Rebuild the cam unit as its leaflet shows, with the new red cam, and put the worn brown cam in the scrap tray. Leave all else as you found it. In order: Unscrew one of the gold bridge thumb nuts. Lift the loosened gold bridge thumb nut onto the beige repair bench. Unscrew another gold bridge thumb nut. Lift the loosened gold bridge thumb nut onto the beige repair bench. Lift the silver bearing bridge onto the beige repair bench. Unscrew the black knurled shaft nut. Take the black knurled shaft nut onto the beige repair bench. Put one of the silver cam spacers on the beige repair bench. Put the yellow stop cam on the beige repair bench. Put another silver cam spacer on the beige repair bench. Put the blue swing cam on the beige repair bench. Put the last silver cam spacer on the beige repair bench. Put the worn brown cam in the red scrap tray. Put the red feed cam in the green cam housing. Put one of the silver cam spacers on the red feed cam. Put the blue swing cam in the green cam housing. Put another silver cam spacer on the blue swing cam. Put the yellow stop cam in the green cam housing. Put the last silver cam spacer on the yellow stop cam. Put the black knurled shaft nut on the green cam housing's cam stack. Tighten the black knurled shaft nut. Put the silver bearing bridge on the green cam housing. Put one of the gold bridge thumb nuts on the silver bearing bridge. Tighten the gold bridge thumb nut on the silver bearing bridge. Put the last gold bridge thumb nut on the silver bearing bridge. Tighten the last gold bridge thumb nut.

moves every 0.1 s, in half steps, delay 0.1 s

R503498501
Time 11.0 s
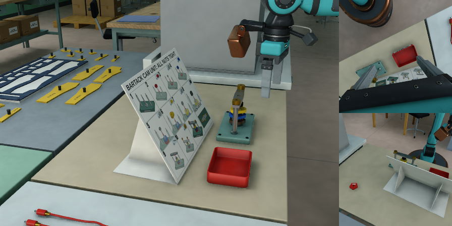C523 R565586486500600500455500411110

E509490
E531464
E560431
E584403
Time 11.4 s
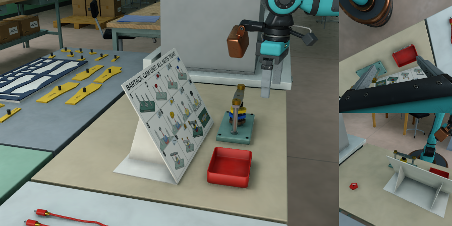C523 R565586486500600500455500411110

E593393
E583404
E557435
hold
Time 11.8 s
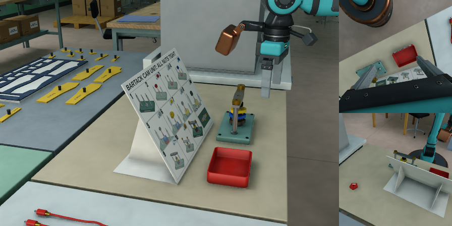C523 R565586486500600500455500411110

hold
hold
hold
hold
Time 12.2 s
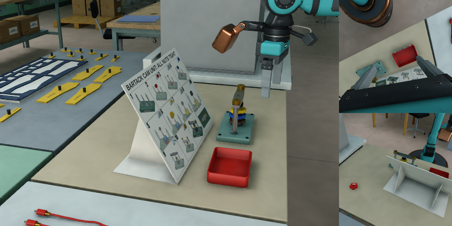C523 R565586486500600500455500411110

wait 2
E500512
E500538
E500572
E500605
E500629
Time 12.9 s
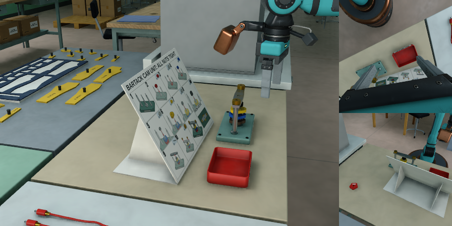C523 R565586486500600500455500411110

E500640
E500637
E500620
E500590
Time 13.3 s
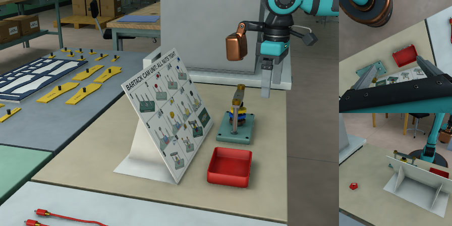C523 R565586486500600500455500411110

E500553
hold
hold
hold
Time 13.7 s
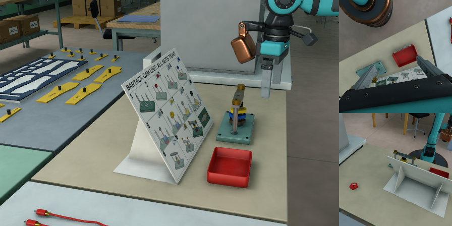C523 R565586486500600500455500411110

hold
hold
hold
R497506521500522500460
R491516545500546500460
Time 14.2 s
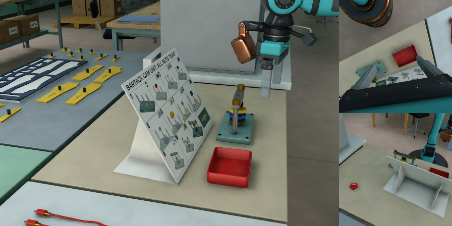C523 R565586486500600500454500411110

R484526568500578500460
R481528577500598500476
R481528579500614500500
R483526577502620501500
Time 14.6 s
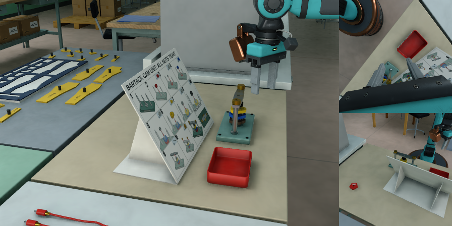C523 R562591497500600500418500443058

R484526573502622501500
R485524571502622501500
R484526571500622500500
R484526569500622500500
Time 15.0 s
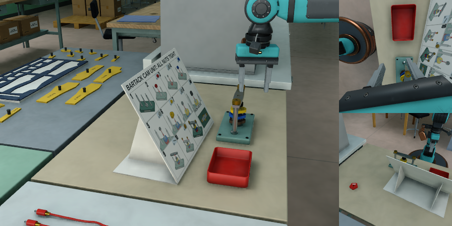C523 R559596510500600500401500515058

R485528572500622500500
R484530574502620499500
R482534575502616499500
R482534574501606499500
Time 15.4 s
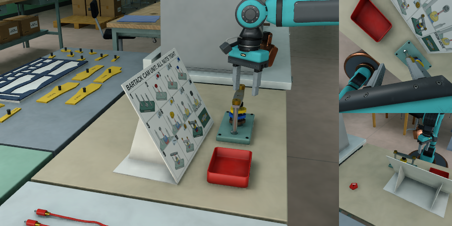C523 R555602523500600500438500579058

R485530564500584500500
R488526552500560500500
R496514530500534500500
hold
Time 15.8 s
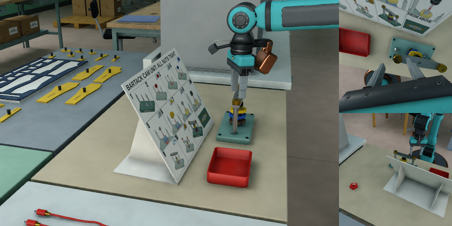C523 R552607534500600500484500599058

hold
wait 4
R502496498
hold
hold
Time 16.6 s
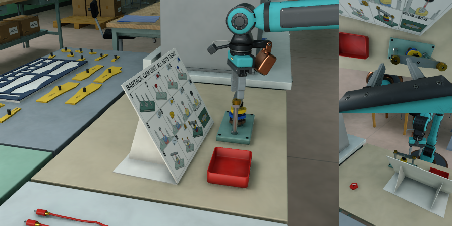C523 R552608535500600500487500599058

hold
R502514500500500500484
R502530500
R502540500
R502534500
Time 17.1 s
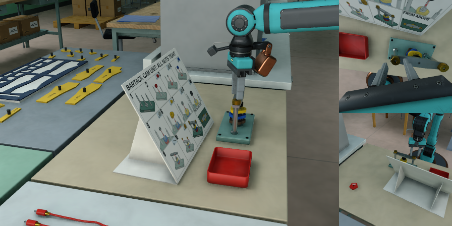C523 R552610535500600500487500599042

hold
R502506500500500500460
R502498500502500500460
R502496500500500500475
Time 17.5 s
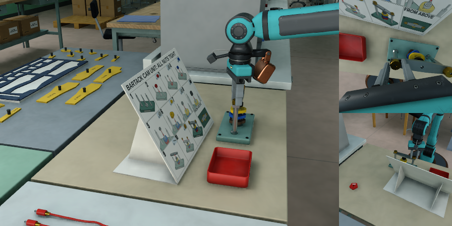C523 R552615535500600500487500599025

hold
R502496500500492500500
R502496500500454500500
R502496500500410502500
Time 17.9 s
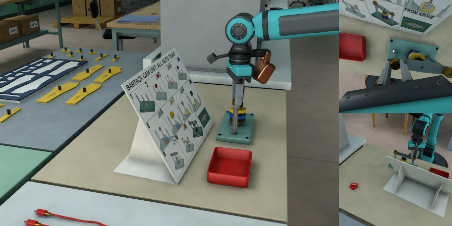C523 R552615535500600500484500599024

R502494498500378502500
R503494499499368502500
R503494499500366500500
R501492499500366500500
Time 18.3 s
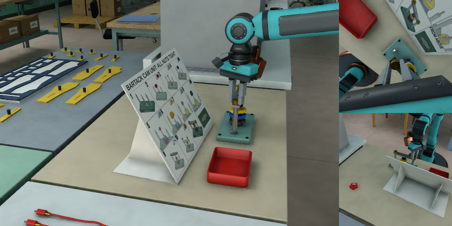C523 R552615535500600500423500563024

R502492499501366502500
R502492499501366502500
R502492500500366500500
R502492498500366500500
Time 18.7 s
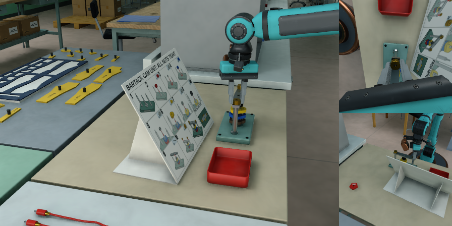C523 R552615535500600500401500485024

R502492499499366502500
R503492499499366502500
R504492498500366500500
R504492499500368500500
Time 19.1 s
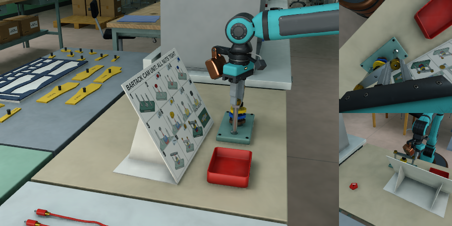C523 R552615535500600500445500417024

R504492498500368500500
R504492499500366500500
R504492500500366500500
R504492501500366500500
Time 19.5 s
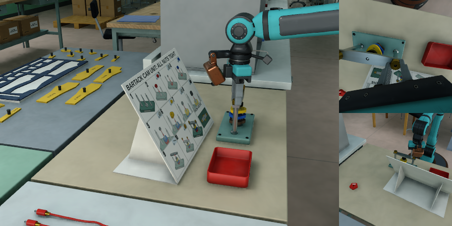C523 R552615535500600500524500403024

R504492499500366500500
R503492499500366500500
R503492500500366500500
R503492501500366500500
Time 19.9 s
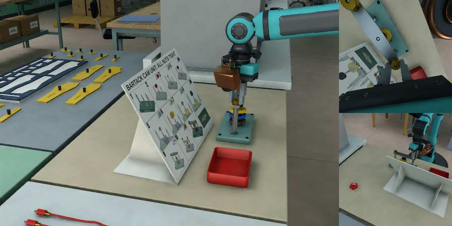C523 R552615535500600500588500452024

R503492501500366500500
R504492499500366500500
R502492500500368500500
R502492500500374500500
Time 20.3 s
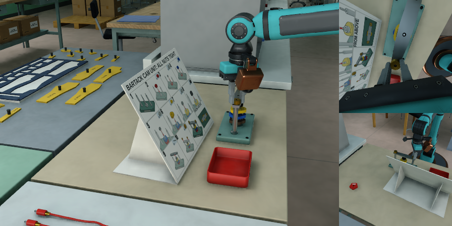C523 R552615535500600500594500533024

R502492501500412500500
hold
hold
hold
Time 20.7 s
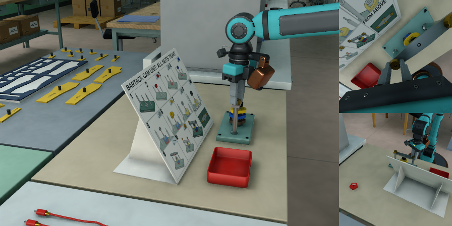C523 R552615535500600500568500573024

hold
R503494500500504500518
R503494500500510500500
R503498500500522500500
R501502501500538500500
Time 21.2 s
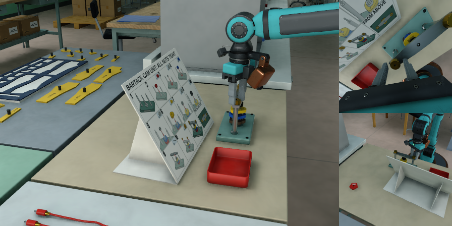C523 R552614535500600500569500572042

R501502501500570500500
R503500500500600500500
R503498499500620500500
R503498499500628500500
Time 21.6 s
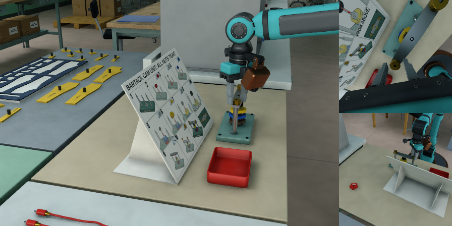C523 R552614536500600500591500541042

R502498499500630500500
R502498498500630500500
R502498500500630500500
R502498499500630500500
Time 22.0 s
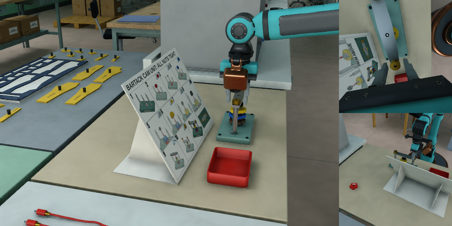C523 R552615535500600500593500463042

R502498499500630500500
R501496499500628500500
R502496501502628501500
R502498501502630501500
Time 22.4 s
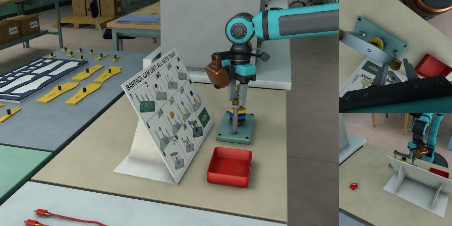C523 R552615535500600500538500407042

R502498500500630500500
R502498498500630500500
R502498500500630500500
R502498499500630500500
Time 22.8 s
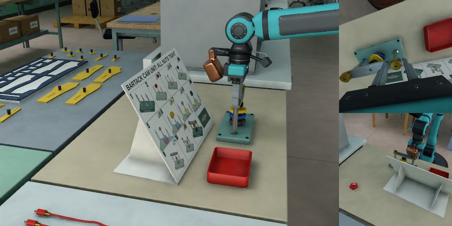C523 R552615536500600500459500409042

R502498499500630500500
R501496499500630500500
R503496499500630500500
R502496501502628501500
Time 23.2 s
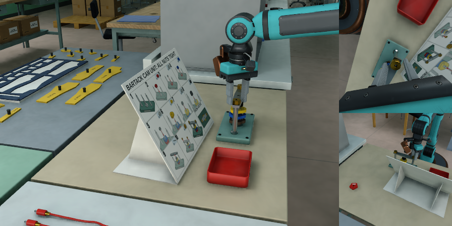C523 R552615535500600499406500467042

R502498500500628500500
R502498500500630500500
R502498499499630498500
R502498499499630498500
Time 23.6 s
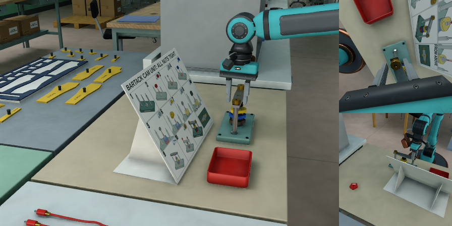C523 R552614535499600500411499545042

R500498500500630500500
R501498498500628500500
R503498499500602500500
R502498499500558500500
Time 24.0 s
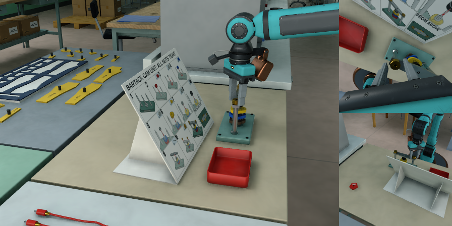C523 R552614535500600500471500596042

R502498500
hold
hold
R502498500500500500460
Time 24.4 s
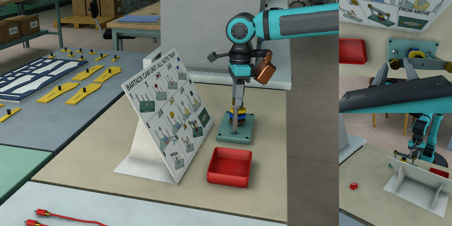C523 R552615535500600500496500600042

R502498500500500500460
R502498500500500500472
hold
R502498500500490500500
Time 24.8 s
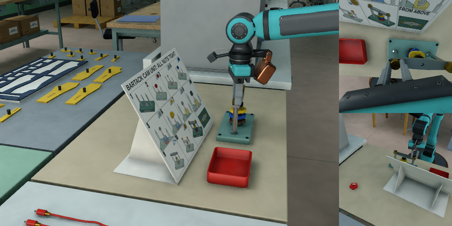C523 R552615535500600500496500600024

R502496500500450500500
R500496500500408500500
R500496500500380500500
R500494500500372500500
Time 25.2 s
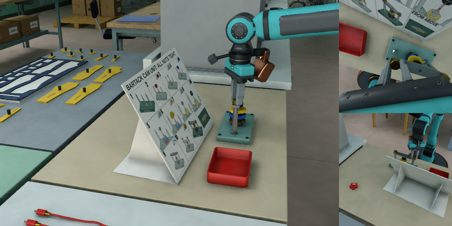C523 R552615535500600500461500592024

R500494500500372500500
R501494498500372500500
R502494499500370500500
R502494499500370500500
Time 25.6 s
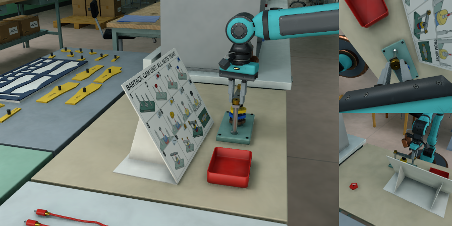C523 R552615536500600500407500537024

R502494499500370500500
R502494500500372500500
R502494498500370500500
R503494499500370500500
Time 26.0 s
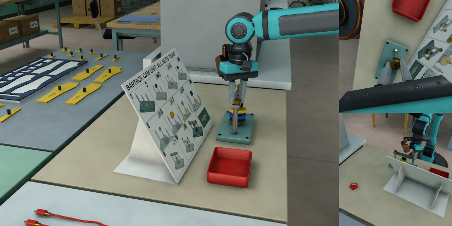C523 R552614536500600500409500458024

R503494499500370500500
R503494500500372500500
R504494499500372500500
R504494500500370500500
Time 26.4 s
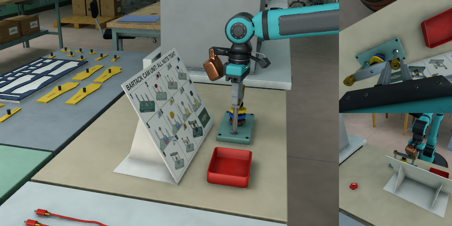C523 R552614535500600500467500406024

R504494499500370500500
R504494500500370500500
R504494501500370500500
R504494501500370500500
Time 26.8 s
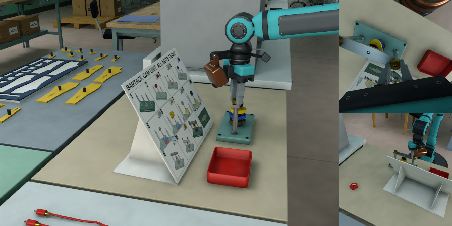C523 R552614535500600500546500411024

R504494500500372500500
R504494501500372500500
R503494501500370500500
R503494501500370500500
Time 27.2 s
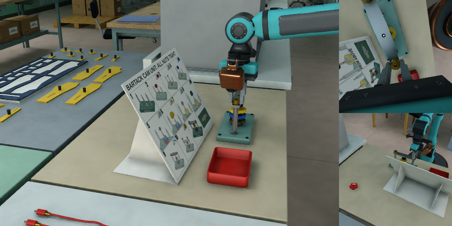C523 R552614535500600500596500471024

R502494502500370500500
R502494502500372500500
R502494502500374500500
R502494501500406500500
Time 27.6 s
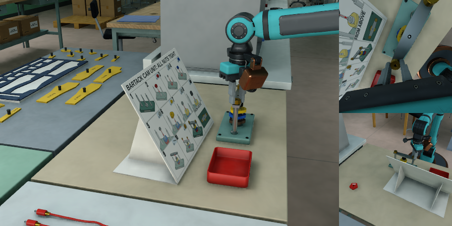C523 R552614535500600500587500549024

R502494501500450500500
hold
hold
hold
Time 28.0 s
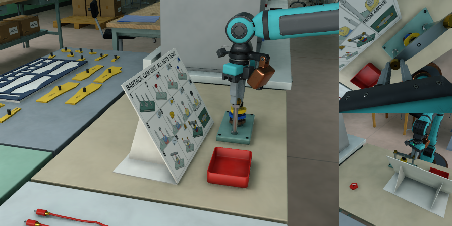C523 R552614535500600500567500574024

R501494501500506500518
R501496501500512500500
R501498501500522500500
R503502500500536500500
R503500500500568500500
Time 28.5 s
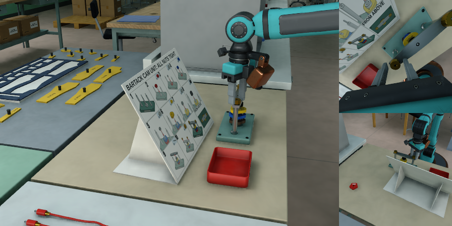C523 R552614536500600500572500570042

R503498500500600500500
R501498498500622500500
R501498498500628500500
R502498499500630502500
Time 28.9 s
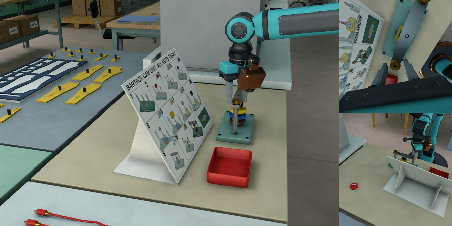C523 R552614536500600500597500523042

R502498500500630502500
R502498500500630500500
R502498499500630500500
R502498499500630500500
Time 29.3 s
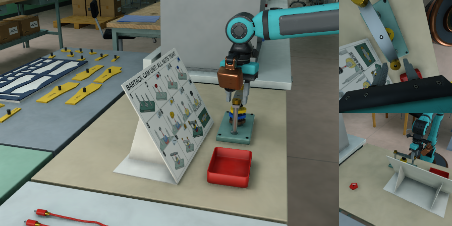C523 R552614535500600500584500446042

R503496500500630500500
R503496499500630500500
R502498501500630500500
R502498500502630500500
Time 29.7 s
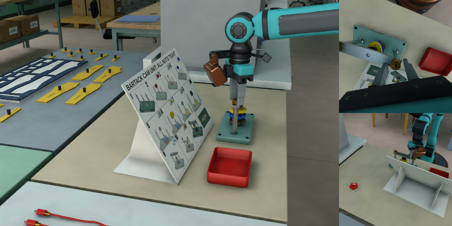C523 R552614535500600500518500402042

R502498500502628500500
R502498500500628500500
R502498499500630500500
R502498499500630500500
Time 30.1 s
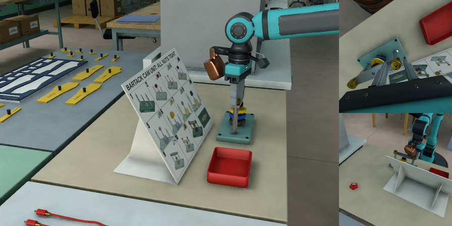C523 R552614535500600500442500419042

R501498499501630501500
R503496499502630501500
R503496499500630500500
R502498500500630500500
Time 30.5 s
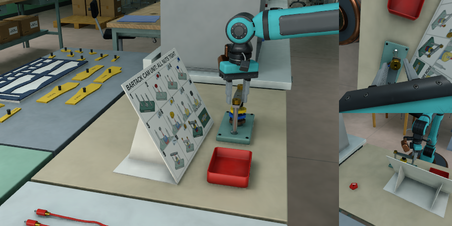C523 R552614535500600500401500486042

R500498500500628498500
R502498499499628498500
R502498499500630500500
R503498500500630500500
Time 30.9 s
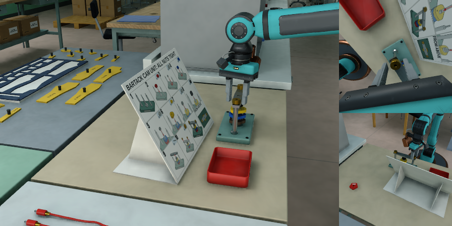C523 R552614535500600500421500562042

R503498500500630500500
R500498500500602500500
R500498500500558500500
hold
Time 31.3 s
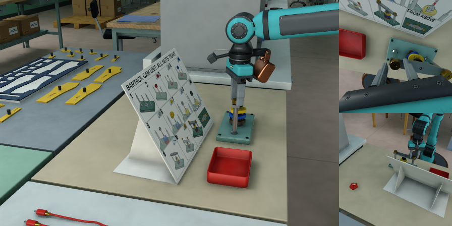C523 R552614535500600500487500599042

hold
hold
R504496498500500500460
R502496498500500500460
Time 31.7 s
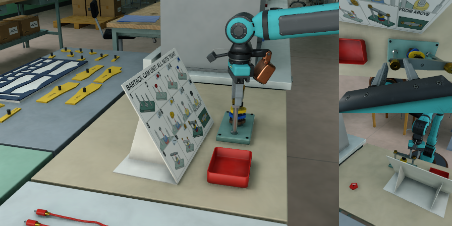C523 R552614536500600500496500600042

R502498498500500500466
R502498500
R502498500500490500500
R502496500500450500500
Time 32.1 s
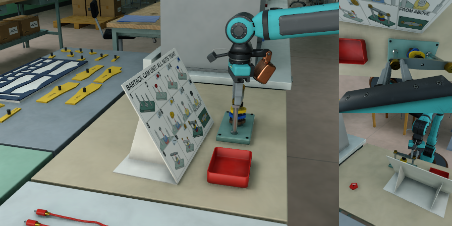C523 R552614535500600500496500600024

R502496500500408500500
R502496500500380500500
R502494501500374500500
R503494499500372500500
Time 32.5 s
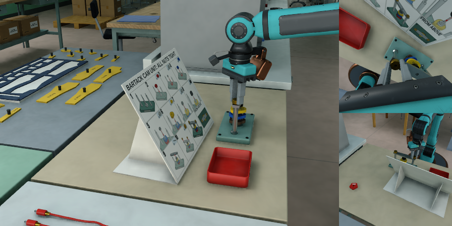C523 R552614535500600500444500583024

R503494500500370500500
R503494500500370500500
R502494499500370500500
R502494499500372500500
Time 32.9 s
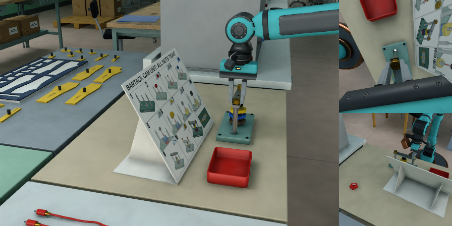C523 R552614535500600500401500517024

R502494500500370500500
R502494500500370500500
R503494499500370500500
R503494499500372500500
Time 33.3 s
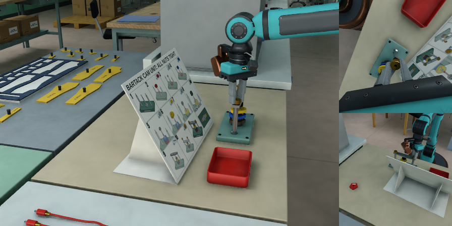C523 R552614535500600500420500441024

R503494500500372500500
R503494500500370500500
R503494501500370500500
R502494500500370500500
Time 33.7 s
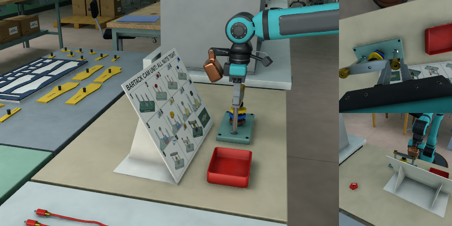C523 R552614535500600500487500401024

R502494500500372500500
R502494500500370500500
R503494499500370500500
R503494499500370500500
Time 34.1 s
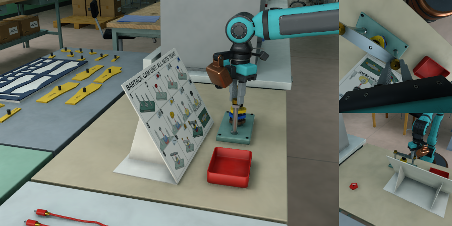C523 R552614535500600500563500422024

R503494500500372500500
R503494501500372500500
R503494501500370500500
R502494500500370500500
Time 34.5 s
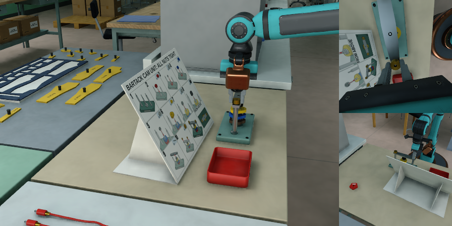C523 R552614535500600500600500491024

R502494500500370500500
R502494500500374500500
R502494501500406500500
R503494500500450500500
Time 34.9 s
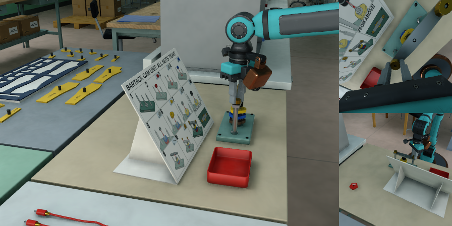C523 R552614535500600500577500564024

hold
hold
hold
R503494500500506500518
R503496500500512500500
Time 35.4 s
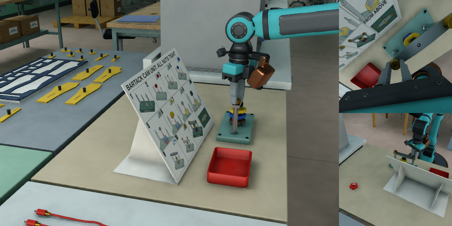C523 R552614535500600500568500574024

R503498500500522500500
R500502500500536500500
R500500500500568500500
R501498498500600500500
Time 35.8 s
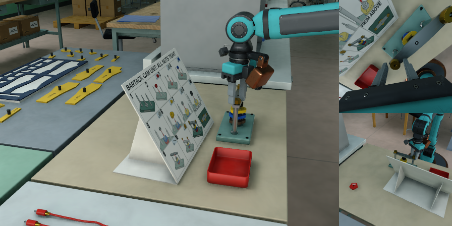C523 R552614535500600500576500565042

R503498499500620500500
R503498499500628500500
R502498500500630500500
R502498500500630500500
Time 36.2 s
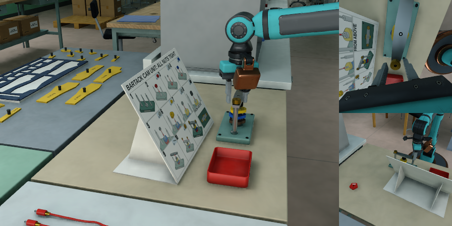C523 R552614535500600500600500503042

R502498500500630500500
R502498499501630502500
R502498499501630502500
R503498500500628500500
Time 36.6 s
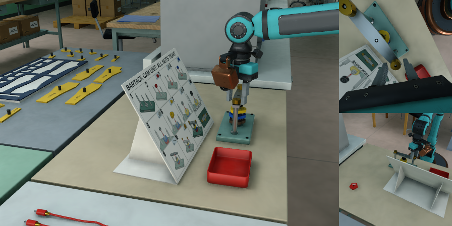C523 R552614535500600500571500430042

R503498499500628500500
R503498499500630500500
R502496498500630500500
R502496500500630500500
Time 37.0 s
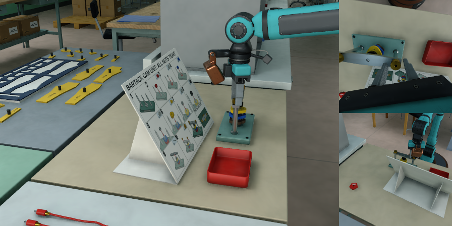C523 R552614535500600500499500400042

R502498500500630500500
R502498499502630499500
R502498499502630499500
R503496500500628500500
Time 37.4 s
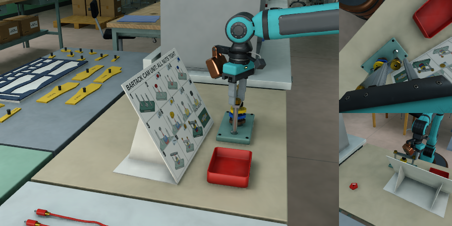C523 R552614535500600499427500432042

R502498501500628500500
R502498501500630500500
R502498500500630500500
R502498500500630500500
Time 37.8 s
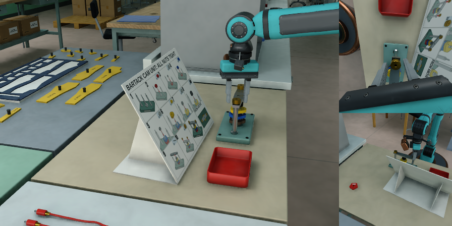C523 R552614535500600499400500506042

R502496499500630500500
R502498499499630498500
R502498499500630497500
R501498498501628498500
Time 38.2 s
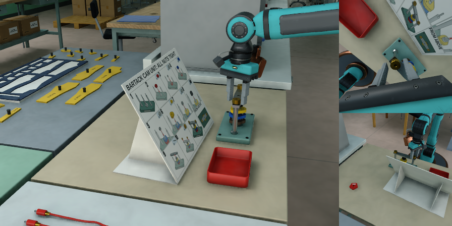C523 R552614535499600500435500576042

R501498498500602500500
R503498499500558500500
R502498500
hold
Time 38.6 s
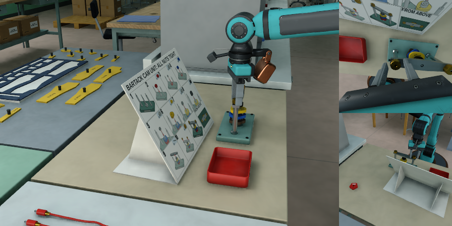C523 R552614535500600500494500600042

hold
R502496500500500500460
R502496500500500500460
R502498500500500500472
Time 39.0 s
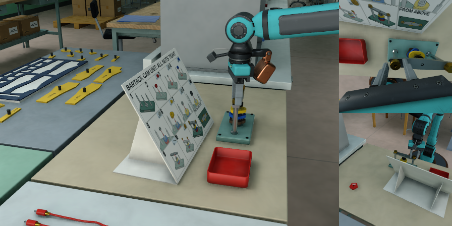C523 R552614535500600500496500600028

hold
hold
R502498500500472502500
R502496500500428502500
R502496500500392500500
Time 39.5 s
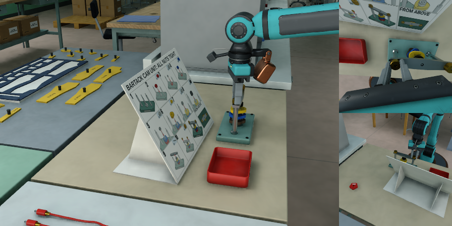C523 R552614535500600500492500600024

R502494500500376500500
R503494499499372502500
R503494499499370502500
R503494500500370500500
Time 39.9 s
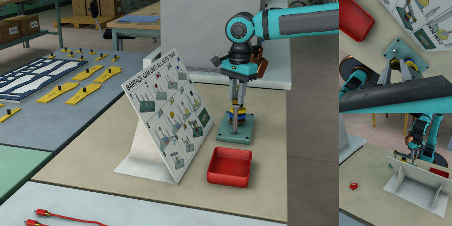C523 R552614535500600500429500570024

R503494501500370500500
R502494499500370500500
R502494500500370500500
R502494500500370500500
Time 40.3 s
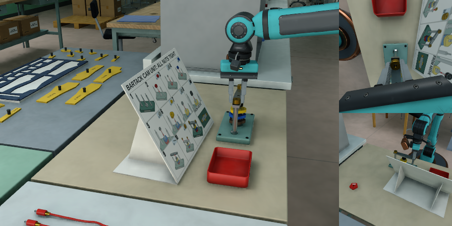C523 R552614535500600500400500497024

R502494500500372500500
R503494499500372500500
R503494500500370500500
R503494500500370500500
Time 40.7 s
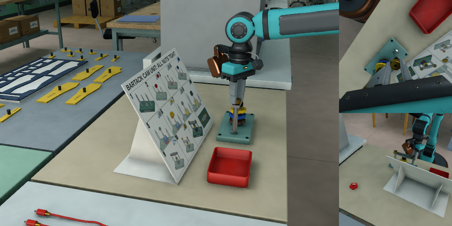C523 R552614535500600500433500426024

R503494501500370500500
R502494499500372500500
R502494500500370500500
R502494500500370500500
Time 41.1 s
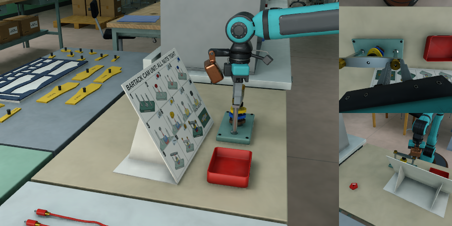C523 R552614535500600500507500400024

R502494501500370500500
R503494499500372500500
R503494500500372500500
R503494500500370500500
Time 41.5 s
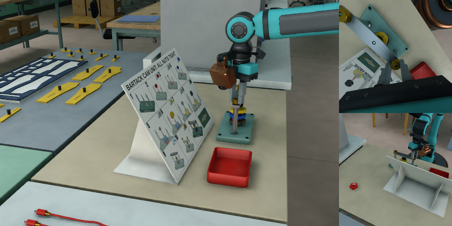C523 R552614535500600500577500436024

R503494501500370500500
R502494501500370500500
R502494500500372500500
R502494500500370500500
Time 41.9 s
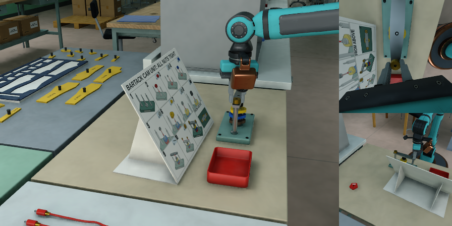C523 R552614535500600500599500511024

R502494501500388500500
R503494499500428500500
hold
R503494500
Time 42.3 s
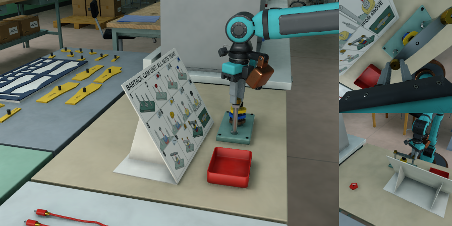C523 R552614535500600500570500571024

hold
hold
R503498500
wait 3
R503496500500504500518
R503496500500510500500
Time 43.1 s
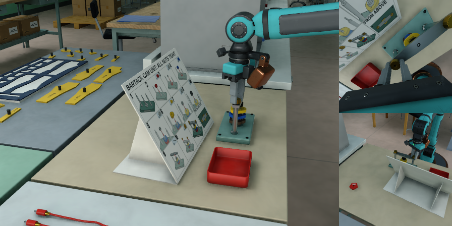C523 R552614535500600500568500574026

R503496500500522500500
R501500499500536500500
R500500500500570500500
R501500498500602500500
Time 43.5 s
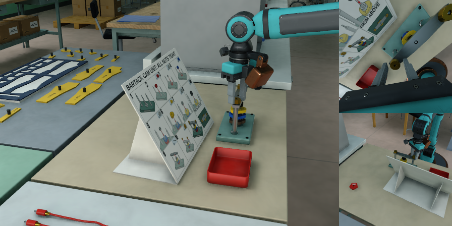C523 R552614535500600500579500562042

R503498499500626500500
R503496499500632500500
R502496500500634500500
R502498500500634500500
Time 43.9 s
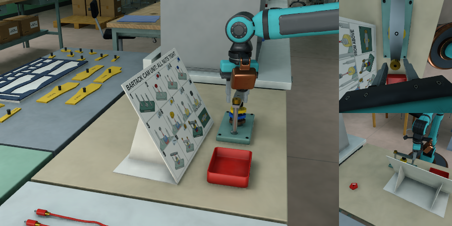C523 R552614535500600500600500491042

R502498500500634500500
R502498499501634502500
R502498499501634502500
R503498500500634500500
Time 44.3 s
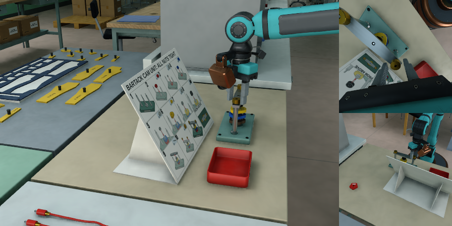C523 R552614535500600500560500420042

R503498499500634500500
R502498501500634500500
R502496500500634500500
R502496500500634500500
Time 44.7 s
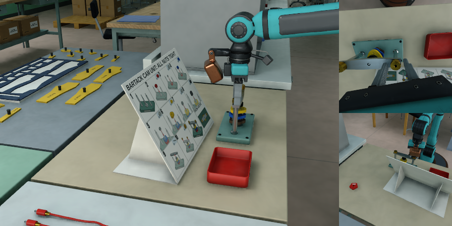C523 R552614535500600500481500402042

R502498499500634500500
R502498499502634499500
R502498499502634499500
R501498498500628500500
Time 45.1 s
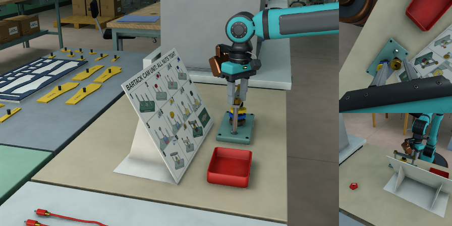C523 R552614535500600500414500448042

R503498499500588500500
R502498500500544500500
hold
hold
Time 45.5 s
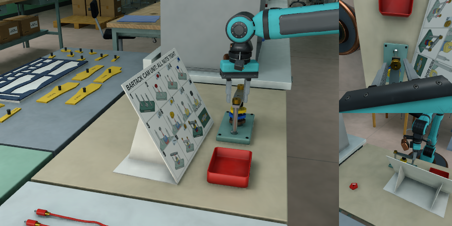C523 R552614535500600500400500496042

hold
R502496498500500500460
R502496498500500500460
R502496500500500500464
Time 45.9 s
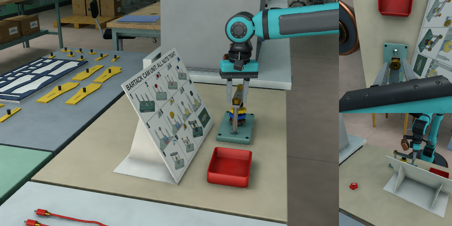C523 R552614535500600500400500496026

R502498500
R502498500500492500500
R502496500500454500500
R502496500500410502500
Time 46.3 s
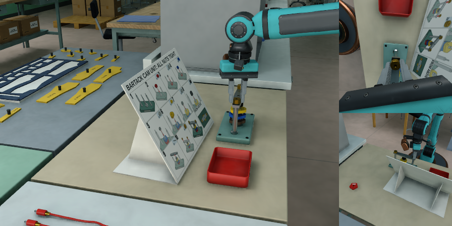C523 R552614535500600500400500493024

R502496498500378502500
R502494499499368502500
R503494499499366502500
R503494500502366501500
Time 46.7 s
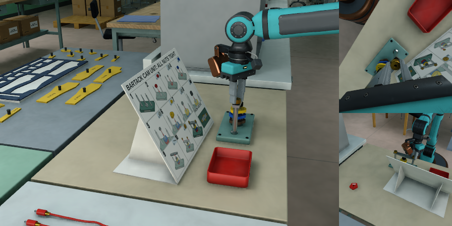C523 R552614535500600500430500428024

R503494500501368502500
R502494499500368500500
R502494500500366500500
R502494500498366500500
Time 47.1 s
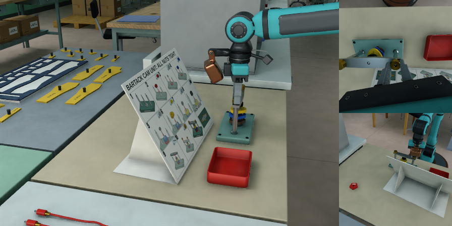C523 R552614535500600500506500400024

R502494500498366502500
R503494499500366500500
R503494499500366500500
R503494500500366500500
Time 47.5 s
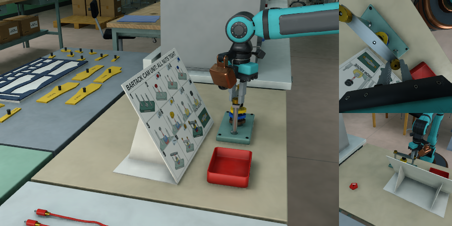C523 R552614535500600500578500437024

R503494501500368500500
R502494499500368500500
R502494500500366500500
R502494500500366500500
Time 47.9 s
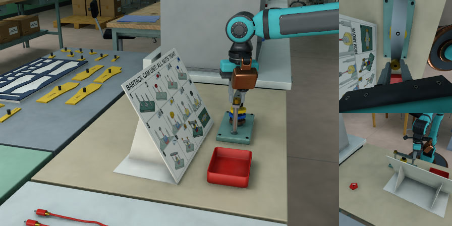C523 R552614535500600500599500515024

R502494501500376500500
R503496499500418500500
R503498500500460500500
hold
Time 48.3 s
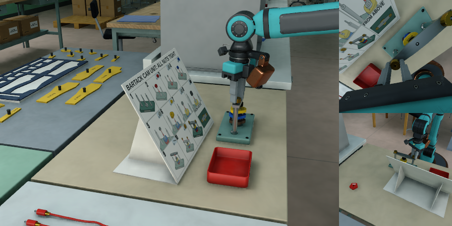C523 R552613535500600500569500572024

hold
hold
R501478499500504500500
R505460493500510500500
R518452472500528500500
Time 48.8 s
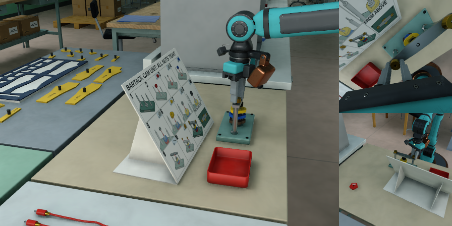C523 R552613535500600500568500574024

R534460448500550500500
R549480423500578500500
R556498411500598500500
R557520408498610499500
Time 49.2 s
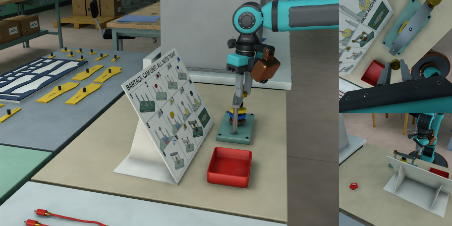C523 R557606528500600500585500552024

R553532414498616499500
R550544421498620500500
R546554427498620500500
R541564437498620502500
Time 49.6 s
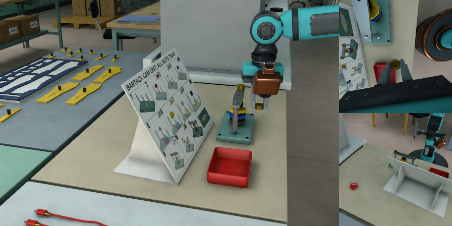C523 R566611512500600500599500484024

R537574442500620500500
R533586450500620500500
R527596458500618500500
R522600469499606502500
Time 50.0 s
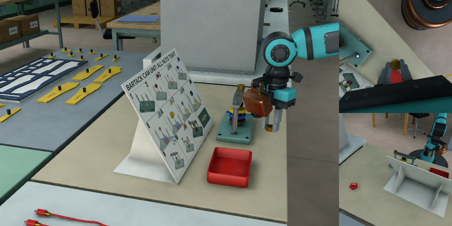C523 R573625501501600500562500421024

R516598479499592502500
R508578488499564502500
R505554495500538500500
R502528498500518500500
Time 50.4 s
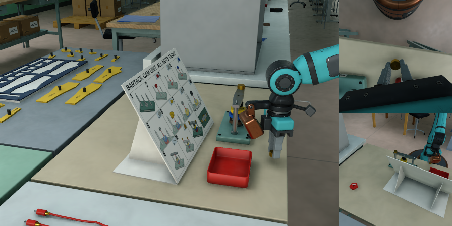C523 R576642497500600500508500400024

hold
hold
hold
R502498500500498500518
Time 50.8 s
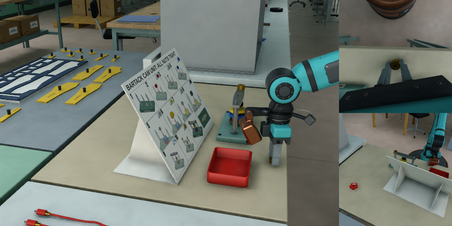C523 R576646497500600500500500400024

hold
hold
hold
R502494500500502500500
R500474504500508500500
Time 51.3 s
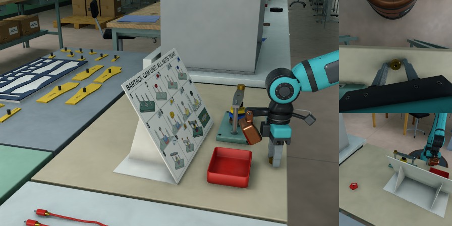C523 R576646497500600500501500400042

R500448508500520502500
R496420530500548502500
R492404554500576500500
R487402580500602500500
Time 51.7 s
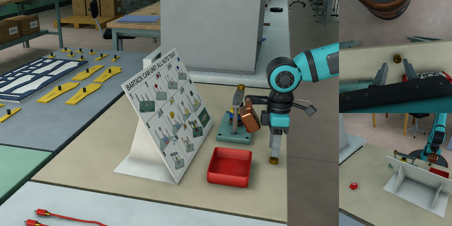C523 R575636500499600500482499402042

R485410593500618500500
R484420599502626499500
R484430601502628499500
R483440601501628499500
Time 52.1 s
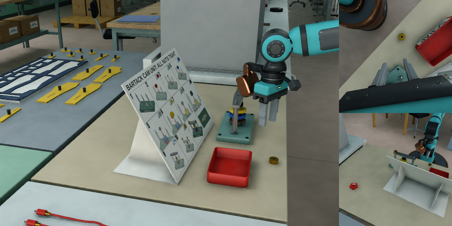C523 R572621516499600499422499438042

R484446599501628498500
R483448599501628498500
R482450600500628498500
R483452606500628498500
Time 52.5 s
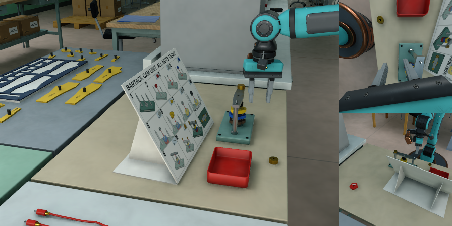C523 R569611533500600499401500513042

R482452611502628500500
R480452617502626499500
R479454621502624499500
R480462618500608500500
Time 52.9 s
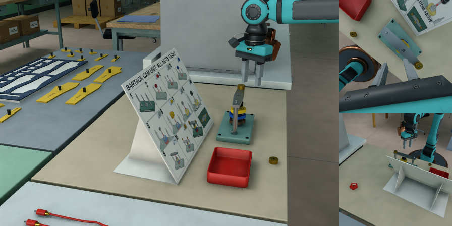C523 R565603553500600500439500580042

R483472607500586500500
R490502573500554500500
R494532540502528499500
R498560514
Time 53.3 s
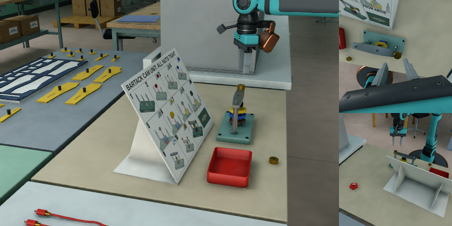C523 R562600571500600499484501599042

R500570502502502500500
R502566498
R502552498
R502528498
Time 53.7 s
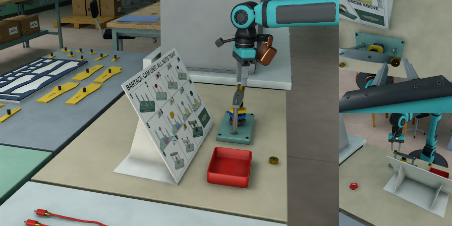C523 R562612572500600500487500599042

R502512498
hold
hold
hold
R500498500500500500460
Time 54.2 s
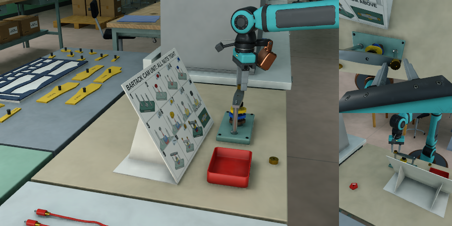C523 R562615572500600500487500599042

R500498500500500500460
R502498498500500500466
hold
R502498500500480500500
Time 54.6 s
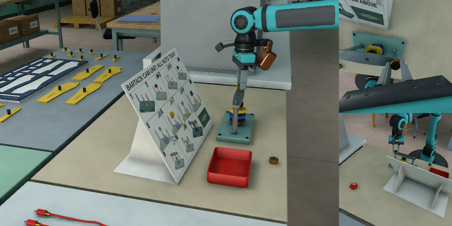C523 R562615572500600500487500599024

R500496500500436500500
R500496500500396500500
R500496500500374500500
R501494498500368500500
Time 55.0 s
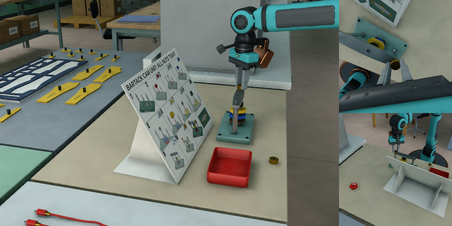C523 R562615572500600500448500585024

R501494498500368500500
R502494499500368500500
R502494499500368500500
R502494499501368502500
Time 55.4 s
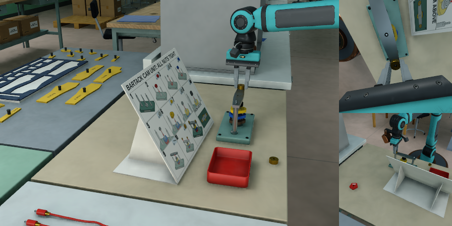C523 R562615572500600500402500520024

R502494498500368502500
R502494498500368502500
R503494499499368502500
R503494499499368502500
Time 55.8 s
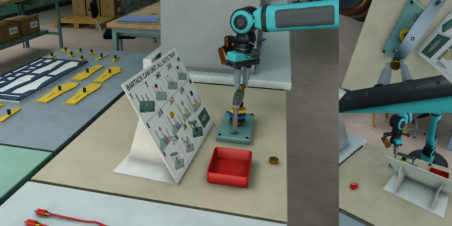C523 R562615572500600500419500442024

R501494499499368501500
R502494499500368500500
R502494499500368500500
R502494500500368500500
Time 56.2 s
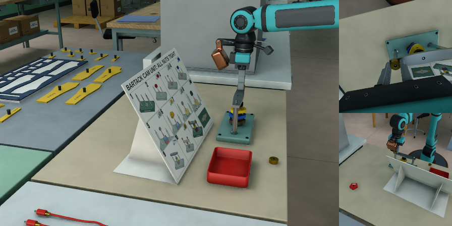C523 R562615572500600500487500401024

R502494500500368500500
R502494500500368500500
R503494499500368500500
R503494499500368500500
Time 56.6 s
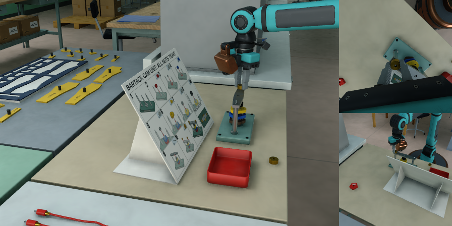C523 R562615572500600500564500423024

R503494500500368500500
R503494501500368500500
R502494499500368500500
R502494500500368500500
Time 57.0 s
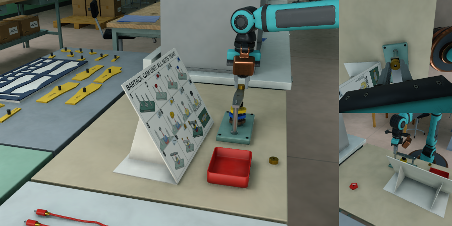C523 R562615571500600500600500495024

R502494500500382500500
R502494501500422500500
R502494501500464500500
hold
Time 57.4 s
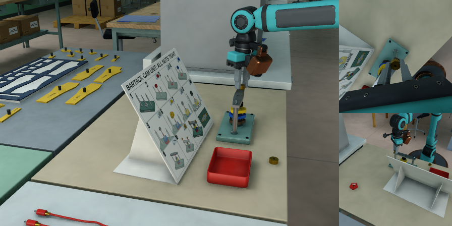C523 R562615571500600500583500555024

hold
hold
R501498498500500500500
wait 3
R502496501500506500518
R502496501500512500500
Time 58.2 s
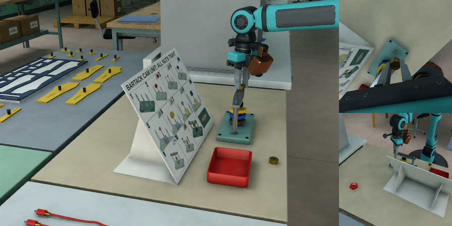C523 R562615571500600500582500557024

R502498501500522500500
R501498498500536500500
R501498498500568500500
R501498498500600500500
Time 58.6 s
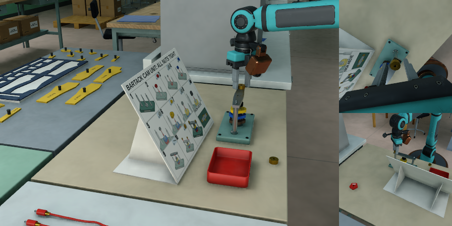C523 R562615572500600500589500546042

R501498498500622500500
R502498498500628500500
R502498498500630500500
R502498500500630500500
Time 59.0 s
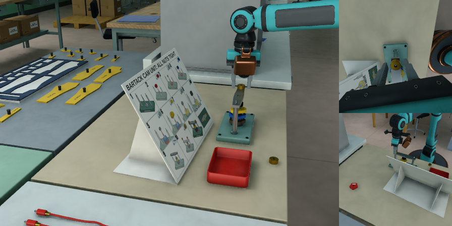C523 R562615572500600500598500480042

R502498499500630500500
R502498499500630500500
R501498499500630500500
R501498498502630501500
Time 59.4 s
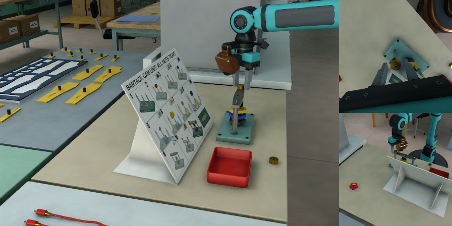C523 R562615572500600500554499416042

R501498498502630501500
R502496498500630500500
R502496498500630500500
R502498500500628500500
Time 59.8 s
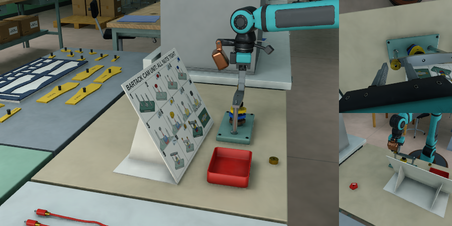C523 R562615572500600500476500403042

R501498497502628499500
R502498499500630500500
R501498499500630500500
R503498499500630500500
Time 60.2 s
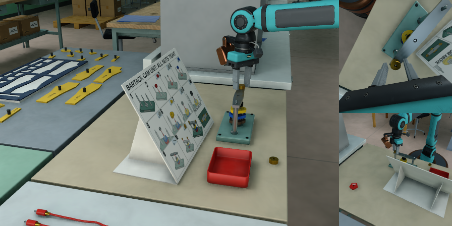C523 R562615572500600500413500450042

R501498498501630498500
R500496498500630498500
R500496498500630500500
R502498499500628500500
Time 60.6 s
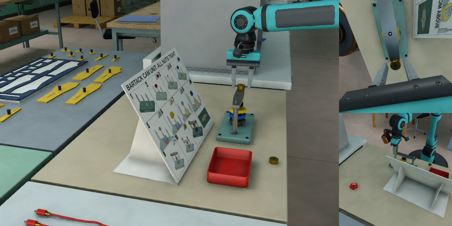C523 R562615572500600500404500529042

R502498499500628500500
R502498499500630500500
R501498498501630498500
R503496499501630498500
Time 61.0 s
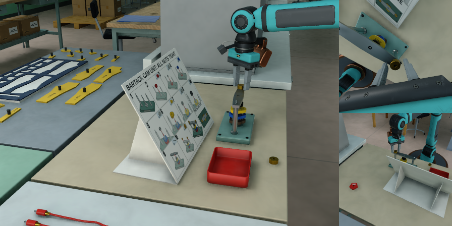C523 R562615572499600500454500589042

R502498499500602500500
R502498498498558500500
R502498498
hold
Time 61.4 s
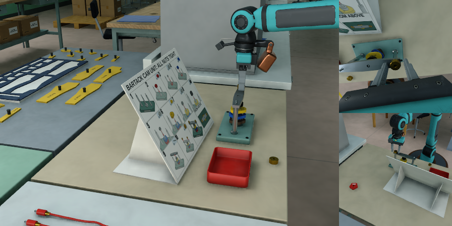C523 R562615572500600500517500599042

R500498500500500500500
hold
R502496500500500500460
R502496498500500500460
R502498498500500500461
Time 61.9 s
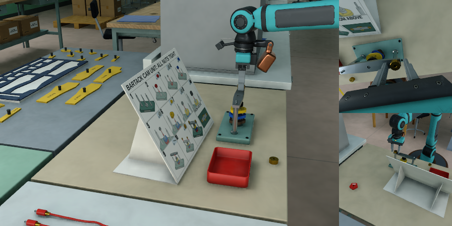C523 R562615572500600500519500598039

hold
R502498500
R502498500502472502500
R502496500502428502500
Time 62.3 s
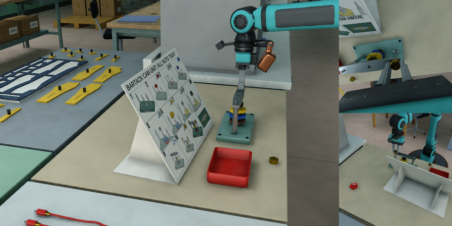C523 R562615572500600499518501598024

R502496500502392502500
R502496500502376500500
R502494500502372500500
R503494499502370501500
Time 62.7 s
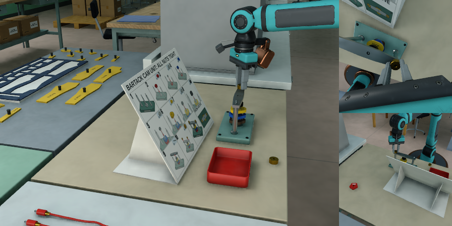C523 R562615572500600500455500590024

R501494498502370501500
R501494499501370501500
R502494499501370502500
R502494499501370502500
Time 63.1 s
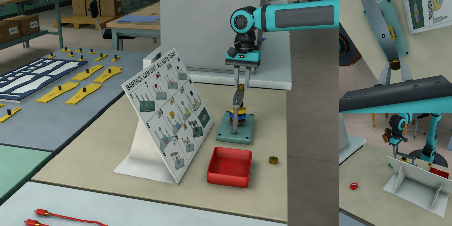C523 R562615572501600500404501530024

R502494500500370502500
R502494500500372502500
R502494500500372502500
R503494499499372502500
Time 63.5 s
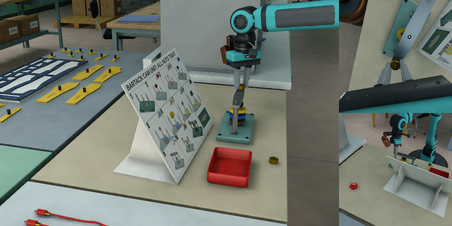C523 R562615572500600500412501452024

R501494498499370502500
R501494499499370501500
R502494499498370501500
R502494499498370501500
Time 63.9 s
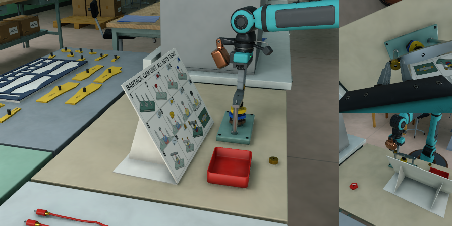C523 R562614572500600501474501403024

R502494500498370500500
R502494500498370500500
R502494499500372500500
R503494499500372500500
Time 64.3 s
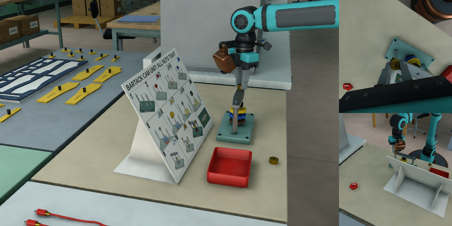C523 R562614572500600500552500415024

R501494498500372500500
R501494499500370500500
R502494499500370500500
R502494499500370500500
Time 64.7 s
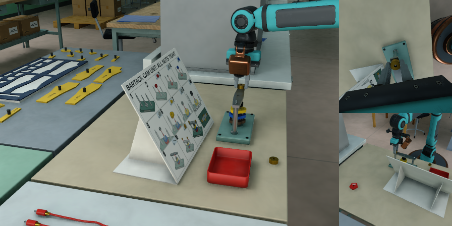C523 R562614572500600500598500478024

R502494500500370500500
R502494500500388500500
R502494501500428500500
hold
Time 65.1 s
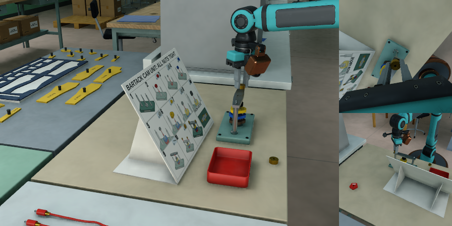C523 R562614572500600500586500550024

hold
hold
R501494498500506500518
R501496498500512500500
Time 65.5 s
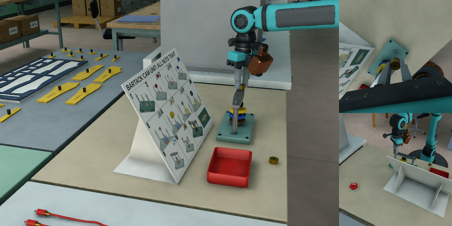C523 R562614572500600500582500557024

R501496498500522500500
R501500498500536500500
R501502498500568500500
R503500499500600500500
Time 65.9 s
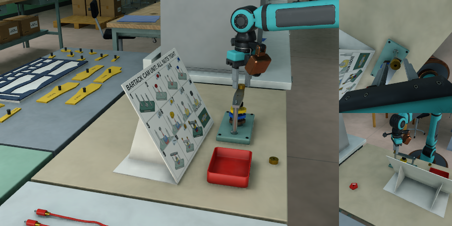C523 R562614572500600500591500543042

R503498499500622500500
R502498500500630500500
R502498500500630500500
R502498500500630500500
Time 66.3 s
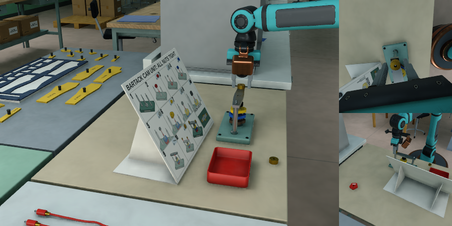C523 R562614572500600500596500470042

R501496497500630500500
R501496497500630500500
R501498499500630500500
R501498498500630500500
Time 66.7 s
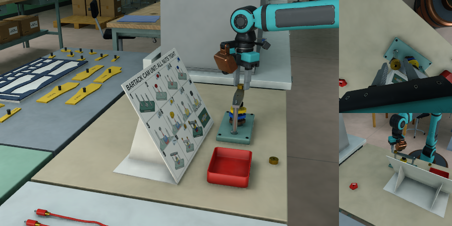C523 R562614572500600500545500410042

R503498499500630500500
R500498498500628500500
R502498498502628500500
R502498500502630500500
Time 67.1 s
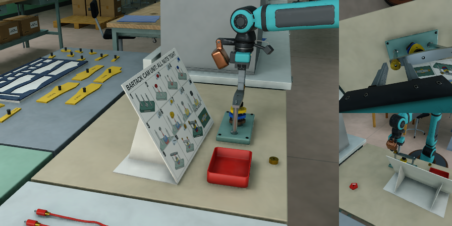C523 R562614572500600499466499406042

R502498499500630500500
R502498499500630500500
R501498498500630500500
R501496498500630500500
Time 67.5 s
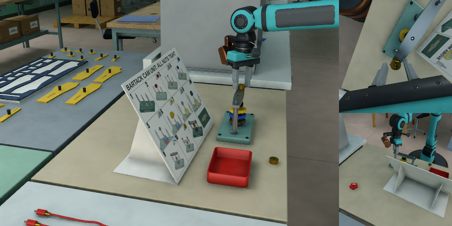C523 R562615572500600499409500460042

R501496498500630500500
R500496498500628500500
R502498498500628498500
R502498499501630498500
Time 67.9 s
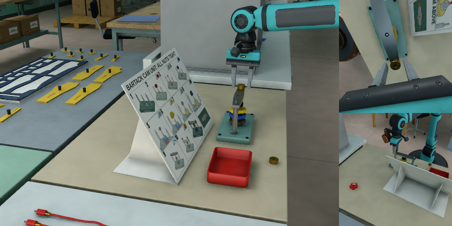C523 R562614572499600500407500538042

R502498499502630499500
R502498499500630500500
R501498498500630500500
R501498498498630499500
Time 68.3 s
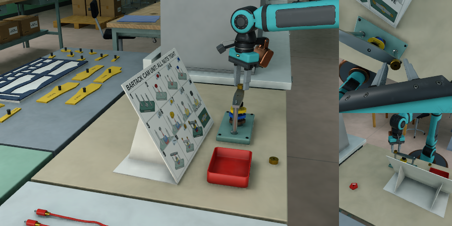C523 R562614572500600500464500593042

R501498498500602500500
R502498498500558500500
hold
hold
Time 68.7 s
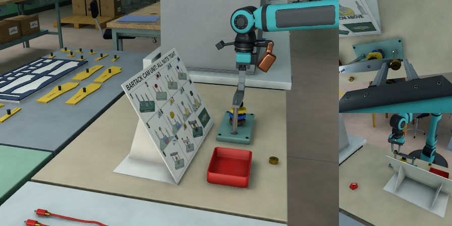C523 R562614572500600500518500598042

hold
R500496500500500500460
R500496500500500500460
R502498500500500500466
R502498500
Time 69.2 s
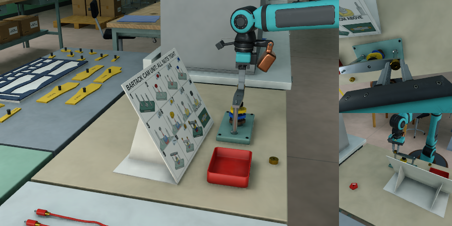C523 R562614572500600500519500598024

R502498500500488500500
R502496500500450500500
R502496500500408500500
R502496500500382500500
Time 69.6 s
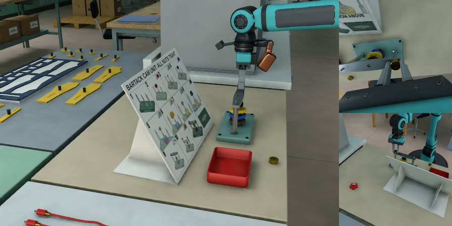C523 R562614572500600500509500600024

R502494500500372500500
R502494499500372500500
R503494499500370500500
R501494498500370500500
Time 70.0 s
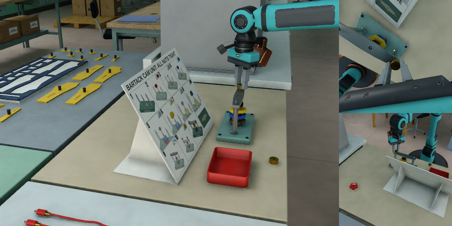C523 R562614572500600500438500579024

R502494499500370500500
R502494499500372500500
R502494499500372500500
R502494500500370500500
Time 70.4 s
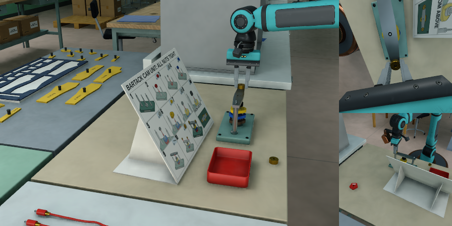C523 R562614572500600500400500510024

R502494500500370500500
R502494501500370500500
R500494500500370500500
R501494498500370500500
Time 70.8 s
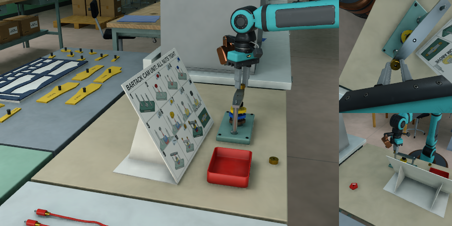C523 R562614572500600500424500435024

R502494499500372500500
R502494499500372500500
R502494499500370500500
R502494500500370500500
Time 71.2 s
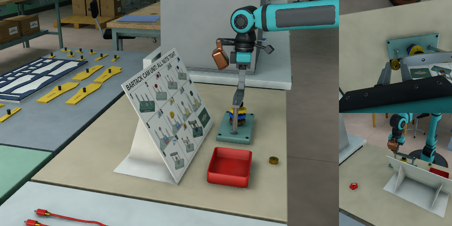C523 R562614572500600500494500400024

R502494500500370500500
R501494498500372500500
R501494498500370500500
R501494499500370500500
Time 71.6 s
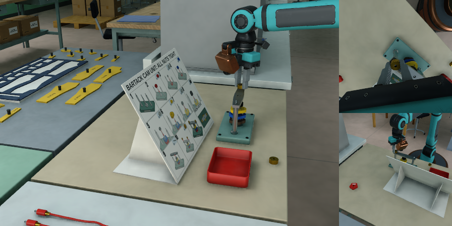C523 R562614572500600500568500427024

R502494499500370500500
R502494499500372500500
R502494500500372500500
R502494500500374500500
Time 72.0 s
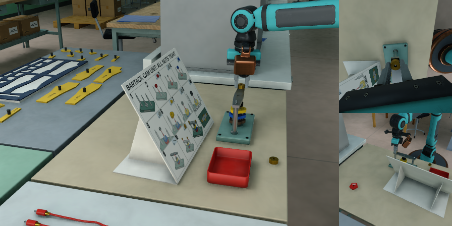C523 R562614572500600500600500498024

R502494498500406500500
R501494498500450500500
hold
hold
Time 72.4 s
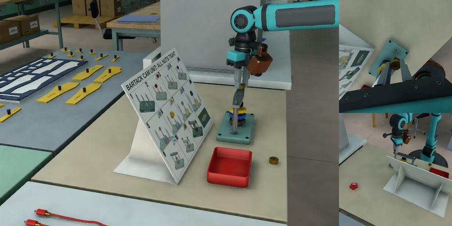C523 R562614572500600500583500555024

hold
R501498498
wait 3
R501496498500504500518
R501496498500510500500
R503496499500522500500
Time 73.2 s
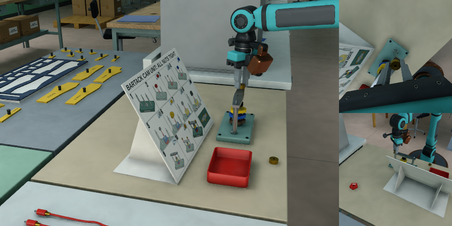C523 R562614572500600500583500556037

R503498499500536500500
R503500499500568500500
R501500498500600500500
R501498498500622500500
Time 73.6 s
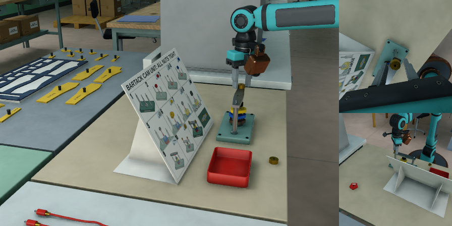C523 R562614572500600500593500536042

R500498498500628500500
R502496500500630500500
R502498500500630500500
R502498499500630500500
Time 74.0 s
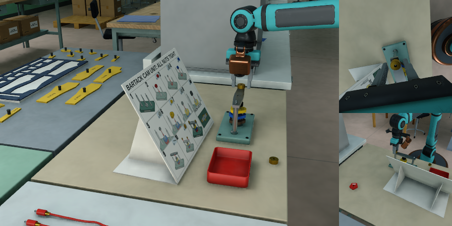C523 R562614572500600500592500461042

R502498499500630500500
R501498499501630501500
R501496498502628501500
R501498498500628500500
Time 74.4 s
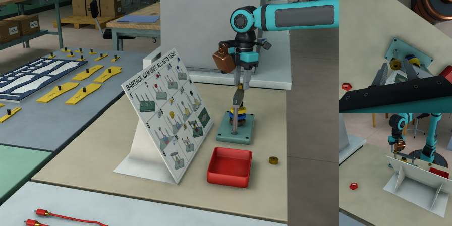C523 R562614572500600500535500406042

R502498498500630500500
R502498498500630500500
R501496498500630500500
R501496497500630500500
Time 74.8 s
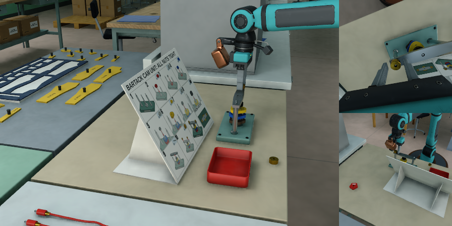C523 R562614572500600500457500410042

R502498499500630500500
R501498498501630498500
R503498499501628498500
R501498498501628498500
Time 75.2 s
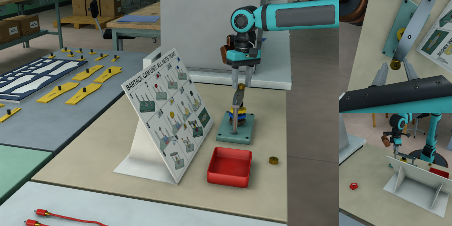C523 R562614572500600500405500469042

R500498498500630500500
R500498498500630500500
R502496499500630500500
R502496499500630500500
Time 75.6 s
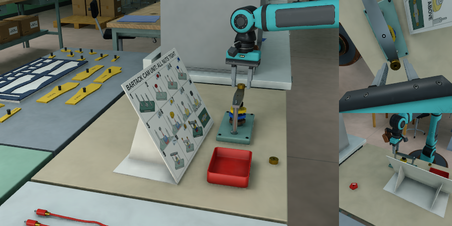C523 R562614572500600500412500547042

R502496499500630500500
R501498498500630500500
R503498499500628500500
R502498499500600500500
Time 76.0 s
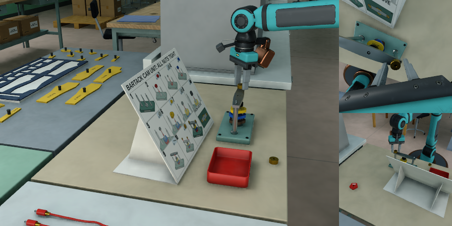C523 R562614572499600500473500596042

R502498498500558500500
hold
hold
hold
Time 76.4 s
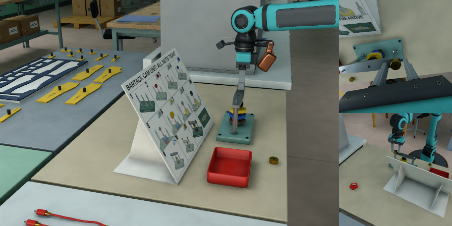C523 R562614572500600500519500598042

R502496500500500500460
R502496500500500500460
R502498500500500500468
hold
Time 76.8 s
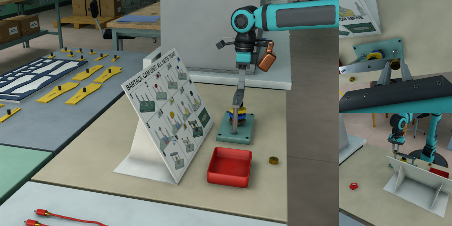C523 R562614572500600500519500598024

hold
R500498500500472500500
R500496500500428500500
R500496500500392500500
R500496500500374500500
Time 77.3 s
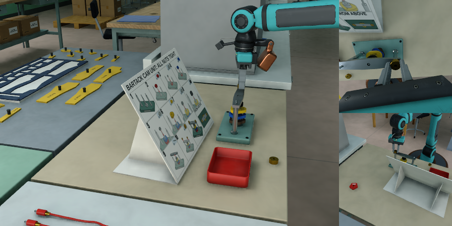C523 R562614572500600500502500600024

R500494500500370500500
R501494498500370500500
R501494498500370500500
R501494499500370500500
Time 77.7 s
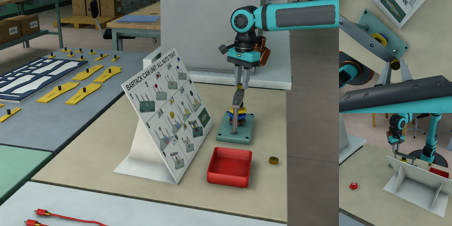C523 R562614572500600500431500572024

R502494499500370500500
R502494499500370500500
R502494500500370500500
R502494500500370500500
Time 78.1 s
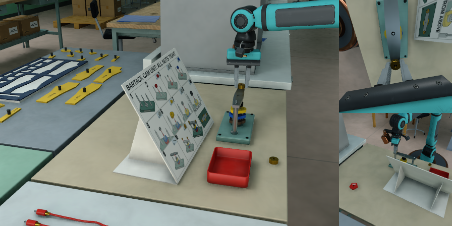C523 R562614572500600500400500500024

R502494498500370500500
R501494498500370500500
R501494498500372500500
R501494499500372500500
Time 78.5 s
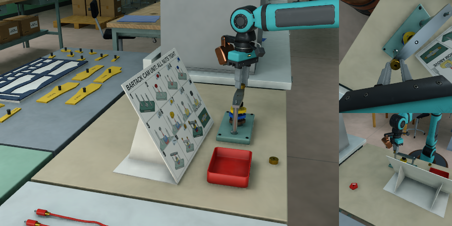C523 R562614572500600500431500427024

R502494499500372500500
R502494499500370500500
R502494500500370502500
R502494500500370502500
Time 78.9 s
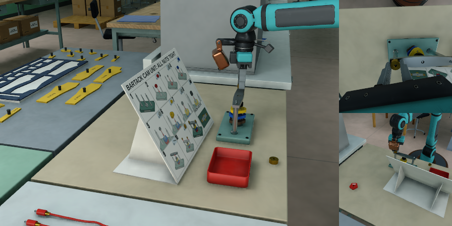C523 R562614572500600500504500400024

R502494500500370500500
R503494499500370500500
R501494498500370500500
R502494499500372500500
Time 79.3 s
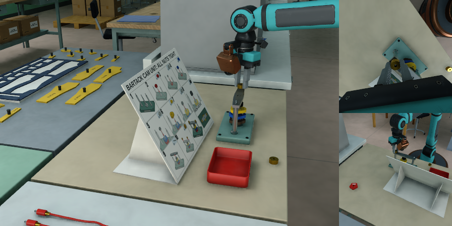C523 R562614572500600500575500434024

R502494499500372500500
R502494499500370500500
R502494500500370500500
R502494500500388500500
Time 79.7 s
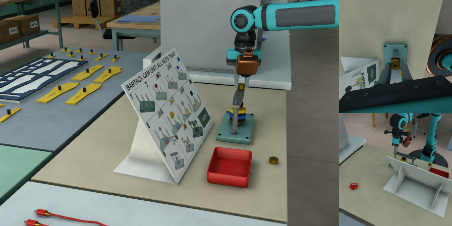C523 R562614572500600500600500508024

R502494501500428500500
hold
hold
hold
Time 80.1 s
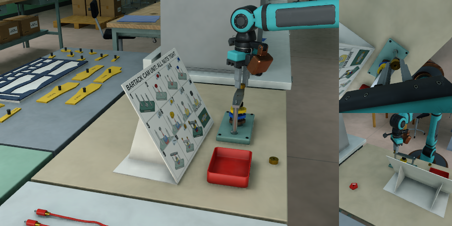C523 R562614572500600500582500557024

R500494500500506500518
R500496500500512500500
R501498498500524500500
R501502498500538500500
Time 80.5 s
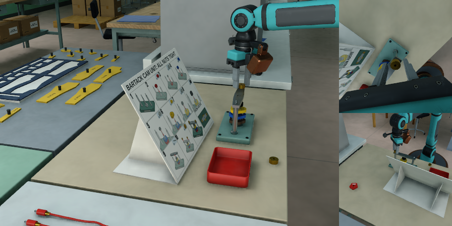C523 R562613572500600500584500555042

R501500498500570500500
R503498499500602500500
R503498499500624500500
R502498498500630500500
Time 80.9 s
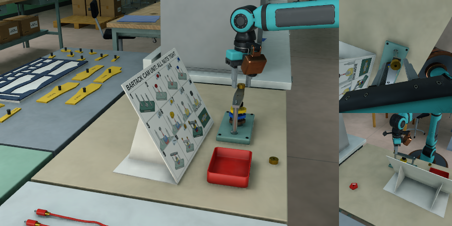C523 R562614572500600500598500519042

R502498498500632500500
R502498498500632500500
R502498499500634500500
R502498499501632502500
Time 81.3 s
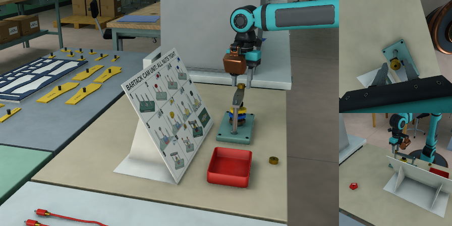C523 R562614572501600500581499442042

R501498499501632501500
R501498498502632501500
R501498498500634500500
R500498500500634500500
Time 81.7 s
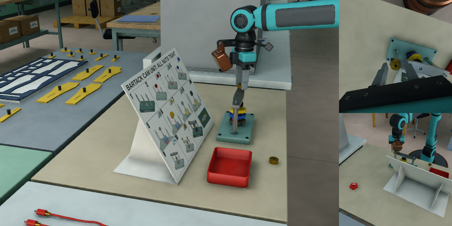C523 R562614572500600500512500401042

R502496500500632500500
R502496499500632500500
R502496499500632500500
R502498499500632500500
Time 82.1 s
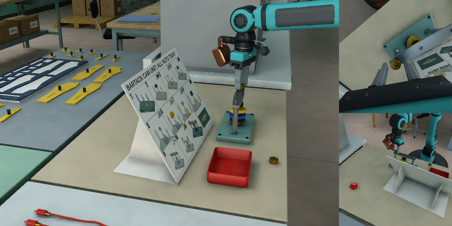C523 R562614572500600500435500424042

R501498498501632498500
R502498496501634498500
R500498498500634500500
R502498498500632500500
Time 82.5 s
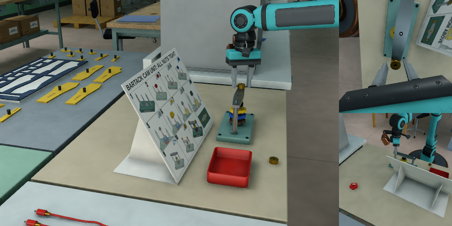C523 R562614572500600500400500496042

R502498500500632500500
R502498499502624499500
R502498499502588499500
hold
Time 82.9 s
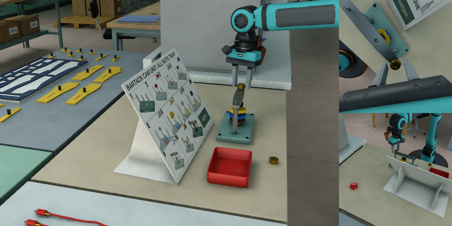C523 R562614572500600500429500570042

R501496498
hold
hold
R501498498500500500460
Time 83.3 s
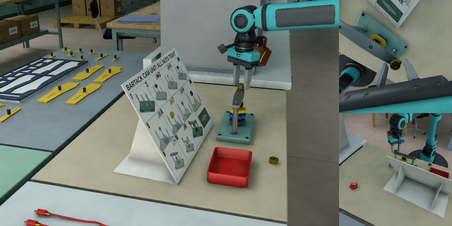C523 R562614572500600500444500583042

R501498498500500500460
R501498498500500500466
hold
R501498498500492500500
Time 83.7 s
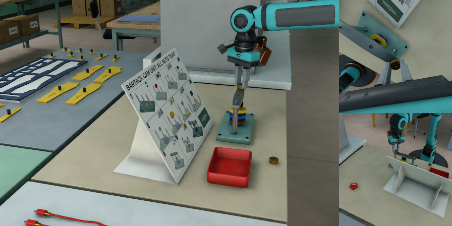C523 R562614572500600500444500583024

R501498498500454500500
R501496498499412502500
R501496498499382502500
R501496499500372500500
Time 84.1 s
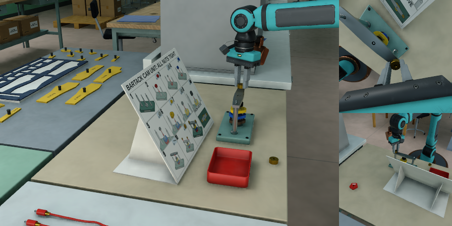C523 R562614572500600500425500566024

R502494499500370500500
R502494499500368500500
R502494498500368500500
R502494498500368500500
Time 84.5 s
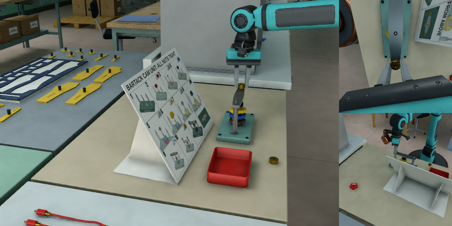C523 R562614572500600500400500492024

R501494498500370500500
R501494498500370500500
R501494498500370500500
R502494499500368500500
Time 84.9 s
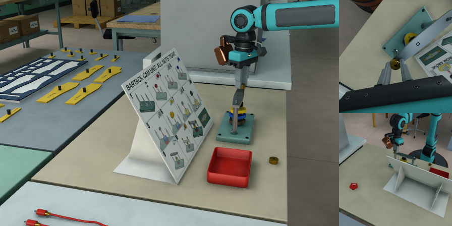C523 R562614572500600500437500422024

R502494499500368500500
R502494499500368500500
R502494500500370500500
R502494498500370500500
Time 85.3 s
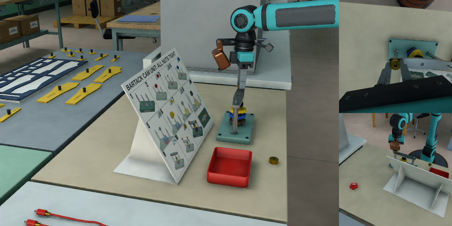C523 R562614572500600500514500401024

R503494499500370500500
R503494499500368500500
R501494499500368500500
R502494499500368500500
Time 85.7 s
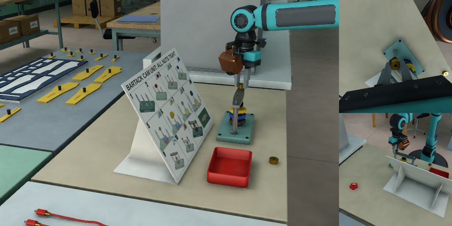C523 R562614572500600500581500442024

R502496499500370500500
R500498500500370500500
R500498500500374500500
R500498498500410500500
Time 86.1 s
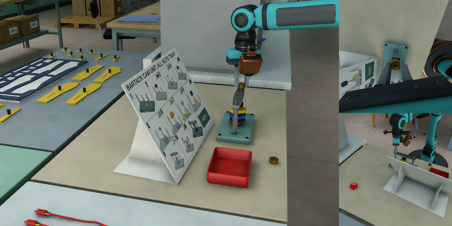C523 R562613572500600500598500520024

R503498499501454498500
hold
hold
hold
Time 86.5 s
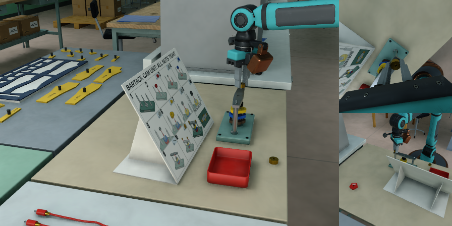C523 R562613572500600500583500556024

R502476501500504500500
R504458508500510500500
R511452537502530501500
R520464568502556501500
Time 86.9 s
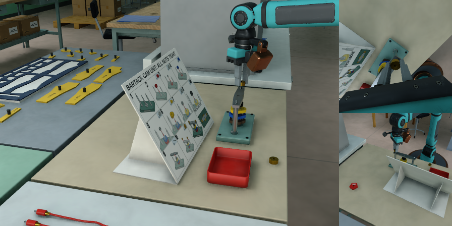C523 R562610572501600500584500554024

R528488600500586500500
R531512614500608500500
R531534612500622500500
R529550602502626500500
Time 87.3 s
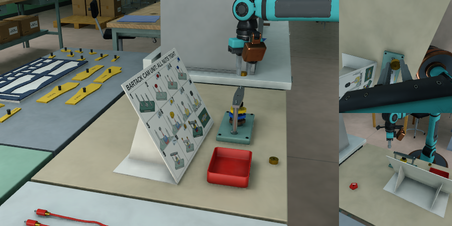C523 R566607587500600499599500511024

R526564590502628500500
R523576579502626499500
R522592568500626500500
R517606556501624502500
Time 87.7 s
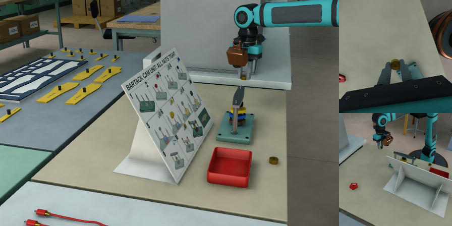C523 R570618605500600499578499437024

R512614539503614500500
R508610523503596499500
R505588510502566501500
R502560502502538500500
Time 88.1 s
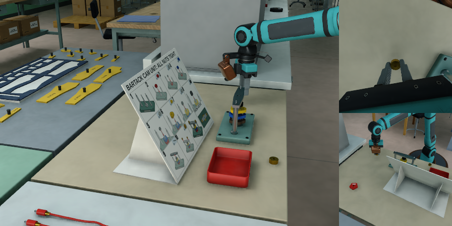C523 R573638613500600499518499402024

R500528498
R500512496500506500500
hold
hold
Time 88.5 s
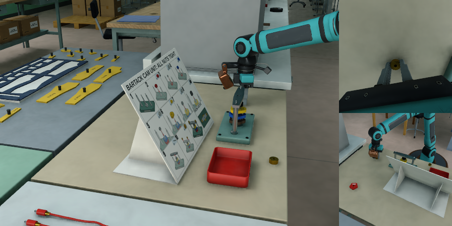C523 R573646614500600500500500400024

hold
R500500498500498500518
hold
hold
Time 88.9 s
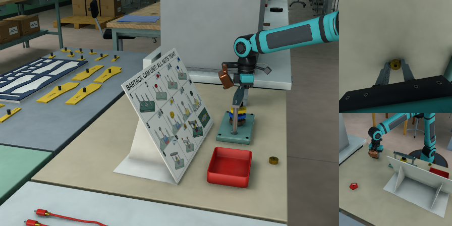C523 R573646614500600500500500400040

R502496496500500500500
R502482496500504500500
R500460494500508500500
R496432482500524500500
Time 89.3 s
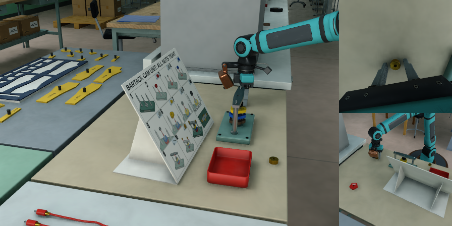C523 R573645614500600500499500400042

R491408462500544500500
R485396437500568500510
R479396414500586500500
R473406398500598500500
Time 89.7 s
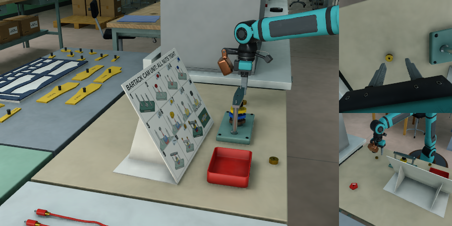C523 R571630607500600500470500405052

R472412386500608500500
R471420380500612500500
R470426376499614498500
R469432374498612499500
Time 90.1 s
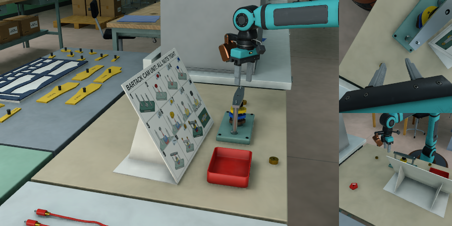C523 R566614587500600500417500444052

R467440374500606500500
R469446375500594500500
R469456383500578500500
R476476405498558500500
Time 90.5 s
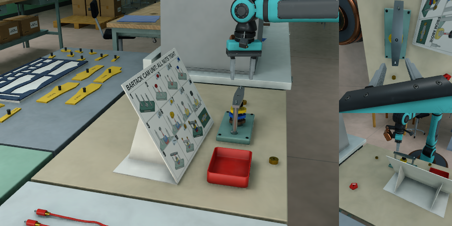C523 R560604565500600501400500504052

R484504435498536500500
R492536465498518500500
R497564486
R501572496
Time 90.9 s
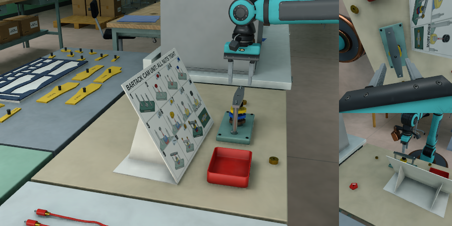C523 R557606554500600500403500526052

R502564499
R502540499
R501518498
hold
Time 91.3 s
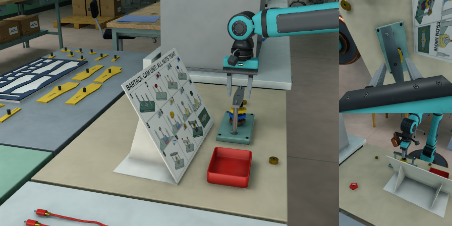C523 R557617554500600500403500526052

hold
R502498499
hold
R502498499500500500460
R502498499500500500460
R502498499500500500460
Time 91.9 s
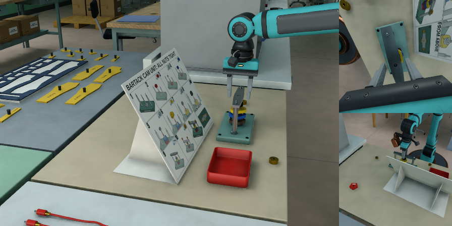C523 R557617553500600500403500526049

R502498499500500500469
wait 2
R502490499
R502474499
R502462499
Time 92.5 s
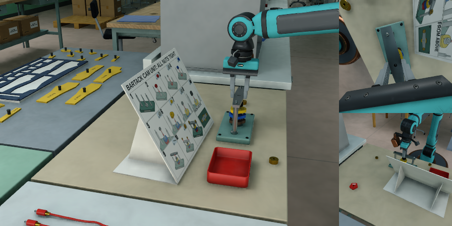C523 R557617553500600500403500526032

R502456499
R502464499
R500476500
hold
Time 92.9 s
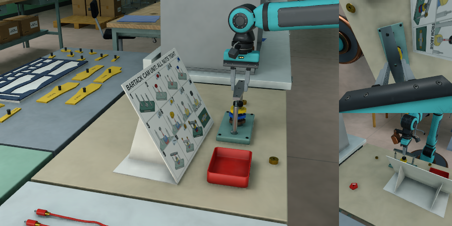C523 R557610554500600500403500526032

hold
hold
R528496490
R556500483
R589520477
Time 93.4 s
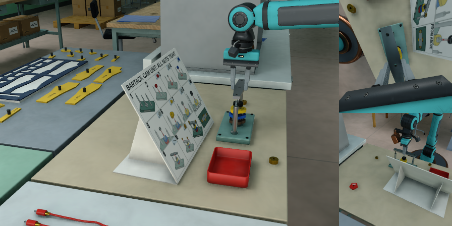C523 R558610553501600500403501526032

R602548473
R602580473
R593600476
R575614480
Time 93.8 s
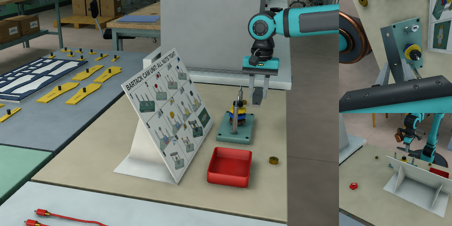C523 R574617549500600500403500526032

R557616483
R536600488
R519580495
R508554498
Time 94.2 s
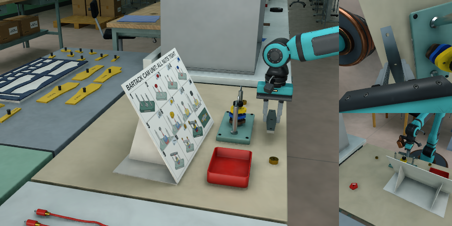C523 R585638546500600500403500526032

R504536499
R502516499
hold
hold
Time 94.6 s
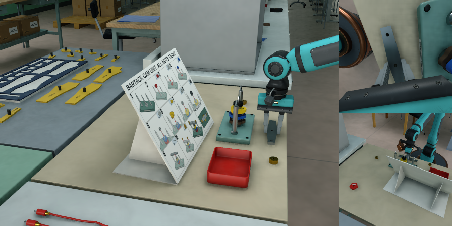C523 R586646546500600500403500526032

R502500499500500500520
hold
hold
hold
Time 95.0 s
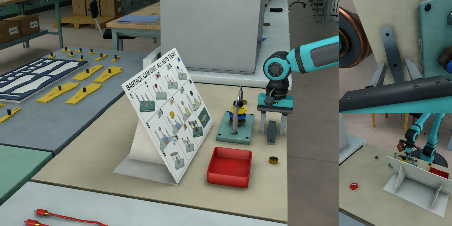C523 R586646546500600500403500525052

R499494498
R496474499501508502500
R490448501501518502500
R475418507500538500500
R459398511500558500496
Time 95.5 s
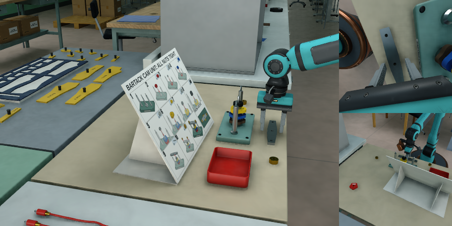C523 R585643546500600500405500530052

R442388516500578500500
R433386518500592500500
R424390519500598500500
R420398521499596499500
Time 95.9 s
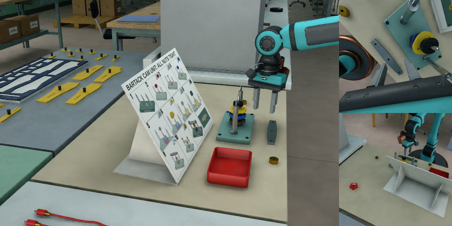C523 R576624548500600500426500567048

R421420521498580499500
R429448518500564500500
R444492513499548502500
R464530507499538502500
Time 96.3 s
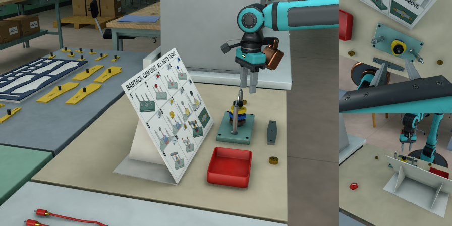C523 R562609552500600500469500595048

R481558503500524500500
R494568501500512500500
R498560500
R502548500
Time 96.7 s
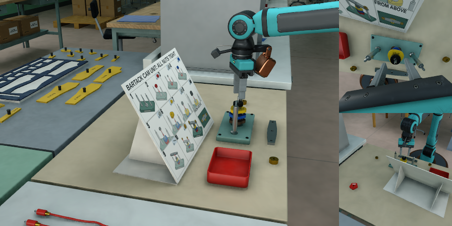C523 R557617553500600500487500599048

R502526500
hold
hold
hold
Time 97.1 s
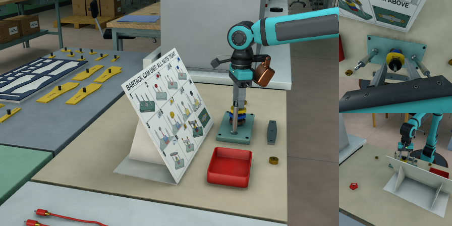C523 R557624554500600500487500599048

R500498498500500500460
R500498498500500500460
R502498498500500500460
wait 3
R500498500500500500463
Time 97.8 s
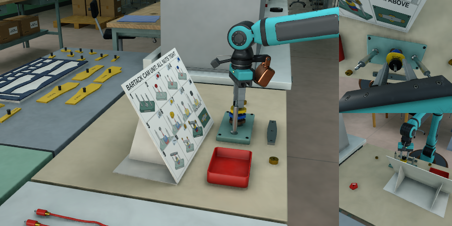C523 R557624553500600500487500599031

hold
R500496500500476500500
R500496500500434500500
R500496498500394500500
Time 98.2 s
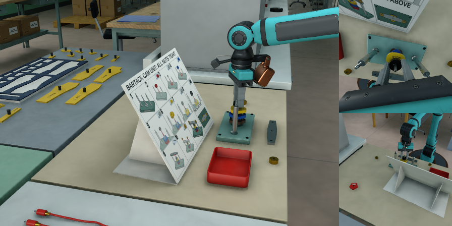C523 R557624553500600500479500598031

R501494498500376500500
R501494498500370500500
R501494498500370500500
R502492499500370500500
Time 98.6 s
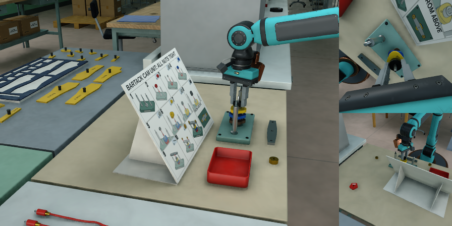C523 R557624554500600500418500558031

R502492499500370500500
R501492497501372502500
R502492498500372502500
R502492498500372502500
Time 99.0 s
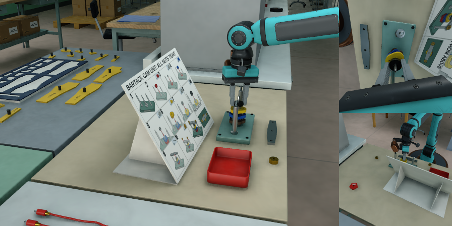C523 R557624554500600500402500481031

R502492499499370502500
R501492498499370502500
R501492498499372502500
R502492499498372501500
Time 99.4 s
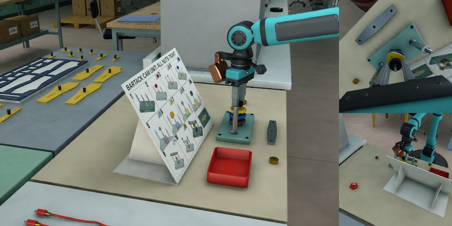C523 R557624554500600500446500416031

R502492499498372501500
R502492499500370500500
R502492500500370500500
R502492498500372500500
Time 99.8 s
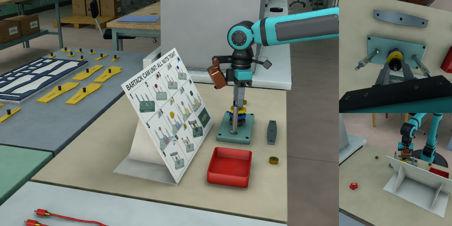C523 R557624553500600500522500403031

R503492499500372500500
R503492499500372500500
R503492500500370500500
R503492500500370500500
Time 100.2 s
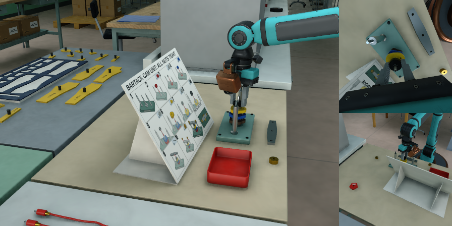C523 R557623553500600500585500448031

R502492499500372500500
R502492500500372500500
R502492500500372500500
R502492500500380500500
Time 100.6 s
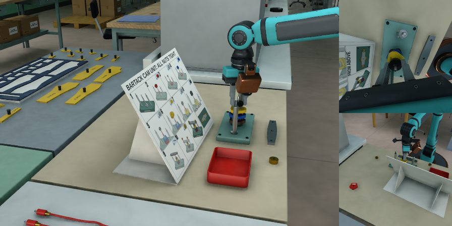C523 R557623553500600500597500525031

R502492501500420500500
R500492500500462500500
hold
hold
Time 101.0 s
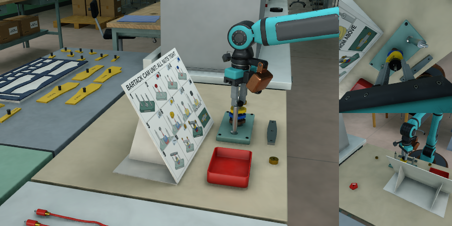C523 R557623553500600500576500565031

hold
R501498498500500500500
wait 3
R500496500500506500517
R500496500500512500500
R500496500500522500500
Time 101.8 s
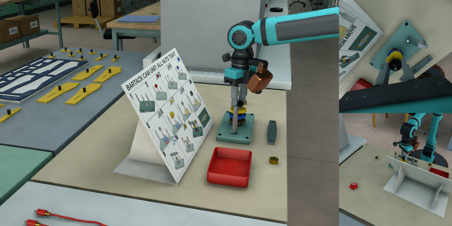C523 R557623553500600500576500565041

R503498500500536500500
R503498500500568500500
R503500499500600500500
R503498499500622500500
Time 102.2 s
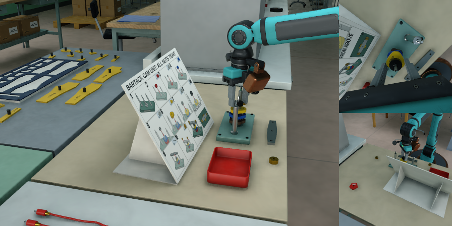C523 R557623553500600500589500547048

R503498499500628500500
R502498498500630500500
R502498498500630500500
R502498499500630500500
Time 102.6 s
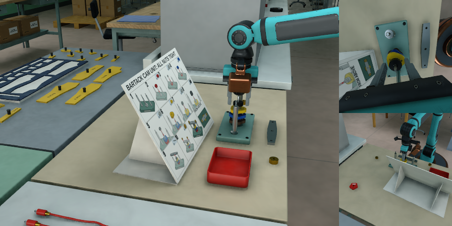C523 R557623553500600500596500472048

R502498499500630500500
R502498499500630500500
R501498498500630500500
R500496500502628501500
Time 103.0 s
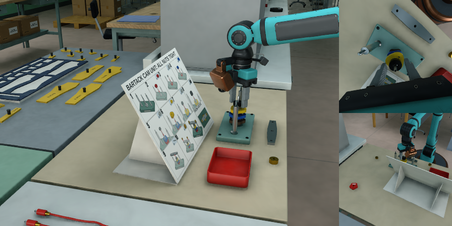C523 R557623553500600500545500411048

R502496501502628501500
R502498500500630500500
R502498498500630500500
R502498499500630500500
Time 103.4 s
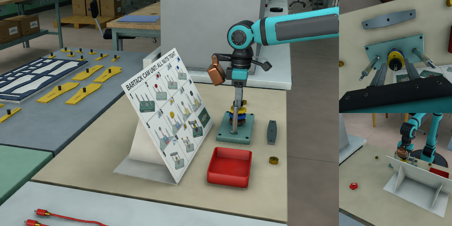C523 R557623554500600500467500405048

R502498499500630500500
R501498499500630500500
R501498498500630500500
R501496498501628498500
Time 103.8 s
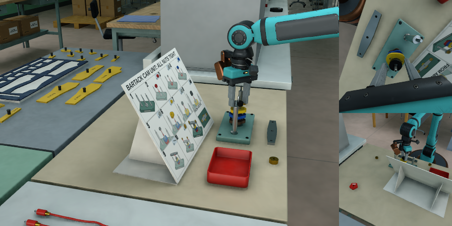C523 R557623554500600499409500459048

R502496498500628498500
R502498500500630500500
R502498500500630500500
R502498499500630500500
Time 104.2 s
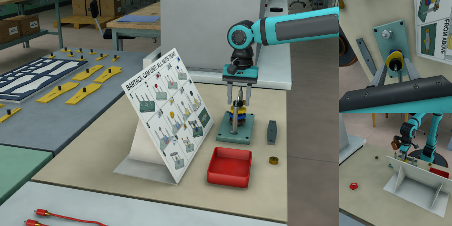C523 R557623553500600500407500537048

R502498499500630500500
R501498499500630500500
R501498498500628500500
R500498500500600500500
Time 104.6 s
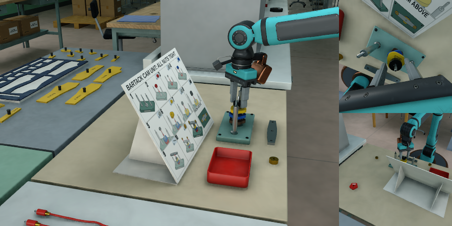C523 R557623553499600500463500593048

R500498500500558498500
hold
hold
hold
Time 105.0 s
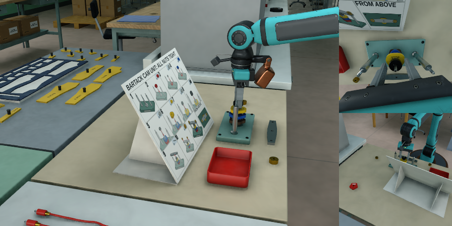C523 R557623553500600500507500600048

R502496500498500500460
R502498500498500500460
R502498500500500500465
hold
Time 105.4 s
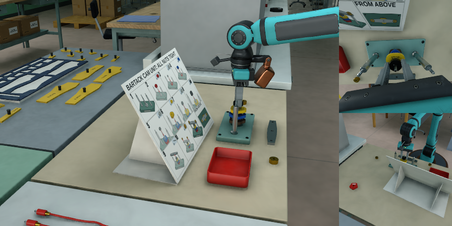C523 R557623553500600500507500600031

hold
R502498500500472502500
R502496500500428502500
R504496500500392502500
R502496498500374502500
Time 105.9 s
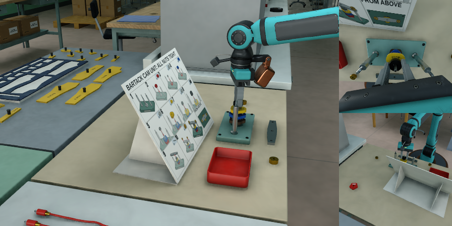C523 R557623553500600500491500600031

R502494499499372502500
R503494499499370502500
R503494500499370502500
R503494500500370500500
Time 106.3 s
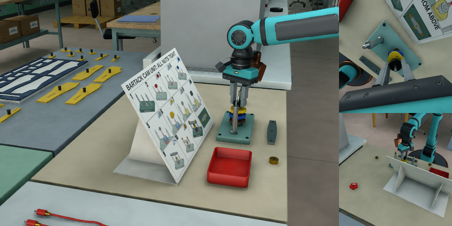C523 R557623553500600500423500564031

R503494501500370500500
R502494499501372502500
R502494500500372502500
R502494500500370502500
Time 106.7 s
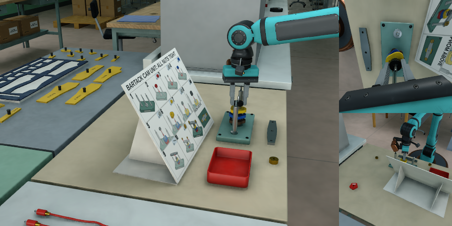C523 R557623553500600500401500488031

R502494501499370502500
R502494501499370502500
R503494500499372502500
R502494499498370501500
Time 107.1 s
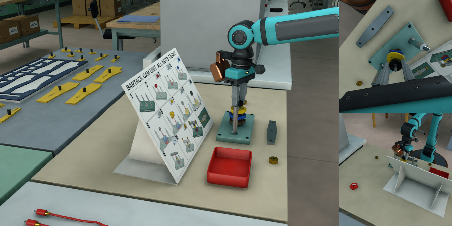C523 R557623553500600500440500420031

R502494499500370500500
R502494500500370500500
R502494500500372500500
R502494500500372500500
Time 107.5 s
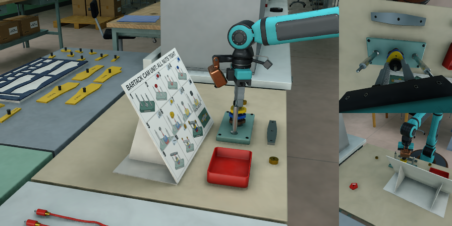C523 R557623553500600500516500401031

R501494498500370500500
R501494498500370500500
R501494499500370500500
R502494499500370500500
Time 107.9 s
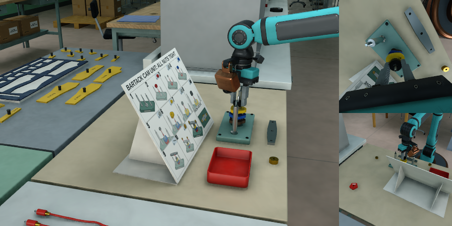C523 R557623554500600500582500443031

R502494499500370500500
R502494498500370500500
R502494498500372500500
R502494498500388500500
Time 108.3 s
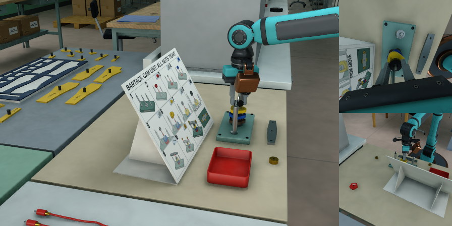C523 R557623554500600500598500520031

R503494499500428500500
hold
hold
hold
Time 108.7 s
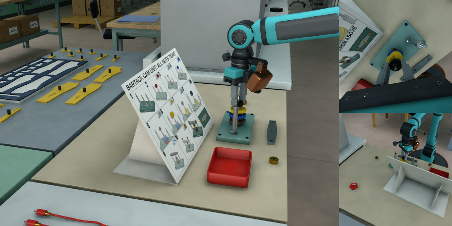C523 R557623554500600500576500565031

R503494497500506500517
R503496497500512500500
R501498498500522500500
R502502501500536500500
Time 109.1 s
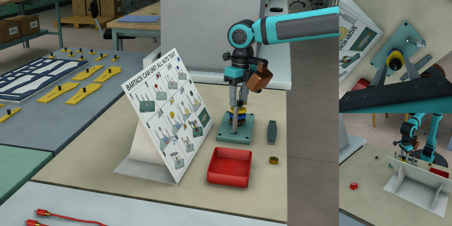C523 R557622553500600500577500563048

R502502501500568500500
R503500499500600500500
R501498498500622500500
R501498498500628500500
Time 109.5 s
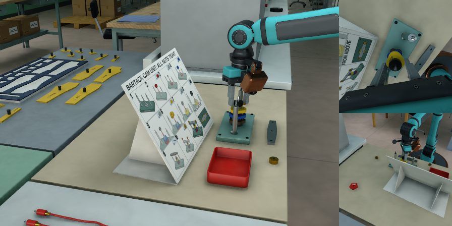C523 R557623554500600500595500531048

R502496498500630500500
R502498500500630500500
R502496499500630500500
R502498499500630500500
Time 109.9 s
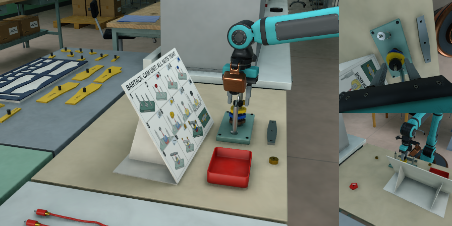C523 R557623553500600500588500453048

R502498499500630500500
R503498500502630501500
R503498499502630501500
R502498499500630500500
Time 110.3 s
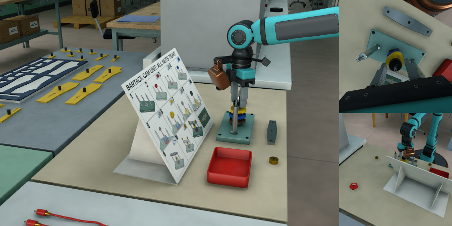C523 R557623553500600500527500404048

R500498498500630500500
R500498500500628500500
R502496499500628500500
R502496499501630502500
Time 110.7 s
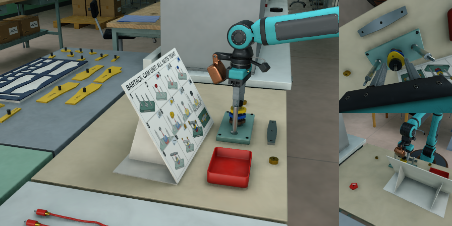C523 R557623553500600500449500414048

R501498499500630500500
R501498498500630500500
R503498499501630498500
R502498499500630498500
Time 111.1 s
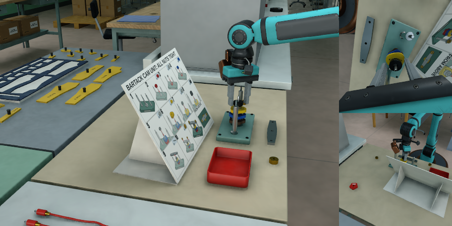C523 R557623553500600499403500478048

R502498500500630500500
R500498500500628500500
R502496499500628500500
R502496499500630500500
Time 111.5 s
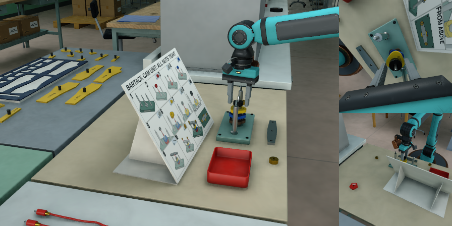C523 R557623554500600500416500555048

R501498499500630500500
R501498498500630500500
R501498498498602499500
R502498500498558500500
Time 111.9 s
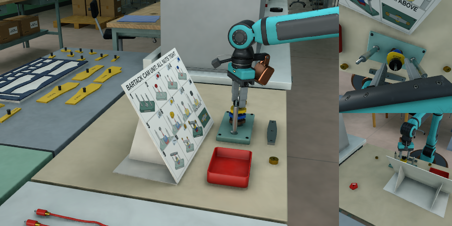C523 R557623553500600500482500598048

R502498500
hold
hold
R502498500500500500460
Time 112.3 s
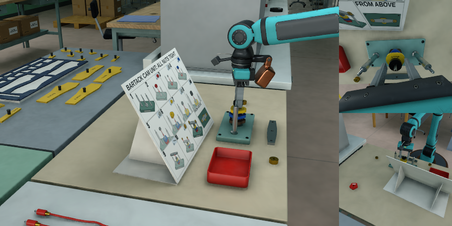C523 R557623553500600500507501600048

R502498500500500500460
R502498500502500500460
hold
R502496500500490500500
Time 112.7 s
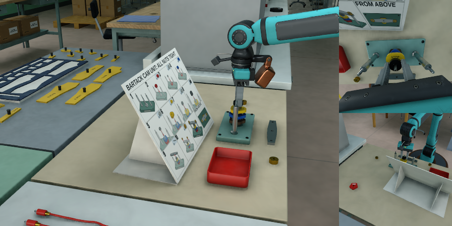C523 R557623553500600500508500600031

R502496500502450500500
R502496500502408500500
R502494498502380500500
R500494498502374500500
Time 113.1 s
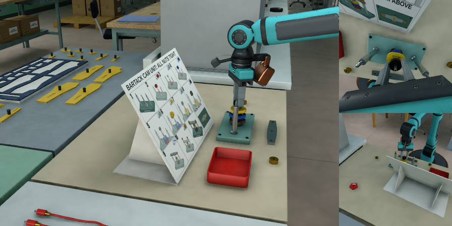C523 R557623553500600499472500596031

R501494498502372501500
R501492498502370501500
R501492499501370501500
R502492499501370502500
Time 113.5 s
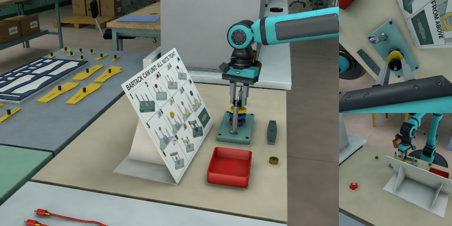C523 R557623554500600500412500547031

R502492499501370502500
R502492498500370502500
R502492498500372502500
R502492498500372502500
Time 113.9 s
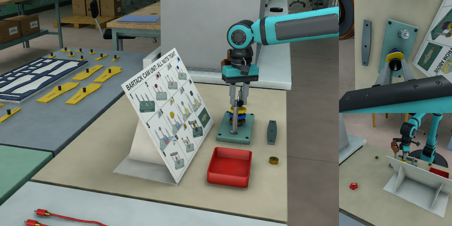C523 R557623554501600500405501469031

R503492499499370502500
R501492498499370502500
R501492499499370501500
R502492499498372501500
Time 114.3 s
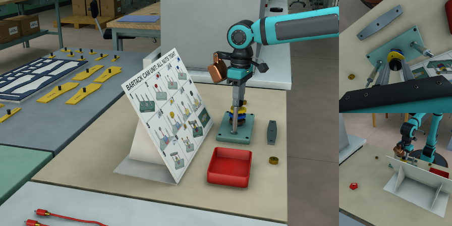C523 R557623554500600500457501410031

R502492499498370501500
R502492500498370500500
R502492498498370500500
R502492499498372499500
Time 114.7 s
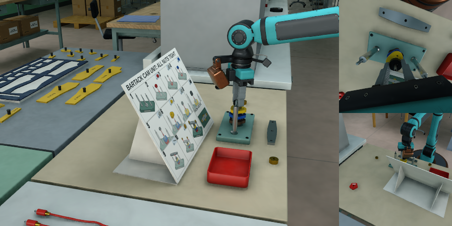C523 R557623553500600501535501406031

R503492499498372499500
R503492500500370500500
R503492500500370500500
R502492499499370498500
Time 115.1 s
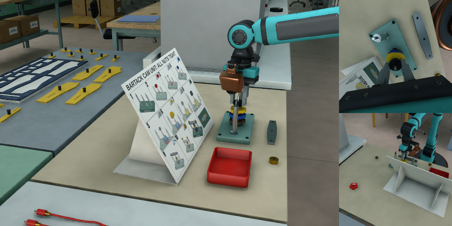C523 R557623553500600500592501460031

R502492499499372498500
R502492500500370500500
R502492500500374500500
R502492501500406500500
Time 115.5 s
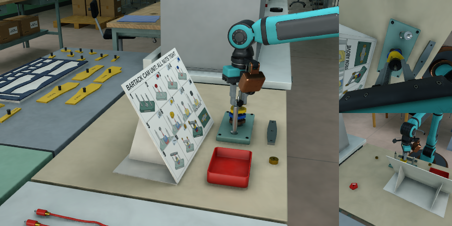C523 R557623553499600500592501539031

R503494499500450500500
hold
hold
hold
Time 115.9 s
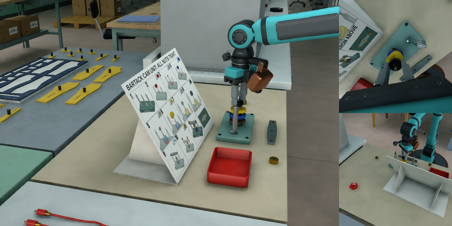C523 R557623553500600500576500565031

R501498498
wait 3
R503498500500500500517
R503496500500504500500
R503496500500512500500
R500496500500522500500
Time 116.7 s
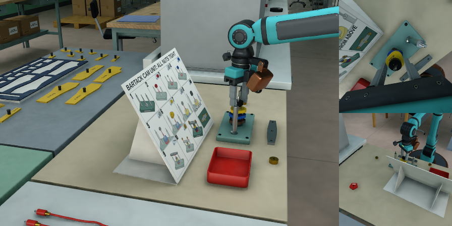C523 R557623553500600500576500564048

R500498500500536500500
R501500498500568500500
R501500498500600500500
R503498499500622500500
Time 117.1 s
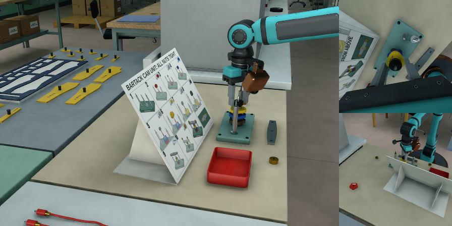C523 R557623553500600500592500539048

R502498501500628500500
R502498500500630500500
R502498498500630500500
R501496498500630500500
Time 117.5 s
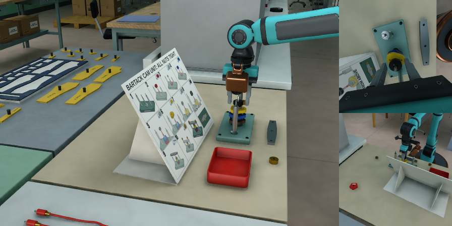C523 R557623554500600500592500462048

R502496499500630500500
R502498499500628500500
R503498500500628500500
R503498499502630501500
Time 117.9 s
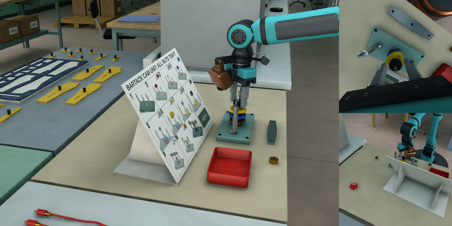C523 R557623553501600500537500407048

R502498501501630502500
R500498498500630502500
R502498498500630500500
R502496499500630500500
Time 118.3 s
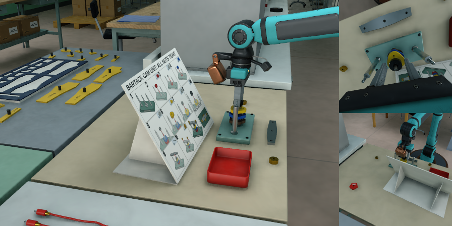C523 R557623553500600500458500409048

R502498499500630500500
R501498499500628500500
R501498498500628500500
R501498498501630498500
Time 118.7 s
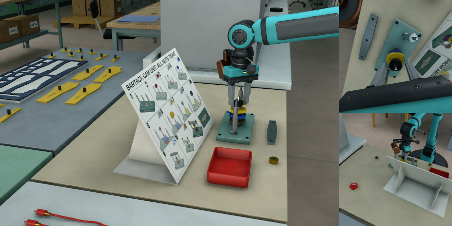C523 R557623553500600500405500468048

R502496500500630500500
R502498500500630500500
R502498500500630500500
R502498499499630498500
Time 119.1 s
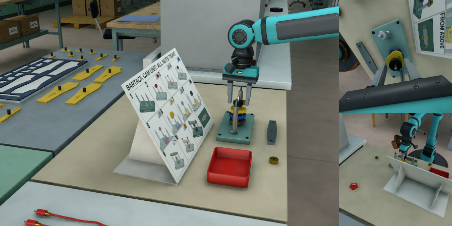C523 R557623554499600500411500546048

R502498499499630498500
R501496499500630500500
R501496498500628500500
R501496498500600500500
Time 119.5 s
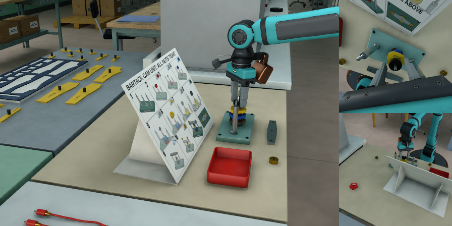C523 R557623553500600500472500596048

R500498500500558500500
hold
R502498500
hold
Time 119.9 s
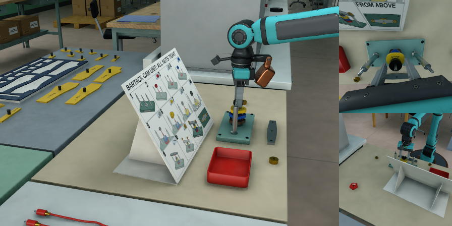C523 R557623553500600500508500600048

R502498498500500500460
R502498498500500500460
R502498500500500500460
R502498500500500500469
hold
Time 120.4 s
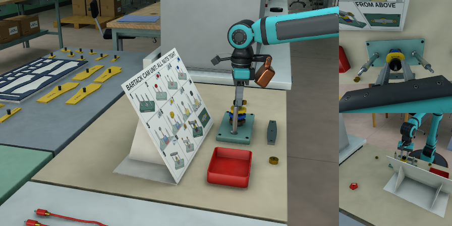C523 R557623553500600500508500600031

R502498500500472500500
R502496500500428500500
R502496498500390500500
R502496498500374500500
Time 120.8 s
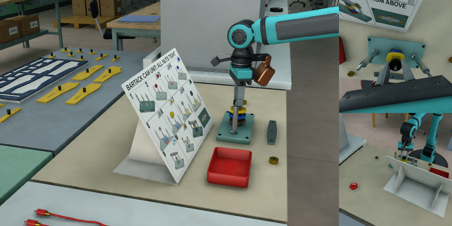C523 R557623553500600500482500598031

R502494499500372500500
R503494499500372500500
R503494500500372500500
R502494499500370500500
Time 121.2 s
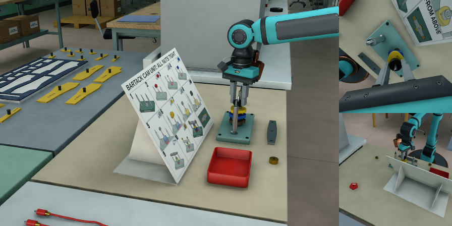C523 R557623553500600500417500556031

R502494499500370500500
R502494499500370500500
R502494500500370500500
R502494498500370500500
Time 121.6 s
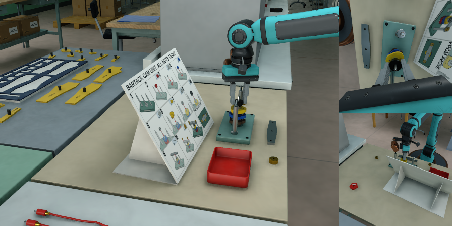C523 R557623553500600500402500479031

R503494499500370500500
R503494499500372500500
R503494500500372500500
R502494499500370500500
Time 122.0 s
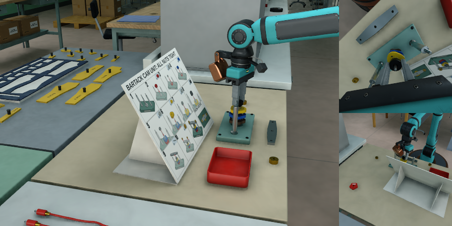C523 R557622553500600500448500415031

R502494499500370500500
R502494500500370500500
R502494500500370500500
R502494498500370500500
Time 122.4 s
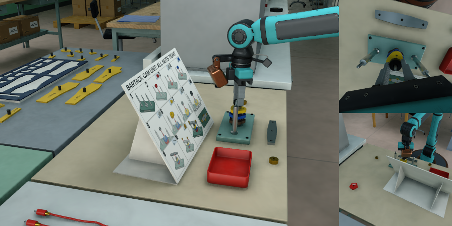C523 R557622553500600500525500403031

R503494499500372500500
R503494499500372500500
R501494499500370500500
R502494499500370500500
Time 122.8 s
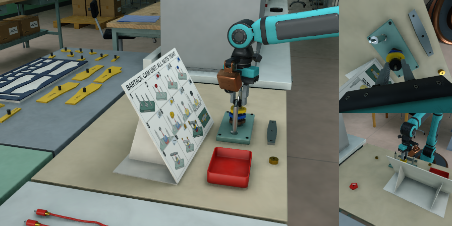C523 R557622553500600500587500451031

R502494499500370500500
R502494500500372500500
R502494498500370500500
R502494498500388500500
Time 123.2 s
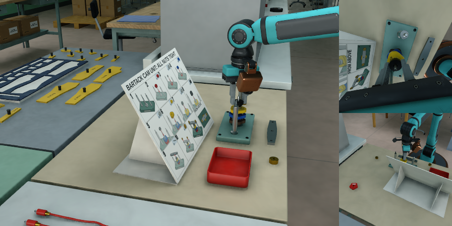C523 R557622553500600500596500529031

R503494499500428500500
hold
hold
hold
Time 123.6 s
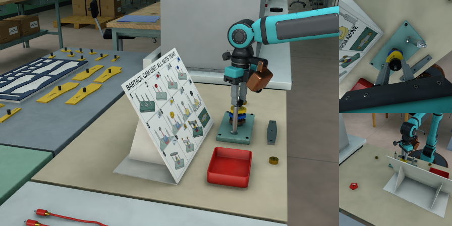C523 R557622553500600500576500565031

R501496498500504500517
R501496498500510500500
R501498498500522500500
R503500500500536500500
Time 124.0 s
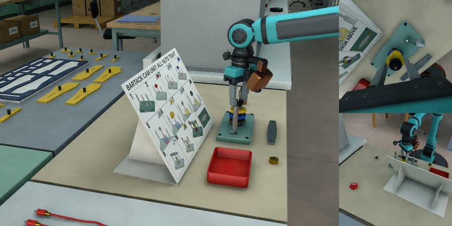C523 R557622553500600500578500562048

R503500500500570500500
R503498499500604500500
R501498498500626500500
R500498500500632500500
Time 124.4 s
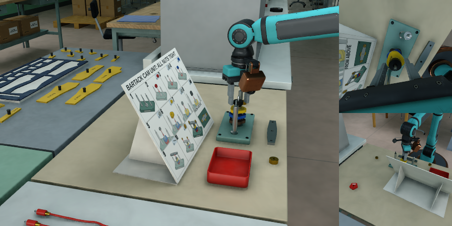C523 R557622553500600500598500520048

R502498500500634500500
R502498500500634502500
R502498499501634502500
R502498499500634500500
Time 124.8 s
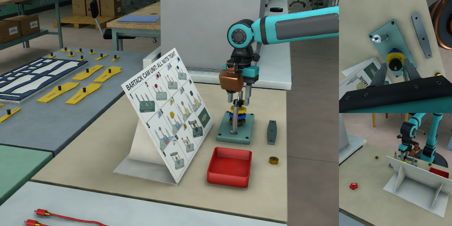C523 R557622554500600500581500441048

R501498499500634500500
R501498498500634500500
R503498499499634502500
R502498498500634502500
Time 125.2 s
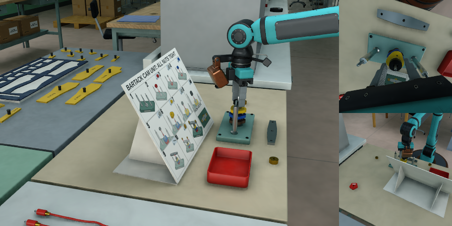C523 R557622553500600500511500401048

R502498500500634500500
R502496498502634500500
R502498499502634499500
R502498499500634500500
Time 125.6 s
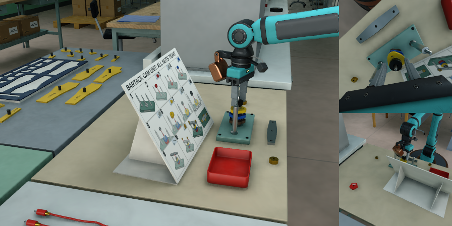C523 R557622553500600500433500426048

R501498499500634500500
R501498498500626500500
R501496498500588500500
R502496500500544500500
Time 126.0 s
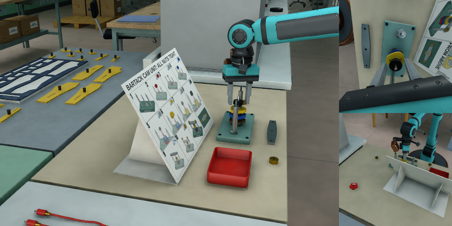C523 R557622553500600500400500496048

hold
R502498500
hold
R502498498500500500460
R502498498500500500460
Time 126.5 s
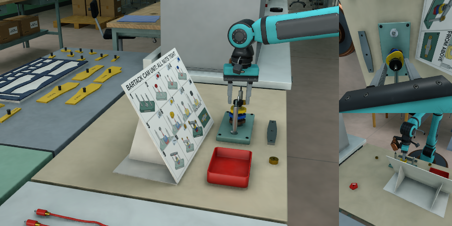C523 R557622553500600500400500507048

R502498500500500500460
R502498500500500500469
R502498500500492500500
R502498500500454500500
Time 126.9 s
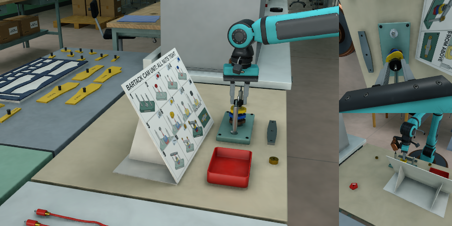C523 R557622553500600500400500508031

R502496500500410500500
R502496498500378500500
R502496498500368500500
R503494499500366500500
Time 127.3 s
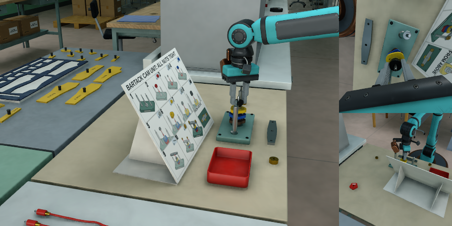C523 R557622553500600500407500464031

R501494498500366500500
R501494499500366500500
R502494499500368500500
R502494499501368502500
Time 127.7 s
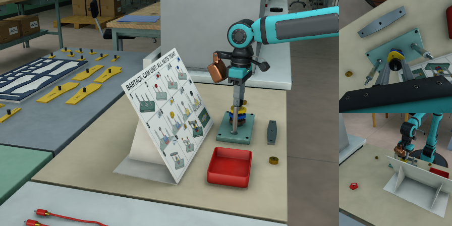C523 R557622553500600500464500407031

R502494500500366502500
R502494498500366500500
R502494499500366500500
R501494498500366500500
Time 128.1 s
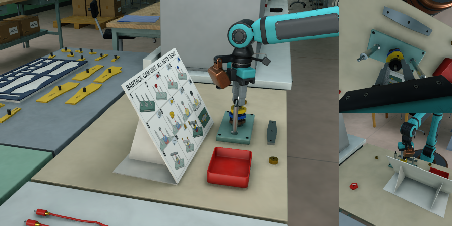C523 R557622553500600500545500410031

R501494498500366500500
R502494499500366500500
R502494499500368500500
R502494499500368500500
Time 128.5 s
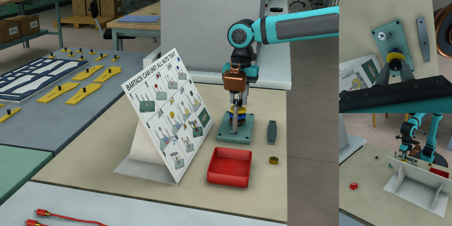C523 R557622553500600500596500473031

R502494498500366500500
R502494498500376500500
R503494499500416500500
hold
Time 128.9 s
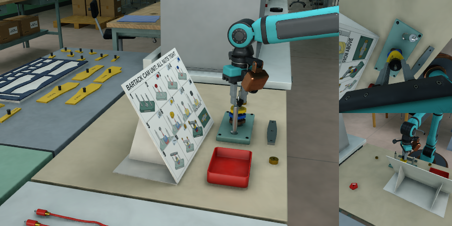C523 R557622553500600500586500551031

hold
hold
R501498498
R501492498
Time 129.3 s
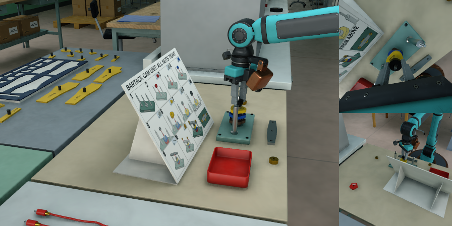C523 R557622553500600500576500565031

R501474498
R501452498
R503432500
R505428504
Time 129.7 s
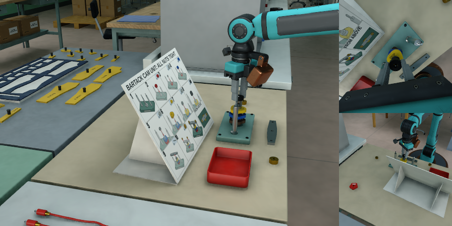C523 R557617553500600500576500565031

R518448518500508500500
R537474537500520500500
R561504562500542500500
R580522583500560500500
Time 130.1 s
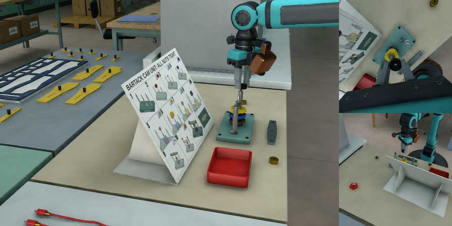C523 R561609558500600500580500559031

R590536595500576500500
R592544599500586500500
R592550600501592498500
R592556598500594498500
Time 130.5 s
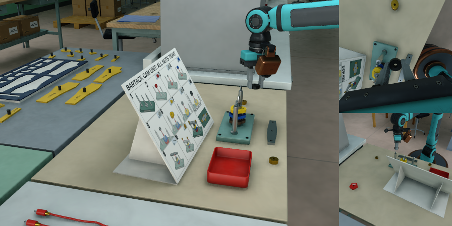C523 R576616574500600499599501516031

R590564594502592498500
R585572589502586500500
R572580575502574500500
R556586559502558499500
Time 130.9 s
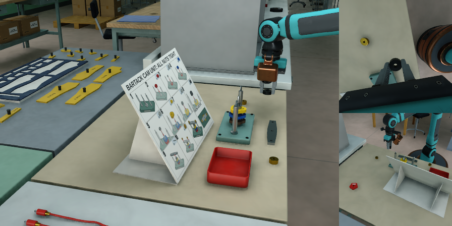C523 R592628591500600499592500462031

R532586534502536499500
R514576515
R504556502
R502536496
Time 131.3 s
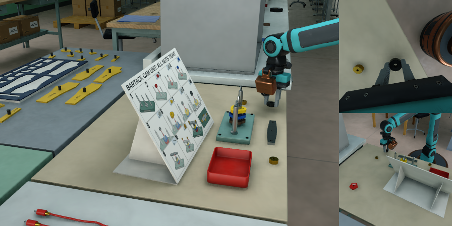C523 R597643597500600500582500443031

R501516497
hold
hold
R501500497500500500517
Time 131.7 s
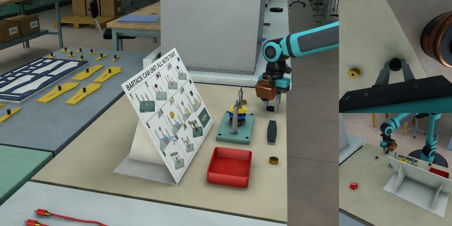C523 R597646597500600500582500443031

hold
hold
hold
R501492497
R498472497500504500500
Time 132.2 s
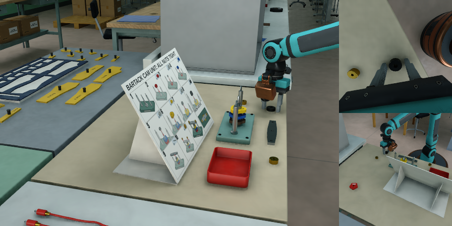C523 R597646597500600500582500443048

R494446492500508500500
R482416478500516500500
R469400463500526500494
R452396444500536500500
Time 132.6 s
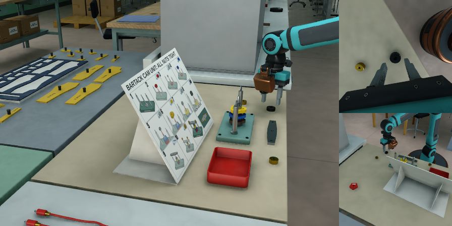C523 R595637595500600500578500438048

R439400431500542500500
R430410420500546500500
R425418414500550500500
R422428409500550500500
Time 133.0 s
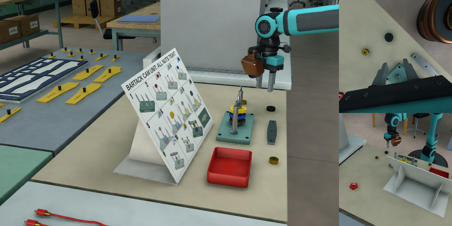C523 R584619583500600500559500420042

R419434406499550502500
R414444403499548502500
R414456405499546502500
R419478409500538500500
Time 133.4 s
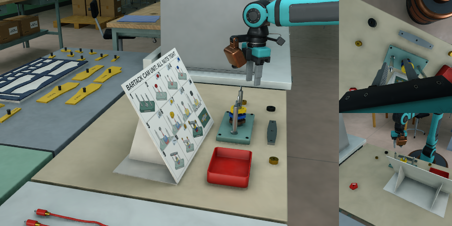C523 R569608567500600500532500405042

R431502423499530502500
R453532446500520502500
R475556469498512502500
R492576489
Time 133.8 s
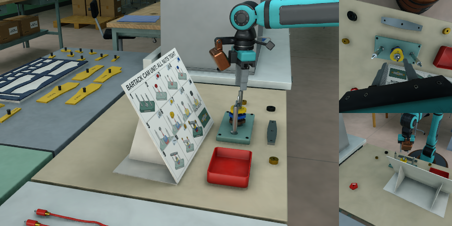C523 R558610554500600501514501401042

R499584496
R502570498
R502550498
R502526500
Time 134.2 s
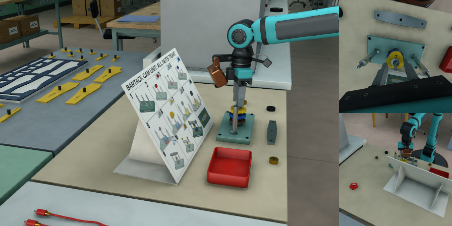C523 R557624553500600500513500401042

hold
hold
hold
R502498498502500500460
R502498498502500500460
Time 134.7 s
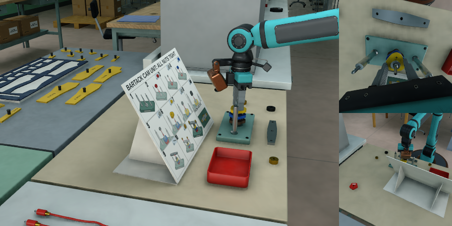C523 R557626553500600500513500401042

R502498498500500500466
hold
R500492500
R500478498
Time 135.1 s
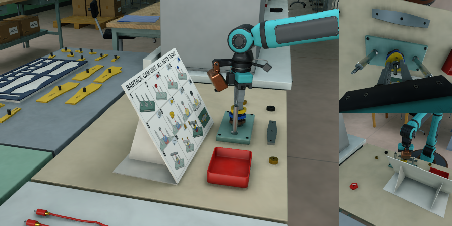C523 R557626553500600500513500401023

R502458498
R502436498
R502424500
R500428500
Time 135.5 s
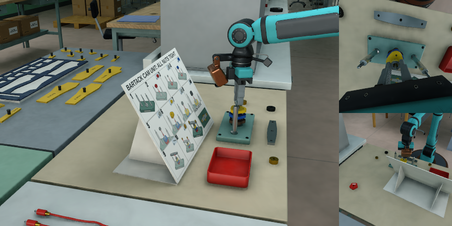C523 R557620553500600500513500401023

R502444500
R502466498
hold
hold
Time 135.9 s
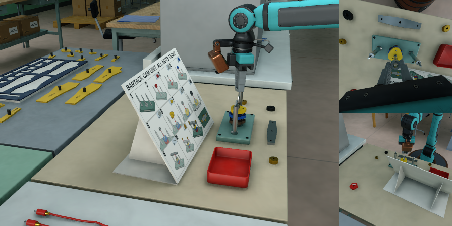C523 R557610553500600500513500401023

hold
R500492526
R500486557
R501484595
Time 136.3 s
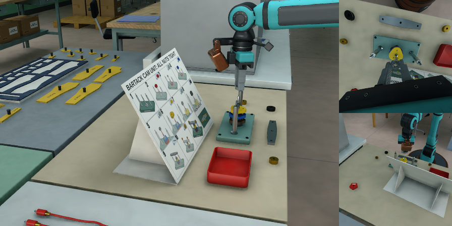C523 R557609556500600500513500401023

R502492621
R502506635
R500528637
R501556627
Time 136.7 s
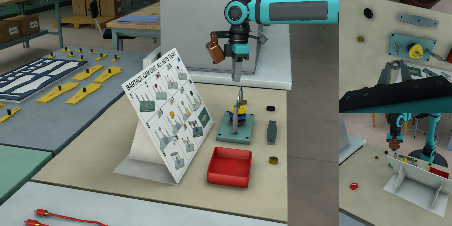C523 R557609577500600499513499401023

R501582611
R502608587
R502622563
R501624538
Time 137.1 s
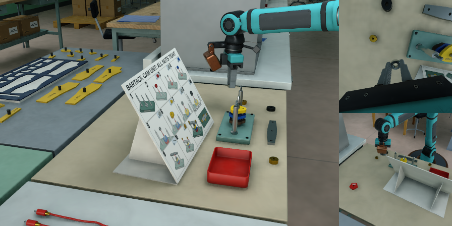C523 R557624596500600499513499401023

R501614520
R501588506
R502560500
R500530498
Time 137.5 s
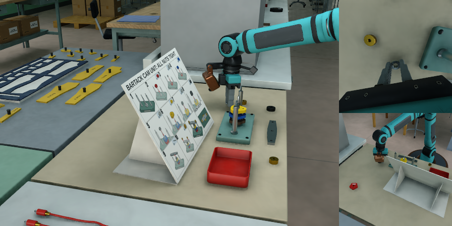C523 R557644600500600500513500401023

hold
hold
R500500498500500500519
hold
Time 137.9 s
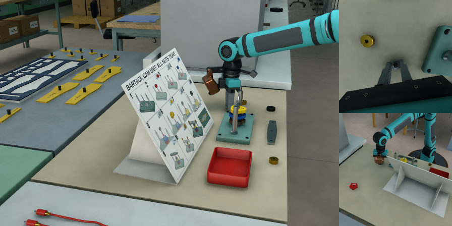C523 R557646600500600500513500401023

hold
hold
R500492498
R501472494500504500500
R502446486500510500500
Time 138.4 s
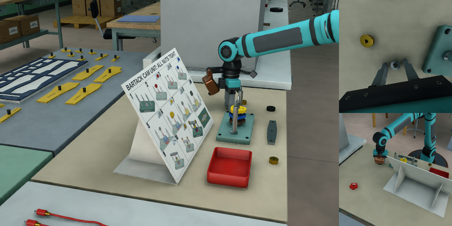C523 R557646600500600500513500401042

R500416466502524500500
R500398444500536500526
R500392422500548500500
R501392408500556500500
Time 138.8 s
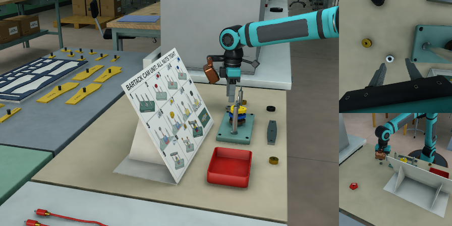C523 R557632594500600500497500400063

R501400398500562500500
R501406391500564500500
R500416384500562500500
R503430382500558500500
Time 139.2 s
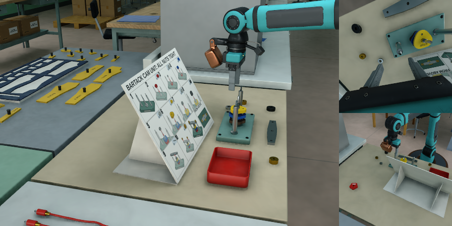C523 R557614576500600500460500408068

R503456387498550501500
R502486403498540501500
R501530430497530500500
R500566456500522500500
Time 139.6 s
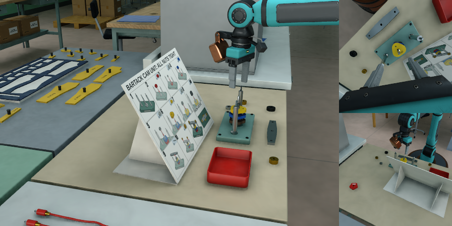C523 R557608557500600500435500424068

R501590480
R502592493
R501576499
R503554500
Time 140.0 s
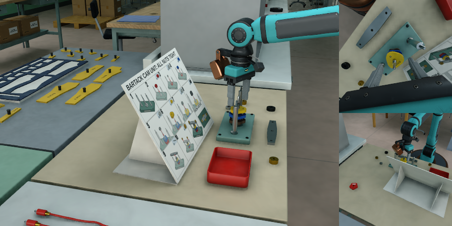C523 R556623553500600501429500429068

R501528499
hold
hold
hold
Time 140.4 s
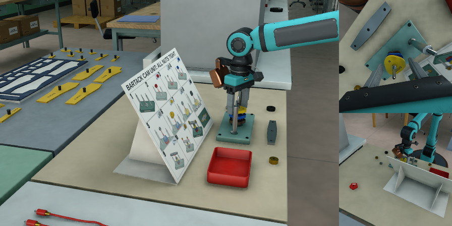C523 R557629553500600500430500429068

R501498501500500500460
R503498500500500500460
R503498500500500500460
R501498499500500500490
R501494499500500500490
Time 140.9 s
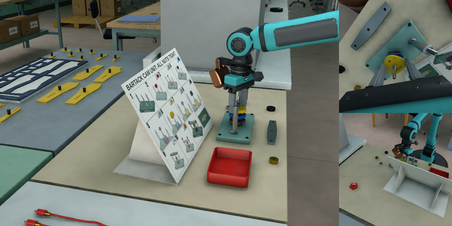C523 R557629553500600500430500429051

R500476500500500500490
R501454499
R503428500
R501416499
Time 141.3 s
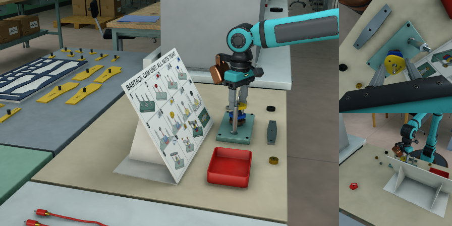C523 R557624553500600500430500429051

R501418499
R501434499
R503458500
hold
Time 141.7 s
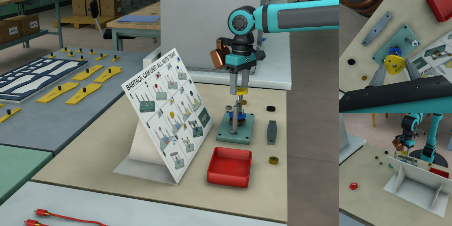C523 R557611553500600500430500429051

hold
hold
R490498524
R479502549
R463510585
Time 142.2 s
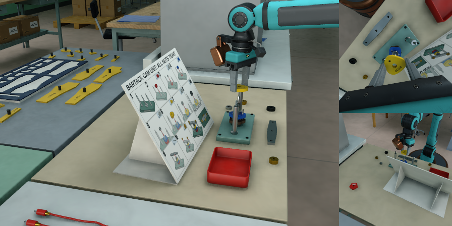C523 R556609554500600500430500429051

R454520604
R450532617
R450546620
R451566613
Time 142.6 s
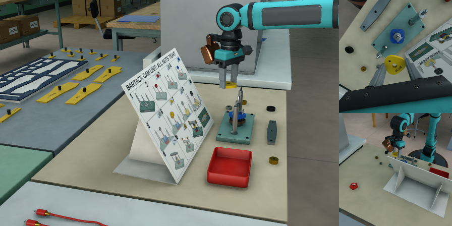C523 R548613571500600500430500429051

R457582604
R463598587
R471606571
R480602545
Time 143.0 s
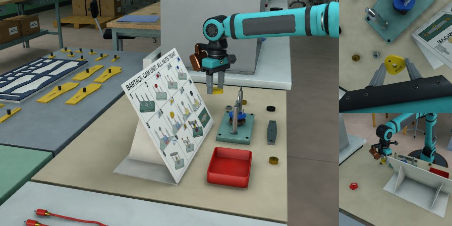C523 R540627590500600500430500429051

R489588525
R496562510
R500540503
R501520499
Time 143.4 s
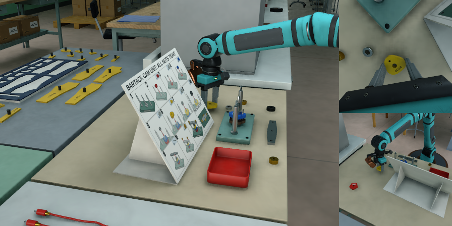C523 R537643597500600500430500429051

hold
hold
R500500497500500500517
hold
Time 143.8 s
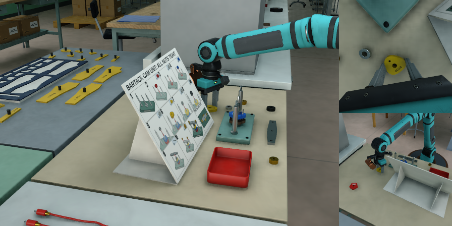C523 R537646597500600500430500429051

hold
hold
R500492500
R501472499
R503448497
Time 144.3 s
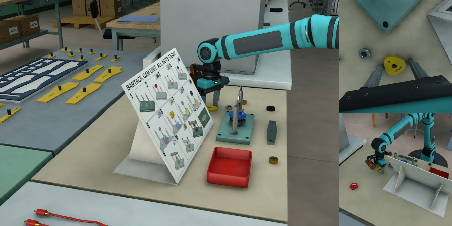C523 R537646597500600500430500429068

R510418482500498500500
R519400462500496500474
R529392438500494500500
R535394421500494500500
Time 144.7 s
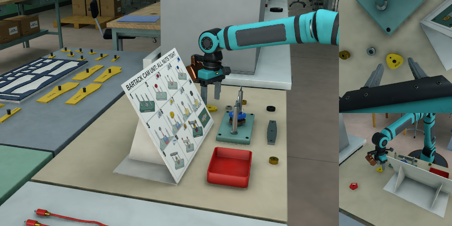C523 R538635594500600500430500428056

R540406409500492500500
R544414401500492500500
R550426395500492500500
R552440390497492500500
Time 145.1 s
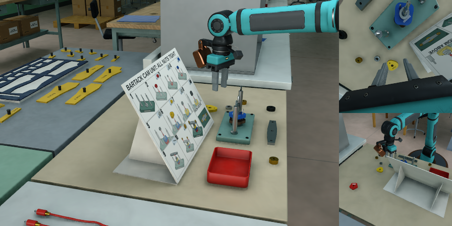C523 R545617580500600501434500425042

R549468392497492500500
R544498400499492498500
R535540422500494500500
R526572446500496500500
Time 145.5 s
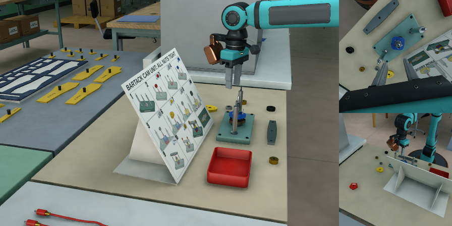C523 R554611561500600500437500422042

R516588472
R507584487
R502566496
R502546499
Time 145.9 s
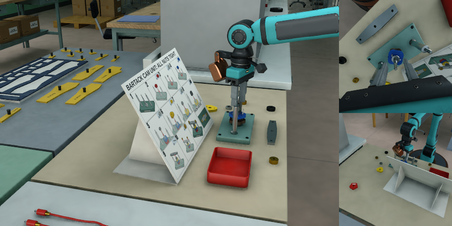C523 R557625554500600500439500421042

R503524500
hold
R502500499500498500500
hold
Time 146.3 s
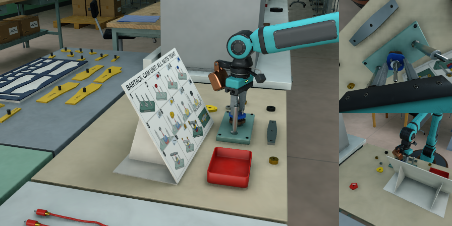C523 R557631554500600500439500421042

hold
R502498499500500500460
R502498499500500500460
R502498499500500500466
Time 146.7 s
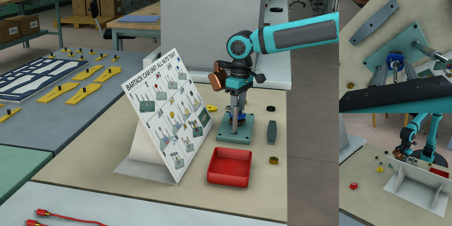C523 R557631553500600500440500420034

hold
R502494499
R502482499
R503464500
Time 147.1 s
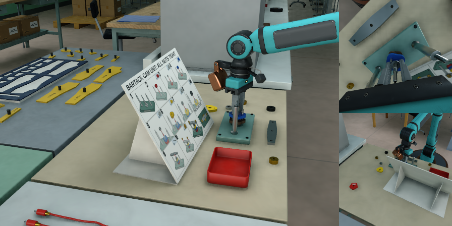C523 R557631553500600500440500420023

R503444500
R502430499
R502424499
R502422499
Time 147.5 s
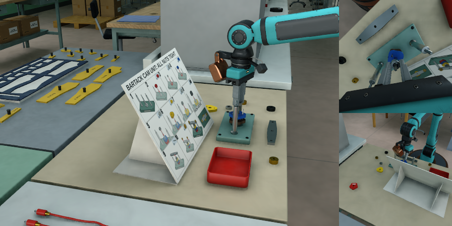C523 R557621553500600500440500420023

R502434499
R502448499
R502470499
hold
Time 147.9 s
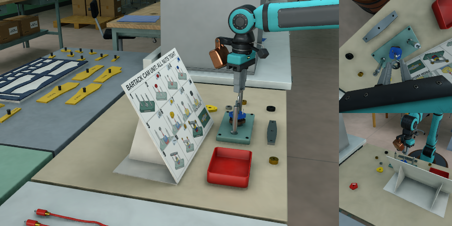C523 R557610553500600500440500420023

R502494499
hold
hold
R518508514
R537520529
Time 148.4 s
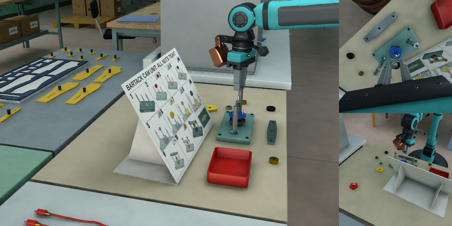C523 R557610553500600500440500420023

R562534549
R577542562
R586550570
R591556574
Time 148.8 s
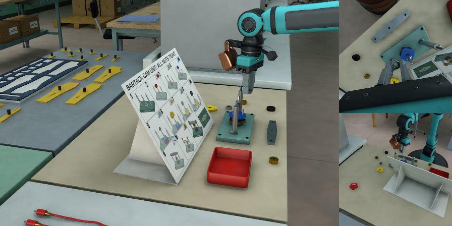C523 R568616562500600500440500420023

R590564572
R588570569
R576582560
R563588550
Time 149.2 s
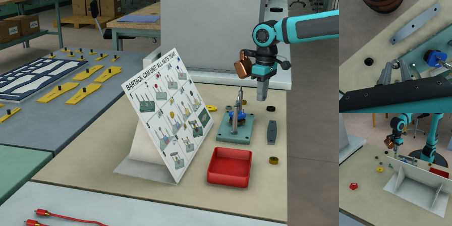C523 R583628575500600499440499420023

R541584531
R522570516
R508550504
R502534499
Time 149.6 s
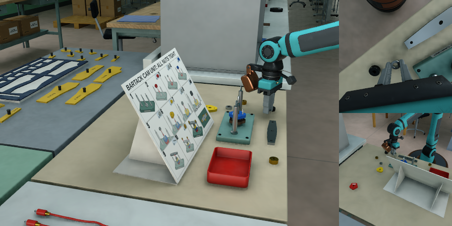C523 R590643581500600500440500420023

hold
R500506497
hold
hold
R502500499500500500519
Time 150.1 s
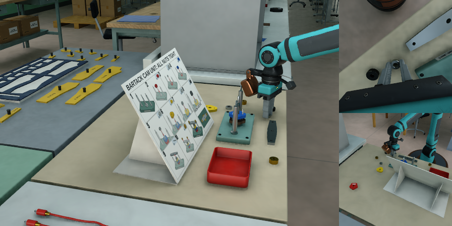C523 R590646581500600500440500420023

hold
hold
hold
R500484497500502500500
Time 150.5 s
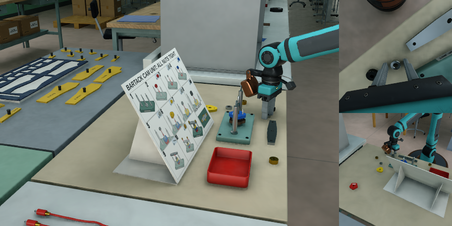C523 R590646581500600500440500420042

R500462497500504500500
R495430494501506502500
R486404485500512500500
R472388474500516500522
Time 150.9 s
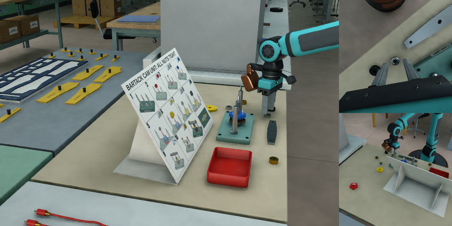C523 R590639581500600500437500422042

R456384461500520500500
R441388451500524500500
R429398438500526500500
R418416429500528500500
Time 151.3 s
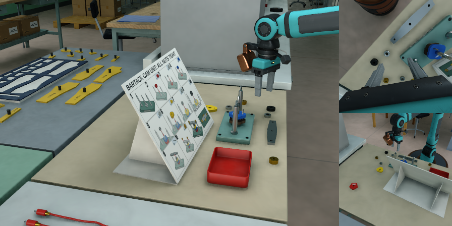C523 R581619574500600500428500431064

R407436420499526501500
R407464421499524502500
R413498426497520500500
R433536439498516499500
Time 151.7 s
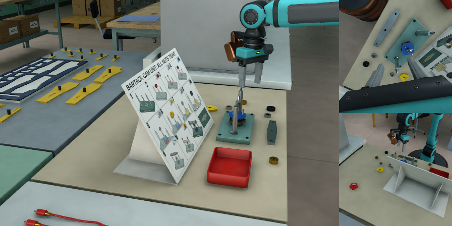C523 R565609561500600501418500443064

R455574460500514500500
R476596478
R492600490499504502500
R500588496
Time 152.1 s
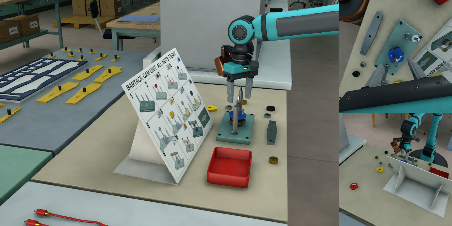C523 R557622554500600501414501450064

R501566498
R503540499
hold
R503504499
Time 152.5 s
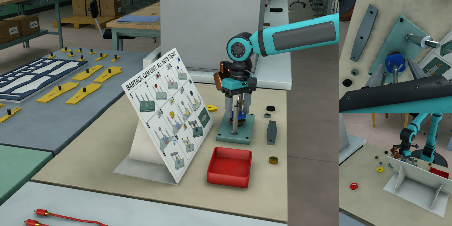C523 R557633553500600500414500450064

hold
hold
R500498500500500500460
R501498498500500500460
R501498498500500500460
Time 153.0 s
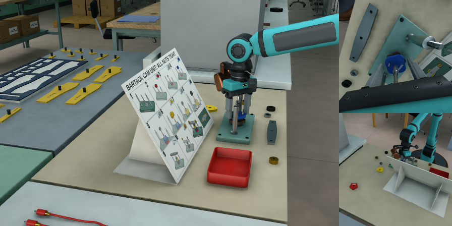C523 R557634553500600500414500450063

R503496499500500500490
R503488499500500500490
R503470499500500500490
R501448498
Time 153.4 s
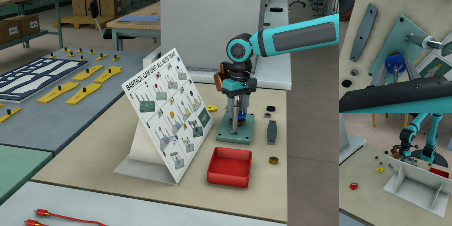C523 R557633554500600500414500450048

R501430498
R501420498
R503414499
R502420501
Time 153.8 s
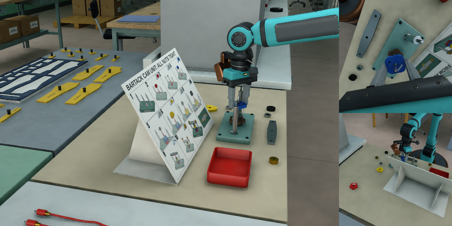C523 R557623553500600500414500450048

R502434501
R500454500
R501474498
hold
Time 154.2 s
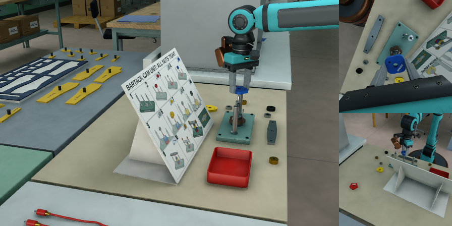C523 R557611554500600500414500450048

hold
hold
R514496524
R526492555
R541486591
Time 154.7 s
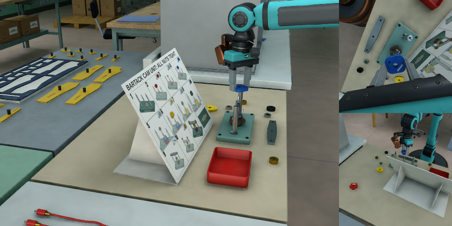C523 R557610554500600500414500450048

R553484615
R561494629
R562510631
R554546617
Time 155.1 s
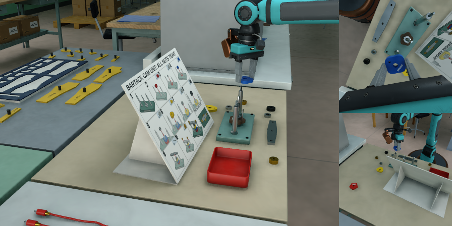C523 R566608573500600499414499450048

R545580598
R533614570
R524632546
R514632524
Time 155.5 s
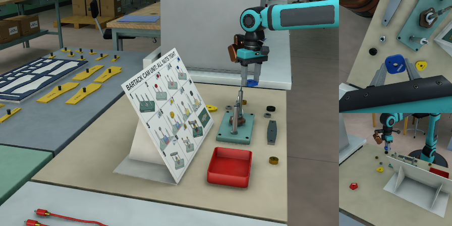C523 R574620592500600499414500450048

R508620510
R505592503
R503562499
R501530498
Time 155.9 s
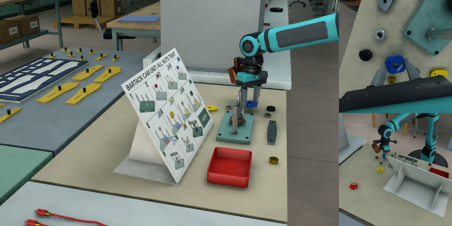C523 R576642595501600499414500450048

R501512498
hold
hold
R501500498500500500516
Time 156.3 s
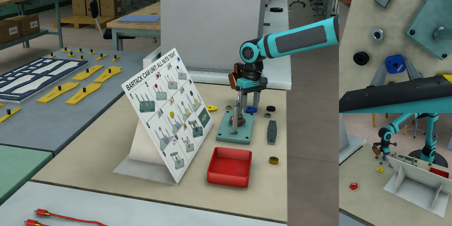C523 R576646595500600500414500450048

hold
hold
hold
R501484498
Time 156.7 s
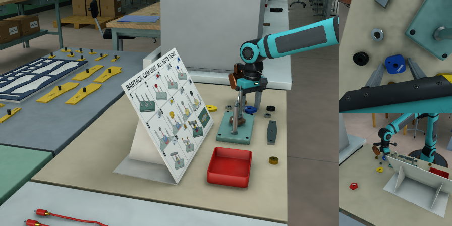C523 R576646595500600500414500450064

R501460498
R501426498
R500394496502496501500
R495376485502482501478
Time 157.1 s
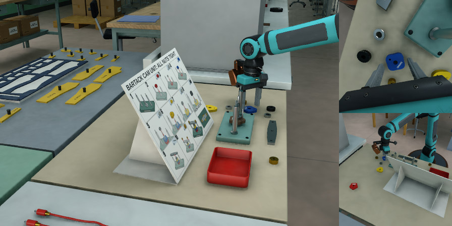C523 R576641595500600500414500450064

R487368467500462500500
R475378442500442500500
R464390417500426500500
R455408396500416500500
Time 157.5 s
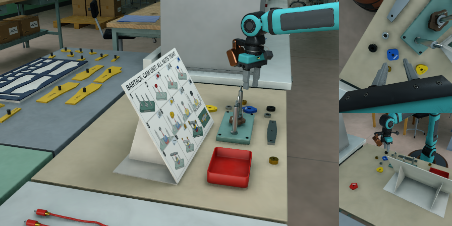C523 R574619591500600500425500434042

R450426384500412500500
R446452377499412498500
R445478373500416500500
R450514386498426501500
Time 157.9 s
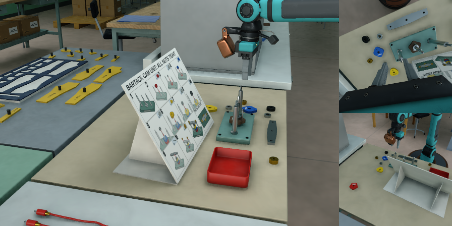C523 R565605571500600501469501405042

R463550411498440500500
R476584444498456500500
R489614472498474500500
R497620490
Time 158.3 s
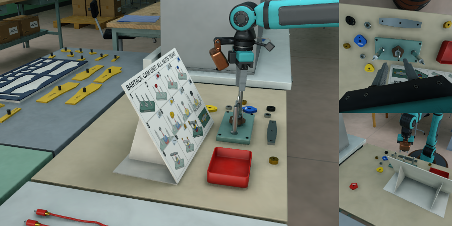C523 R558611555500600501508501400042

R502608496
R502582498
R502558498
R502534500
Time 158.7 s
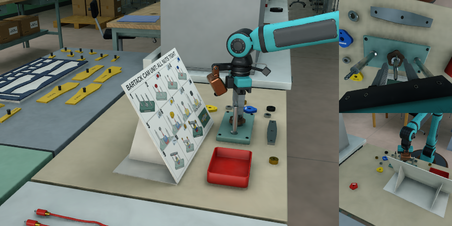C523 R557631553500600500513500401042

R502516498
hold
hold
hold
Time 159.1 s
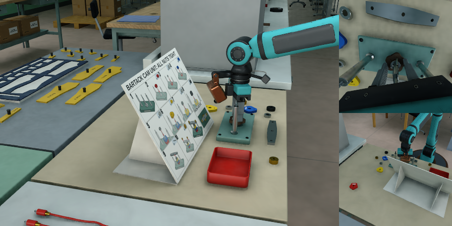C523 R557636553500600500513500401042

R502498500500500500460
R502498500500500500460
R502498500500500500460
hold
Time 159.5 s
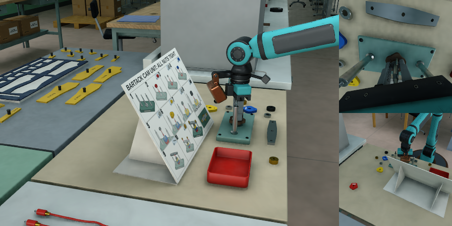C523 R557636554500600500513500401023

R500494498
R500476498
R500456500
R502430500
R502416500
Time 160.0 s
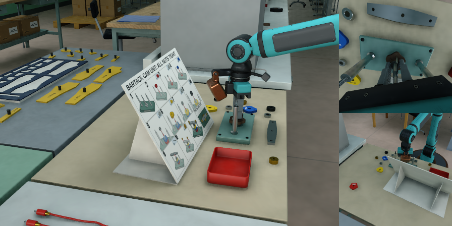C523 R557633553500600500513500401023

R502408498
R502408498
R500420500
R500436500
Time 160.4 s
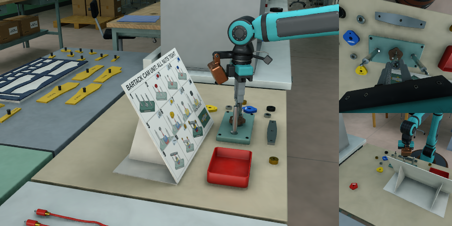C523 R557618553500600500513500401023

R502460500
R502480498
hold
hold
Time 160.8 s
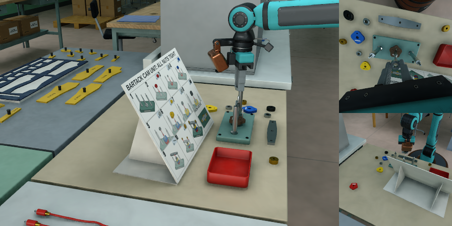C523 R557610554500600500513500401023

hold
R509508479
R518520458
R530532427
R537542408
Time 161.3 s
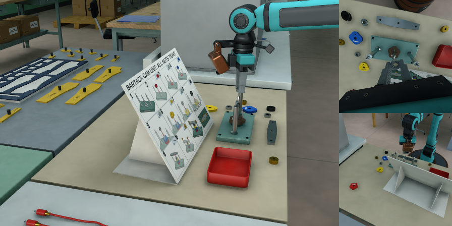C523 R558611550500600500513500401023

R540552394
R543558391
R543564393
R540570396
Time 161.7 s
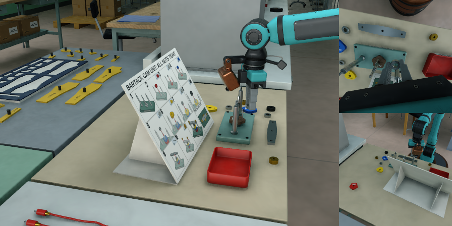C523 R565620533500600500513500401023

R534580410
R530588425
R521584452
R511570475
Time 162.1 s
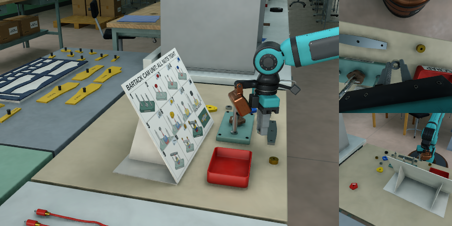C523 R571635516500600500513500401023

R505550491
R503534496
R502516498
hold
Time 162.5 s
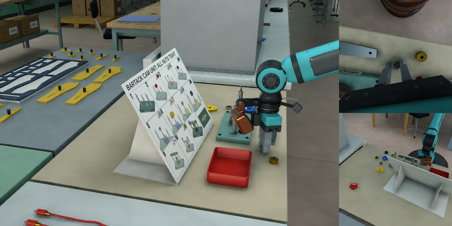C523 R572645513500600500513500401023

hold
R502500500500500500519
hold
hold
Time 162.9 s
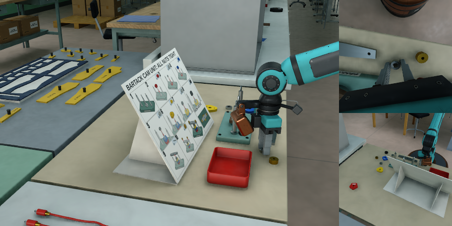C523 R572646513500600500513500401040

hold
R502492500
R499470504499500504500
R496444512499502506500
R490414531498502512500
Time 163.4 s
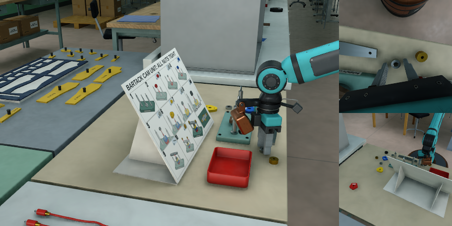C523 R572644514499600500513500401042

R481396552498504518526
R472388575499504524500
R467390589499506528500
R461398600499506530500
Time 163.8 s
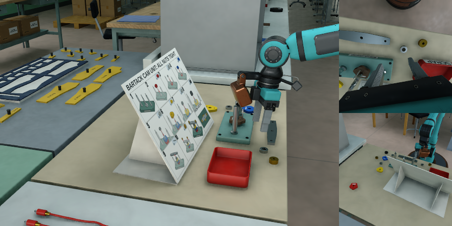C523 R568626523488599499511500401068

R459408606497506530500
R459428611497506528500
R463454607500506524500
R469496588500504520500
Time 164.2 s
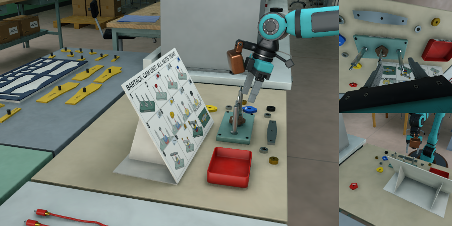C523 R561611542471596497507499400068

R478540563501504514500
R488584533501502508500
R495610514
R500612502500500502500
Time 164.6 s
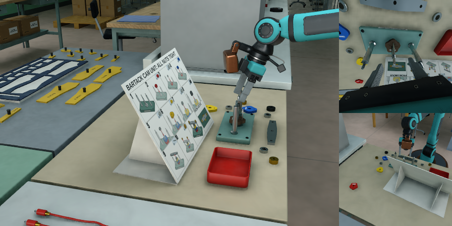C523 R557619553463593498505500400068

R502594498500500502500
R504568498
R504546498
R502526500
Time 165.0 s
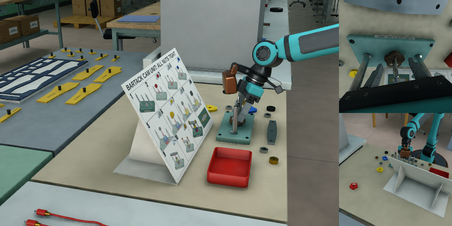C523 R557636553462593498506500400068

hold
hold
hold
R500496498500500500460
R500496498500500500460
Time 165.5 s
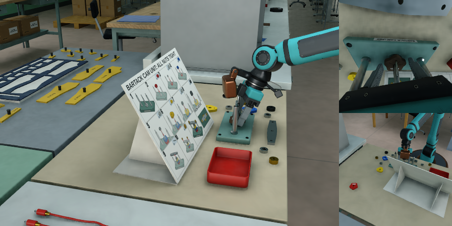C523 R557638553462593498505500400068

R500498498500500500460
R502498500500500500490
R502496500500500500490
R502482500500500500490
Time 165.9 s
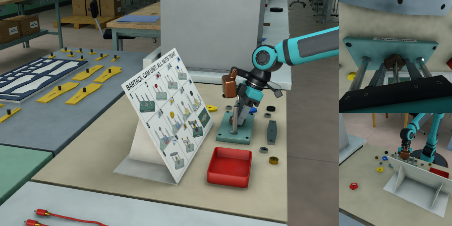C523 R557638553463593498505500400053

R502464498
R502442498
R502428498
R500420500
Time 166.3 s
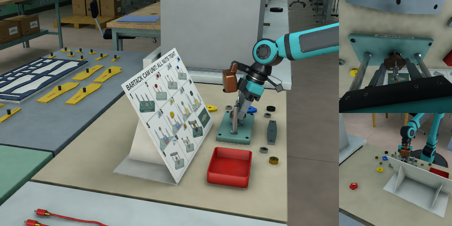C523 R557632553463593498505500400053

R502418500
R502418500
R502420498
R500432498
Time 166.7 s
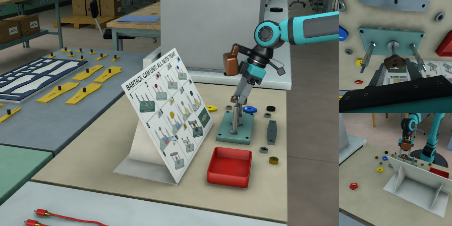C523 R557617553463593498505500400053

R500448498
R500470500
R502486500
hold
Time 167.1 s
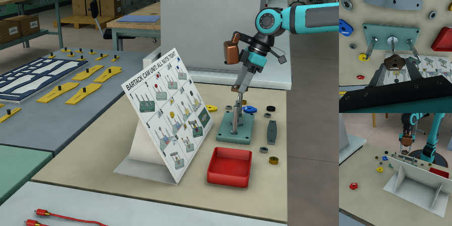C523 R556609553463593498505500400053

hold
R496490472
R489482441
R481480401
R477486375
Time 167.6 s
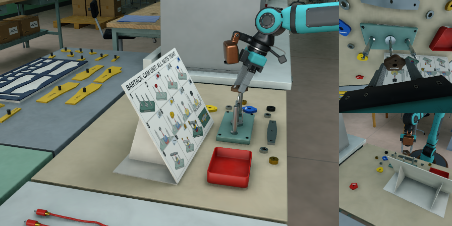C523 R556608549463593498505500400053

R472502358
R470520356
R469540358
R471552360
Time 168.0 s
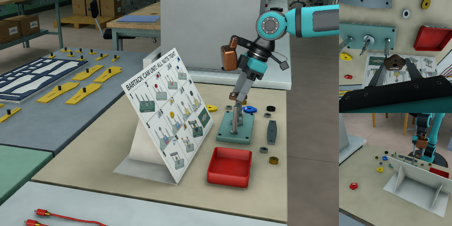C523 R551608526463593499505500400053

R473566364
R475572370
R476578379
R478576391
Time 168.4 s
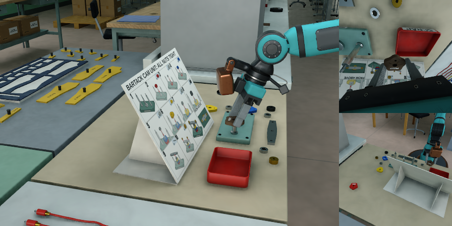C523 R545619502463593499505501400053

R483564413
R489548439
R496526466
hold
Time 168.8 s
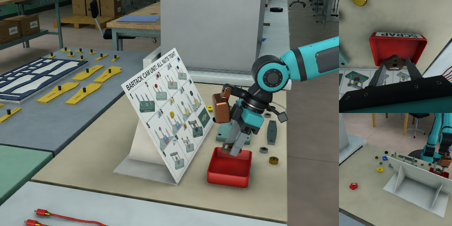C523 R542631485463593498505500400053

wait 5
R502498502
hold
hold
hold
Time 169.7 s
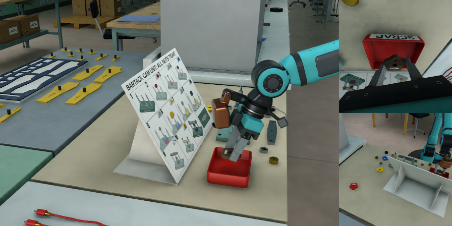C523 R541633483463593498505500400053

R502516500
R502534500
R502548498
R500548498
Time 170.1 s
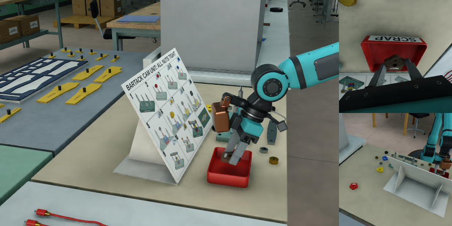C523 R541637483463593498505500400053

R502540498
R502528500
R504516500
hold
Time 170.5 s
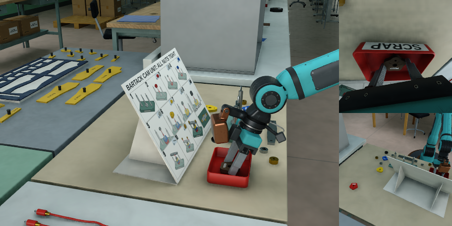C523 R541644483463593498506500400053

hold
hold
R502496500500500500515
R502496500500500500509
hold
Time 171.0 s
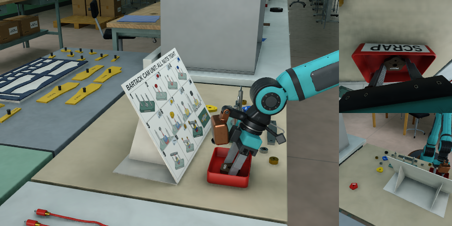C523 R541644483463593498505500400053

hold
R502484502
R502462502
R502438502500502500500
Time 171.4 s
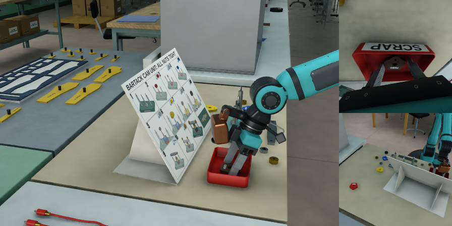C523 R541643483463593498505500400062

R502422504500506500500
R505410518500516500500
R512400545500530500500
R521400578500544500506
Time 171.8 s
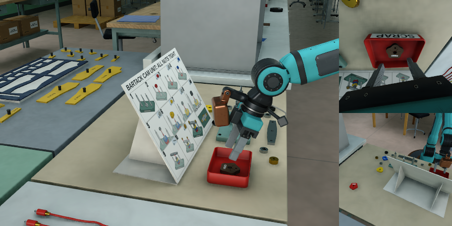C523 R541630485463593500499500400062

R528412605500554500500
R531432625502560500500
R533446636502566500500
R535458642502572499500
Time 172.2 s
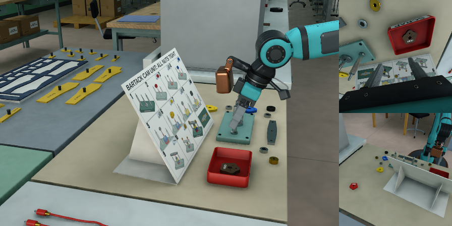C523 R546615504465593512467499406068

R536468645502576499500
R535478647503578501500
R534484648503582500500
R533488649501584499500
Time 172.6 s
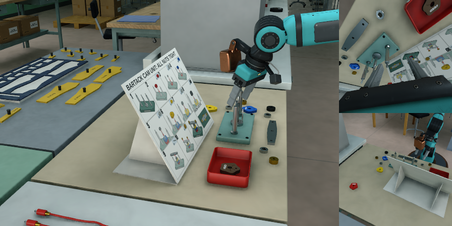C523 R552609529474593526428499430068

R532494648501586498500
R529500650501588498500
R527504648503590499500
R525508646503590499500
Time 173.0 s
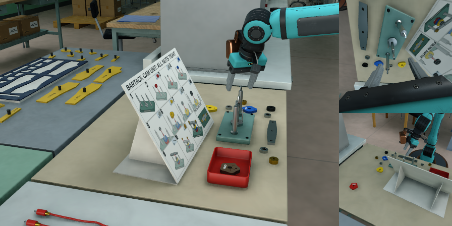C523 R557609556491593535403499477068

R521512643502590498500
R514518642502590498500
R508524642502590498500
R498530639501588498500
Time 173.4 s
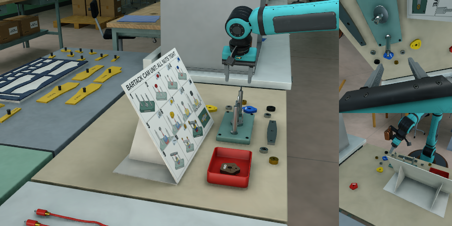C523 R560611581511593535405499532068

R488534635501586497500
R474542626501584497500
R456550620502582499500
R435556602501578499500
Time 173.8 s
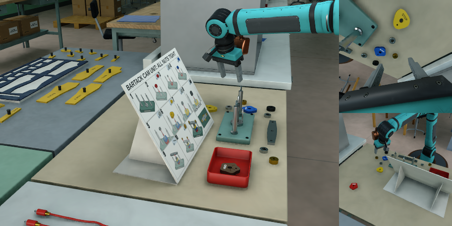C523 R557617605528593524434500575068

R416560584501574498500
R397562558500570500500
R383562533500566500500
R377558509500558500500
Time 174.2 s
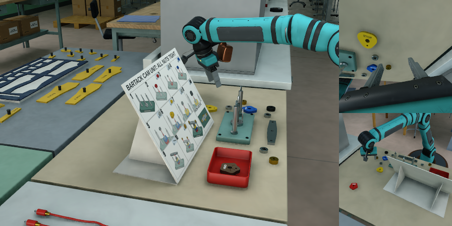C523 R542628619536593509475500597068

R379552493500550500500
R395540484500540500500
R419528483500530500500
R448516487500518500500
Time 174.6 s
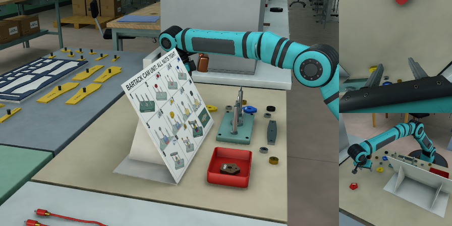C523 R521637619537593498505500600068

hold
hold
hold
R500498498
hold
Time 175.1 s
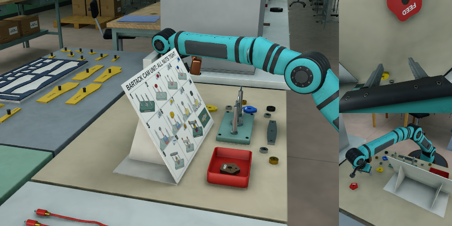C523 R516638618537593496511500599068

B503500500
B512500500
B524500500
B535500500
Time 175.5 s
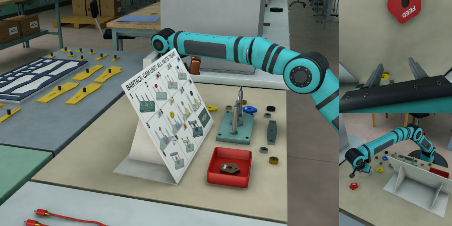C523 R515638619537593496510500599068

B542500500
B545500500
B542500500
B535500500
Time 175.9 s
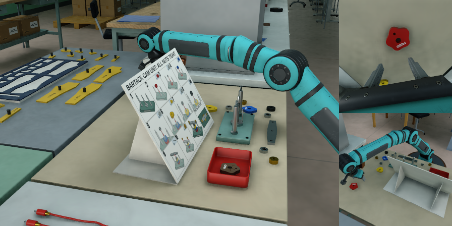C523 R499639626537593496510500599068

B525500500
B513500500
hold
hold
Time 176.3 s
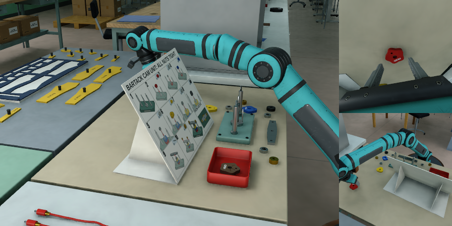C523 R489639632537593496510500599068

hold
hold
hold
hold
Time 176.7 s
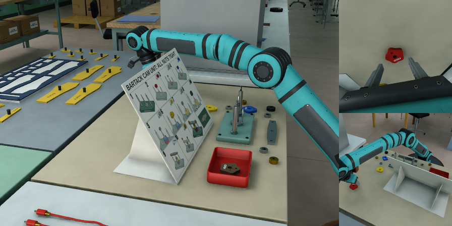C523 R490639631537593496510500599068

R500512498
R498528498
R498536498
R500532498
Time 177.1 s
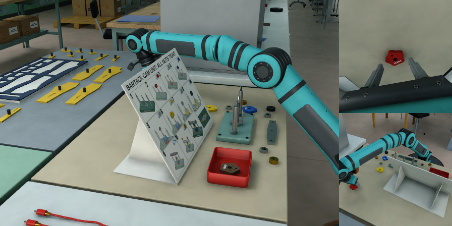C523 R489642631537593496510500599068

hold
R502504500500500500460
R502498500500500500460
R502498500500500500460
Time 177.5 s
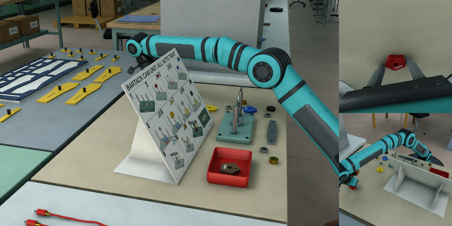C523 R489645631538593496510500599054

R502498498500500500490
R502494498500500500490
R504476498500496500490
R510452497500490500500
R532424497500476500500
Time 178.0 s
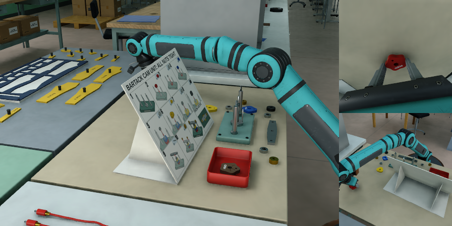C523 R489643632538593497509500600053

R560410495502462500500
R590410494502448500500
R610420489502440500500
R620434485500432500500
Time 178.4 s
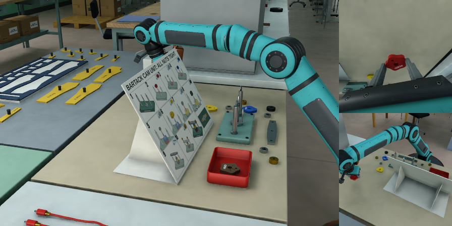C523 R501629631537593506485500599053

R625444479500426500500
R624450473500420500500
R625454467502416501500
R623460459502414501500
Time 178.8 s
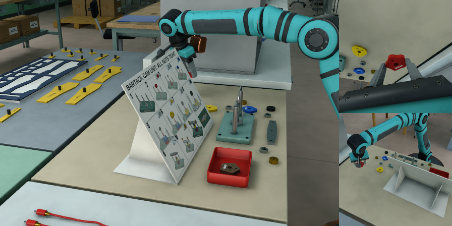C523 R523619628531593522442500581053

R619462450502412501500
R613466440500410500500
R609466429502408499500
R602470418500408500500
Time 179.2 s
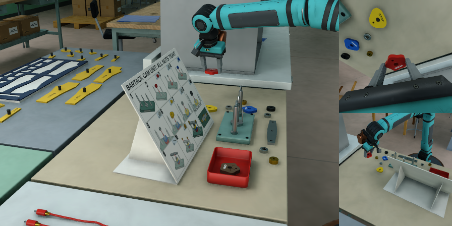C523 R544613619514593535408500538053

R593472406500410500500
R579476393500412500500
R564480380500414500500
R544484368500416500500
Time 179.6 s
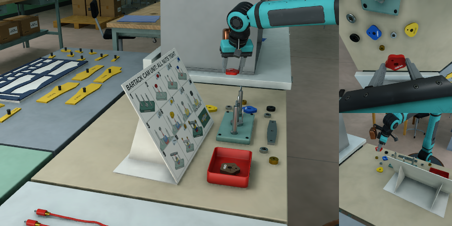C523 R559609602494592538401500483053

R525488362498420500500
R505492358498426499500
R490496358497430501500
R477502365497438501500
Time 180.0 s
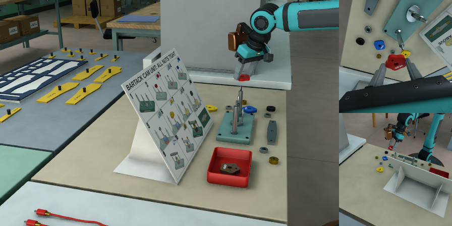C523 R564607577478592531421501439053

R470504376497448500500
R468506403497462500500
R474504431497476500500
R486502463498488501500
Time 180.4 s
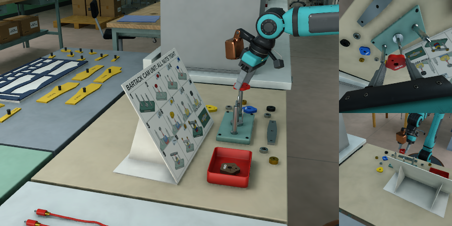C523 R559609557470593523443501418053

hold
R499498496
hold
hold
hold
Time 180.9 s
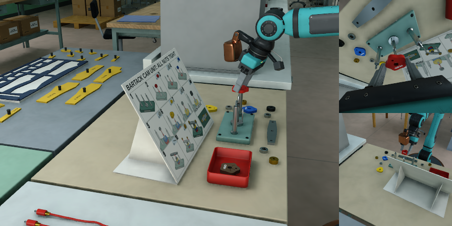C523 R557609554468593521446501416053

hold
R501496497
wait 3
R501518502
R499538503
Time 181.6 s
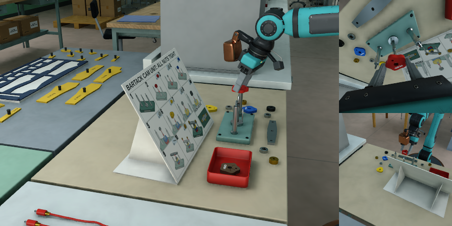C523 R557609554468593521446501416053

R499556503
R501558502
R503554501
R502544499
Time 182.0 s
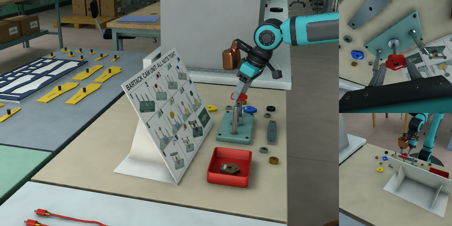C523 R557617554469593521446501416053

R502534499
R502530499
R502534499
R502540499
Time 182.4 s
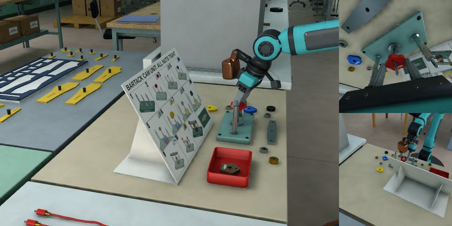C523 R557625554469593521446501416053

R502548499
R502552499
R502544499
R502532499
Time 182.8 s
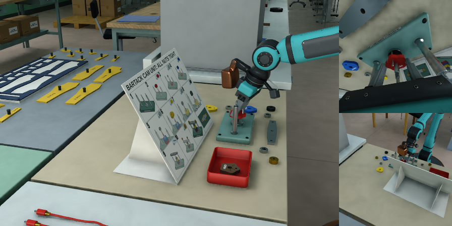C523 R557633554469593521446501416053

R502516499
hold
hold
R503500501499500498515
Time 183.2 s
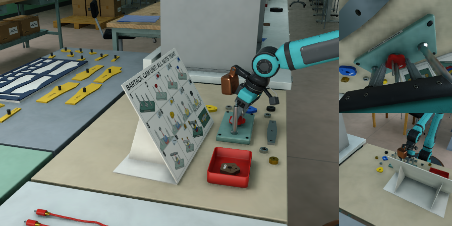C523 R557638554468592521446500416053

hold
hold
hold
R502492499
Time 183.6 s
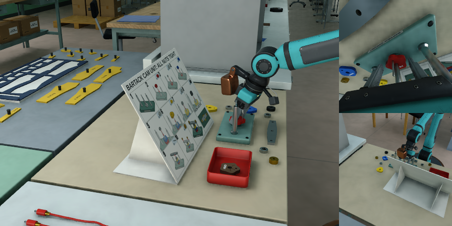C523 R557638554469593520446500416068

R502470499
R501442497500498500500
R502404496498492497500
R503378491496484493474
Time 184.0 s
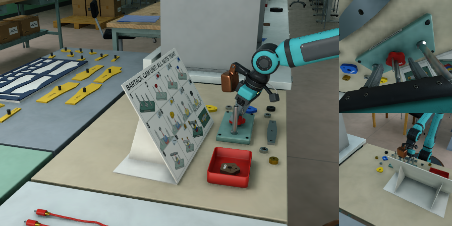C523 R557634554469593520446500416068

R510366478494476490500
R514376461492468486500
R522416440493466483500
R530462422493466481500
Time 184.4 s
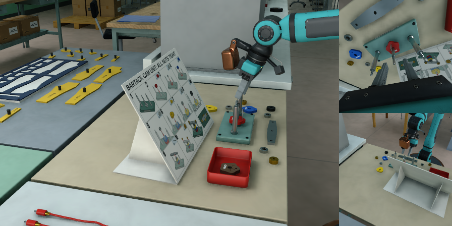C523 R558612551472595514457500410042

R536520403494462479500
R540564395494456477500
R541596395495454474500
R541610402495454475500
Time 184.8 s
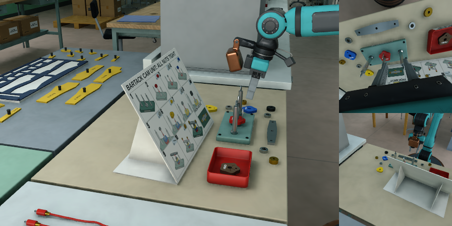C523 R564612535482598505480501402042

R539614410497458476500
R535608420499464480500
R526588436500474486500
R521564455499484490500
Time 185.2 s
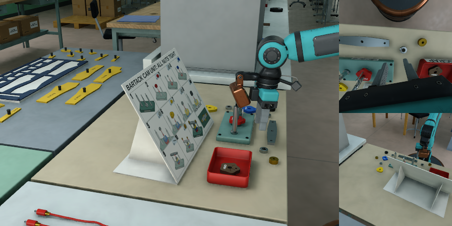C523 R570631519496600501506501400042

R512536475
hold
R502502496
hold
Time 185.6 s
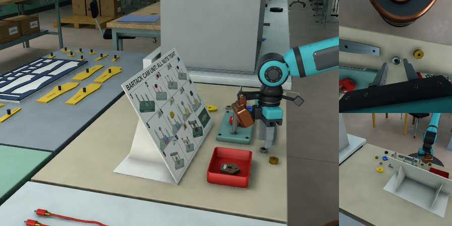C523 R572640513500600500513500401042

hold
R500514498
R498528498
R500536498
R502530498
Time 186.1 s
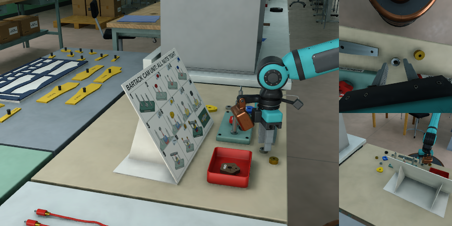C523 R572643513500600500513500401042

R502518498
R502506498500500500460
R500500500500500500460
R502498500500500500464
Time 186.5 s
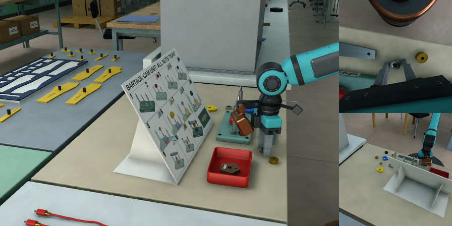C523 R572646513500600500513500401025

hold
R502494500
R499474506
R494448517
R487418537
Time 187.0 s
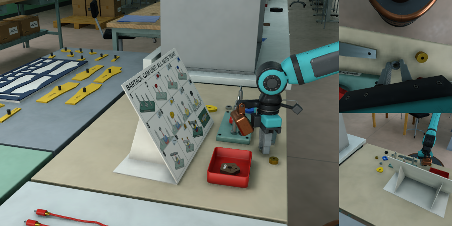C523 R572645513500600500513500401023

R478400558
R472394575
R468398589
R465406598
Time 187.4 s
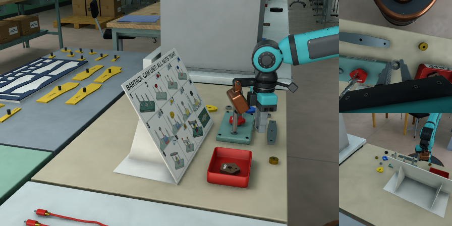C523 R568629522500600500513500401023

R464414604
R462430608
R464446604
R469466587
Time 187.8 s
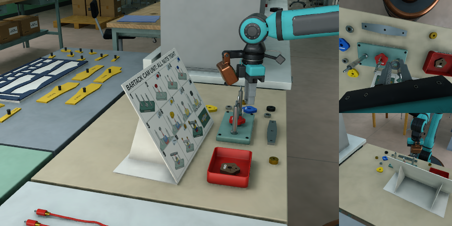C523 R562614540500600499513499401023

R478482564
R489492535
hold
hold
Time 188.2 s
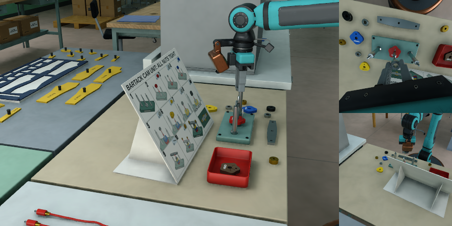C523 R557610553500600500513500401023

hold
hold
R500514500
R502532500
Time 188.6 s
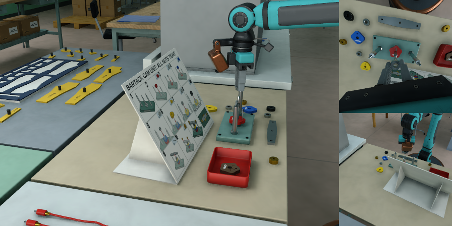C523 R557610553500600500513500401023

R502550500
R502556498
R502554498
R502546498
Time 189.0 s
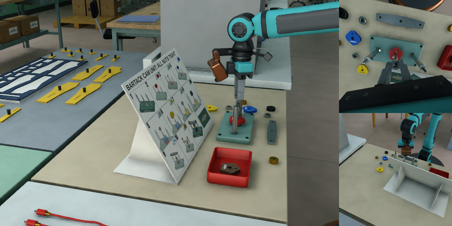C523 R557619554500600500513500401023

R502536498
R502530498
R502530500
R502532500
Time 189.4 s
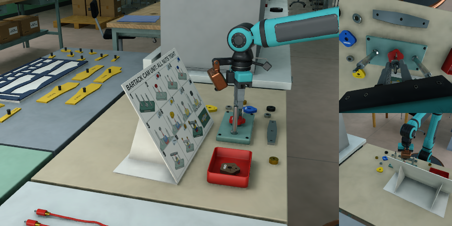C523 R557626553500600500513500401023

R502540500
R500544498
R500540498
R502530498
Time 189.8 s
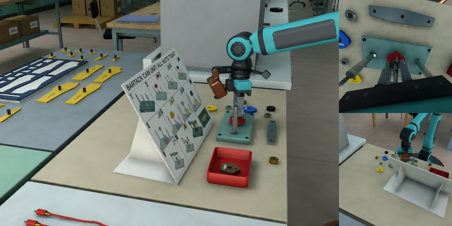C523 R557633553500600500513500401023

hold
R502504500
hold
hold
R500500500500500500519
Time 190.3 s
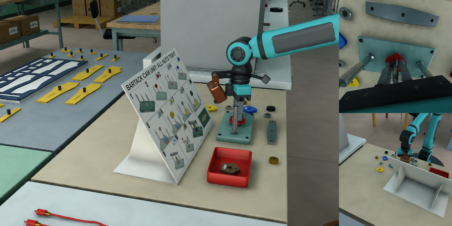C523 R557636553500600500513500401023

hold
hold
hold
R502484498
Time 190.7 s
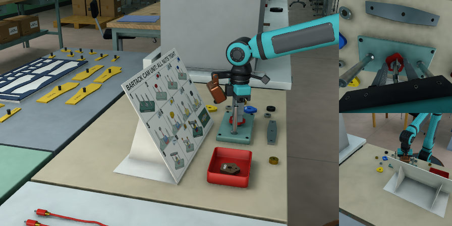C523 R557637554501600500513500401042

R502458498
R502424498
R502394498
R502374502500504500522
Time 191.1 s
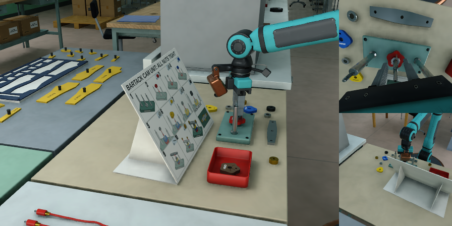C523 R557628553500600500513500401042

R503364504500514500500
R510368517500526500500
R518380536500536500500
R530412562500544500500
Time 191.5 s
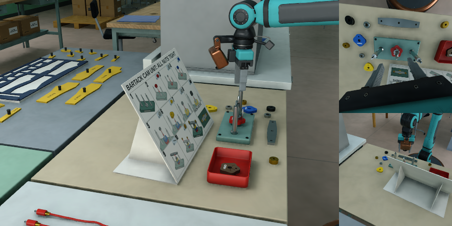C523 R558605555500600500503500400064

R542452586500552500500
R549498601500558500500
R551538608500562500500
R548570603502566500500
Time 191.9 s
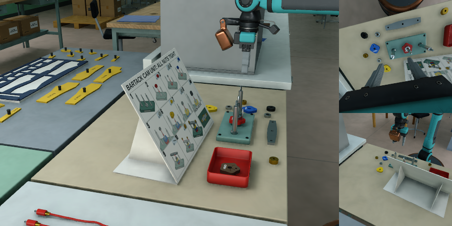C523 R565598570499600500471499404064

R545592597501568497500
R540606585502568499500
R535616572502564499500
R529622558502558499500
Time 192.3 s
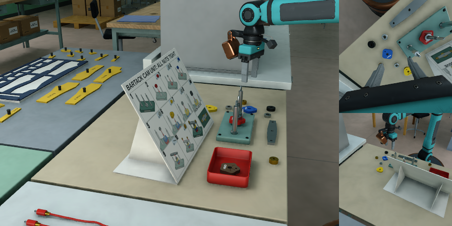C523 R572614587500600499435499424064

R521622543501550499500
R516608527501540499500
R509582514503526500500
R504552505502514501500
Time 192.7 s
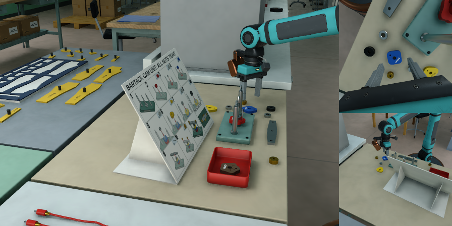C523 R575635595500600499416500446064

R502524501502506501500
hold
hold
hold
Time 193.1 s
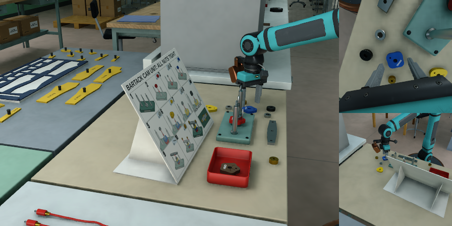C523 R576640595500600500414500450064

R501512498
R503528499
R503536499
R503530499
R502518497
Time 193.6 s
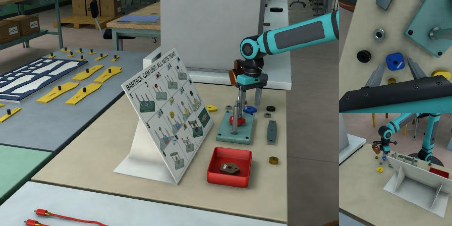C523 R576644595500600500414500450064

R501506498500500500460
R501498498500500500460
R501496498500500500460
R501498498500500500490
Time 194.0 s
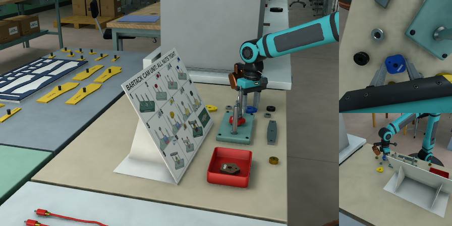C523 R576646595500600500414500450048

R501494498500500500490
R501472498500500500490
R501442498
R499404495
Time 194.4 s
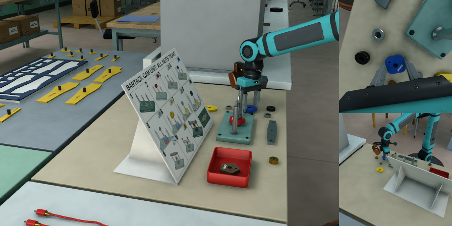C523 R576644595500600500414500450048

R497376489
R491362476
R485362459
R470378432
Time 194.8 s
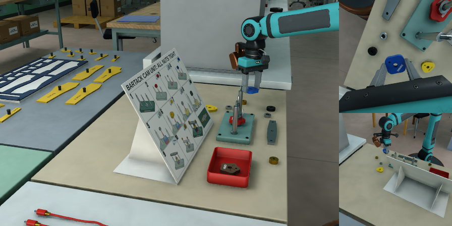C523 R575623593500600500413500450048

R459400407
R449436385
R444468373
R444498370
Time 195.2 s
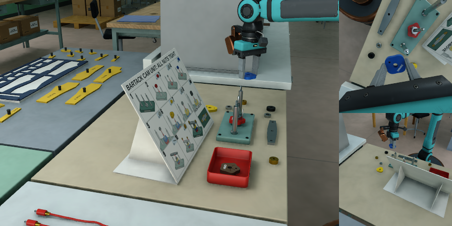C523 R567606577500600501414501450048

R448514379
R458520401
R470518429
R484510460
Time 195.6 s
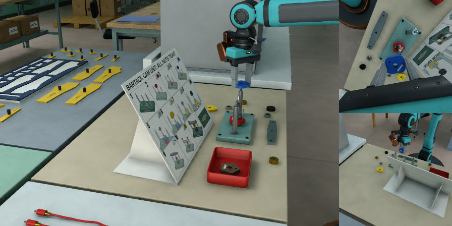C523 R558608557500600501414501450048

hold
R500500496
hold
hold
R503518499
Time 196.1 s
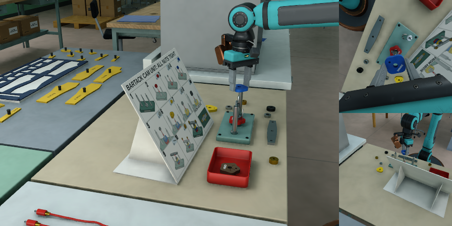C523 R557610553500600500414500450048

R503538499
R501556498
R501560498
R501554498
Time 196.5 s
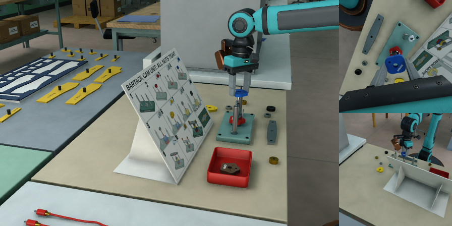C523 R557615553500600500414500450048

R503546499
R502536501
R502532501
R500534500
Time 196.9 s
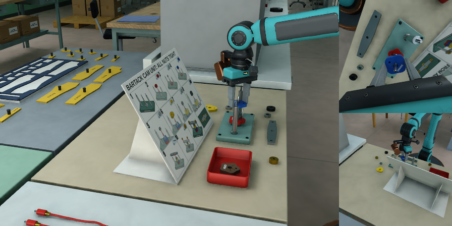C523 R557625553500600500414500450048

R501540498
R501540498
R503530499
R503516499
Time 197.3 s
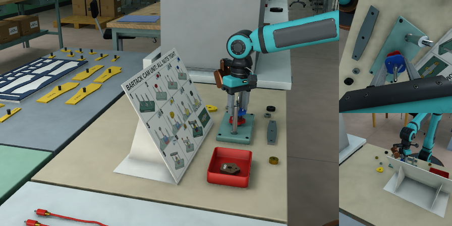C523 R557632553500600500414500450048

hold
hold
R501500498500500500516
hold
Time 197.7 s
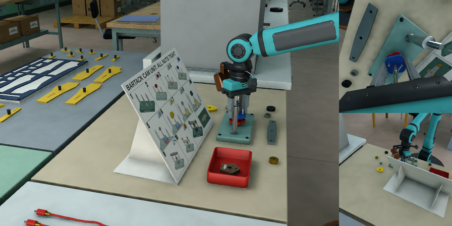C523 R557634553500600500414500450048

hold
hold
R503492499
R503472499
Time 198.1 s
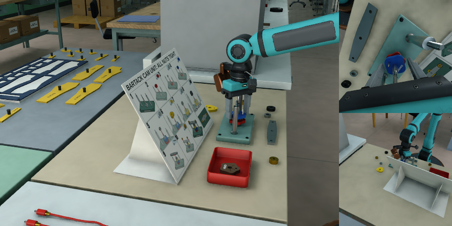C523 R557634553500600500414500450064

R502446501
R503410502500496500500
R507388504500492500478
R520386514500488500500
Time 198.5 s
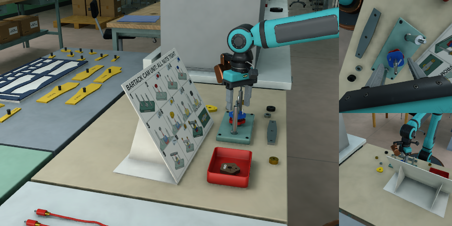C523 R557623554500600500414500449062

R534404525500484500500
R554446542500482500500
R570490554500480500500
R579536564500478500500
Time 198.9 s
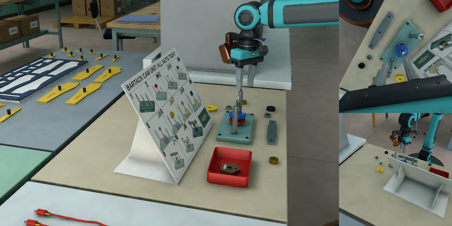C523 R564609559500600500420500440042

R584568567501476498500
R583588566501474498500
R579598562501474499500
R573600557500476500500
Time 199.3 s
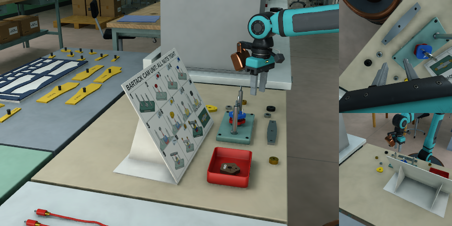C523 R578621571500600499430500429042

R565596551503480500500
R551576540503486500500
R536554527503490500500
R520530515
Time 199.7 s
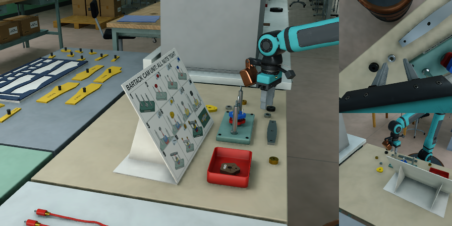C523 R589637580500600500438500421042

hold
hold
hold
R502512499
R502528499
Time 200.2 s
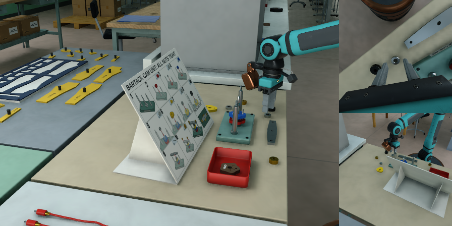C523 R590640581500600500439500420042

R502536499
R500530497
R500516497
R502506499500500500460
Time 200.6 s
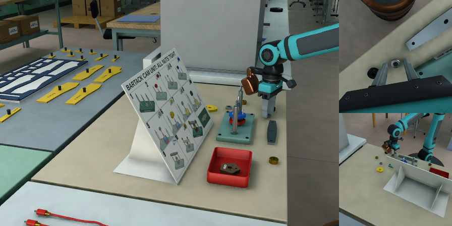C523 R590645581500600500439500420042

R502500499500500500460
R502498499500500500471
hold
R500494497
R495474494
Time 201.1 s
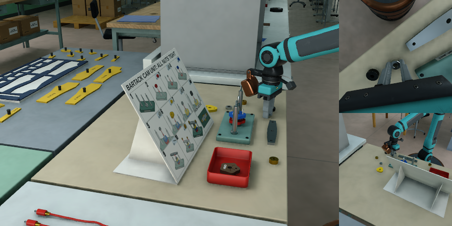C523 R590646581500600500439500420023

R488448487
R471418475
R454400460
R437394447
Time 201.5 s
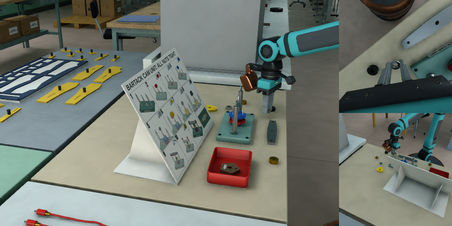C523 R588639579500600500439500420023

R428398439
R421406432
R414414427
R413430425
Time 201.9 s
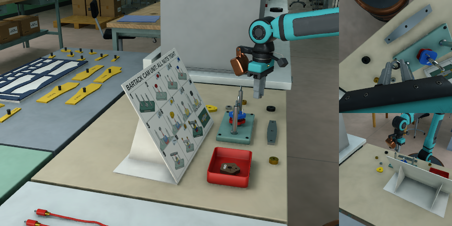C523 R576621569500600501439501420023

R414446427
R430466440
R448482454
R472494473
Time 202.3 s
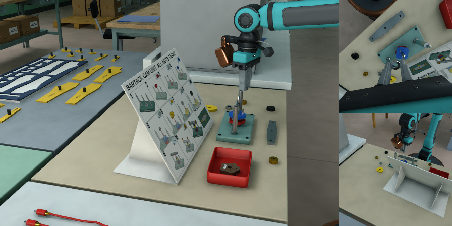C523 R561610557500600501439501420023

hold
hold
hold
R501516502
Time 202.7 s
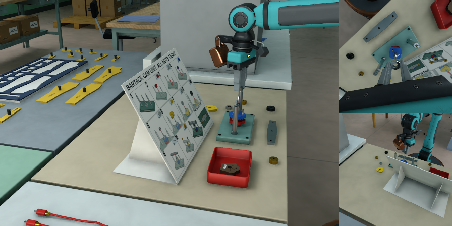C523 R557610553500600500439500420023

R501534502
R500550500
R502556499
R502552499
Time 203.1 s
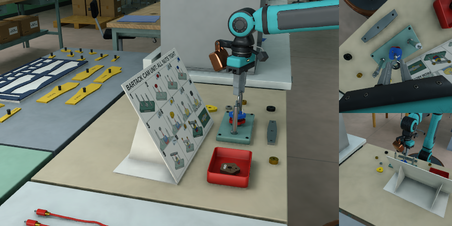C523 R557615554500600500439500420023

R502546499
R502536499
R502530499
R502530499
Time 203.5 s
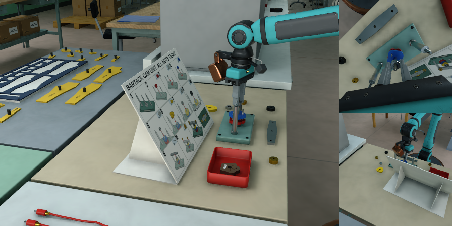C523 R557624553500600500439500420023

R502530499
R502528499
R502524499
hold
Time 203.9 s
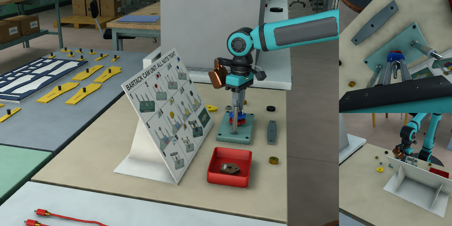C523 R557629553500600500439500420023

hold
hold
R502500499500500500519
hold
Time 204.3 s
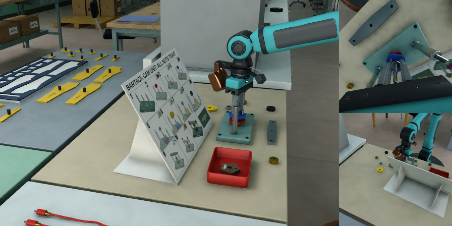C523 R557631553500600500439500420023

hold
hold
R501494502
R501472502
R500442500
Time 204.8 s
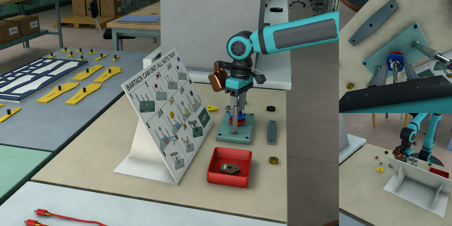C523 R557631553500600500439500420042

R500404503500502500500
R498384507500504500526
R489386526500504500500
R482410545500504500500
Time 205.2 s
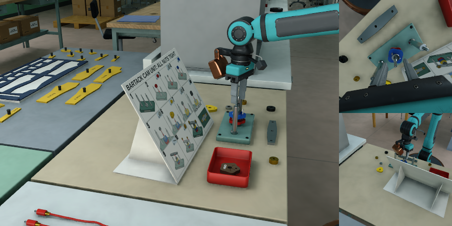C523 R557618554500600500439500421048

R469458573500506500500
R460506594500508500500
R455550603500508500500
R455576605500508500500
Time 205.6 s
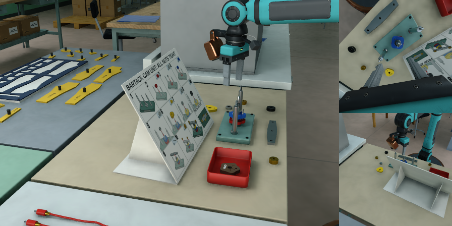C523 R551608565499600500436500423068

R457592600500508500500
R458600595502510499500
R461602589501508499500
R465598579503506500500
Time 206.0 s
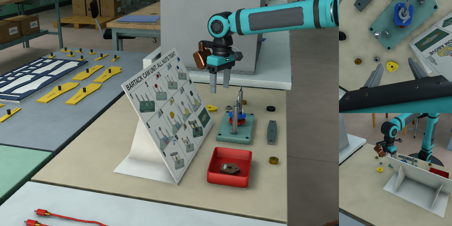C523 R543623584500600499432500427068

R475580563501504501500
R481556544501504501500
R491530523
hold
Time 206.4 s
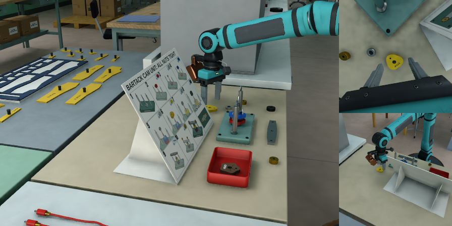C523 R538638596500600500429500429068

hold
hold
hold
R501514499
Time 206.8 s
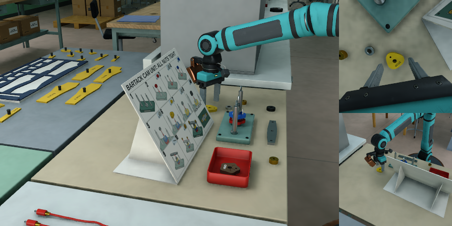C523 R537640597500600500429500429068

R501528499
R501536499
R501530499
R501516499
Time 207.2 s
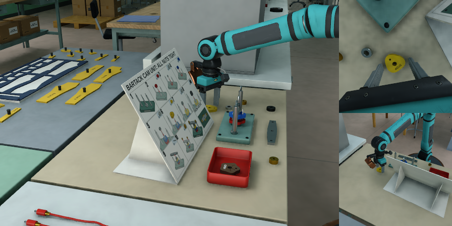C523 R537645597500600500429500429068

R501504499500500500460
R501498499500500500460
R501498499500500500460
R501498499500500500490
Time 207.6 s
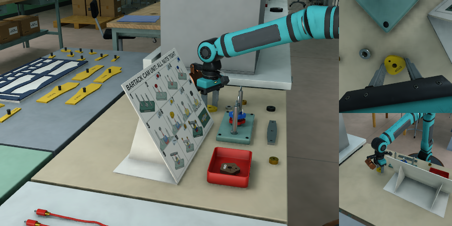C523 R537646597500600500429500429051

R501494499500500500490
R503474494500500500490
R506450486
R514422469
R521406450
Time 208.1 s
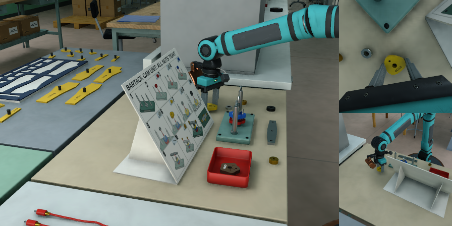C523 R538643596500600500429500429051

R530396433
R534398421
R538406414
R541412408
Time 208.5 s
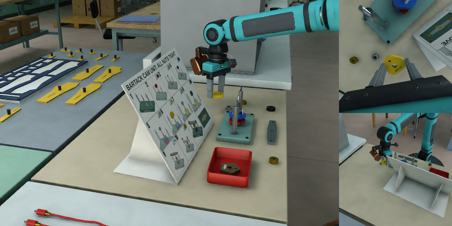C523 R542626586500600500429500429051

R545422401
R546430397
R545448395
R544468402
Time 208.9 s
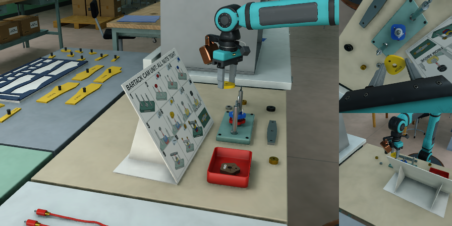C523 R550612569500600500429500429051

R535494422
R525508446
R513512470
hold
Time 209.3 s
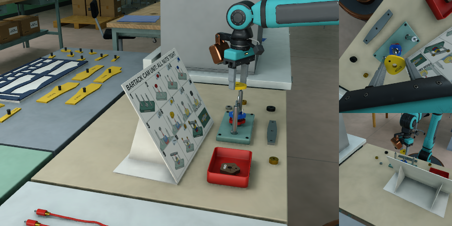C523 R556609554500600500429500430051

hold
hold
R503516500
R501536501
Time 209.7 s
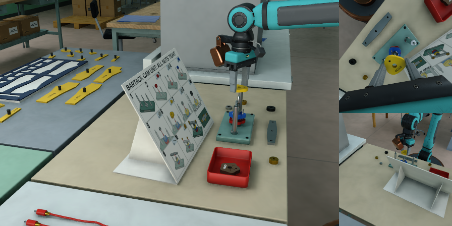C523 R556610553500600500429500429051

R501554501
R503560500
R501554499
R501546499
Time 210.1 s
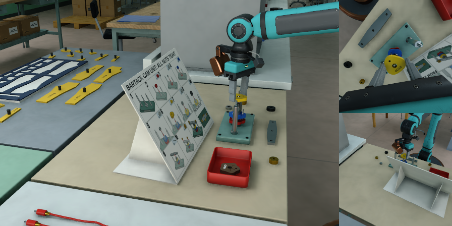C523 R557619553500600500429500429051

R501536499
R503530500
R503524500
R501520499
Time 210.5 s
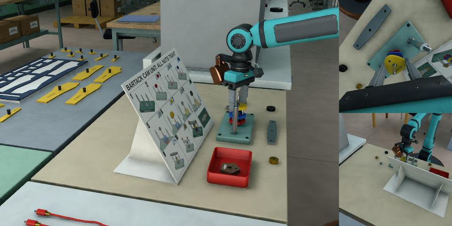C523 R557626553500600500429500429051

R501514499
hold
hold
R501500499500500500517
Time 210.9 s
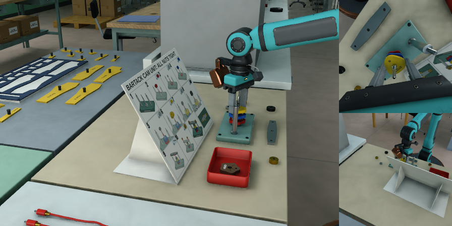C523 R557629553500600500429500429051

hold
hold
hold
R501492501
R501472501
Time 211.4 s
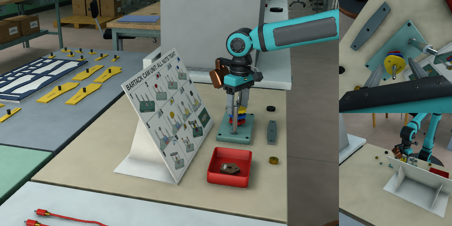C523 R556629553500600500429500429068

R501444501
R501410507501498501500
R501390521501496501474
R501396547500494500500
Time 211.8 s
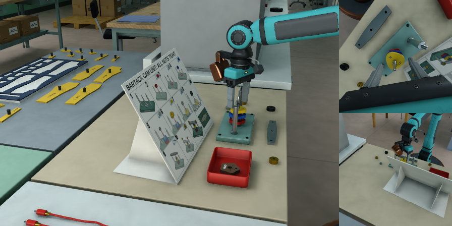C523 R556621554500600500429500429068

R501420572500494500500
R502464600499494499500
R502506619500492500500
R502544626500492500500
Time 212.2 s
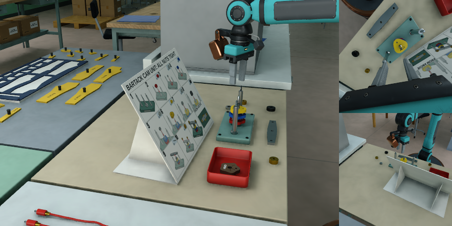C523 R556606565500600500432500427042

R501568620501492499500
R501586611502492499500
R501598599503492500500
R501606582501492502500
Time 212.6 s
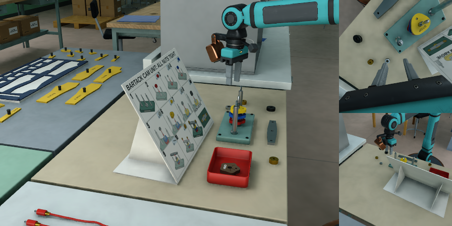C523 R556616586500600499436500423042

R504606564
R502590542502496499500
R502566522
R501536507503498500500
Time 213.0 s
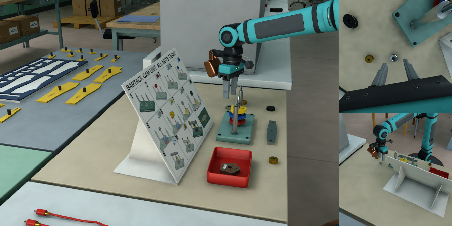C523 R556635599500600499439499421042

hold
hold
R503498498500500500500
hold
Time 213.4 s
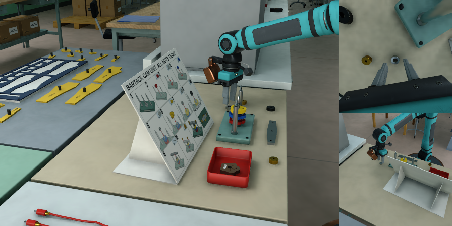C523 R557640600500600500439500421042

R502500499
R502514499
R502528499
R503534498
R502528499
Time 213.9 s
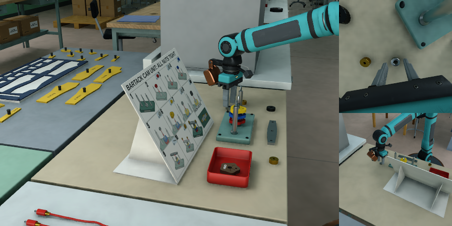C523 R557643600500600500439500421042

R502516499
R502506499500500500460
R500498497500500500460
R500496497500500500472
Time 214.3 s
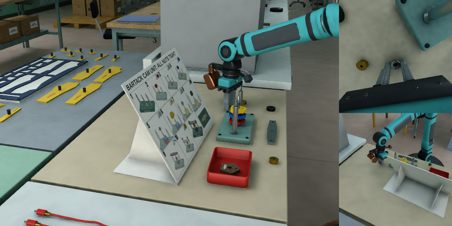C523 R557646600500600500439500421024

hold
R502494499
R502474499
R500446497
R501412489
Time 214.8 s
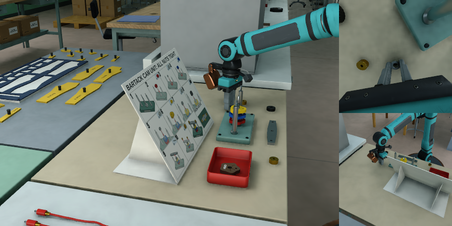C523 R557645600500600500439500421023

R502388476
R501378452
R501382429
R501396406
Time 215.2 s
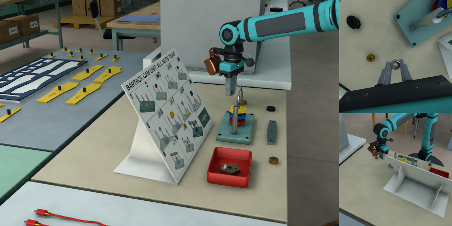C523 R557628597500600500439500421023

R503410392
R500426379
R500442372
R502466370
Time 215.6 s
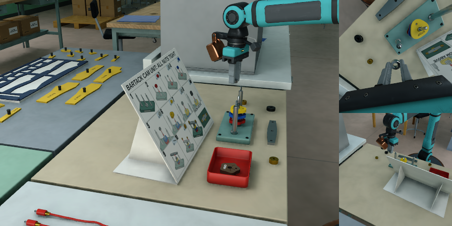C523 R557611579500600501439501421023

R503488379
R503508405
R501518436
R502518466
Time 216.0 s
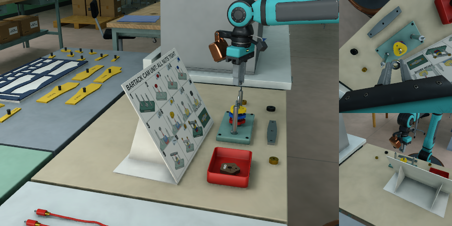C523 R557607558500600501439501421023

hold
hold
hold
hold
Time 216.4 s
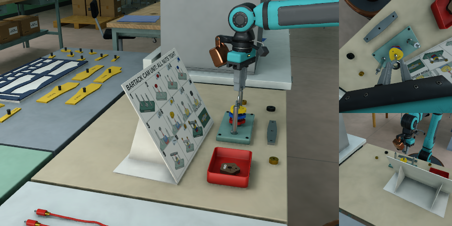C523 R557610554500600500439500421023

R500516500
R499536498
R499554498
R502560499
R503556500
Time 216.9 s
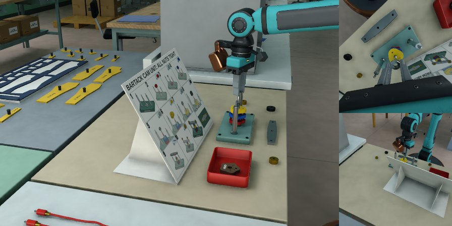C523 R557615553500600500439500421023

R503546500
R502534499
R502526499
R502516499
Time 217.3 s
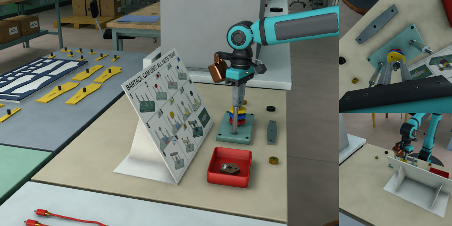C523 R557624554500600500439500421023

hold
hold
hold
R502500499500500500519
hold
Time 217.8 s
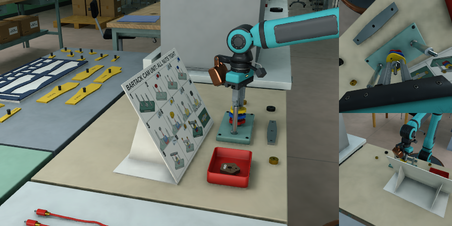C523 R557626554500600500439500421023

hold
hold
R502484499
R502458499500496500500
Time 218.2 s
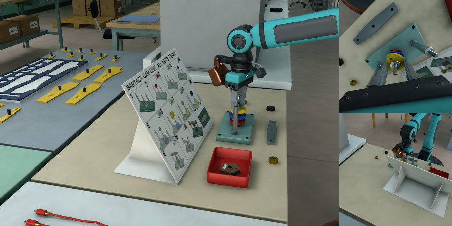C523 R557627554500600500439500421042

R506428505500486500500
R516406515501468502500
R536412536500452500506
R556436557500438500500
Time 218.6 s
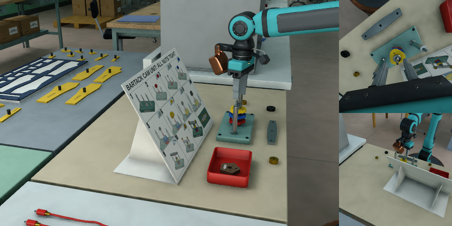C523 R558614555500600500449500414042

R573476579500426500500
R585514591500414500500
R591544595500404500500
R589564595502398500500
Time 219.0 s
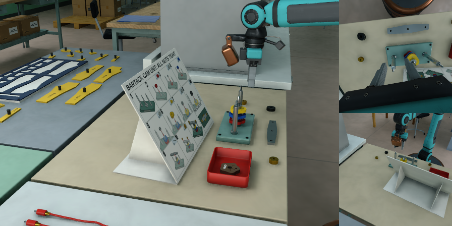C523 R571611569500600500494500400048

R586576592502398500500
R584584586502400498500
R579588581503408499500
R573588576503420499500
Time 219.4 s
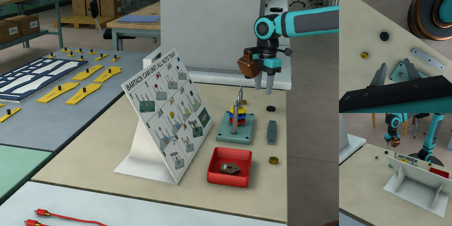C523 R586625585499600499554500416048

R561578562501438498500
R545564546501458499500
R529540528502476499500
R514520512
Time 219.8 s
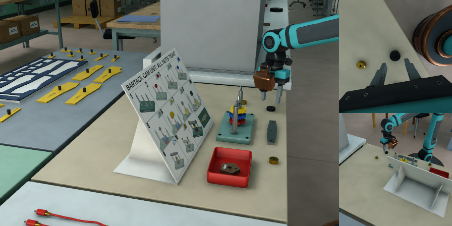C523 R596638596500600499580500441048

hold
hold
hold
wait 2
R502512499
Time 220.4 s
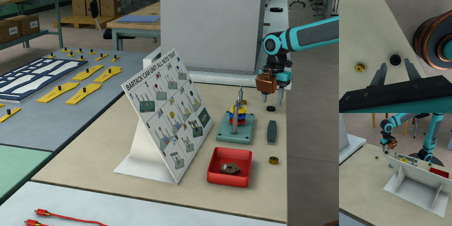C523 R597640597500600500582500443048

R503528500
R503536500
R502530499
R500516497
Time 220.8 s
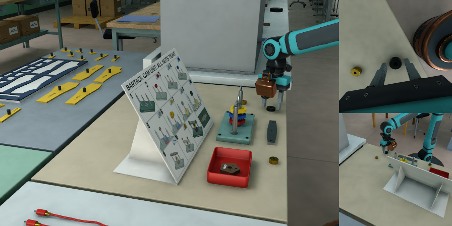C523 R597645597500600500582500443048

R500504497500500500460
R500498497500500500460
R502498499500500500464
hold
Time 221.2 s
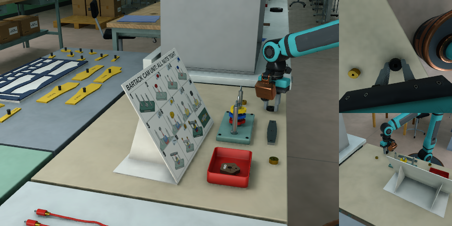C523 R597646597500600500582500443031

R500494497500498500500
R497472492500490500500
R490444485500480500500
R473416467500462500500
R455400450500446500500
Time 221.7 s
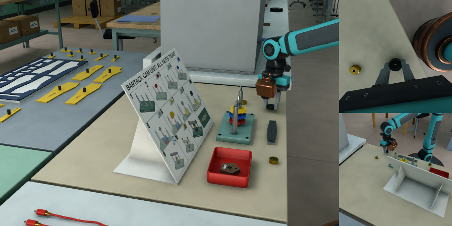C523 R597642596500600500585500447031

R438400431500432500500
R429406420500422500500
R421416411500414500500
R416426405498410500500
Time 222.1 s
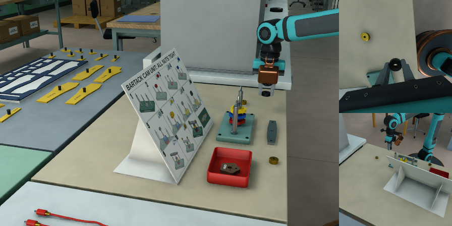C523 R587625586500600501598500483031

R412436401498412500500
R410446400498416502500
R411458400498426501500
R416470406499436502500
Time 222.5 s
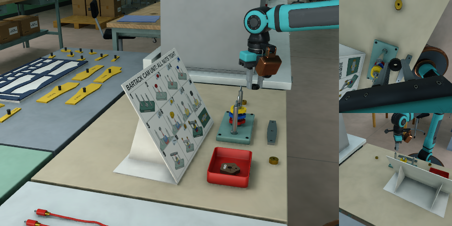C523 R571614569501600501593499536031

R432480424499454502500
R451490444499470502500
R473496469
hold
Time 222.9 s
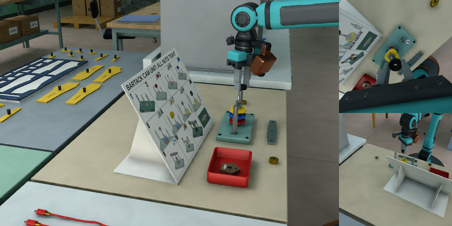C523 R558610555500600501577500563031

hold
hold
R501512498
R501526498
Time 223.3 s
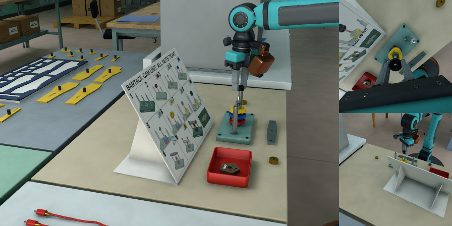C523 R557610554500600500576500565031

R501542498
R503548500
R503544500
R501534498
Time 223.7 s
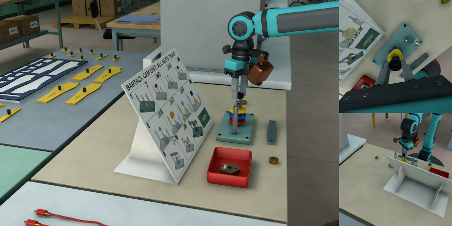C523 R557617553500600500576500565031

R501524498
R501518498
hold
hold
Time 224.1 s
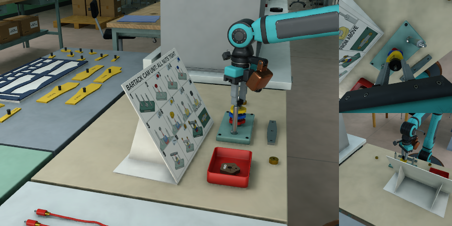C523 R557622553500600500576500565031

hold
R501500498500544500500
R501500498500588500500
R501500498500620500500
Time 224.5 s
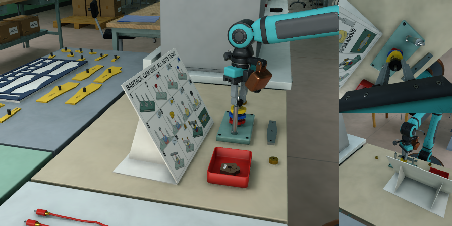C523 R557622553500600500584500554031

R501500498500628500500
R501500498500630500500
R500500500500630500500
R500500500500630500500
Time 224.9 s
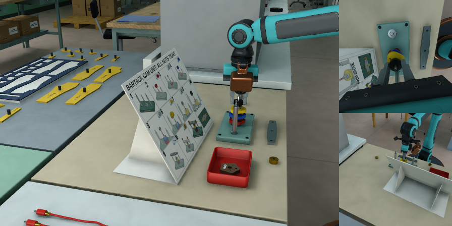C523 R557622553500600500598500478031

R502500499500630500500
R502500499500630500500
R502500499500630500500
R501500498500630500500
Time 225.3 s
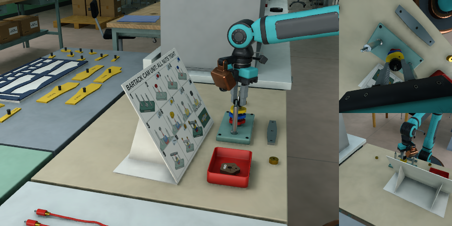C523 R557622553500600500552500415031

R501500498500630500500
R500500498500630500500
R500500498500630500500
R500500500500630500500
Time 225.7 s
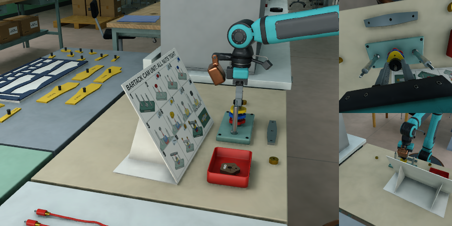C523 R557622553500600500474500403031

R500500500500628500500
R500500500500628500500
R501500499500630500500
R501500498500630500500
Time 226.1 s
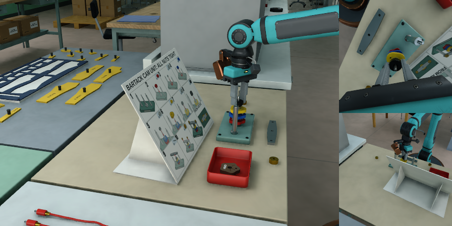C523 R557622553500600500413500451031

R501500498500630500500
R500500498500630500500
R500500500500630500500
R500500500500628500500
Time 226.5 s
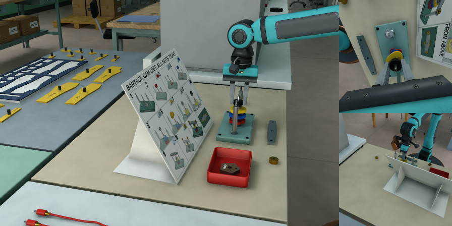C523 R557623553500600500405500530031

R500500500500628500500
R502500499500630500500
R501500499500630500500
R501500498500628500500
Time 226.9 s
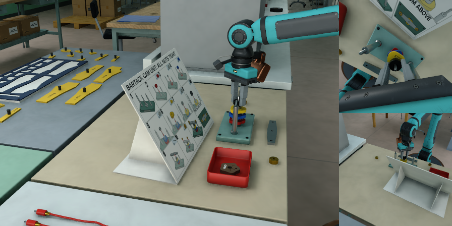C523 R557623553500600500455500589031

R501500498500598500500
R500500498500554500500
hold
hold
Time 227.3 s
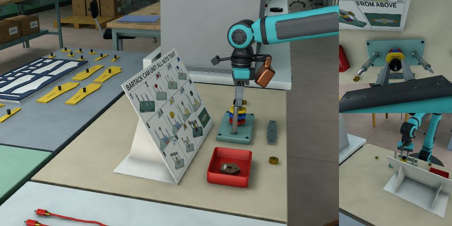C523 R557623553500600500507500600031

hold
R502498498500500500500
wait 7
R502498498500494500517
R500498498500488500500
R500498498500476500500
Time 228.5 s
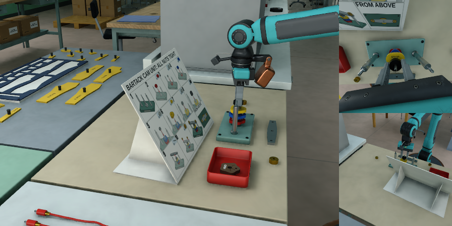C523 R557623553500600500507500600031

R500498500500462500500
R502498500500432500500
R502496500500400500500
R502496500500380500500
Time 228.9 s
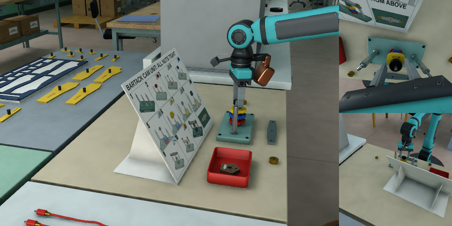C523 R557623553500600500484500599048

R503498499500372500500
R503498499500370500500
R501498498500370500500
R502498499501370502500
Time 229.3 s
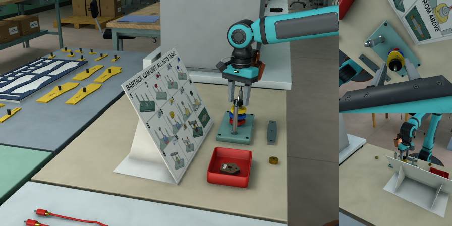C523 R557623553500600500420500560048

R502498499501370502500
R502498500500370502500
R502498500500370500500
R502498498500370500500
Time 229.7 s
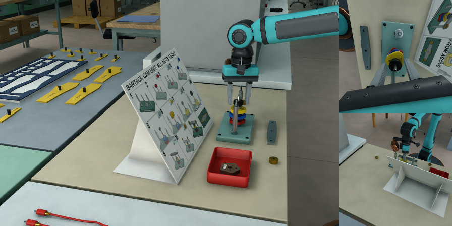C523 R557623553500600500401500483048

R503498499500370500500
R503498499500372500500
R501498499500372500500
R502498499500370500500
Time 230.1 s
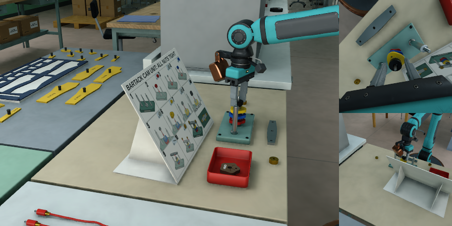C523 R557623553500600500444500417048

R502498499498370501500
R502498500498370500500
R502498500500370500500
R500498500500370500500
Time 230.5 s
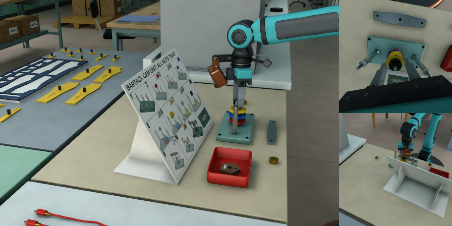C523 R557623553500600500521500402048

R501496498500370500500
R501498498500372500500
R501498499500372500500
R503498501500370500500
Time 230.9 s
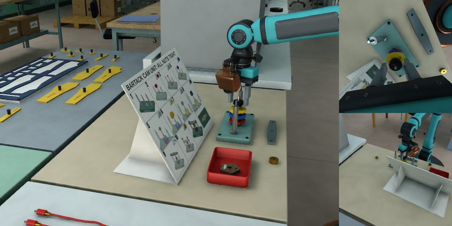C523 R557623553500600500585500448048

R503498501500370500500
R502498500500370500500
R500498498500372500500
R501498498500398500500
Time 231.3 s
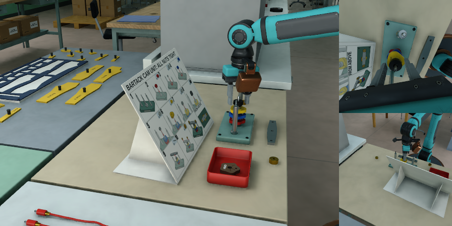C523 R557623554500600500597500525048

R501498498500442500500
hold
hold
hold
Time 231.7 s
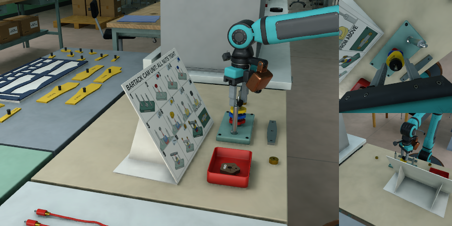C523 R557623553500600500576500565048

R503496500500500500460
R503496500500500500460
R503498500500500500460
R500498500500500500469
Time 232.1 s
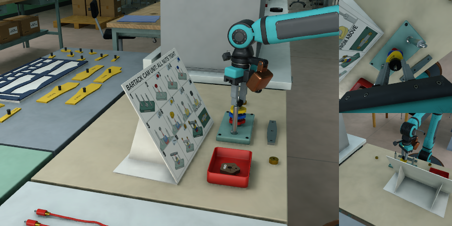C523 R557623553500600500576500565031

R500498500500510500500
R500498500500550500500
R500498500500592500500
R500498500500620500500
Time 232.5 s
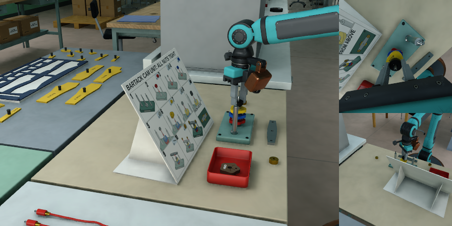C523 R557623553500600500585500552031

R500498500500628500500
R500498500500630500500
R500498500500630500500
R502498500500630500500
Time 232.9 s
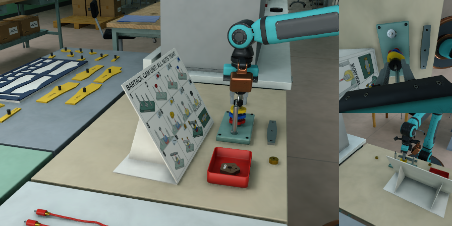C523 R557623553500600500597500477031

R502498499500630500500
R502498499500632500500
R501498499500630500500
R501498498500630500500
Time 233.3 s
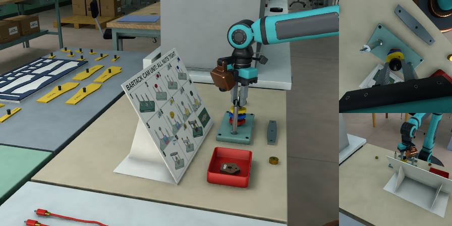C523 R557623553500600500550500413031

R500498500500630500500
R500498500500630500500
R502498500500630500500
R502498500500628500500
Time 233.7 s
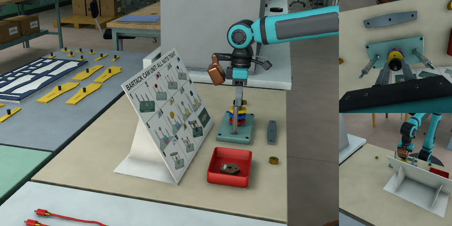C523 R557623553500600500472500404031

R502498499500628500500
R502498499500630500500
R501498499500630500500
R501498498500630500500
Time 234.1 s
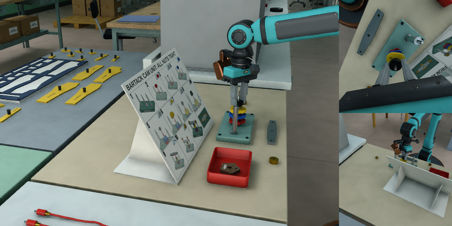C523 R557623553500600500411500454031

R501498498500630500500
R500498498500630500500
R500498500500628500500
R502498500500628500500
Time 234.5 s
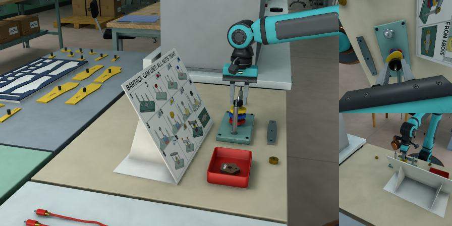C523 R557623553500600500405500532031

R502498499500630500500
R502498499500630500500
R501498499500630500500
R501498498500626500500
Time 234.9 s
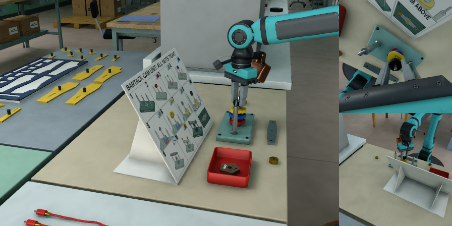C523 R557623553500600500457500590031

R500498500500594500500
R500498500500550500500
hold
hold
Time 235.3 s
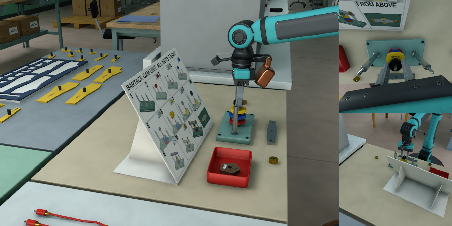C523 R557623553500600500507500600031

hold
R502498500500500500500
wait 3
R502498500500494500517
R500498500500488500500
R500498500500476500500
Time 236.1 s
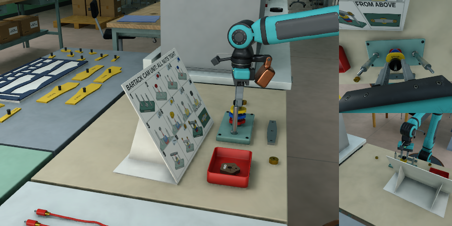C523 R557623553500600500506500600041

R500498498500464500500
R502498498500432500500
R502498498500400500500
R502498500500378500500
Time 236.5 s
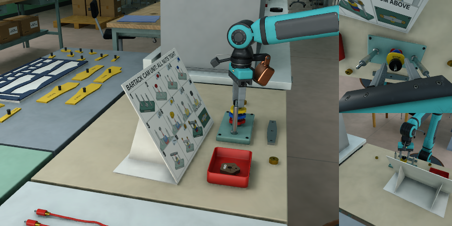C523 R557623553500600500477500597048

R503498499502372501500
R503498499502370501500
R501498499501370501500
R502498499500370500500
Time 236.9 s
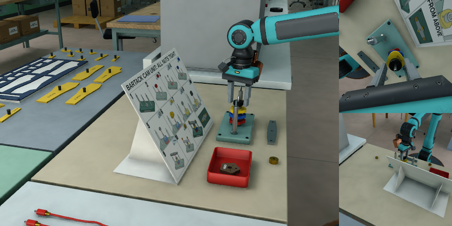C523 R557623553500600500414500552048

R502498499500370500500
R502496500500370500500
R502496500500370500500
R502498500500372500500
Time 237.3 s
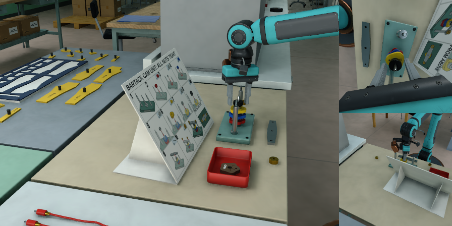C523 R557623554500600500404500473048

R503498499499372502500
R501498498499370502500
R501498499499370501500
R502498499500370500500
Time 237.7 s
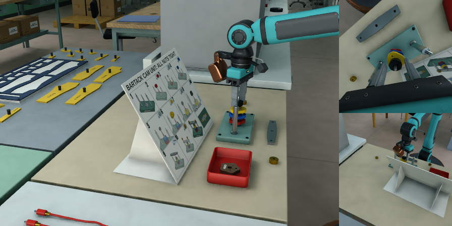C523 R557623553500600500452500412048

R502498499500370500500
R502498500500370500500
R502498500500370500500
R502498500500372500500
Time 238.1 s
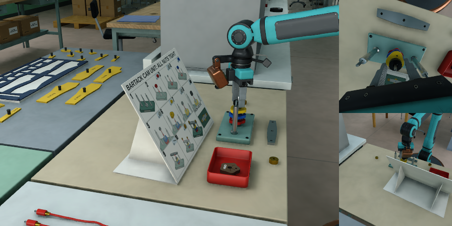C523 R557623553500600500531500405048

R501498498500372500500
R501498498500370500500
R501498499500370500500
R503498501500370500500
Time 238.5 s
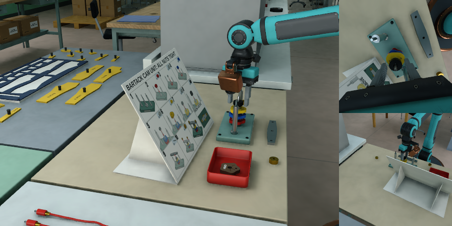C523 R557623553500600501590500456048

R502498499500370500500
R502498500500370500500
R500498498500372500500
R500496500500400500500
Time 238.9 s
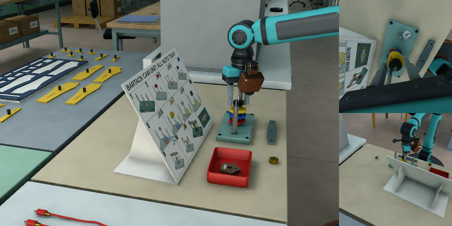C523 R557623553500600500594500535048

R501496498500442500500
R503498500
hold
hold
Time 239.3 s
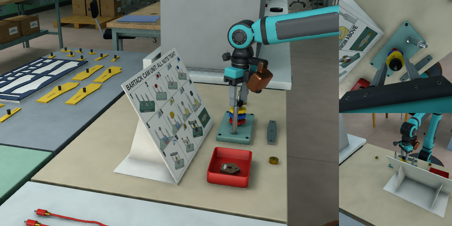C523 R557623553499600500576500565048

R501498498500500500460
R501498498500500500460
R501498498500500500460
R500498500500500500490
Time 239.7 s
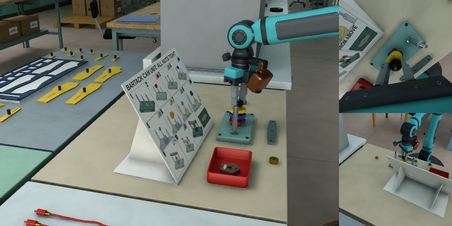C523 R557623553500600500576500565031

R500498500500500500490
R500498500500528500490
R500498500500572500500
R500498500500608500500
R500498500500626500500
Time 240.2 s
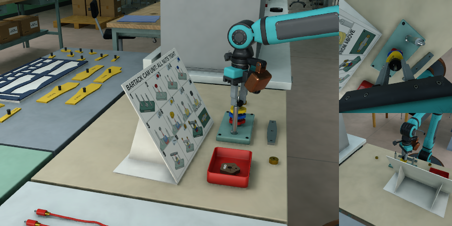C523 R557623553500600500585500552031

R500498500500630500500
R500498500500632500500
R500498500500630500500
R502498500500630500500
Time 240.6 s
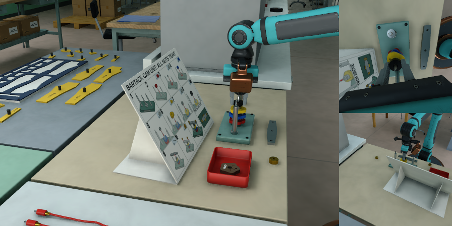C523 R557623553500600500597500477031

R502498499500630500500
R502498499500632500500
R500498500500630500500
R500498500500630500500
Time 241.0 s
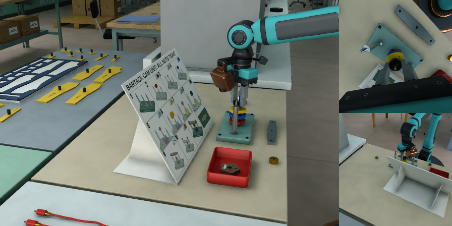C523 R557623553500600500550500413031

R500498500500630500500
R500498500500630500500
R500498500500630500500
R500498500500628500500
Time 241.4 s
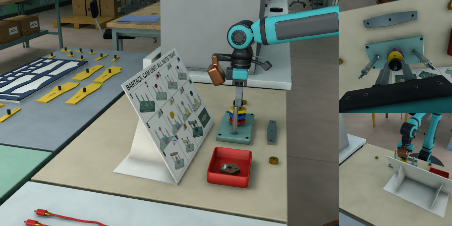C523 R557623553500600500472500404031

R500498500500628500500
R500498500500630500500
R500498500500630500500
R500498500500630500500
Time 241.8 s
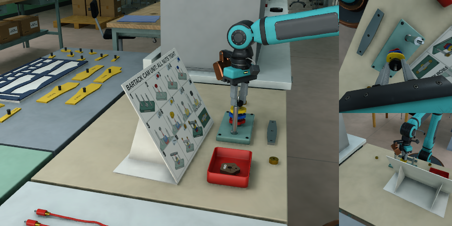C523 R557623553500600500412500453031

R500498500500630500500
R500498500500630500500
R500498500500628500500
R500498500500628500500
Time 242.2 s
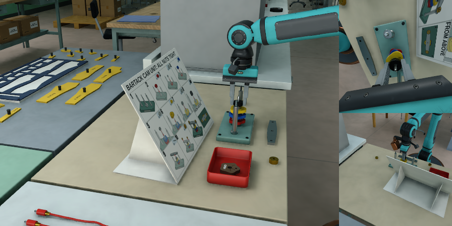C523 R557623553500600500405500532031

R500498500500630500500
R500498500500630500500
R500498500500630500500
R500498500500612500500
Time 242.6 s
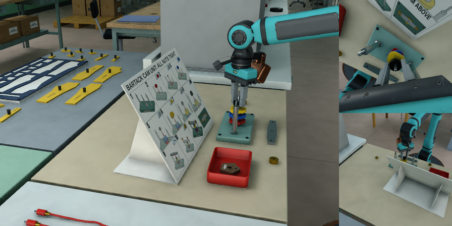C523 R557623553500600500457500590031

R500498500500572500500
hold
hold
hold
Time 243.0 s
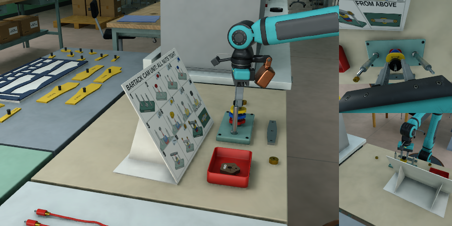C523 R557623553500600500507500600031

R502498500500500500500
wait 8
R502498500500494500517
R500498500500488500500
R500498500500478500500
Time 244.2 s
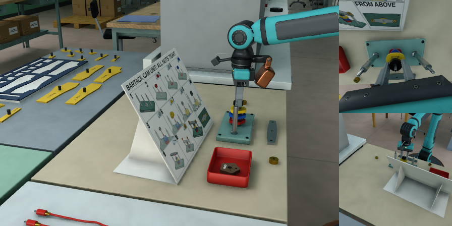C523 R557623553500600500507500600041

R500496498500464500500
R502496498500432500500
R502498498500400500500
R502498500500378500500
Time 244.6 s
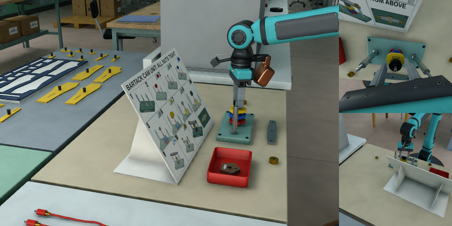C523 R557623553500600500485500599048

R502498501502372501500
R503498499502370501500
R503498497501370501500
R502498499500370500500
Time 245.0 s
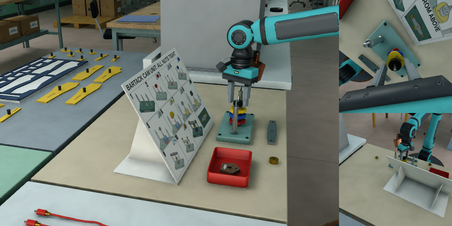C523 R557623554500600500420500560048

R502498499500370500500
R502498500500370500500
R502498500500370500500
R502498498500372500500
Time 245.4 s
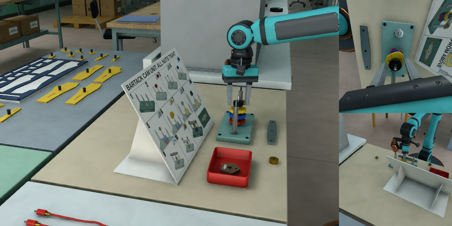C523 R557623554500600500401500483048

R501498498499372502500
R501498498499370502500
R503498500499370501500
R503498501500370500500
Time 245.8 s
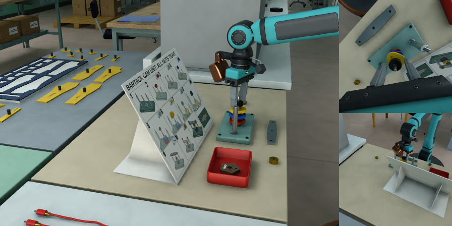C523 R557623553500600500444500417048

R502498499500370500500
R500498500500370500500
R500498500500370500500
R502498500500372500500
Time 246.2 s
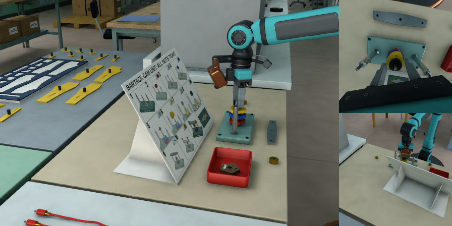C523 R557623553500600500521500402048

R503498499499372502500
R503496500499370502500
R501496499500370500500
R502498499500370500500
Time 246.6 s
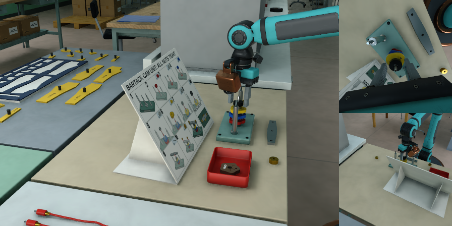C523 R557623554500600500585500447048

R501498497500370500500
R502498500500370500500
R502498500500372500500
R500498500500398500500
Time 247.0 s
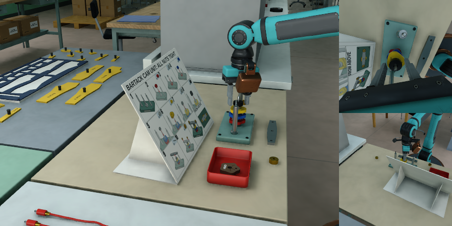C523 R557623553500600500597500525048

R501498498501442498500
hold
hold
hold
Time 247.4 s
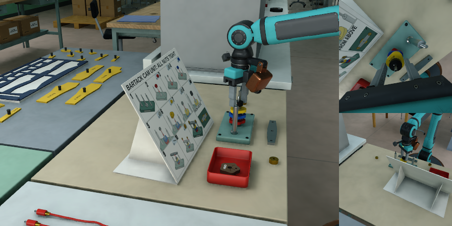C523 R557623553500600500576500565048

R503498500500500500460
R503498500500500500460
R501498498499500502465
hold
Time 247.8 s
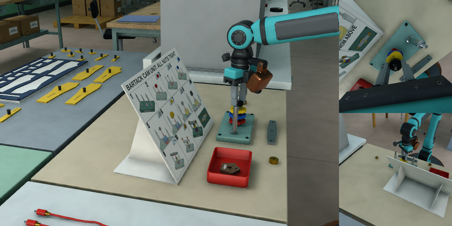C523 R557623553500600500576499565031

R501498498500510500500
R501498498500550500500
R500498500499592502500
R500498500500620500500
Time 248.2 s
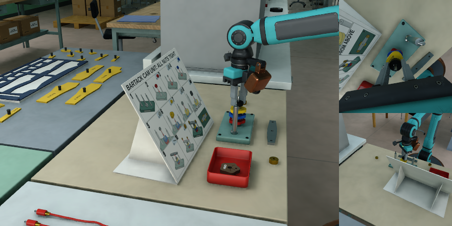C523 R557623553500600500586500552031

R500498500500626500500
R500498500500628500500
R502498500500630500500
R502498500500630500500
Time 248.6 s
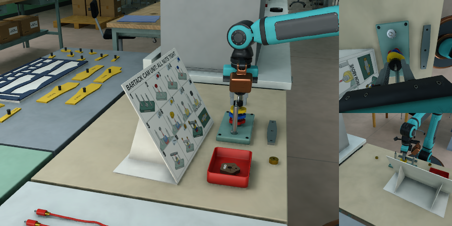C523 R557623553500600500597500476031

R502498499500630500500
R502498499500630500500
R501498499500630500500
R500498500500628500500
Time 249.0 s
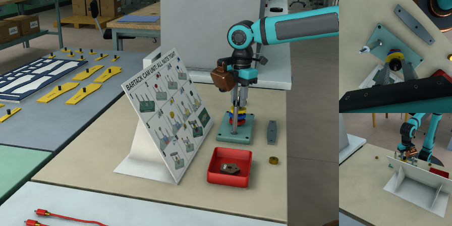C523 R557623553500600500550500413031

R500498500500628500500
R500498500500630500500
R500498500500630500500
R500498500500630500500
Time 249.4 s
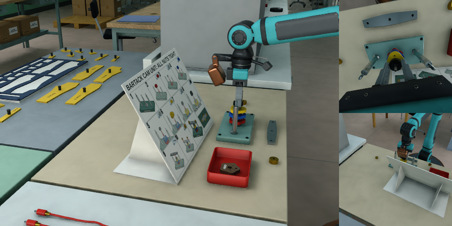C523 R557623553500600500472500404031

R500498500500628500500
R500498500500630500500
R500498500500630500500
R500498500500630500500
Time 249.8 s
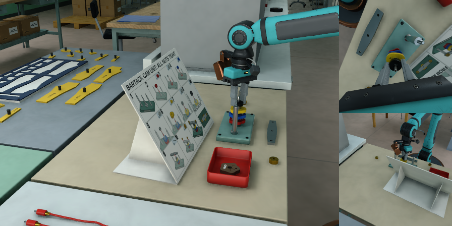C523 R557623553500600500411500454031

R500498500500628500500
R502498500500628500500
R502498500500630500500
R502498500500630500500
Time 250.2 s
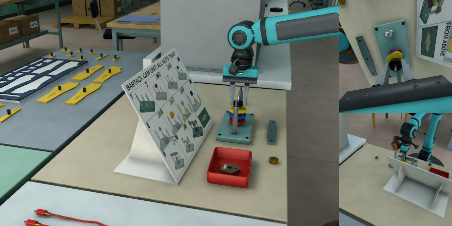C523 R557623553500600500405500531031

R502498499500630500500
R500498500500630500500
R500498500500630500500
R500498500500626500500
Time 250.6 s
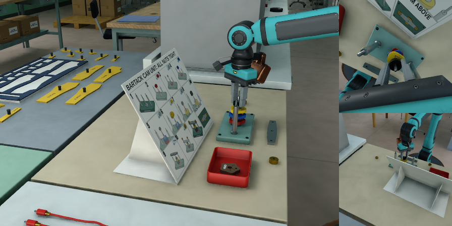C523 R557623553500600501457499590031

R502498501498592499500
R502498500498550500500
hold
hold
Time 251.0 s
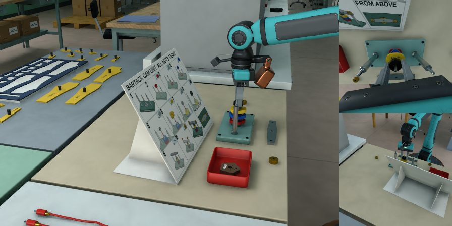C523 R557623553500600500507500600031

hold
R502498500498494500517
R502498500498488500500
R502498500500478500500
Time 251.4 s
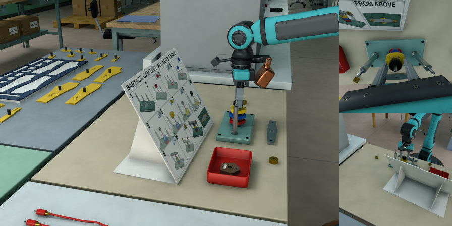C523 R557623554500600500506500600048

R500498498500464500500
R500498498500430500500
R502498498500396500500
R502498498500374500500
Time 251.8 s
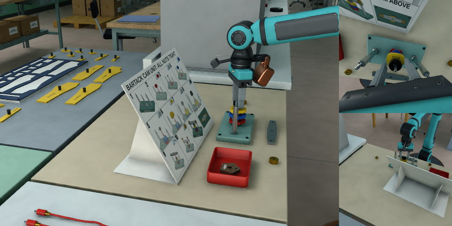C523 R557624554500600500476500597048

R503498499499368502500
R501498498499366502500
R503498500500366500500
R502498499501364502500
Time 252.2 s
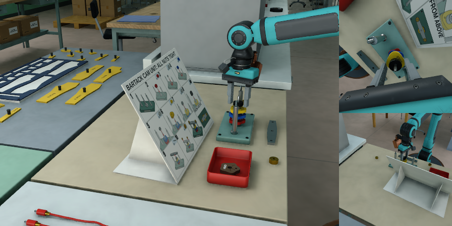C523 R557624553500600499413500549048

R502498499501366502500
R502498500500366502500
R502498500500366500500
R502498500500366500500
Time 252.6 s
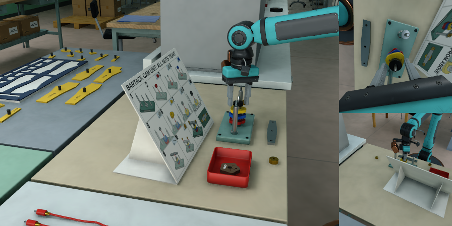C523 R557624554500600500405500468048

R501498498500366500500
R501496498500366500500
R501496499500366500500
R502498499500366500500
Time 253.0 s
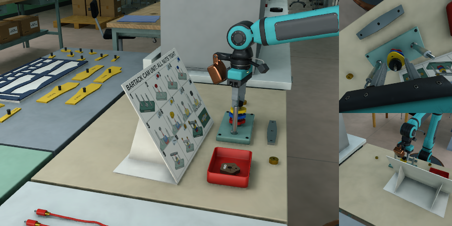C523 R557623553501600500460500408048

R502498499499366503500
R502498500498366502500
R502498500500374500500
R502498501500412500500
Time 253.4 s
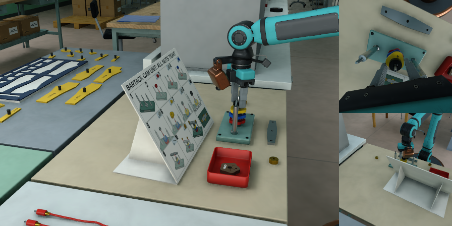C523 R557623553500600500541500409048

R501498498500456500500
hold
R501498498
hold
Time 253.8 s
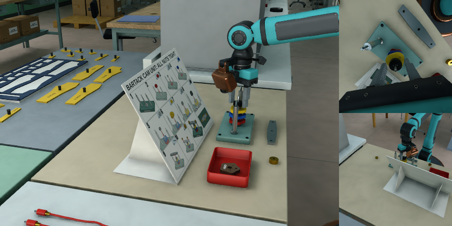C523 R557623553500600500565500424048

R503498500500500500460
R503498500500500500460
R501498498500500500460
R500498500500500500490
R500498500500508500490
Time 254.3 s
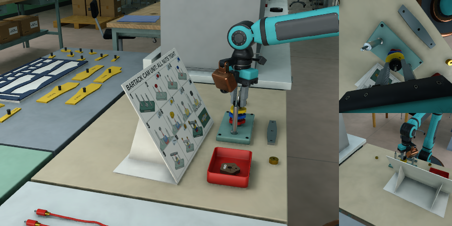C523 R557624553500600500565500424031

R500498500500546500490
R500498500500592500500
R500498500500622500500
R500498500500634500500
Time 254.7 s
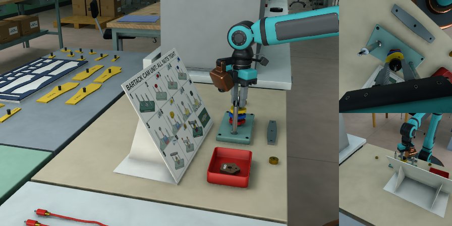C523 R557624553500600500545500411031

R500498500500636500500
R500498500500636500500
R500498500500636500500
R500498500500636500500
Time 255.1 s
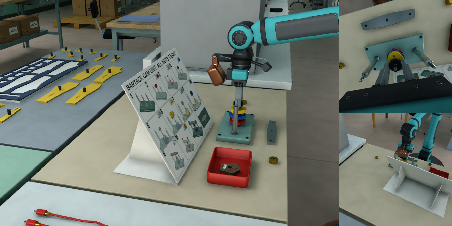C523 R557624553500600500465500406031

R500498500500636500500
R500498500500636500500
R500498500500636500500
R502498501500636500500
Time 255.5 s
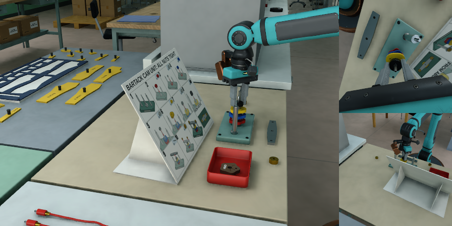C523 R557624553500600500407500463031

R502498500500636500500
R502498500500632500500
R502498500500608500500
R502498499500582500500
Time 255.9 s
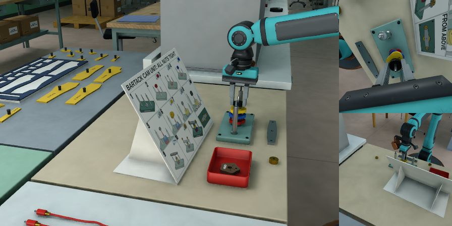C523 R557624553500600500410500544031

R500498500500562500500
R501498501500554500500
R501498501500552500500
R502498501500552500500
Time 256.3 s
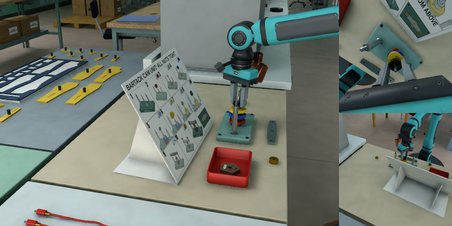C523 R557624553500600500439500579031

R502498501500554500500
R502498501500554500500
R502498501500556500500
R503498499500492500500
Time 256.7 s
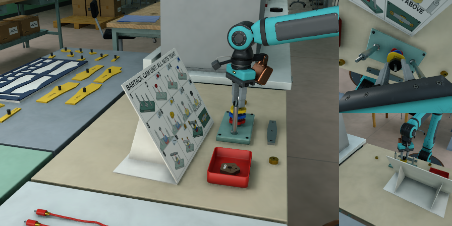C523 R557624553500600500467500594031

hold
hold
R502498501500490500500
hold
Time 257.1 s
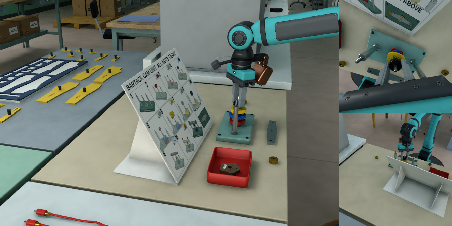C523 R557624553500600500465500594031

R502498501500496500517
hold
hold
R501498498
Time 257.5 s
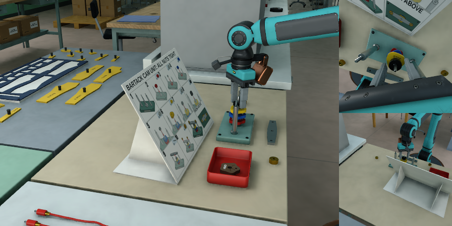C523 R557624554500600500464500593048

R501492498
R501468498500498500500
R508442497500494500500
R527426491500482500500
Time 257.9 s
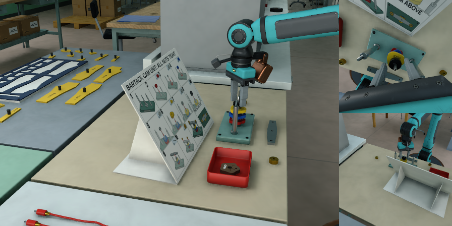C523 R557621554500600500463500593048

R554430485500466500504
R587462477500446500500
R610504471500432500500
R614554470500420500500
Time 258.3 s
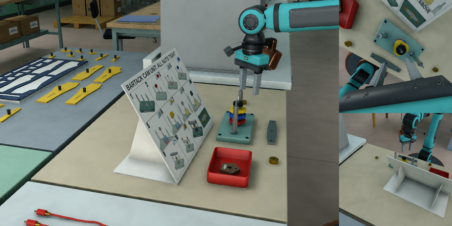C523 R567611551500600500442500581052

R601588474500416500500
R573614480500420500500
R549618486500432500500
R527598492502452499500
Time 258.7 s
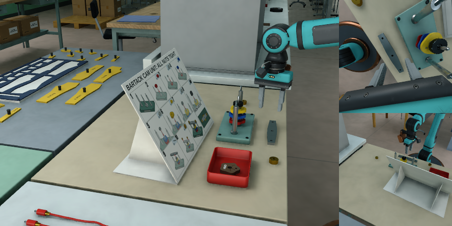C523 R584627546500600500410500543052

R514570496502470499500
R506536498502484499500
R502514499500494500500
hold
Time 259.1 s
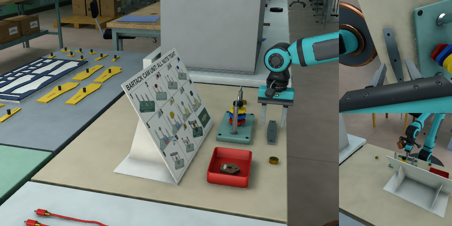C523 R586640546500600500403500526052

hold
R502514499
R502528499501500502500
R502536499
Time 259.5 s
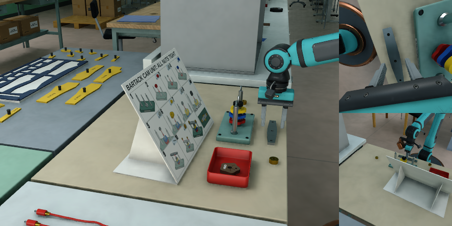C523 R586641546500600500403500526052

R501530498
R501518498
R501506498500500500460
R502498499500500500460
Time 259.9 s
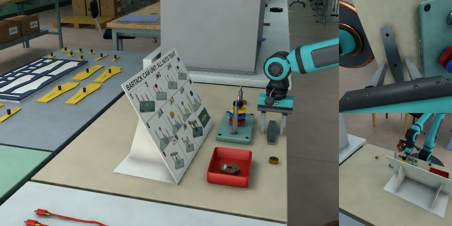C523 R586646546500600500403500526048

R502496499500500500463
hold
R500494500
R500474500
R500448500
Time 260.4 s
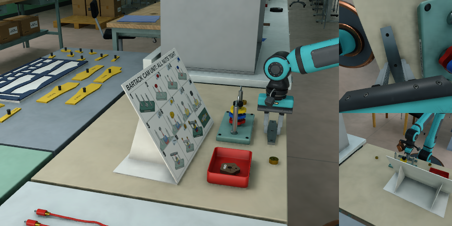C523 R586646546500600500403500526032

R494414502
R483390505
R461380510
R444382515
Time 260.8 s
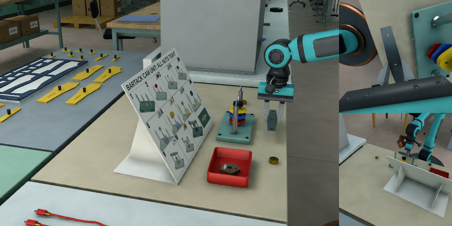C523 R585633546500600500403499526032

R425390520
R413400523
R407424523
R409450522
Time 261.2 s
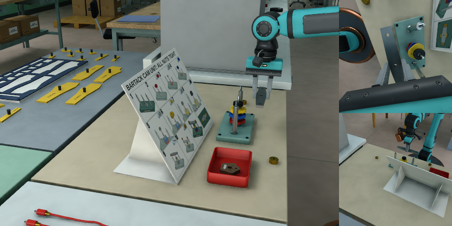C523 R573613550500600500403500526032

R426482517
R448506514
R475512507
hold
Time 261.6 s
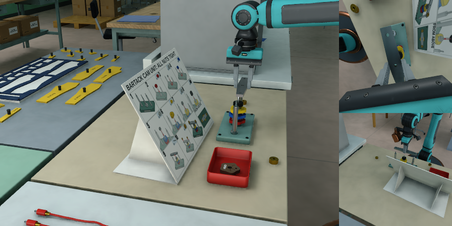C523 R558608553500600500403500526032

hold
hold
hold
R499498498
R499502498
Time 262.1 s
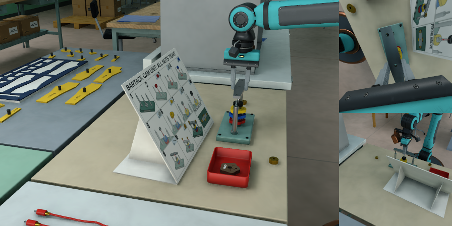C523 R557610554500600500403500526032

R499506498
R501508498
R502510499
R502510499
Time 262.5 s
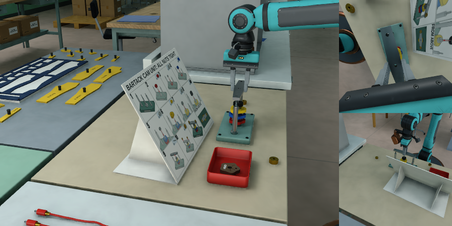C523 R557611553500600500403500526032

R502512499
R502512499
R502512499
R502510499
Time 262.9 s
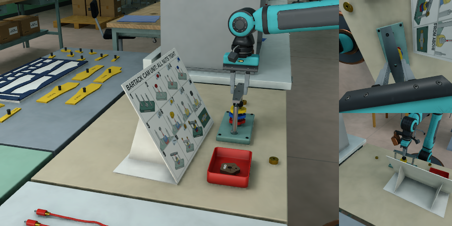C523 R557614553500600500403500526032

R501510498
R501510498
R502510499
R502508499
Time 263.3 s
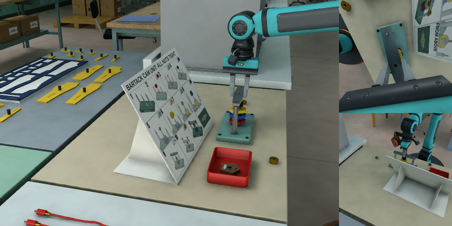C523 R557616553500600500403500526032

R502506499
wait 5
R502500499
hold
hold
R502500499500500500520
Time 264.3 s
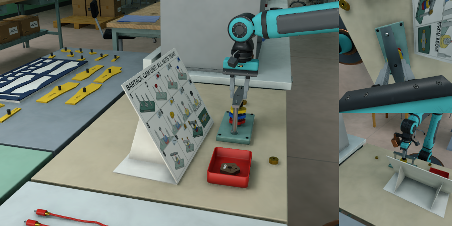C523 R557617553500600500403500526032

hold
hold
hold
R502488499500498500500
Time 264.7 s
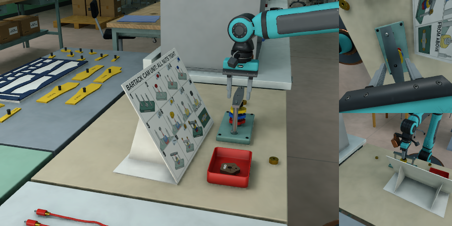C523 R557618553500600500403500526052

R503466503500490500500
R508448521500478500500
R516442550500462500500
R525456583500442500490
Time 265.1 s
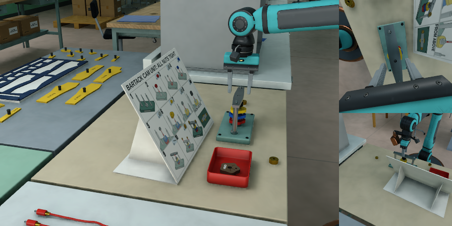C523 R557612555500600500402500517052

R532482611500424500500
R535508625500408500500
R536528627500400500500
R535540623502396500500
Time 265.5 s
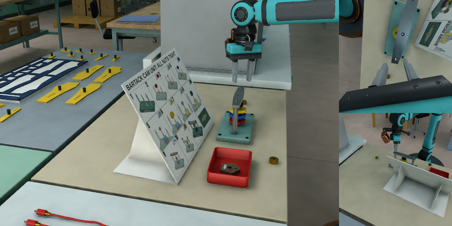C523 R563609575500600499405500470042

R534552622502392501500
R535562620502392501500
R535574615503394500500
R532582606503402500500
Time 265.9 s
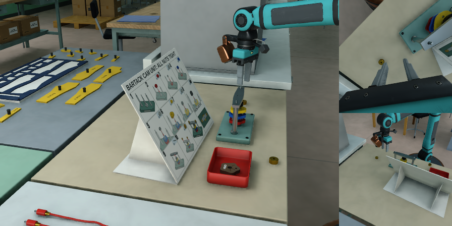C523 R568619597500600499444499417042

R526590589503414501500
R520588569502432499500
R512572542502452500500
R507550519502470500500
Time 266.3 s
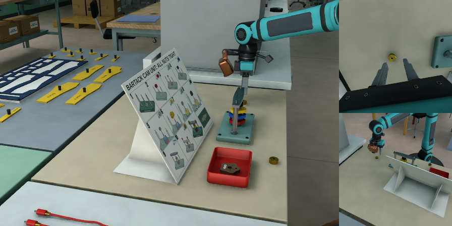C523 R573635612500600499491499400042

R504526504
R502508500
hold
hold
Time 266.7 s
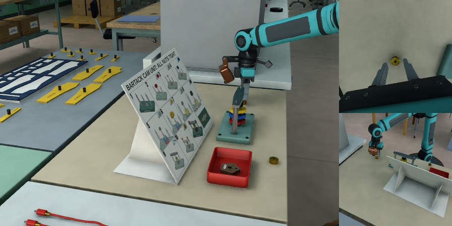C523 R573640614500600500500500400042

hold
hold
hold
R500496496
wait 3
R500512498
R500526498
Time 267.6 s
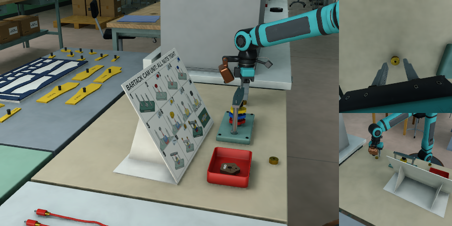C523 R573640614500600500500500400042

R500534500
R500530500
R500518498
R500506498500500500460
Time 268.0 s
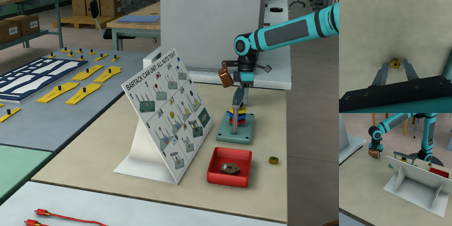C523 R573645614500600500500500400042

R500498498500500500460
R502496498500500500464
hold
R500492496500496500500
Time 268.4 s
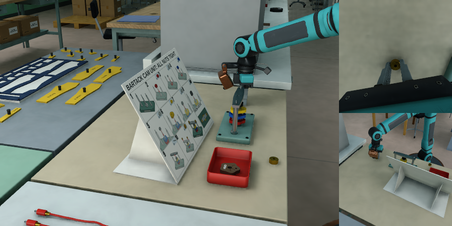C523 R573646614500600500500500400024

R498470492500482500500
R498444486500462502500
R495416470500430502500
R491402453500404500500
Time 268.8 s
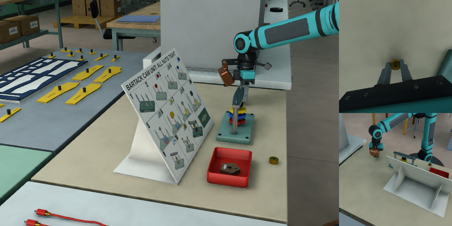C523 R573640613500600500515500401024

R485400439500384500500
R482408432500378500500
R482418427500376500500
R481426421500376500500
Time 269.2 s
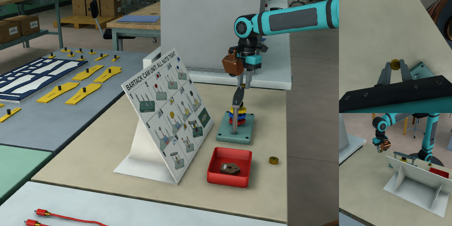C523 R570624602500600500575501434024

R480434416500376500500
R476442410500376500500
R474452399500380498500
R474464395500390500500
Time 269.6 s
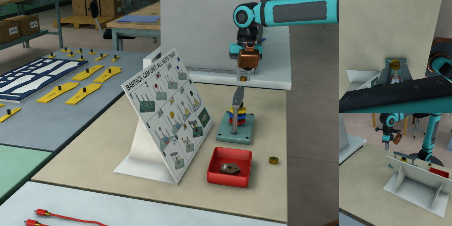C523 R566612588499600501600500506024

R477480410498416500500
R485494432498444499500
R490502462498472499500
R497502482
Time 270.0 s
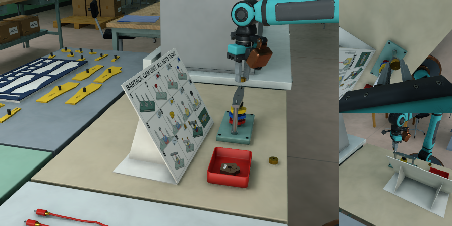C523 R562609573500600500585500552024

hold
hold
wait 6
R503504499
R503510499
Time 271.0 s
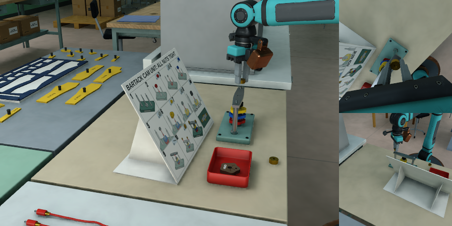C523 R562610571500600500584500554024

R503514499
R501514498
R501516498
R501514498
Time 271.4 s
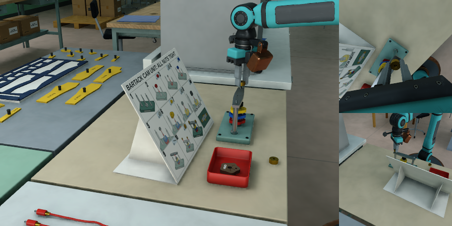C523 R562612572500600500584500554024

R503510499
hold
hold
R501500498500544500500
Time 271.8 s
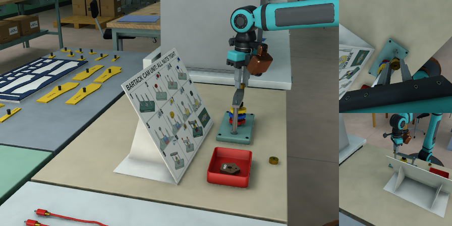C523 R562614571500600500584500554024

R501502498500588500500
R501502498500620500500
R503502499500628500500
R502502500500630500500
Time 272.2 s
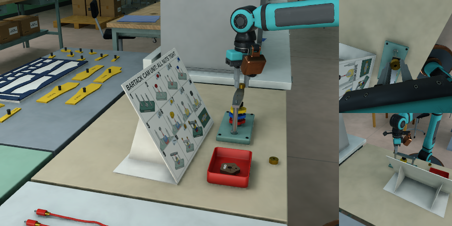C523 R562614571500600500599500515024

R502502500500632500500
R502502500500632500500
R502502499500630500500
R503502500500630500500
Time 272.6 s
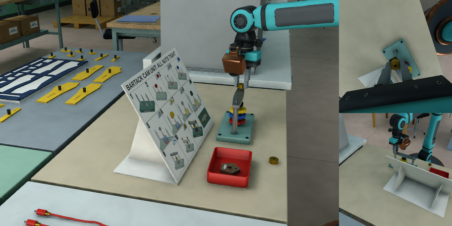C523 R562614571500600500579500439024

R503502500500630500500
R503502499500632500500
R503502499500632500500
R504502498500630500500
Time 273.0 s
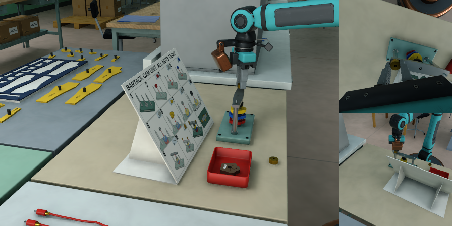C523 R562614572500600500511500401024

R504502498500630500500
R504502499500630500500
R504502498500632500500
R503502497500630500500
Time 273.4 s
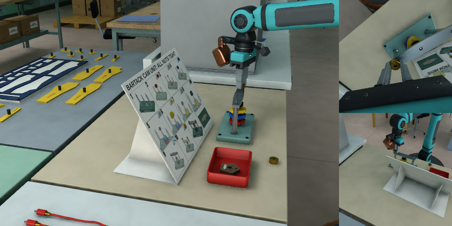C523 R562614572500600500436500423024

R504502498500630500500
R504502497500630500500
R503502497498632499500
R502502498498632500500
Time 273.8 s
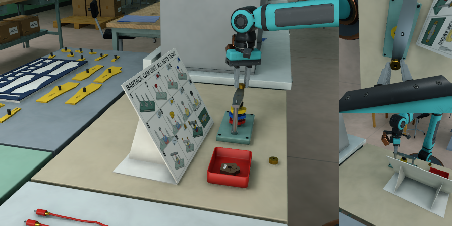C523 R562614572500600500400500493024

R502502498498630500500
R501502497498630501500
R501502497500630500500
R501502499500632500500
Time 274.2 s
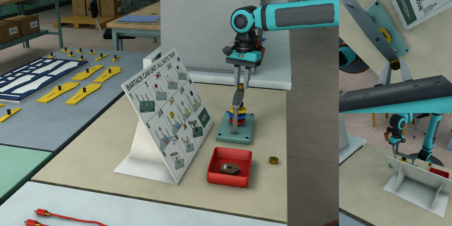C523 R562614572500600500426500567024

R501502498499630502500
R501502498499630502500
R502502499500598500500
R502502498500556500500
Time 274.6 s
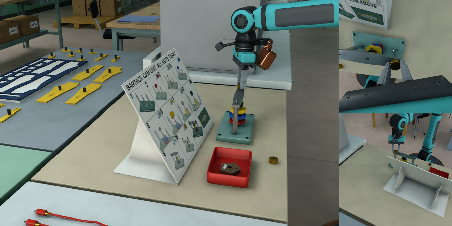C523 R562614572500600500497500600024

hold
hold
hold
R502500500500496500518
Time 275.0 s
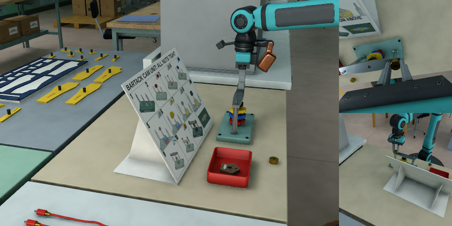C523 R562614572500600500521500598024

R500500500500488500500
R500496500500478502500
R500494498500464502500
R502494498500432500500
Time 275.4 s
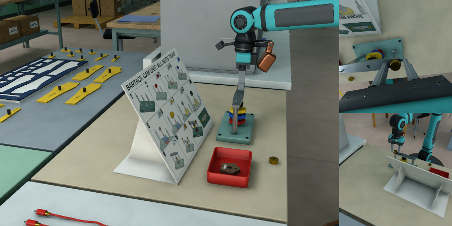C523 R562615572500600500515500599042

R502496498500400500500
R502498500500378500500
R502498498500372500500
R501498498500370500500
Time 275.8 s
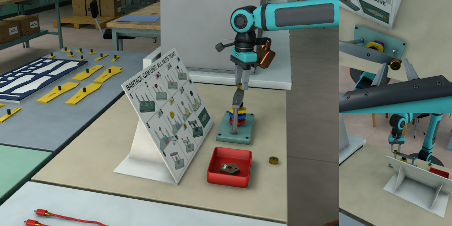C523 R562614572500600500462500593042

R501498498502370501500
R501498499501370501500
R502498499501372502500
R502498499500372500500
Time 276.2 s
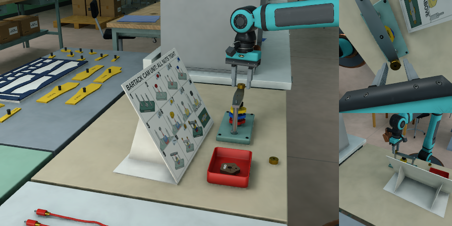C523 R562614572500600500407500537042

R502498500500370500500
R502498498500370500500
R502496499500370502500
R501496498501370503500
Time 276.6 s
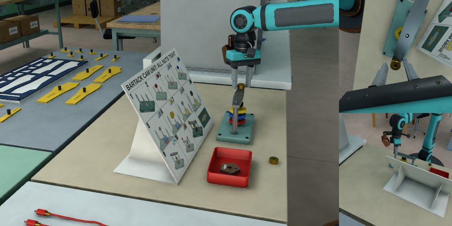C523 R562614572500600500409500458042

R501498498502370501500
R501498499500370500500
R502498499500370500500
R502498499500372500500
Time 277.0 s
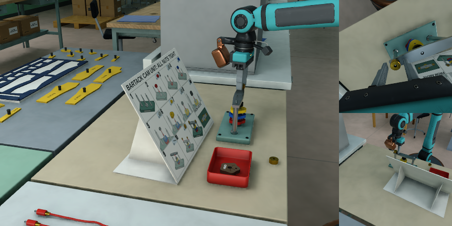C523 R562614571500600500468500405042

R502498500500372500500
R502498498500370500500
R500498500500370500500
R501498498500370500500
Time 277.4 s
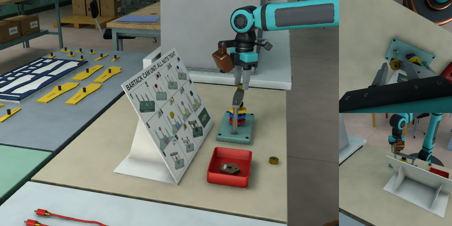C523 R562614572500600500546500411042

R501498498500370500500
R502498499500370500500
R502498499500370500500
R502498499500372500500
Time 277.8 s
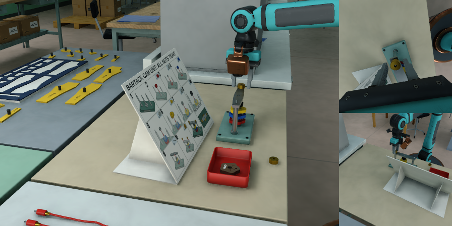C523 R562614572500600500596500472042

R502498500500372500500
R502496498500398500500
R501496498500442500500
hold
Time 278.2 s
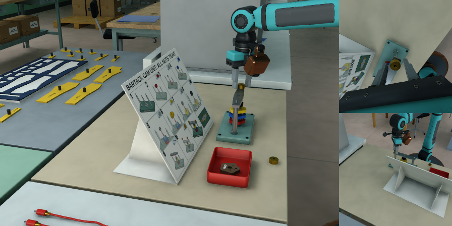C523 R562614572500600500589500546042

R501498498500496500500
hold
hold
R503498499500500500460
R503498499500500500460
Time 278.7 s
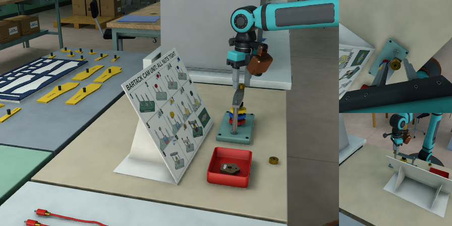C523 R562614571500600500584500555042

R501498498500500500460
R501498498500500500475
hold
R501498498500528500500
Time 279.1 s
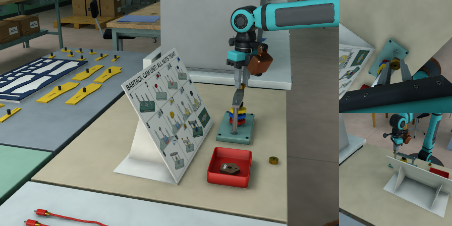C523 R562614572500600500584500555024

R500498500500572500500
R500498500500610500500
R502498501500626500500
R502498500500628500500
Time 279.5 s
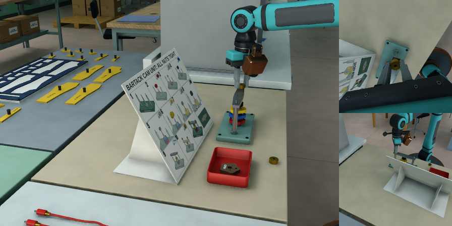C523 R562614572500600500598500522024

R502498500500630500500
R502498500500630500500
R502498499500630500500
R502498499500628500500
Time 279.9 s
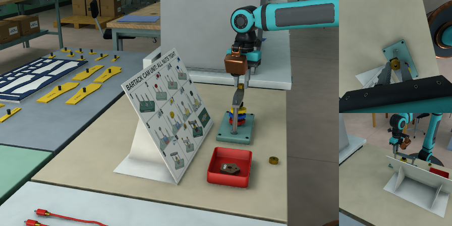C523 R562614572500600500584500445024

R501498499500628500500
R503498499500630500500
R503498499500630500500
R502498500500630500500
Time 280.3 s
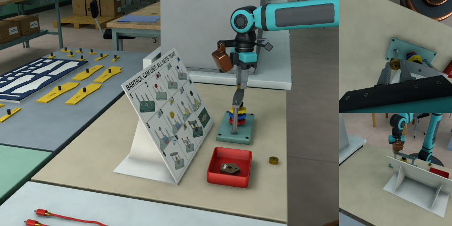C523 R562614572500600500519500402024

R502498500500630500500
R502498500500630500500
R502498499500630500500
R502498499500628500500
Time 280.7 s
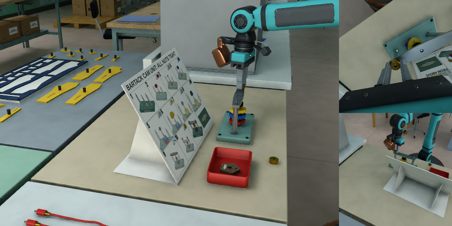C523 R562614572500600500442500419024

R501498499499628501500
R501498498499628502500
R503498499500630500500
R502498498500630500500
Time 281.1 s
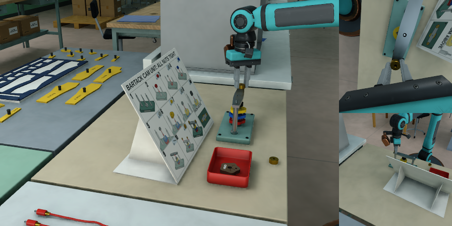C523 R562614572500600500401500485024

R502498500500630500500
R502498499500630500500
R502498499500630500500
R502498499500630500500
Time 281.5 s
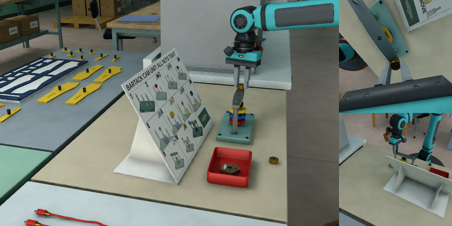C523 R562614572500600500421500561024

R501498498500628500500
R501498498500628500500
R501498498500612500500
R500498500500572500500
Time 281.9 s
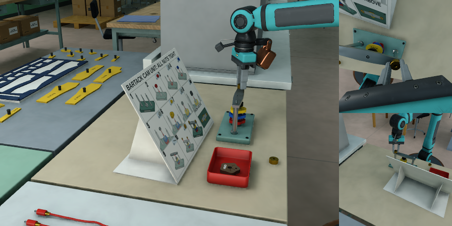C523 R562614572500600500489500599024

hold
hold
hold
R502498500500500500500
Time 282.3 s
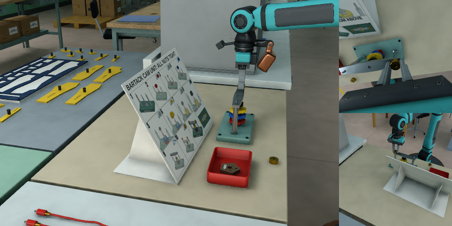C523 R562614572500600500521500598024

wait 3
R502498500500498500518
R502498500500494500500
R500498500500488500500
R500498498500478500500
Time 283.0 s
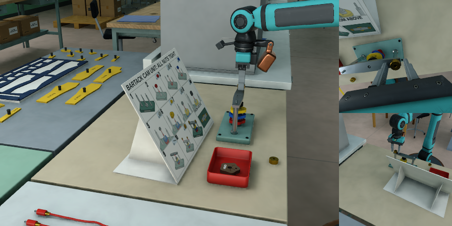C523 R562614572500600500519500598042

R502498498500464500500
R502498498500432502500
R502498498500400502500
R502498498502380500500
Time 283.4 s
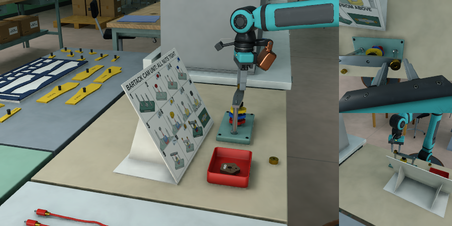C523 R562614572500600500490500599042

R502498500502372500500
R503498499502370501500
R501496498500370500500
R501496499500370500500
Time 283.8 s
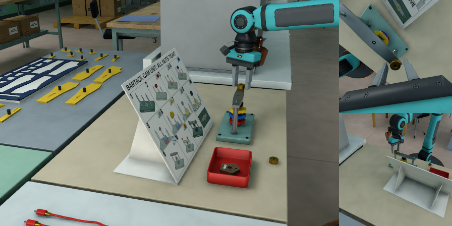C523 R562615572500600500422500563042

R502498499500370500500
R502498499501370502500
R502498498500372502500
R502498498500372500500
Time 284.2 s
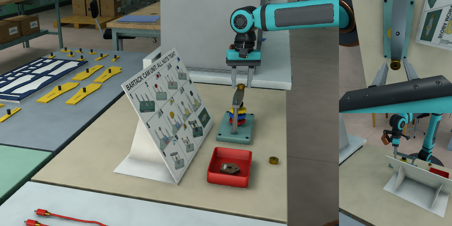C523 R562614572500600500401500487042

R500498498500370500500
R500498500500370500500
R501498498502370501500
R501498499501370501500
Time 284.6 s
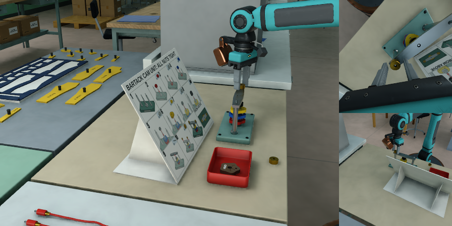C523 R562614572500600500441500419042

R502498499500370500500
R502496499500370500500
R502498500500372500500
R502498498500372500500
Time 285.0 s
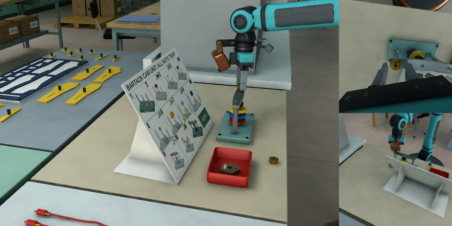C523 R562614572500600501518501402042

R502498499498370499500
R501498498498370499500
R500498500500370500500
R502498499500370500500
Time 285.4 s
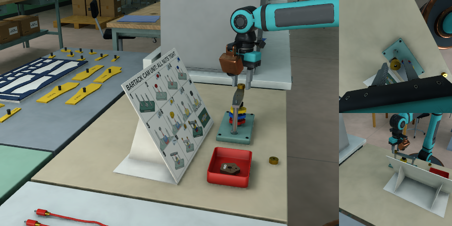C523 R562614572500600500583500444042

R502496499500370500500
R502496499500370500500
R502498500500372500500
R502498498500400500500
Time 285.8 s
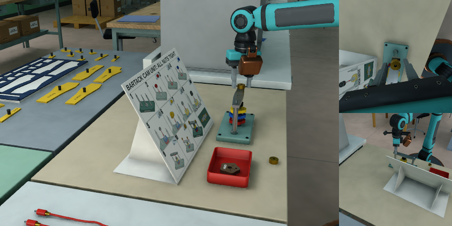C523 R562614572500600500598500522042

R501498498500442500500
hold
hold
hold
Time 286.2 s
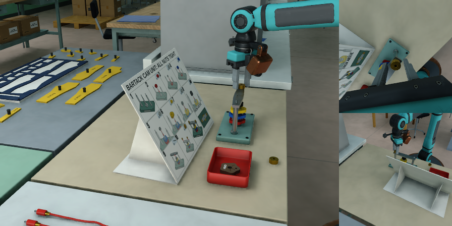C523 R562614572500600500584500555042

R503498499500500500460
R503498499500500500460
R503498499500500500470
hold
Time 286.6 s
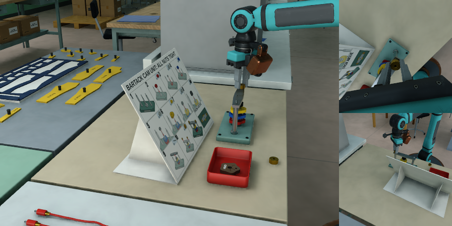C523 R562614572500600500584500555024

hold
R501498498500528500500
R501498498500572500500
R501498498500608500500
R501498498500626500500
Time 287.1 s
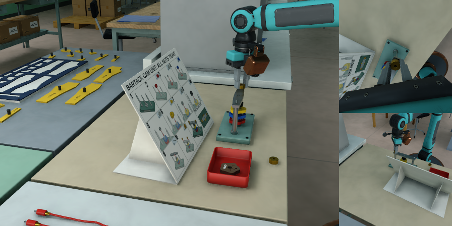C523 R562614572500600500595500531024

R502498498500628500500
R502498498500630500500
R502498498500630500500
R502498499500630500500
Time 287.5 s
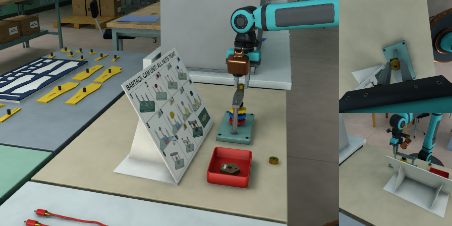C523 R562614572500600500589500454024

R502498499500628500500
R501498499500628500500
R501498498500630500500
R501498498500630500500
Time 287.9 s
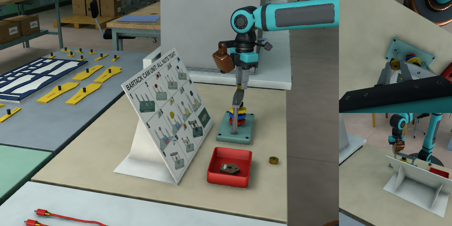C523 R562614572500600500528500404024

R500498498500630500500
R500498500500630500500
R500498500500630500500
R500498500500628500500
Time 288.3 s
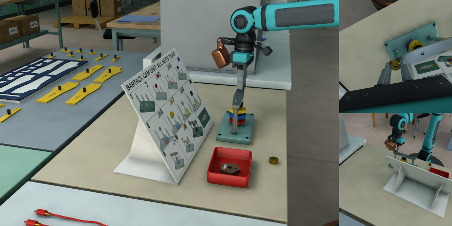C523 R562614572500600500450500413024

R500498500500628500500
R500498500500630500500
R500498500500630500500
R500498500499630502500
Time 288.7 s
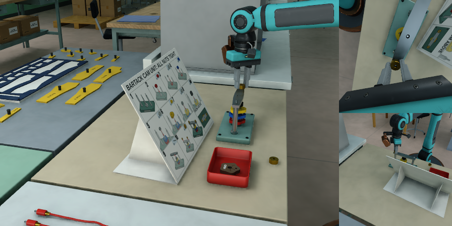C523 R562614571500600500403500476024

R502498500500628502500
R502498500500630500500
R502498499500630500500
R502498499500630500500
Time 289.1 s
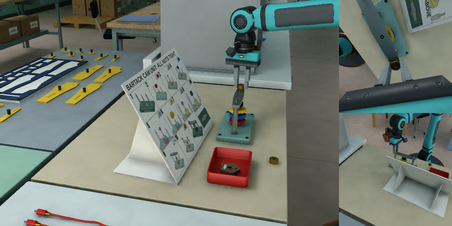C523 R562615571500600500415500553024

R502498499500628500500
R503498500500628500500
R503498499500630500500
R503498499500614500500
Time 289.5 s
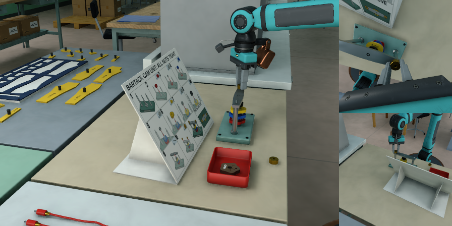C523 R562615572500600500479500598024

R502498500500572500500
hold
hold
hold
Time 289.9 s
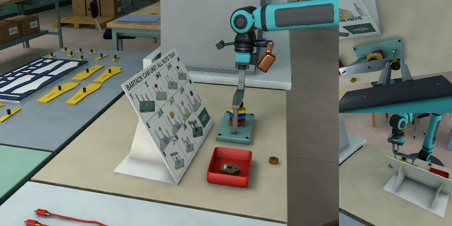C523 R562615572500600500521500598024

R502498500500496500518
R502498500500490500500
R502498500500478500500
R502498498500464500500
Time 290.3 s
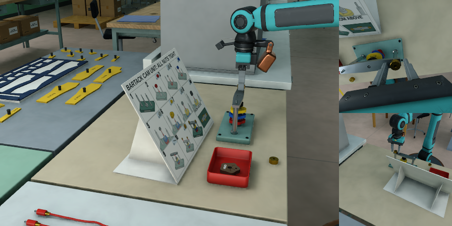C523 R562615572500600500517500599042

R502498498500432500500
R502498498500400500500
R502498498502378500500
R502498498502372500500
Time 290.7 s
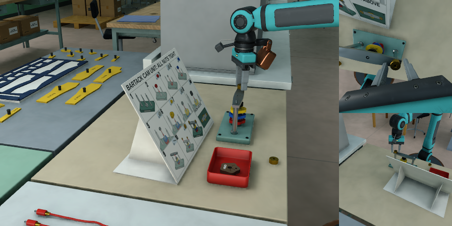C523 R562615572500600500472500596042

R501498498502370501500
R501498498500370500500
R501498499500370500500
R502496499500370500500
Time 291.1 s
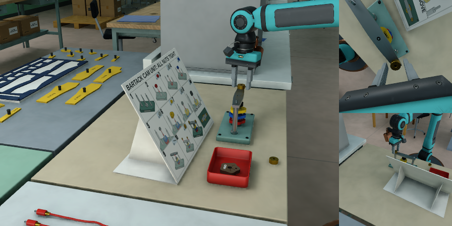C523 R562615572500600500411500546042

R502496499500370500500
R502498500500370502500
R502498498500370502500
R502498499500372500500
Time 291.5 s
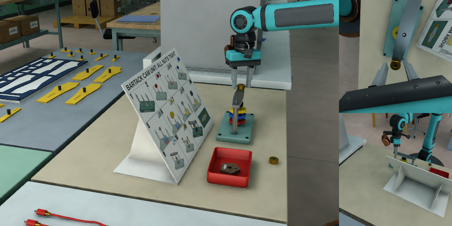C523 R562615572500600500405500467042

R501496498500372500500
R500498500500370500500
R501498499500370500500
R502498499500370500500
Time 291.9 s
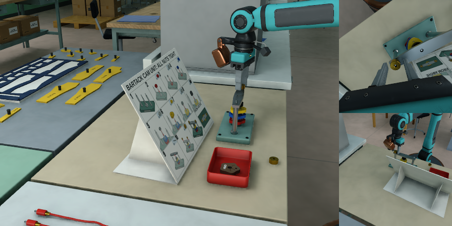C523 R562615572500600500458500409042

R502498499500370500500
R502498500500370500500
R502498498500370500500
R501498498500370500500
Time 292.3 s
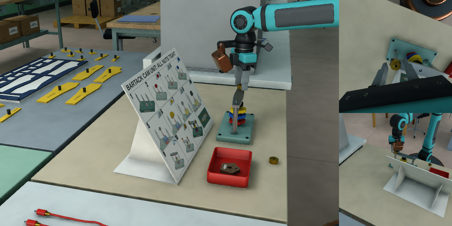C523 R562615572500600501537500407042

R501498498500370500500
R501498498500372500500
R502498499499372498500
R502496499499370498500
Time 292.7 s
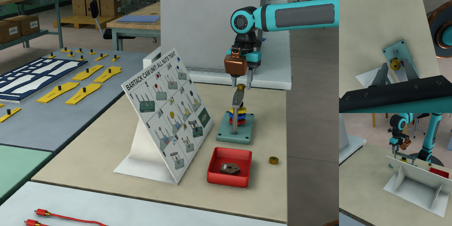C523 R562615572500600501593501462042

R502498499500370500500
R502498500500370500500
R502498498500398500500
R500498500500442500500
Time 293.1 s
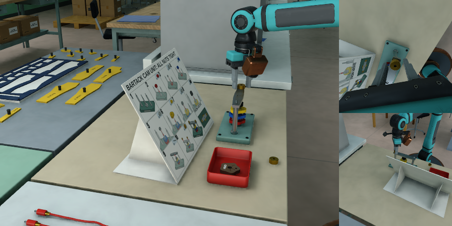C523 R562615572500600500592500540042

hold
hold
hold
R501498498500500500460
R501498498500500500460
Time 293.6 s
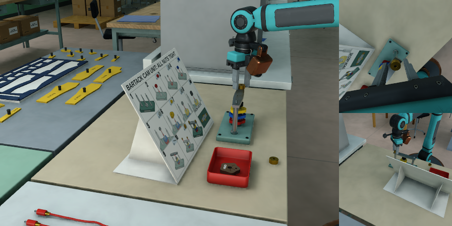C523 R562615572500600500584500554042

R501498498500500500466
hold
R501496498500510500500
R501496498500550500500
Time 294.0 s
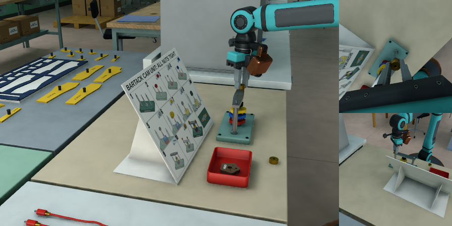C523 R562615572500600500584500555024

R502496497500592500500
R502496496500620500500
R503496499500628500500
R502496498500628500500
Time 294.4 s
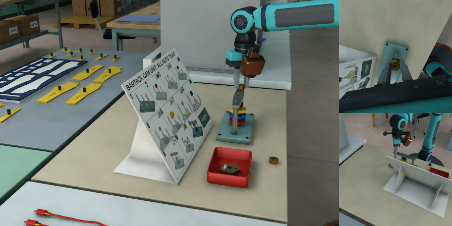C523 R562615572500600500599500512024

R502496498500628500500
R501496498500630500500
R501496497500630500500
R500496497500630500500
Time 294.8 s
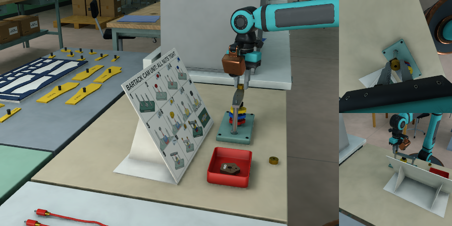C523 R562615572500600500578500437024

R501496498500628500500
R501496498500630500500
R501496498500630500500
R500496498500630500500
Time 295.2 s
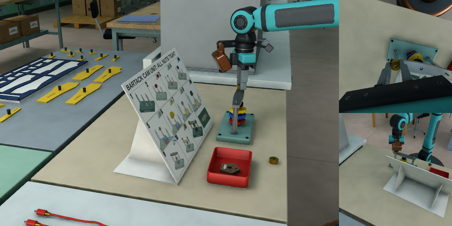C523 R562615572500600500508500400024

R500496498500628502500
R500496500501628502500
R500496500500630500500
R500496500500630500500
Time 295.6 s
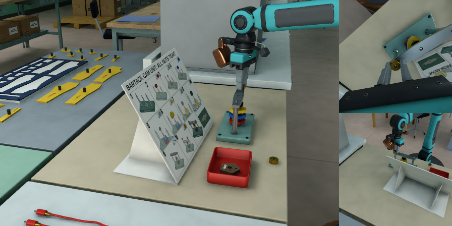C523 R562615571500600500434500425024

R500496500500630500500
R500496500500630500500
R500496500500630500500
R502496500500628500500
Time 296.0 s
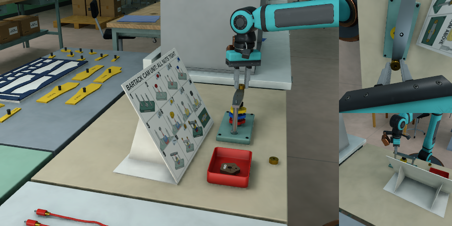C523 R562615571500600500400500496024

R502496500500628500500
R502496499500630500500
R502496499500630500500
R503496500500630500500
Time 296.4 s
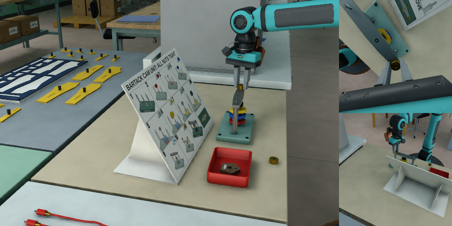C523 R562615571500600500428500569024

R503496499500630500500
R503496499500626500500
R502496498500592500500
R502496498500550500500
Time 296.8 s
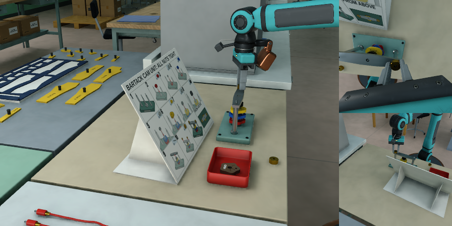C523 R562615572500600500499500600024

hold
hold
hold
R504496499500494500518
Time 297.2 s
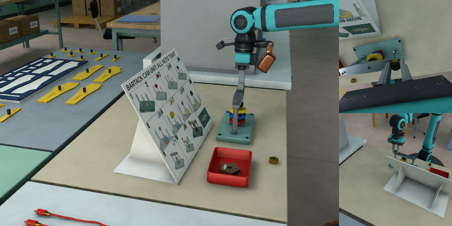C523 R562615572500600500521500598024

R504496499500488500500
R502498500500478500500
R500498498500464500500
R500498498502430500500
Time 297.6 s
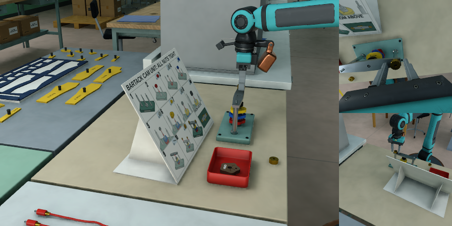C523 R562615572500600500515500599042

R502498498502396500500
R502498498500374500500
R502498498500368500500
R500498500500366500500
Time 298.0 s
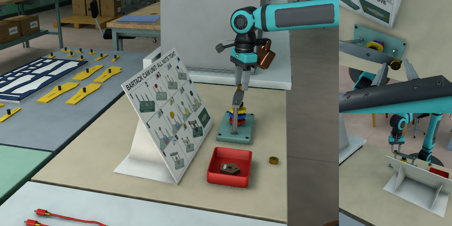C523 R562615571500600500461500592042

R501498498502366501500
R501498499500366500500
R502498499500366500500
R502498499500366500500
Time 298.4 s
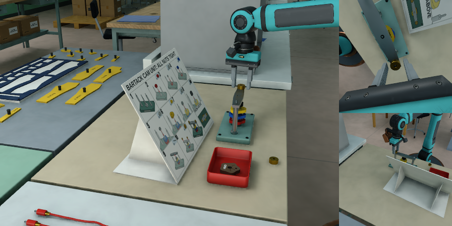C523 R562615571500600500406500533042

R502498500500366502500
R502498498500366502500
R502498499500366500500
R501498498500366500500
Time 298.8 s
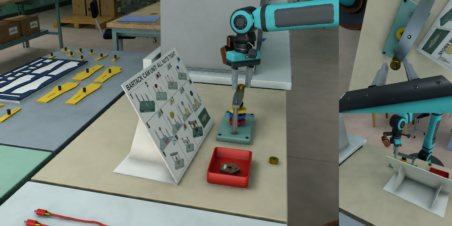C523 R562615572500600500412500452042

R501498498500366500500
R502498499501366502500
R502498499501366502500
R502496500500366500500
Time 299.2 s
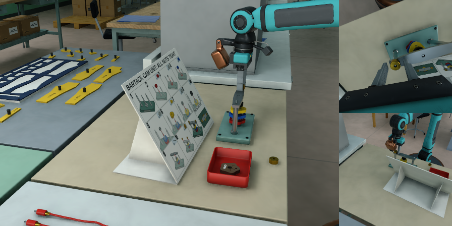C523 R562615572500600500477500403042

R502496500500374500500
R502498498498412500500
R501498498500456500500
R501498498
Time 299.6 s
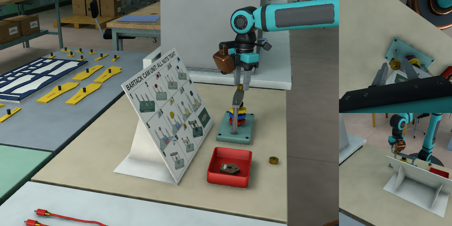C523 R562615572500600500550500413042

hold
hold
R501498498500500500460
R501498498500500500460
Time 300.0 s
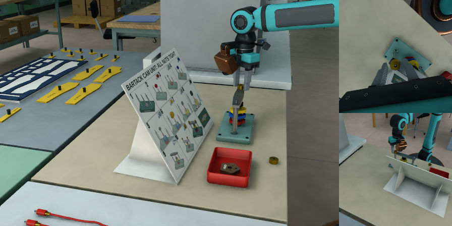C523 R562615572500600501554500416042

R501498498500500500466
hold
R503498499500526500500
R503498499500570500500
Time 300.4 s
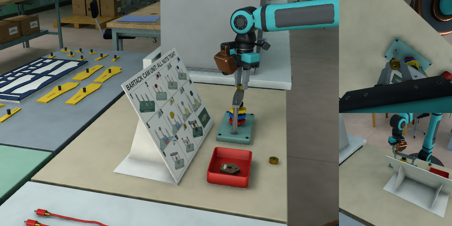C523 R562615572500600501554500416024

R503498499500610500500
R503498499500628500500
R502498499500634500500
R502498498500634500500
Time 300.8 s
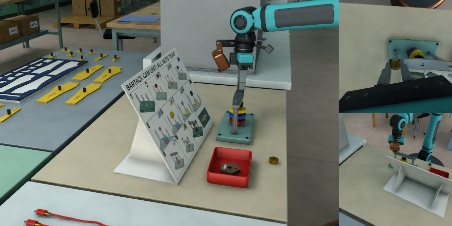C523 R562615572500600500492500400024

R502498500500634500500
R502498499500634500500
R502498499500636500500
R501498499500636500500
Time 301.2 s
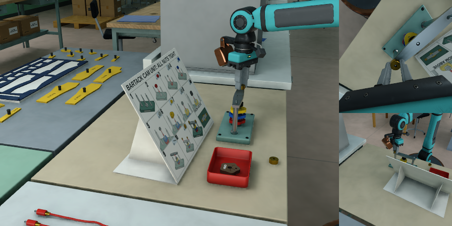C523 R562615572500600500421500439024

R501498498500634500500
R503498499500634500500
R502498498500634500500
R502498498500634500500
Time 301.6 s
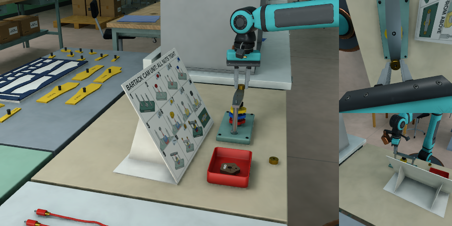C523 R562615572500600500402500519024

R501498498500620500500
R502498499500592500500
R502498499500568500500
R501498499500556500500
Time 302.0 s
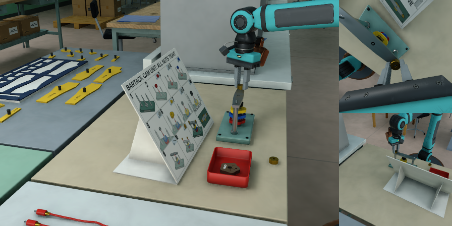C523 R562615572500600500436500577024

R501498498500554500500
R501498498500554500500
R501498498500554500500
R501498498500554500500
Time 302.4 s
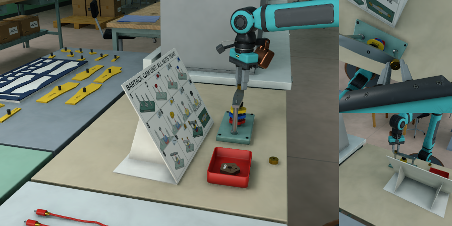C523 R562615572500600500465500594024

R501498498500548500500
R500498498500536500500
R502498498500500500500
hold
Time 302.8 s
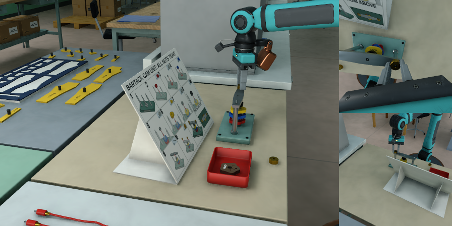C523 R562615572500600500489500599024

hold
hold
hold
R500498498500496500518
hold
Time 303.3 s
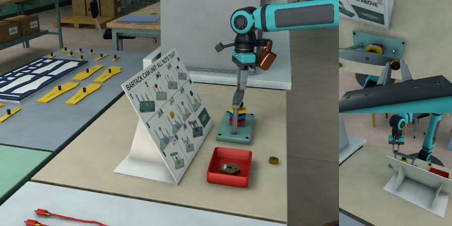C523 R562615572500600500484500599024

hold
hold
hold
R502482498500496500500
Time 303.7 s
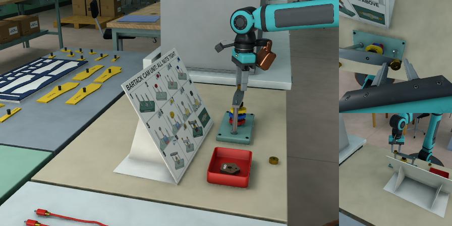C523 R562615571500600500483500599042

R503458496500488500500
R505436481500472500500
R511424457500450500500
R515436423500424500500
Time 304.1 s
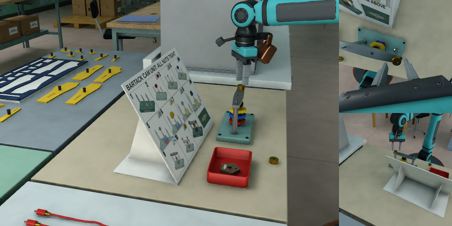C523 R562608570500600500473500596042

R519460393500402500500
R522488377500388500500
R524510375500380500500
R525526380499376501500
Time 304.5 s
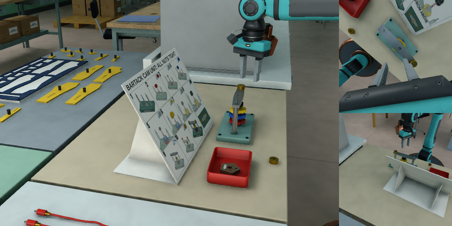C523 R565601551500600501423500563042

R522536386498374501500
R521544389498376501500
R519548394498376500500
R521554396498376500500
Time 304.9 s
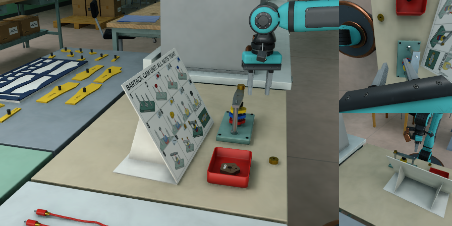C523 R569608531500600501400500491042

R520560396498376500500
R520568396499376502500
R521578394499376502500
R520588402499384501500
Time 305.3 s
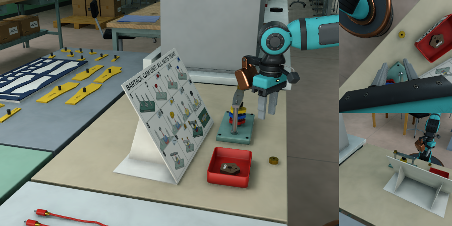C523 R572619513500600501435501424042

R519594411497396500500
R513588432497420499500
R509572458498444501500
R505548479498470502500
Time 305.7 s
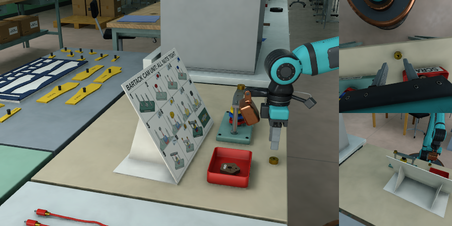C523 R575635498501600501490501400042

R502522494498486502500
R502506498
hold
hold
R504514500
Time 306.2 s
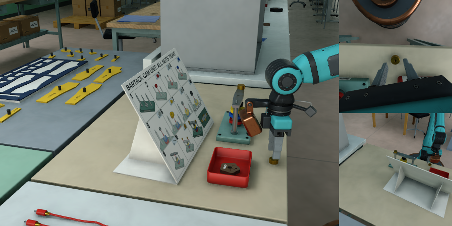C523 R575640497500600500500500400042

R504530500
R504536500
R504530498
R502518498
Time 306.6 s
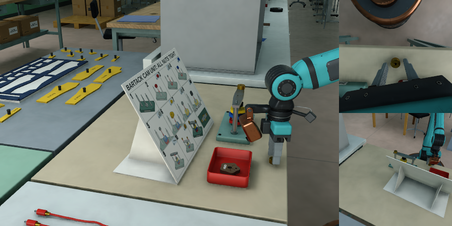C523 R576645497500600500500500400042

R502506500500500500460
R502500500500500500460
R502498500500500500468
hold
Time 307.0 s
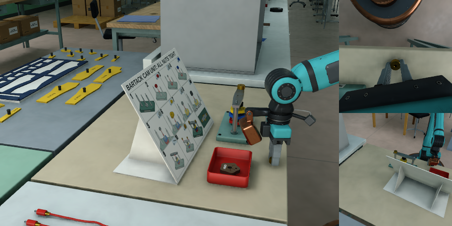C523 R576646497500600500500500400024

R500494500500498500500
R498474506500482500500
R492450514500462500500
R485428528500432500500
R476416540500408500500
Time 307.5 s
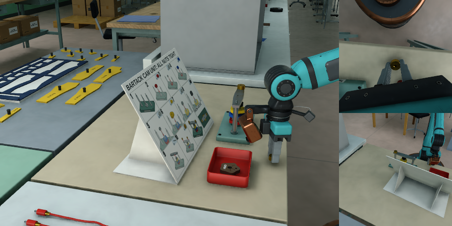C523 R575643498500600500510500400024

R471416549500390500500
R469422552500384500500
R471430552500382500500
R469436553503380500500
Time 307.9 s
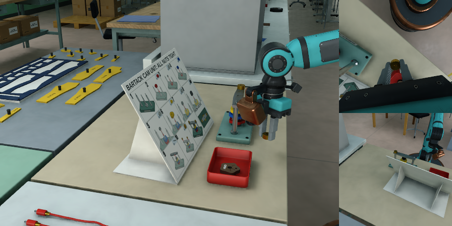C523 R570628505500600499566500425024

R467440556503380500500
R467444558502380499500
R464448561500384500500
R463452566500386500500
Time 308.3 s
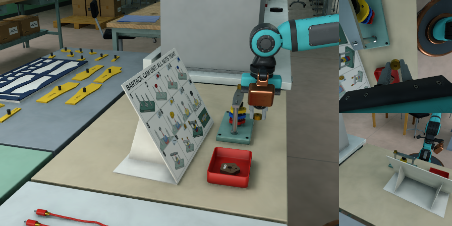C523 R564618515500600500599500490024

R458458573500390500500
R455468577502396501500
R460482570502418501500
R469494554503442499500
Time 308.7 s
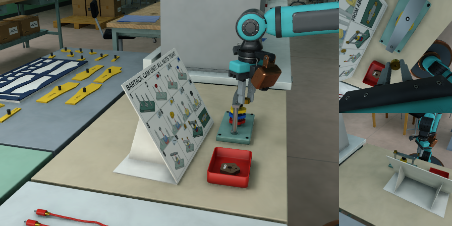C523 R556610528500600499583500555024

R482500532503470500500
hold
R500498503500496500500
hold
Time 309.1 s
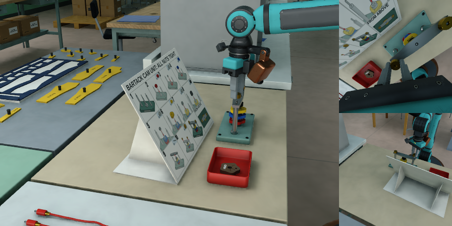C523 R552610535500600500566500575024

R502498499500500500500
hold
R502502499
R503508500
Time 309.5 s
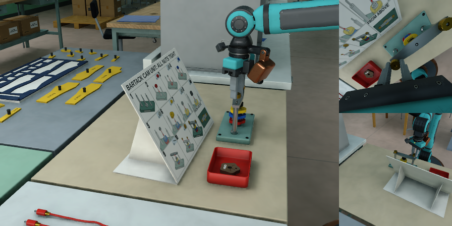C523 R552610535500600500566500575024

R503514500
R503516500
R502516499
R502514499
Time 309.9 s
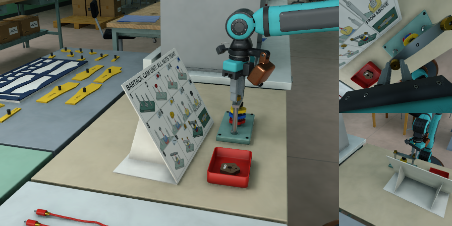C523 R552612535500600500566500575024

R502510499
hold
hold
R500502500498544501500
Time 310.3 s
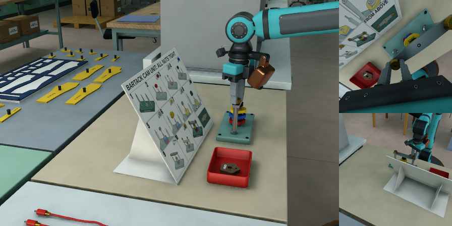C523 R552614535501600500566500575024

R500502500500590500500
R500502500500622500500
R500502500502628501500
R502502501500630500500
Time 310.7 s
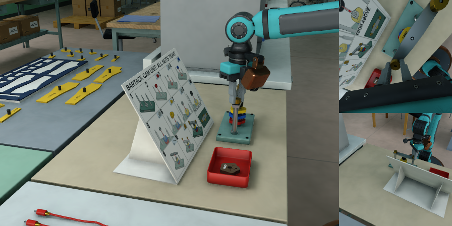C523 R552614535501600500591500541024

R502502500500630502500
R502502500500632500500
R502502500500630500500
R502502499500630500500
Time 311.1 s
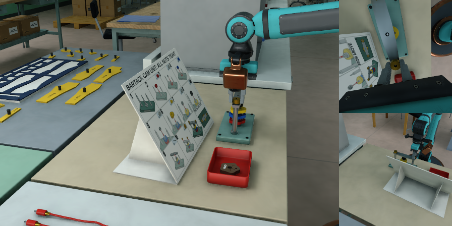C523 R552614535500600500593500463024

R502502499500630500500
R503502500500632500500
R503502499500632500500
R503502499500630500500
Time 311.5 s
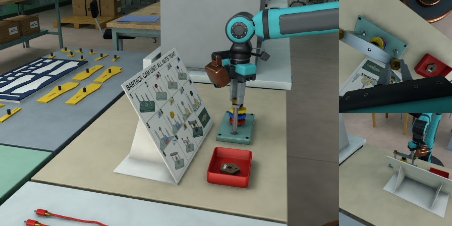C523 R552614535500600500538500408024

R502502500500630500500
R502502500500630500500
R502502500500632498500
R502502499499630498500
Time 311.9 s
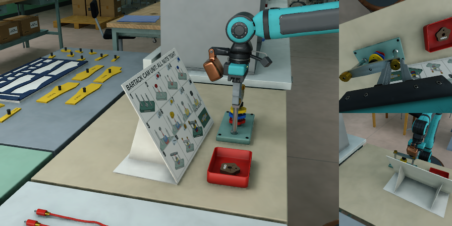C523 R552614535500600500460500408024

R502502499500630500500
R501502499500630500500
R503502499500632500500
R503502499498632499500
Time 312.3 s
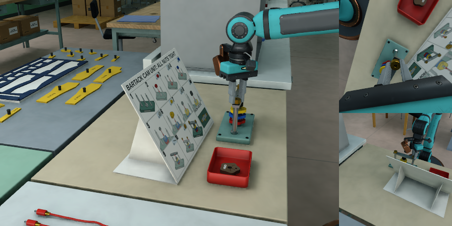C523 R552614535499600500406500466024

R502502498500630500500
R502502498500630500500
R501502498500630500500
R502502499498632501500
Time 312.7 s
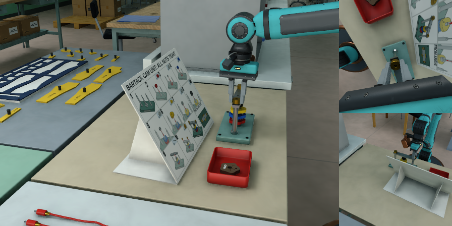C523 R552614535500600501410499544024

R502502499497630500500
R501502498498630499500
R501502498500598500500
R501502498500556500500
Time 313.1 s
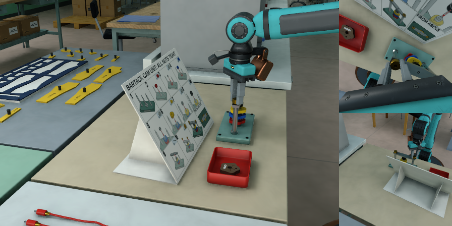C523 R552614535500600500469500595024

hold
hold
hold
R500500500498496500518
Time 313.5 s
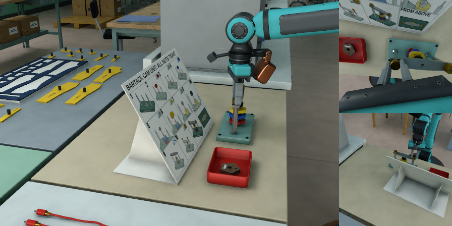C523 R552614535500600501493499600024

R500500500498488500500
R502498500500478500500
R502494498500464502500
R502494498500432502500
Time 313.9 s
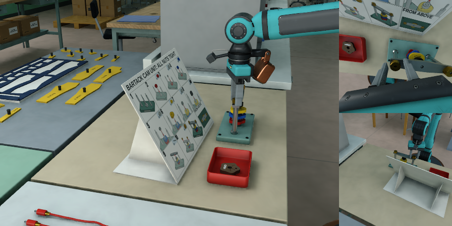C523 R552615535500600500487500599042

R502496498500400500500
R502498501500380500500
R503498499500372500500
R503498500500370500500
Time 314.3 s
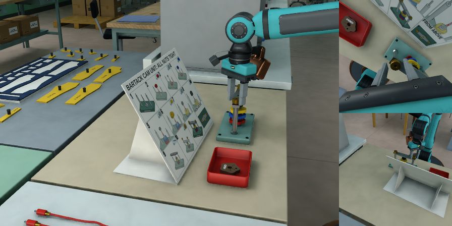C523 R552614535500600500438500579042

R502498499501370502500
R502498499501370502500
R502498499501370502500
R502498500500370500500
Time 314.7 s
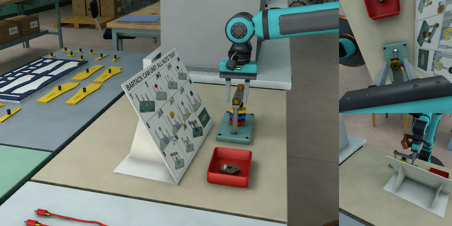C523 R552614535500600500400500510042

R502498500500370500500
R502498501500370500500
R503498499499372502500
R503498500499372502500
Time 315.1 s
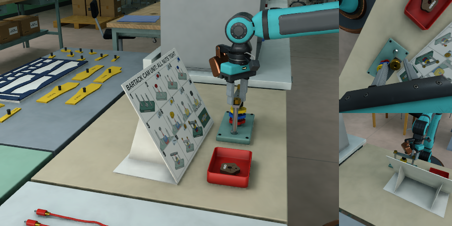C523 R552614535500600500424500435042

R502498499500370500500
R502498499500370500500
R502498499500370500500
R502496500500370500500
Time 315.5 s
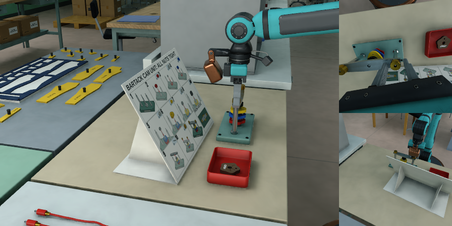C523 R552614535500600500495500400042

R502496500500370500500
R502498501500370500500
R503498499499372502500
R501498499499372501500
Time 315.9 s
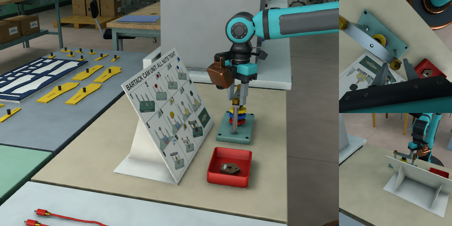C523 R552614535500600501569500427042

R502498499500370500500
R500498500500370500500
R502498500500370498500
R502498500500370500500
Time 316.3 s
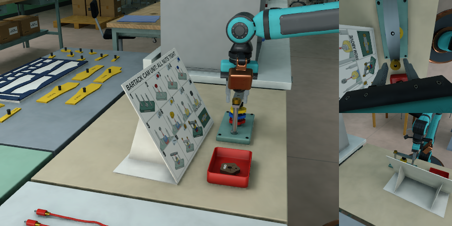C523 R552614535500600500600500499042

R502498500500370500500
R502498501500398500500
R501498498500442500500
R501498499
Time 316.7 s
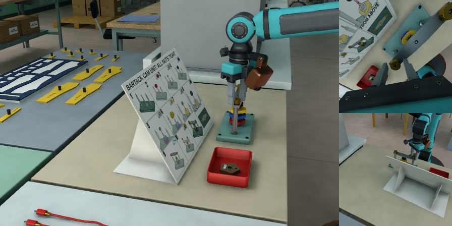C523 R552614535500600500572500569042

hold
hold
R503498500502500499460
R503498500500500500460
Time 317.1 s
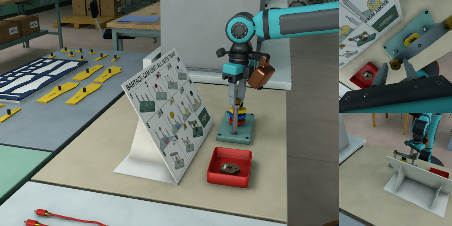C523 R552614535500600500566500576042

R502498499500500500472
hold
hold
R502498499500528500500
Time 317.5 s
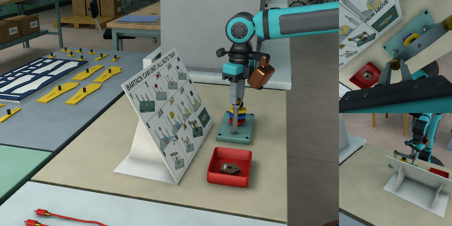C523 R552614535500600500565500576024

R502498499500572500500
R501498499500610500500
R502498501500626500500
R502498501500628500500
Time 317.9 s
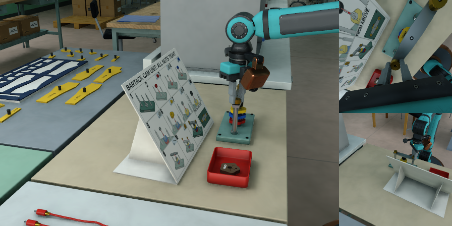C523 R552614535500600500592500539024

R502498501500628500500
R502498500500628500500
R502498500500630500500
R502498499500630500500
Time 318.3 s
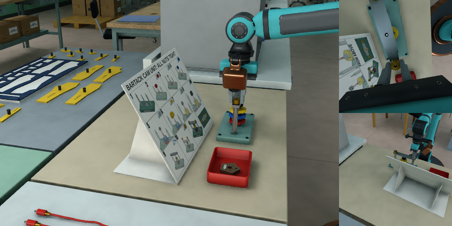C523 R552614535500600500592500461024

R502498499500630500500
R502498499500630500500
R501498498500630500500
R502498501500630500500
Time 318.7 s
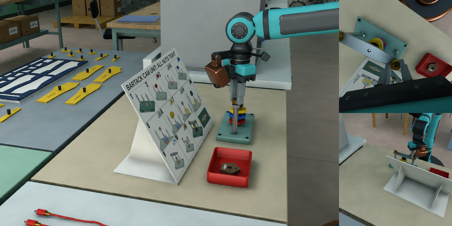C523 R552614535500600500535500406024

R502498501500628500500
R502498500500628500500
R502498500500630500500
R502498499500630500500
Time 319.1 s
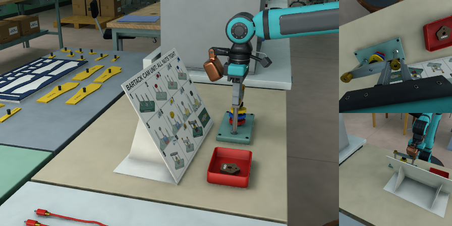C523 R552614535500600500457500410024

R502498499500630500500
R501498499500628500500
R500498500500630500500
R502498501500630500500
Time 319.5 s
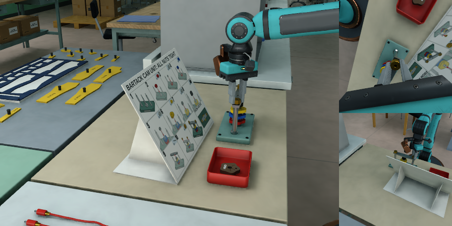C523 R552614535500600500405500468024

R502498500500630500500
R502498500500628500500
R502498500500628500500
R502498499500630500500
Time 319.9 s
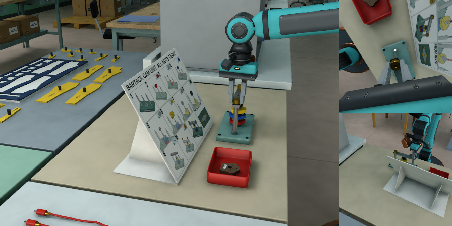C523 R552614535500600500411500546024

R502498499500630500500
R501498499500630500500
R502498501500612500500
R502498501500572500500
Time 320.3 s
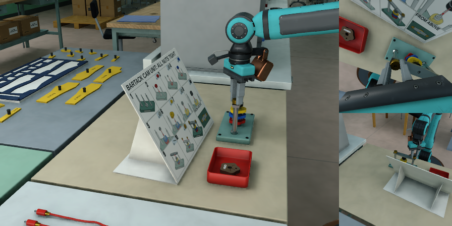C523 R552614535500600500472500596024

hold
hold
hold
R502498500500496500518
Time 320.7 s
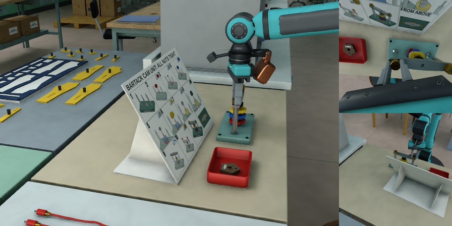C523 R552614535500600500493500600024

R502498500500488500500
R502498500500478500500
R502498498500464500500
R502498498500432500500
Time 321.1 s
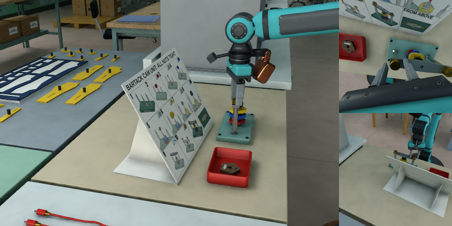C523 R552614535500600500485500599042

R502498498500400500500
R502498501500378500500
R500498500500372500500
R501498498502370501500
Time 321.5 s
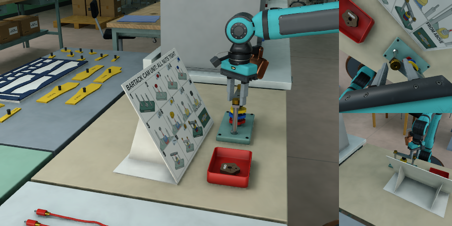C523 R552614535501600500431501572042

R502498499501370502500
R504496498500370500500
R502498499500370500500
R502498500500370500500
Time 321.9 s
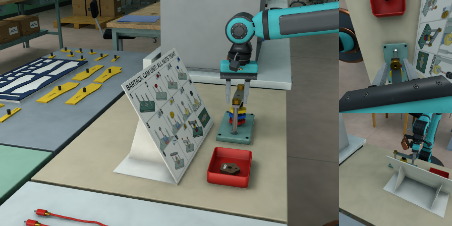C523 R552614535501600500400501500042

R502498500500370502500
R502496501499372502500
R502498501500372500500
R503498500500370500500
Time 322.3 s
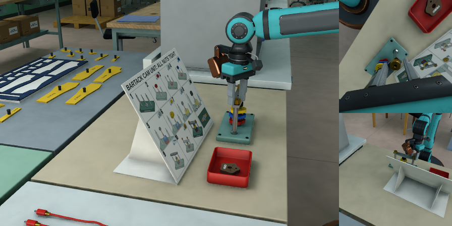C523 R552614535500600500431500428042

R502498499500370500500
R502498499500370500500
R502498499500370500500
R502498500498370500500
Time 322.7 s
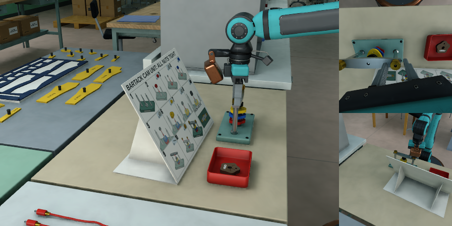C523 R552614535500600501505501400042

R502498500498370500500
R502498501500372500500
R501498498500372500500
R501498499500370500500
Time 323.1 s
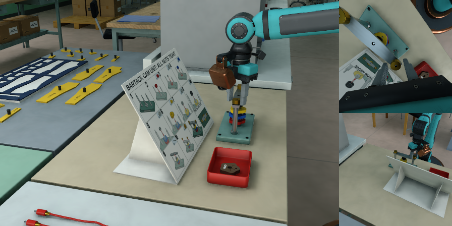C523 R552614535500600500575500434042

R502498499500370500500
R502498499500370500500
R502498500500370500500
R502498500500370500500
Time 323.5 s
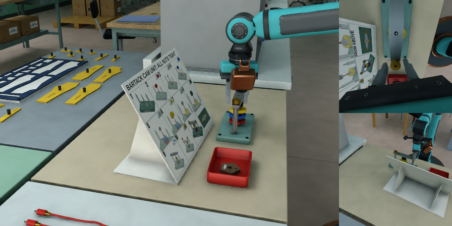C523 R552614535500600500600500509042

R502498500500372500500
R502498501501400498500
R503498499501442498500
R501498499
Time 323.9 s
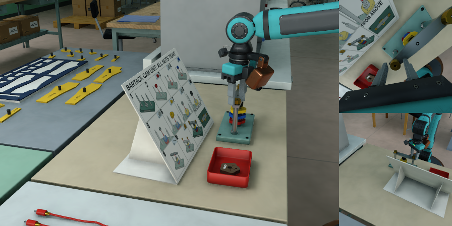C523 R552614535500600500569500572042

hold
hold
R502498499500500500460
R503498500500500500460
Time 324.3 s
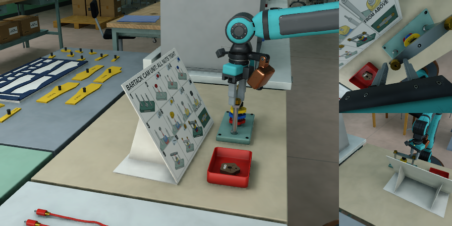C523 R552614535500600500566500575039

R503498500500500500472
hold
hold
R502498499500528500500
R502498499500572500500
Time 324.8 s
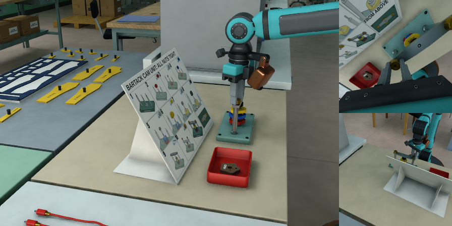C523 R552614535500600500566500575024

R500498500500608500500
R500498500499624502500
R502496501499628502500
R502498501500630500500
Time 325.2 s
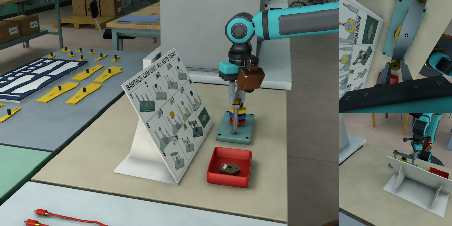C523 R552615535500600500598500520024

R502498500500630500500
R502498500500630500500
R502498499500630500500
R502498499500630500500
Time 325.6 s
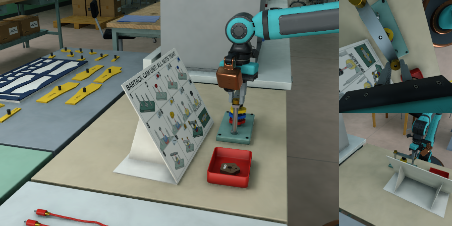C523 R552615535500600500582500443024

R502496499500628500500
R500498500500628500500
R502498501500630500500
R502498501500630500500
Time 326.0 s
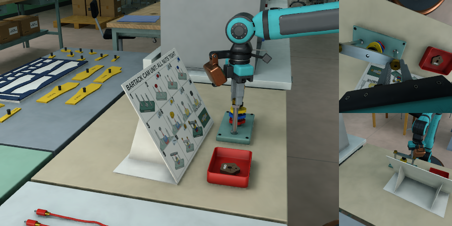C523 R552615535500600500516500401024

R502498500500630500500
R502498500500628500500
R502496499500630500500
R502496499500630500500
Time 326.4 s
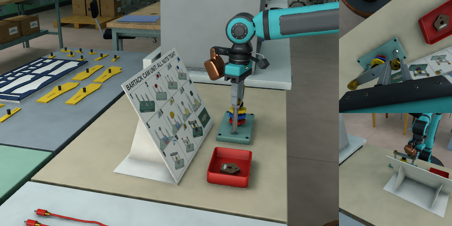C523 R552615535500600500440500420024

R500498500500630500500
R502498501500628500500
R502498501500628500500
R502498500500630500500
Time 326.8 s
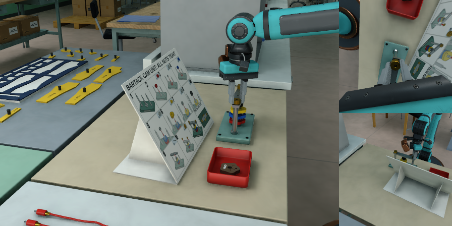C523 R552615535500600500401500488024

R502496500500630500500
R502496500500630500500
R502498499500630500500
R502498499500630500500
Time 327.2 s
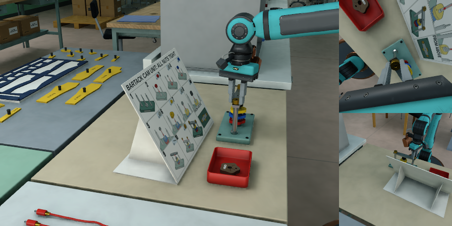C523 R552615535500600500423500563024

R500498500500628500500
R502498501498612499500
R502498501498572499500
hold
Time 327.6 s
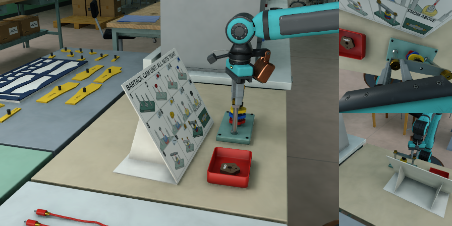C523 R552615535500600500486500599024

hold
hold
R502496500500494500518
R502496500500488500500
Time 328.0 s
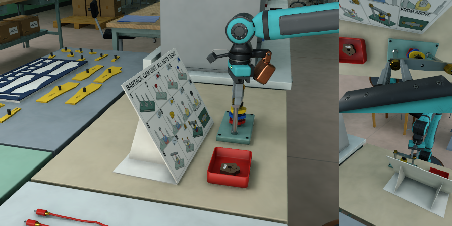C523 R552615535500600500494500600025

R502498500498478500500
R502498498498464500500
R502498498500432500500
R502498498500400500500
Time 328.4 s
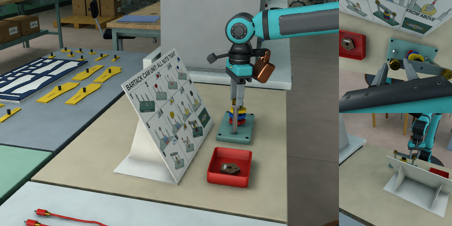C523 R552615535500600500477500597042

R502498501500378500500
R500498500500370500500
R501498498500370500500
R502498499500370500500
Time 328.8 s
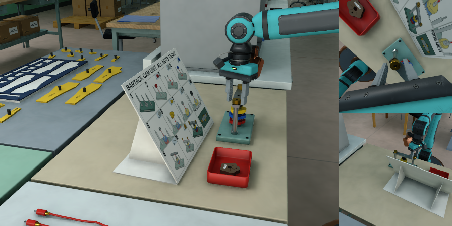C523 R552615535500600500418500557042

R502498499501370502500
R502498499501370502500
R502498500500370502500
R502498500500370500500
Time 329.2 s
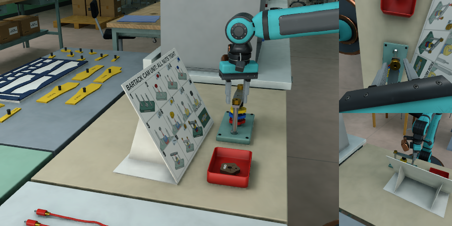C523 R552615535500600500402500480042

R502498501500370500500
R503498499500372500500
R503498500500372500500
R502498499500370500500
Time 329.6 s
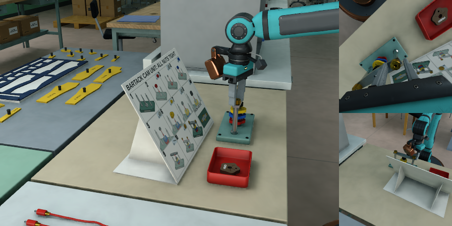C523 R552615535500600500447500415042

R502498499498370501500
R502498499498370501500
R502496500500370500500
R502498500500370500500
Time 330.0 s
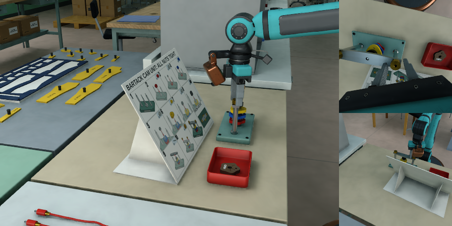C523 R552615535500600500525500403042

R503498499500370500500
R503498499500372500500
R501498499500372500500
R502498499500370500500
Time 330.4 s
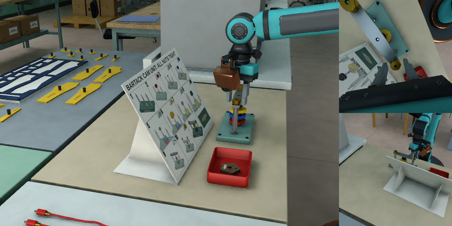C523 R552615535500600500587500451042

R500498500500370500500
R502498500500370500500
R502498500500370500500
R502498500500370500500
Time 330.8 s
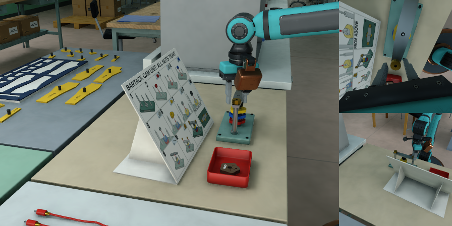C523 R552615535500600500596500529042

R502498501500398500500
R503498499501442498500
hold
hold
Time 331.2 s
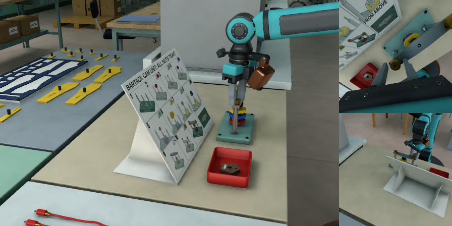C523 R552615535500600500566500575042

hold
R500498500500500500460
R500498500500500500460
R502498499498500501461
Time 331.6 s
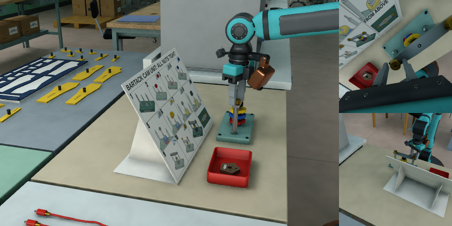C523 R552615535500600500565500576028

hold
R502496499500512500500
R502496499500550500500
R501496499500592500500
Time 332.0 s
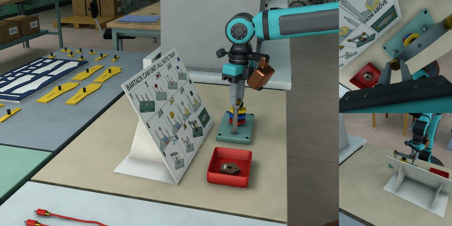C523 R552615535500600500569500573024

R501496499500618500500
R501496498500628500500
R503496499500628500500
R502496500500630500500
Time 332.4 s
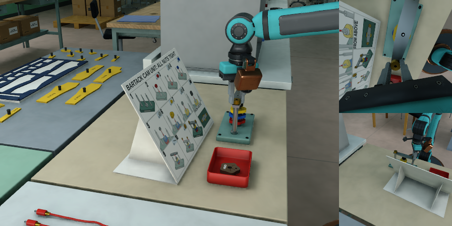C523 R552615535500600500600500510024

R502496500500630500500
R502496500500630500500
R500496500500628500500
R500496500500628500500
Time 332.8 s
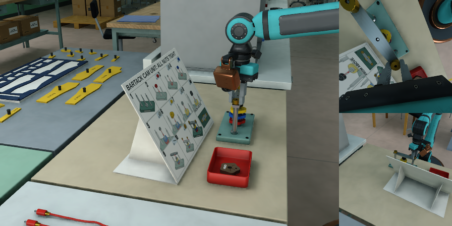C523 R552615535500600500576500435024

R500496500500630500500
R500496500500630500500
R500496500500630500500
R500496500500630500500
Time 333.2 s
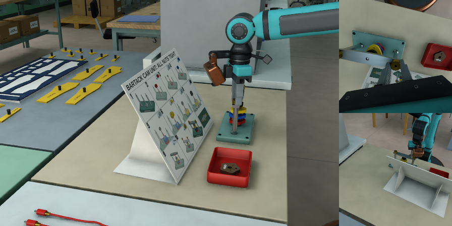C523 R552615535500600500506500400024

R500496500500630500500
R500496500500628500500
R500496500500628500500
R500496500500630500500
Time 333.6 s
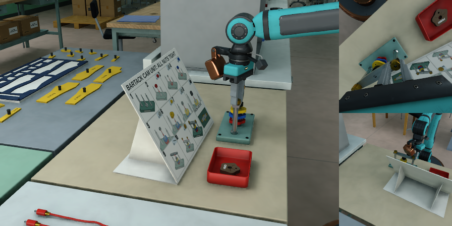C523 R552615535500600500432500426024

R500496500500630500500
R500496500500630500500
R500496500500628500500
R502496500500630500500
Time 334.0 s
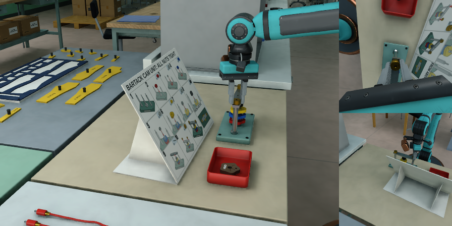C523 R552615535500600500400500498024

R502496500500630500500
R501496502500630500500
R501496502500628500500
R501496502500628500500
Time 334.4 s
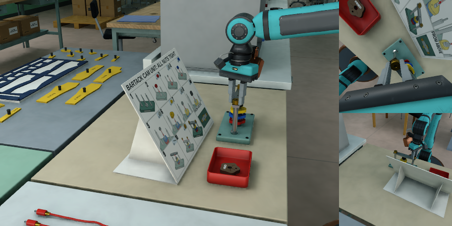C523 R552615535500600500429500571024

R502496501500626500500
R502496501500594500500
R502496501500550500500
hold
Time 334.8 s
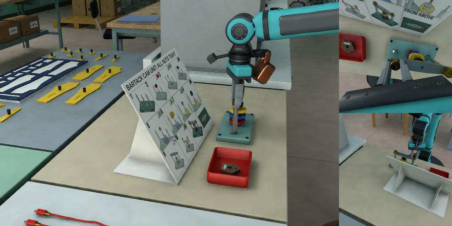C523 R552615535500600500490500599024

hold
hold
R502496500500496500518
R502496500500490500500
R502496500500478500500
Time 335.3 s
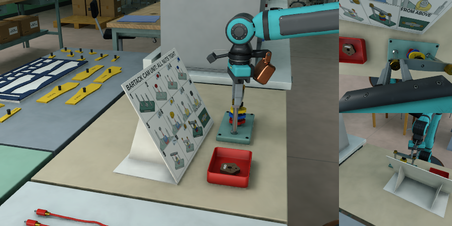C523 R552615535500600500493500600028

R502498500500464500500
R502500498500430500500
R502498498500396500500
R503498499500374500500
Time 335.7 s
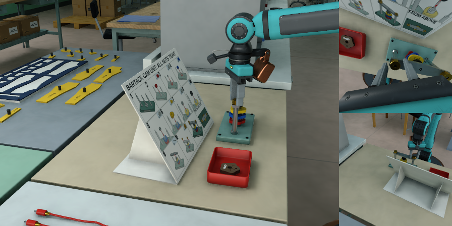C523 R552615535500600500471500596042

R502498501500368500500
R500498500500366500500
R502498499500366500500
R502498499500366500500
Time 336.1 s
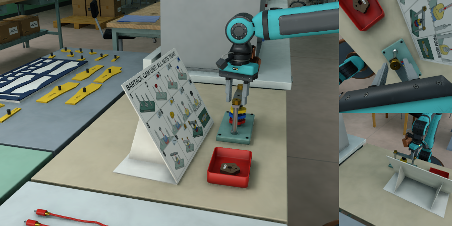C523 R552615536500600500411500546042

R504498499501366502500
R502498500500366502500
R502498498500366502500
R502498501500366500500
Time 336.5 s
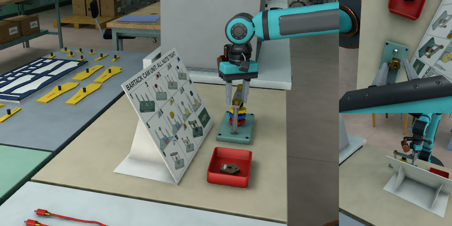C523 R552615535500600500406500465042

R503498499500366500500
R503498500500366500500
R502498499500366500500
R502498499500366500500
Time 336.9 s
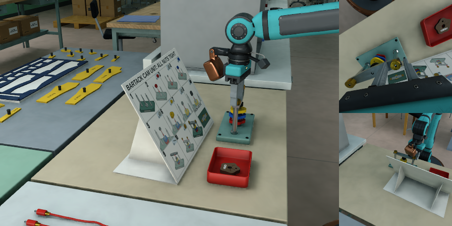C523 R552615535500600500463500407042

R500498500500366500500
R502498500498366500500
R502498500498374501500
R503498499499412502500
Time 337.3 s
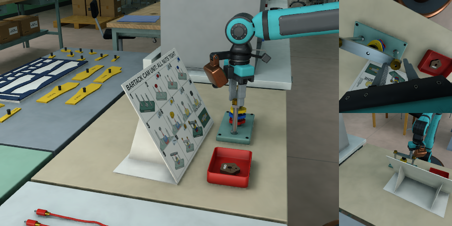C523 R552615535500600500545500410042

R501496498500456500500
hold
R500498500
hold
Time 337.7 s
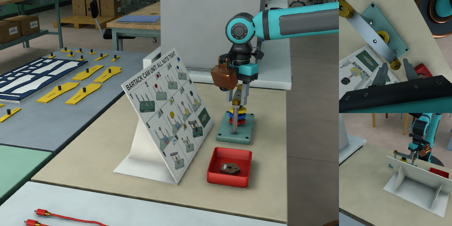C523 R552615535500600500576500434042

R503498500
hold
hold
R503498500
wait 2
R503498500500500500460
R503498500500500500460
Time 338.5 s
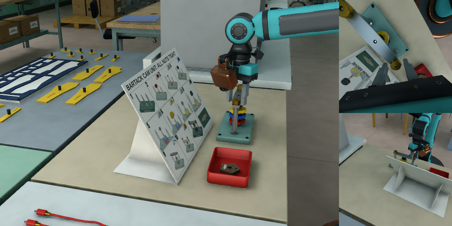C523 R552615535500600500575500434042

R503498500500500500472
hold
R503498500501524502500
R503498500501568502500
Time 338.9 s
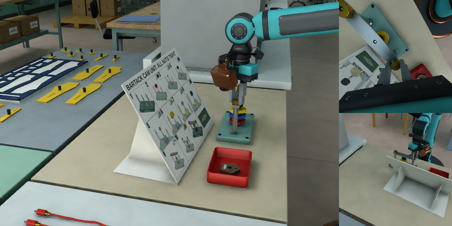C523 R552615535500600500575500434024

R503498500500608500500
R503498500500630500500
R502498501500634500500
R502498501500634500500
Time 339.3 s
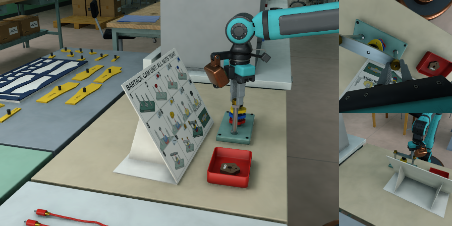C523 R552615535500600500530500405024

R502498500500634500500
R502498502500636500500
R503498501500636500500
R503498501500634500500
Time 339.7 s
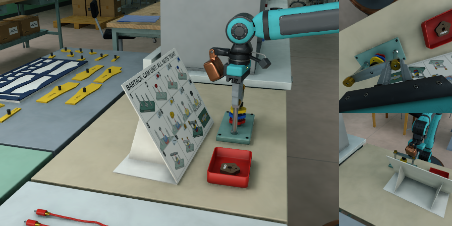C523 R552615535500600500449500414024

R501498501500634500500
R502498501500634500500
R502498501500636500500
R504498503500634500500
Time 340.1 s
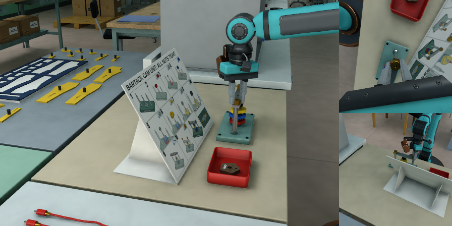C523 R552615535500600500402500480024

R502498502500620498500
R502498502500592498500
R503498501500568500500
R504498502500556500500
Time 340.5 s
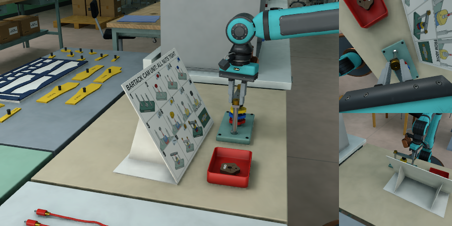C523 R552615535500600500415500552024

R504498502500554500500
R504498502499554498500
R504498501499554499500
R504498501500554500500
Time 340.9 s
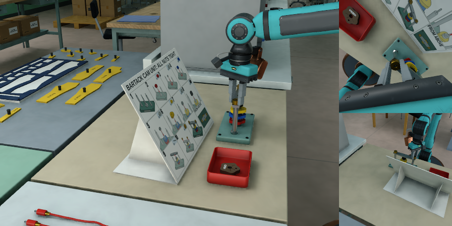C523 R552615535500600500437500578024

R503498502500548500500
R503498502500536500500
R503498499500488500500
hold
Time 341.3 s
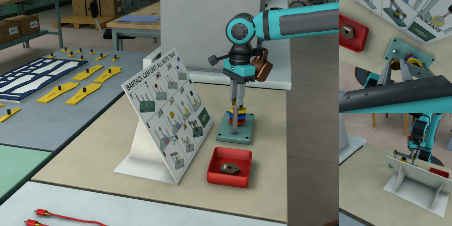C523 R552615535500600500461500592024

hold
hold
hold
R502498501500496500518
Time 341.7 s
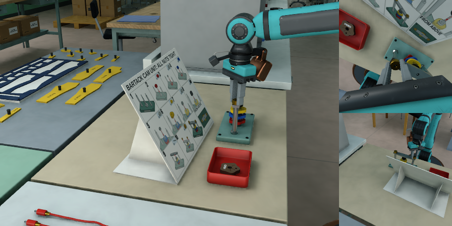C523 R552615535500600500453500589024

hold
hold
hold
R504486497
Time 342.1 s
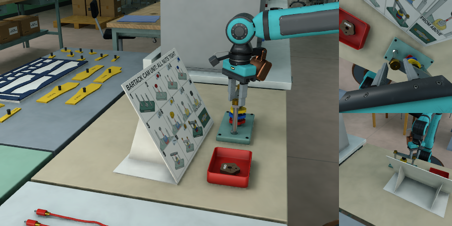C523 R552615536500600500452500588042

R508462498
R519432494
R537408491
R546402487
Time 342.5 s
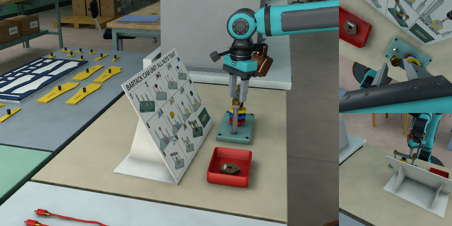C523 R553610535500600500452500588042

R542416489
R527444492
R514470496
hold
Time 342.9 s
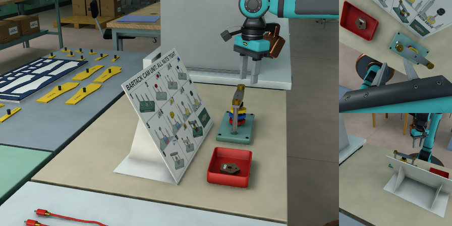C523 R560595533499600500452500588042

hold
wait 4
R500500500
hold
hold
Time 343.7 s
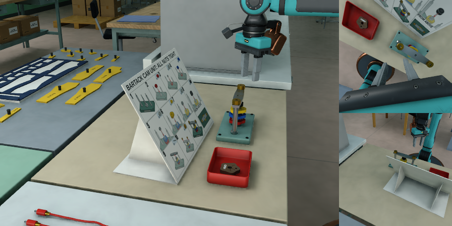C523 R561594533500600500452500588042

hold
hold
hold
hold
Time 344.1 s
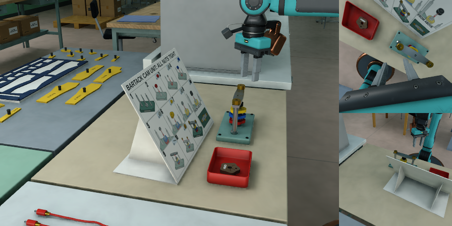C523 R560594533500600500452500588042

hold
hold
hold
hold
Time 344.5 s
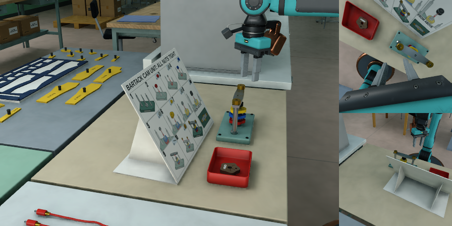C523 R560594533500600500452500588042

done
